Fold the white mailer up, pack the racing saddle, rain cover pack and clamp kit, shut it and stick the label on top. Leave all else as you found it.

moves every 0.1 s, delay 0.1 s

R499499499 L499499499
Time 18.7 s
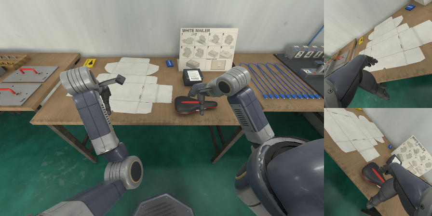C550 R541614351500600500472500596096t515488623i521606624m504606625r487607622l472604602e593614289 L441610349500600500528500404096t515512623i521394624m504394625r487393622l472396602e471614277 E483549

R499496499 L499497499
R500489499e500490501 L499490499e500490501
R500482498e500482499 L499482498e500482500
R499479498e500479499 L500478498e500479499
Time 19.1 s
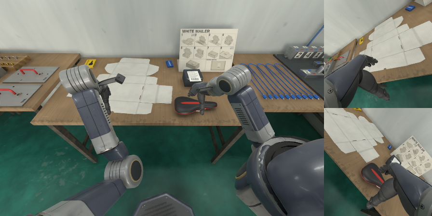C550 R541613351500600500472500596096t515488623i521606624m504606625r487607622l472604602e593613289 L441609349500600500528500404096t515512623i521394624m504394625r487393622l472396602e471613277 E483549

R499481498e499481499 L500481498e499481499
R499487499e499487499 L499488499e499487499
L499496499
hold
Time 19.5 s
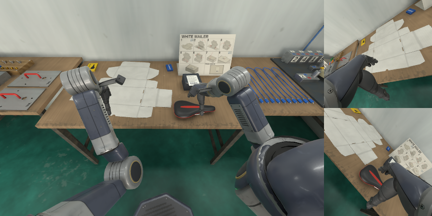C549 R540614351500600500472500596096t515488623i521606624m504606625r487607622l472604602e593614289 L441610349500600500528500404096t515512623i521394624m504394625r487393622l472396602e471614277 E483549

R500499499
hold
hold
B501501499
L499499499 B505505497
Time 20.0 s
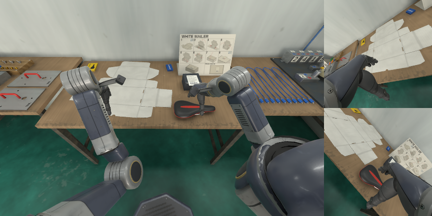C550 R541614351500600500472500596096t515488623i521606624m504606625r487607622l472604602e593614289 L441610349500600500528500404096t515512623i521394624m504394625r487393622l472396602e471614277 E483549

B511511492
B518517487
B525523483
B531528479
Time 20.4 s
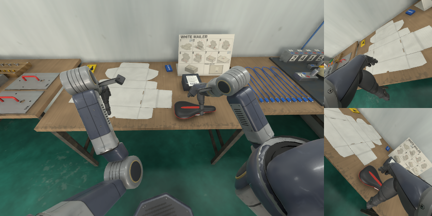C549 R540614352500600500472500596096t515488623i521606624m504606625r487607622l472604602e590614290 L441610350500600500528500404096t515512623i521394624m504394625r487393622l472396602e468614279 E483549

B536533475
B541536473
B544539470
B547542468
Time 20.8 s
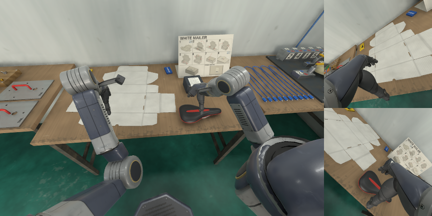C549 R540614351500600500472500596096t515488623i521606624m504606625r487607622l472604602e591614290 L441610350500600500528500404096t515512623i521394624m504394625r487393622l472396602e469614280 E483549

B549544466
B550545466
B550545466
B549544466
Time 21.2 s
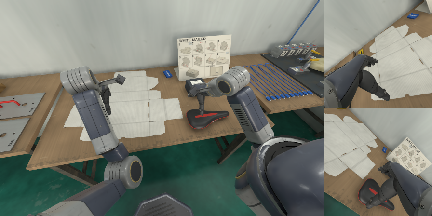C550 R541614351500600500472500596096t515488623i521606624m504606625r487607622l472604602e593614289 L441610350500600500528500404096t515512623i521394624m504394625r487393622l472396602e471614277 E483549

B548543467
B545540470
B541537472
B536533475
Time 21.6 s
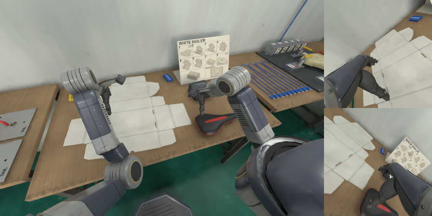C550 R541614351500600500472500596096t515488623i521606624m504606625r487607622l472604602e592614289 L442610349500600500528500404096t515512623i521394624m504394625r487393622l472396602e470614279 E483549

B532529478
B526524482
B520518486
B513512491
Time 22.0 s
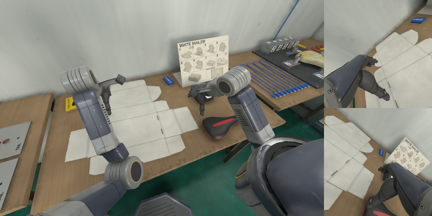C550 R541614351500600500472500596096t515488623i521606624m504606625r487607622l472604602e594614288 L442610349500600500528500404096t515512623i521394624m504394625r487393622l472396602e472614277 E483549

B506506495
hold
hold
hold
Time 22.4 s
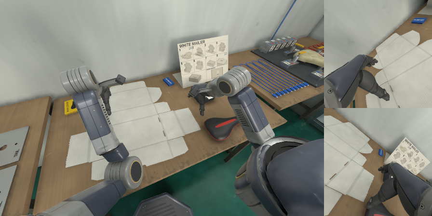C550 R541614351500600500472500596096t515488623i521606624m504606625r487607622l472604602e593614288 L442610349500600500528500404096t515512623i521394624m504394625r487393622l472396602e472614277 E483549

hold
hold
hold
hold
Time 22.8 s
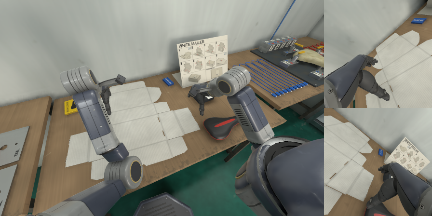C550 R541614351500600500472500596096t515488623i521606624m504606625r487607622l472604602e593614289 L441610349500600500528500404096t515512623i521394624m504394625r487393622l472396602e471614277 E483549

hold
E503501
E520507
E545516
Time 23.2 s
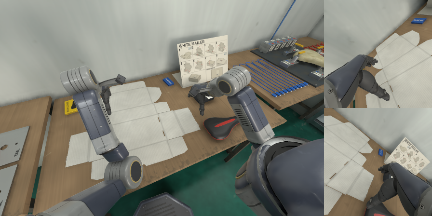C550 R541614351500600500472500596096t515488623i521606624m504606625r487607622l472604602e593614288 L442610350500600500528500404096t515512623i521394624m504394625r487393622l472396602e471614277 E483549

E564523
E563522
E543515
hold
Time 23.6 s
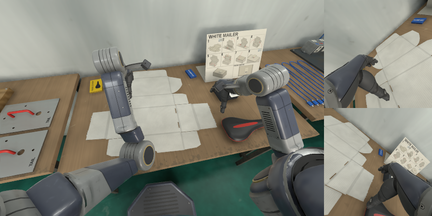C555 R570612338500600500497500600096t515488623i521606624m504606625r487607622l472604602e605612264 L473608361500600500503500400096t515512623i521394624m504394625r487393622l472396602e484612284 E497554

hold
hold
hold
hold
hold
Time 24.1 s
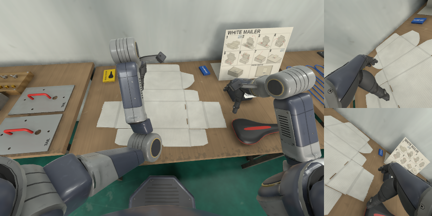C556 R575612335500600500501500600096t515488623i521606624m504606625r487607622l472604602e606612259 L479608363500600500499500400096t515512623i521394624m504394625r487393622l472396602e486612285 E500555

hold
L498499500
L497497501501501500500
L495493503503501500500e494500505
L493490505504502500500e490501507
L492488506505503500500e488501509
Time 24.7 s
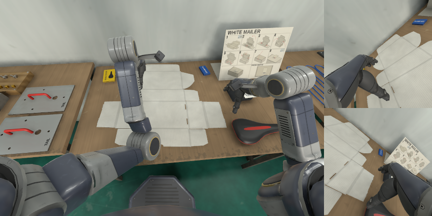C556 R575612335500600500501500600096t515488623i521606624m504606625r487607622l472604602e606612259 L478606364500600503497503400096t515512623i521394624m504394625r487393622l472396602e485612286 E500555

L490486507506503500500e486501510
L488484508506504501500e483501512
L487482508507505502500e480501513
L486481507508506502500e476501512
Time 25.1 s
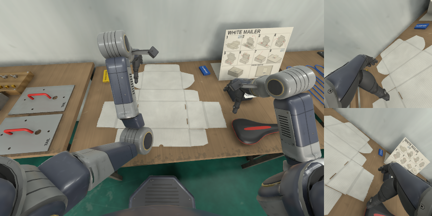C556 R575612335500600500502500600096t515488623i521606624m504606625r487607622l472604602e606612259 L473598369498599513490513401096t515512623i521394624m504394625r487393622l472396602e477612292 E500555

L484480507508506503500e473501512
L484481506508507504500e470501512
L484482504508508505500e467502511
L483484502508509506500e465502509
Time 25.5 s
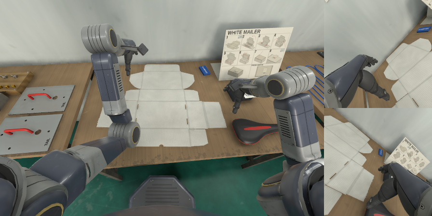C556 R575612335500600500501500600096t515488623i521606624m504606625r487607622l472604602e606612259 L467591372495597524480522405096t515512623i521394624m504394625r487393622l472396602e467612296 E500555

L483487501507510507500e462501506
L483491498505510507500e459501503
L483496495504511508500e458501500
L484501493503512509500e458502497
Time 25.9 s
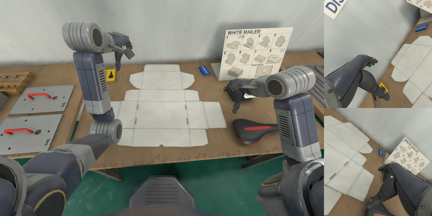C556 R575612335500600500501500600096t515488623i521606624m504606625r487607622l472604602e606612259 L460586373488593534463528411096t515512623i521394624m504394625r487393622l472396602e451613299 E500555

L484506491501513509500e457501493
L484511488499513509500e457501489
L484516485498513509500e458501485
L485520482496513508500e460501481
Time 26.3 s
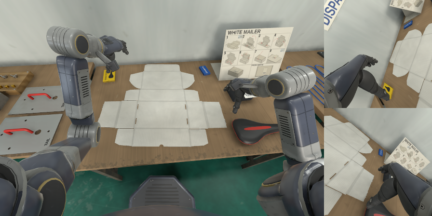C556 R575612335500600500501500600096t515488623i521606624m504606625r487607622l472604602e606612259 L453590369482591538443522421096t515512623i521394624m504394625r487393622l472396602e432613296 E500555

L486523479494513507500e462500478
L486526476493513506500e465501475
L487528474493513504500e468501473
L489528472492513502500e471501471
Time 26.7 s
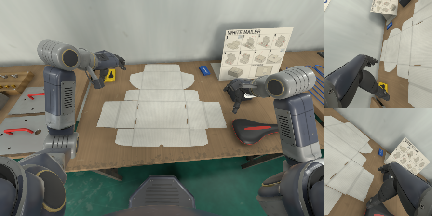C556 R575612335500600500501500600096t515488623i521606624m504606625r487607622l472604602e606612259 L447601359479592534426508433096t515512623i521394624m504394625r487393622l472396602e415614286 E500555

L491527469491512500500e474500470
L493526467490511499500e478499470
L495525467491510497500e481499470
L497523468491510496500e484500471
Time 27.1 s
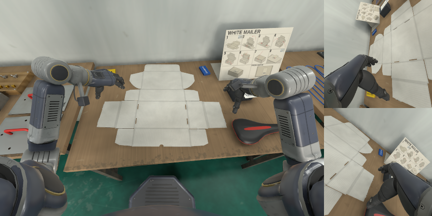C556 R575612335500600500501500600096t515488623i521606624m504606625r487607622l472604602e606612259 L443613345485596525415500447096t515512623i521394624m504394625r487393622l472396602e403615273 E500555

L499520468491509495500e487499473
L500517469492507494500e490499473
L502514471493506494500e492500475
L503511473494506494500e494500478
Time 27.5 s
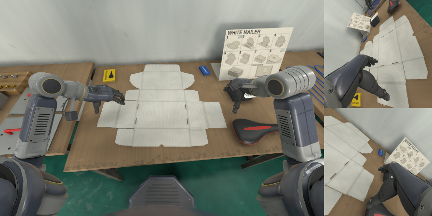C556 R575612335500600500501500600096t515488623i521606624m504606625r487607622l472604602e606612259 L443622331495599514409501458096t515512623i521394624m504394625r487393622l472396602e397615260 E500555

L503509476494505494500e495499480
L503507479495504494500e497499483
L503505483496503494500e498500486
L503503486497502495500e499500489
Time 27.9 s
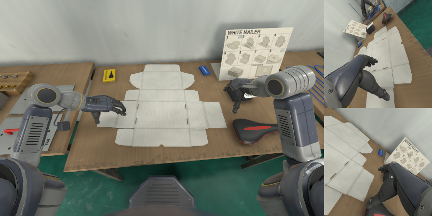C556 R575612335500600500501500600096t515488623i521606624m504606625r487607622l472604602e606612260 L445626321505600507407507465096t515512623i521394624m504394625r487393622l472396602e395615250 E500555

L502502489498502497500e499499492
L502501492499501498500e499499495
Le500500498
hold
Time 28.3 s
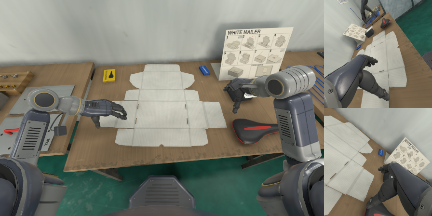C556 R575612335500600500501500600096t515488623i521606624m504606625r487607622l472604602e606612260 L447627317510599504406511467096t515512623i521394624m504394625r487393622l472396602e395615246 E500555

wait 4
L500500498
hold
L500499498
hold
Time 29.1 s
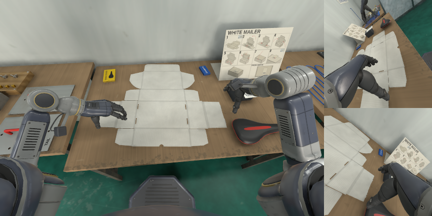C556 R575612335500600500501500600096t515488623i521606624m504606625r487607622l472604602e606612260 L447627317510599504406510467096t515512623i521394624m504394625r487393622l472396602e395615245 E500555

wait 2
Li499500500m500504500
Li498500500m500524497r500516501l500505502
Li496500500m501551480r500544493l502529507
Li495500500m502556456r502563465l506558492
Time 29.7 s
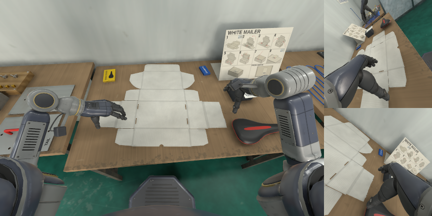C556 R575612335500600500501500600096t515488623i521606624m504606625r487607622l472604602e606612260 L446627317510599504406510467090t515512623i519394624m504419622r487411622l472404606e395615245 E500555

Lm502536456r503550448l507560464
Lm501514472r502522455l505536455
Lm501503491r501504479l501509465
Lm500501494l500500487
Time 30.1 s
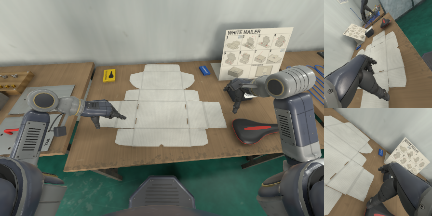C556 R575612335500600500501500600096t515488623i521606624m504606625r487607622l472604602e606612260 L446627317510599504406510467071t515512623i515396624m506456579r490460572l479462569e395615245 E500555

Lr500500498l501500498
Ri499500500m500496500 Lm500500497r500500496l501500497
Ri497500500m500476497r500484501l500495502 Lr500499497l501500498
Ri496500500m501449480r500456492l502471507 Lr500500498
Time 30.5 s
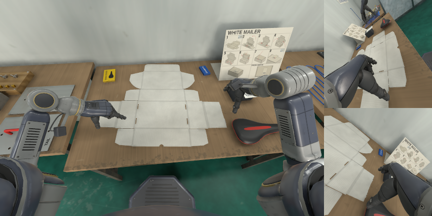C556 R575612335500600500501500600096t515488623i521606624m504604625r487606622l472604602e606612260 L446627317510599504406510467071t515512623i515396624m506456574r490460568l479462561e395615245 E500555

Ri495500500m502444456r502437465l506442492 Lr500500499l500499499
Rm502464456r503450448l507440464 Ll500499499
Rm501486471r503476456l505464455
Rr501496478l501492466
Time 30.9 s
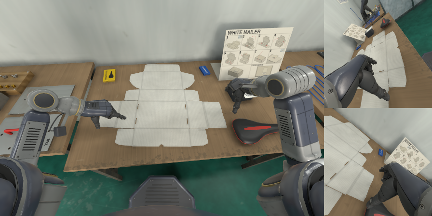C556 R575612335500600500502500600072t515488623i515605624m506545582r490540581l479540585e606612260 L446627317510599504406510467071t515512623i515396624m506456575r490460566l479461560e395615245 E500555

Rm500499495l500501488
Rr500501496l501500495
Rl501500496
Rr500500498l500501497
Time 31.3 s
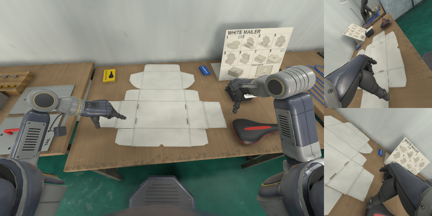C556 R575612335500600500502500600072t515488623i515605624m506544575r490540568l479539562e606612260 L446627317510599504406510467071t515512623i515396624m506456575r490460566l479461560e395615245 E500555

R499500499500499500500t500501500r500500499l500500499 L500500499t500499500
R498502498500498500500 L500501499
R497504496501495500500t500502501i500498501 L500502499t500498501i500502501
R496506494501492501500 L500503499i500501500
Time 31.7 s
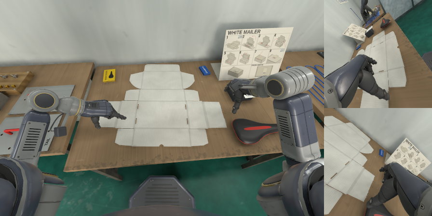C556 R574613335500600500499500600071t515489623i515605624m506544575r490540567l479539560e606612259 L446627317510599504406510467070t515511623i515396624m506456575r490460566l479461560e395615245 E500555

R494509492501489501500t500504501i500496501 L500504499500501500500t500494502i500502501
R493511492501487501500 L500505499t500497501
R492512491501485501500t500505501i500495501 L500506499t500496501i500504501
R493512491501485501500t500507502i500493502m500500499r500500499l500500499 L500506499t500491502i500511503m500500498r500500498l500500499
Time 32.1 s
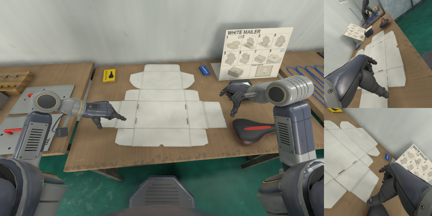C556 R571617332498600501481498598065t515493624i515601625m506544575r490540567l479539560e603616254 L446630317510599504406510467065t515507625i515398625m506456575r490460566l479461560e396616245 E500555

R493512491501485501500t500503500i500496500 L500506499t500496500i500505500m500500499r500500499l500501500
R492512491502485501500t500507501i500493501 L500506499i500502499m499500500l500501500
R492512490502485501500t500516501i500484501m500500497r500500498l500501498e493506487 L500506499i500497499m500500501r500500501l500500501
R492512490501486500500t500502499i500498499m500499500r500500501l500500501 L500505499t500499499i500497498
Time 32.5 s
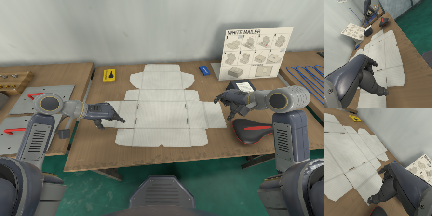C556 R568623328497600503459496591055t515499625i515594626m506544574r490540566l479539559e599621248 L446633317510599504406510467056t515502625i515406627m506456574r490460565l479462559e397617244 E500555

R493512491501486500500t500499499i500501499r500500501l500500501 L500505499t500497499i500501499
R493512491501485501500t500496498i500505498m500500502 L500506499t500496500
R492513491501485501500t500501498i500498495 L500506499t500496500i500504500
R492512491501485501500t500504497 L500506499t499494496i499505498
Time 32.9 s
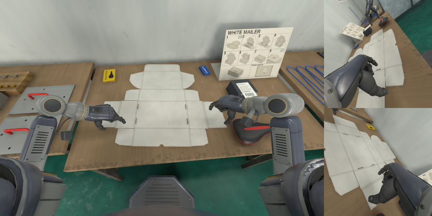C556 R564629324495600504437494577049t515503624i515589625m506544574r490540566l479539560e595624242 L446636317510599504406510467052t516499624i516406625m506456574r490460566l479461560e399619242 E500555

R493512491501485501500t500506493i500495493 L500506499i499505497
R493512490501485501500t500504493 L500505499t500495493i500506493
R492512490501486501500t500509501i500491500m500500499r500500499l500500499 L500505499500500500500t500497494i500505492
R492512491501486501500t500499500i500499497m501500500r499500500l501500500 L500506499t500495492i500504493
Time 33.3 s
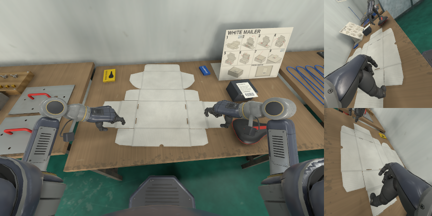C556 R561634321493600504423492563040t516509618i515584618m506544574r490540566l479539560e593625240 L446638317510599504406510467042t515492619i515414621m506456574r490460566l479461560e400619241 E500555

R492513491501485501500t500504493i500497492m500499500 L500507499t500495491i500504492
R493513491501485501500t500501490i500500492e501499498 L500507499t500495493i500504494
R494514492501487501500t499502491i500498492 L500508499t500492498i501508498m500500499r500500499l500500499
R495518493501490500500t500503494i500498496 L500513499t500498498i500502497m500500501r500500499
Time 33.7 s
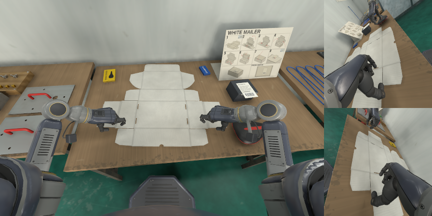C556 R557640317491599504411490544034t516513612i515580611m506543574r490540566l479539560e592626239 L446641317510599503406510467033t515486610i515420611m506456574r490460566l479461560e401621240 E500555

R495521495500493500500t500506499i501494498m500501499r500500499l500500499 L500517499t500497500i500503499m500500499e504503495
R498521497500496500500t500502498i500499499m500501500r501500500l500500499 L500519499t501494499i501507498m500500497r500500497l501499498
R499518498t500503500i501496499r500500499 L500518499t500501500i500500499m500500499r500500501l501500500
R500513499t500499498i500502500r500501500l500500501 L500513499t501496499i501505497m500500499r500500499l501500499
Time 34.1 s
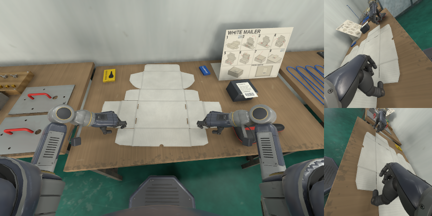C556 R556649316490599504407489535028t515517609i516576608m506544574r490540566l479539559e589628237 L446649317510599503406510467024t516481609i516426610m506456572r490460564l479461558e404622238 E500555

R500507499i500501500l500500501 L500507499t500504498i500496498m500500502r500500502l500500501
Rr500500501 Ll500500501
R500500499
Li500498500
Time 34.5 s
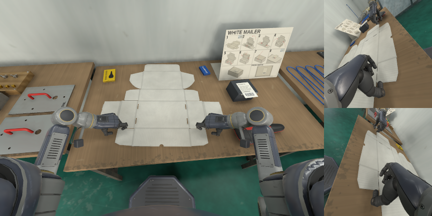C556 R556652316490599504407489535030t516516607i516577608m506544574r490540566l478539560e587629236 L446652317510599503406510467029t516484607i516423608m506456574r490460566l479461559e405623237 E500555

hold
hold
hold
R501499499
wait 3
R498508500 L502509501
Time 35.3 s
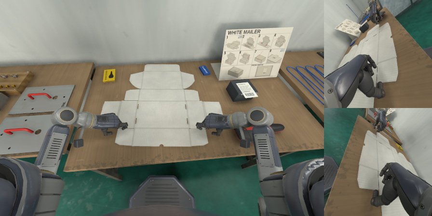C556 R556652316490599504407489535030t516516607i516577608m506544574r490540566l478539560e587629236 L446652317510599503406510467029t516484607i516422608m506456574r490460566l479461560e405623237 E500555

R497516501 L503517502
R498516501 L502516501
R500512499 L501511500
R500508499 L500508499500500500500
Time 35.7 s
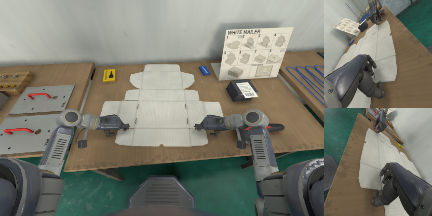C556 R555658316490599504407490536030t516516607i516577608m506544574r490540566l478539560e583630235 L447658318510599503406510467029t516484607i516422608m506456574r490460566l479461560e408625236 E500555

R500505499 L500505499
R500503499
hold
L500500499
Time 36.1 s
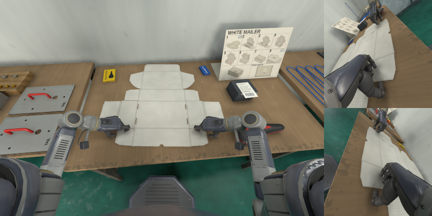C556 R555660316490599504407489536030t516516607i516577608m506544574r490540566l478539560e583630235 L447660318510599503406510467029t516484607i516422608m506456574r490460566l479461560e408625236 E500555

R500499499
hold
R500501499 L500501499
R500502499 L500502500
hold
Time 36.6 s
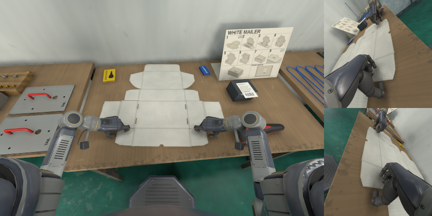C556 R555660316490599504407489536030t516516607i516577608m506544574r490540566l478539560e582630235 L447661318510599503406510467029t516484607i516422608m506456574r490460566l479461560e408625236 E500555

L500500499
R500500499
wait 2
R500501499 L501501499
R500502499 L501502499
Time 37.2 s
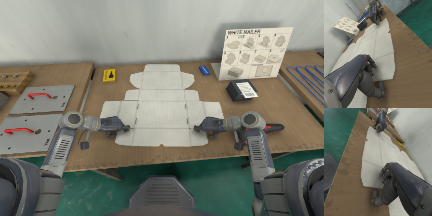C556 R555661316490599504407489536030t516516607i516577608m506544574r490540566l478539560e582630235 L447661318510599503406510467029t516484607i516422608m506456574r490460566l479461560e409625236 E500555

R500502499
hold
hold
R496501500t501500500 L503501500t501500500
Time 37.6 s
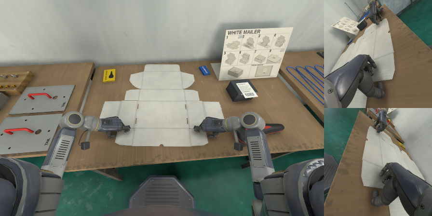C556 R555661316490599504407490536029t515516607i516577608m506544574r490540566l478539560e582631235 L447661318510599503406510467030t515484607i516422608m506456574r490460566l479461560e409625236 E500555

R491500501 L506501501
R490500500 L507501501
R493499500 L506500500
R494494499t501501499 L506495499
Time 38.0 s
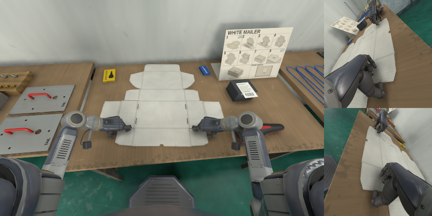C556 R553661317491600504407490536031t515514608i516577608m506544574r490540566l478539560e581631235 L449661318509600503406510467031t516486608i516422608m506456574r490460566l479461560e409626237 E500555

R494489499 L506490499500501499500t501498499
R494484499t502503498e507497503 L506485499
R492482499 L508482498t502496498
R489479499t502504498 L511479498t502495497
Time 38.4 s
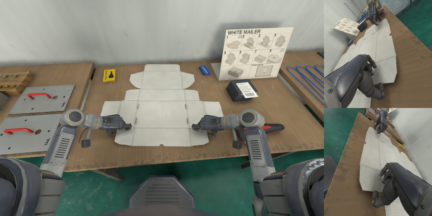C556 R552656316491600504407490536032t515514608i516577608m506544574r490540566l478539560e583630236 L450656318509600503406510468032t515487608i516422608m506456574r490460566l479461560e408625238 E500555

R486478499 L515478499
R481478499t503505498 L519478499
R476479499t503505498 L524479499t502495498
R472482500t503505498 L529483499t502496498
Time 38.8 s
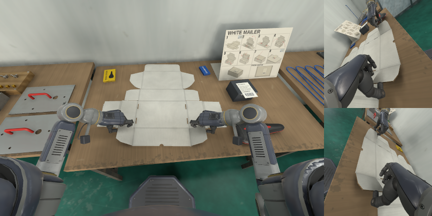C555 R546645317491600504407490536029t515516607i516577608m506544574r490540566l478539560e587629241 L456645319509600503406510468029t516483607i516422608m506456574r490460566l479461560e405624244 E500555

R469487500 L531487499e500500513
R468492500t502501499 L532493499
R468496500t501499500 L532497499t501501500
R468501500t501497501 L532502499t501503500
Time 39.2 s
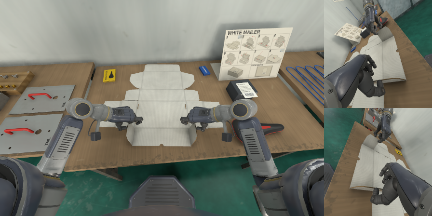C556 R534640317491600503407490535025t517520605i516577608m506544574r490540566l478539560e588629246 L467640318509600503406510468025t517479605i516422608m506456574r490460566l479461560e405623249 E500555

R469505499t500497501 L532506499t500504501
R471509499t500496501 L530509499t500504501
R475512498t499497500e491504501 L525512498
R481517498 L519517498t500503500
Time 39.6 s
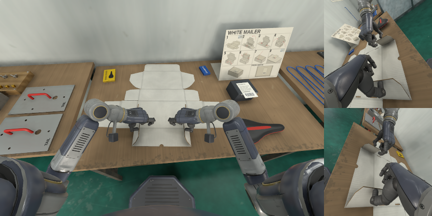C556 R521643317491599503407490535029t518517607i516577608m506544574r490540566l478539560e583630249 L481643317510600503406510468029t517483607i516422608m506456574r490460566l479461560e409626253 E500555

R487520499t499498500 L513521499t499502500
R494524499 L505524499
R500527500t499499500 L499526499
R504523500 L496524499
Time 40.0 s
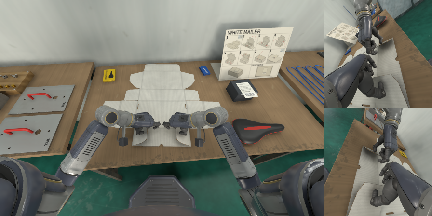C556 R517653317490599503407490536030t517515607i516577608m506544574r490540566l478539560e579632245 L485653317510599503406510468030t516485607i516422608m506456574r490460566l479461560e414628250 E500555

R505518499 L495518499
R504510499 L497510499
R502502499 L498503499
R503495500 L497496500
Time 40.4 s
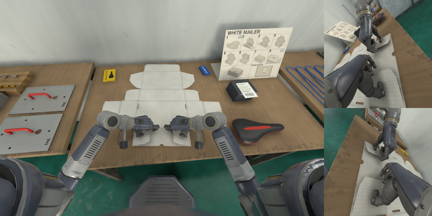C555 R518659317490599504407489536029t515517607i516577608m506544574r490540566l478539560e577633242 L484659318510599503406511468029t516483607i516422608m506456574r490460566l479461560e415629247 E500555

R505485500t500498500 L495486501t500502500
R509469500 L491469501
R515458501 L486457502e483489517
R521457507 L480456508e479484523
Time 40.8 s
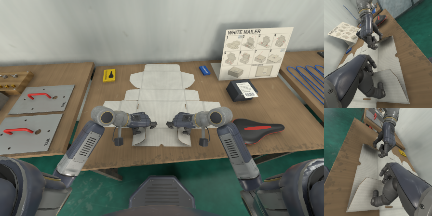C556 R522647317490599504407490536030t516516607i516577608m506544574r490540566l478539560e582631246 L479647318510599503406510468030t516485607i516422608m506456574r490460566l479461560e410626251 E500555

R525462517t501500500 L475462517t500499500e478481526
R527474530 L474475530e480480530
R527488542 L474488542e484479533
R526500553t500501500 L475500552e490480535
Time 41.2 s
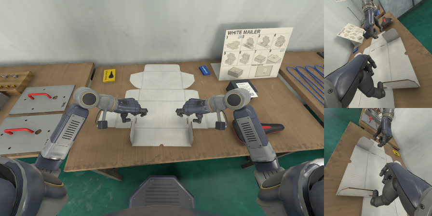C556 R534635330490599504407490535030t516515607i516577608m506544574r490540566l478539560e594622261 L468635331510599503406510468029t516484607i516422608m506456574r490460566l479461560e402618264 E500555

R525508558 L476509559e497480537
R524512560 L478512561e502480539
R523513560 L478513560e506479540
R523515559 L478515559e510478541
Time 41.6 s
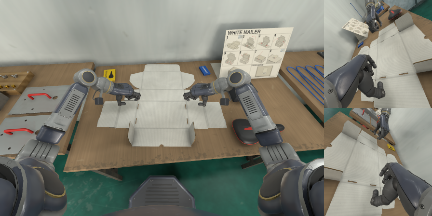C556 R544639353490599503407489535029t516516607i516577608m506544574r490540566l478539560e597614273 L459639354510599502406510468029t516484607i516422608m506456574r490460566l479461560e401611276 E500555

R523517555 L478517555e516478541
R521524546 L480524546e520482535
R518530535 L483530535
R514528522 L487527522
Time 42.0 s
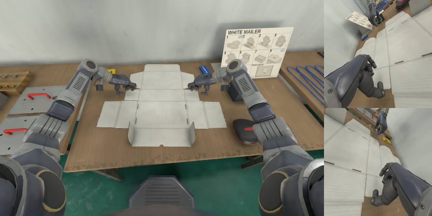C556 R553648376489599503407489535029t516516607i516577608m506544574r490540566l478539560e593604290 L451648377511599502406511468029t516484607i516422608m506456574r490460566l479461560e408601293 E500555

R510521511 L491520511
R505512503 L495511504
hold
L500500498
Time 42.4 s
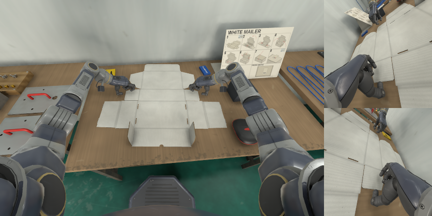C556 R556655381490599504407489535029t516516607i516577608m506544574r490540566l478539560e587601297 L447655383510599503406511468029t516484607i516422608m506456574r490460566l479461560e414598300 E500555

hold
hold
hold
R501509499 L499509498
R501517499 L498516497
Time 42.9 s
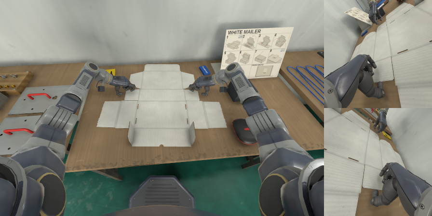C556 R556655381490599504407489535029t516516607i516577608m506544574r490540566l478539560e587601297 L448656383510599503406510468029t516484607i516422608m506456574r490460566l479461560e414599300 E500555

R499515499 L500514498
R498508499 L501507499
R498502498 L503503498
R496501498 L505502498
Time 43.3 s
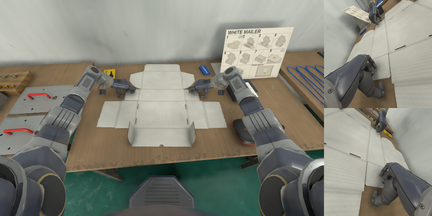C556 R556661381490599504407489535029t516516607i516577608m506544574r490540566l478539560e585602298 L447661383510599503406510468029t516484607i516422608m506456574r490460566l479461560e416600301 E500555

R494501499t500499500 L506502499t501501500
R493501499 L507502499
R493501498 L508501498
R493500498 L507500497
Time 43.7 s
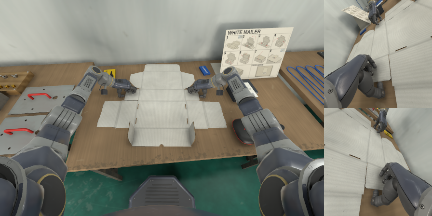C556 R554661381490599504407490535030t515516607i516577608m506544574r490540566l478539560e584602298 L450661383509599503406510468030t516484607i516422608m506456574r490460566l479461560e417600301 E500555

R494495498 L505496497
R495490498 L505490498
R495484498t502502499 L506484498t502498499
R493480498t502503499 L507480498
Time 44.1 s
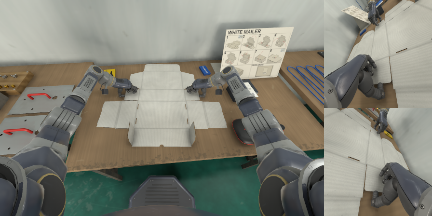C556 R553659381490599504407490536032t515514608i516577608m506544574r490540566l478539560e586602296 L450659382509600503406510468032t515487608i516422608m506456574r490460566l479461560e416600299 E500555

R489478498t502504498e504494502 L511478498t503496498
R486477498t503504498 L514477498e496493502
R481477499t503505498 L519478498t503495498
R476479499t503504498 L524479498
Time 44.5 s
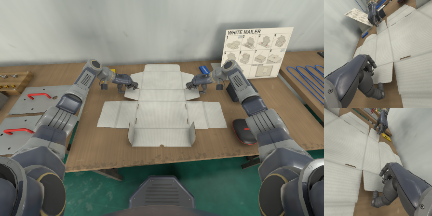C556 R551650381491599504407490535031t515514608i516577608m506544574r490540566l478539560e588601297 L453650383509600503406510468031t515486607i516422608m506456574r490460566l479461560e414599300 E500555

R472483499 L529483498
R469488499 L531488499
R467493499t502501499 L532494499t502499499
R467498499 L533498498
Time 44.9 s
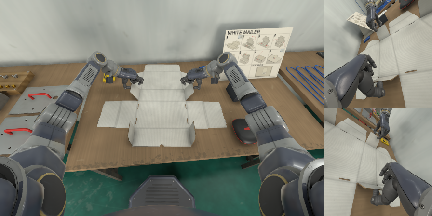C556 R541641382491599504407490535027t516519606i516577608m506544574r490540566l478539560e586599300 L463641383510599503406510468027t516482606i516422608m506456574r490460566l479461560e415597302 E500555

R468503499t501498500 L533503498t501501500
R469506498t500497501e489501505 L531507498t501503501e512502505
R471509498t500497501 L529509498t500503501e512502504
R474511498t499497501 L525511498t499503501e513503504
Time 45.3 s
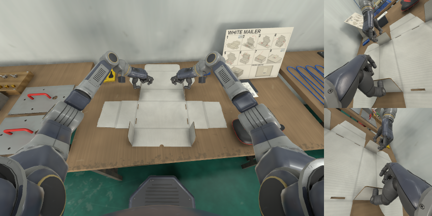C556 R525642381490599503407490535028t518518606i516577608m506544574r490540566l478539560e580600301 L478642382510599503406510468028t518482606i516422608m506456574r490460566l479461560e420598304 E500555

R481517498 L519517497
R488521498t499498500 L512521498t499502500
R495524499t499499500 L505524499t499501500
R500526499 L500526499
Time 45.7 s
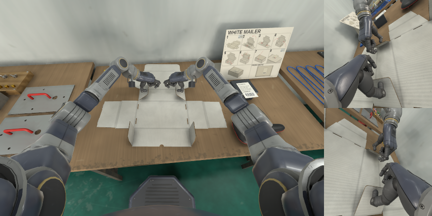C556 R518650381490599503407490535030t517515607i516577608m506544574r490540566l478539560e576602302 L486650382510599503406510468030t517484607i516422608m506456574r490460566l479461560e425601304 E500555

R503524499 L497524499t499500500
R505518499 L495518499
R504509499 L496509498
R502504498t499500500
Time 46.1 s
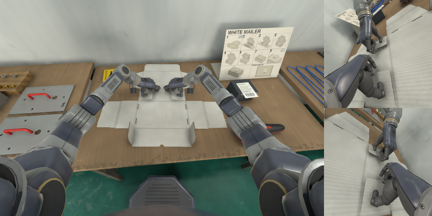C556 R519658382490599504407489535030t516516607i516577608m506544574r490540566l478539560e574604301 L485659382510599503406511468030t516484607i516422608m506456574r490460566l479461560e427603303 E500555

R503497499 L497497500
R506487499 L495487500t500503500
R509469499 L492471499e487491500
R514457496t500499500 L492460494t500504503i499497503e483488500
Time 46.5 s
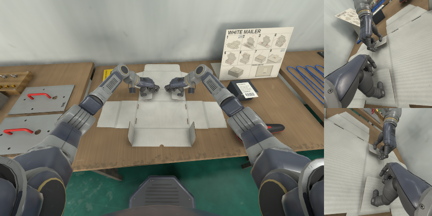C556 R521655381490599503407490536030t515516607i516577608m506544574r490540566l478539560e577603300 L483655382510599503406510468030t515485607i516422608m506456574r490460566l479461560e424601303 E500555

R521454493 L497464486500500501500e484492497
R528460489 L505475478t500503504i499496505e486499494
R538473484t501500500e528496488 L513488470499501502500t500503505i500496506
R546488479e529502480 L519497464498501503500i500496506
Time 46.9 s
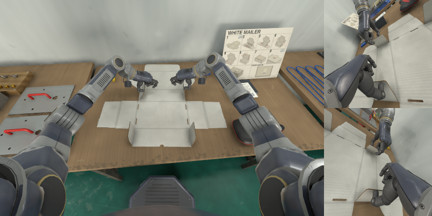C556 R529638379490599504407489536030t515515607i516577608m506544574r490540566l478539560e585601299 L482643377509600503406509468035t515488610i515419611m506456574r490460566l479461560e418600301 E500555

R552500474e527509473 L522499461498501503500t499507510i500495508
R554508470e524513469 L521499461499501502500t500502505i500498504
R555512469e521513467 L520500461499501502500t500505508i500496508
R555512469e517510468 L520501463499502503500i500498504
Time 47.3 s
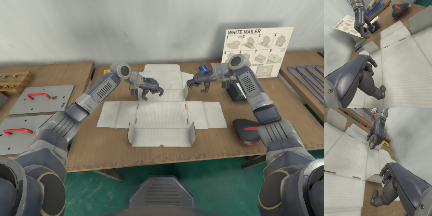C556 R551637368490599504407489536030t516516607i516577608m506544574r490540566l478539560e597604286 L490642360505600502405505469044t515494619i515413620m506456574r490460566l479461560e414604296 E500555

R554513470e514508471 L516503470t499507504i500493504
R551516472e512506474 L511505478499501501500t501502502i500498501
R542524476 L505509488499500501500t502508501i500492501
R531530480 L501512496t501502500i500499500
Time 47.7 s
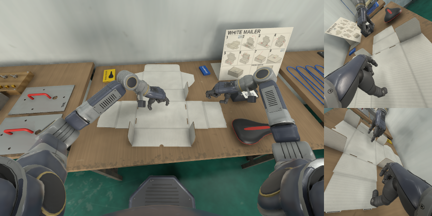C556 R575643355490599504407489536030t516516607i516577608m506544574r490540566l478539560e603609272 L497643347501600500404502471052t515498624i515407625m506456574r490460566l479461560e413607293 E500555

R519527487 L500512499t499509500i500493500
R509519493 L499512499t498505500i500497500
R503510496 L499513499t499508499i500492499
L499512499i500497499
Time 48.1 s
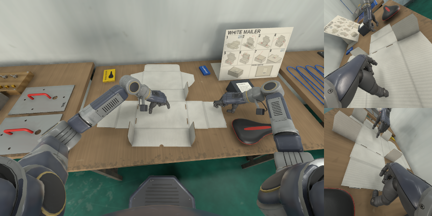C556 R585655349490599504407489535030t516516607i516577608m506544574r490540566l478539560e603612266 L498649346501600500404501471063t515506625i515400625m506456574r490460566l479461560e414610291 E500555

L499513499t500505499i500495499
L499514499
L499514499
L500514499
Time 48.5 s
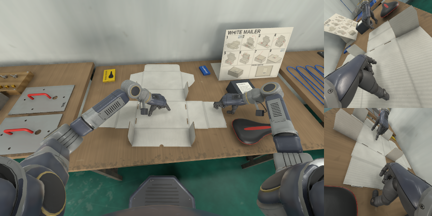C556 R586656349490599504407489535030t516516607i516577608m506544574r490540566l478539560e603612266 L498655346501600500404501471071t515512623i515396624m506456574r490460566l479461560e415612289 E500555

L500511499
L499508499
Lt501498501i501497499
Li501496499
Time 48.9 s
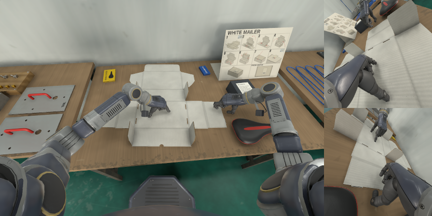C556 R585656349490599504407489535030t516516607i516577608m506544574r490540566l478539560e603613267 L498658347501600500404501470072t514514622i515397625m506456574r490460566l479461560e416614289 E500555

hold
Lt501497501
R499499500 Li501496499
Lt501497501
Li500496499
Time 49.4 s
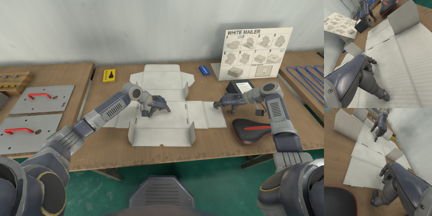C556 R585656349490599504407489535030t516516607i516577608m506544574r490540566l478539560e603612267 L498658347501600500404501470072t515513623i516396624m506456574r490460566l479461560e416613289 E500555

R499499501 Lt501497501
hold
Lt501496501i500496498
hold
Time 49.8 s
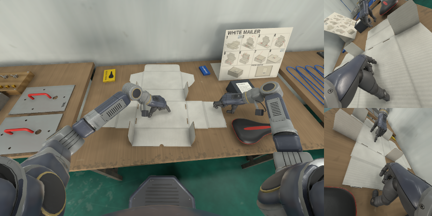C556 R585655350490599504407489535030t516516607i516577608m506544574r490540566l478539560e603612267 L498658347501600500404501471072t515513623i515395624m506456574r490460566l479461560e416613290 E500555

hold
hold
Lt501495502
hold
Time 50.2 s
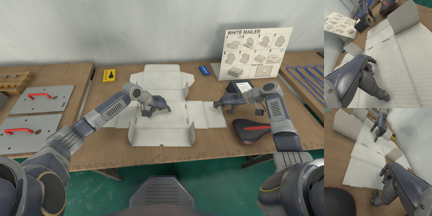C556 R585655349490599504407489535030t516516607i516577608m506544574r490540566l478539560e603612267 L498658347500600500404500471074t515513622i515393623m506456574r490460566l479461560e416613290 E500555

Li500499500
Lt500494501i500501500
Li500503501
Lt501494501i501504501
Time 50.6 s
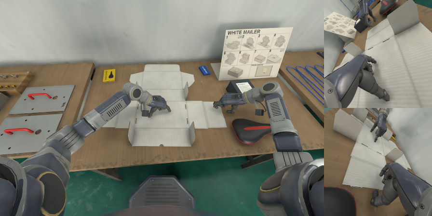C556 R585655349490599504407489535030t516516607i516577608m506544574r490540566l478539560e603612267 L498658347500600500404500471073t515513623i515393623m506456574r490460566l479461560e416613290 E500555

Li501506502
Li501509503
R499504500 Li500511503
R499513500 Li500513504
R499517499 Lt500495501i500514504
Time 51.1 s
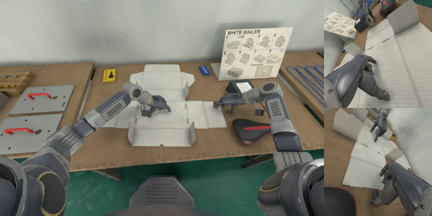C556 R585656350490599504407489535030t516516607i516577608m506544574r490540566l478539560e603612267 L498658347500600500404500471073t515513622i515394623m506456574r490460566l479461560e416613290 E500555

R499512499 Li500514504
R498506500
R496502500
R494502500t499501500
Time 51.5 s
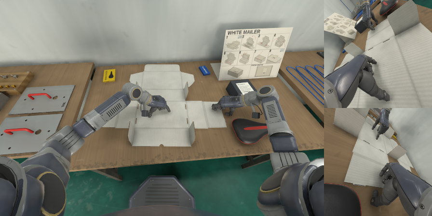C556 R585661350490599504407489536030t517516607i516577608m506544574r490540566l478539560e601614268 L498658347501600500404501471072t515513622i515396624m506456574r490460566l479461560e416613290 E500555

R493502500 Li501512503
R492502499
R492501499
R493498500
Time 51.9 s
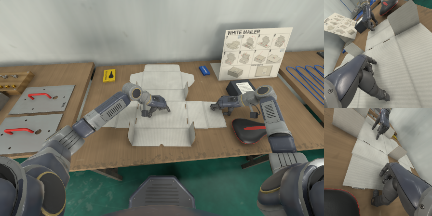C556 R583661350491599504407490536029t515516607i516577608m506544574r490540566l478539560e601615267 L498658347501600500404501471072t515513622i515397624m506456574r490460566l479461560e416613290 E500555

R494492500
R494485500e505496499
R493480499t502502499
R490478499t502502498
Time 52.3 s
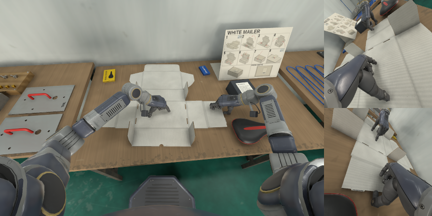C556 R581658350490599504407490536031t515514608i516577608m506544574r490540566l478539560e601614267 L498658347501600500404501471072t515513622i515397625m506456574r490460566l479461560e416613289 E500555

R487476500t503503498
R482474500
R477475499t503503498
R472478499
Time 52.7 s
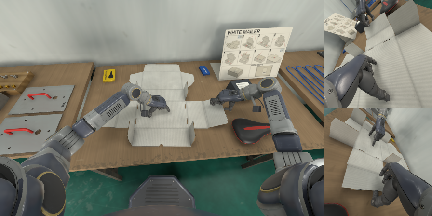C556 R578648350491599504407490536031t515515607i516577608m506544574r490540566l478539560e603612267 L498658347501600500404501470071t515513622i515397625m506456574r490460566l479461560e416613289 E500555

R468481500t503503498
R465486500e497500505 Lt500494501
R463491499e496501505
R463496499t501499500
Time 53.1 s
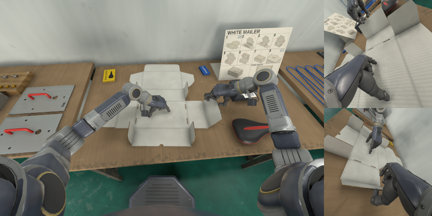C556 R567638350491599504407490535027t517518606i516577608m506544574r490540566l478539560e602611270 L498658347501600500404501470071t515513622i515397625m506456574r490460566l479461560e416613290 E500555

R464501499t500498500
R472505500500500499500t499500500i500499499
R487509500499500496500t499503500i500496499m500500499r500500498l501500499
R499509500498500494500t500508499i501491498m500500497r500500497l501500497
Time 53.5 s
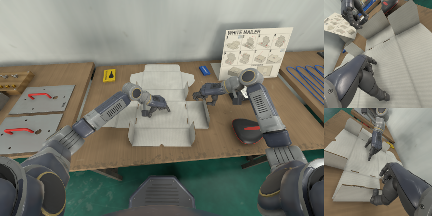C556 R552638350492600503407492535026t517519606i516577607m506544574r490540566l478539560e599613273 L498658347501600500404501470071t515513622i515397625m506456574r490460566l479461560e416613290 E500555

R504506499497500492500t501516497i503485495
R506503499496500491500t501515496i502486495m500500497r500500497l501500497 Lt499495501
R506501499497500492500t501515495i502488495m500500497r500500497l501500497
R505501498498501494500t500505499i500497500m500500497r500500497
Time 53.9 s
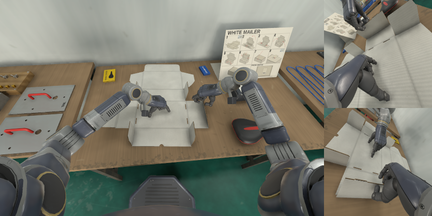C556 R555641350503600499407503535008t517531604i519563603m506544571r490540563l479539557e600611275 L498658347501600500404501470071t515513622i515398625m506456574r490460566l479461560e416613289 E500555

R503500498t501503500i500499501m500500497r500500497l500500498
R503500498500500499500t500498501i499503502m500500497r500500497l500500498
R503500497500499499500t502510497i501491498m500500497l500500498
R502500497t501509497i501492498m500500497r500501497l500501498
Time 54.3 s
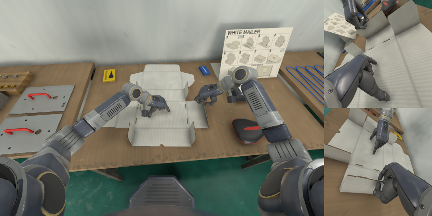C556 R557641349509600497407509536001t517536603i519560603m506544567r490540559l479539554e601610275 L498658347501600500404501470071t515513622i515398625m506456574r490460566l479461560e416613289 E500555

R502500498499500499500t502512495i502489496m500500497l500501498
R502500498t502506496i501494497m500500497r500501498
Rt502509496i501490497m500501498r500501499l500501499
Rt502508497i501492498l500501499
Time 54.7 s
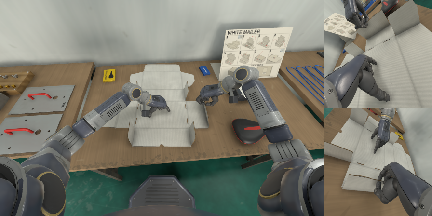C556 R558641348510599496407510535000t517540603i519557604m506544563r490540557l478540552e602609275 L498658347501600500404501470071t515513622i515398625m506456574r490460566l479461560e416613289 E500555

Rt503509496i502491497r499502499
Rt504516490i503486491l500501500
Rt504517489i503485490
Rt504518489i503483489r500501500
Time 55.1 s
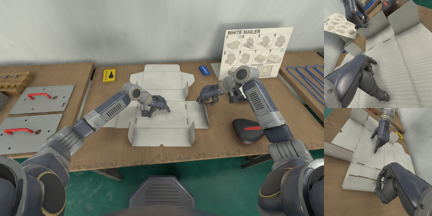C556 R559641348510599496407510535000t517540604i520556606m506545562r490542556l478541551e602609275 L498658347501600500404501470071t515513622i515398625m506456574r490460566l479461560e416613289 E500555

hold
Rt505519488i504482488
hold
hold
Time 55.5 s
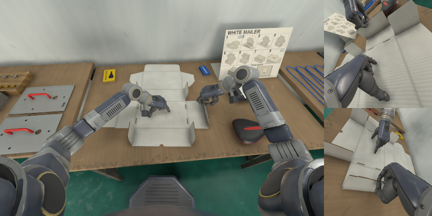C556 R558641348510599496407510535000t516540605i519556607m506545562r490543556l478542551e602609275 L498658347501600500404501470071t515513622i515398625m506456574r490460566l479461560e416613289 E500555

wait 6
Lt499494501
R499498499500501498500
R499494500499501495500
R497489500498500494500
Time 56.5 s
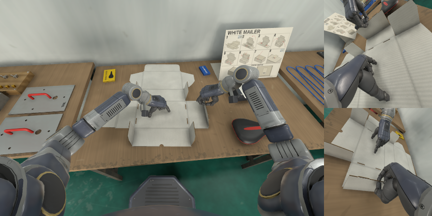C556 R558640348512599495407513535000t516540605i519556607m506545562r490543556l478542551e602609275 L498658347501600500404501470071t515513622i515398625m506456574r490460566l479461560e416613289 E500555

R494483500498500495500e504486513
R490479500499501496500e503485514
R485477500499501496500
R480476500499500495500
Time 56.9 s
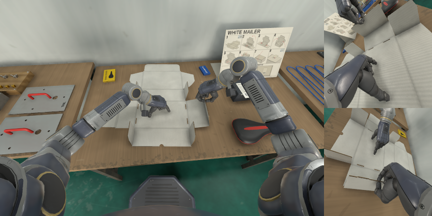C556 R556633348519598493409521535000t516540605i519556607m506545562r490543556l478542551e603603281 L498658347501600500404501470071t515513622i515398625m506456574r490460566l479461560e416613289 E500555

R475477500498500494500
R470480500497501493500
R467484500497501492500
R465488500497501491500
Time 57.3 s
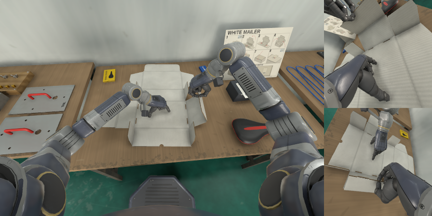C556 R545623348529595489411531534000t516540605i519556607m506545562r490543556l478542551e599596291 L498658347501600500404501470071t515513622i515398625m506456574r490460566l479461560e416613289 E500555

R465493500497500491500t506519487i504482486e477481527
R468497500498500492500
R472499500498501493500
R477501499498501495500
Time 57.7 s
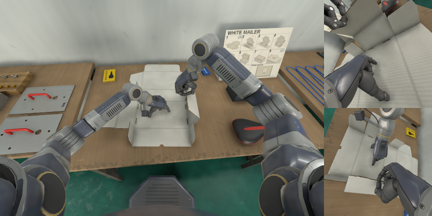C556 R530621348542589484417545532000t516542604i519556608m506545562r490543556l478542551e587587305 L498658347501600500405501470071t515513622i515398625m506456574r490460566l479461560e416613289 E500555

R483502499499500496500t506517489i504481484
R490502499t504510494i502487491
R496501499500500499500t500502499i500497499
R499500499t500499500i500501500
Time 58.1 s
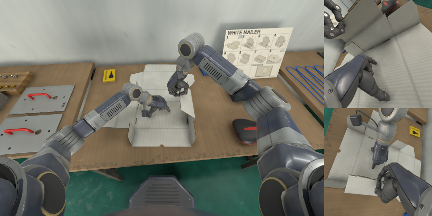C556 R525621348546587483419549531000t516542604i520556608m506545562r490543556l478542551e582586308 L499658347501600500404501470071t515513622i515398625m506456574r490460566l479461560e416613289 E500555

Rt500497500i499503500
hold
hold
R500499500t501497501i500501500m500499504r500498502l500499501
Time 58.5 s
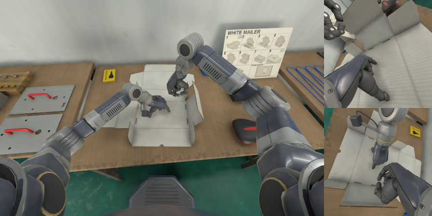C556 R524621348546587483419549531000t516539604i519559608m506545562r490543556l478542551e582586308 L498658347501600500404501470071t515513622i515398625m506456574r490460566l479461560e416613289 E500555

R499497500t501496502m500498507r500499504l501498505
R498494497500500501500t501494502i499503500m500498508l500499503
R498491493501499502500t501495501m500500506r500499507l501499505
R501494485502498505500t501495501i499504500m500501505r500499505l501499504
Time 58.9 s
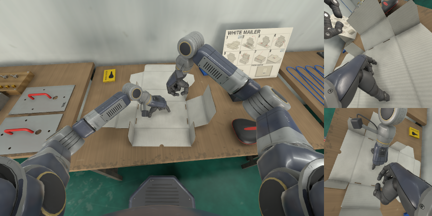C556 R524619347545588483418548531002t517534606i518561608m506543570r490542560l478540555e582586308 L499658347501600500404501470071t515513622i515398625m506456574r490460566l479461560e416613289 E500555

R507504473503496511500m500500502r500499505l501499504
R514514461504493516500t500497501i500502500m500500502e536536461
R519520453505491519500t500498500m500500502e539545443
R520522451506491520500t500498500i500502500l500500501
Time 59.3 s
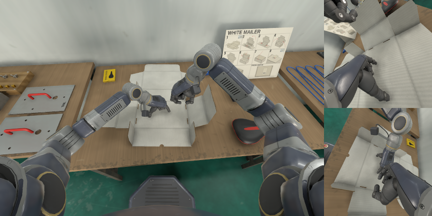C556 R527623334529595492408530526008t518530607i518564608m506543573r490540565l479539559e592595298 L499658347501600500404501470071t515513622i515398625m506456574r490460566l479461560e416613289 E500555

R518522453506492519500
R516522457505492518500t500499500
R514523462504492516500
R512524469504494513500i500499500
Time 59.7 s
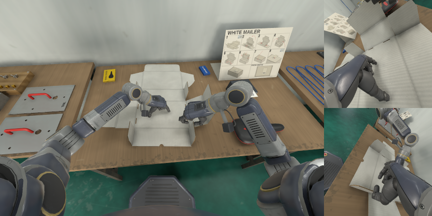C556 R534633314501600503401500516011t518529606i518566608m506543574r490540566l478539560e599618263 L498658347501600500405501470071t515513622i515398625m506456574r490460566l479461560e416613289 E500555

R507523481502496508500e480517454
R502522492500498503500
R501518497
R501511499
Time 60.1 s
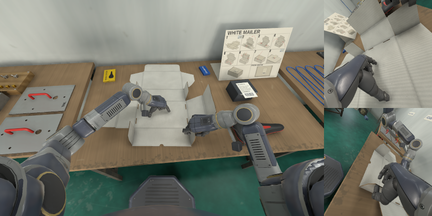C555 R536642308490599507401489511010t518529606i518565608m506543574r490540566l478539560e590627241 L498658347501600500404501470071t515513622i515398625m506456574r490460566l479461560e416613290 E500555

R500505499
hold
R500500500
hold
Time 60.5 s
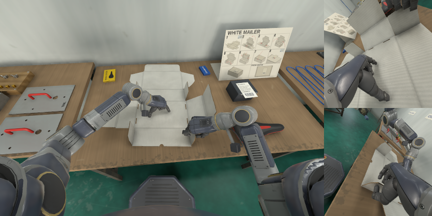C555 R536644307490599506401489511010t518529606i518565608m506543574r490540566l478539560e589628240 L498658347501600500404501470071t515513622i515398625m506456574r490460566l479461560e416613290 E500555

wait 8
Rt500504500i500495500
Rt500505500
Ri501494500
Rt500503500i501494500
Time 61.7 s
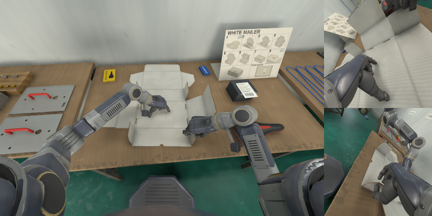C556 R536644308490599506401490511006t518531607i518562608m506543574r490540566l478539560e589628240 L498658347501600500404501470071t515513622i515398625m506456574r490460566l479461560e416613290 E500555

Ri501494500
Rt500502500i501494500
Rt500502500i501494499
Rt500503500i500496499
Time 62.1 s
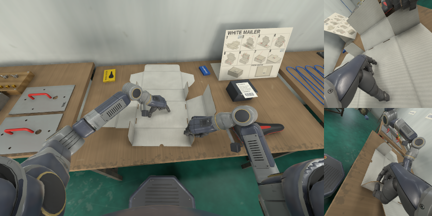C556 R536644308490599506401490511000t518534607i519555609m506543574r490540566l478539560e589628240 L498658347501600500404501470071t515513622i515398625m506456574r490460566l479461560e416613290 E500555

Rt500499499i500499499
Rt501505497i501495497m500500499r500500499l500500499
Rt502513492i503488491m500500497r500500497l501500497
Rt503520487i504482486
Rm500500497r500500497
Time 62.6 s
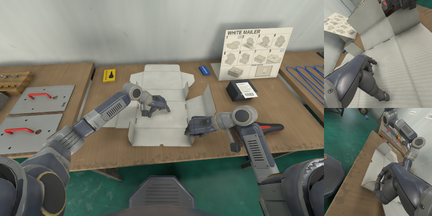C556 R536644308490599506401490511000t518537606i520551607m506543573r490540565l478539559e589628240 L498658347501600500404501470071t515513622i515398625m506456574r490460566l479461560e416613290 E500555

R500497504501500500500t503521487i505481486m500500497r500500497l501500498
R500493509501500499500i505481485m500500497l501500498
R500490514502500498500m500500497r500500497l500500498
R499489519503500498500t503521486m500500497r500500497l500500498 Li501511502
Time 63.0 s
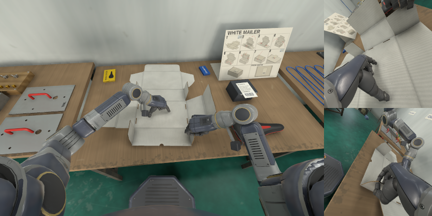C555 R536643309491599507401490510000t518537606i519551608m506543570r490540561l479539556e590627243 L498658348501600500405501470071t515513622i515398625m506456574r490460566l479461560e416613290 E500555

R499489524503500498500
R498490528504501498500i505481484m500500497r500501497l500501498 Lt500495501
R497492532504501497500
R497496534505501497500m500500497l500501498 Li502510502
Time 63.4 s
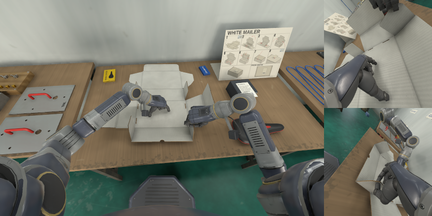C555 R536638319494599511401493510000t518537606i519551608m506544566r490540558l479540553e595623254 L498658348501600501405501470069t514512622i514399625m506456574r490460566l479461560e416613290 E500555

R498502535505501497500
R498507535505501497500i505480483m500501498r499501499l500501499 Lt501496501i503509502
R498511532504501498500
R499514528504501498500e500494514
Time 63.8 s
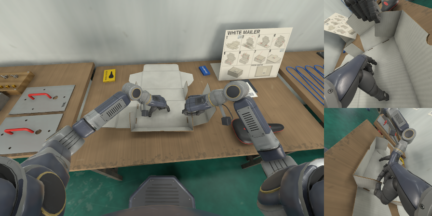C555 R535638334498599517401497510000t516537605i519551609m506544564r490541557l478541551e597618266 L498658348501600501405501470069t514512622i514400625m506456574r490460566l479461560e416613290 E500555

R500515522504501497500t505520488i505480482r500502499e500496510 Lt501496501
R500513517
R500511512502500499500
R499508508502500499500t505515491i504484487
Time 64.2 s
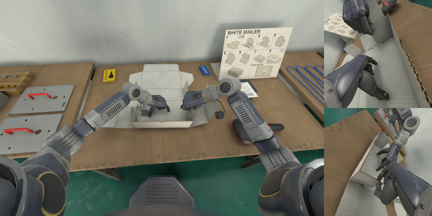C556 R536643344501598520401499510000t515537605i519551609m506545563r490543556l478541551e597616271 L498657348501600501405502470068t515512623i515400625m506456574r490460566l479461560e416613290 E500555

R499505503t501506497i501494496r500499500 Lt501496500
Rt500499500i500501501
Rt500498500i500502501
Rt500497500i500504501 Lt502495501
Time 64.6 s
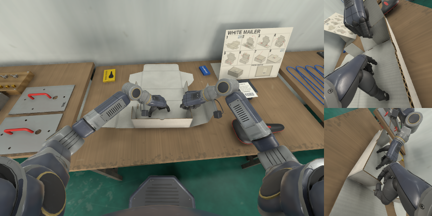C556 R536644346502598522400499510000t515536606i519551608m506545563r490542556l478541551e596616272 L498657348501600501405501470069t515512622i515400625m506456574r490460566l479461560e416613289 E500555

R500501500t500496500i500505500
Rt501496500i499509499m500499505r500498503l500500503
Rt502499501m500500506r500498506l500499503
Rm500501507r500499505l501498506
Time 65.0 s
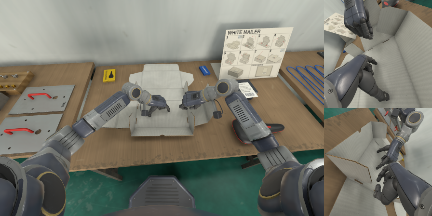C556 R536645346502598522401500510003t515532605i519557609m506544564r490542556l478541552e596616271 L498657348501600501405501470069t515512622i516400625m506456574r490460566l479461560e416613289 E500555

Rm500500506r500500503
Rt501500500m500499505r500500502l500500503
R500496501r500500502l500500502
R500491502t501498500i500501500r500500502l500500502
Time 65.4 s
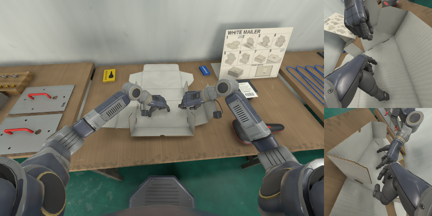C556 R536645346502598522401500510005t517533606i518562608m506543573r490540562l478540557e596616272 L498657348501600501405501470069t515511622i516400625m506456574r490460566l479461560e416613289 E500555

R500484505t500498500m500500501r500500502
R500479510t500498500i499502500r500500502 Lt502496501
R500482522500500501500r500500502
R501488534500500502500t500498500i499502499
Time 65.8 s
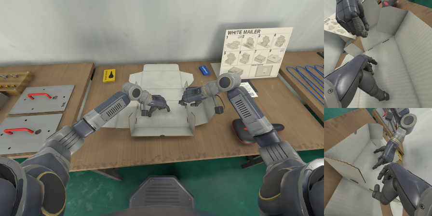C556 R536638348502598522401500510007t518531606i518563608m506543574r490540564l478539559e597613276 L498657348501600501405501470068t515511622i516400625m506456574r490460566l479461560e416613289 E500555

R503494545500500503500r500500501
R503498553500500504500t500498500i500502500e487477535
R503500557500500504500e482475537
R503502556501500504500e476474537
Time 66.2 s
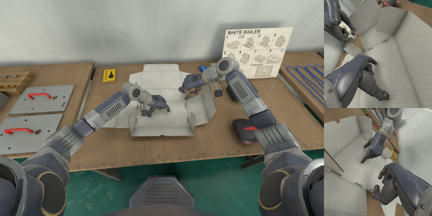C556 R537635367498598521401495510010t518529606i518565607m507543574r490540566l478539559e594605290 L498658348501600501405501470068t515511622i516400625m506456574r490460566l479461560e416613289 E500555

R503505547501500503500
R503509536501501502500
R501515520 Li501509502
R501518507501500501500
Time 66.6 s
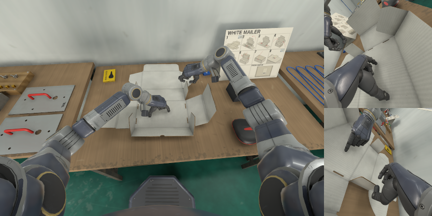C556 R538638389492597521401490510011t518529606i518566608m507543574r490540566l478539559e581594305 L498658347501600501405501470068t515511623i516400625m506456574r490460566l479461560e416613289 E500555

R501515501
R500510499 Lt502497500
hold
R500501499
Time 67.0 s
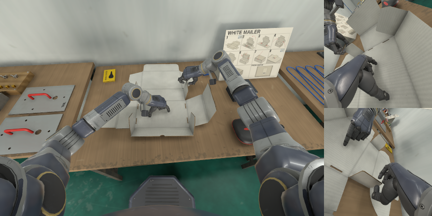C556 R538644390492597522401489510011t518529606i518566608m507543574r490540566l478539559e580595305 L498658347501600501405501470068t515511622i515400625m506456574r490460566l479461560e416613289 E500555

hold
hold
hold
hold
R500500499
hold
hold
R500500499
hold
hold
hold
Lt503496501
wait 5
Rt500504500i500496500
Rt500505500i501495500
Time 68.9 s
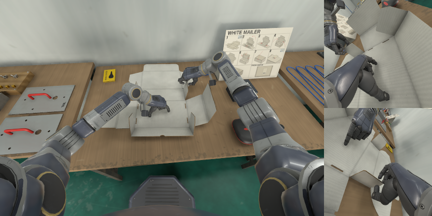C556 R538644390492597522401489510011t518529606i518566608m507543574r490540566l478539559e580596304 L498658347501600501404501470069t515512622i515400625m506456574r490460566l479461560e416613289 E500555

Ri501495500
Ri501495500 Li501509502
Ri500495500
Rt500501500i500495500
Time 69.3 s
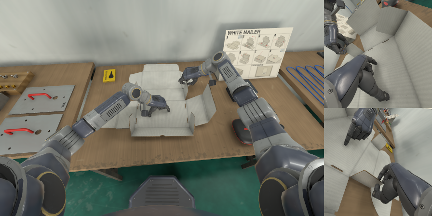C556 R538644390492597522401489510003t518534606i519559608m507543574r490540566l478539559e580596304 L498658347501600501404501470069t515512622i515400625m506456574r490460566l479461560e416613289 E500555

Rt500502500i500495500
Rt500503500i501495500
Rt500503500i501495499
Rt500503500
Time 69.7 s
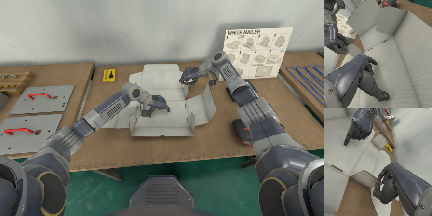C556 R538644390492597522401489510000t518535606i519554608m507543574r490540566l478539559e580596304 L498658347501600501404501470069t515512622i515400625m506456574r490460566l479461560e416613289 E500555

R500499499t500501500i500499500
R498496498501499499500t501506496i501493496m500500499r500500499l501500499
R496492495503499499500t502514491i503486490m500500497r500500497l501500497
R496489489505499498500t503520485i505481484
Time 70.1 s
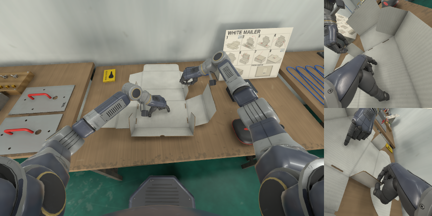C556 R538644390492597522401490510000t518537607i519552608m507543574r490540566l479539559e580596304 L498658347501600501404501470069t515512622i515400625m506456574r490460566l479461560e416613289 E500555

R498487482506500498500m500500497r500500497
R498486476507501498500t503521486i505480484m500500497r500500497l500500498e522515478
R498487472507501497500m500500497l500500498e522515475 Lt503497500
R497490468508500497500t503521485i505480483m500500497r500500497l500501498e518517473 Li499509502
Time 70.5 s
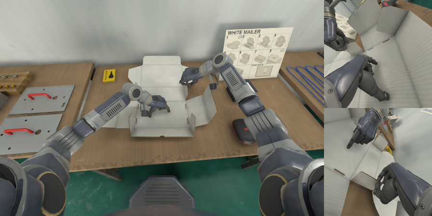C556 R537639382496594533401493509000t518538607i519551609m507543570r490540562l479539556e590604293 L498658347502600500404502471068t516511622i517400625m506456574r490460566l479461560e416613289 E500555

R496494466508500497500m500500497r500500497l501501498e514520469
R496500465508500497500e510521467 Lt503497501
R496506464508500497500m500500497r500501497l500501498 Li497509501
R497512467507500497500
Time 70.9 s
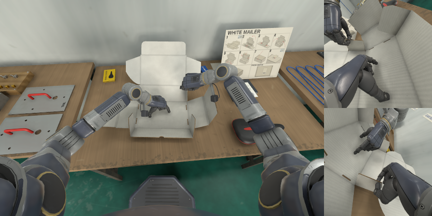C556 R536637369501589546400496509000t517538606i519551609m507543566r490540559l479540553e595613278 L499658347502600500404502472068t516512622i518400626m506456574r490460566l479461560e416613289 E500555

R498515471506499497500 Li496509501
R498517477505499497500m500501498r499501499l500501499
R499517483504499497500
R499515488503499498500
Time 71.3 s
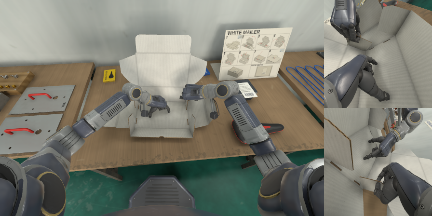C555 R536641358504583555400498509000t517538606i519551609m507544564r490541557l478542552e593622265 L499658347502600500404502472068t516511622i515401625m506456574r490460566l479461560e416613290 E500555

R499512493502500498500m500501499r500502499
R500509497
hold
R501505501499499500500
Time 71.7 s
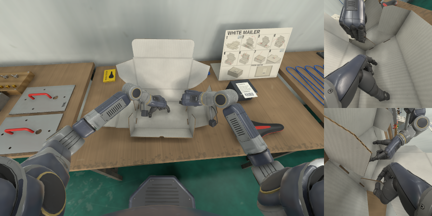C555 R536643355505581558400500509000t518538606i519551609m507545563r490543556l478542551e591624262 L499658347502600500404502472067t516511622i515401625m506456574r490460566l479461560e416613290 E500555

hold
hold
hold
hold
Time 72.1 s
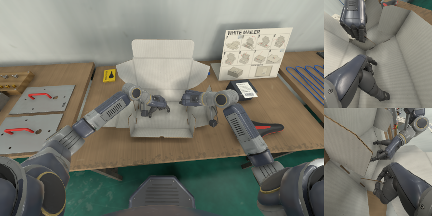C555 R536643355504582558400499509000t518538606i519551609m507545562r490543556l478542551e591624261 L499658347502600501404502471067t517511622i515402625m506456574r490460566l479461560e416613290 E500555

hold
hold
Li500507502
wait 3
L498503499
L498494499i500506501
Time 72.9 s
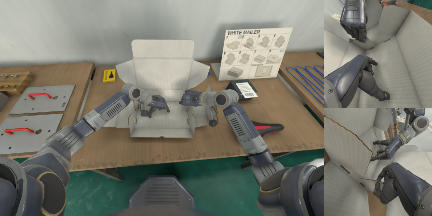C555 R536643355504582558400499509000t518538606i519551609m507545562r490543556l478542551e591624261 L498658347502600500404502471067t517511622i515402626m506456574r490460566l479461560e416613290 E500555

R500504501 L497477498501500500500i500505501e492492503
L495460496503501498500t498502501i501498500e487489502
L488452493506502495500t496503501i500490498e483493493
L482451490509502491500i500489497e479500482
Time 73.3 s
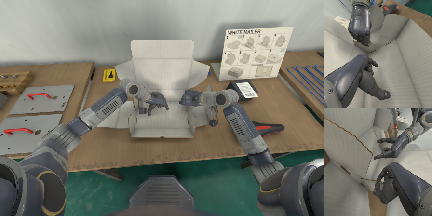C556 R536643355504582557400499509000t518538606i519551609m507545562r490543556l478542551e591624260 L497645346504600503404504472065t518510623i515405627m506456574r490460566l479461560e411610288 E500555

L475458485513504488500t498501500
L468468481516505486500i500495499
L462482478518506484500
L459494476520506482500
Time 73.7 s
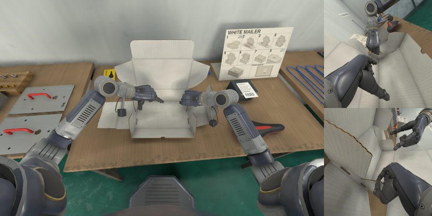C556 R536643355504582557400499509000t518538606i519551609m507545562r490543556l478542551e591624260 L485628340524594524406528481071t515512623i515396624m506456574r490460566l479461560e404619266 E500555

Rt503521486i505480481 L458499475521506481500e543540425
L459500476521507481500e555532443
L469500481518506485500e542518468
L479501488512504490500
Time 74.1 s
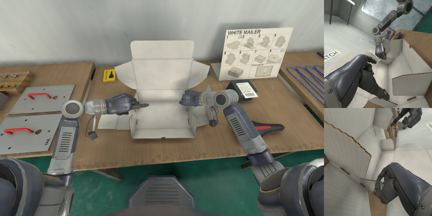C556 R536644355504582557400499509000t518538606i519551609m507545562r490543556l478542551e591624261 L469627332548575545416554500072t515512623i515395623m506456574r490460566l479461560e419631243 E500555

L489502493505502495500
L496501497501501498500
L500501499
hold
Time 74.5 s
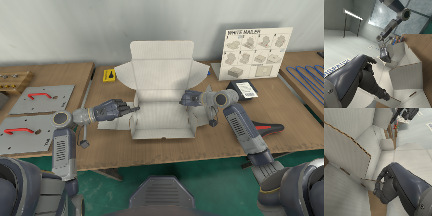C556 R536643355504582557400499509000t518538606i519551609m507545562r490543556l478542551e591624261 L464626329557564551422562510072t515512623i515394623m506456574r490460566l479461560e426633239 E500555

hold
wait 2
L500501500
hold
hold
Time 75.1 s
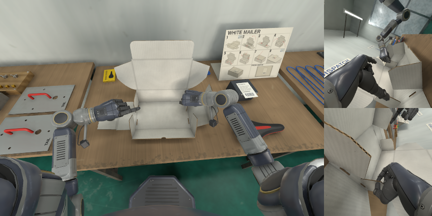C556 R536643355504582557400499509000t518538606i519551609m507545562r490543556l478542551e591624261 L464627329557564551422561510072t515512623i515394623m506456574r490460566l479461560e426633239 E500555

hold
Li500502501
Lt507496501i501498500m500500502
Lt537473501i503486494m499499518r500501508l500500502
Lt558443487i507476487m497467547r498488538l499499519
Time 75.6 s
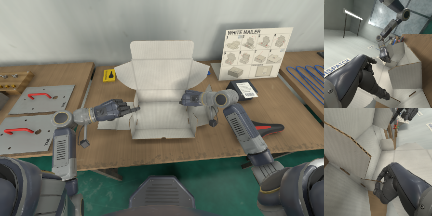C556 R536643355504582557400499509000t518538606i519551609m507545562r490543556l478542551e591624261 L464627329557564551422561510070t519510624i516394624m506457575r490460566l479461560e426633239 E500555

Lt552417467i509470480m498414542r493444553l492475541
Lt513410452i509474479m499395510r493401527l480432534
Lt485434461i506480481m501419482r495411499l481419507
Li503490490m501465478r498448481l485440486
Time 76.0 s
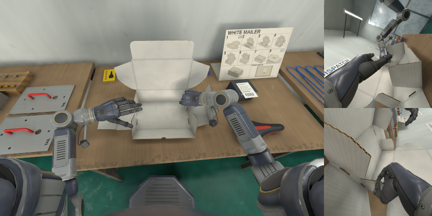C556 R536643355504582557400499509000t518538606i519551609m507545562r490543556l478542551e591624261 L464627329557564551422561510038t577418587i525364605m504366618r483389619l467420605e426633239 E500555

Lt485488494i501496495m500490490r500485489l496475484
Lt493496499m500498497r499493493l501493493
Lr500495495
Lt498499500i500498497
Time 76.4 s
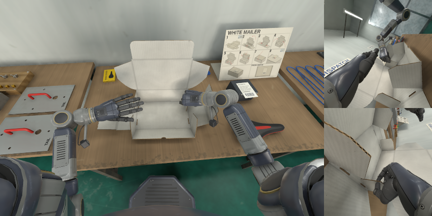C556 R536643355504582557400499509000t518538606i519551609m507545562r490543556l478542551e591624261 L464627329557564551422561510029t557397575i527359600m504347602r483358600l459378586e426633239 E500555

L501505498t499499499
L502514497500499500500e522506500
L502525496500498500500t501500499e542509502
L503534496500498501500e554508505
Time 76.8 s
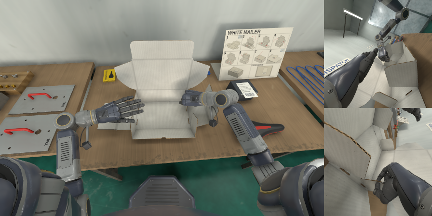C556 R536643355504582557400499509000t518538606i519551609m507545562r490543556l478542551e592624261 L464631329556564552422562509028t555396574i526360601m504347602r483355598l460377585e431635239 E500555

L504534495500498501500t501500500
L504527495
L501518501499499500500t499500500
L500512509498500500500t501500500
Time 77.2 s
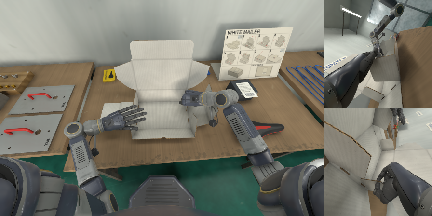C556 R535643355504582557400499509000t518538606i519551609m507545562r490543556l478542551e591624261 L465645327555564553421561507028t557396574i526360601m504347602r483355598l460377585e451637240 E500555

L499507516496500501500t499500501e461499500
L499504522493500501500t500501502e452496506
L499505526490500500500e449493514
L499507528489499500500t504503503e453490520
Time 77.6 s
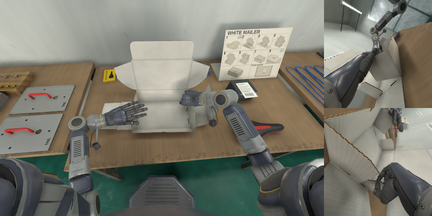C555 R536644355504582557400499509000t518538606i519551609m507545562r490543556l478542551e591624262 L465646335555569547421562502026t553394572i526360601m504347602r483355598l460377585e437636242 E500555

Rt502520487i505479480 L499510526488499500500t502503503
L500513523486500500500t503503503
L500514518486500500500t503503503
L500513513486499500500t503503503
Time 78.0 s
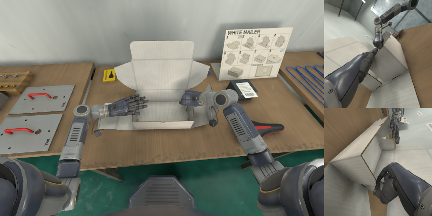C556 R536644355504582557400499509000t518538606i519551609m507545562r490543556l478542551e591624261 L465650344555578530421561488027t555396574i526360601m504347602r483355598l460377585e419631252 E500555

L501511506486499500500t502503502
L500510501487499501500t501503503
L501510498488500501500
L502510496489500501500t499502504
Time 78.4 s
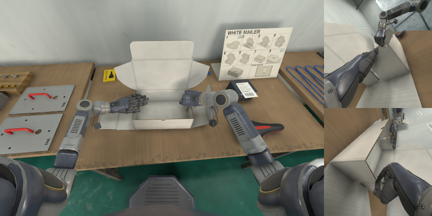C555 R536644355504582557400499509000t518538606i519551609m507545562r490543556l478542551e591624262 L465653346555582513422557475028t557397573i526360601m504347602r483355598l460377585e414627260 E500555

L502508496492500501500
L502508498t497501504l499501501
hold
hold
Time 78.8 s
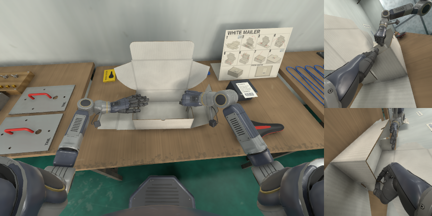C555 R536644355504582557400500508000t518538606i519551609m507545562r490543556l478542551e591624262 L465654344555583506422555470029t557397575i526359601m504347602r483355598l460374581e413627261 E500555

Rt502520488i505480483 Lt498500502l499502503
R500501500t501510495i502489492 Ll499503504
R500500499t500499500i500499500 Lt497500502
Rt500498500i500501500 Lt497500503l499504506
R500499499t500499500 Lt496500503l498505506
R500494498t500499500i500502500 Ll499506508
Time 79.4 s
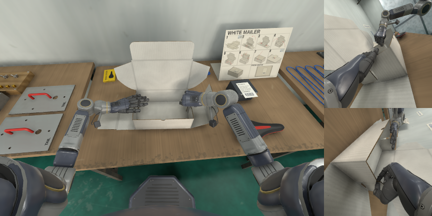C555 R536644355505582557400500508000t518536607i519552609m507545562r490543556l478542551e591624261 L465653344556583507422555471029t558397575i526359601m504347602r483355598l460374581e413627261 E500555

R500487497 Lt495500502l499508509
R501475495499500500500t500491500i499513499m500499503r500498502l500499502e511490509 Lt497500502l499507508
R503466493496500501500t500496500i499506500m500499505r500498504l500498503 Lt497500501l499508508
R509461491490499502500t499492500i498510499m500499506l500499503
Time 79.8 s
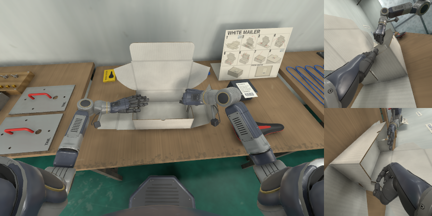C555 R536637353505582557400500509001t518534607i519555609m507545563r490543556l478542551e594622263 L465653344556583508422555471028t555396575i526359601m504347602r483355598l461376584e413627261 E500555

R516459490484499504500t500498500m499500506r500499507l501498503 Lt498500501l498506506
R524462492480499505500t500499500m499500506l501498503 Lt498500501
R532468495478498505500m500500505l500499502 Lt499500501l498505506
R542477499477498505500m500500502r500500502l500500502 Lt498500501l498505505
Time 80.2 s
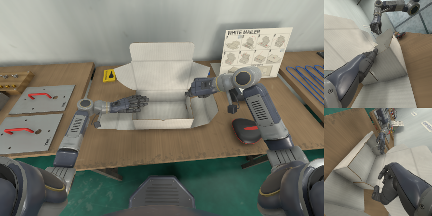C555 R543621348499593538400496508011t518528607i517565608m506544570r490540563l479539556e602611273 L465653344556583508422555471028t554396575i526359601m504347602r483355598l461378586e413627261 E500555

R550486502479499505500m500500502r500500502e515471512
R554496504483499504500l501500502 Lt499500501l497505505
R555505503487499503500 Lt499500501
R552515502492500501500l500500502
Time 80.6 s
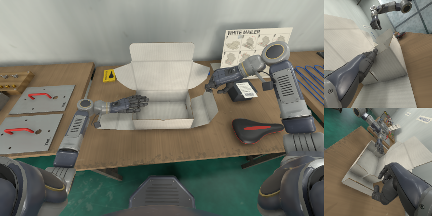C555 R563614347491599508401491507011t518529607i517565608m506544574r490540566l478539558e608599278 L465654344555583508422555472028t554396574i526359601m504347602r483355598l461378586e413627260 E500555

R547522502497500500500l500500501 Lt499500501
R535519501e505497495 Lt500501502l498506506
R522513500e505496496
R510507501 L501508500
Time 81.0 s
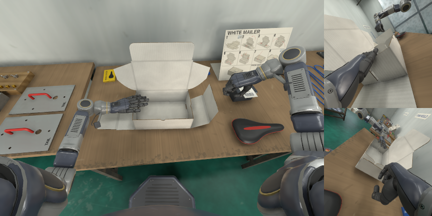C555 R583622347489599501401489507011t518529607i517565608m506544574r490540566l478539559e610596277 L465654344556583508422555472028t556396574i526359601m504347602r483355598l460377585e413627260 E500555

Lt500501501
hold
Lt499500501
Lt499500502
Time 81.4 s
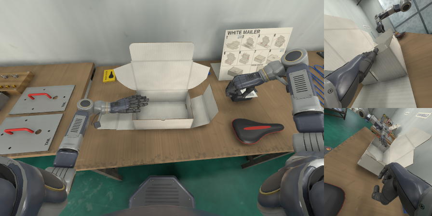C555 R586624347489599501401489507011t518529607i517565608m506544574r490540566l478539559e611596277 L465653344556583508422555472028t556396574i526359600m504347602r483355598l460378586e413627260 E500555

hold
Lt498500502
Ll499504505
hold
Lt500501501
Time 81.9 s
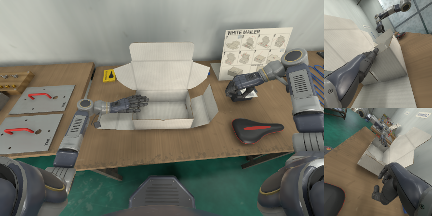C555 R586623347489599501401489507011t518529607i517565608m506544574r490540566l478539559e611596277 L465653344555583508422555472028t556396575i526359600m504347602r483355598l460376584e413627260 E500555

Lt500501501
Lt499500501l498507507
Rt500500501i500501502m500500501
Rt500494508i499509510m500500511r500499505l501500501
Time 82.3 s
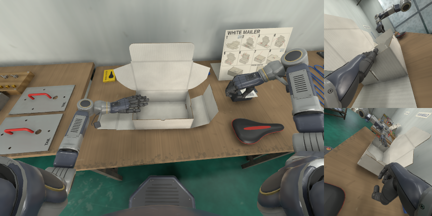C555 R586624347489599501401489507011t518529607i517565608m506544574r490540566l478539559e611596277 L465653344555583508422555472028t556396574i526359600m504347602r483355598l461377585e413627260 E500555

Rt501479517i498523517m499509532r499501525l501498515 Ll497505505
Rt500469517i501534514m497538548r496527550l499510538 Lt500501501l497504504
Rt500469509i503528506m498560539r497557550l494541547
Rt498479500i504514500m499554520r498559531l492562530 Lt499501502
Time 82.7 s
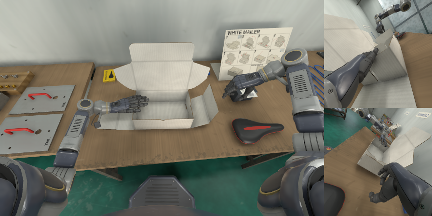C555 R586623347489599501401489507059t518504625i516595626m504562616r489549605l479540586e611596277 L465653344555583508422555472028t556396574i526359600m504347602r483355598l460377585e413627260 E500555

Rt497488497i504506498r500544507l494552508
R499499500m500511499r501517498l499527495 Lt499500502
Rr500509498l500511495
Rr500504499l500507496 Lt499500501
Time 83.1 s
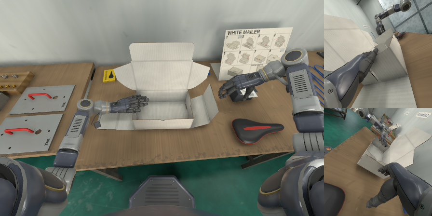C555 R586623347489599501401489507096t515488623i521602625m504606625r487604622l472600604e611596277 L465653344555583508422555472028t556396575i526359600m504347602r483355598l460377585e413627260 E500555

hold
Rl500502499 Lt500501501l498505505
Lt499500501
R499500500 Lt500501501
Lt500501502
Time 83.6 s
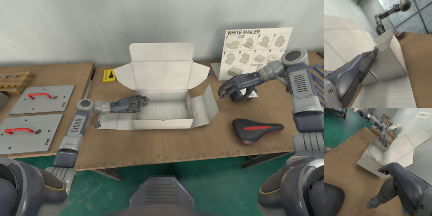C555 R586623347489599501401489507096t515488623i521602625m504606625r487607621l472604603e611596277 L465653344555583508422555472028t556396574i526359600m504347602r483355598l460377585e413627260 E500555

Lt499501502
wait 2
R497513500500500502500t500502501i500503499m500498500r500498500l500499501
R494526499500500504500t500503501i500501500m500496500r500497500l500498501
R494530499500500504500r500497500 Ll499505505
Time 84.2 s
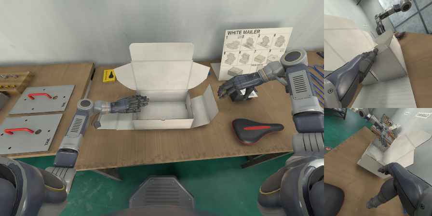C555 R586626347488599501401488507096t515488623i521602625m504606625r487606622l472604602e610597277 L465653344555583508422555471028t555396575i526359600m504347602r483355598l460377585e413627260 E500555

R493530500500500505500t500505501i500498500m500496500r500496500l500499501
R489531499501500508500t500507501i500499500m500499500l500498501
R484530499501500512500t500514502i500495501m500497500r500495500l500495502
R477520499501500516500t500503500i500498500m500499500r500496500l500497501
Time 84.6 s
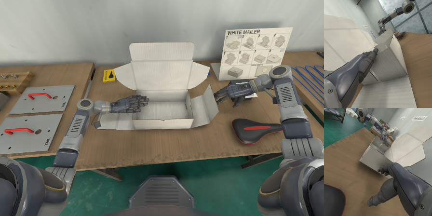C555 R581641347477597502403476507091t515495624i521601626m504602625r487601622l472600605e604607275 L465653344555583508422555471028t555396575i526359600m504347602r483355598l460378586e413627260 E500555

R473508499501500518500t500511501i500493501m500495500r500494500l500497501e488514498
R473497499501500518500t501522500i500487501m500492500r500496500e490511498 Lt501501501
R475491499501500517500t501529499i500485501m500490500r500496500l499500500e490510499
R476490499501500517500t502533495i500482500m500489500r500497500l499501500
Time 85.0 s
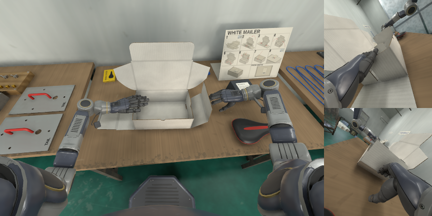C555 R570644347454589503411454507073t515507626i521593627m504597625r487596621l473593608e601611274 L465653344555583508422555471028t555396574i526359600m504347602r483355598l460378586e413627260 E500555

R476489499501500517500t501522494i500483497m500487499r500495500l499499500
R475489500501500515500t499477500i500507498m500499500 Ll498505505
R475490499501500514500t498479502i500503499m500493500r500489500l500492502
R474489499501500514500t499473502i500512500m500504501r500496500l500498501
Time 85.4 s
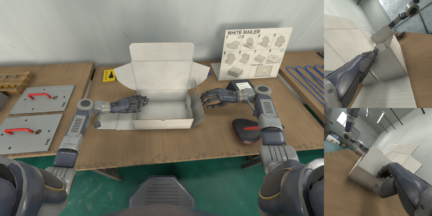C555 R558638347431573505428431505042t516525624i521579625m504584625r488590621l472591608e594617274 L465654344555583508422555471028t556396574i526359600m504347602r483355598l460378586e413627260 E500555

R473491499501500513500t500493500i500502500m500499500r500495500l500495501
R471501499501500510500t500495500i500506500m500503500r500501500l501500500
R469511499500500506500t500500501i500502500m500499500r500499500l500498500e487509497
R471511500499500499500t500501500e492507496
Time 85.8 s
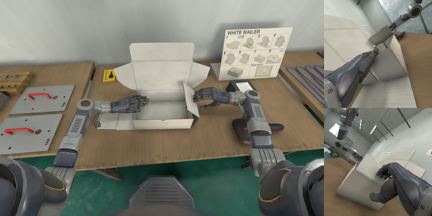C555 R547635346421560506440420504059t515510624i521584625m504584625r488585622l472586610e589621273 L465654344555583508422555471028t556396574i526359600m504347602r483355598l460378586e413627260 E500555

R475508500500500492500t500503500i500496500m500496500r500497500l500497500e496505495 Lt500501501
R484507500500500486500t500508499m500498500r500496500l500496500e501501496
R492507500499501483500r500496500e505498497 Lt499500501
R495507500498501482500t500507500i500496500m500498500r500495500l500496500 Lt502501501l498504505
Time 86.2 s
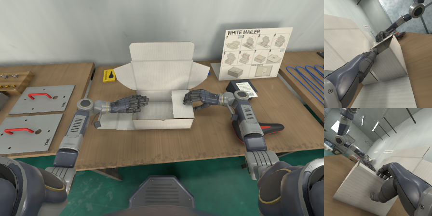C555 R537639346427568505432426505056t515512624i521583625m504583625r488582622l473584610e587623271 L465653344555583508422555471028t555396574i526359600m504347602r483355598l460378586e413627260 E500555

R495508500498500482500t500505500i500496500m500497500r500499500l500496500
R496508500499499484500i500495500m500495500r500499500 Lt500501501l498504504
R497508500499500487500t501504500i500496500m500495500r500499500l500497500 Ll498504504
R498508500499500489500i500496500r500498500l500497500 Ll498504504
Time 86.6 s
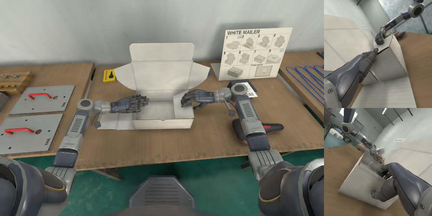C555 R536642347446584504416446506046t515519624i521580625m504581625r488580621l472579610e589621272 L465653344555583508422555471028t556396574i526359600m504347602r483355598l460376584e413627261 E500555

R498508500499500489500t501505500i500496500m500496500r500499500l500497500 Ll498505505
R498508500499500489500i500496500m500496500r500499500l500497500 Lt502502502
R498508500499500489500t500506499i500496500m500496500r500499500l500497500
R497511500499500484500t500507499i500495500m500495500l500497500
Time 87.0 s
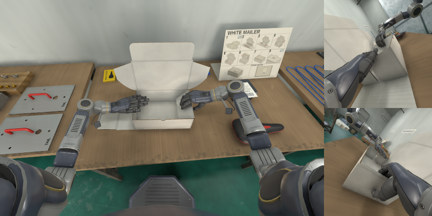C555 R536646347461592503408461507040t515522624i521576625m504577625r488579621l472576610e591620273 L465654344555583508422555471028t555396574i526359600m504347602r483355598l460377585e413627261 E500555

R495514500499500479500t500508498i500495499r500499500l500497500e506490511
R494515500498500478500t501509498i500495499m500495499r500499500l500497500 Lt500501502
R495515500498500479500t501510498i500495499m500495499r500498500
R498512499499500487500t501511498l500498500 Lt499501502i500498497
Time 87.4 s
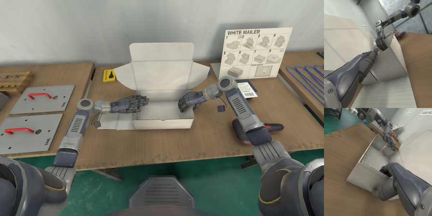C555 R535651347492600501401492508033t515525623i521572625m504573625r488578622l472572610e593615279 L465653344555583508422555471028t555396574i526359600m504347602r483355598l460377585e413627261 E500555

R500507499t501512498i500496500r500498500 Lt498500502
R502506499499500499500t502514497i500496499r500498500 Lt497500502
R503506500t502514497i500495499m500497500r500498500
R503506500499500499500t502514497i500494499m500495500r500498500l500499500 Lt496500502
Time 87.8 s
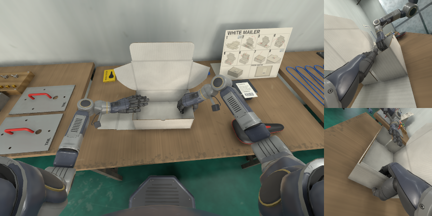C555 R536653347500600501400500508028t515527623i521570625m504571624r488576622l472570610e593614280 L465653344555583508422555471028t554396574i526359600m504347602r483355598l460377585e413627261 E500555

R502506499499500498500t502513497i500493499m500494500r500498500
R502506499499500498500t502513496i500492498m500494499r500497500l500498500 Lt496500501
R502506500499499498500t502514496i500491498m501494499l500498500
R502506500499500497500t502515496i500491498m501494499r500497499l500498500 Lt496500501l499504505
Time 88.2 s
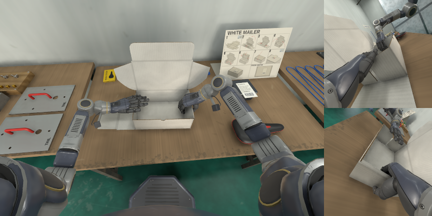C555 R537653347502600500400502508021t515532622i521567624m504569624r488573622l472569610e593614280 L465653344555583508422555471027t552395574i526359601m504347602r483355598l459378585e413627261 E500555

R502506499499500497500 Lt498500502
R502506499t502515496i499491498m500494499r500497500l500498500
R501506499499500499500t502516495i499490498m500493498l500498500 Ll499505505
R500507499499500498500t502516494i499489497m500492498r500498500l500497500 Lt497500501l500504505
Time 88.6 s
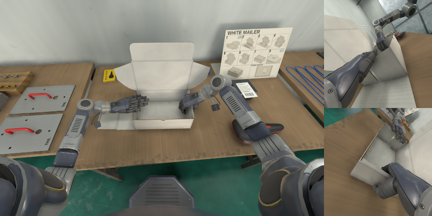C555 R538654347505600500400505508015t516536622i521565624m504567624r488570621l472567610e593614281 L465653344555583508422555472027t551395575i526359601m504347602r483355598l459376584e414627261 E500555

Rt502517494i500489497m500492498r500497500 Lt498500501l500505505
Rt502518493i500489497 Ll500505506
R499507499t502519493i500489497r500497500l501498500 Lt498500501l500507508
Rt502521492i499489496m500493498r500497499
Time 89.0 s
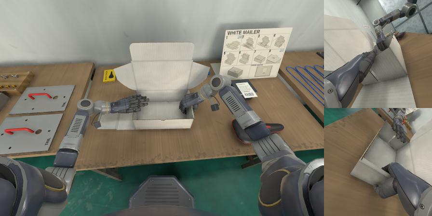C555 R538654347507600500401507508011t516537622i521562624m504564624r488567621l472565610e593613281 L465653344555583508422555471027t551395574i526359601m504347602r483355598l460376584e413627261 E500555

Rt502522491i499489496m500493498r500497499
R499507499t502523490i500488496m501492498l500497499
hold
Rt503524490i500488496r500498500
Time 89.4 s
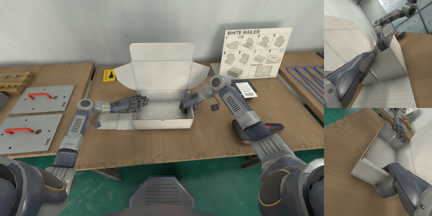C555 R538655347507600500401507508008t515538621i520560624m504562623r488564620l473563610e593613281 L465653345555583508422555472027t551395574i526359601m504347602r483355598l460376584e413627261 E500555

Rt503525489
hold
Rt503526488i499487495m500493497r500497499l500498500
Rt503527487 Ll499507507
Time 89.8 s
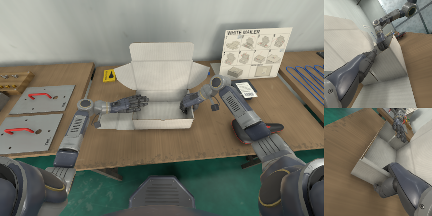C555 R539655347507600500401507508006t516539621i521559624m505561624r488563621l472562609e593613281 L465653345555583509422555472027t551395574i526359600m504347602r483355598l460376584e413627261 E500555

hold
hold
Rt503526487 Ll499505505
Rr500497500
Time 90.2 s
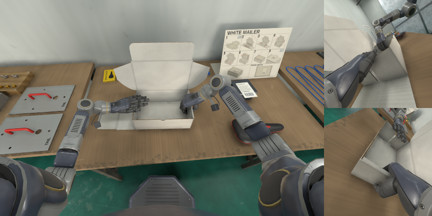C555 R539655347508600500401508507005t516539621i521559623m504561623r487562620l472562609e593613281 L465653344555583508422555472027t551395574i526359600m504347602r483355598l460378586e413627261 E500555

hold
R497505499t503525488 Lt498500500
Rr501496499 Ll500504504
hold
Rr501495498 Lt499500501
Ll499505505
Lt499500502l499504504
Rt502525488r500496499
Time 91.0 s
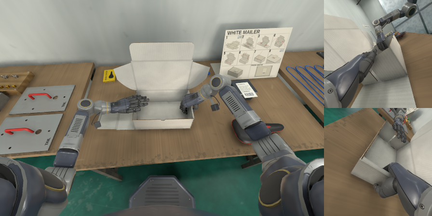C555 R539655347508600500401508507005t516540621i521558623m504560623r488561621l472562609e593613281 L465654344555583508422555471026t552394574i526359600m504347602r483355598l460378586e413627261 E500555

R498506499
Lt498501502
Rr500495498 Lt499501502
R498507499m500494498
R497510499 Lt498500502
R498513499t502523490i500490496 Lt497500502
R498515499t503524489m500496499r501498500l501500500 Lt498501502
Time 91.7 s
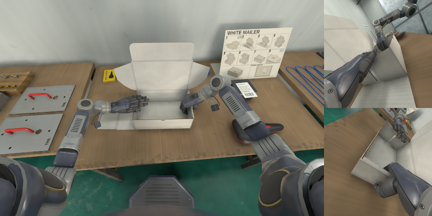C555 R539655347507600501401507507004t516539621i521557623m504559623r487561620l472561609e593613281 L465654344555583508422555471027t552395574i526359600m504347602r483355598l460378586e413627261 E500555

R498517499t503520491i500493497m500497499r500499500 Lt499501502
R498518499t502515494i499496498m500499500 Ll500503505
R498519499t501511496i499498499m500501500 Lt499500502
R499519499t501509497i500500501m500501501r500500501
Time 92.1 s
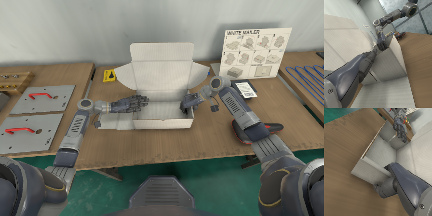C555 R539656348507600502401507507005t516538622i521557622m504559623r487560620l473561609e593614281 L465654345555583508422555471027t551395575i526359600m504347602r483355598l460376584e413627262 E500555

R499519498t501506498 Lt500501501
R499519498t500502499i500499500r501500500 Lt499501501l499507507
R499519498t500501500i500499499m500499499r500500499 Ll499507507
R500519498 Lt501501501l498507506
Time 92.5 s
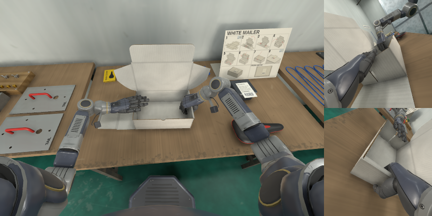C555 R538656348507600504401507508008t516535622i521557623m504560624r488560621l472561609e593615280 L465653345555583508422555471027t550395575i526359600m504347602r483355598l462379587e414627262 E500555

Lt503502501l498504504
Ll497502502
Rt500504499
Rt500505498 Lt502501501l497502502
hold
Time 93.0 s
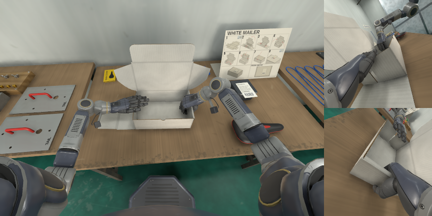C555 R538656348506600505401506508009t516534623i521557623m504559623r487561620l472561609e593615280 L465654345555583508422555471027t550395575i526359600m504347602r483355598l461378586e414627262 E500555

R501517497t499497502i500503503m500500503r500499501 Lt501500501l497502502
R501513497t499495502i500508503 Lt500500501
R501508497m500499502r500497501l500496500
R501503498m500495500r500496500
R501500499m500494500r500495500l500495500e502494505 Lt500501501
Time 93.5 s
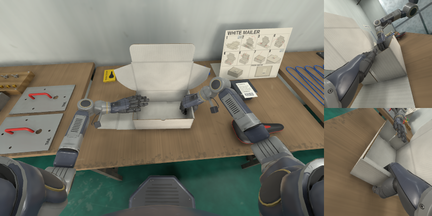C555 R538656347507600503401507508016t515530624i521564626m504559626r487560622l472560609e593615280 L465653344555583508422555471027t552395574i526359600m504347602r483355598l460376584e414627261 E500555

R501500499r500501500l501500500
Rt501511497i500494498m500498498r500498499l501499500 Ll497504504
Rt503526491i500486496m501494496r501496498l501499499
R501502500t505537483i499480493m501490494r501495498l501497499 Ll497505505
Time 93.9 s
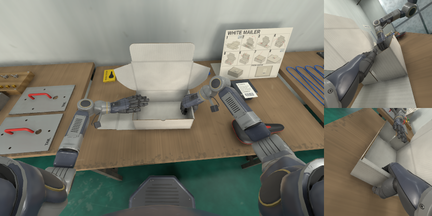C555 R538655347507600501401507507014t515531624i521564625m504557626r487558622l472558609e593614280 L465654344555583508422555471027t552395574i526359600m504347602r483355598l460376584e414627260 E500555

R501503500t505534482i499484493m501489494r501494498 Lt499501502
Rt505534482m501487493
Ri500487495m501487494 Ll498504504
R500504500t504532484i500489495m501488494
R500507499t503528487i500491497m500489495 Ll499504504
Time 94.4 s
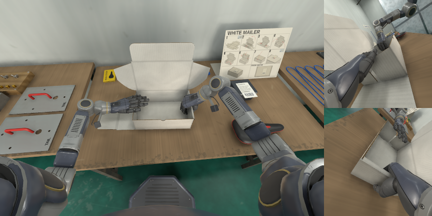C555 R538656347507600501400507507004t515537623i520555623m505557625r488558622l472558609e593613281 L465654344555583508422555471027t551395574i526359600m504347602r483355598l459377585e414627261 E500555

R501510499t502519493i500494498m500493497r500497499l501498500
R501512499t501506498i500499499m500498499r500499500l500499500 Ll499504504
R501514500t500499500i500501500m500501500r500501500l500501500 Ll499504505
R501515499t500499500i500503500m500503500r500503500l500502500
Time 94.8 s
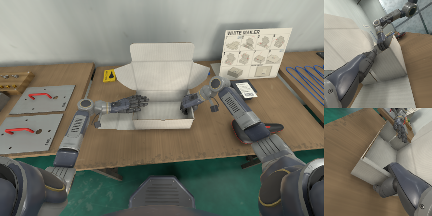C555 R538656347507600502400507507005t515535623i521555623m504556625r487558622l472557609e593614281 L465654345555583508422555471027t551395574i526359600m504347602r483355598l459378585e414627261 E500555

R502516499i500501500m500502500r500502500
R502516499t500500499i500502500m500502500r500502500l500503500 Ll500505505
R502517498t500499499i500503500m500502500r500503500l500503500
R502518498
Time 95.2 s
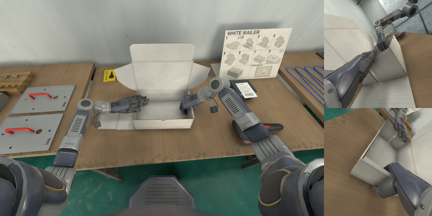C555 R538657348507600504401507508010t515533623i521557623m504559625r487560622l471560609e593615280 L465654345555583508422555471027t551395574i526359600m504347602r483355598l460378586e414627261 E500555

Ri500500501l501502500
Ri500497500
Ll499504504
hold
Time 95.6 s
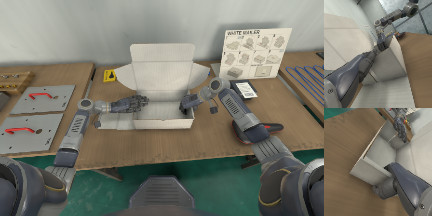C555 R538657348507600505401506508012t515532623i521558624m504561625r487563622l471562609e593615280 L466654345555583507422555471027t551395574i526359600m504347602r483355598l460378586e414627262 E500555

Lt500500501
hold
Rt499501500
hold
Rm500501500 Lt500501501
R503515498t500501499 Ll499503503
R503510498t500498500i500505501m500505500r500504500l501506500
R502503498t500497501i500507502 Lt499500501
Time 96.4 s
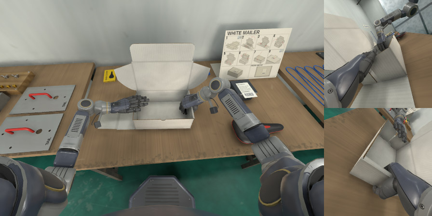C555 R538657348507600505401507508012t515532623i521556623m504561625r487563622l471562609e593615280 L466654345555583508422555471027t551395574i526359600m504347602r483355598l460379586e414627261 E500555

R502494498t500493502i500510502m500507500r500506500l501508500 Lt498500501
R502483499i500508501 Lt498500502l499503504
R501472500t500493501i500508501m500506500r500505500l501506500
R500463500499500502500t500495500i500506500e508486509 Ll499503504
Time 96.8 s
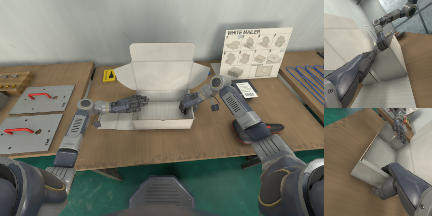C556 R538652346507600500401507507026t515527624i521567625m504568625r487569622l472570609e594613281 L465654344555583508422555471027t552394574i526358600m504347602r483355598l460378585e413627260 E500555

R500457500499500503500t500495500i500505500m500504500r500505500l500505500e509484510 Lt499501502l499503504
R501455500500500504500t500496500i500503500m500503500r500504500e507485509 Lt499502502
R500459500500500504500t500496500i500503500m500503499r500504500l500503500e506487508 Lt500502502l499503503
R500471500500500503500m500502500r500502500 Lt500501502
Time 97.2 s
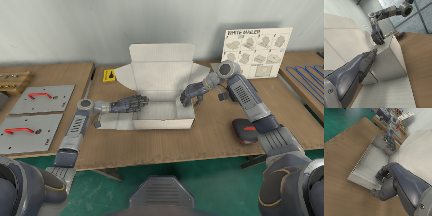C555 R538634347503600500400503507037t515521624i521573625m504574626r487574622l472576609e597607285 L465654344555583508422555471027t552395574i526358599m504347602r483355598l461375583e414627260 E500555

R500483500 Lt499500501l498505505
R499493500l500501500 Lt498500501l497505505
Li500499499l496504504
R500501500 Lt498500500i500498497l495505505
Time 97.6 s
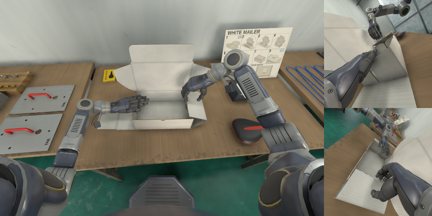C555 R538625347501600500400501507042t515519624i521575625m504576626r487576622l472577609e598604287 L465653344555583509422555472027t550395575i526358599m504347602r483355598l462376585e414627260 E500555

Li500499498l495504503
Ll495505504
Lt500499500i500499499l495504503
Lt501500500i500499499l495504502
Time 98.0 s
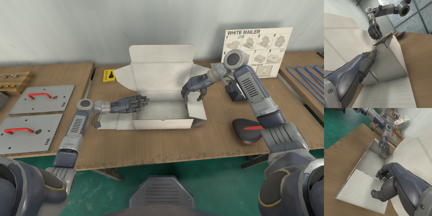C555 R538625347501600500400501507042t515519624i521575625m504576626r487576622l472578609e598604287 L465653344555583509422555472026t548395575i526360601m504347602r483355598l461377585e414627260 E500555

R500501500
Lt501501500i501498497
Lt502501501i500499498l496503502
R499501501 Lt502501501l496503502
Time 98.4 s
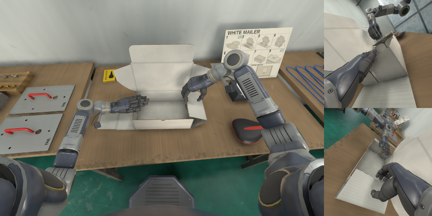C555 R539625346501600500400501507042t515519624i521575625m504576626r487576622l472578609e598604287 L465653344555583509422556472027t550395574i526359600m504347602r483355598l460377585e414627260 E500555

Rt500499500i500501500m500501500r500501500l500501500 Li500500499l496503501
R502500500500500503500 Li500499499l496503501
R505500500500500505500t500498500i500502500m500502500r500502500l500502500 Li500499499l496504501
R510501500500500509500t500497500i500503500m500503500r500503500l500503500 Li501496495l496503501
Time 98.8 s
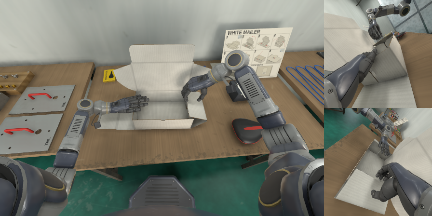C555 R539625347498600500400498507043t515518624i521576625m504576626r487577622l472578609e598604286 L465653344555583509422556472026t551395574i526360602m504347602r483355598l460376585e414627260 E500555

R514502500501500514500i500502500m500502500r500502500 Ll497502499
R517502500501501517500t501495500i500504500m500504500r500504500l500504500 Ll499502500
R518502500501501518500t501498500i500502500m500501500r500502500l500502500
R517503500501500518500t500494500i500506500m500505500r500505500l501504500
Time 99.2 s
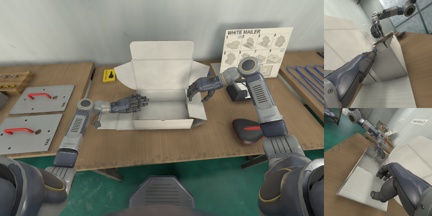C556 R545626346476597502403476508050t515514624i521579625m504580626r487580622l472582610e598610279 L465654344555583507422555470026t552394573i527360601m504347602r483355598l457377582e413627260 E500555

R516506500501500518500t500498500i500502500m500502500r500502500l500502500 Li500497496l500502503
R514510500501500518500t500494500i500506500m500506500r500506500l500506500 Ll501502503
R513512499501500518500t500498500i500502500m500502500r500502500l500502500e495508492 Lt499501503l501502504
R512512499501500518500t500494500i500506500m500506500r500506500l501503500e496506495 Ll502502504
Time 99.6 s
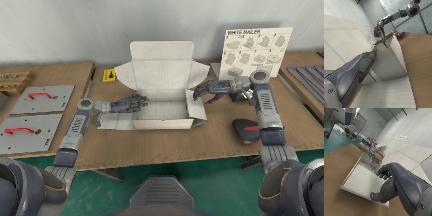C556 R551629346449586504414449507059t515510624i521584625m504584626r487585622l472588610e596616274 L465654344555583506422554470026t552395573i526359601m504347602r483355598l458377582e413627260 E500555

R511513500501500518500t500498500i500502500m500502500r500502500l501500500 Ll502502504
R506513500501500516500t500495500i500505500m500505500r500505500l500506498 Ll501503504
R501512500501500514500t500497500i500502500m500502500r500502500 Lt498501502l501503505
R497511500501500512500t500496500i500504500m500504500r500504500l499505498
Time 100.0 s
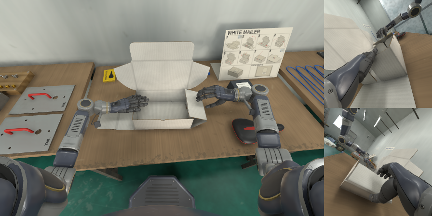C556 R554634346427568506432427506069t515505624i521589625m504589626r487590622l473590609e592619273 L465654344555583507422555470027t553395574i526359601m504347602r483355598l460377583e413627260 E500555

R494511500501500510500 Lt499502502l500504505
R494508499501500508500t500498500 Ll499504505
R495505500500500505500t500501500i500498500m500498500r500498500l500501500 Lt500501502l498505505
R490503500t500505500m500499500 Ll498505505
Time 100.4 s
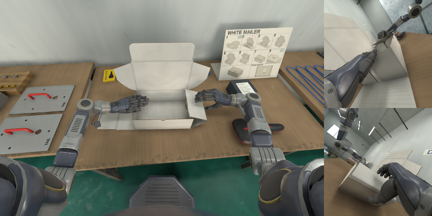C556 R552637346419558507442419505074t515503625i521591625m504591626r487592622l473590609e589620274 L465654344555583507422555471027t551395574i526359601m504347602r483355598l461376584e413627260 E500555

R483501499500499500500t500501500i500499500m500499500r500499500l500499500 Lt502502502
R480499499t500504500i500498500m500499500r500497500 Lt499501502
R480498500t501515499i500492500m500495499r500494500l500496500
R479501500500501496500t502527498i500486500m500492499 Lt500501502l498503504
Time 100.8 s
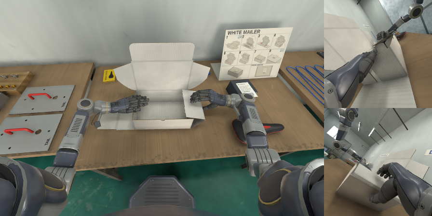C556 R545638346419558506442418504069t515505624i521589625m504590626r487589622l473589609e587622273 L465654344555583507422555471027t551395575i526359601m504347602r483355598l461378585e413627260 E500555

R478504499499500492500t502532495i500484499m500491499e499503494 Lt500500501
R483506499499500487500t501517498i500492500m500496500
R490507500499500484500t499489501i500501500m500496501r500495500l500495500 Ll498505505
R493507500499500483500t499484502i500503500
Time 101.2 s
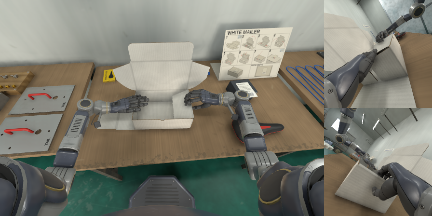C555 R538640347428570506431428506037t516527623i521576625m504581625r487584622l473586609e586623271 L465653344555583508422555471027t552395574i526359601m504347602r483355598l460376584e413627260 E500555

R493507500499500482500i500502500m500496500r500494500l500494500 Lt498500501l498505505
R496507500499500484500t500495500i500499500m500497500
R498507500499500487500t500502500i500498500m500499500l500497500
R499506500499500489500t501508499i500497500m500499500r500495500l500496500 Lt500501501
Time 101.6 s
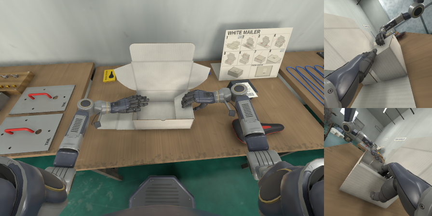C555 R537643346448585504415448506050t515513625i521578625m504578625r487578622l473579609e588622272 L465654344555583508422555471026t551395574i526359601m504347602r483355598l460378585e414627260 E500555

R499506500499500490500t502520497i500491499m500496499r500497499
R499506500500500490500t502529493i499486497m500492498r500496499 Lt500501502
R498506500500500489500t503534489i499481495m500488497r501495499l500496500
R496508500499500485500t501519495i500490498m500493499r500497500e506493506 Ll499503504
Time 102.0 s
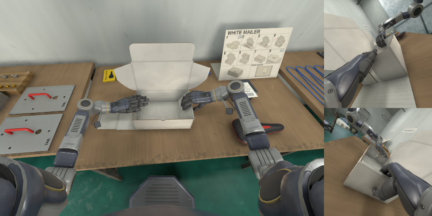C555 R537646346462593503408462507027t516529622i521569624m504573624r487575621l473576609e589621272 L465654344555583508422555471027t552395574i526359600m504347602r483355598l460378585e413627260 E500555

R493512500498500481500t500509498i500496500m500496500r500499500l500494500
R491514500499500478500t500497501i500503501m500502501r500501500l500499500 Lt498501502
R490516500499499478500t500495502m500501500r500498500 Lt499501501l500505506
R494511500499500486500t500497501i500501500m500499500r500497500 Lt499501501l499506507
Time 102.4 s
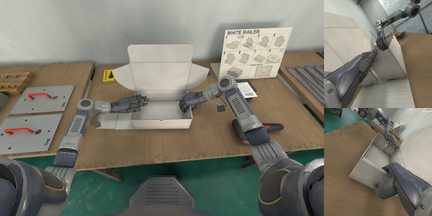C555 R536653347495600501400495507018t516533622i520565623m504568624r488573621l473572609e591616278 L465653344555583508422555471026t549394574i526359600m504347602r483355598l460376584e413627261 E500555

R499505500499500495500t499492503i501506502m500500502r500499501l500498500 Lt499500501l499507507
R502503499t499497502i501504502m500503502r500495501l500496500
R503502499500500500500t501509498i500498500m500500501
R503501500500500499500t503525491i499488497m500495498 Ll497503503
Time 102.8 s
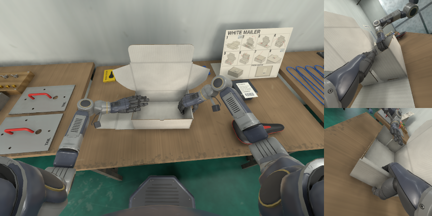C555 R537654346500600500400500508027t515528624i521569625m504570625r487569622l472570609e591616279 L465654344555583508422555471026t549394574i526359600m504347602r483355598l461379587e414627260 E500555

R503500500500500498500t504533486i499482495m500490497r500494498l500497500 Lt500501501l497502502
R503500500500500498500t502524489r500493498 Ll498502501
R502500500500501498500t503526487i500488496m500494498 Ll498502502
R502500500499501499500t503527486i500486495m500494498l500498500
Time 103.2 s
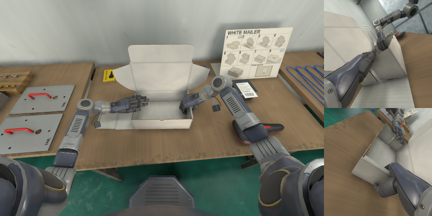C556 R538654346504600500400504507005t516541621i520560623m504562623r487563621l472566609e592615279 L465654344555583507422555471026t549394573i526359600m504347602r483355598l461378586e414627260 E500555

R502500501499501499500t503527486r501497499l500496500 Lt501501502l498502502
R502500501t503527486i499484494m501493498 Lt500501502l498503503
R502500500499501500500i499483494m501492498l501496500
R502500500499501500500t503528485i499482493m501491497r500496499l501498500 Lt499501503
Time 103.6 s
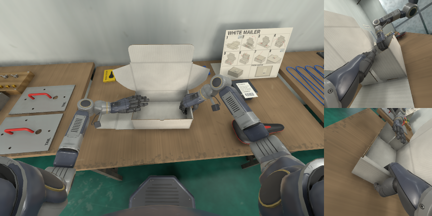C555 R539654346506600500400506507004t516542621i521560624m504562623r488563621l472564609e592615280 L465654344555583507422555471026t549394573i526359600m504347602r483355598l460378585e414627260 E500555

R502500500500501499500m500490497
hold
Lt501502503l498502502
Lt502503503
Lt502503503
hold
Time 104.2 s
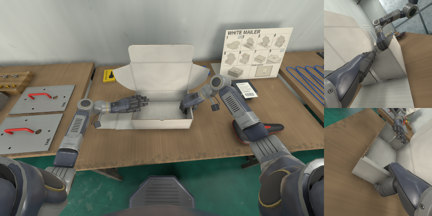C556 R538654346507600500400507507004t516542622i520560624m504562624r488563621l472563609e592615280 L466654344555583507422555471027t550395574i526359600m504347602r483355598l460377585e414627260 E500555

Lt502503503
Lt502502502
hold
Ri499481493m500489496r500495499l501497499 Lt501501502
Lt500501502l498502502
R502501501t503527486i500483494
R502503501t502521490i501486495m501492497r501496499l501499500
R501505501500502500500t502517493i501489496m501494497
R500508500t501514495i500492497m501495498r501497499 Lt501501501
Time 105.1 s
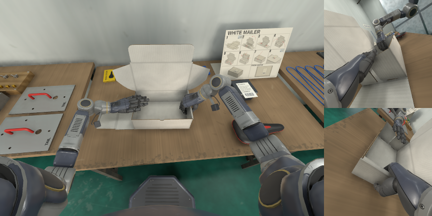C555 R538654346507600500400507507004t516541622i520559625m504561624r487562621l472563609e592615280 L465654344555583507422555470027t549395575i526359600m504347602r483355598l460377585e414627261 E500555

R500511500t501512496i500493498r500498499l500499500
R500513500t500511496i500495498m500497499l499500500
R501514500t501512495m500498500r500499500l500499500
R501515500t501512496
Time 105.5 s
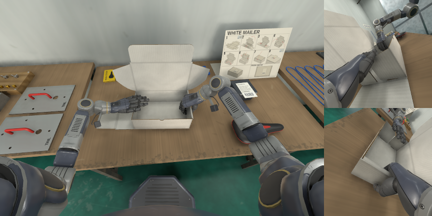C555 R538655347506600501401506508005t515539623i521558624m504560623r488561621l472562609e591616280 L465654345555583507422555470026t549394574i526359600m504347602r483355598l460377585e414627261 E500555

R501516500t501511496i500496499m500499500
R501517500m500499500l501499500
R502518499t501511496
Ri500497499 Ll499502503
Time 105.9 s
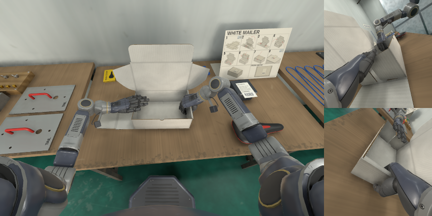C555 R538656348507600503401507508005t516538623i521558624m504560624r488561621l472561609e591616280 L465654345555583507422555470026t549394574i526359600m504347602r483355598l459377585e414627262 E500555

hold
Rt501510497 Ll500503504
Ll500503503
R501517499 Ll500504504
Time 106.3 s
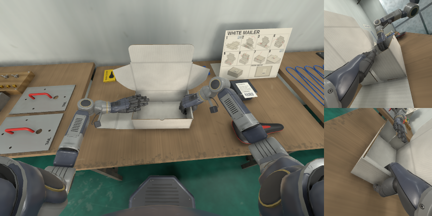C555 R538656348507600503401507508006t516538623i521558624m504560624r488561621l472561609e591616280 L465654345555583507422555471026t549394574i526359600m504347602r483355598l459375583e414627262 E500555

Ll500503503
Ll499503504
Rt500509497i500498500 Ll499503504
Rt500507498i500499500m500500501
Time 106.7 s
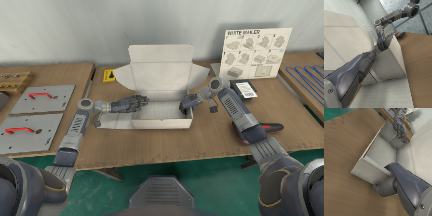C555 R538656348507600503401507508006t516538623i521558624m504560624r488561621l472561609e591616280 L465654345555583507422555470026t549394574i526359600m504347602r483355598l460376584e414627262 E500555

R502518499t500506498 Li500500499l500503503
Rt500505499i499500500m500501500r500501500
R502519499t500504499 Ll499503503
Li500499499l499504504
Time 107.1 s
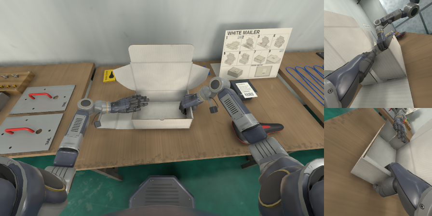C555 R538656348507600504401506508007t516537623i521558624m504561625r488562621l472561609e591616280 L466654345555583507422555470025t549394574i526361602m504347602r483355598l460377585e414627262 E500555

R502519498t499504499 Li501496495
Rt499503499 Lt501502502
Ri501500500 Ll499503504
Li500497496
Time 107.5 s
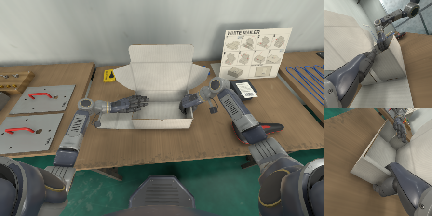C555 R538656348507600505401506509008t516537624i520559624m504561624r488562621l472561609e591616279 L466654345555583507422555470026t548394574i527360601m504347602r483355598l460378586e414627262 E500555

R502519498 Lt503502502l499503503
Lt502501502l500503503
Lt504502502
Lt502501502
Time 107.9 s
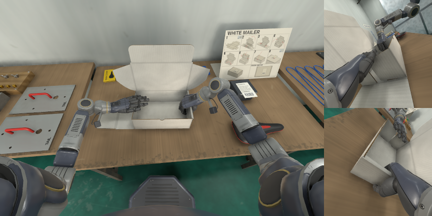C555 R538657348507600505401506508008t516537624i521559624m504561624r488562621l472561609e591617279 L466654345555583507422555470026t549394574i526360601m504347602r483355598l460378586e414627262 E500555

hold
hold
Lt501501501l499501502
R502515498t501511496i499496499m500498500e500498503 L503505501t501502501
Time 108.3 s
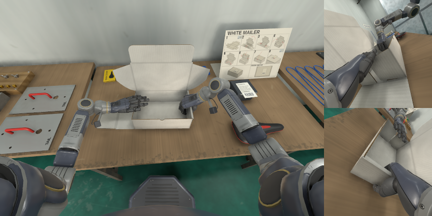C555 R538657348507600504401507508008t515537624i521559624m504561624r488562621l472561609e591617279 L466654345555583507422555470026t550394575i526360601m504347602r483355598l461378586e414627262 E500555

R501512498t502517494i499493498m500497499r500499500l501499500 L503502501t500501501l499502502
R500505497t501511496i499496499m500498500r500499500l501501500 L502496501498500500500l499502502
R500497497t500499500i500503501m500503501r500502500l501504500 L500488501t500499500l499503503e493496501
R499486498t500488501i500510501m500508501r500507501l501506500 L495478501t502500500
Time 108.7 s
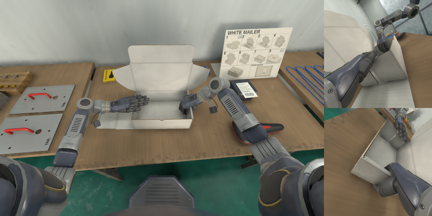C556 R537656347508600503401507508006t515538623i520558624m504560624r488562621l472561609e592615279 L466652344555583506422554470027t550395575i526360601m504347602r483355598l460379588e413627260 E500555

R499474498t500491502i501506501m500504501r500503500 L489469499t505501499l500498498
R499464497498500502500t500485501i501511500m500509500r500508500l500510500 L484466497
R500459497499500503500t500495500i500503500m500502500r500502500l500504500 L483468497t504501499l500497496
R501456499500500503500t500492500i500508500m500508500r500508500l500509500e507484511 L487476499l500498497
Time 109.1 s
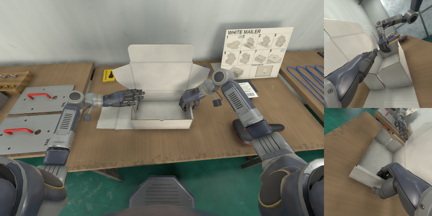C556 R537643346506600500400506508027t515526625i521568625m504568625r488568621l472570609e593612281 L460639343555583506422554469028t554396575i526360601m504347602r483355598l460379588e409624261 E500555

R501457500500500504500t500498500i500502500m500502500r500502500l500502500e508483511 L492485500l500497497
R501467499t500495500i500505500m500506500r500506500l500506500 L496493499l500497497
R500479499500500502500i500503500m500503500
R500490499t500497500 Ll500498498
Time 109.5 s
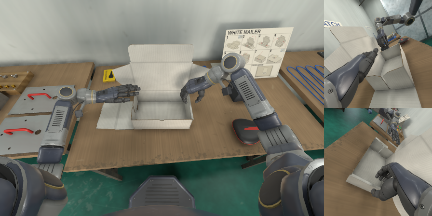C556 R537627345501600500400501508037t515521625i521573625m504573625r488574621l472576610e596606285 L457633343555583505422554469028t555396574i526360601m504347602r483355598l460377585e406621261 E500555

hold
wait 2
Ll500501501
hold
R501500498
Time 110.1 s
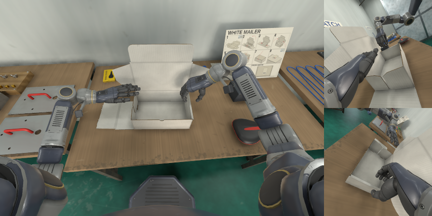C556 R537626346501600500400501508041t515519625i521575625m504575625r488576621l472578609e596605286 L457633343555583505422554469028t555396574i526360601m504347602r483355598l460376584e406621261 E500555

Ll500501501
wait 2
Lt504502501i500499498m500501501
Lt519519511i496506506m499517513r500509508l500501501
Lt521548530i492520516m499570522r502550523l501518513
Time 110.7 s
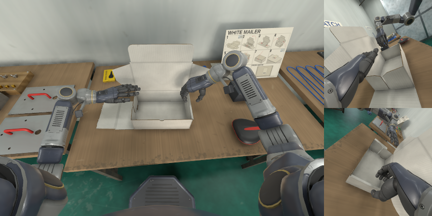C556 R537626345501600500400501508041t515519625i521575625m504575625r488576621l472578609e597605286 L457633343555583505422554469028t557397575i526360602m504348603r483355598l460377585e406621261 E500555

Lt500576544i490529519m501602491r505592504l510561515
Lt458591540i493527515m503588462r507592465l517580485
Lt441573523m503544455r506556447l515562463
Lt456545506l511526460
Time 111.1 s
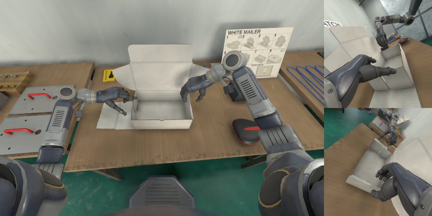C556 R537626345501600500400501508041t515519625i521575625m504575625r488576621l472578609e597606286 L457633343555583505422554469051t540492626i516396624m506455585r490458581l474458580e406621261 E500555

Lt480521497m500503492l505503481
Lt493509498m500500494r500500496l502500494
Lt494503499l501500498
Rt500499500i500501500m500501500l500501500 Lt495498500i499498499
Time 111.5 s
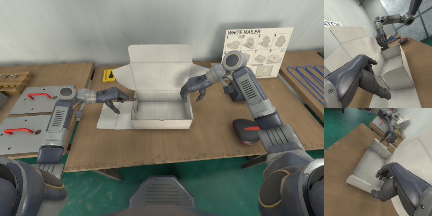C556 R537626345501600500400501508041t515519625i521575625m504575625r488576621l472578609e597606286 L457633343555583505422554469070t519512623i516398625m506457576r490459567l479461561e406621261 E500555

R495500499500501500500r500501500 L498499499500500501500t497499500i499497499l500500499
R489500499 L494499499500500503500t499499500i500499500
R478501498500502501500t500497500i500503500m500503500r500503500l500503500 L486499498500499506500t500498501e490492501
R467503498500503501500t500499500i500501500m500501500r500501500l500501500 L479499497499499508500t500496501i500502500e486489500
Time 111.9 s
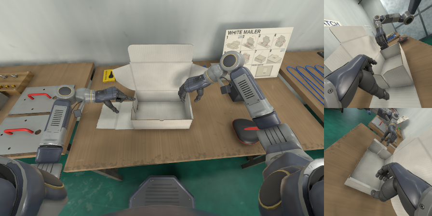C556 R534626345500600500400500510043t515518625i521576625m504576625r488576621l472578609e596606286 L455633343552585505420551469069t515511623i515397625m506456574r490459566l479461560e405621262 E500555

R460504498500503500500t500495500i500505500m500505500r500505500l500505500 L476499497499500509500t500493502i500504501
R457503498501504500500t500499500i500501500m500501500r500501500l500501500 L475499497499500510500t500498500i500501500
R462507498501504501500t500495500i500505500m500505500r500505500l500505500 L474498498499499511500t500496501i500505501
R469513498500503501500 L474498497500499511500t500485502i500517502m500500498r500500498l500500498
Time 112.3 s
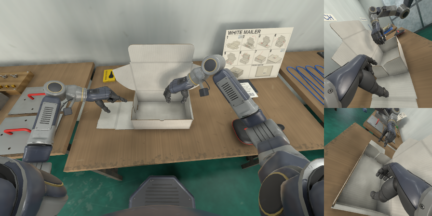C556 R516628345500600500401500515049t514515625i521579625m504579626r488580621l472582610e589607291 L443633343539592504414539468062t515505625i515400625m506456574r490459566l479461560e400616261 E500555

R480522499e491507500 L475500498500500511500t500496500i500505500m500501500r500501500l501500500
R492531499e496510493 L476503500499500510500t500498499i500501499m500500501
R499536499 L478508503499500508500i500496498r500500501l500500501
R501538499 L480514505500499507500t500499499i500501499
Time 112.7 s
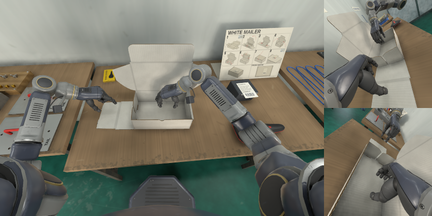C556 R509639345499600499401500517056t514512625i521582625m504583625r488583621l472585610e585610291 L431634343525597504409525467052t515499625i515408626m506456574r490460566l479461560e395612262 E500555

R501535499 L482518507500499506500t500497499i500504496
R501531499 L482520509500500506500t500495498i500506493e496492508
R500526499 L483520509500500506500t500495494i500505492
R500520499 L484520508500500506500t500495493i500504493
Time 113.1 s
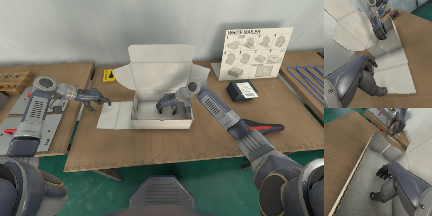C556 R509656345499600499401499517056t514512625i521582625m504583625r488583621l472585610e582617284 L422644347515599504407515466044t515495622i515415619m506456575r490460566l478461560e393608265 E500555

R501512499 L487519506500500505500t500497494i500504493
R502511498 L492517503t499495491i500505492
R502512498 L497516502t500494491i501504493
Rt501500500 L500514502500499501500t500495492i500503495
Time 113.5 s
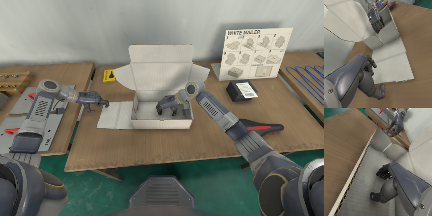C555 R508657346499600501401499517057t514511624i521582625m504582625r488583621l472585610e582618285 L417651350511599504406511466036t515489614i515420611m506456575r490460566l478461560e394608267 E500555

R502512499 L501511501t500496498i500502500
L502507500t500494500i501506498m500500498r500500498l501500498
L501503500t500499500i500501500m500501500r500500501l501500500
Ri499501500m500502500 Lt501496498i501503498m500500499r500500499l501500499
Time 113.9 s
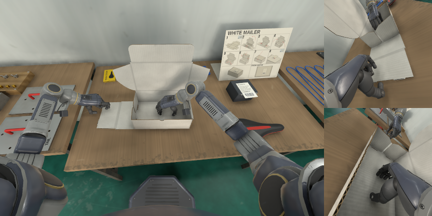C555 R508657346499600500401499517057t515510624i521582625m504582625r488583621l472585610e582618285 L417656350510599504407511466027t515483609i516425607m506456574r490460565l479461559e395610268 E500555

Rt501502501m500502501 Lt501501497i500497500m500500501r500500501l500500501
hold
Lt500502499
R502512498i499501501
hold
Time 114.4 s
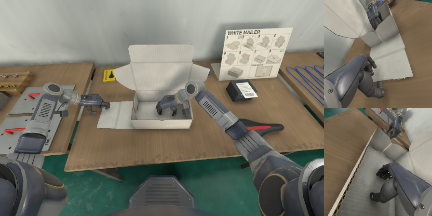C555 R508657346500600500401500517057t515510624i521582625m504582625r488583621l472585610e582618286 L417656350510599504407511466029t516483607i516423607m506456574r490460566l479461560e395610268 E500555

Rm500502501 L502499501
Ri500502500
hold
hold
Rm500503501 L501508500
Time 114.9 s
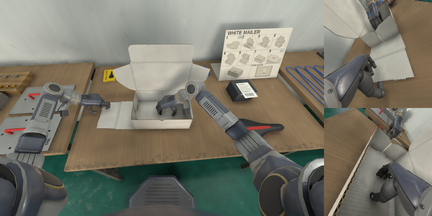C555 R508657346499600500401499517057t515511624i521582626m504582625r488583621l472585610e581618285 L417656350510599504407510466029t516484607i516423607m506456574r490460566l479461560e395610268 E500555

L502516501500501500500
L502515501
Rt501502501m499503501 L502509500
L503503500
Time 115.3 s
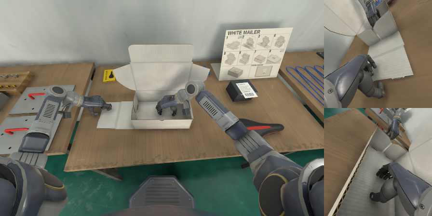C555 R508657346499600500401499517057t515511624i521582626m504582625r488583621l472585610e581618285 L418661351510599504406511466029t516484607i516423607m506456574r490460566l479461560e397611269 E500555

L505501500
Rt501502500 L507501500
L508501500e499500499
Ri500499500m499500500 L507500500
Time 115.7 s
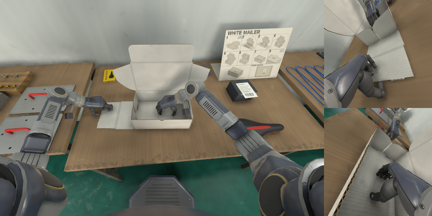C555 R508657346500600500401500517057t515511625i521583626m504583625r488583621l472585610e581617286 L419661351510599504406510466029t516484607i516423607m506456574r490460566l479461560e397612269 E500555

Rt500507500i500496500m500498500 L507499500
Rt500506500 L507494500
Rt500505500i500498500 L506487500
Rt500505500i500499500m500501500 L507481500
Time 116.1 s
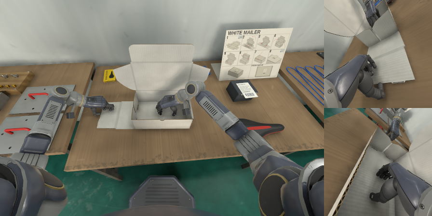C555 R509657346500600500401500517057t515510625i521581625m504581625r488583621l472585610e582618286 L421660351509599504406510466032t515486608i516423607m506456574r490460566l479461560e397611268 E500555

Rt500504500 L509479500t502497498
Rt500503500i501500500 L512477500t502496498
L516475500
Rt500502500 L522475500t503496498e496495502
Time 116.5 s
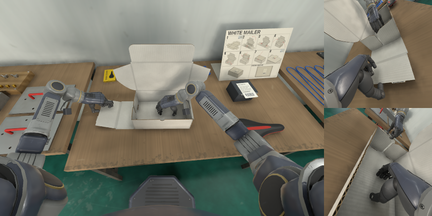C555 R509657346500600500401500517057t515510624i521581625m504581625r488583621l472585610e582618285 L423652351509599504406510466032t515486608i516423607m506456574r490460566l479461560e396610268 E500555

L527476500
L531480500t502496498
L534484500
L536489500
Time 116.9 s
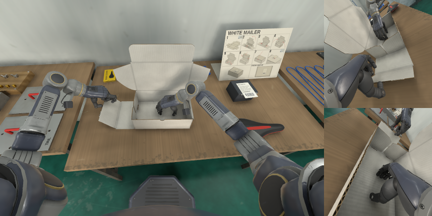C555 R509657347499600500402499517057t515510624i521582625m504582625r488583621l472585610e582618286 L433640351509600504406510467028t516482606i516423607m506456574r490460566l479461560e395608270 E500555

L536493500t501500500
L536499500t501501500e506503506
L532503500500500500500t500499500i500503500e506502506
L518507500499500502500t499498500m500500499
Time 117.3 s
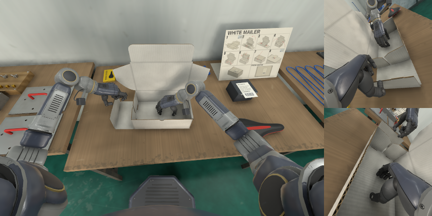C555 R508657346499600500401499517057t515510624i521582625m504582625r488583621l472585610e581618285 L446637351510599503406510466027t517481606i516423607m506456574r490460566l479461560e396609272 E500555

L504509500498500505500t500493499i501507498m500500497r500500497l500500498
L496507500497500508500t501486497i502513496l501500497
L494504500497500509500t501485496i502514495m500500497r500500497
L494502500497500509500t501484495i502513495m500500497r500500497l501499497
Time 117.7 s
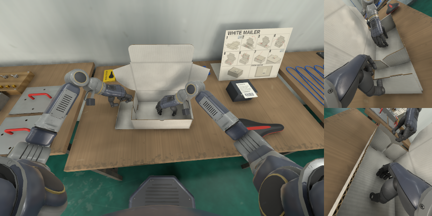C555 R508657346499600500401499517057t515510624i521582625m504582625r488583621l472585610e581618285 L449641350500600500406500467013t517473604i518433605m506456572r490460563l479461557e397607276 E500555

L495501499498500507500t501491498i501507498m500500497r500500497
L496500498499500504500i500502500m500500497r500500497l500500498
L497500498499500502500t500501501i499498502m500500497r500500497l500500498
L498501498t500504501i499496502m500500497l500500498
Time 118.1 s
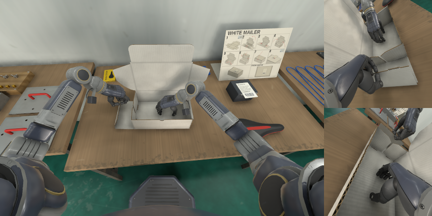C556 R508657346499600500401499517057t515510624i521582625m504582625r488583621l472585610e581618285 L446641350492600497406491467000t518461602i519441602m506456568r490460560l479460555e396605277 E500555

L498501498m500500497r500499497l500499498
L497500498500500501500t500499499i500501499m500500497l500499498
L497500498t501495498i501505498l500499498
Lt501493497i501506497m500499498r499499499
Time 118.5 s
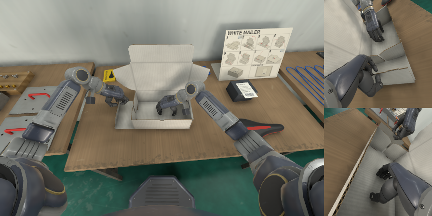C556 R508657346499600500401499517057t515510624i521582625m504582625r488583621l472585610e581618285 L445641349491600497406490466003t517465602i518438604m506456565r490459558l479459553e395605277 E500555

Lt502491497i502511497l500499499
Lt502487496i502512498m500499498r500499499l500499499
Li502511497r500499499
L501499500t502484492i502513494
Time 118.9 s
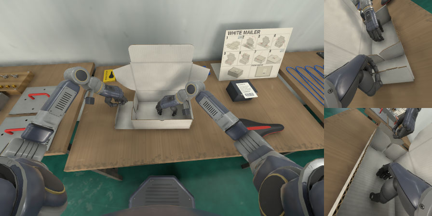C556 R508657346499600500401499517057t515510624i521582625m504582625r488583621l472585610e581618285 L444641349491599497406490467000t518461603i520444604m506455563r490459556l478458551e395605276 E500555

Lt503485490i502513491r500498499
Lt503482488i502517489m500500501
hold
hold
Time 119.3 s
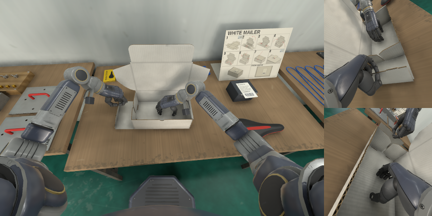C555 R508657346499600500402499517057t515510624i521582625m504582625r488583621l472585610e581618285 L444641348490599497406490467000t517460604i520444606m506455562r490457555l478458551e395605276 E500555

Lt505481487
hold
hold
L510504501493499517500
L519508501488499532500e512466552
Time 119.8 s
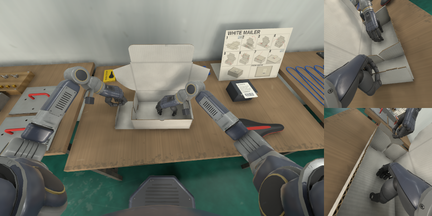C555 R508657347500600500402499517057t515510624i521582625m504582625r488583621l472585610e582618285 L444641348487599495407486467000t516460605i519444607m506455563r490456555l478458550e395605277 E500555

L524509501489499532500
L522509501493499524500
L517506501497500512500t505479486i504518487
L513502500
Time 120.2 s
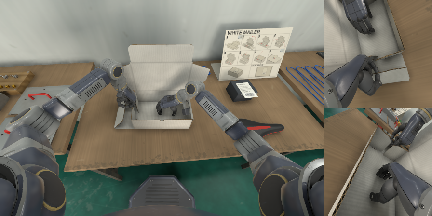C556 R508657346499600500401499517057t515510624i522582625m504582625r488583621l472585610e581618285 L452645348448583481421445472000t516460605i519445606m506455563r490456555l478458550e403593297 E500555

L508494500
L506487500
L505479500501499496500
L505473500502499493500i504519485
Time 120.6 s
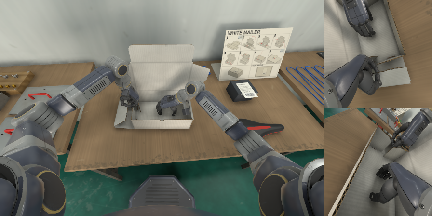C556 R508657346499600500402499517057t515510624i522582625m504582625r488583621l472585610e582618285 L455641348448583481421445472000t516459606i519444607m506455563r490456555l478458550e406592300 E500555

L506470500503500492500e491492497
L509469500504500491500
L515471500503499493500
L522475500501499496500
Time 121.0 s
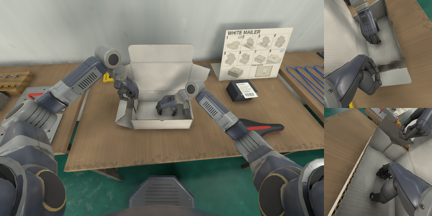C556 R508657346499600500402499517057t515510624i521582625m504582625r488583621l472585610e582618285 L458628348459590485415456470000t516459606i519444607m506455563r490456555l478458550e403589299 E500555

L528482500500500499500
L531488500500500502500
L531494500499500504500
L528497500499500504500e522489517
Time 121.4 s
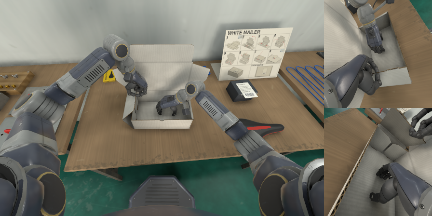C556 R508657346499600500401499517057t515510624i521582625m504582625r488583621l472585610e581618285 L472621348458589485416455470000t516459606i519444607m506455563r490456555l478458550e412584307 E500555

L521500500499499504500
L514501500499499503500t504485490i503516489
Lt502494497i501506497
L502501500t500501500i500499500
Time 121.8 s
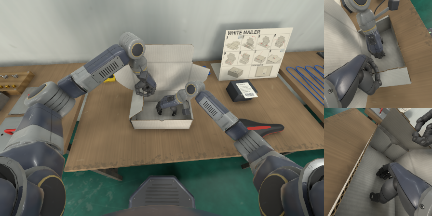C556 R508657346499600500401499517057t515510624i521582625m504582625r488583621l472585610e581618285 L478621348454587483418450471000t516459606i519444607m506455563r490456555l478458550e417582310 E500555

Lt500502500i500498500
Lt500503500i500497500
hold
L500500500t501503500m500501503r500502502l500501502
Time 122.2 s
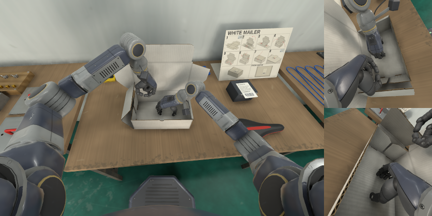C556 R508657346499600500401499517057t515510624i521582625m504582625r488583621l472585610e581618285 L478621348454587483418451471000t516462606i519442608m506455563r490456555l478458550e418582311 E500555

Li499500500m500501506r500501503l500501503
L500499500t501503500i499499500r500502507l501502506
L501497499m500500506r500501504l501501503
L502494499t500504500i499497500m500500502r500503504
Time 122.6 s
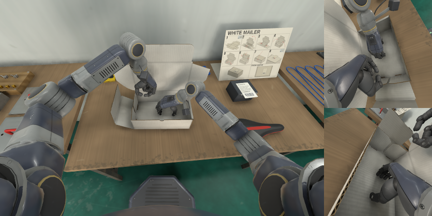C556 R508657346499600500401499517057t515510624i521582625m504582625r488583621l472585610e581618285 L478621348454587483418451471001t517464606i518441608m506456568r490458560l478460555e418582311 E500555

L500489498501501499500m500500502r500502503l501501503
L494484497501502496500t500503501i500497500m500500502l501502503
L478481496502503492500r500500502
L462480495503505487500i500499500m500500502r500500502l500500502
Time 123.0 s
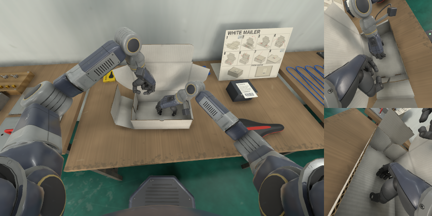C556 R508657346499600500401499517057t515510624i522583625m504582625r488583621l472585610e581618285 L474614347459590486414457472006t517468606i518437608m506456572r490461564l479462558e412581308 E500555

L450482494503507483500t500501500m500500502r500499501e457513465
L445486495504508480500m500500502r500499501e460518459
L445494498504509479500m500500502e470525457
L446502500504510479500e481525462
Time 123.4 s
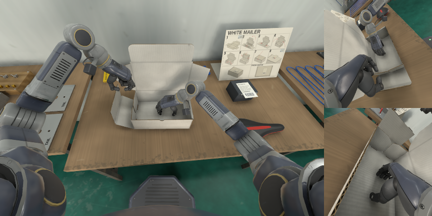C556 R508657346499600500402499517057t515510624i521582625m504582625r488583621l472585610e582618285 L455608345483598495404482480007t517469606i518437608m506456573r491460565l479461559e398587295 E500555

L447510501504508481500e488522467
L448518501503506485500e492517474
L449525501502504492500e494510481
L453528501501502497500e496505487
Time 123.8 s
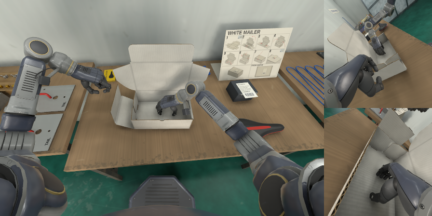C555 R508657346499600500402499517057t515510624i521582625m504582625r488583621l472585610e582618285 L432614346509600500401509490007t517469606i518437608m506456574r491460566l479461559e392597280 E500555

L465523500e497502492
L478516500e498500496
L490508500
hold
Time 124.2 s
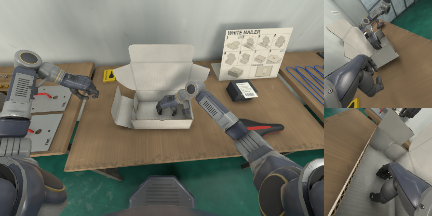C556 R508657346499600500402499517057t515510624i521582625m504582625r488583621l472585610e582618285 L418623346511599501401511491007t517469606i518437608m506456574r491460566l479461559e390598276 E500555

hold
hold
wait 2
Lt501503504i499496506m500500504r500500501
Lt501514514i498483515m499498519r500503512l500501504
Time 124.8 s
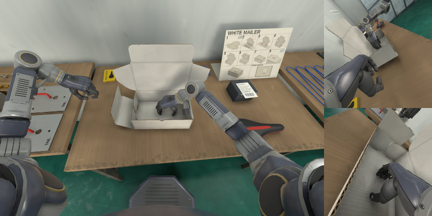C556 R508657346499600500402499517057t515510624i521582625m504582625r488583621l472585610e582618285 L418623346510599501401510491007t517469606i518437608m506456574r491460566l479461559e390598276 E500555

Lt500528518i500469517m498478542r498489540l500499526
Lt498537513i503464510m498445546r496455554l497476546
Lt499528504i504477502m499446531r497438543l492441540
Lt498516499i504489499m500461510r499448518l493436518
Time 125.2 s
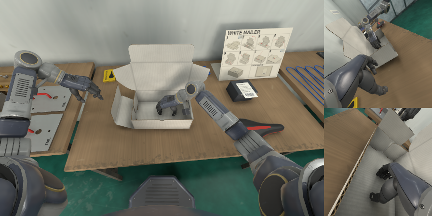C556 R508657346499600500402499517057t515510624i521582625m504582625r488583621l472585610e582618285 L418623346510599501401510491074t517501625i518401626m504424623r488439615l478453597e390598276 E500555

Lt499507498i502497499m500481500r501472502l495457498
Lr500487498l500484494
Lt499502499r500492499l500495497
Ll500497498
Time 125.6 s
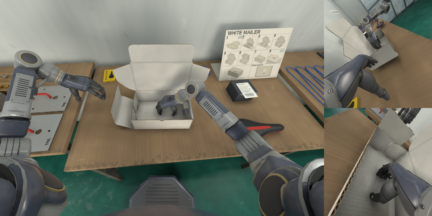C556 R508657346499600500402499517057t515510624i521582625m504582625r488583621l472585610e582618285 L418623346510599501401510491096t516512623i521395624m504395625r488396622l472399604e390598276 E500555

L501503500500500499500t500499501i500501501m500501500r500500499l500498499
L503514499500500498500r500502500
L504525499501500496500t500497501i500503501m500503500r500503500l499500500
L505530500501500496500r500502500l500501500
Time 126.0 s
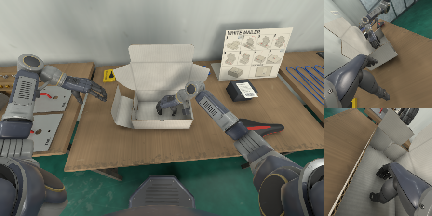C556 R508657346499600500402499517057t515510624i521582625m504582625r488583621l472585610e582618285 L419629346514599501401514492096t515511623i521398625m504395625r488395622l472397603e392602274 E500555

L506530500501500495500t500497501i500502500m500504500r500504500l500503502
L512531499501500492500t500494501i500499500m500501500
L518529500501500488500t500486503i500503501m500502501r500504500l500503502
L523519500501500484500t500496500i500499499m500505500r500504500l500501501e512515498
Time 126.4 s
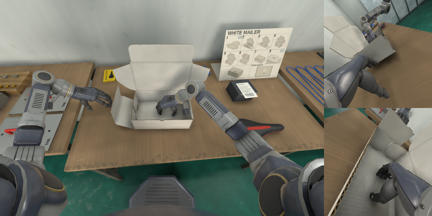C555 R508657346499600500402499517057t515510624i521582625m504582625r488583621l472585610e582618285 L423641346524597502403524492091t516506625i521401626m504398625r488399622l472400604e396607273 E500555

L527507500502500481500t499498499m500504500r500505500l500503501e512513498
L527497500502500481500m500504500r500504500l500503502
L525491500502500483500t500499499i501502498m500504500r500505500l500504502
L524490500502500484500t500497500i501503498m500504500r500504500l500502501
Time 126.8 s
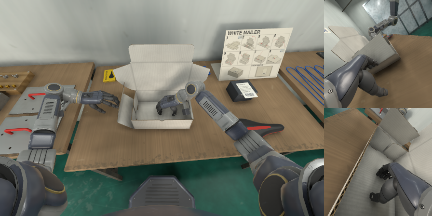C555 R508657346499600500402499517057t515510624i521582625m504582625r488583621l472585610e582618285 L436642346553585505415553493082t515501624i520405627m504403626r488405622l472405607e403615272 E500555

L525489500501500484500t500495500i501500499m500504500r500505500l500503501
L525489500501500485500t500495500i500488498m500504499r500504500l500503501
L525489500501500486500t500495500i500488499m500504500r500505500l500504501
L526490500501500487500t500496500m500505500l500503501
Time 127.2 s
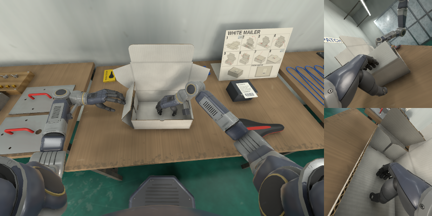C556 R508657346499600500402499517057t515510624i521582625m504582625r488583621l472585610e582618285 L446638346569572506428569494077t515496624i521401626m504408625r488410622l472408608e407619272 E500555

L527492500501500487500t500496500m500505500r500504500l500504501
L530502500501500490500t500499500i500502501m500501500r500498500l500501500e513510497
L532511500501500494500t500490500i500508502m500502500r500498500l500498500e512509497
L529511500500500501500t501477498i499516503m500505500r500498500e509506497
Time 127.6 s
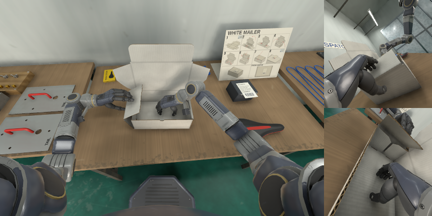C555 R508657346499600500402499517057t515510624i521582625m504582625r488583621l472585610e581618285 L459636346580559507441581495073t515493624i521397625m504412625r488412622l472412609e413623271 E500555

L524507500499500509500t501475497i499515502m500506499
L515506500499500515500t501488499i500504500m500504500
L508506500499500517500t500497500i500499498m500506500r500505500l500505501
L508508500498500518500t500504501i501494497m500503500
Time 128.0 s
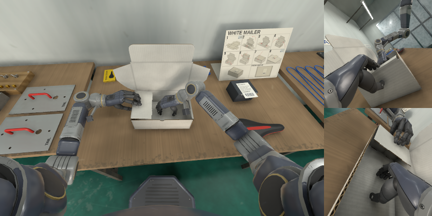C555 R509657346500600500402499517057t515509624i521582625m504581625r488583621l472585610e582618285 L466639346570571506430571494046t515477623i520415629m504417625r488411622l472409609e415625270 E500555

L508509500498500518500t500506501
L507510500498500515500
L504509500498500512500t501497499i500502499m500503500r500504500l500504500
L502507500499500511500i500503500m500502501
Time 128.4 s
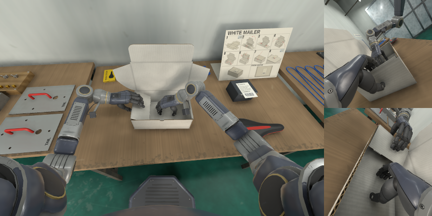C555 R508657346499600500402499517057t515510624i521582625m504582625r488583621l472585610e581618285 L468643346552586504415552493053t515482624i521409626m504419625r488416622l472414610e413623270 E500555

L501507500499500511500e493495503
L501508500499500511500t501496500i500502500m500503500r500502500l500502500
L502508500499500512500m500504500r500502500
L504511500498500516500
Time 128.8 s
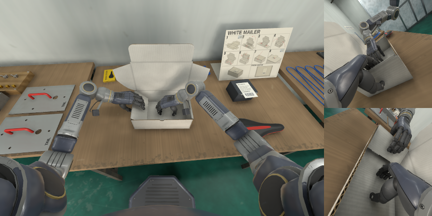C555 R508657346499600500402499517057t515510624i521582625m504582625r488583621l472585610e581618285 L468646346537593504407537492047t515478623i521413626m504420625r488419622l472418610e411621272 E500555

L505514501497500521500t501495500i500502500m500504500r500502500l500501500
L505516501498500523500t501493499i500503500m500504500r500502500l500502500
L504514501498500521500t500492499i500504500m500504500r500502500
L502509500499499512500t500491499i500504500m500505500r500502500l500502500
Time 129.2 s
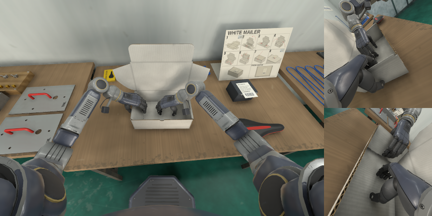C555 R508657346499600500402499517057t515510624i521582625m504582625r488583621l472585610e581618285 L468652346503600500400503492042t516477624i521416626m504423625r488422622l472420610e409616279 E500555

L499505500t500490498i500504499m500505499r500502500l500502500
L497504500t501488497i500504499m500506499r500503500l500502500
L497504500499500500500t501487497i500505499m500507499r500504500l500503500
L497504500499500501500i500504500m500508499r500503500
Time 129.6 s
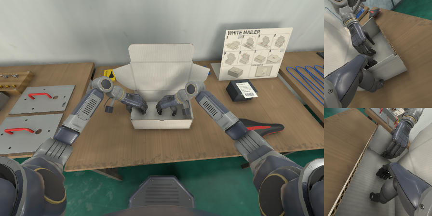C555 R508657346499600500402499517057t515510624i521582625m504582625r488583621l472585610e581618286 L467653346500600500400500491034t516472623i521421625m504425625r488424622l472423610e409616280 E500555

L497503500t501488498i500504500m500508499r500503499
L497502500499500502500t501488497i500504500m500509498r500504499l501502500
L497502500499500502500t501487497i500504500m500510498l501502500
L498502500500500502500t501487497i500505500m500512498l500503500
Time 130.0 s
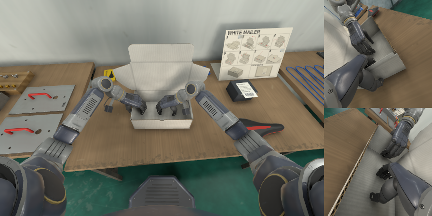C555 R508657346499600500402499517057t515510624i521582625m504582625r488583621l472585610e581618285 L466653346497600500400497492028t516468622i521426625m504426625r488425621l472425610e409615280 E500555

L498502500500499502500t501487496i500505499m500512497r500504499
L498502500499499502500t500486496i500506499m500513497r500504499l500503500
L499501500t501485496i500506499m500513497r500504499
L500501500500500501500t501485495m500513496
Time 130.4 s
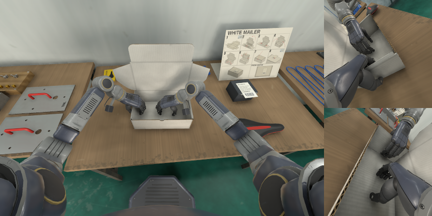C555 R508657346499600500402499517057t515510624i521582625m504582625r488583621l472585610e581618285 L465654346494600499401494492020t516465622i521430624m504429626r488428621l472428610e408615281 E500555

Lt501483495i500506499m501514496r500504500l500502500e497497501
Lt501482493i500506498m501514495l500503500
Lt501481493i500507498m501514495r500504500
Lt501480492i499507498m500515495r500505499
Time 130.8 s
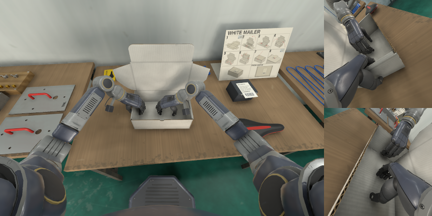C555 R508657346499600500402499517057t515510624i521582625m504582625r488583621l472585610e581618285 L465654346493600500401493492017t516464622i521432624m504431626r488430621l472431610e408614281 E500555

Lt501479492
Lt501478492i499507499r501505499
Lt502477491i500507498m501515494l500501500
Lt502476490i500508498m501516494l500502500
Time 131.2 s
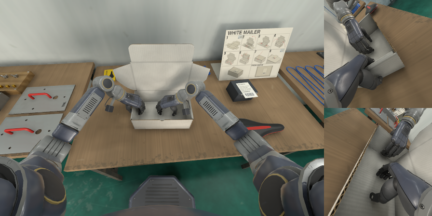C555 R508657346499600500402499517057t515510624i521582625m504582625r488583621l472585610e582618285 L465654346493600500401493492014t515462622i520434624m503432626r488432621l472432610e408614281 E500555

Lt502475489i500509497m501517493r500505499
Lt502474488i500509497
Li500509497r500505499
Lt502473487m501516493
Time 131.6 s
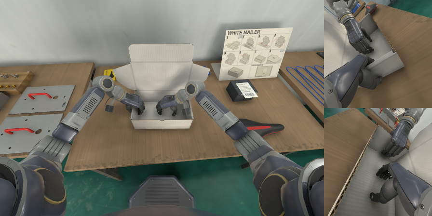C555 R508657346499600500402499517057t515510624i521582625m504582625r488583621l472585610e582618285 L465654346493600500401493492012t515462622i521435623m504434626r488433621l472433610e408614281 E500555

Lt503472487i500509498r500505499
Lt503472486i500509497r500505499
Lm501516492
Lr501506498
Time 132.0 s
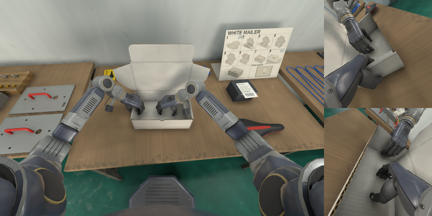C555 R508657346499600500402499517057t515510624i521582625m504582625r488583621l472585610e582618285 L465654346492600500401492492010t516461622i521436623m504435626r487434621l472433610e408614281 E500555

Lt502473487
hold
hold
L503499500500500498500
L502498500500500495500
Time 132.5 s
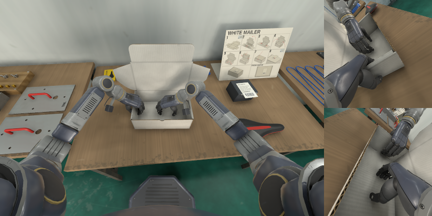C555 R508657346499600500402499517057t515510624i521582625m504582625r488583621l472585610e582618285 L465654346493600500401493492009t516461622i521437623m505435625r488434621l472433610e408614281 E500555

L502498500501500494500
L502497500501499493500
L502496500501499493500
L502495501501500494500m500515493
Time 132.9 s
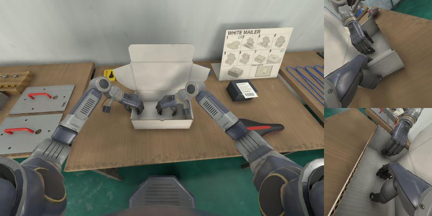C556 R508657346499600500402499517057t515510624i521582625m504582625r488583621l472585610e582618285 L465653346501600500400501492009t515460622i521437623m505436625r488434621l472433610e408615278 E500555

L502495501501500495500
hold
hold
L501496501500499500500
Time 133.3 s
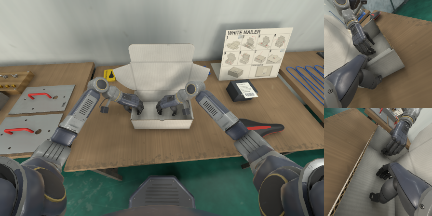C556 R508657346499600500401499517057t515510624i521582625m504582625r488583621l472585610e582618285 L465653345504600500400504492009t515461622i521437623m504436625r488435621l472433610e408616278 E500555

L500497501
L499497501500499501500t502472487i499509498m501517492l500503500
L498498501
L498498501500499501500t502474487i500510497m500518491r500506498l501504499
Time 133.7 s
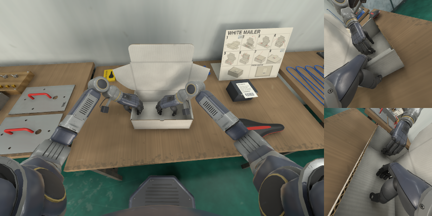C556 R508657346499600500402499517057t515510624i521582625m504582625r488583621l472585610e581618285 L464653345501600500400501492006t515459622i521438623m505437625r488435621l472434610e408615278 E500555

L498498501500499501500t502474487i500510497m499518492l501504499
Lm500518491l501504499
L498498502501499500500l500503499
Lt502474487i500510496m502519491
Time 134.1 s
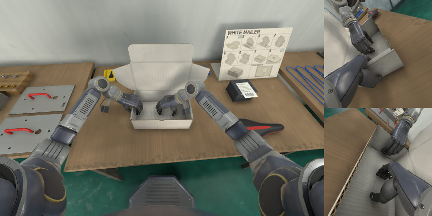C556 R508657346499600500401499517057t515510624i521582625m504582625r488583621l472585610e581618285 L463653346500600500400500493004t515457622i521439624m504438625r488436620l472436609e407615279 E500555

hold
hold
L499501501500499501500t500481492i499506498m498516492r500504499l501502500
L500504501500499503500t499488496i499502500m498514494r500503499
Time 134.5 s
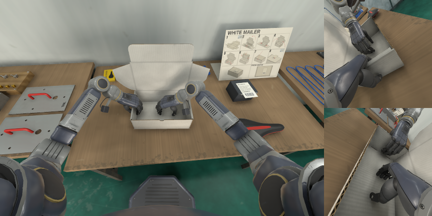C556 R508657346499600500401499517057t515510624i521582625m504582625r488583621l472585610e581618285 L463653346499600500400499493004t516457622i521439623m507438625r488436620l473436609e407615279 E500555

L501506501500499504500t499492497i500498500m499512494r500502500l501501500
L501509501499499505500t499494498i500497501m500510496l500501500
L501512501t499496499i500496501m500509497r500501500
L501513501t500496499m500507499l499500500
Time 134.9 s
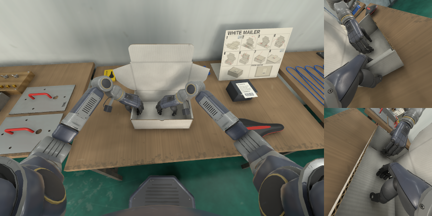C555 R508657347499600501402499517057t515510624i521582625m504582625r488583621l472585610e581618286 L464654346494600500400494493007t515460623i521437624m504440624r488437621l473437609e408614281 E500555

L500513501t500496498m500505499r500499501
L499514500t501494498i500499500m500502500
L499515500t501494498i500499500m500502500
L499516500i500498500
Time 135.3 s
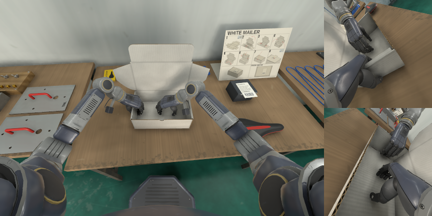C555 R508657347499600501402499517057t515511624i521583625m504582625r488583621l472585610e581618286 L465656347494600502400494492010t515462624i521434625m504441625r488437621l472437609e408615281 E500555

L499517499t500495499m500502500
L499518499
hold
hold
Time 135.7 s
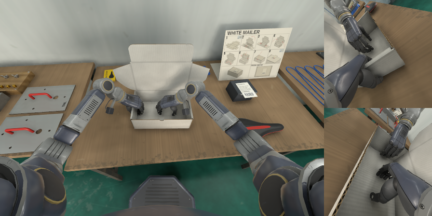C555 R508657347499600501402499518057t514511624i521583625m504582625r488583621l472585610e581618286 L465656348493600504400494492011t515463624i521433625m504441625r488437622l472437609e408615281 E500555

hold
L499510498
L499504498495499500500
L499500499496499498500
L498496499497500496500t501495498
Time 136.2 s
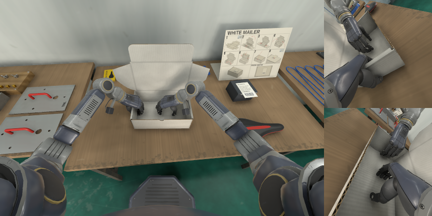C555 R508657346499600500402499517057t515510624i521582625m504582625r488583621l472585610e581618286 L465656347493600502401494492011t515463624i521433625m504441625r488437622l472437609e408615280 E500555

L497496499498500494500
L498498499499499493500
L499503499t501496499m500504498
L499507499
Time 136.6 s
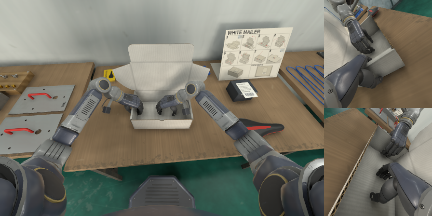C556 R508657346499600500401499517057t515510624i522582625m504582625r488583621l472585610e581618285 L464655346501600501400501492011t515463624i521433625m504440626r488437622l472437609e408616278 E500555

L499510499t501495499m500503499
L499513499e500501498
L499514499
L498516499
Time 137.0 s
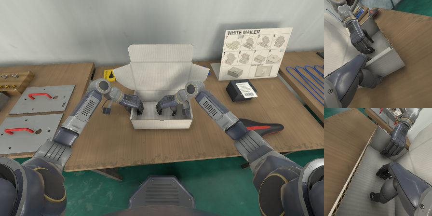C555 R508657347499600501402499517057t515511624i521583625m504583625r488583621l472585610e581618286 L465656347501600503400501492011t515464624i521433625m504442625r488437622l471437609e408616278 E500555

L498517499
hold
L498517498
hold
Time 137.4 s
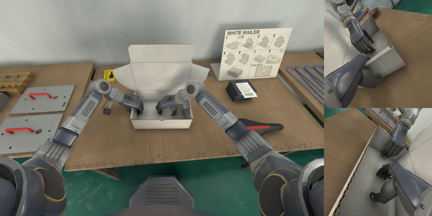C555 R508657347499600501402499517057t514511624i521583625m504583625r488583621l472585610e581618286 L465656347501600504400501492012t516464624i521433625m504442625r488437622l471437609e408617279 E500555

hold
Lm500501500
R501510499 L498516498t501485495i500505499m500503499r500502500l502500500
R501505499 L498514498495499501500t503472488i500512497m501507497r500503499l502501500
R501496499 L499510498495499502500t501486495i500505499m500503498r500501500l501500500
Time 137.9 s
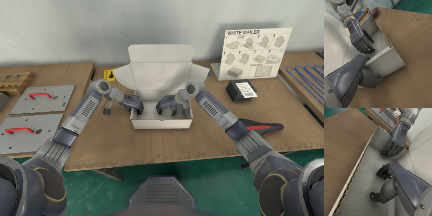C555 R508657347500600501402499517057t514511624i521583625m504583625r488583621l472585610e581618286 L465656347501600504400501492010t516463624i521435624m504442625r488437622l471437609e408617278 E500555

R500483499e506494504 L501504498495499503500t500502500i500495501m500501500r500498500l500499500
R500466500i499500500 L502495498495499503500t500504501i500491502m499500500
R500455499t500499500i499501500 L502484498496499503500t500505500i500491501m500499499r500496500l500497500
R502449498500501500500i499502500m500501500r500501500 L502470498t500501500i500497500m500501499r500499500l500499500
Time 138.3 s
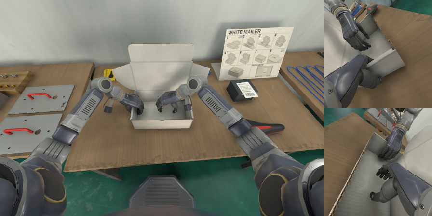C556 R508644345499600500401499517056t515511624i521582625m504582625r488583621l472585610e584613288 L465652345494600500401494491014t516466625i521432625m503440626r488436621l471436609e407614279 E500555

R506449498500503500500 L501461497t500501500i500498500m500499500r500498500l500498500
R514457498500505500500t500497500i500503500m500503500r500503500l500502500e511483508 L498457497500499498500t500510500i500492500m500490500r500493500l500492500e492485509
R525469499500508500500e516489498 L493455497501498496500t500515500i500489501m500486500r500490500l499489500e489486505
R536482499500512500500t500495500i500504500m500505500r500504500l501504499e519499487 L483460496501495494500t500510500i500492501m500490500r500494500l501493500e487492495
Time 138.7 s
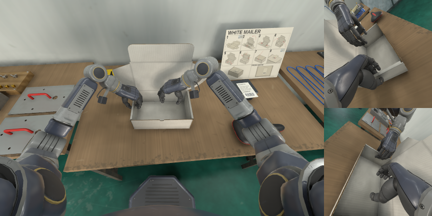C556 R513626345499600500403499523059t515510624i521584625m504584625r488585621l472587610e587608292 L464636345496600500401496490024t516470625i521427625m503435625r488431621l471431609e405610283 E500555

R545493499500515500500r500503500e520507477 L470469493502490494500t500508500i500494501m500492501r500495500l502494500e486500481
R550500498500516500500t501494500i500505500m500505500r500505500l501503499e519510471 L456479489503485494500i500499500m500496500e485508467
R551502498500517500500e517510470 L444489486504480493500i500502500l501497500e488515455
R551502499499517500500t500494500i500506500m500505500r500506500l499506498 L436494485504478493500i500505500
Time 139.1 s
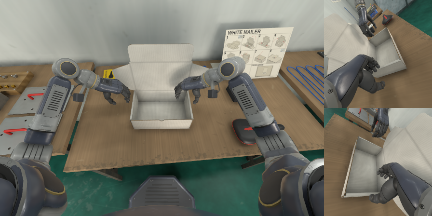C556 R536624345499600501412499548071t515504624i521590625m504590625r488590622l473591608e597611278 L445623341507600506406508468043t515481625i521420625m503425625r488425621l472423609e397611269 E500555

R551501499499517499500t500496500 L434496485504477494500
R552502499500517499500t500495500i500506500m500506500r500506500l500505498 L434496485505477494500
R553502499500517500500l500503499 L435496485505477494500e504509465
R553502498500518500500t500495500i500505500m500506500r500505500l500504498 L435496485504477494500e503505471
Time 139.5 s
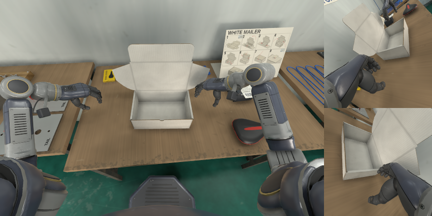C556 R557624344499600500426499567081t515499624i521595625m504595625r487596622l472596607e600614270 L419622336513598515421520441042t515481625i521425626m503425625r488424621l472423609e398617254 E500555

R554502497500518499500 L434495485504477494500e503504477
R556503495500518499500t500495500i500504500m500505500r500505500l500503498 L439496486504478494500e502502482
R558504494500519500500r500503500 L446497487504481495500
R556504493500519500500t500497500i500503500m500504500r500504500l499505497e505500481 L458497490503485496500
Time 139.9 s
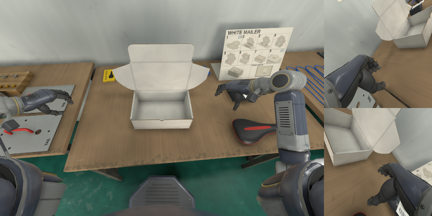C556 R581625343499600500448499585092t515493624i521600625m504600625r487601622l473597606e603616259 L392620331515595527448531420042t516481625i521425626m503425625r488424621l472423609e399619243 E500555

R550503493500517499500t500498500i500502500 L473498493502490498500
R539503494499513499500r500502500l499505497 L486499496501495499500
R526502496499509500500i500501500 L495499498500498500500
R514500498500505499500t500499500
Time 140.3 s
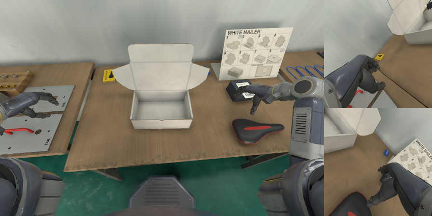C556 R601627340499600500469500595096t515491624i521603625m504603625r487604622l472599605e604616252 L381619329515594531460535415042t516481625i521425626m503425625r488424621l472423609e399619241 E500555

R505500499 L500500500
hold
hold
hold
hold
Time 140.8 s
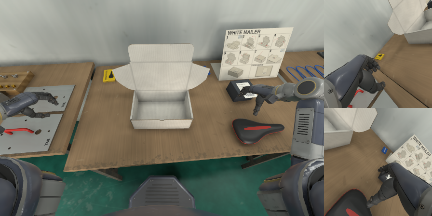C556 R603627340500600500471500596096t515490624i521602625m504603625r487604622l472599605e604616252 L380619329515594531460534415042t516481625i521425626m503425625r488424621l472423609e399619241 E500555

hold
R500499499 L500500498
hold
R500499499
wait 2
B496501500
B484505500
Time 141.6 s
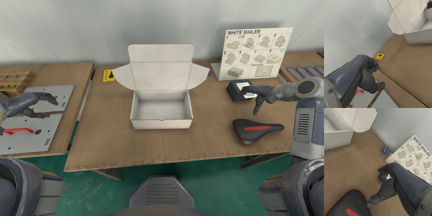C556 R603627340500600500471500596096t515490624i521602625m504603625r487604622l472599605e604616251 L380619329515594531460534415042t516481625i521425626m503425625r488424621l472423609e399619240 E500555

L500499497 B470510499
B463513499
B466512500
B479508500
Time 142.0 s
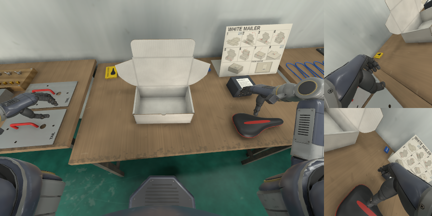C556 R603627339500600500471500596096t515490624i521602625m504603625r487604622l472599605e604616250 L380619328514594531460534415042t516481625i521425626m503425625r488424621l472423609e399619239 E500555

hold
hold
hold
hold
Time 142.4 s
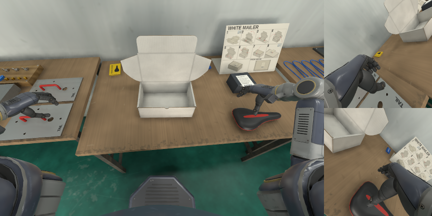C556 R603627341500600500471500596096t515490624i521602625m504603625r487604622l472599605e605616252 L381619329515594531460534415042t516481625i521425626m503425625r488424621l472423609e400619241 E500555

hold
hold
hold
hold
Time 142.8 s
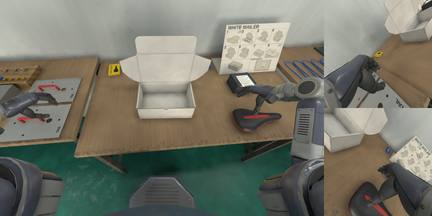C555 R603626340500600500471500596096t515490624i521602625m504603625r487604622l472599605e604616252 L380619329515594531460534415042t516481625i521425626m503425625r488424621l472423609e400619241 E500555

hold
hold
R507500497500503500500
R516502496500507500500
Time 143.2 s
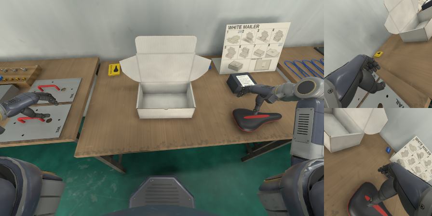C556 R603627340500600500471500596096t515490624i521602625m504603625r487604622l472599605e604616251 L380619329515594531460534415042t516481625i521425626m503425625r488424621l472423609e399619240 E500555

R528505496500512500500
R539508495501516500500
R547513493501517500500
R547517493500516500500
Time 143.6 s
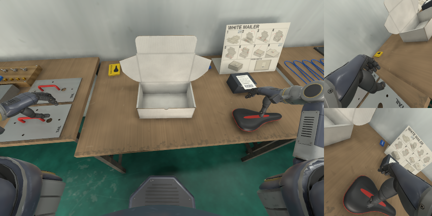C556 R615629339500600500488500599096t515490624i521602625m504603625r487604622l472599605e604617249 L381619329515594531460534415042t516481625i521425626m503425625r488424621l472423609e399619240 E500555

R539520494500512500500e500500494
R528520496500507500500e500501495
R518516497500503499500e499502497
R509511498
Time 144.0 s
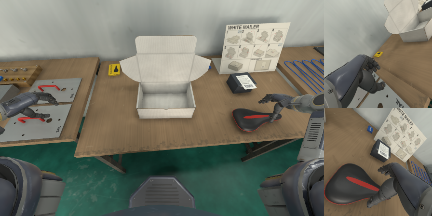C556 R632638336499600500507500600096t515490624i521602625m504603625r487604622l472599605e603618247 L380619329515594531460534415042t516481625i521425626m503425625r488424621l472423609e399619241 E500555

R503505499
R501501499
hold
hold
hold
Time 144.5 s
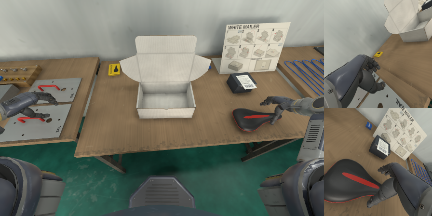C556 R635641336500600500507500600096t515490624i521602625m504603625r487604622l472599605e603618246 L380619329515594531460534415042t516481625i521425626m503425625r488424621l472423609e399619241 E500555

R500505499i500501500
R500512499t500502500m500499500r500499500l500503499
R500519498t500501500i500499500
R500523498t500502500i500498500m500497500r500497500l500501500
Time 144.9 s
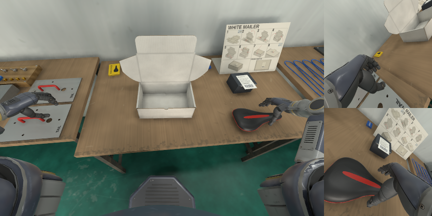C556 R635644336500600500507500600096t515491624i521603625m504603625r487604622l472601604e602619246 L380619329515594531460534415042t516481625i521425626m503425625r488424621l472423609e399619241 E500555

R500522499i500498500
R500518499t500502501i500499500m500499500r500497500
R500512499i500499500m500498500l500499500
R500508499r500499500
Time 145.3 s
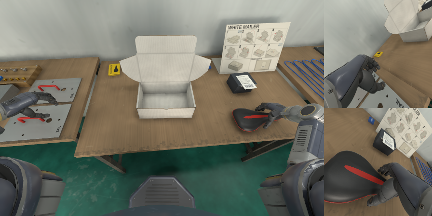C556 R635654336500600500507500600093t515493624i521601625m504601625r487601622l473599605e598622245 L380619329515594531460534415042t516481625i521425626m503425625r488424621l472423609e399619241 E500555

hold
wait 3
Rt500502500i500496500m500496500r500496500l499501500
R500500499t500503500
hold
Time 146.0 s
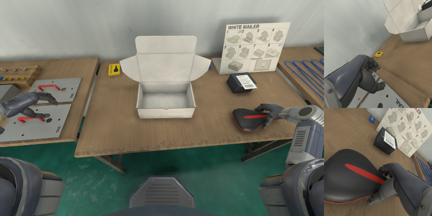C556 R635655336500600500507500600088t515495625i521597625m504597625r487598622l473596606e597622245 L380619329515594531460534415042t516481625i521425626m503425625r488424621l472423609e399619241 E500555

Rt500499500
Rt500506501i500496501m500497500r500496500l500497501
Rt500502499i500497500m500496500r500497500l500498501
Rt500502499i500497500r500497500l500498501
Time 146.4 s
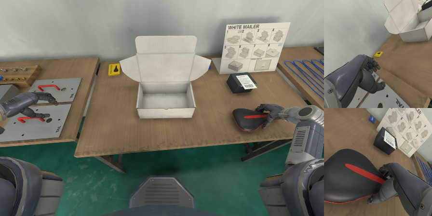C556 R635655336500600500507500600081t515498625i521594626m504594625r488594622l472595607e597622245 L380619329515594531460534415042t516481625i521425626m503425625r488424621l472423609e399619241 E500555

Rt500500499l500499501
Rt500503500i500499500m500498500
Rt500518501i500491500m500495500
Rt500503500i500497500m500498500r500497500l500499501
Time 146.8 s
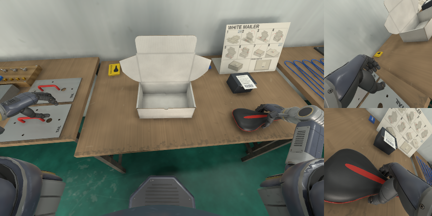C556 R635655336500600500507500600076t515501625i521592626m504591625r488593622l472594608e597622245 L380619329515594531460534415042t516481625i521425626m503425625r488424621l472423609e399619241 E500555

Rt500504500m500498500r500493500l500497501
Rt501507500i500497500m500498500l500494502
Rt501520499i500490500m500493500r500498500l500498501
R500500499t501518499r500496500
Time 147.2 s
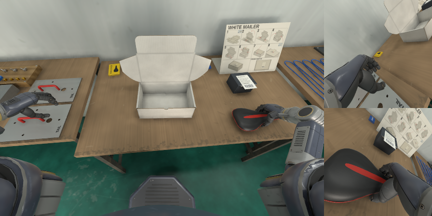C556 R635655336500600500507500600064t515508625i521587626m504588625r488587622l473588610e597622245 L380619329515594531460534415042t516481625i521425626m503425625r488424621l472423609e399619241 E500555

Rt501518497i500489499m500493499r500494500
Rt501518497i500486499m500493499r500491500
Rt501519497i500485499m500493499r500497500
Rt501513498i500488499m500494500r500498500
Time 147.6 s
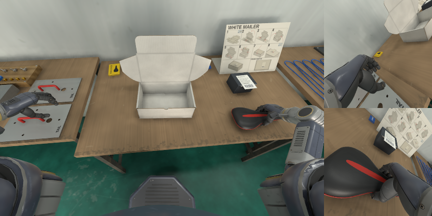C556 R635655336500600500507500600050t515516624i521583625m504579624r488582622l473590609e597622245 L380619329515594531460534415042t516481625i521425626m503425625r488424621l472423609e399619241 E500555

Rt501508499i500491499m500497500r500498500
Rt501505500i500493500m500499500r500499500
Rt501511499i500489500m500499500r500498500
Rt501514499m500498500
R500500499t502525495i499484498m500496499r500497500
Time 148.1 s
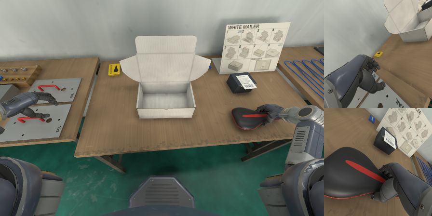C556 R635655336500600500507500600051t515514624i521582625m504578625r488581622l473590609e597622245 L380619329515594531460534415042t516481625i521425626m503425625r488424621l472423609e399619241 E500555

Rt503530493i499481497m500494499r500496499l500499500
Rt504532492i499479496m500492498
Rt504531492i500478496m500492498r500495499
Rt504532492i500477497m500492499
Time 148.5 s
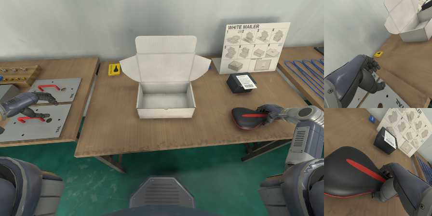C556 R635656335500600500507500600043t515519623i521580625m504575624r488579621l473586610e597623245 L380619329515594531460534415042t516481625i521425626m503425625r488424621l472423609e399619241 E500555

Rt503531491i500476496m500492499r500496500
Rt503533491i499475496r500496500
Rt504534490
hold
Rt504536488i500474495r500495499l498504499
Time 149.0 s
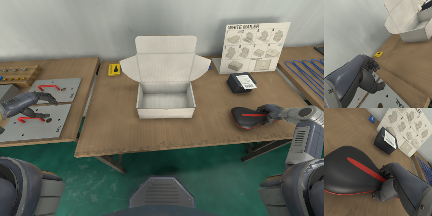C556 R635656335500600500507500600042t515519624i520580625m504573625r488577621l473585610e597623245 L380619329515594531460534415042t516481625i521425626m503425625r488424621l472423609e399619241 E500555

hold
R500498500t503537488i500473495m501492498l499503499
R500494500
R499486500
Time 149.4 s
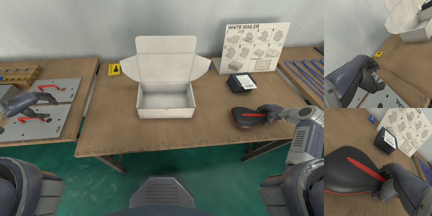C556 R635655336500600500507500600042t516520623i520580625m504574625r487576621l473586610e597622245 L380619329515594531460534415042t516481625i521425626m503425625r488424621l472423609e399619241 E500555

R498477500e508493500
R495467502e512490502
R491459504500501501500e513489506
R485458509e513488510
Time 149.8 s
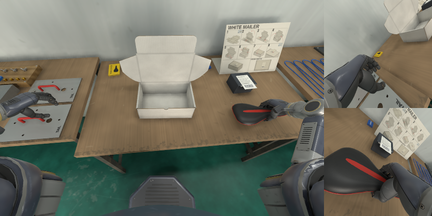C556 R633644337501600500508500600042t516520623i521580625m504573625r487576621l473586610e600620246 L380619329515594531460534415042t516481625i521425626m503425625r488424621l472423609e399619240 E500555

R477463514500501500500
R469471520500502500500
R462479524500503501500
R458484527500503501500
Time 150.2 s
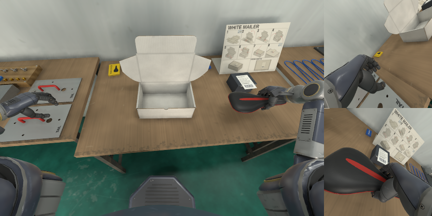C556 R622630344501600500510500599042t516520623i521580625m504573625r487575621l473586610e604616252 L380619329515594531460534415042t516481625i521425626m503425625r488424621l472423609e399619240 E500555

R456487528500502501500
R458489527501502501500e499492525
R463490523501502501500e499492523
R472491518e498493521
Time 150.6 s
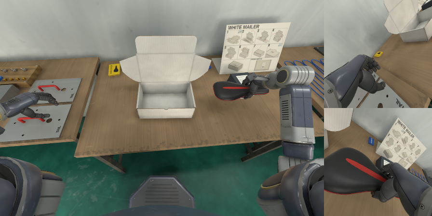C556 R602624358500600500514500599042t516520623i521580625m504573625r487575621l473586610e604612265 L380619329515594531460534415042t516481625i521425626m503425625r488424621l472423609e399619240 E500555

R481494511500501500500e498495515
R490497505
R497498501
R500498500501500501500
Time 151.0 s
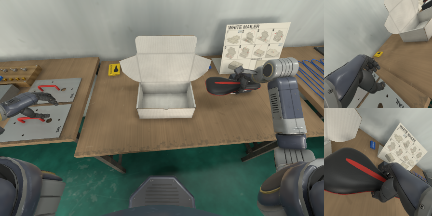C556 R596623362501600500515500599042t516520623i521580625m504573625r487575621l473586610e604611269 L381619329515594531460534415042t516481625i521425626m503425625r488424621l472423609e399619240 E500555

hold
hold
R493499498500500501500
R484499499
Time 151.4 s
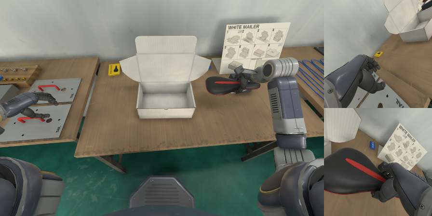C556 R596623362500600500515500599042t516520623i521580625m504573625r487575621l473586610e603611269 L380619329515594531460534415042t516481625i521425626m503425625r488424621l472423609e399619240 E500555

R471498500500499501500
R459498500500498501500
R448499500500498502500e489501514
R441499501500498502500e487500518
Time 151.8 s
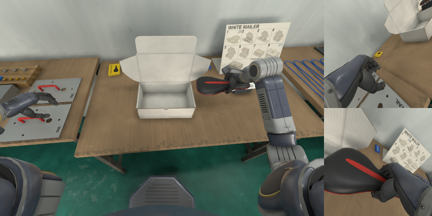C556 R581623362499600500514500599042t516520623i521580625m504573625r487575621l473586610e600612272 L380619329515594531460534415042t516481625i521425626m503425625r488424621l472423609e399619240 E500555

R439498500500497502500e484499522
R439498500500497502500e482498523
R440498501500498502500e480497525
R439499501501498502500e478495526
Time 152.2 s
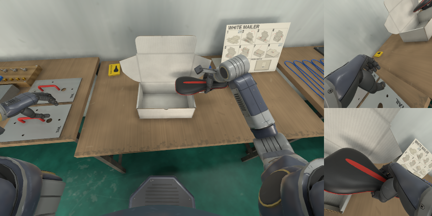C556 R554623363497600500510501600042t516520623i521580625m504573625r487575621l473586610e594612281 L381619329515594531460534415042t516481625i521425626m503425625r488424621l472423609e400619240 E500555

R439499500500497502500
R441499501500497502500
R446502501
R453508500501498502500t503536489i500473494m500492498r501497500
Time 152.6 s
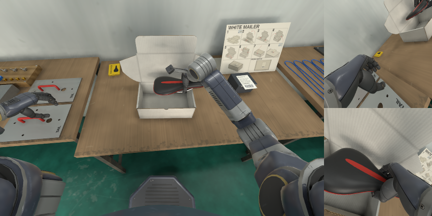C556 R524624365495600499506501600042t515520623i521580625m504573625r487575621l473587610e580609295 L381619329515594531460534415042t516481625i521425626m503425625r488424621l472423609e400619240 E500555

R466518499e483502506
R479527499e490506498
R491535500e495512490
R498541499e498516485
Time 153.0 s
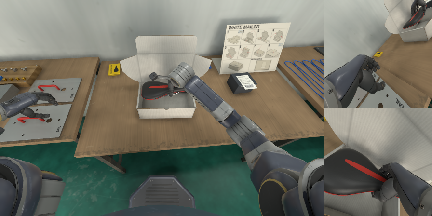C556 R513633365495600500505500600042t515520623i521580625m504573624r488575621l473587610e575611296 L381619328515594531460534415042t516481625i521425626m503425625r488424621l472423609e400619240 E500555

R502539498e500515485
R502533499
R501524499
R501517499
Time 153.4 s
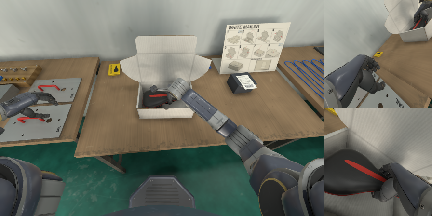C556 R513650365494600500505501600042t515520623i522580625m504573624r488575621l473587610e574617290 L381619329515594531460534415042t516481625i521425626m503425625r488424621l472423609e400619240 E500555

R501509499
R501504499
R501500499
hold
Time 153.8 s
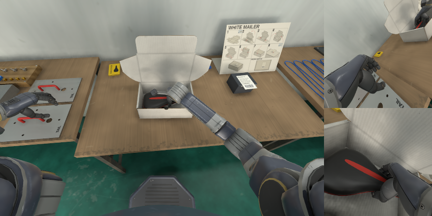C556 R513654365494600500505500600042t515520623i522580625m504574624r488575621l473587610e574619287 L381619329515594531460534415042t516481625i521425626m503425625r488424621l472423609e400619240 E500555

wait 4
R502498499
hold
hold
hold
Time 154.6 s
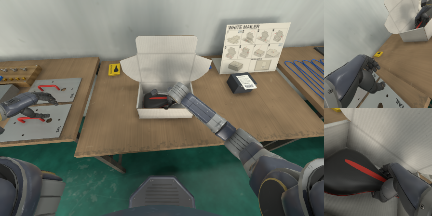C556 R513654365494600500505500600042t515520623i522580625m504574624r488575621l473587610e574619287 L381619329515594531460534415042t516481625i521425626m503425625r488424621l472423609e400619240 E500555

R500500499500500500500t502519496i499486498m500496499r500498500l500501500 L500499501500500501500t499501500r500499500l500499500
R500499499t501500500i500499500m500499500r500499500l500501500 L499500503500501502500t499503500i500497500m501497500r500497500l500497500
R501496499t500499500i500501500m500502500r500502500 L496501507501502504500
R501492499m500501500r500501500 L494502510501503505500t500504500i500496500m500497500r500497500l500496500
R501486499t499500500i500501500m500503500r500503500l500502499 L493502513501504506500t500504500i500497500m500497500r500496500l500496500
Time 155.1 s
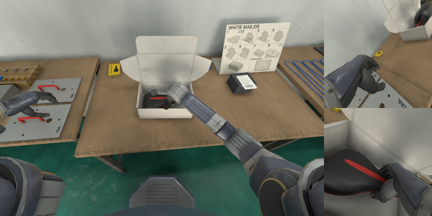C556 R513654365494600500504500600047t515516624i521582625m504574624r488576621l473588610e574618288 L379620331511594531457533416046t515484625i521422626m504422625r488422621l472420609e398617242 E500555

R501479499 L492503515501504507500i500497500m500497500
R501469499t500489500i500510500m500512500r500511500l499511496 L492503516502504508500t500505500i500496500m500495500r500495500l501496500
R502460498t501479500i500520500m500520501r500518500l498517493e503484516 L492503516502503508500t500503500m500497500r500497500
R506456497500499500500t502473499i500522499m500525501r500524500l499516493 L491503516501503508500t500505500i500495500m500495500r500495500l500495500
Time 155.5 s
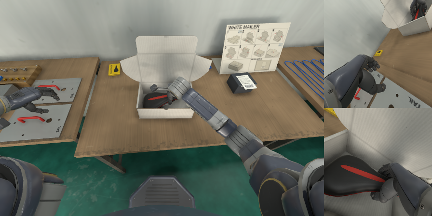C556 R513645365494600500505500600053t514514624i521584625m504578624r488579621l473588609e574616290 L375621338505595532449530419053t515487625i521419626m504419625r488418621l472416609e395615246 E500555

R514458495501498500500t501480498i499511499m500519500r500518500 L492503516501504507500r500497500l500497500
R526467491502497500500t500492499i499503500m500510500r500509500 L492503516502504507500t500506500i500494500m500494500r500494500l500497500
R540476487503496500500t499501500r499503500 L492502515502504508500t500504500i500497500m500497500r500497500l500498499
R553486482504494501500e533511467 L492502515501504508500t500506500i500494500m500494500r500494500l500495498
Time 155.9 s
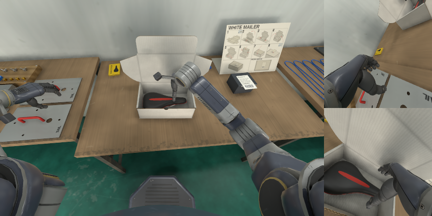C556 R521626362494600503501497600096t515488623i521604625m504604625r488603622l472604602e582613290 L370624346495594534440525424066t515493625i521413626m504413625r488412621l472411609e392611252 E500555

R562493479505493501500m500499500e535516454 L492503515501504508500
R564497479506492500500l500498501e528517447 L491503516501504508500t500506500i500494500m500494500r500494500l500493497
R565497479506492500500e520515446 L491503516501504507500m500496500r500496500
R565496479505492500500e513513447 L491503516502503507500t500506500i500495500m500494500r500494500l499493497
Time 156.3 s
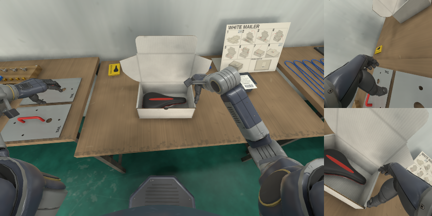C556 R547623354493599511490489599096t515490623i521604625m504604625r487604622l472603603e594620267 L365625354486592536433518428078t515499625i521407626m504407625r488406622l473409608e389606258 E500555

R566496479505492500500e508510452 L491504515502503508500t501505500i500495500l499493497
R566497479506493500500e505506458 L491503516501504508500t501505500i500494500m500494500r500495500
R566497478506493500500e505503464 L492503516501504508500t500504500r500496500l499493497
R566497478505492500500e506498472 L491503516502504508500t500504499i500496499m500495500r500495500l499493497
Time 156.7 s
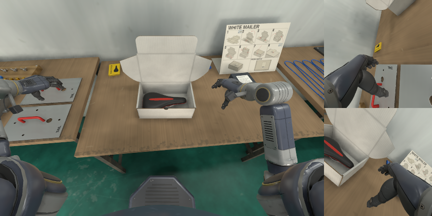C556 R576621345491598519479480596096t515490623i521604625m504604625r487604622l472602603e596623248 L361627362478590539427512432091t515506625i521399626m504401625r488400622l473404607e388602264 E500555

R566497479505492500500e508494479 L491504515502504507500t500504499i500497499m500495500r500495500l499493497
R566497479506492500500e511491484 L492503514501503506500t500504499i500496499r500496500l500495497
R564497479506492500500e514489488 L493502511501503506500i500497499m500497500r500497500
R558496481505493500500e516487493 L495501508501502505500m500498500r500498500l500498499
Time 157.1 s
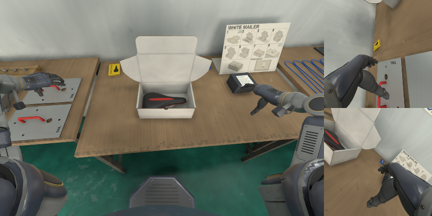C556 R602620337488596525469472591096t515490623i521604625m504604625r487604622l472602603e599621241 L357629368472587541423506436096t515510624i521396625m504396625r487395622l472397603e388599269 E500555

R549497484504494500500e516487497 L498501504
R535498488503496500500e512489499 L499500501500501501500
R521498492502498499500
R509499496
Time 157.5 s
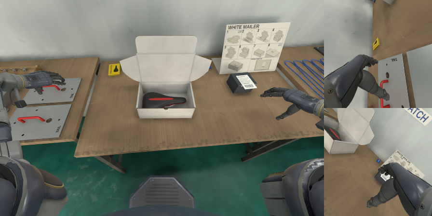C556 R624619329485594531461466585096t515490623i521604625m504603625r487604622l472602603e605615238 L355629371469585543421503438096t515512623i521397625m504394625r487393622l472395602e387597271 E500555

hold
L500499499
hold
hold
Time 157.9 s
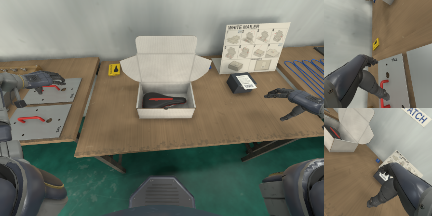C556 R625619329486594531460466585096t515490623i521604625m504603625r487604622l472602603e605615238 L355629371469585543421503438096t515512623i521397625m504394625r487393622l472395602e388597271 E500555

hold
hold
R499500499
hold
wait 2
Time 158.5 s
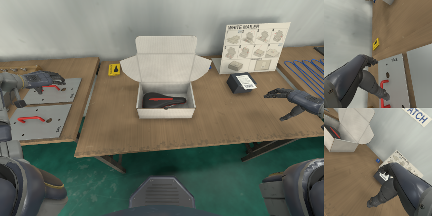C556 R625619329486594531460466585096t515490623i521604625m504603625r487604622l472602603e605616238 L355629371469585543421503438096t515512623i521397625m504394625r487393622l472395602e388597271 E500555

B501502496
B503507486
B506514472
B509521457
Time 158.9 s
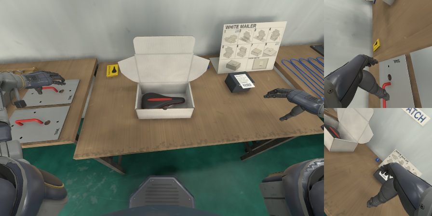C556 R625619329486594531460466585096t515490623i521604625m504603625r487604622l472602603e605616240 L355629371469585543421503438096t515512623i521397625m504394625r487393622l472395602e387597270 E500555

B512527445
R498499500 B514531437
B516533433
B516533431
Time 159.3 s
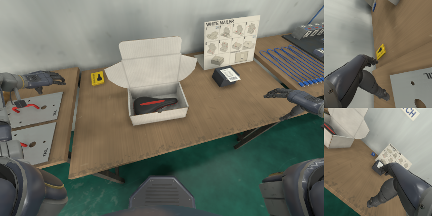C556 R625619329486594531460466585096t515490623i521604625m504603625r487604622l472602603e607616241 L355629371469585543421503438096t515512623i521397625m504394625r487393622l472395602e388597268 E500555

B515532433
B514530438
B512526446
B509520458
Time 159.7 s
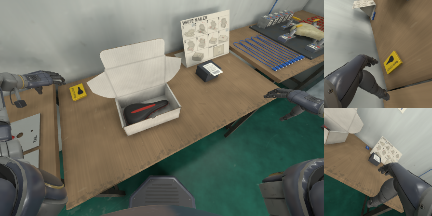C556 R625619329486594531460466585096t515490623i521604625m504603625r487604622l472602603e607616240 L356629371469585543421503438096t515512623i521397625m504394625r487393622l472395602e388597268 E500555

B506513472
B503506486
hold
hold
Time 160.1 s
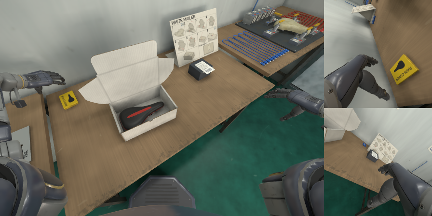C556 R625619329486594531460466585096t515490623i521604625m504603625r487604622l472602603e606616238 L356629371469585543421503438096t515512623i521397625m504394625r487393622l472395602e388597271 E500555

hold
hold
hold
L501509501
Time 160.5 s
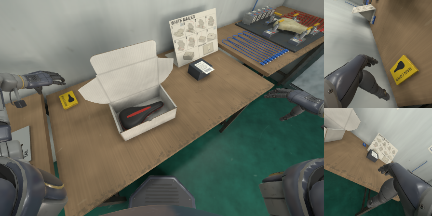C556 R625619329486594531460466585096t515490623i521604625m504603625r487604622l472602603e605616238 L355629371469585543421503438096t515512623i521397625m504394625r487393622l472395602e388597271 E500555

L503519503
L504530506500501500500
L505537508500502500500
L505533507
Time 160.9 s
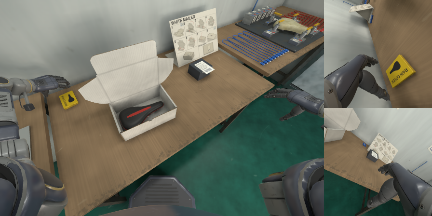C556 R625619329486594531460466585096t515490623i521604625m504603625r487604622l472602603e605616239 L357640373470585543421503439096t515512623i521397625m504394625r487393622l472395602e390599273 E500555

L503523504
L502511501
hold
hold
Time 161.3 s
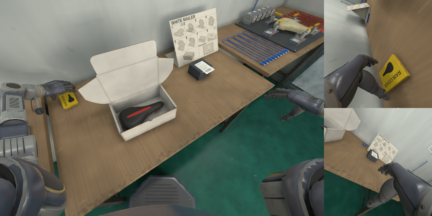C556 R625619329486594531460466585096t515490623i521604625m504603625r487604622l472602603e605616238 L358649375470585543420503440096t515512623i521397625m504394625r487393622l472395602e393601277 E500555

hold
L502501497501500501500
L504503495502500502500t500498501i500499500m500503500r500503500l500502501
L504511495502500501500t500495501i500502500m500502500
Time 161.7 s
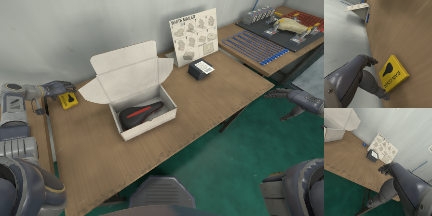C556 R625619329486594531460466585096t515490623i521604625m504603625r487604622l472602603e605616238 L359649374469584544420502440096t515512623i521397625m504394625r487393622l472395602e393602276 E500555

L502519497t500498501i500501500m500503500r500503500l500502501
L501518499t500493502i500504501m500503500r500502500
L500512499t500500501i500499500m500502500l500501501
hold
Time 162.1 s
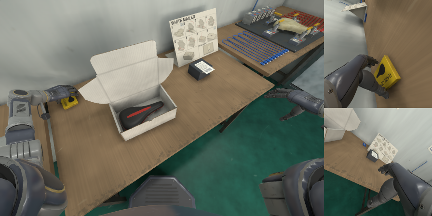C556 R625619329486594531460466585096t515490623i521604625m504603625r487604622l472602603e605616238 L359656374469584545420503440093t515506625i521399626m504397625r488397622l472398603e395605275 E500555

L500500499
hold
hold
Lt500496500i500505500m500504500r500504500l500503501
Lt500495500i500506500m500505500r500505500l500504502
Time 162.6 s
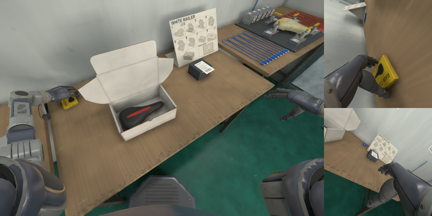C556 R625619329486594531460466585096t515490623i521604625m504603625r487604622l472602603e605616238 L359657374469584545420503440096t515508624i521397625m504398625r488397622l472399604e395606275 E500555

Lt500495500m500505500l500502501
Lt500496500i500504500m500505500r500505500l500499500
Lt500495500i500505500m500505500r500505500l500501500
Lt500495500i500505500m500505500r500505500
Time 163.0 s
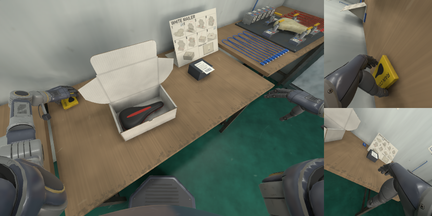C556 R625619329486594531460466585096t515490623i521604625m504603625r487604622l472602603e605616238 L359657374469584545420503440083t515502624i521405625m504404625r488404622l472401605e395606275 E500555

Lt500495500i500505500m500505500r500505500l501504502
Lt500501500i500499500m500505500r500505500l500505502
Lt500501500m500505500r500505500l500506502
Lt500497500i500502500m500499500r500505500l500506502
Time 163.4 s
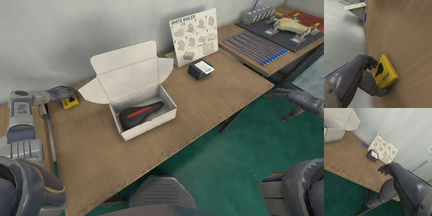C556 R625619329486594531460466585096t515490623i521604625m504603625r487604622l472602603e605616238 L359657374469584545420503440077t515500624i521408625m504409625r488409622l473406607e395606275 E500555

Lt500491501i500505501m500499500
Lt500486501i500507501m500501500
Lt500486501i500507501m500503500
Lt500488500i500508500m500504500
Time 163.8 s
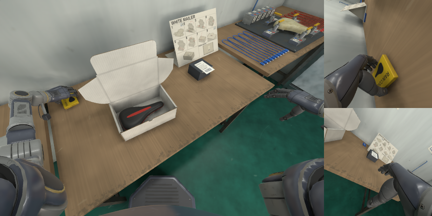C556 R625619329486594531460466585096t515490623i521604625m504603625r487604622l472602603e605616238 L359657374469584545420503440075t515498625i521407626m504409625r488414622l473412609e395606275 E500555

hold
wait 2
L501495499
L501489499
L501479499e494496495
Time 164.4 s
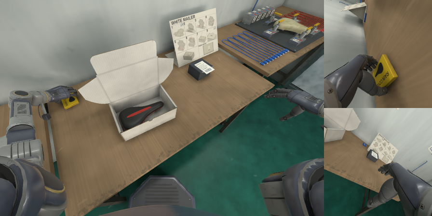C556 R625619329486594531460466585096t515490623i521604625m504603625r487604622l472602603e605616238 L359656374469584545420503440073t515497624i522407625m504411625r488414622l473412609e395606275 E500555

L503469499501501501500e491495493
L508459498501503500500
L514454498500504500500
L525458499500507500500t502490501i499509501m500501500
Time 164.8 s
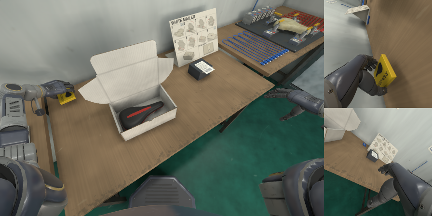C556 R625619329486594531460466585096t515490623i521604625m504603625r487604622l472602603e605616238 L362641374470583547419503442072t515497624i522407625m504411625r488414622l473412609e391603271 E500555

L535465499500510500500
L540475498500512500500
L539484498500512500500e500500500
L530490499500509499500
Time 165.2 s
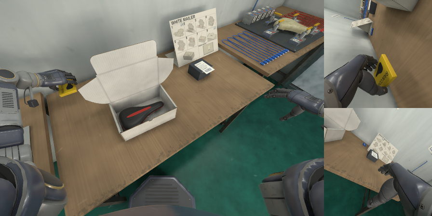C556 R625619329486594531460466585096t515490623i521604625m504603625r487604622l472602603e605615238 L378627373477583551411502455072t516497625i522407625m504411625r488414622l473412609e391603270 E500555

L518493499500505499500
L509497499
L503499499500501500500
Lt499490500m501501500
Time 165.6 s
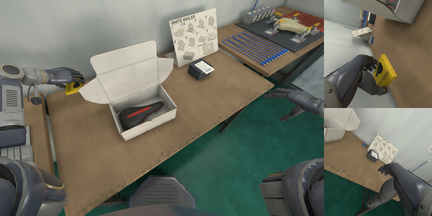C556 R625619329486594531460466585096t515490623i521604625m504603625r487604622l472602603e605616238 L385625373481583552408503461072t516497625i522407625m504411625r488414622l473412609e391604270 E500555

hold
hold
B500497505
B501493513
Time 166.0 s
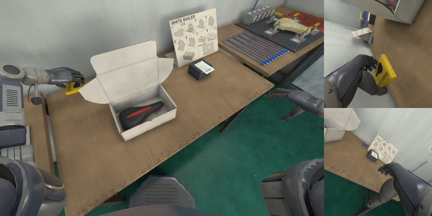C556 R625619329486594531460466585096t515490623i521604625m504603625r487604622l472602603e605616238 L385625373481583552408503462072t515497625i522407625m504411625r488414622l473412609e391604270 E500555

B502488523
B502484531
L501499499 B502480540
Lt502490500i498509500 B503476547
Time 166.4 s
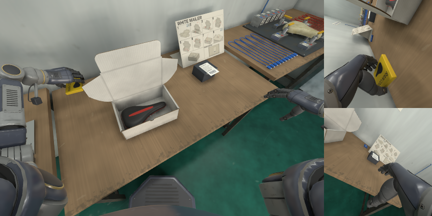C556 R625619329486594531460466585096t515490623i521604625m504603625r487604622l472602603e606616238 L385625373481583552408503462072t515497625i522407625m504411625r488414622l473412609e392604270 E500555

B505472555
B505469561
B506466566
B506464571
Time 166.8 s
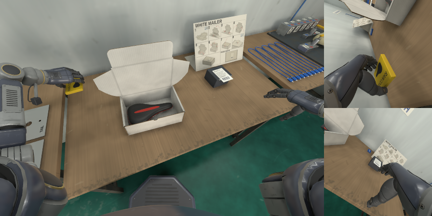C556 R625619329486594531460466585096t515490623i521604625m504603625r487604622l472602603e606616239 L385625373481583552408503462072t516497625i521407625m504412625r488414622l473412609e392604271 E500555

B507463575
B507461577
B507460578
Lt499490500 B507460579
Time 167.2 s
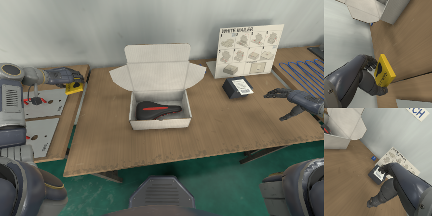C556 R625619329486594531460466585096t515490623i521604625m504603625r487604622l472602603e605616239 L385625373481583552408503462072t516497625i521407625m504412625r488414622l473412609e391604271 E500555

B507461579
B507462577
B507463573
B506465569
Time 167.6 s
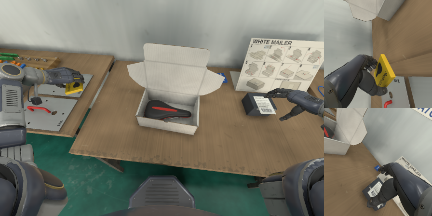C556 R625619329486594531460466585096t515490623i521604625m504603625r487604622l472602603e605616239 L385625373481583552408503462072t515497624i521407625m504412625r488414622l473412609e391604271 E500555

B505468565
B505470559
B504473552
B503477544
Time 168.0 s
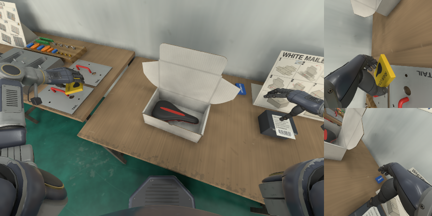C556 R625619329486594531460466585096t515490623i521604625m504603625r487604622l472602603e606615241 L385625373481583552408503462072t515497624i521407625m504412625r488414622l473412609e392604269 E500555

B503482536
B502486528
B501491520
B500495510
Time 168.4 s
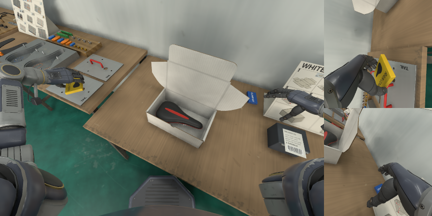C556 R625619329486594531460466585096t515490623i521604625m504603625r487604622l472602603e605615239 L385625373481583552408503462072t515497624i521407625m504412625r488414622l473412609e391604270 E500555

hold
hold
hold
hold
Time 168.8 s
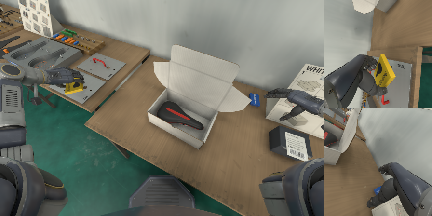C556 R625619329486594531460466585096t515490623i521604625m504603625r487604622l472602603e605616238 L385625373481583552408503462072t515497624i521407625m504412625r488414622l473412609e391604270 E500555

hold
L507499499500501500500
L516499498500503500500
L529499498501506500500
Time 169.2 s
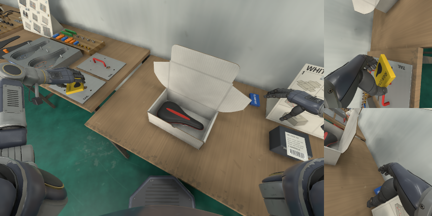C556 R625619329486594531460466585096t515490623i521604625m504603625r487604622l472602603e605616238 L387625373482583552407503463072t515497624i521407625m504412625r488414622l473412609e392604270 E500555

L541499498501508500500
L551499498501510500500
L558499498501512500500e508508504
L560498498501513500500e508505506
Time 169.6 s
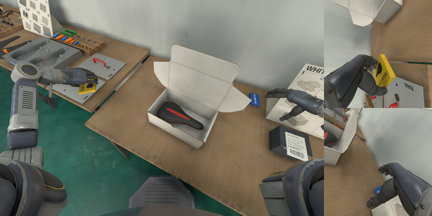C556 R625619329486594531460466585096t515490623i521604625m504603625r487604622l472602603e605616238 L407625373489582555403503476072t515497624i521407625m504412625r488414622l473412609e395608270 E500555

L560498498501513500500e510505509
L560498498501512499500e511505511
L560499498501512499500e511504513
L560498498502513500500e512502515
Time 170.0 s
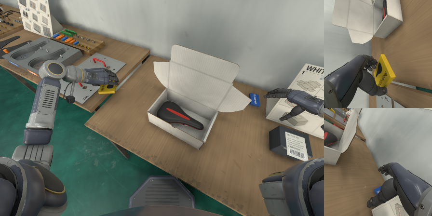C556 R625619329486594531460466585096t515490623i521604625m504603625r487604622l472602603e605616238 L438624372501582558400503497072t515497624i521407625m504412625r488414622l473412609e400611275 E500555

L560499497501512500500e513500517
L558499494501511499500t501490501i500509501e513501516
L557499489501511499500e513502513
L555499482501510500500e513504510
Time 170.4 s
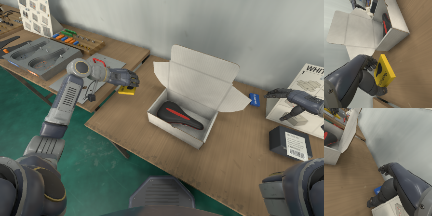C556 R625619329486594531460466585096t515490623i521604625m504603625r487604622l472602603e605615238 L461624370510581558401503513072t515497625i521407625m504412625r488414622l473412609e404611281 E500555

L554499476501509500500e513506506
L553499472501508499500e513507504
L552499470501507499500e514506505
L551499469501507500500e515505506
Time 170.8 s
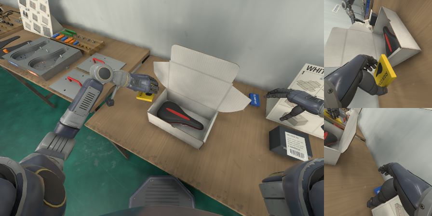C556 R625619329486594531460466585096t515490623i521604625m504603625r487604622l472602603e605616238 L486624359518580557404503526072t515497625i521407625m504412625r488414622l473412609e410614284 E500555

L551500469501507500500e516503509
L548503471501507500500
L543507474500506499500
L533515480500504499500
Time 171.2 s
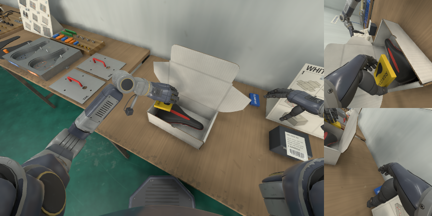C556 R625619329486594531460466585096t515490623i521604625m504603625r487604622l472602603e605616238 L508625346523579556407502536072t515497625i521407625m504411625r488414622l473412609e417615287 E500555

L522524486501503500500
L510529492
L502530496500501499500
L499525499
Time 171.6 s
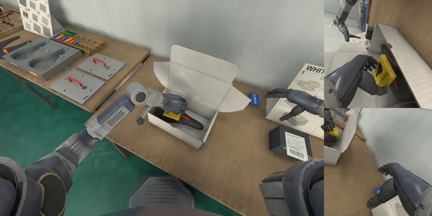C556 R625619329486594531460466585096t515490623i521604625m504603625r487604622l472602603e605616238 L517636341525579555408502539072t515497625i521407625m504411625r488414622l473412609e422620285 E500555

L499518499
L498511499
L499505499
hold
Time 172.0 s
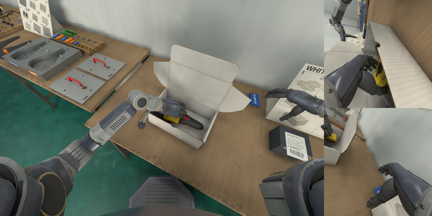C556 R625619329486594531460466585096t515490623i521604625m504603625r487604622l472602603e605616238 L517644341526579555408503539072t515497625i521407625m504411625r488414622l473412609e423623280 E500555

L499500499
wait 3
Lt502490500
L498500499
hold
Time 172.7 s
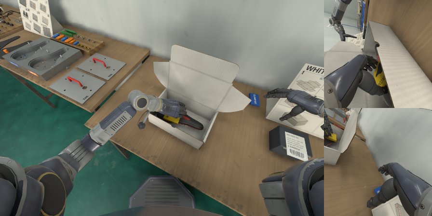C556 R625619329486594531460466585096t515490623i521604625m504603625r487604622l472602603e605616238 L517644341526579555408503540072t515497625i521407625m504412625r488414622l473412609e423624280 E500555

hold
hold
hold
L499500500
R500500502499502500500l500501500 Lt500495500i499505500
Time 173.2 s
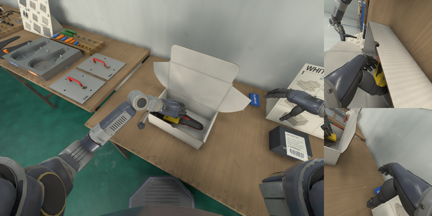C556 R625619329486594531460466585096t515490623i521604625m504603625r487604622l472602603e605616239 L517644341526579555408503540072t516497625i521407625m504412625r488414622l473412609e423624279 E500555

R502502507498505500500 Lt500499500i500501500m500501500
R505505516495510499500t500499500m500501500r500501500 L499497500t500501500i500499500m500498500r500498500l500499500
R509509527492517499500 L499491499t500502500i500497500m500497500r500497500l500497499
R513512537489524499500t500499500i500501500m500502500r500502500l499502499 L499482499t500503500i500496500m500495500r500495500l500496499e496492510
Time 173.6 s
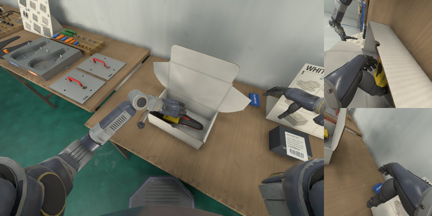C556 R627621335489596527471471591096t515489623i521604625m504604625r487605622l473602604e606615240 L516643341526579555408503539075t516499624i521406625m504411625r488413622l472411609e423623280 E500555

R516515545487529499500 L497472500500499500500t500505500i500496500m500493500r500492500l500493497
R517517548486530498500t501499500i500501500m500502500 L489466501498497499500t499504500i500498500m500494500r500491500
R516519547487527498500m500501500 L478466502495494497500t499502500i500501500l499493497
R514523542490522498500i500501500r500501500e505480540 L464473505492490495500l499495498
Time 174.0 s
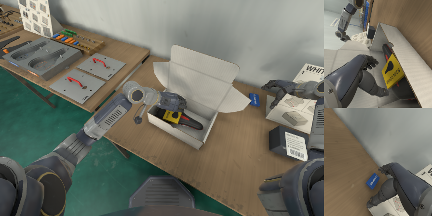C556 R635629354498600509511492599096t515489623i521605624m504606625r487606622l472604602e610609253 L513631341525580554407505536086t516503624i521402625m504404625r488404622l473407608e421620284 E500555

R512527534494516498500t500499500 L449482507489486493500
R510529526497510499500 L439489508486483492500
R507529518 L435492509485482491500e484503476
R505525512500501499500 L434494510485481491500e484501479
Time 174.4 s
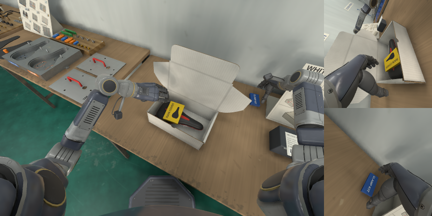C556 R641643368499600500531501595096t515487623i521606624m504606625r487607622l472604602e610602270 L487623345523587543403522509085t515503624i521403625m504403625r488402622l472403606e413621274 E500555

R504517507 L433495511485481492500e486499483
R502508504 L433494511485481492500e487496488
R500502501 L433494510485481492500e486493492
L436495509486482492500e485492495
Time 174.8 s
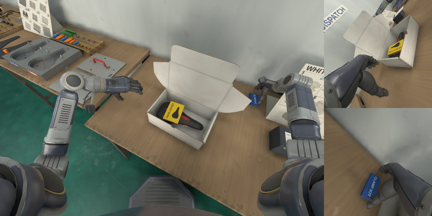C556 R642649371500600500532500595096t515488623i521606624m504606625r487607622l472604602e609602273 L461621350524592530408531478085t515503624i521403625m504403625r488402622l472402606e408621268 E500555

L443495508487484493500e486490498
L456496507490488495500e488490501
L471497505493492496500
L483498502496495498500
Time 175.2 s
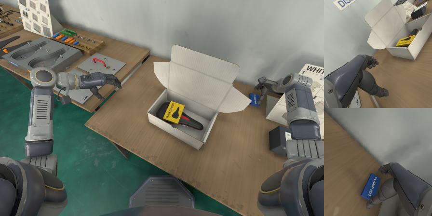C556 R642648371500600500532500595096t515488623i521606624m504606625r487607622l472604602e609602273 L438619353529594519419534452085t515503624i521403625m504403625r488402622l472402606e402616267 E500555

L493499500
hold
hold
hold
hold
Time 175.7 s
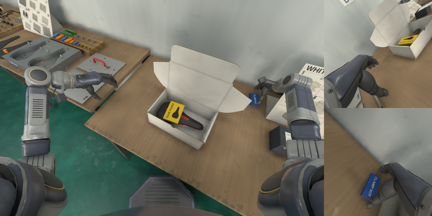C556 R642648371500600500532500595096t515488623i521606624m504606625r487607622l472604602e609602273 L436619354529594518420534450085t515503624i521403625m504403625r488402622l472402606e401616267 E500555

hold
L501500499
hold
L500499499
hold
R499499500
R499504500
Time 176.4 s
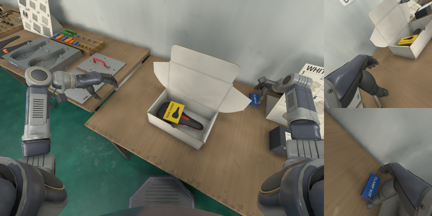C556 R642648371500600500532500595096t515488623i521606624m504606625r487607622l472604602e609602273 L436619354529594518420534450085t515503624i521403625m504403625r488402622l472402606e401616267 E500555

R500510500
R501514499
R500515499
R499512499
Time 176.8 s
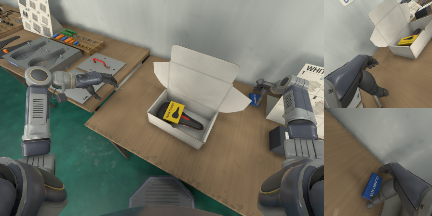C556 R642652371500600500532500595096t515488623i521606624m504606625r487607622l472604602e608603273 L436619354529594518420534450085t515503624i521403625m504403625r488402622l472402606e401616267 E500555

R499508499
R500504499
hold
hold
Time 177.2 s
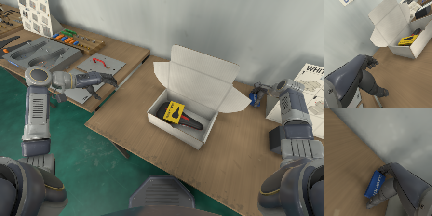C556 R642657371500600500532500595096t515488623i521606624m504606625r487607622l472604602e607604274 L436619354529594518420534450085t515503624i521403625m504403625r488402622l472402606e401616267 E500555

hold
Rt500507502i500491502m500495500r501495500l500496502
hold
Ri500492501
Rt500504500i500496500m500495500r500496500l501500500
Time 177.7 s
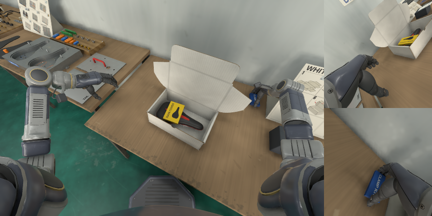C556 R642657371500600500532500595092t515493624i521598626m504601625r488602622l472600604e607604274 L436619354529594518420534450085t515503624i521403625m504403625r488402622l472402606e401616267 E500555

Rt500499500i500502500m500495500r500496500l500501500
Rr500496500l500503498
Rt500498500m500495500r500496500l500503498
Rt500503501i500498500m500499500r500495500l500499500
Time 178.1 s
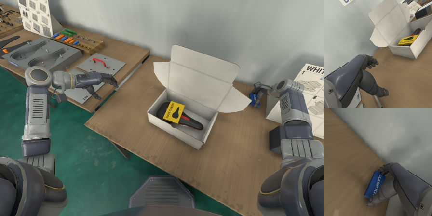C556 R642657371500600500532500595092t515492624i521600626m504597625r488598622l472601604e606604274 L436619354529594518420534450085t515503624i521403625m504403625r488402622l472402606e401616267 E500555

Rt500509502i500495501m500499500l500498501
Rt500515503i500493501m500498500l499498501
Rt500515503i500494501m500497500l499498501
Ri500494501m500496500r500497500l499498501
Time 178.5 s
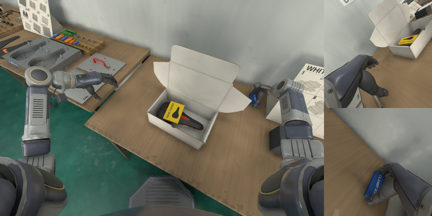C556 R642657371500600500532500595086t516495625i521597626m504597625r488596622l473596607e607604274 L436619354529594518420534450085t515503624i521403625m504403625r488402622l472402606e401616267 E500555

Rt499512502l500498501
hold
Rm500496500
R499497499r500496500
R499494499
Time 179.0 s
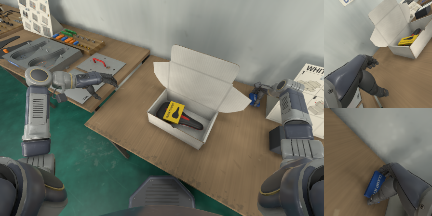C556 R642656371500600500532500595086t515495625i521596626m504596625r488596621l473594608e607604274 L436619354529594518420534450085t515503624i521403625m504403625r488402622l472402606e401616267 E500555

R500487499
R499476499
R496466499
R493458499e509488499
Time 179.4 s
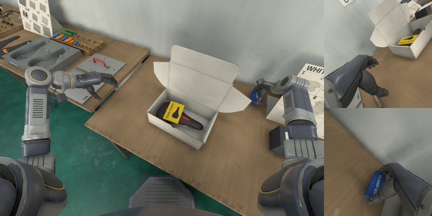C556 R642649371500600500532500595086t515495625i521596626m504596625r488595621l473594608e608603273 L436619354529594518420534450085t515503624i521403625m504403625r488402622l472402606e401616267 E500555

R487456498500498500500e510487498
R477459498500497500500
R470466498500496500500
R465475498500495500500
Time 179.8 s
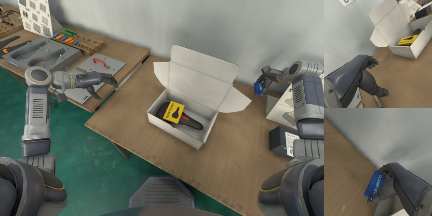C556 R634631371500600500529500596086t515495625i521596626m504596625r488595621l473594607e611599272 L436619354529594518420534450085t515503624i521403625m504403625r488402622l472402606e401616267 E500555

R468484498500496501500
R476491498500497501500t498511502r500496501
R486495498
hold
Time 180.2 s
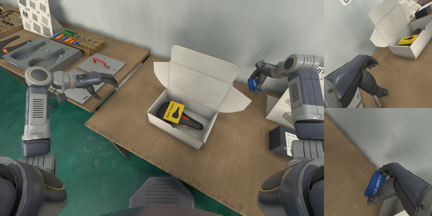C556 R622625371500600500523500597086t515495625i521596626m504596625r488595621l473594607e611600271 L436619354529594518420534450085t515503624i521403625m504403625r488402622l472402606e401616267 E500555

R499499499
hold
hold
B499502497
B496507488
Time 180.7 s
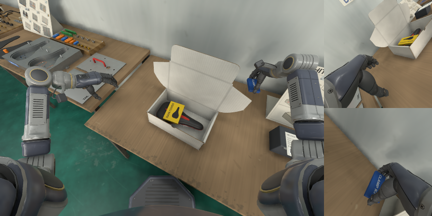C556 R622625371500600500523500597086t515495625i521596626m504596625r487595622l473594607e611600272 L436619354529594518420534450085t515503624i521403625m504403625r488402622l472402606e401616267 E500555

B491515475
B486524461
B482532450
B480537441
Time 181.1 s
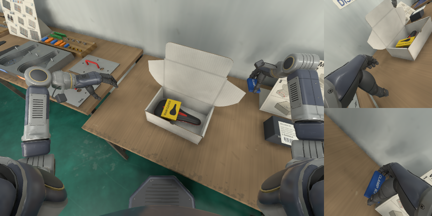C556 R621625370500600500523500597086t515495625i521596626m504596625r487595622l473594607e610600271 L436619353529594518420534450085t515503624i521403625m504403625r488402622l472402606e400616266 E500555

B478541434
B477544429
B476544428
B477543431
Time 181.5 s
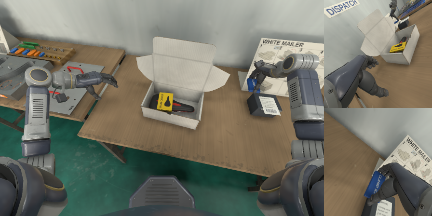C556 R622625371500600500523500597086t515495625i521596626m504596625r487595622l473594607e611600276 L436619354529594518420534450085t515503624i521403625m504403625r488402622l472402606e402616266 E500555

B479540436
B481535443
B484529452
B488522464
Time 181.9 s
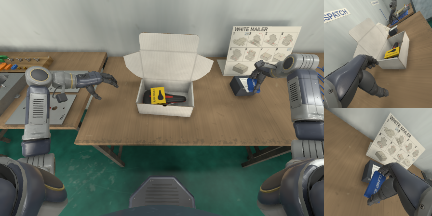C556 R622625371500600500523500597086t515495625i521596626m504596625r487595622l473594607e611600272 L436619354529594518420534450085t515503624i521403625m504403625r488402622l472402606e402616268 E500555

B492513477
B497505491
hold
hold
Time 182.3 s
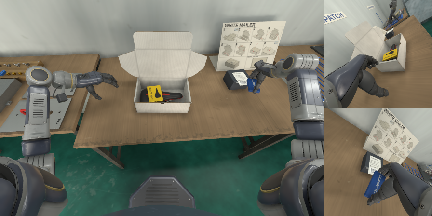C556 R622625371500600500523500597086t515495625i521596626m504596625r487595622l473594607e611600272 L436619354529594518420534450085t515503624i521403625m504403625r488402622l472402606e402616268 E500555

hold
hold
hold
hold
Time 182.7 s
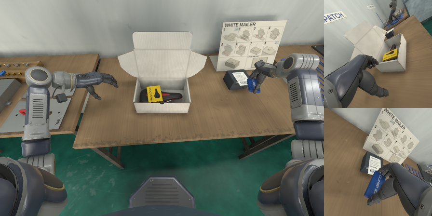C556 R622625370500600500523500597086t515495625i521596626m504596625r487595622l473594607e611600272 L436619354529594518420534450085t515503624i521403625m504403625r488402622l472402606e401616267 E500555

hold
hold
R493499498500499500500t500511502i499495501r501497500
R484498497500497500500
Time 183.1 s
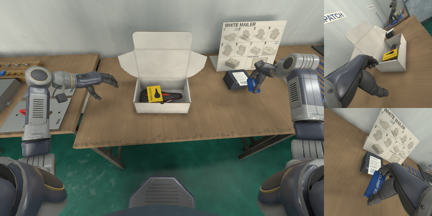C556 R621625370500600500523500597086t515495625i521596626m504596625r487595622l473594607e611600272 L436619354529594518420534450085t515503624i521403625m504403625r488402622l472402606e401616267 E500555

R471498497500495500500
R458498497500493500500
R447498496500492500500e493507504
R441499496500490500500e492506506
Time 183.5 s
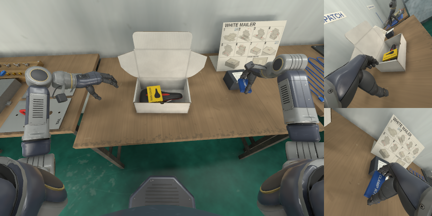C556 R607625370500600500515500599086t515495625i520596626m504596625r488595622l473594607e609603272 L436619354529594518420534450085t515503624i521403625m504403625r488402622l472402606e401616267 E500555

R439499496499490500500e491505509
R439498496499491500500e489504512
R439498497500491500500e488503515
R439498498500492500500e486501518
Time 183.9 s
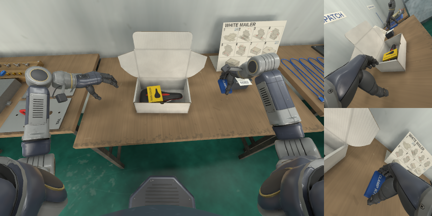C556 R576624369500600500498500600086t515495625i520596626m504596625r488595622l473594607e603606277 L436619354529594518420534450085t515503624i521403625m504403625r488402622l472402606e401616267 E500555

R439499499499495500500e484499522
R439499501500497501500e481497525
R439500502500497501500e479496526
R439499503500497500500e475494528
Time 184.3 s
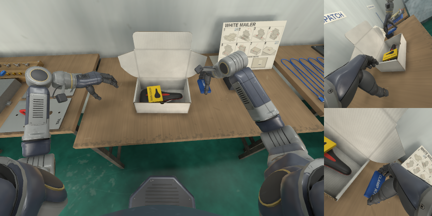C556 R549624369500600499492501600086t515495625i520596626m504596625r488595622l473594607e595605287 L436619354529594518420534450085t515503624i521403625m504403625r488402622l472402606e401616267 E500555

R440499503500497500500e472493528
R440499502500497500500e470492527
R440499502500497501500e467491526
R440499502501498501500e464490525
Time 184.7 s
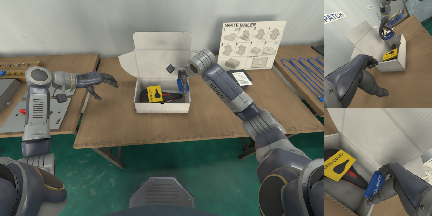C556 R525624371500600499488501599086t515495625i520596626m504596625r488595622l473594607e586602297 L436619354529594518420534450085t515503624i521403625m504403625r488402622l472402606e402616267 E500555

R441500502501498500500e462489522
R445502502501497500500e461490518
R454509501e467494512
R466517500500499501500
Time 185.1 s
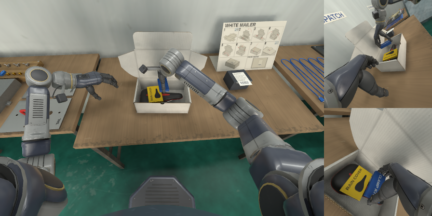C556 R499626373500600499484501599086t515495625i520596626m504596625r488595622l473594607e570598306 L436619353529594518420534450085t515503624i521403625m504403625r488402622l472402606e402616267 E500555

R481523500
R492526500t498510502i501495501r500496501
R498523499
R501516499
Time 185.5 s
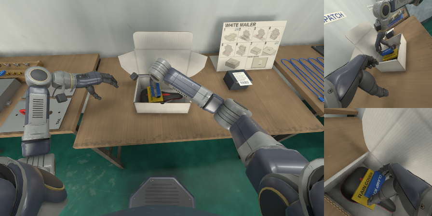C556 R491637373500600499484501599086t514494625i521596627m504596625r488595622l473594607e562601306 L436619353529594518420534450085t515503624i521403625m504403625r488402622l472402606e402616267 E500555

R501510499t499511502r500498500
R501505499i500496500
Rt500511502
Rr500497500
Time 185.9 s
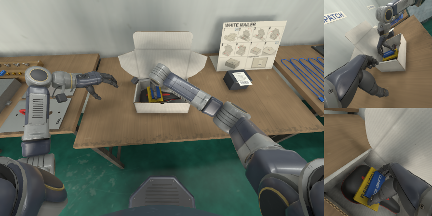C556 R491640373500600499484501599086t514495625i521596626m504596625r488596622l473594607e562602305 L436619353529594518420534450085t515503624i521403625m504403625r488402622l472402606e402616267 E500555

hold
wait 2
R502499499
R503499499
hold
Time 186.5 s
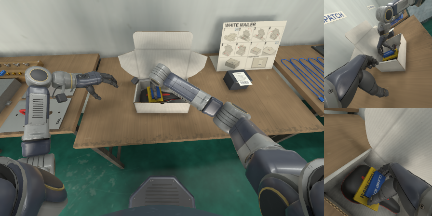C556 R492640373500600499484501599086t515495625i521596626m504596625r488595622l473594607e562602305 L436619353529594518420534450085t515503624i521403625m504403625r488402622l472402606e402616267 E500555

hold
hold
Rt500505501i500497500m500498500r500498500 L503496502499499498500t500499500i500501500m500501500r500501500
R501498499t500499500i500499500m500499500r500500501 L505491505498497496500t500497500i500503500m500503500r500503500l500502501
R501492499t500499500i500502500m500502500r500502500l500501499 L507486510496495494500t500493501i499504501m500502500
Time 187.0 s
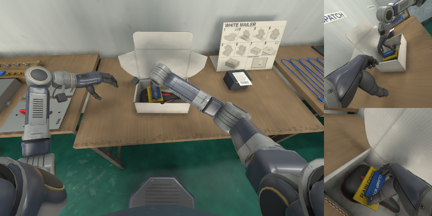C556 R492640373500600499484501599087t515494625i521596626m504596625r488595622l473594607e562602305 L437618354531594517422535449084t516503624i521404625m504403625r488403622l472403606e402615268 E500555

R502483499t500501500i500501500m500501500r500501500 L510481515494494491500t499497500i500504500m500503500r500503500l500503501
R504472498t500501500i500502500m500502500r500502500l500502499 L512478517493493489500t500495500i500504500r500504500l500503501
R509465498500500501500t500498499i500504500m500506500r500507500l499507497e508487506 L513477518493493489500t500485500i500508500m500505500r500506500l500504502
R520470497501502504500i500505500l499507497e518493501 L513477518493493489500t500497500i500503500m500505500
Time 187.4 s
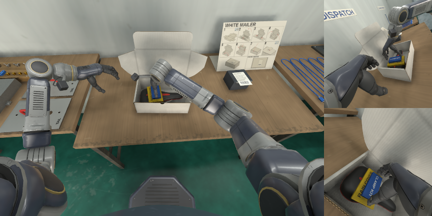C556 R493631373499600499484501599088t515494625i521598626m504597625r488597622l473592608e564598307 L442610361542590512432540438074t515497625i521409625m504407625r488407622l472406607e402611275 E500555

R532479496501504507500t500501500i500501500m500502500r500502499l499507497 L513477517493492488500t500494500i500505500r500505500l501505502
R540486494501504509500t500501501 L513477517492492489500t501484498i500511499m500507499
R544490494501504510500t500504501m500496500r500497500l499501500 L513477518493492489500t500499499i500504500m500505500r500505500l500505501
R545492494501505510500t500503500i500502499m500496500r500497500 L513477518493492489500t500502499m500505500
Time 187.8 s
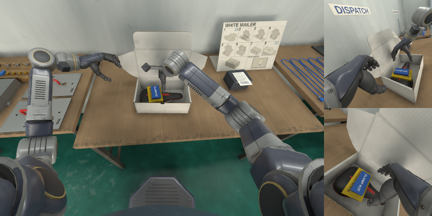C556 R504623371490600501488498599091t515493624i521598627m504601625r488601621l473599605e574601303 L447601368555584507445542427059t515488625i521416625m504412625r488413622l473411609e402608281 E500555

R545493494501505510500t500504500m500495500r500495500l500496502e529514474 L512478517493492489500t499506500i500499500m500503501r500504500l500501500
R545492494501505509500t500503500m500496500 L512478517493492488500t500498500i500503500m500500501r500504500l500503499
R545492493501505509500t500504500i500500498m500495500r500495500 L512478517493493488500t500488499i500507499m500501500r500505500l500506499e503490513
R545493493501504510500t500502500i500498499m501500500r500498500 L512478517493493489500t500499500i500501500m500502500l500504500
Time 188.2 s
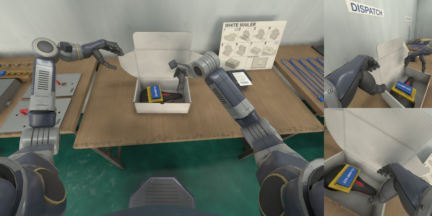C556 R524620369476597505497494600083t515497625i521595627m504596625r488596621l472597606e586609291 L453591377568573506462541417054t515487624i521419625m504417625r488417622l472414610e404605287 E500555

R544493494501504510500t500508501i500503499m500498500 L512478517493492489500t500490499i500506500m500506499r500505500l500505500
R541492496501505510500t500502500i500503499m500497500r500496500l500497501 L513478517493492489500t500501501i500502501m500503500r500503500
R536492499501505510500t500503500i500494499m500495500r500494500l500496502 L512477517493492488500t500497500i500505500m500505500r500505500l500504500
R527492504501505510500i500491499m500495500e506503489 L512478517493492488500t500500501m500504500r500504500l500504500
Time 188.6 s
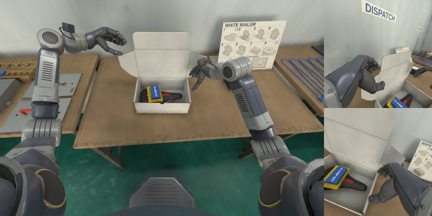C556 R544616367459591510506492600077t515503625i521597626m504592625r488592621l473594607e593616277 L459579386580560506481535408041t515479624i521425626m504421625r488423622l472422609e407600294 E500555

R519492509501506511500t500502500i500490500m500495500r500495500l500493502e504501495 L513480517493492489500t500497500i500505500m500505500r500505500l500505500
R515491512502506511500t500502500i500496500m500495500r500495500l500494501 L514485514494494491500t500497500m500505500r500504500
R513492512502506511500t500506500i500495500m500495500r500495500l500493501 L516491510496495493500t500496500i500505500m500505500r500505500l500505500
R512491512501506512500t500508500i500496500m500495500r500495500 L519500506498497496500t500496500m500505500
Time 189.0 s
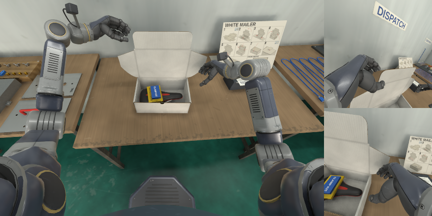C556 R552612371448584515515492599068t515504625i521587626m504587625r488587621l473587609e594616275 L464571393587548509494528404035t515478624i521429626m504426625r488428622l472426609e409597298 E500555

R512491512501506512500t500509500i500496500m500495500r500495500l500496500 L521507503i500504500m500505500r500505500l500505500
R512491512502506511500t500502500i500495500m500495500r500496500l500497500 L522509502t500496500i500503500m500505500l500503500e507502503
R512492512502506511500t500502500i500495500m500495500r500495500l500496500 L519509501t500496499m500501500l500503500
R511491512502506512500t500503500i500495500m500495500l500496500 L514507500t501485496i500508498m500503499
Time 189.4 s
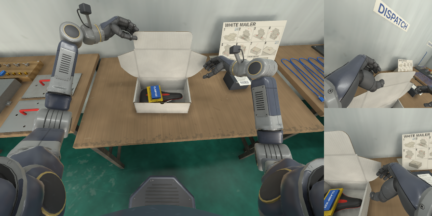C556 R557608378434571523526493596054t515512625i521581626m504580625r488580621l473582609e592617275 L475574395588546510498526404025t515473624i521434625m504433625r488434622l472432609e413599299 E500555

R511491512502506512500t500507500i500495500m500495500r500495500l500496500 L509504500t500497500i500503500m500501500
R511492513502505511500t500503500i500495500m500495500r500496500l500496500 L504501499t501490497i500506498m500504499
R511492513502505511500t500504500i500495500m500495500r500495500l500496500 Lt499504501i500498500m500499500
R511491512502506511500t500505500i500495500m500496500r500496500l500496500 Lt499505502i500497501m500501501
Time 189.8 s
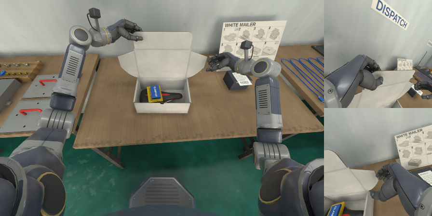C556 R562604384424558530535496594043t515517625i521575626m504574625r488575621l473577609e591617276 L478576396588546510498526404012t516464622i521440624m504435625r488434622l472433609e414599299 E500555

R510492510501506510500i500496500m500497500r500496500l500496500 Lm500500501
R508494507501504508500t500506500
R504496504501502505500t500508498i500495499m500497499
R502498501t500502500i500499500m500499500 L500500499t500501500
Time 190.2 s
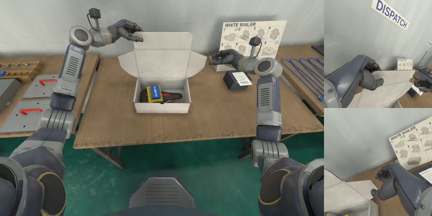C556 R566601389420547536541500591034t515521625i521570626m504571625r488571621l473573609e591617277 L478576396588546510498526404020t515470625i521436626m504435625r488434622l472433609e414599299 E500555

hold
Rt500498500
R499499499
Lt500494500i500506500m500504500r500504500l500505500
Lm500505500r500505500
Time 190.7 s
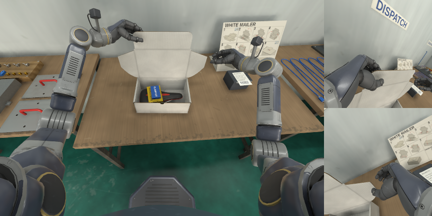C556 R566600389419545537542500591030t515524624i521569625m504570625r488570621l473573609e590617277 L478576396588546510498526404021t515471625i521435626m504435625r488434622l472433609e414600299 E500555

Lt500494500i500507500m500505500r500505500l500506500
Lt500494500i500507500m500505500r500505500l500506500
Lt500494500i500507500m500505500r500505500l500506500
Lt500494500i500507500m500505500r500505500l501506500
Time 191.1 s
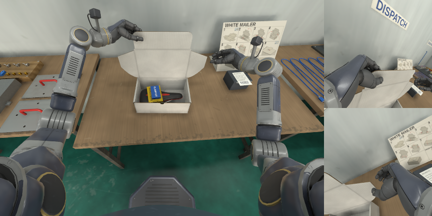C556 R566600389419546537542500591030t515524624i521569625m504570625r488570621l473573609e590617278 L478576396588546510498526404008t515465625i521443626m504441626r488440622l472439609e414600299 E500555

Lt500497500i500503499m500506500r500505500l501506500
Lt500499499m500506500r500505500
Lt502481493i499511496m500503498r500509500l500506500
Lt504466484i498517493m500505496
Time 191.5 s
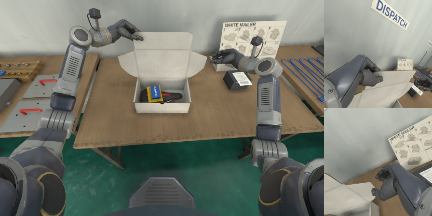C556 R566600389419546537542500591030t515524624i521569625m504570625r488570621l473573609e590617278 L478576396588545510498526404002t515464626i521447626m504448626r488446622l473447610e414599299 E500555

Lt506455475i498522489m500507494
Lt506457476i499523489m500506496
L499500497502499500500r501506497
L499500488509500499500t505461477i499526487m501507496
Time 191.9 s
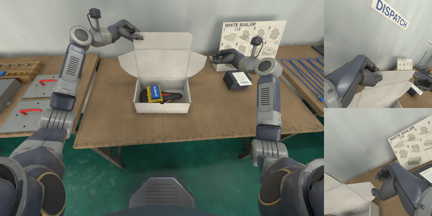C556 R566600389419545537542500591030t515524624i521569625m504570625r488570621l473573609e590617278 L478576396588546510498526404000t515459624i520446627m503449624r488452623l472451610e414600299 E500555

L499501479516500499500t505461478
L499501475519500500500
L499502476520500500500
L499504481521500499500
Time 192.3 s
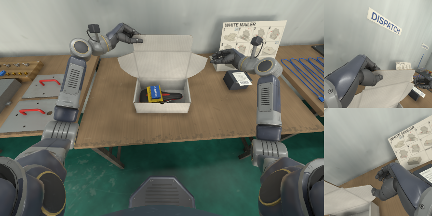C556 R566600389419546537542500591030t515524624i521569625m504570625r488570621l473573609e590617278 L478577389589542519498545411000t517459624i521446627m503449623r488454622l472451610e415610292 E500555

L499505485522500499500t502461478r501503498
L499506487523501500500
L499508489523500500500t501462478i497529486
L500511490523500500500
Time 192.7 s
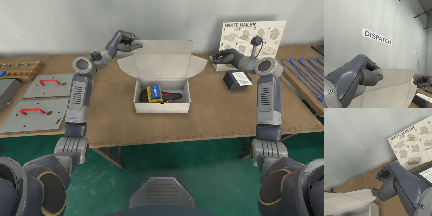C556 R566600389419545537542500591030t515524624i521569625m504570625r488570621l473573609e590617278 L477579382589531533498574433000t518458624i521444627m503450623r488455620l472451610e425623282 E500555

L500515491523500500500
L500518492523500500500
L500520494523500500500t499463479i497531485
L500522498521500499500
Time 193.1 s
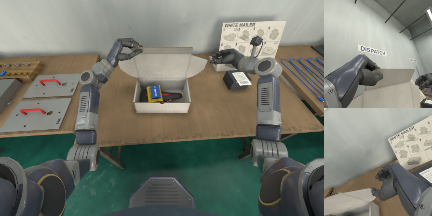C556 R566600390419545537542500591030t515524624i521569625m504570625r488570621l473573609e590617279 L477582379589520540499591459000t518457624i522444627m503449623r488454621l472451610e431627279 E500555

L500522500518500499500t499465480m502509496
L500522501517500500500e504497508
L500522501517500500500t499464479i497529485r502509496l501502499
L500522503515501500500
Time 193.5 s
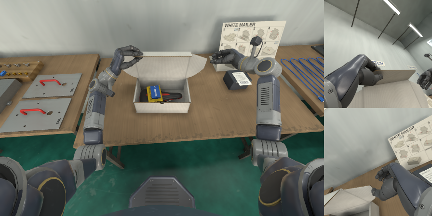C556 R566600390419545537542500591030t515524624i521569625m504570625r488570621l473573609e590617279 L477588377589505545500599489000t517458624i521446627m505447624r487449623l472450610e435627280 E500555

L500521506512501500500i497527487r502511494l502504498
L500522507511501500500
L500522507509501500500i497524488l504506498
L500522507504501500500
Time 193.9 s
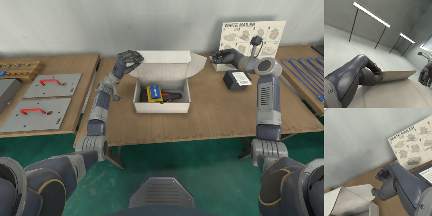C556 R566600390419545537542500591030t515524624i521569625m504570625r488570621l473573609e590617279 L477595380589492545500599517000t515460625i521449626m506447625r486446623l471446611e437621290 E500555

L500520506i497522489m499510495l505509497
L500516503t507459476i497522488m499509495r503511495l502508497
hold
hold
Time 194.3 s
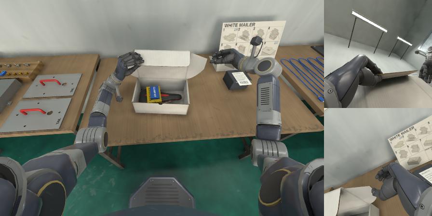C555 R566600390419545537542500591030t515524624i521569625m504570625r488570621l473573609e590617279 L477598381588490546500597523000t513460625i522450625m504446625r486443624l470442612e437618294 E500555

L501512501
Lt505470486i498516493m501507497r501508497l501505499
Lt501491497i499505498m500502499r500503499l501502500
Lt500501500i501499500m500499500r500499500l500499500
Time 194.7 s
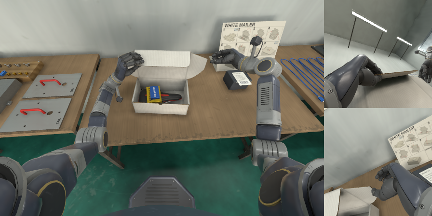C555 R566600390419545537542500591030t515524624i521569625m504570625r488570621l473573609e590617279 L477598381588490546500597523000t513460625i521450626m504445625r486442624l470442612e437618294 E500555

Lt500503500i501499500m500498500r501499500l501500499
Lt501503500i501496500m500498500r501499499l500499499
Lt501504499i500495499m500497499r501499498l501499499
L502504499497502500500t502507499i500491499m500493499r501496498l502495498
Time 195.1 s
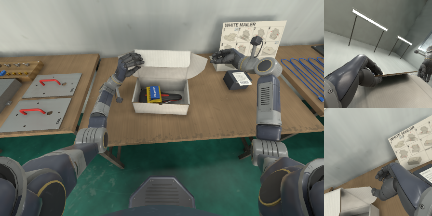C556 R566600390419546537542500591030t515524624i521569625m504570625r488570621l473573609e591616278 L477600381589491545500598520004t512463625i521447626m504442626r486437625l471435612e438619293 E500555

Lt502505500m500492499l502499497
Lt502503500r502502497l502501497
Li500498501m500497500r502506496l501505497
L500501499498501500500i500498501m500502501r501506497l501501499
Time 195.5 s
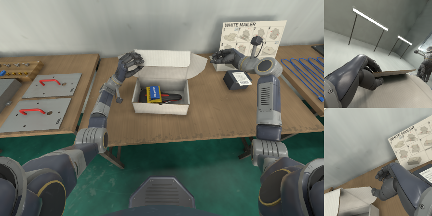C556 R566600389419546537542500591030t515524624i521569625m504570625r488570621l473573609e590617278 L477600381589491545500598519018t514469624i521438625m504433625r487431623l472430609e438619292 E500555

L496501497496500500500i500499500m500503500r500503499
L489501494494500499500t500503500i500498500m500502500l500502501
L480499490492499498500i500498500r500504499
L473498487488499497500t500504500i500496500m500499500r500503499l499502501
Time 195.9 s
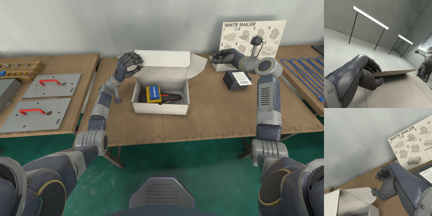C556 R566600389419545537542500591030t515524624i521569625m504570625r488570621l473573609e590617278 L475600380589493545500599515019t515469624i521437625m504434625r487431622l473430609e437621290 E500555

L470497488484498496500t500503500
L470496491481497496500t500503500i500497500m500499500l500498500e492513473
L471496496478497495500m500501499r500499500e492511475
L472495500476496494500r500498500l500498500e494509479
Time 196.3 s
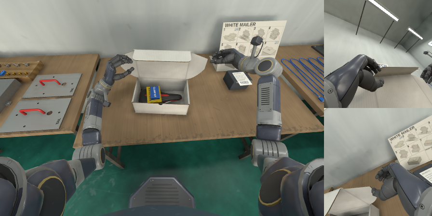C556 R566600389419545537542500591030t515524624i521569625m504570625r488570621l473573609e590617278 L463599376587500549505600493026t515473624i521433625m504432626r487434621l473431610e434628277 E500555

L474496502474496495500m500499500
L473495502474496495500t500501500i500499500r500498500l500498500
L472495502474495494500m500499500
L472495502474495494500t500502500i500498500m500499500r500498500
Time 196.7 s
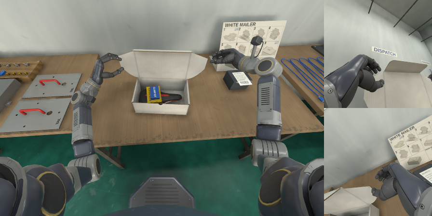C556 R566600389419545537542500591030t515524624i521569625m504570625r488570621l473573609e590616278 L451598377584513552514589456027t515474624i521432626m504432625r487432621l473429610e431631269 E500555

L473495503475495494500m500499500
L476496505474496494500m500499500
L484498510472496494500
L492500515472495494500
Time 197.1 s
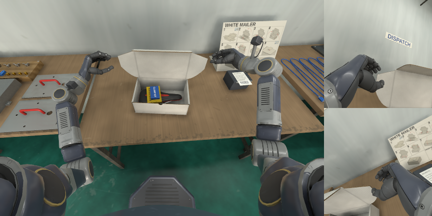C556 R566600389419545537542500591030t515524624i521569625m504570625r488570621l473573609e591616278 L439597379582527550524563426030t514476624i521430626m504431625r487430621l473428609e425630267 E500555

L500503518471495494500
R500500499i500499500l500499500 L505504520471495494500i500501500e477479521
R497501500i501500500 L508505521473495495500
R493503502500501500500i500499500r500498500l500498500 L509506519478495495500t501499500r500502500l500502500
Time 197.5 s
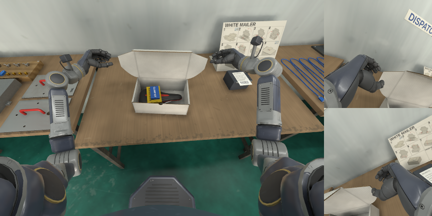C556 R566600389419546537542500591030t515524624i521569626m504570625r488570621l473572609e590617278 L439599387582540541534524409031t514476624i521430626m504430625r487430621l473428609e415623274 E500555

R488506504t500506499i500497499m500498499 L513508514486497497500t501494499i500503499m500502499
R484507506t500503500i500497500m500496500r500497500l500496500 L517509510493498499500t500496500i500504500m500504500r500504500l500504500
R483508507t500503500i500497500m500499500r500497500e496500504 L518509508t500496500i500503500m500501500
R484508506t500508498i500495499m500498499e497500504 L516508506t501492498i499505499m500502499r500503500
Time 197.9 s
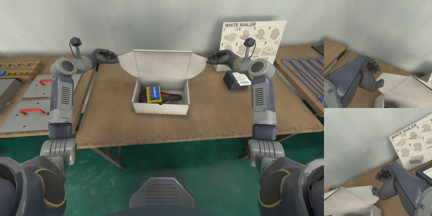C556 R561603392419546538543500590025t515527624i521567625m504568625r488568621l473570609e588617279 L444603394582546535539500408025t515472624i521433625m504432625r487432621l473430609e414617281 E500555

R488506504t501516496i500491498m500496499 L513507504t500499500i500501500m500501500
R492503502i500492498m500495499r500495500l500495500 L508504502500500499500t500494499i500504499m500503500r500505500l499505500
Rt501513496i500493498m500496499 L504502500t499501502i500502501r500500501l499504500
R499500500t501509497m500497499 L502500499t500499501i500503500m500504500r500499500l500505500
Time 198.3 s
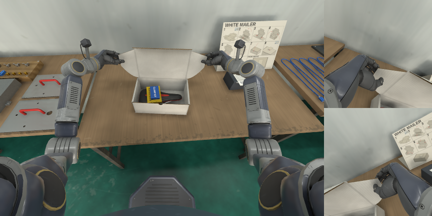C556 R556606394419546538543500590008t516539621i521559624m504564624r488565621l473567609e587618280 L449605396582545535540500408018t515468623i521436625m504434625r487435621l473433609e416618283 E500555

Rt501509497i500494499m500495499r500496499l500496500 Lt500499501i500503501m500504501r500498500l500506500
Rr500497499 Lt500496500i500505500m500504500l500506500
Rt501509497i499494498l500497500 Lt500496500i500505500m500505500l500506500
Rt501511497i499493498m500497500l500497500 Lt500495500i500506500m500506500l500506500
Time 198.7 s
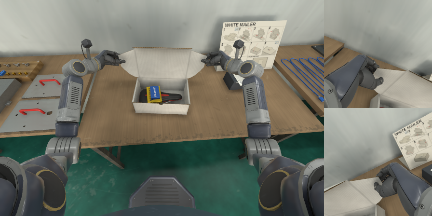C556 R556606394419546538543500590001t516542621i521556624m504560623r488562621l473561609e587618280 L450606396582545535539500408012t515466624i521440626m504438626r487434622l472440610e416618283 E500555

Rt501511496 Lt500496500i500501500m500505500l500505500
Ri500493498m500496500l500497500 Lt500496500m500500499
Rt502512495i500491497m500495499r500497499 Lt500496500m500499499
Rl500498500 Lt500496500
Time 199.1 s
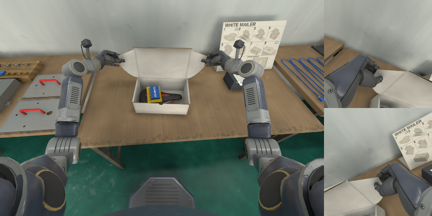C556 R556606394419545538543500590000t516543621i521555624m504559624r488562621l473558610e587618280 L450606396582545535539500408003t515461624i521443626m504442625r487434622l472447610e416618283 E500555

Rt502513495 Lt500493497i500506498m500505499r500501500
Ri499491497m500495498l499498500 Lt501486493i499511496m501507498r500502499
Lt502480491i499514495m501509497r500503499
Rt501514494i499490496
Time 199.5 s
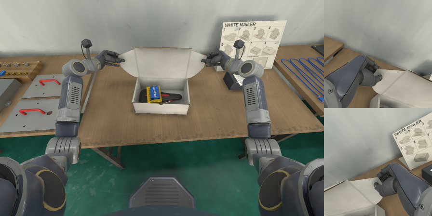C556 R556606394419545538543500590000t516543621i521555624m504558625r487562621l472555610e587618280 L450606396582545535539500408000t515458623i521445625m504443625r487436621l472447610e416618283 E500555

Lt503482492
Lr500501500
L499499499
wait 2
R496501487500508500500 L500499490500495501500
R492501474500515499500 L502499481500489501500
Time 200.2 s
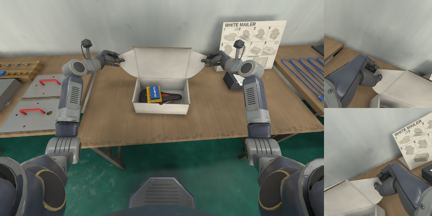C556 R555606392421545542547500588000t516543621i520555624m504558625r487561621l472555609e586620277 L450606395581546537542500409000t515457623i521445625m504443625r487437621l472447610e416619281 E500555

R489501469500517499500 L503499477501487500500
R487502471500517500500 L504500479501487500500
R486502476501516500500 L509501481501487500500m500509496r500502500
R484502480501514500500 L514501481501487500500
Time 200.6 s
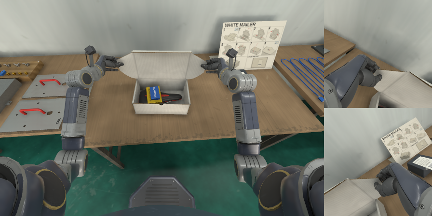C556 R553606383434546559566498575000t515543621i520555624m504558625r487561621l472555609e578628269 L450606388572546552558501419000t515457623i521445625m504442626r487436621l472447610e421625274 E500555

R483502482500513500500m500494498r500499500 L517501481500487500500
R482503483500514500500 L518502482500486501500
R480504485500514500500i500489496r500499500 L520502484500487501500t503483493m500508497r500502500
R479505487500513499500 L523503486500488500500
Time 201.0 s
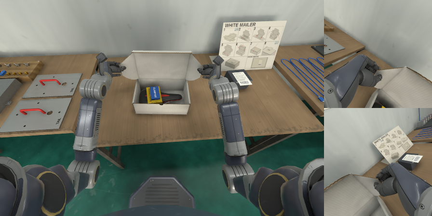C556 R547606376449545573581497559000t516543621i520555624m504556624r487560621l472555609e568633263 L455606380558546567575503434000t515457623i521445625m504444625r487439621l472447610e431631267 E500555

R478505489500512499500 L524504488500488500500
R478505490500512500500t500515494m501497499r500499500 L523504489500488501500t503482492m501505497r500502500
R480505493500512500500 L522504492500489501500
R481504496499511500500 L521504495500490500500
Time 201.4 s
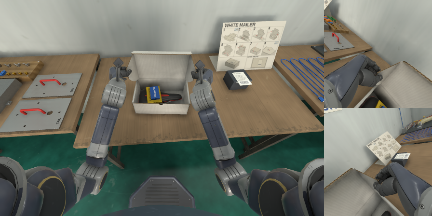C556 R540607372465545582591496541000t517542622i521556625m504555624r488559621l472555609e563634263 L462607375544545578586504449000t516458624i521445625m504446624r487441621l472447610e438634265 E500555

R481504497499510500500 L520503497499491500500t501481491m500503498r500502500
R482505497499508500500i499488495m500499499r500499500e496494516 L519504497499492500500e503495514
R488510493499504499500 L514509492499496501500
R494515488499500497500t498517492 L508515488499501503500m500502500r501502499
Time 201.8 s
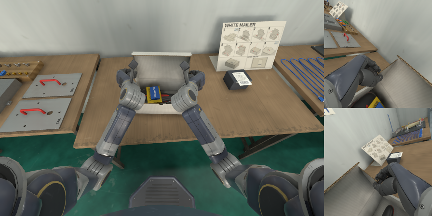C556 R533608370477545586596496528000t518541623i521556625m505554623r488558621l472555609e560632269 L468608373532545584593504463000t517458624i521444626m504446624r487443621l472447610e441633268 E500555

R497518485499497496500i499489496m500498500r500499500 L505518485499503504500
R498520485499497496500 L504519486499504504500
R500524487498497497500 L502523488498504504500
R502527488498497497500t497516492r500499500 L499527489497504504500
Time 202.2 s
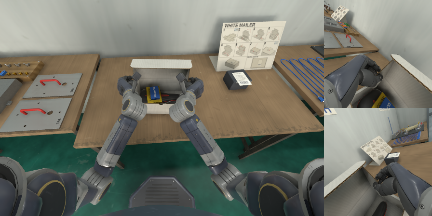C555 R533615364478546586595491529000t518541623i522557625m505553623r488557621l472555609e559635261 L468615367530546584592509462000t517458623i521443626m504446624r488445620l472447610e442635259 E500555

R504528489498498497500 L497528490497504504500t499481492
R504526490497498497500 L496527491497503504500
R502517494 L499518495i499515494
hold
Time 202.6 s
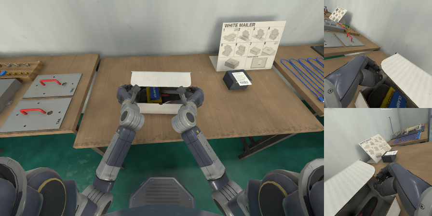C555 R535625359478549584594488532000t517541622i522556625m505553624r488556621l472555609e558637248 L465625362531549582590513459000t516459624i521444626m504447624r488445620l472447610e444637246 E500555

L501504500
hold
Rt498512495i499491497m500499499r500499500
R500502500t499504499i500497499m500500499 L501503501
R502502500t500499500i500501500m500501500r500501500l500501500
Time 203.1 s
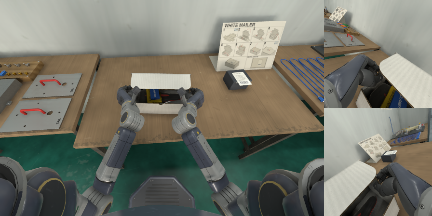C556 R535626359478550584594487532000t517541622i521557625m504554624r488556621l472555609e557637246 L465625362530549582590513459000t516459624i522444625m504447624r488445620l472447610e445637244 E500555

R504502500t500498500i500502500m500502500r500503500l500502500
R505501500t500500499i500501500m500501501r500502500l500501500
R505500500t499500499i500502500m500502500r500502500l500502500
R505499499t499499499i500504500m500504500r500504500l500504500
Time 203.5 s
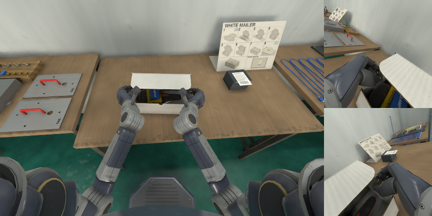C556 R537626359478550584594488533005t518537623i522558625m504555624r488558621l472556609e557637244 L466625362531549581590513458000t516459624i522444625m504447624r488445620l472447610e445637244 E500555

R504499494t498500499i500503500m500504500
R503499488t497499499i500503500m500506501r500505500l500505500
R501498478t496498500i500502500m500505501l500507500
R502496471500499499500t496496500i500504500m500506501r500504501l500508500
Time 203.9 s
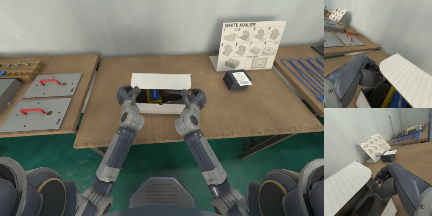C556 R537626356477550583594488533013t518533623i522561625m504559624r488562621l472560609e556637241 L466625362531549581590513458000t516459624i522444625m504447624r488445620l472447610e445637244 E500555

R506495473499497498500t497496501
R514495479496495497500t500494501i499505500m500505500r500505501l500505500
R522494489493492495500i499504501
R528490497492490493500t501495501i500505501m500505501r500505500l500504500
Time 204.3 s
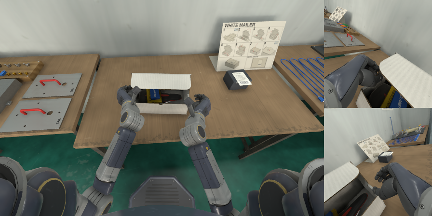C556 R542625345475555579591486539024t514527624i521566625m504566625r488567622l472569610e551635225 L465625362531549581590513458000t516459624i522444625m504447624r488445620l472447610e445637245 E500555

R524484503490487491500l500503500
R516478508488485489500t500496500i500504500m500504500r500504500l500504500
R506472512486482487500t500496500i500504500m500504500r500504500l500504500
R500468514485480486500t500497500i500502500m500502500r500502500
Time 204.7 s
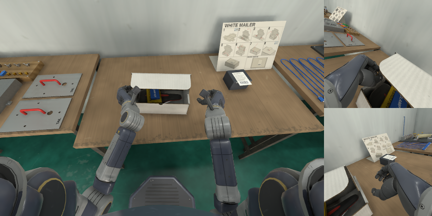C556 R550619346470568566581482556032t515524625i521570626m504570626r488571622l472573610e552636234 L465625362531549581590513458000t516459624i522444625m504447624r488445620l472447610e445637245 E500555

R497467514484480486500t500495500i500504500m500504500r500504500l500504500 Lt498480491m501500500
R496467514484481487500t500497500i500502500m500502500r500502500l500502500e534473584
R495468514485481487500t501495500i500505500m500506500r500505500l500505500e530463576
R493469513485481487500t501498500i500502500m500502500r500502500l500502500
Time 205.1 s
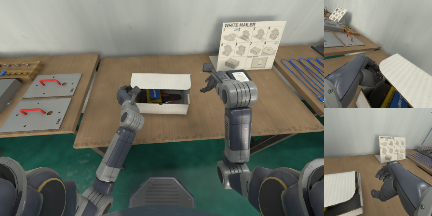C556 R549604352470589535553485583041t514519624i521575626m504575625r487575622l473577610e569626278 L465625362530549581590513458000t516459624i522444625m505447624r488445620l472447610e445637244 E500555

R483475511487483488500t500494500i500506500m500506500r500506500l500506500
R473483508490486490500t500498500i500502500m500502500r500502500l500502500
R464492505491489492500t500493500i500506500m500506500r500507500l500506500
R458497504492491494500t500498500i500502500m500502500r500502500l500502500
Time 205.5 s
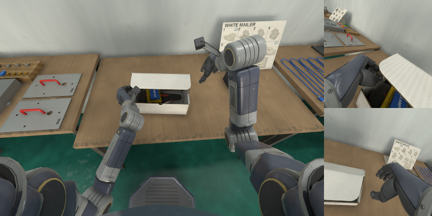C556 R543595355480597512532495595050t515514624i521580626m504580626r487580622l473582610e571614294 L465625362530549582590513459000t516459624i522444625m505447624r488445620l472447610e445637244 E500555

R455499504493491494500t500493500i500507500m500507500r500507500l500506499e484480521
R455499503494491494500t500498500i500502500m500502500r500502500l500502500e488477520
R456499503494491494500t500493500i500507500m500507500r500507500l500504500e487475519
R456500503494492494500t500497500i500503500m500503500r500503500l500502500e480477517
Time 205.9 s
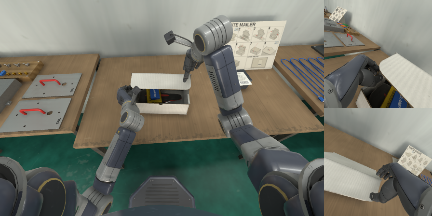C556 R522594357490599497516505599061t515509625i521585626m504585626r487586622l472588609e563601306 L465625362530549581590513459000t516459624i522444625m505447624r488445620l472447610e445637244 E500555

R459502503494492495500t500493500i500507500m500507500r500506500l500505499e476481513
R465504502495493496500t500496500i500503500m500503500r500503500
R477508500497496498500t500494500i500506500m500506500r500506500l500506498
R488513498498498499500
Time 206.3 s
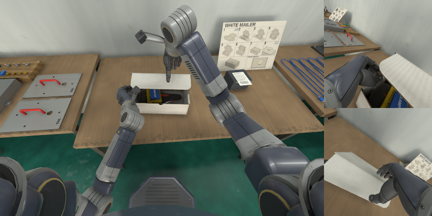C556 R507595358498599488506512599072t515503625i521591626m504591626r487591622l473591609e555595310 L465625362531549581590513458000t516459624i522444625m505447624r488445620l472447610e445637244 E500555

R496515498t500495500i500505500m500505500r500505500l500506498
R499515498t500496500i500504500m500504500r500504499
R501512498l500502499
R501509498
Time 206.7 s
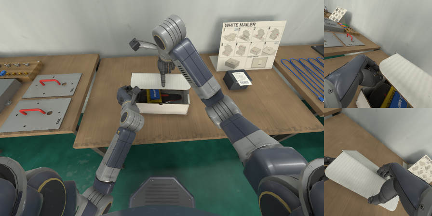C556 R503602358499599486505514599084t515498625i521597626m504596626r487596622l473597606e553598309 L465625362531549581590513458000t516459624i522444625m505447624r488445620l472447610e445637244 E500555

hold
Ri499499500
hold
hold
L499502501t499489496i499508497
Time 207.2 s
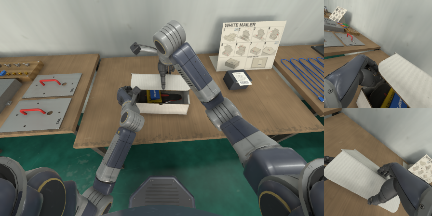C556 R503603358499599487505513599087t515496625i521598625m504598625r487598621l473597606e554600308 L465625362531550581590513458000t516459624i522444625m505447624r488445620l472447610e445637244 E500555

Ri500498500 L497502501t500499500i500501500
L496502501t500501500i500498500m500498500r500498500l500498500
L495501501i500499500m500499500r500499500l500499500
R500502498 L494501501t499499499i500497500m500497500r500498500l500498500
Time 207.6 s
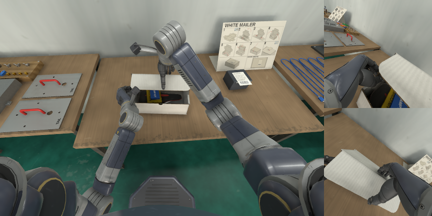C556 R503604358499599487504513599086t515496625i521598625m504598625r487598621l473597606e554600308 L465626362531550581590513458002t516463625i521444625m505447624r488444620l472447610e445637243 E500555

L494501499t499497499i500499500m500499500
L495501494t499503498i500493500m500493500r500493501l500493500
L496500488t498501498i500496500m500495500r500496501l500494500
L497499478t498505499i500494500m500493501r499495501l500491500
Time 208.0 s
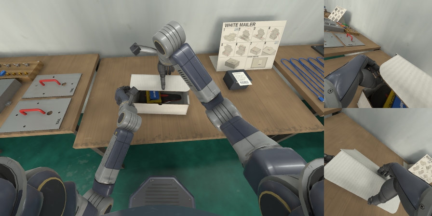C556 R503604357499599486504514599086t515496625i521597625m504598625r487598621l473597606e554600307 L463626360531550581590513458011t517467624i521440625m505442624r488440621l472442610e446637239 E500555

L496497470500502501500t498504499m499495501r499497500l500493500
L491496473501506504500t498505499i500496500m499495501r499495500l500493500
L485496481502511508500t499505500i500496500m499495500r500495500l500494500
L480496491502514510500t500503501m500496500
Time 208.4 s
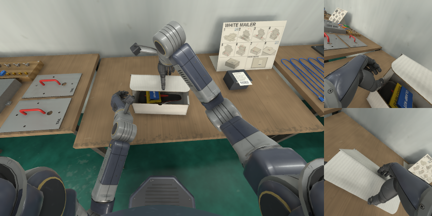C556 R503604357499599486505514599086t515496625i521597625m504598626r487598621l473597606e554600308 L461625350533551580588515454021t515472623i521436625m504436625r487436621l473434610e451635227 E500555

L478495498503514511500r500498500l500497500
L479495502503515512500e491500500
L484495504503516513500e485503507
L490496506503517513500e487505513
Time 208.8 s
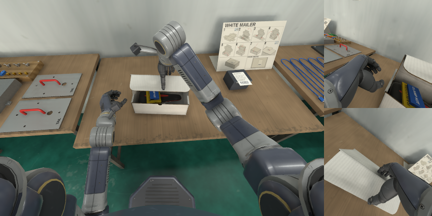C556 R503604357499599486505514599086t515496625i521597625m504598626r487598621l473597606e554600308 L452623349541554574572531437027t514475624i521433625m504432625r487432621l473430610e452633221 E500555

L492497508503517513500t501498500r500501500l500502500e491505518
L495497511504520515500t501494499i499502500m500501500e497506527
Ri501500500 L498497513504522517500t500497500m500503500r500502500l500503500
L499496514505524518500t500495499m500501500
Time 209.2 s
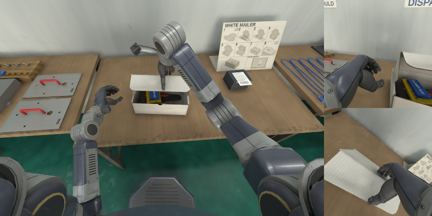C556 R504604357499599486505514599086t515496625i521597625m504598626r487598621l473597606e554600308 L449622352548560564544546423025t515473624i521433625m504432625r487433621l473431610e448635229 E500555

L500496515505526519500t500500501i500502500m500502500l500502500
L500496515506526520500t500498500r500502500
Ri500501500 L500497515505526520500t501492498i500505499m500503499r500503500l500502500
L500497514505525520500t500499500i500501500m500501500
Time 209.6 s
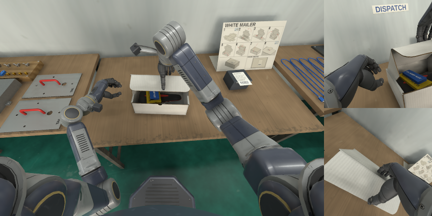C556 R504604357499599486505514599086t515496625i522597625m504598626r487598621l473597606e554600307 L448621360552571548492559420019t515470624i521436625m504435625r487435621l473433610e451635259 E500555

L501496514505525520500t500493498i500504499m500502499r500503500l500503500
L501496514504525519500t499504501i500498501m500499501
Ri499499500 L501497513504523518500t500496499i500502500m500501500
L501498509503518514500t500503502i500500501m500501501
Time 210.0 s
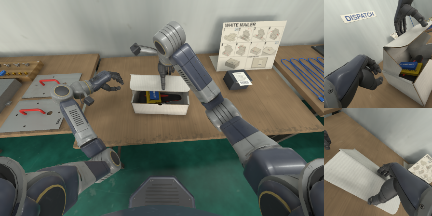C556 R504604357499599486505514599087t515496625i522598625m504598626r487598621l473597606e554600307 L448620365546581536451557434012t515465623i521438625m504436625r487438621l473436610e447630276 E500555

L501498505502511509500t500498500i500502500m500501500
L501498502501505504500t501490497i500506498m500503499
Lt500501500i500501500m500502500
Rm500500499 Lt500504501i500499500
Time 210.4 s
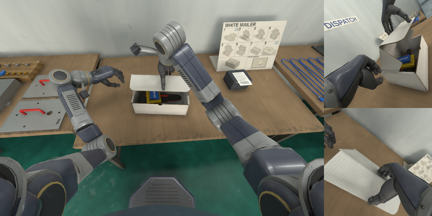C556 R504604357499599486505514599086t515496625i521598625m504598626r487598621l473597606e554600307 L448620368540587530431550447006t516461622i521442624m504438625r487438621l473436610e443624285 E500555

hold
hold
hold
Ri501499501m500500501 L501500499
L502500499
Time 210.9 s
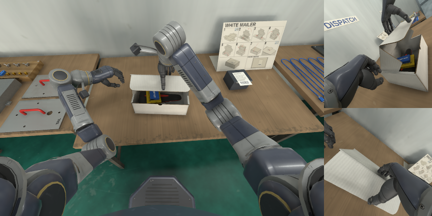C556 R504604357499599486505514599086t515496625i521598625m504598625r487598621l473597606e554600307 L448620368540587530431550447013t515467624i521439625m504439625r487438621l473436610e443625285 E500555

hold
Ri500499500
R501500499
hold
R500503498502499500500
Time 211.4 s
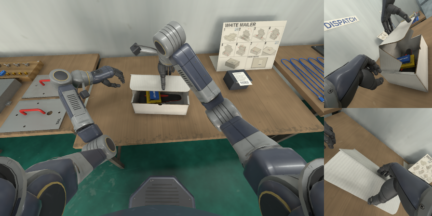C556 R504604357499599486505514599086t515496625i521597626m504598626r487598621l473597606e554600307 L449620368540587530432550447013t515467624i521439625m504439625r487438621l473436610e444625285 E500555

R500509497505500500500
R500514497508501500500
R499516497509500499500i500499500
R499516497509500499500m500499500
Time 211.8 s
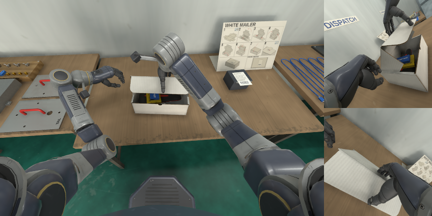C556 R503608357500600495505505600088t514495624i521598626m504598625r487598621l473597606e556604305 L449620368540587530432550447013t515467624i521439625m504439625r487438621l473436610e444625285 E500555

R499517500508500500500t501501500
R500518502508500500500t501502500
R501518503509500500500
R501517503509500500500t502504501
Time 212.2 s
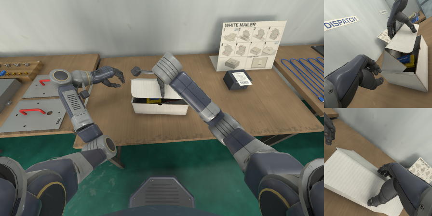C556 R503615358500600509505491599089t514493624i521598625m504598625r487598621l473597606e559611300 L449620369540587530432550447013t515467624i521439625m504439625r487438621l473436610e443625285 E500555

R501516503507500500500e508510489
R501515504506500500500t502505501
R501514505507500500500
R500514503507501499500t502506501i499499500
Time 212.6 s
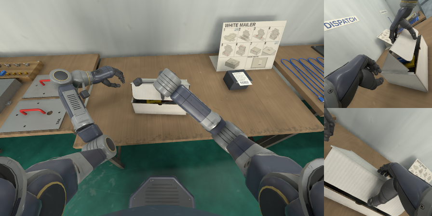C556 R503621360501598520504480598088t515494624i521597625m504598625r487598621l473597606e562616294 L449620369540587530432550447013t515467624i521439625m504439625r487438621l473436610e443625285 E500555

R500512500507501499500
R501511497508500500500
R501510496508500500500
R500509496506500500500
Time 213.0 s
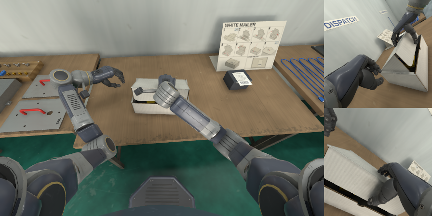C556 R503626360502595532504468594086t515496624i520597625m504597625r487598621l473597606e564622287 L449620369540587530432550447013t515467624i521439625m504439625r487438621l473436610e443625285 E500555

R500507497504500500500
R500506497503500500500t502504501i501500500
R500506496
R500505495497501500500t502502501i501501500m500501499r500502500l499503499
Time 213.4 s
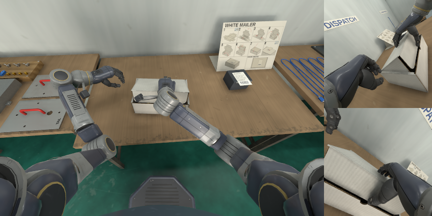C556 R503628359502593537504463593086t515497624i521598625m504598625r487598621l473597606e565624284 L449620369540587530432550447013t515467624i521439625m504439625r487438621l473436610e443625285 E500555

R500503493488501500500
R500501491482500501500t501496500i500500501m499500500r500503500l499503498
R500499491479500501500t500497500l500502499
R500500489481500500500t499494499i500499501m499499501r500503500l500503499
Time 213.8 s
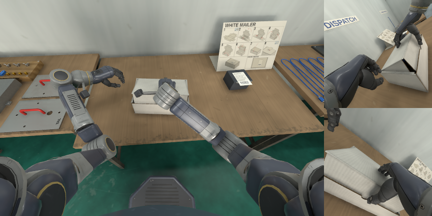C556 R503628356501599515505485599093t516496625i521604624m504605624r487601621l472600605e562620289 L449620369540587530432550447013t515467624i521439625m504439625r487438621l473436610e444625285 E500555

R500503488488500500500i500498501m500497501
R500506488493500500500t499495499i500499501m500498502r500503500l500502499e500498502
R500507489494500501500i500499500
R500507491495500500500t499497499i500500499r500503500l500503498
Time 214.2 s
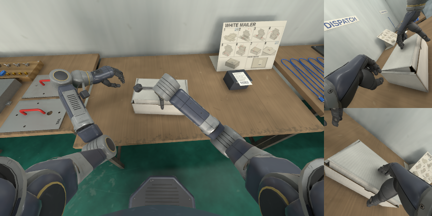C556 R503630351500600504505496600096t515490624i521604625m503607625r487604621l472602604e561619291 L449620368540587530432550447013t515467624i521439625m504439625r487438621l473436610e444625285 E500555

R500508493497500500500
R500507495t500498499i500505498m501497501r500502500l500502499
R500507496m501497501
R500506496t500499500
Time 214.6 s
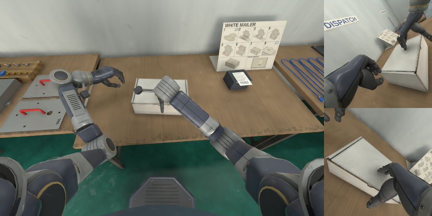C556 R503632349500600501505499600096t515488623i521601626m504607625r487606621l473602603e561620289 L449620368540587530432550447013t515467624i521439625m504439625r487438621l473436610e444625285 E500555

Rm501496501
hold
R501501499
Rm500495501
R501499499
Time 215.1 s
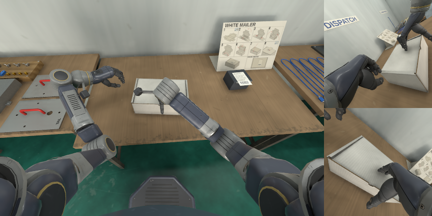C556 R503633349500600501505499600096t515488623i521602626m504607626r487607621l472605602e561621289 L449620369540587530432550447013t515467624i521439625m504439625r487438621l473436610e444625285 E500555

R500494499
R502487499t500501500i500504499m500495500l500499500
R507481500501500500500m500501499
R514480502503499500500t500504501i500501500m500500499r500497500l500498501
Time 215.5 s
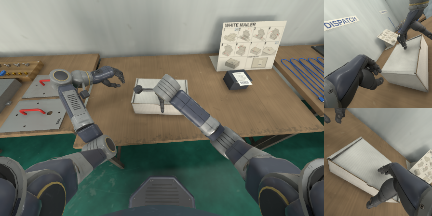C556 R504629349500600501505499600096t515489623i521604625m504602626r487607621l472603602e561619290 L449620368540587530432550447013t515467624i521439625m504439625r487438621l473436610e444625285 E500555

R522482503504499500500t500502500m500502499l500497502
R529488504505499500500t500506502i500498501r500495500
R534494505507499501500t500509502i500497501m500499500e522508484
R537496505507499501500t500504501i500497500m500495500r500495500
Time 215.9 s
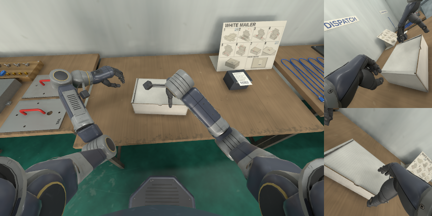C556 R514623351500600507503493600096t515492624i521603625m504604625r487603621l472601604e566620289 L449620368540587530432550447013t515467624i521439625m504439625r487438621l473436610e444625285 E500555

R539497505507499500500i500496500l500499501
R538498506508499500500t500501499i500497499m500495500r500495500
R538498506508499500500i500497499m500495500l500498501
R538497505507499500500t500503500i500495500m500495500r500494500l500496502
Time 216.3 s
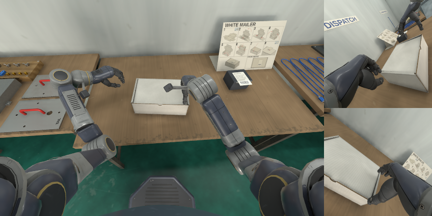C556 R530622354499598519502481598086t515497625i521598625m504598625r487597621l473599605e574625278 L449620368540587530432550447013t515467624i521439625m504439625r487438621l473436610e443625285 E500555

R537497505507499500500t500502500i500497500m500499500l500496502
R537498506507499500500t500511501i500493501m500497500r500494500l500494502e507507475
R538498506507499501500t500501500i500497500m500497500l500498501e505506476
R539498506508499501500t500503499i500495500m500495500r500495500l500497501e502506476
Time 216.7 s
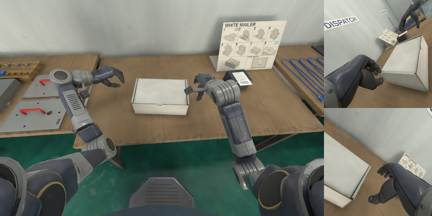C556 R549621358498595530500470595073t515504625i521591626m504593625r487590621l473592608e578630263 L449620369540587530432550447013t515467624i521439625m504439625r487438621l473436610e443625285 E500555

R541500507508499500500t500501499i500496500m500495500l500497501
R544503508509499500500i500495500m500495500r500495500l500493501
R548506509510499500500t500505500i500495500m500495500
R552508510511499500500t500506500i500496500m500495500r500495500l500494500
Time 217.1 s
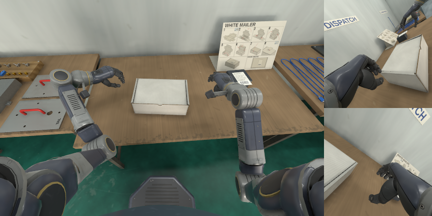C556 R569622362497590543498457590066t515506624i521586625m504587625r487585621l473587609e576632253 L449620369540587530432550447013t515467624i521439625m504439625r487438621l473436610e443625285 E500555

R556510512512498501500i500495500m500495500
R558512512512498501500t500505500i500495500m500495500r500495500l500495500
R558513512512498500500t500505500i500495500m500495500e518494495
R556513511512498500500t500505500i500495500m500495500r500495500l499495500
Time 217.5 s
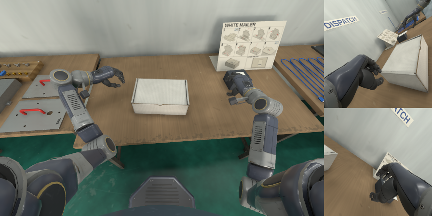C556 R591626367495582557497443582055t515511624i521580625m504582625r487581621l473582609e578632249 L449620369540587530432550447013t515467624i521439625m504439625r487438621l473436610e443625285 E500555

R553514509513498500500t500504500i500496500m500495500r500496500
R548516505514498500500t500504500i500495500m500495500r500495500l500495500
R543518502514498501500t500504500i500496500m500495500r500496500
R536518500514498501500t500504500i500495500m500495500r500495500l500496500
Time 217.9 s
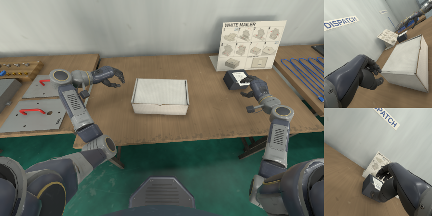C556 R617634371492568573495427568043t515517624i521574625m504575625r487575621l473576609e586629251 L449620369540587530432550447013t515467624i521439625m504439625r487438621l473436610e443625285 E500555

R530516498513498500500t500504500m500495500
R523513497510499500500t500504500i500497500r500497500l500497500
R515508498507500500500t500504500
R508504499504500499500t500505499i500496499
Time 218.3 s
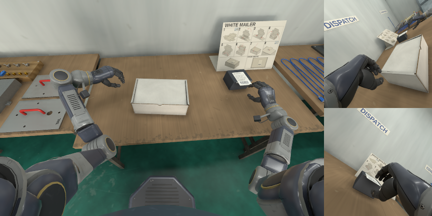C556 R627640371490555583494417555034t515521624i521570625m504570625r487571621l473573609e587627257 L448620369540587530432550447013t515467624i521439625m504439625r487438621l473436610e443625285 E500555

R503501499t501512497i500493498m500496499
Rt500501500i500499500m499500500
Rt500504500i500498500m500498500
Rt499495502i500504501m500502501
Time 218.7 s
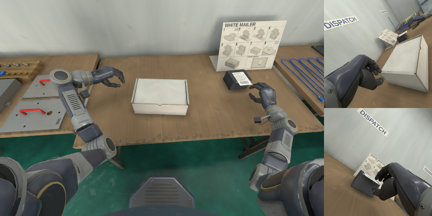C556 R628640371491554583494416554025t516528623i521566625m504569625r487571621l473572609e588626258 L449620369540587530432550447013t515467624i521439625m504439625r487438621l473436610e443625285 E500555

hold
Rm500501500
R498499499
R497499499
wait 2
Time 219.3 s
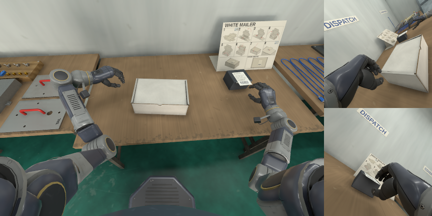C556 R628641371491555583494416554030t515524625i521569625m504570625r487571621l473572609e588627257 L449620369540587530432550447013t515467624i521439625m504439625r487438621l473436610e443625285 E500555

hold
R499499506r500499500
R498499514t500502500r500498500l500499500
R497500523t500501500i500499500m500499500
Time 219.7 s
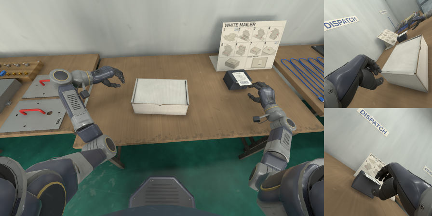C556 R628641373491555583494416554030t515524625i521569625m504570625r487571621l473572609e588626259 L449620369540587530432550447013t515467624i521439625m504439625r487438621l473436610e443625285 E500555

R497500527t500503500i500497500m500496500r500497500l500496500
R497500524t500507499m500498500
R497499517t500503500m500497500
R498499510t500506499i500498500r500497500l500498500
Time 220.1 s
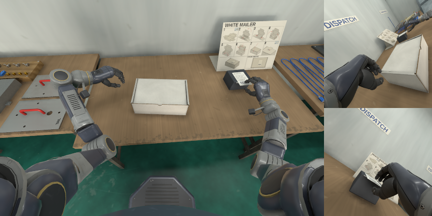C556 R627641384490555583494416554023t515529624i521567625m504567625r487568621l473569609e590622267 L449620369540587530432550447013t515467624i521439625m504439625r487438621l473436610e443625285 E500555

R499499505t501512497i500494499m500496499
Rt500502500i500499500m500499500
Rt500496501
R499498499i500502501
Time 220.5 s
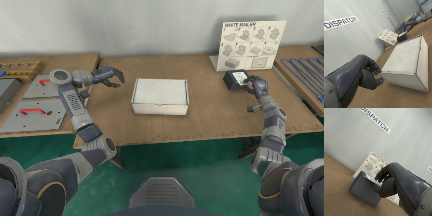C556 R626641387491555583494416554013t516536623i521563625m504564625r487565621l473568609e591620271 L449620368540587530432550447013t515467624i521439625m504439625r487438621l473436610e443625285 E500555

hold
Rt500503500i500497500m500496500r500497500l500496500
Rt500505500i500494500r500496500
Rt500505500m500495500l500496500
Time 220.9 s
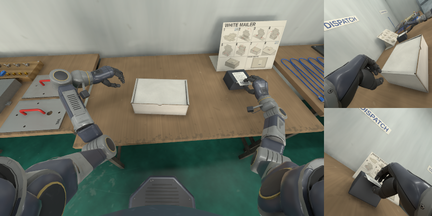C556 R626641387491555583494416554017t515531624i521564625m504563625r487564621l473566609e591620271 L449620368540587530432550447013t515467624i521439625m504439625r487438621l473436610e443625285 E500555

Rt500504500i500495500m500495500r500496500l500496500
Rt500504500i500494500m500495500r500496500l500496500
Rt500504500i500494500m500495500r500496500l500496500
Rt500504500i500494500m500495500r500496500l500496500
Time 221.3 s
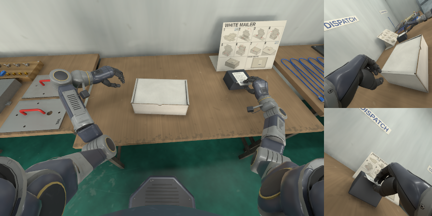C556 R626641387491555583494416554004t515537624i521556626m504557625r487558621l473560609e591620271 L449620368540587530432550447013t515467624i521439625m504439625r487438621l473436610e443625285 E500555

Rt500505500i500494500m500495500r500496500l500496500
Rt499500500i500499499m500495500r500496500l500496500
Rt500508497i500494498m500499499r500493500l500493500
Rt501517493i500491496m500497497
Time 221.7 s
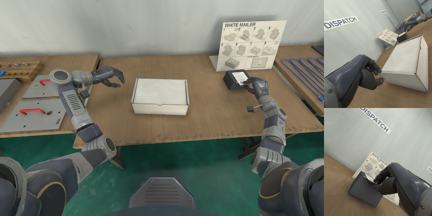C556 R626641387491554583494416554002t515537625i521554626m504554626r487554621l473556609e591620271 L449620369540587530432550447013t515467624i521439625m504439625r487438621l473436610e443625285 E500555

Rt503523490i499488495m500496496
Rm500495497r501497499
Rt502519492i499487495m500495498r501495498l500499500
hold
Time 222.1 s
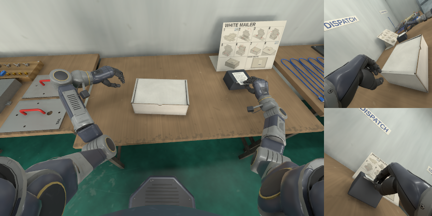C556 R627640387491554584493416554000t515541623i522553626m504554625r487551622l473551609e591620271 L449620369540587530432550447013t515467624i521439625m504439625r487438621l473436610e443625285 E500555

Ri499487495
hold
hold
R499501498
R500500497
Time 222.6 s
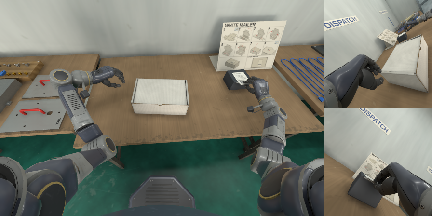C556 R627640387491554584493416553000t515541624i521553626m503553625r487551622l473550609e591620271 L449620369540587530432550447013t515467624i521439625m504439625r487438621l473436610e443625285 E500555

R500497495
R501492492e503503490
R501487487e503504486
R502483483e501505484
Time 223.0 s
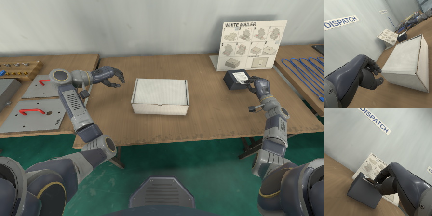C556 R627638384491555583493416554000t515542623i521553626m504553625r487551622l473550609e591621268 L449620368540587530431550447013t515467624i521439625m504439625r487438621l473436610e443625284 E500555

R501481482
R501479482t502514494i499486494m501494497
R502476481
R502472479
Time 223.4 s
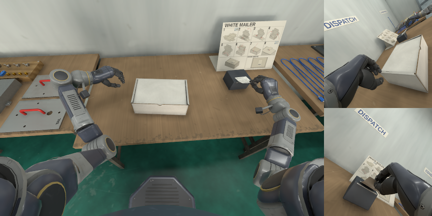C556 R628630377491555583494416554000t516543623i522553626m504554625r488547620l473550609e591624261 L449620369540587530432550447013t515467624i521439625m504439625r487438621l473436610e443625285 E500555

R502468477
R499466478e504501483
R492469482499500501500e503501483
R483474486497500500500
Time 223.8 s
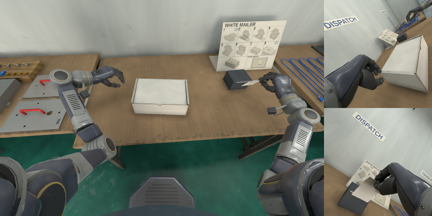C556 R628616368491555583494416555000t516543623i522552626m504554625r488547620l473550609e592625253 L449620369540587530432550447013t515467624i521439625m504439625r487438621l473436610e443625285 E500555

R469482491494501499500
R457489496492501499500
R449494499492501500500
R446497500491502500500
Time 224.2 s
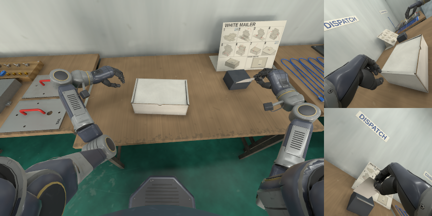C556 R610610365493564576494423564000t516543623i522552626m504554625r488547620l473550609e588628246 L449620369540587530432550447013t515467624i521439625m504439625r487438621l473436610e443625285 E500555

R445498501490502499500
R445498501491502499500
R445498501491502499500
R446499501492502500500e490503512
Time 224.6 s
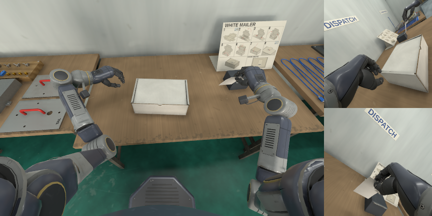C556 R588609366495573568495432573000t516543623i522552626m504554625r488547620l473550609e583630247 L449620369540587530432550447013t515467624i521439625m504439625r487438621l473436610e443625285 E500555

R447499500496503500500e486504510
R446499500
R445500499503502500500t502514495
R446500499506503500500
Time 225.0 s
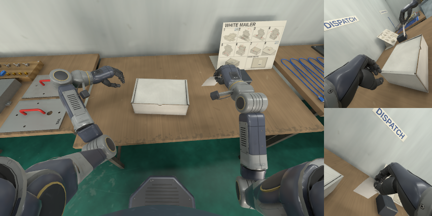C556 R564609366498577564498436577000t516543623i522552626m504554625r488547620l473550609e576633251 L449620369540587530432550447013t515467624i521439625m504439625r487438621l473436610e443625285 E500555

R446500499508502500500
R447500499508502499500
R447501499508502499500
R446501499508502500500
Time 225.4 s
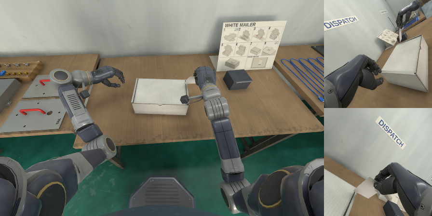C556 R540609367501569572500428569000t516543623i522552626m504554625r488547620l473550609e565636250 L449620369540587530432550447013t515467624i521439625m504439625r487438621l473436610e443625285 E500555

R446501499508502500500i498486493m501493496e498498516
R447500500509502500500
R453499499508502500500
R460499499507501501500
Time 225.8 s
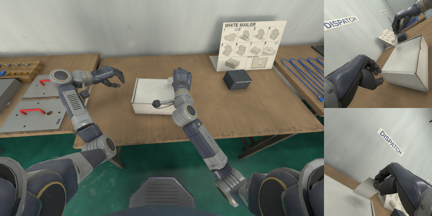C556 R516610367503560580501420560000t516542623i523552625m505553625r488547620l473550609e562635256 L449620369540587530432550447013t515467624i521439625m504439625r487438621l473436610e443625285 E500555

R471499499505501501500
R483499499503501500500
R493499499
R499499499
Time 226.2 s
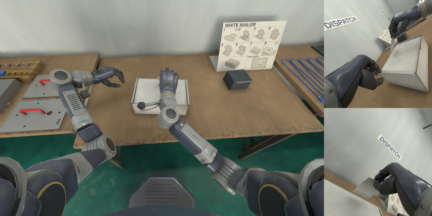C556 R505609368504554584503416554000t516542623i523552625m505553625r488547620l473550609e560633265 L449620369540587530432550447013t515467624i521439625m504439625r487438621l473436610e444625285 E500555

hold
hold
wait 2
R502500499
hold
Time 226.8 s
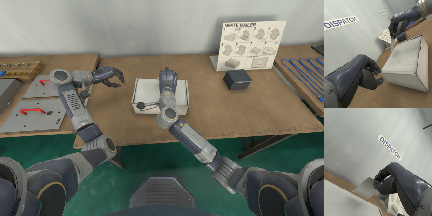C556 R505609368504554584503416554000t516542623i523552625m505553625r488547620l473550609e560633265 L449620369540587530432550447013t515467624i521439625m504439625r487438621l473436610e444625285 E500555

hold
hold
R501503496t503514494i497486494
R501508494
R500513493
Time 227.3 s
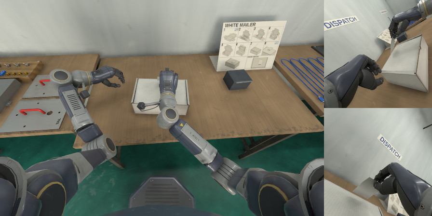C556 R505610367504554584503416554000t516542623i523552625m505553625r488547620l473550609e560634264 L449620369540587530432550447013t515467624i521439625m504439625r487438621l473436610e444625285 E500555

R501516492 L502499499500500501500
R501516492 L510500500499501502500
R501516493 L521501502497501504500
R500516492 L537501504495502508500
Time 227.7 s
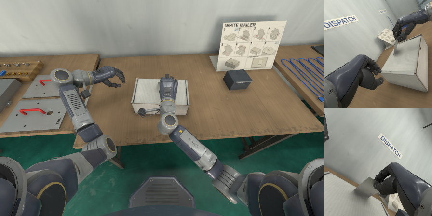C556 R505617364504554584503416554000t516542623i522552625m505553625r488547620l473550609e560635258 L450620369539587529431549447013t515467624i521439625m504439625r487438621l473436610e444625285 E500555

R500515490 L551502506493502511500
R501514490 L560503507492502512500
R501514492 L563504507492503513500
R500514493 L563504507491503513500
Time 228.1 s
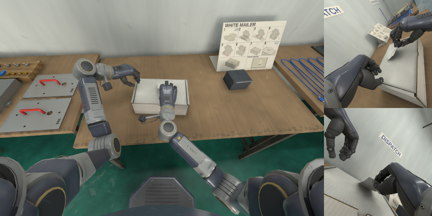C556 R505624360504554584503416554000t516542623i522552625m505553625r488547620l473550609e559636250 L474623371523596517422529445013t515467624i521439625m504439625r487438621l473436610e452622289 E500555

R500513493 L561504507491503512500
R500509495 L556506506493502511500
R500505497 L548509503494502510500
R500504498 L532513499496502507500
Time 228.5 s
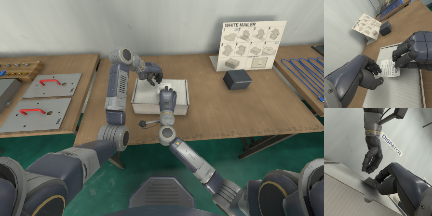C556 R505629358504554584503416554000t516542623i522552625m505553625r488547620l473550609e558637246 L499626374505600504416507446013t515467624i521439625m504439625r487438621l473436610e460614297 E500555

L517517497498501503500
L506517497
L501514497500500500500
L499509498
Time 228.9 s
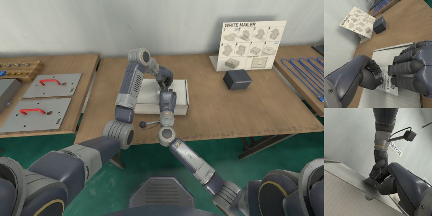C556 R505630358504554584503416554000t516542623i522552625m505553624r488548621l473550609e558637246 L506632373501600500415501447013t515467624i521439625m504439625r487438621l473436610e462614296 E500555

Rt502511496i498490496m500496498r501497499 L499509498
R500497499t501504499i499497499m500499500r500499499
R501496500t500499500i500501500m500501500r500500499l500501500
R500496501t500499499i501503500m500503500r500501499l500502500
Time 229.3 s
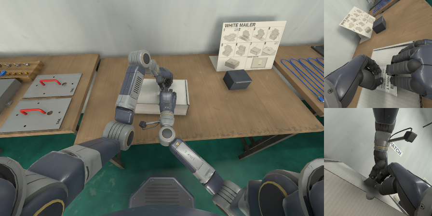C556 R505630359504554584502416554000t517540624i521551625m505553625r487550622l473550609e558637247 L506633373500600501415501447013t515467624i521439625m504439625r487438621l473436610e462615296 E500555

R500495501t500502499i501501500m500501500r500499500l500501500
R500496501t500501499i501502500m500502500r500501500l500501500 Lt499500501
R501496500t500498499i500504500m500504500r500504500l500504500
R501496500t499491500i500512500m500509501r500511500l499512500
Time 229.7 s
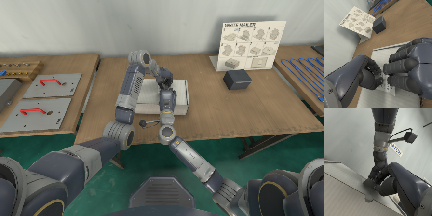C556 R505629359504554584502416554002t517537624i522553625m505555624r487551621l473552609e558637248 L506633373500600501415501447013t515467624i521439625m504439625r487438621l473436610e462615296 E500555

R500496501t498495500i499507500m499504501r500509500l498509500 Lt499501500
R500496501t498489500i500510501m499509501r500513501l500510500
R501497501t498491499i500506500l500509500
Rt498491499i500505500r500507500 L499508498
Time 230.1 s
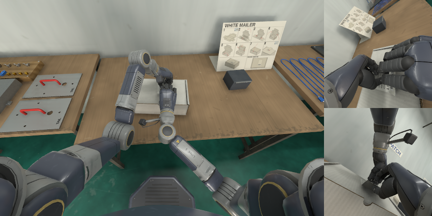C556 R505627360504554584503416554018t516529624i521562625m504561625r487561621l472562609e559637249 L506633374500600501415501447013t515467624i521439625m504439625r487438621l473436610e462615296 E500555

hold
R500500497t497498500
R500500493t498501500i500501500m500501500r500501500l500502500
R500499488t498503500
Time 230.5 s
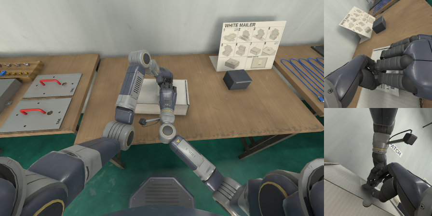C556 R505627360504554584503416554032t516520624i521567625m504567625r487568621l472569609e559637249 L506633373500600501415501447013t515467624i521439625m504439625r487438621l473436610e462615296 E500555

R500497482i500502500m500502500r500502500 Lt499501501
R501495478499499500500t498504500l500501500
R504494477497499500500t498502500i500503500m500503500r500503500l500503500 Lt495500500
R513491479492498499500
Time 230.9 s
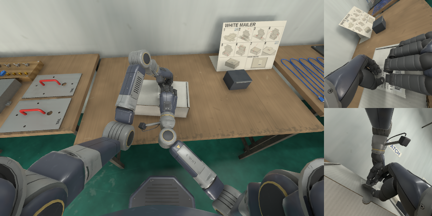C556 R505627354504555584502416555033t516521625i521569625m504569626r487569621l472571609e557637241 L506633373500600500415501447014t519468625i521439625m504439625r487438621l473436610e462615296 E500555

R522488483487496498500t498499500i500503500m500504500r500503500l500504500 Lt493501500
R525489494485495498500t501498500l500502500 Lt493501500
R523491502484494498500 Lt494501500
R520494507483494498500t501498500i500502500m500501500r500502500l500501500 Lt494501500
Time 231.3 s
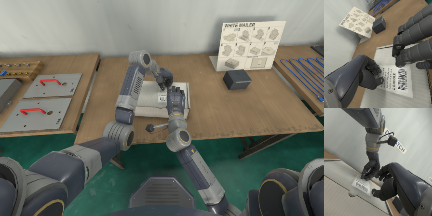C555 R513623348501568573498427568035t514522625i521572625m504572626r487573621l472575609e553636231 L506633374501600501415501447013t516467624i521439625m504439625r487438621l473436610e462615297 E500555

R518498516481493497500 Li501500501
R517501524477491496500m500501500l500502500
R516502529474490497500 Lt495502501m499499501
R516502532473490497500t500499500i500501500m500502500r500501500 Lt496502500m500499500
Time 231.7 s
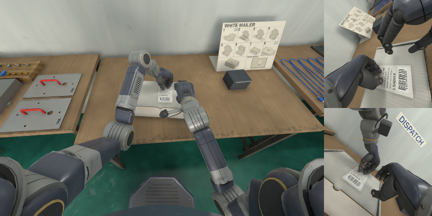C555 R522623354498586550487450586039t515520625i521574625m504573626r487574621l472576609e559636251 L506633374501600501415501447012t514467624i521440625m504439625r487438621l473436610e462615296 E500555

R515504530475491497500l500501500 Lt497502500
R514507526478492497500 Lt498502500i500498500
R509513518485495498500 Lt499501500
R504518509492497500500
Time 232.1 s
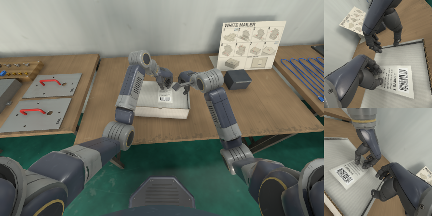C556 R529626365498599514473486595041t515519625i521575625m504575626r487575621l472577609e570625280 L506633373501600501415501447013t512468624i522441625m504439625r487438621l473436610e462615296 E500555

R501520503 Lt500501501i499497501
R500518501500500500500 Lt501502501m500501500
R500512500
R500511499 Lt502502500
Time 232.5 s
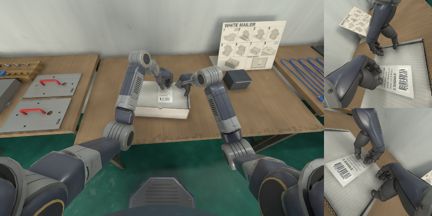C555 R531633368497600507470493595041t515519624i521575625m504575626r487575621l472577609e570625281 L506633373501600501415501447013t512467624i521439625m504439625r487438621l473436610e462615296 E500555

R499512500 Lt503503500
Rt500499500 Lt504503501
hold
hold
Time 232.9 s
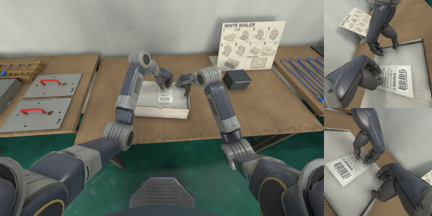C555 R531633368498600506470493595041t514519624i521575625m504575626r487575621l472577609e570624282 L506633374501600502415502447014t514468624i521439625m504439625r487438621l473436610e462615297 E500555

Rt501500501 L499508497t503502501
L499507494
R500511499 L500507488499501501500
L501506483499502501500i501499500e503510489
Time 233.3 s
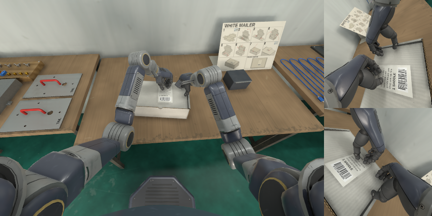C555 R531633368498600506470494595042t515518624i521575625m504575626r487575621l472577609e570624282 L506633373501600502415502447013t514467625i520438626m504439625r487438621l473436610e462616296 E500555

L501506480
Rt501500501 L501506478499502500500t504503501
L500506476
L499506474t506504501i500501499
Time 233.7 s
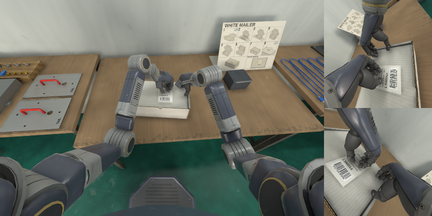C555 R531633368498600506470494595041t515519624i521575625m504575626r487575621l472577609e570624282 L506633366501600502414502449013t512466624i521437626m504439625r487438621l473436610e462620291 E500555

Rt501500501 L498505474
L497505475t503504500m500499500r500499500l500499500
L498504479
L498504484t502507501i500498501m500497501r500498500l500498500
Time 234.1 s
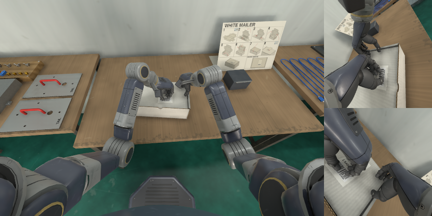C555 R531633368498600506470494595041t515519624i521575625m504575626r487575621l472577609e570624282 L506633354501600502414501449014t517467624i521438625m504439625r487438621l473436610e460626283 E500555

L499503491m500496501
L499502497t500507501i500495501m500494501r500496500l500496500
L500502502t498503499m500494500
L500502506t497501499i500493500m500493500r500496500l500496500
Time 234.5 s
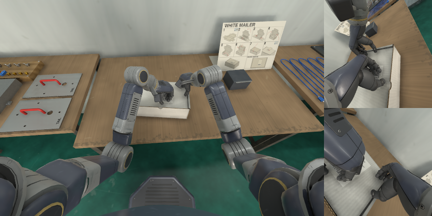C555 R531633368498600506470494595041t515519624i521575625m504575626r487575621l472577609e570624282 L506634351501600502414501449023t518474625i521437625m504436625r487435621l473433610e460626282 E500555

L500501513t497500499i500492500m500493500
Rt501499501 L500501520t498502500i500490500m499492501r500496500l500496500
L501501525i500492500
L501501526t500504500i500491500m499493501r500495500l500496500
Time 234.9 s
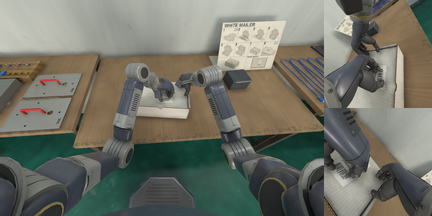C555 R531633368498600506470493595041t515519624i521575625m504575626r487575621l472577609e570624282 L506633356501600501414501450030t515475624i521431625m504430625r487432621l473430610e461624285 E500555

L501501527t500504500m500493501
L501501527t500505500i500494500m500492501r500496500l499496500
L500502526t500503500m500493501
L500502524t500502500i500499501m500493501r500498500l500497500
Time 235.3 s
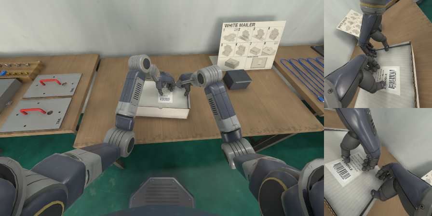C555 R531633368498600506470493595041t515519625i521575625m504575626r487575621l472577609e570624282 L507633368501600501414501450041t515480624i521422625m504425624r487427621l473425610e462618293 E500555

L500502519i500502501
L500502513t500497500i500501501m500498501
Rt501499500 L499503506t500491499i499502500m500504500
Lt501486497i499504499m500506499
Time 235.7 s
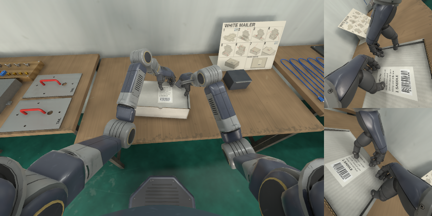C555 R531633368498600506470493595041t515519625i521575625m504575626r487575621l472577609e570624282 L508633376501600501414501450044t515481624i522423626m504420625r487425621l473423610e463613298 E500555

Lt500503500i499501500m500504500
Lm500502500
R499511499 L498502500
R499507499 L498498500
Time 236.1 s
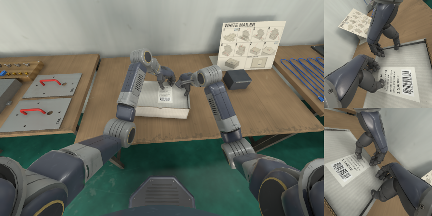C555 R531633368498600506470494595041t515519624i521575625m504575626r487575621l472577609e570624282 L508633376501600501414502450037t515477624i521425625m504425625r487425621l473423610e463613298 E500555

R499501499t501498501i500501500r500501500l500501500 L497493501m500499500r500499500
R501491498 L495483499500499500500
R504480495503500500500t501496500i500503500m500502500r500503500l500502500 L490476495501498499500t500502500i500498500m500498500r500498500l500498500
R509475490504499501500t499498500 L479475491502496498500
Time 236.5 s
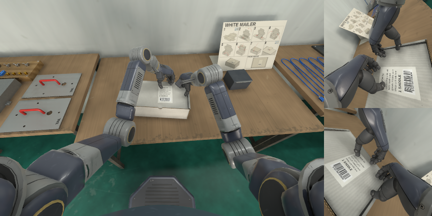C556 R531631367498600505470494595043t516517625i521575625m504575626r487576621l473578609e570624281 L507629375501600501414501449042t515481624i521425626m504424625r487424621l473423610e463612298 E500555

R513477487504498502500t499498500i500503500m500504500r500503500l500503500 L468479487503494497500t500504500i500496500m500496500r500496500l500496500
R517483485505497502500t499498500i500503500r500503500l500503500 L459485485504493496500t500504500l500496500
R520489483505497502500t500497500i500503500m500504500r500503500l500504500 L452491484504492495500t500504500i500497500m500496500r500496500
R522491482506497502500t500496500i500504500m500504500r500504500l500504500 L448493482505491494500t500504500i500496500m500496500r500496500l500496500
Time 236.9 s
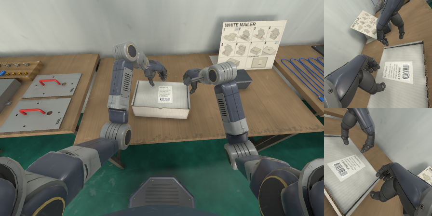C556 R537622362496599512468487594049t515515625i521578625m504579626r487579621l473581609e572625279 L494620371505600506419508442048t515485624i521421626m504421625r487421621l473419610e458616295 E500555

R523491481506497502500 L448493481505490494500t500504500
R523491481505497502500t500496500i499505500m500504500r501505500 L448493482505490495500t500505500i500495500m500496500r500495500l500496500
R523491482505497502500l500503500 L448493482505491495500r500497500
R522492482506496502500t500495500i500505500m500505500r500505500 L449493482505491495500t500505500i500495500m500495500r500495500
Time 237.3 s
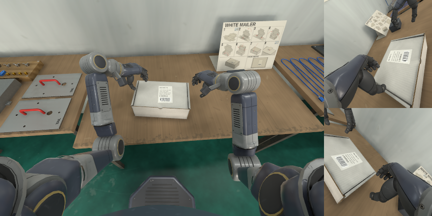C556 R547618355492597521464478591057t515511625i521583625m504583626r487583621l473585609e574629269 L471617364512598516430520432057t515489624i521417626m504417625r487417621l473414610e451624286 E500555

R522492482505497503500i500504500m500504500r500504500l500505500 L450494482504491495500l500497499
R520492484504497502500t500495500i500505500m500505500r500505500l500505499 L454494484504492495500t500505500i500495500m500495500r500495500l500495499e493504492
R517493486504497501500t500496500m500504500 L461495487504493496500
R513496490503498501500 L473497490502495497500t500503500m500497500
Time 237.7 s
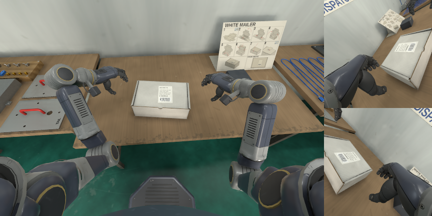C556 R556614348487595528461469587067t515506625i521588625m504588626r488589621l472591609e573632262 L449614357518595525441531425067t515494624i521412626m504412625r487411621l473410609e446628280 E500555

R508497494502499501500 L484498494501497499500
R504499497 L493499497l499498499
hold
L500499499500500500500
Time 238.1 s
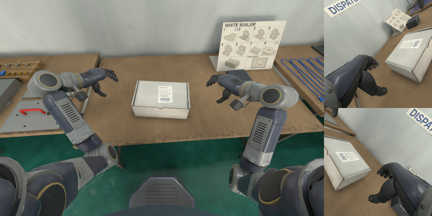C556 R560613345485594531459465585072t515503625i521590625m504591626r488591621l472592608e573632260 L441613354519594528446534423072t515497624i521410626m504409625r487409621l473410609e445628279 E500555

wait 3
R499499499
hold
R499500499
hold
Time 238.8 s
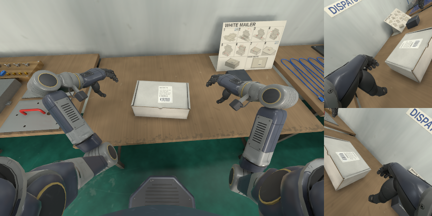C556 R560613345485594531459466585072t515503625i521590625m504591626r488591621l472592608e573632260 L441613354519594528446534423073t515497624i521410626m504409625r487409621l473411609e445628279 E500555

hold
hold
hold
hold
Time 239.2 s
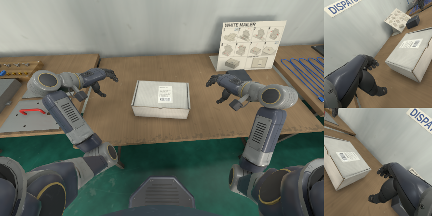C556 R560613345485594531459466585072t515503625i521590625m504591626r488591621l472592608e573632260 L441613354519594528446534423073t515497624i521410626m504409625r487409621l473411609e445628279 E500555

hold
hold
hold
hold
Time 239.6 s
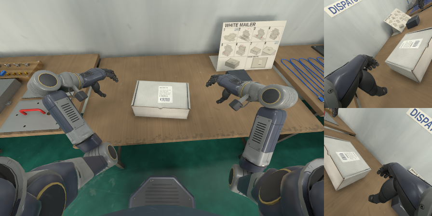C556 R560613345485594531459466585072t515503625i521590625m504591626r488591621l472592608e573632260 L441613354519594528446534423073t515497624i521410626m504409625r487409621l473411609e445628279 E500555

done
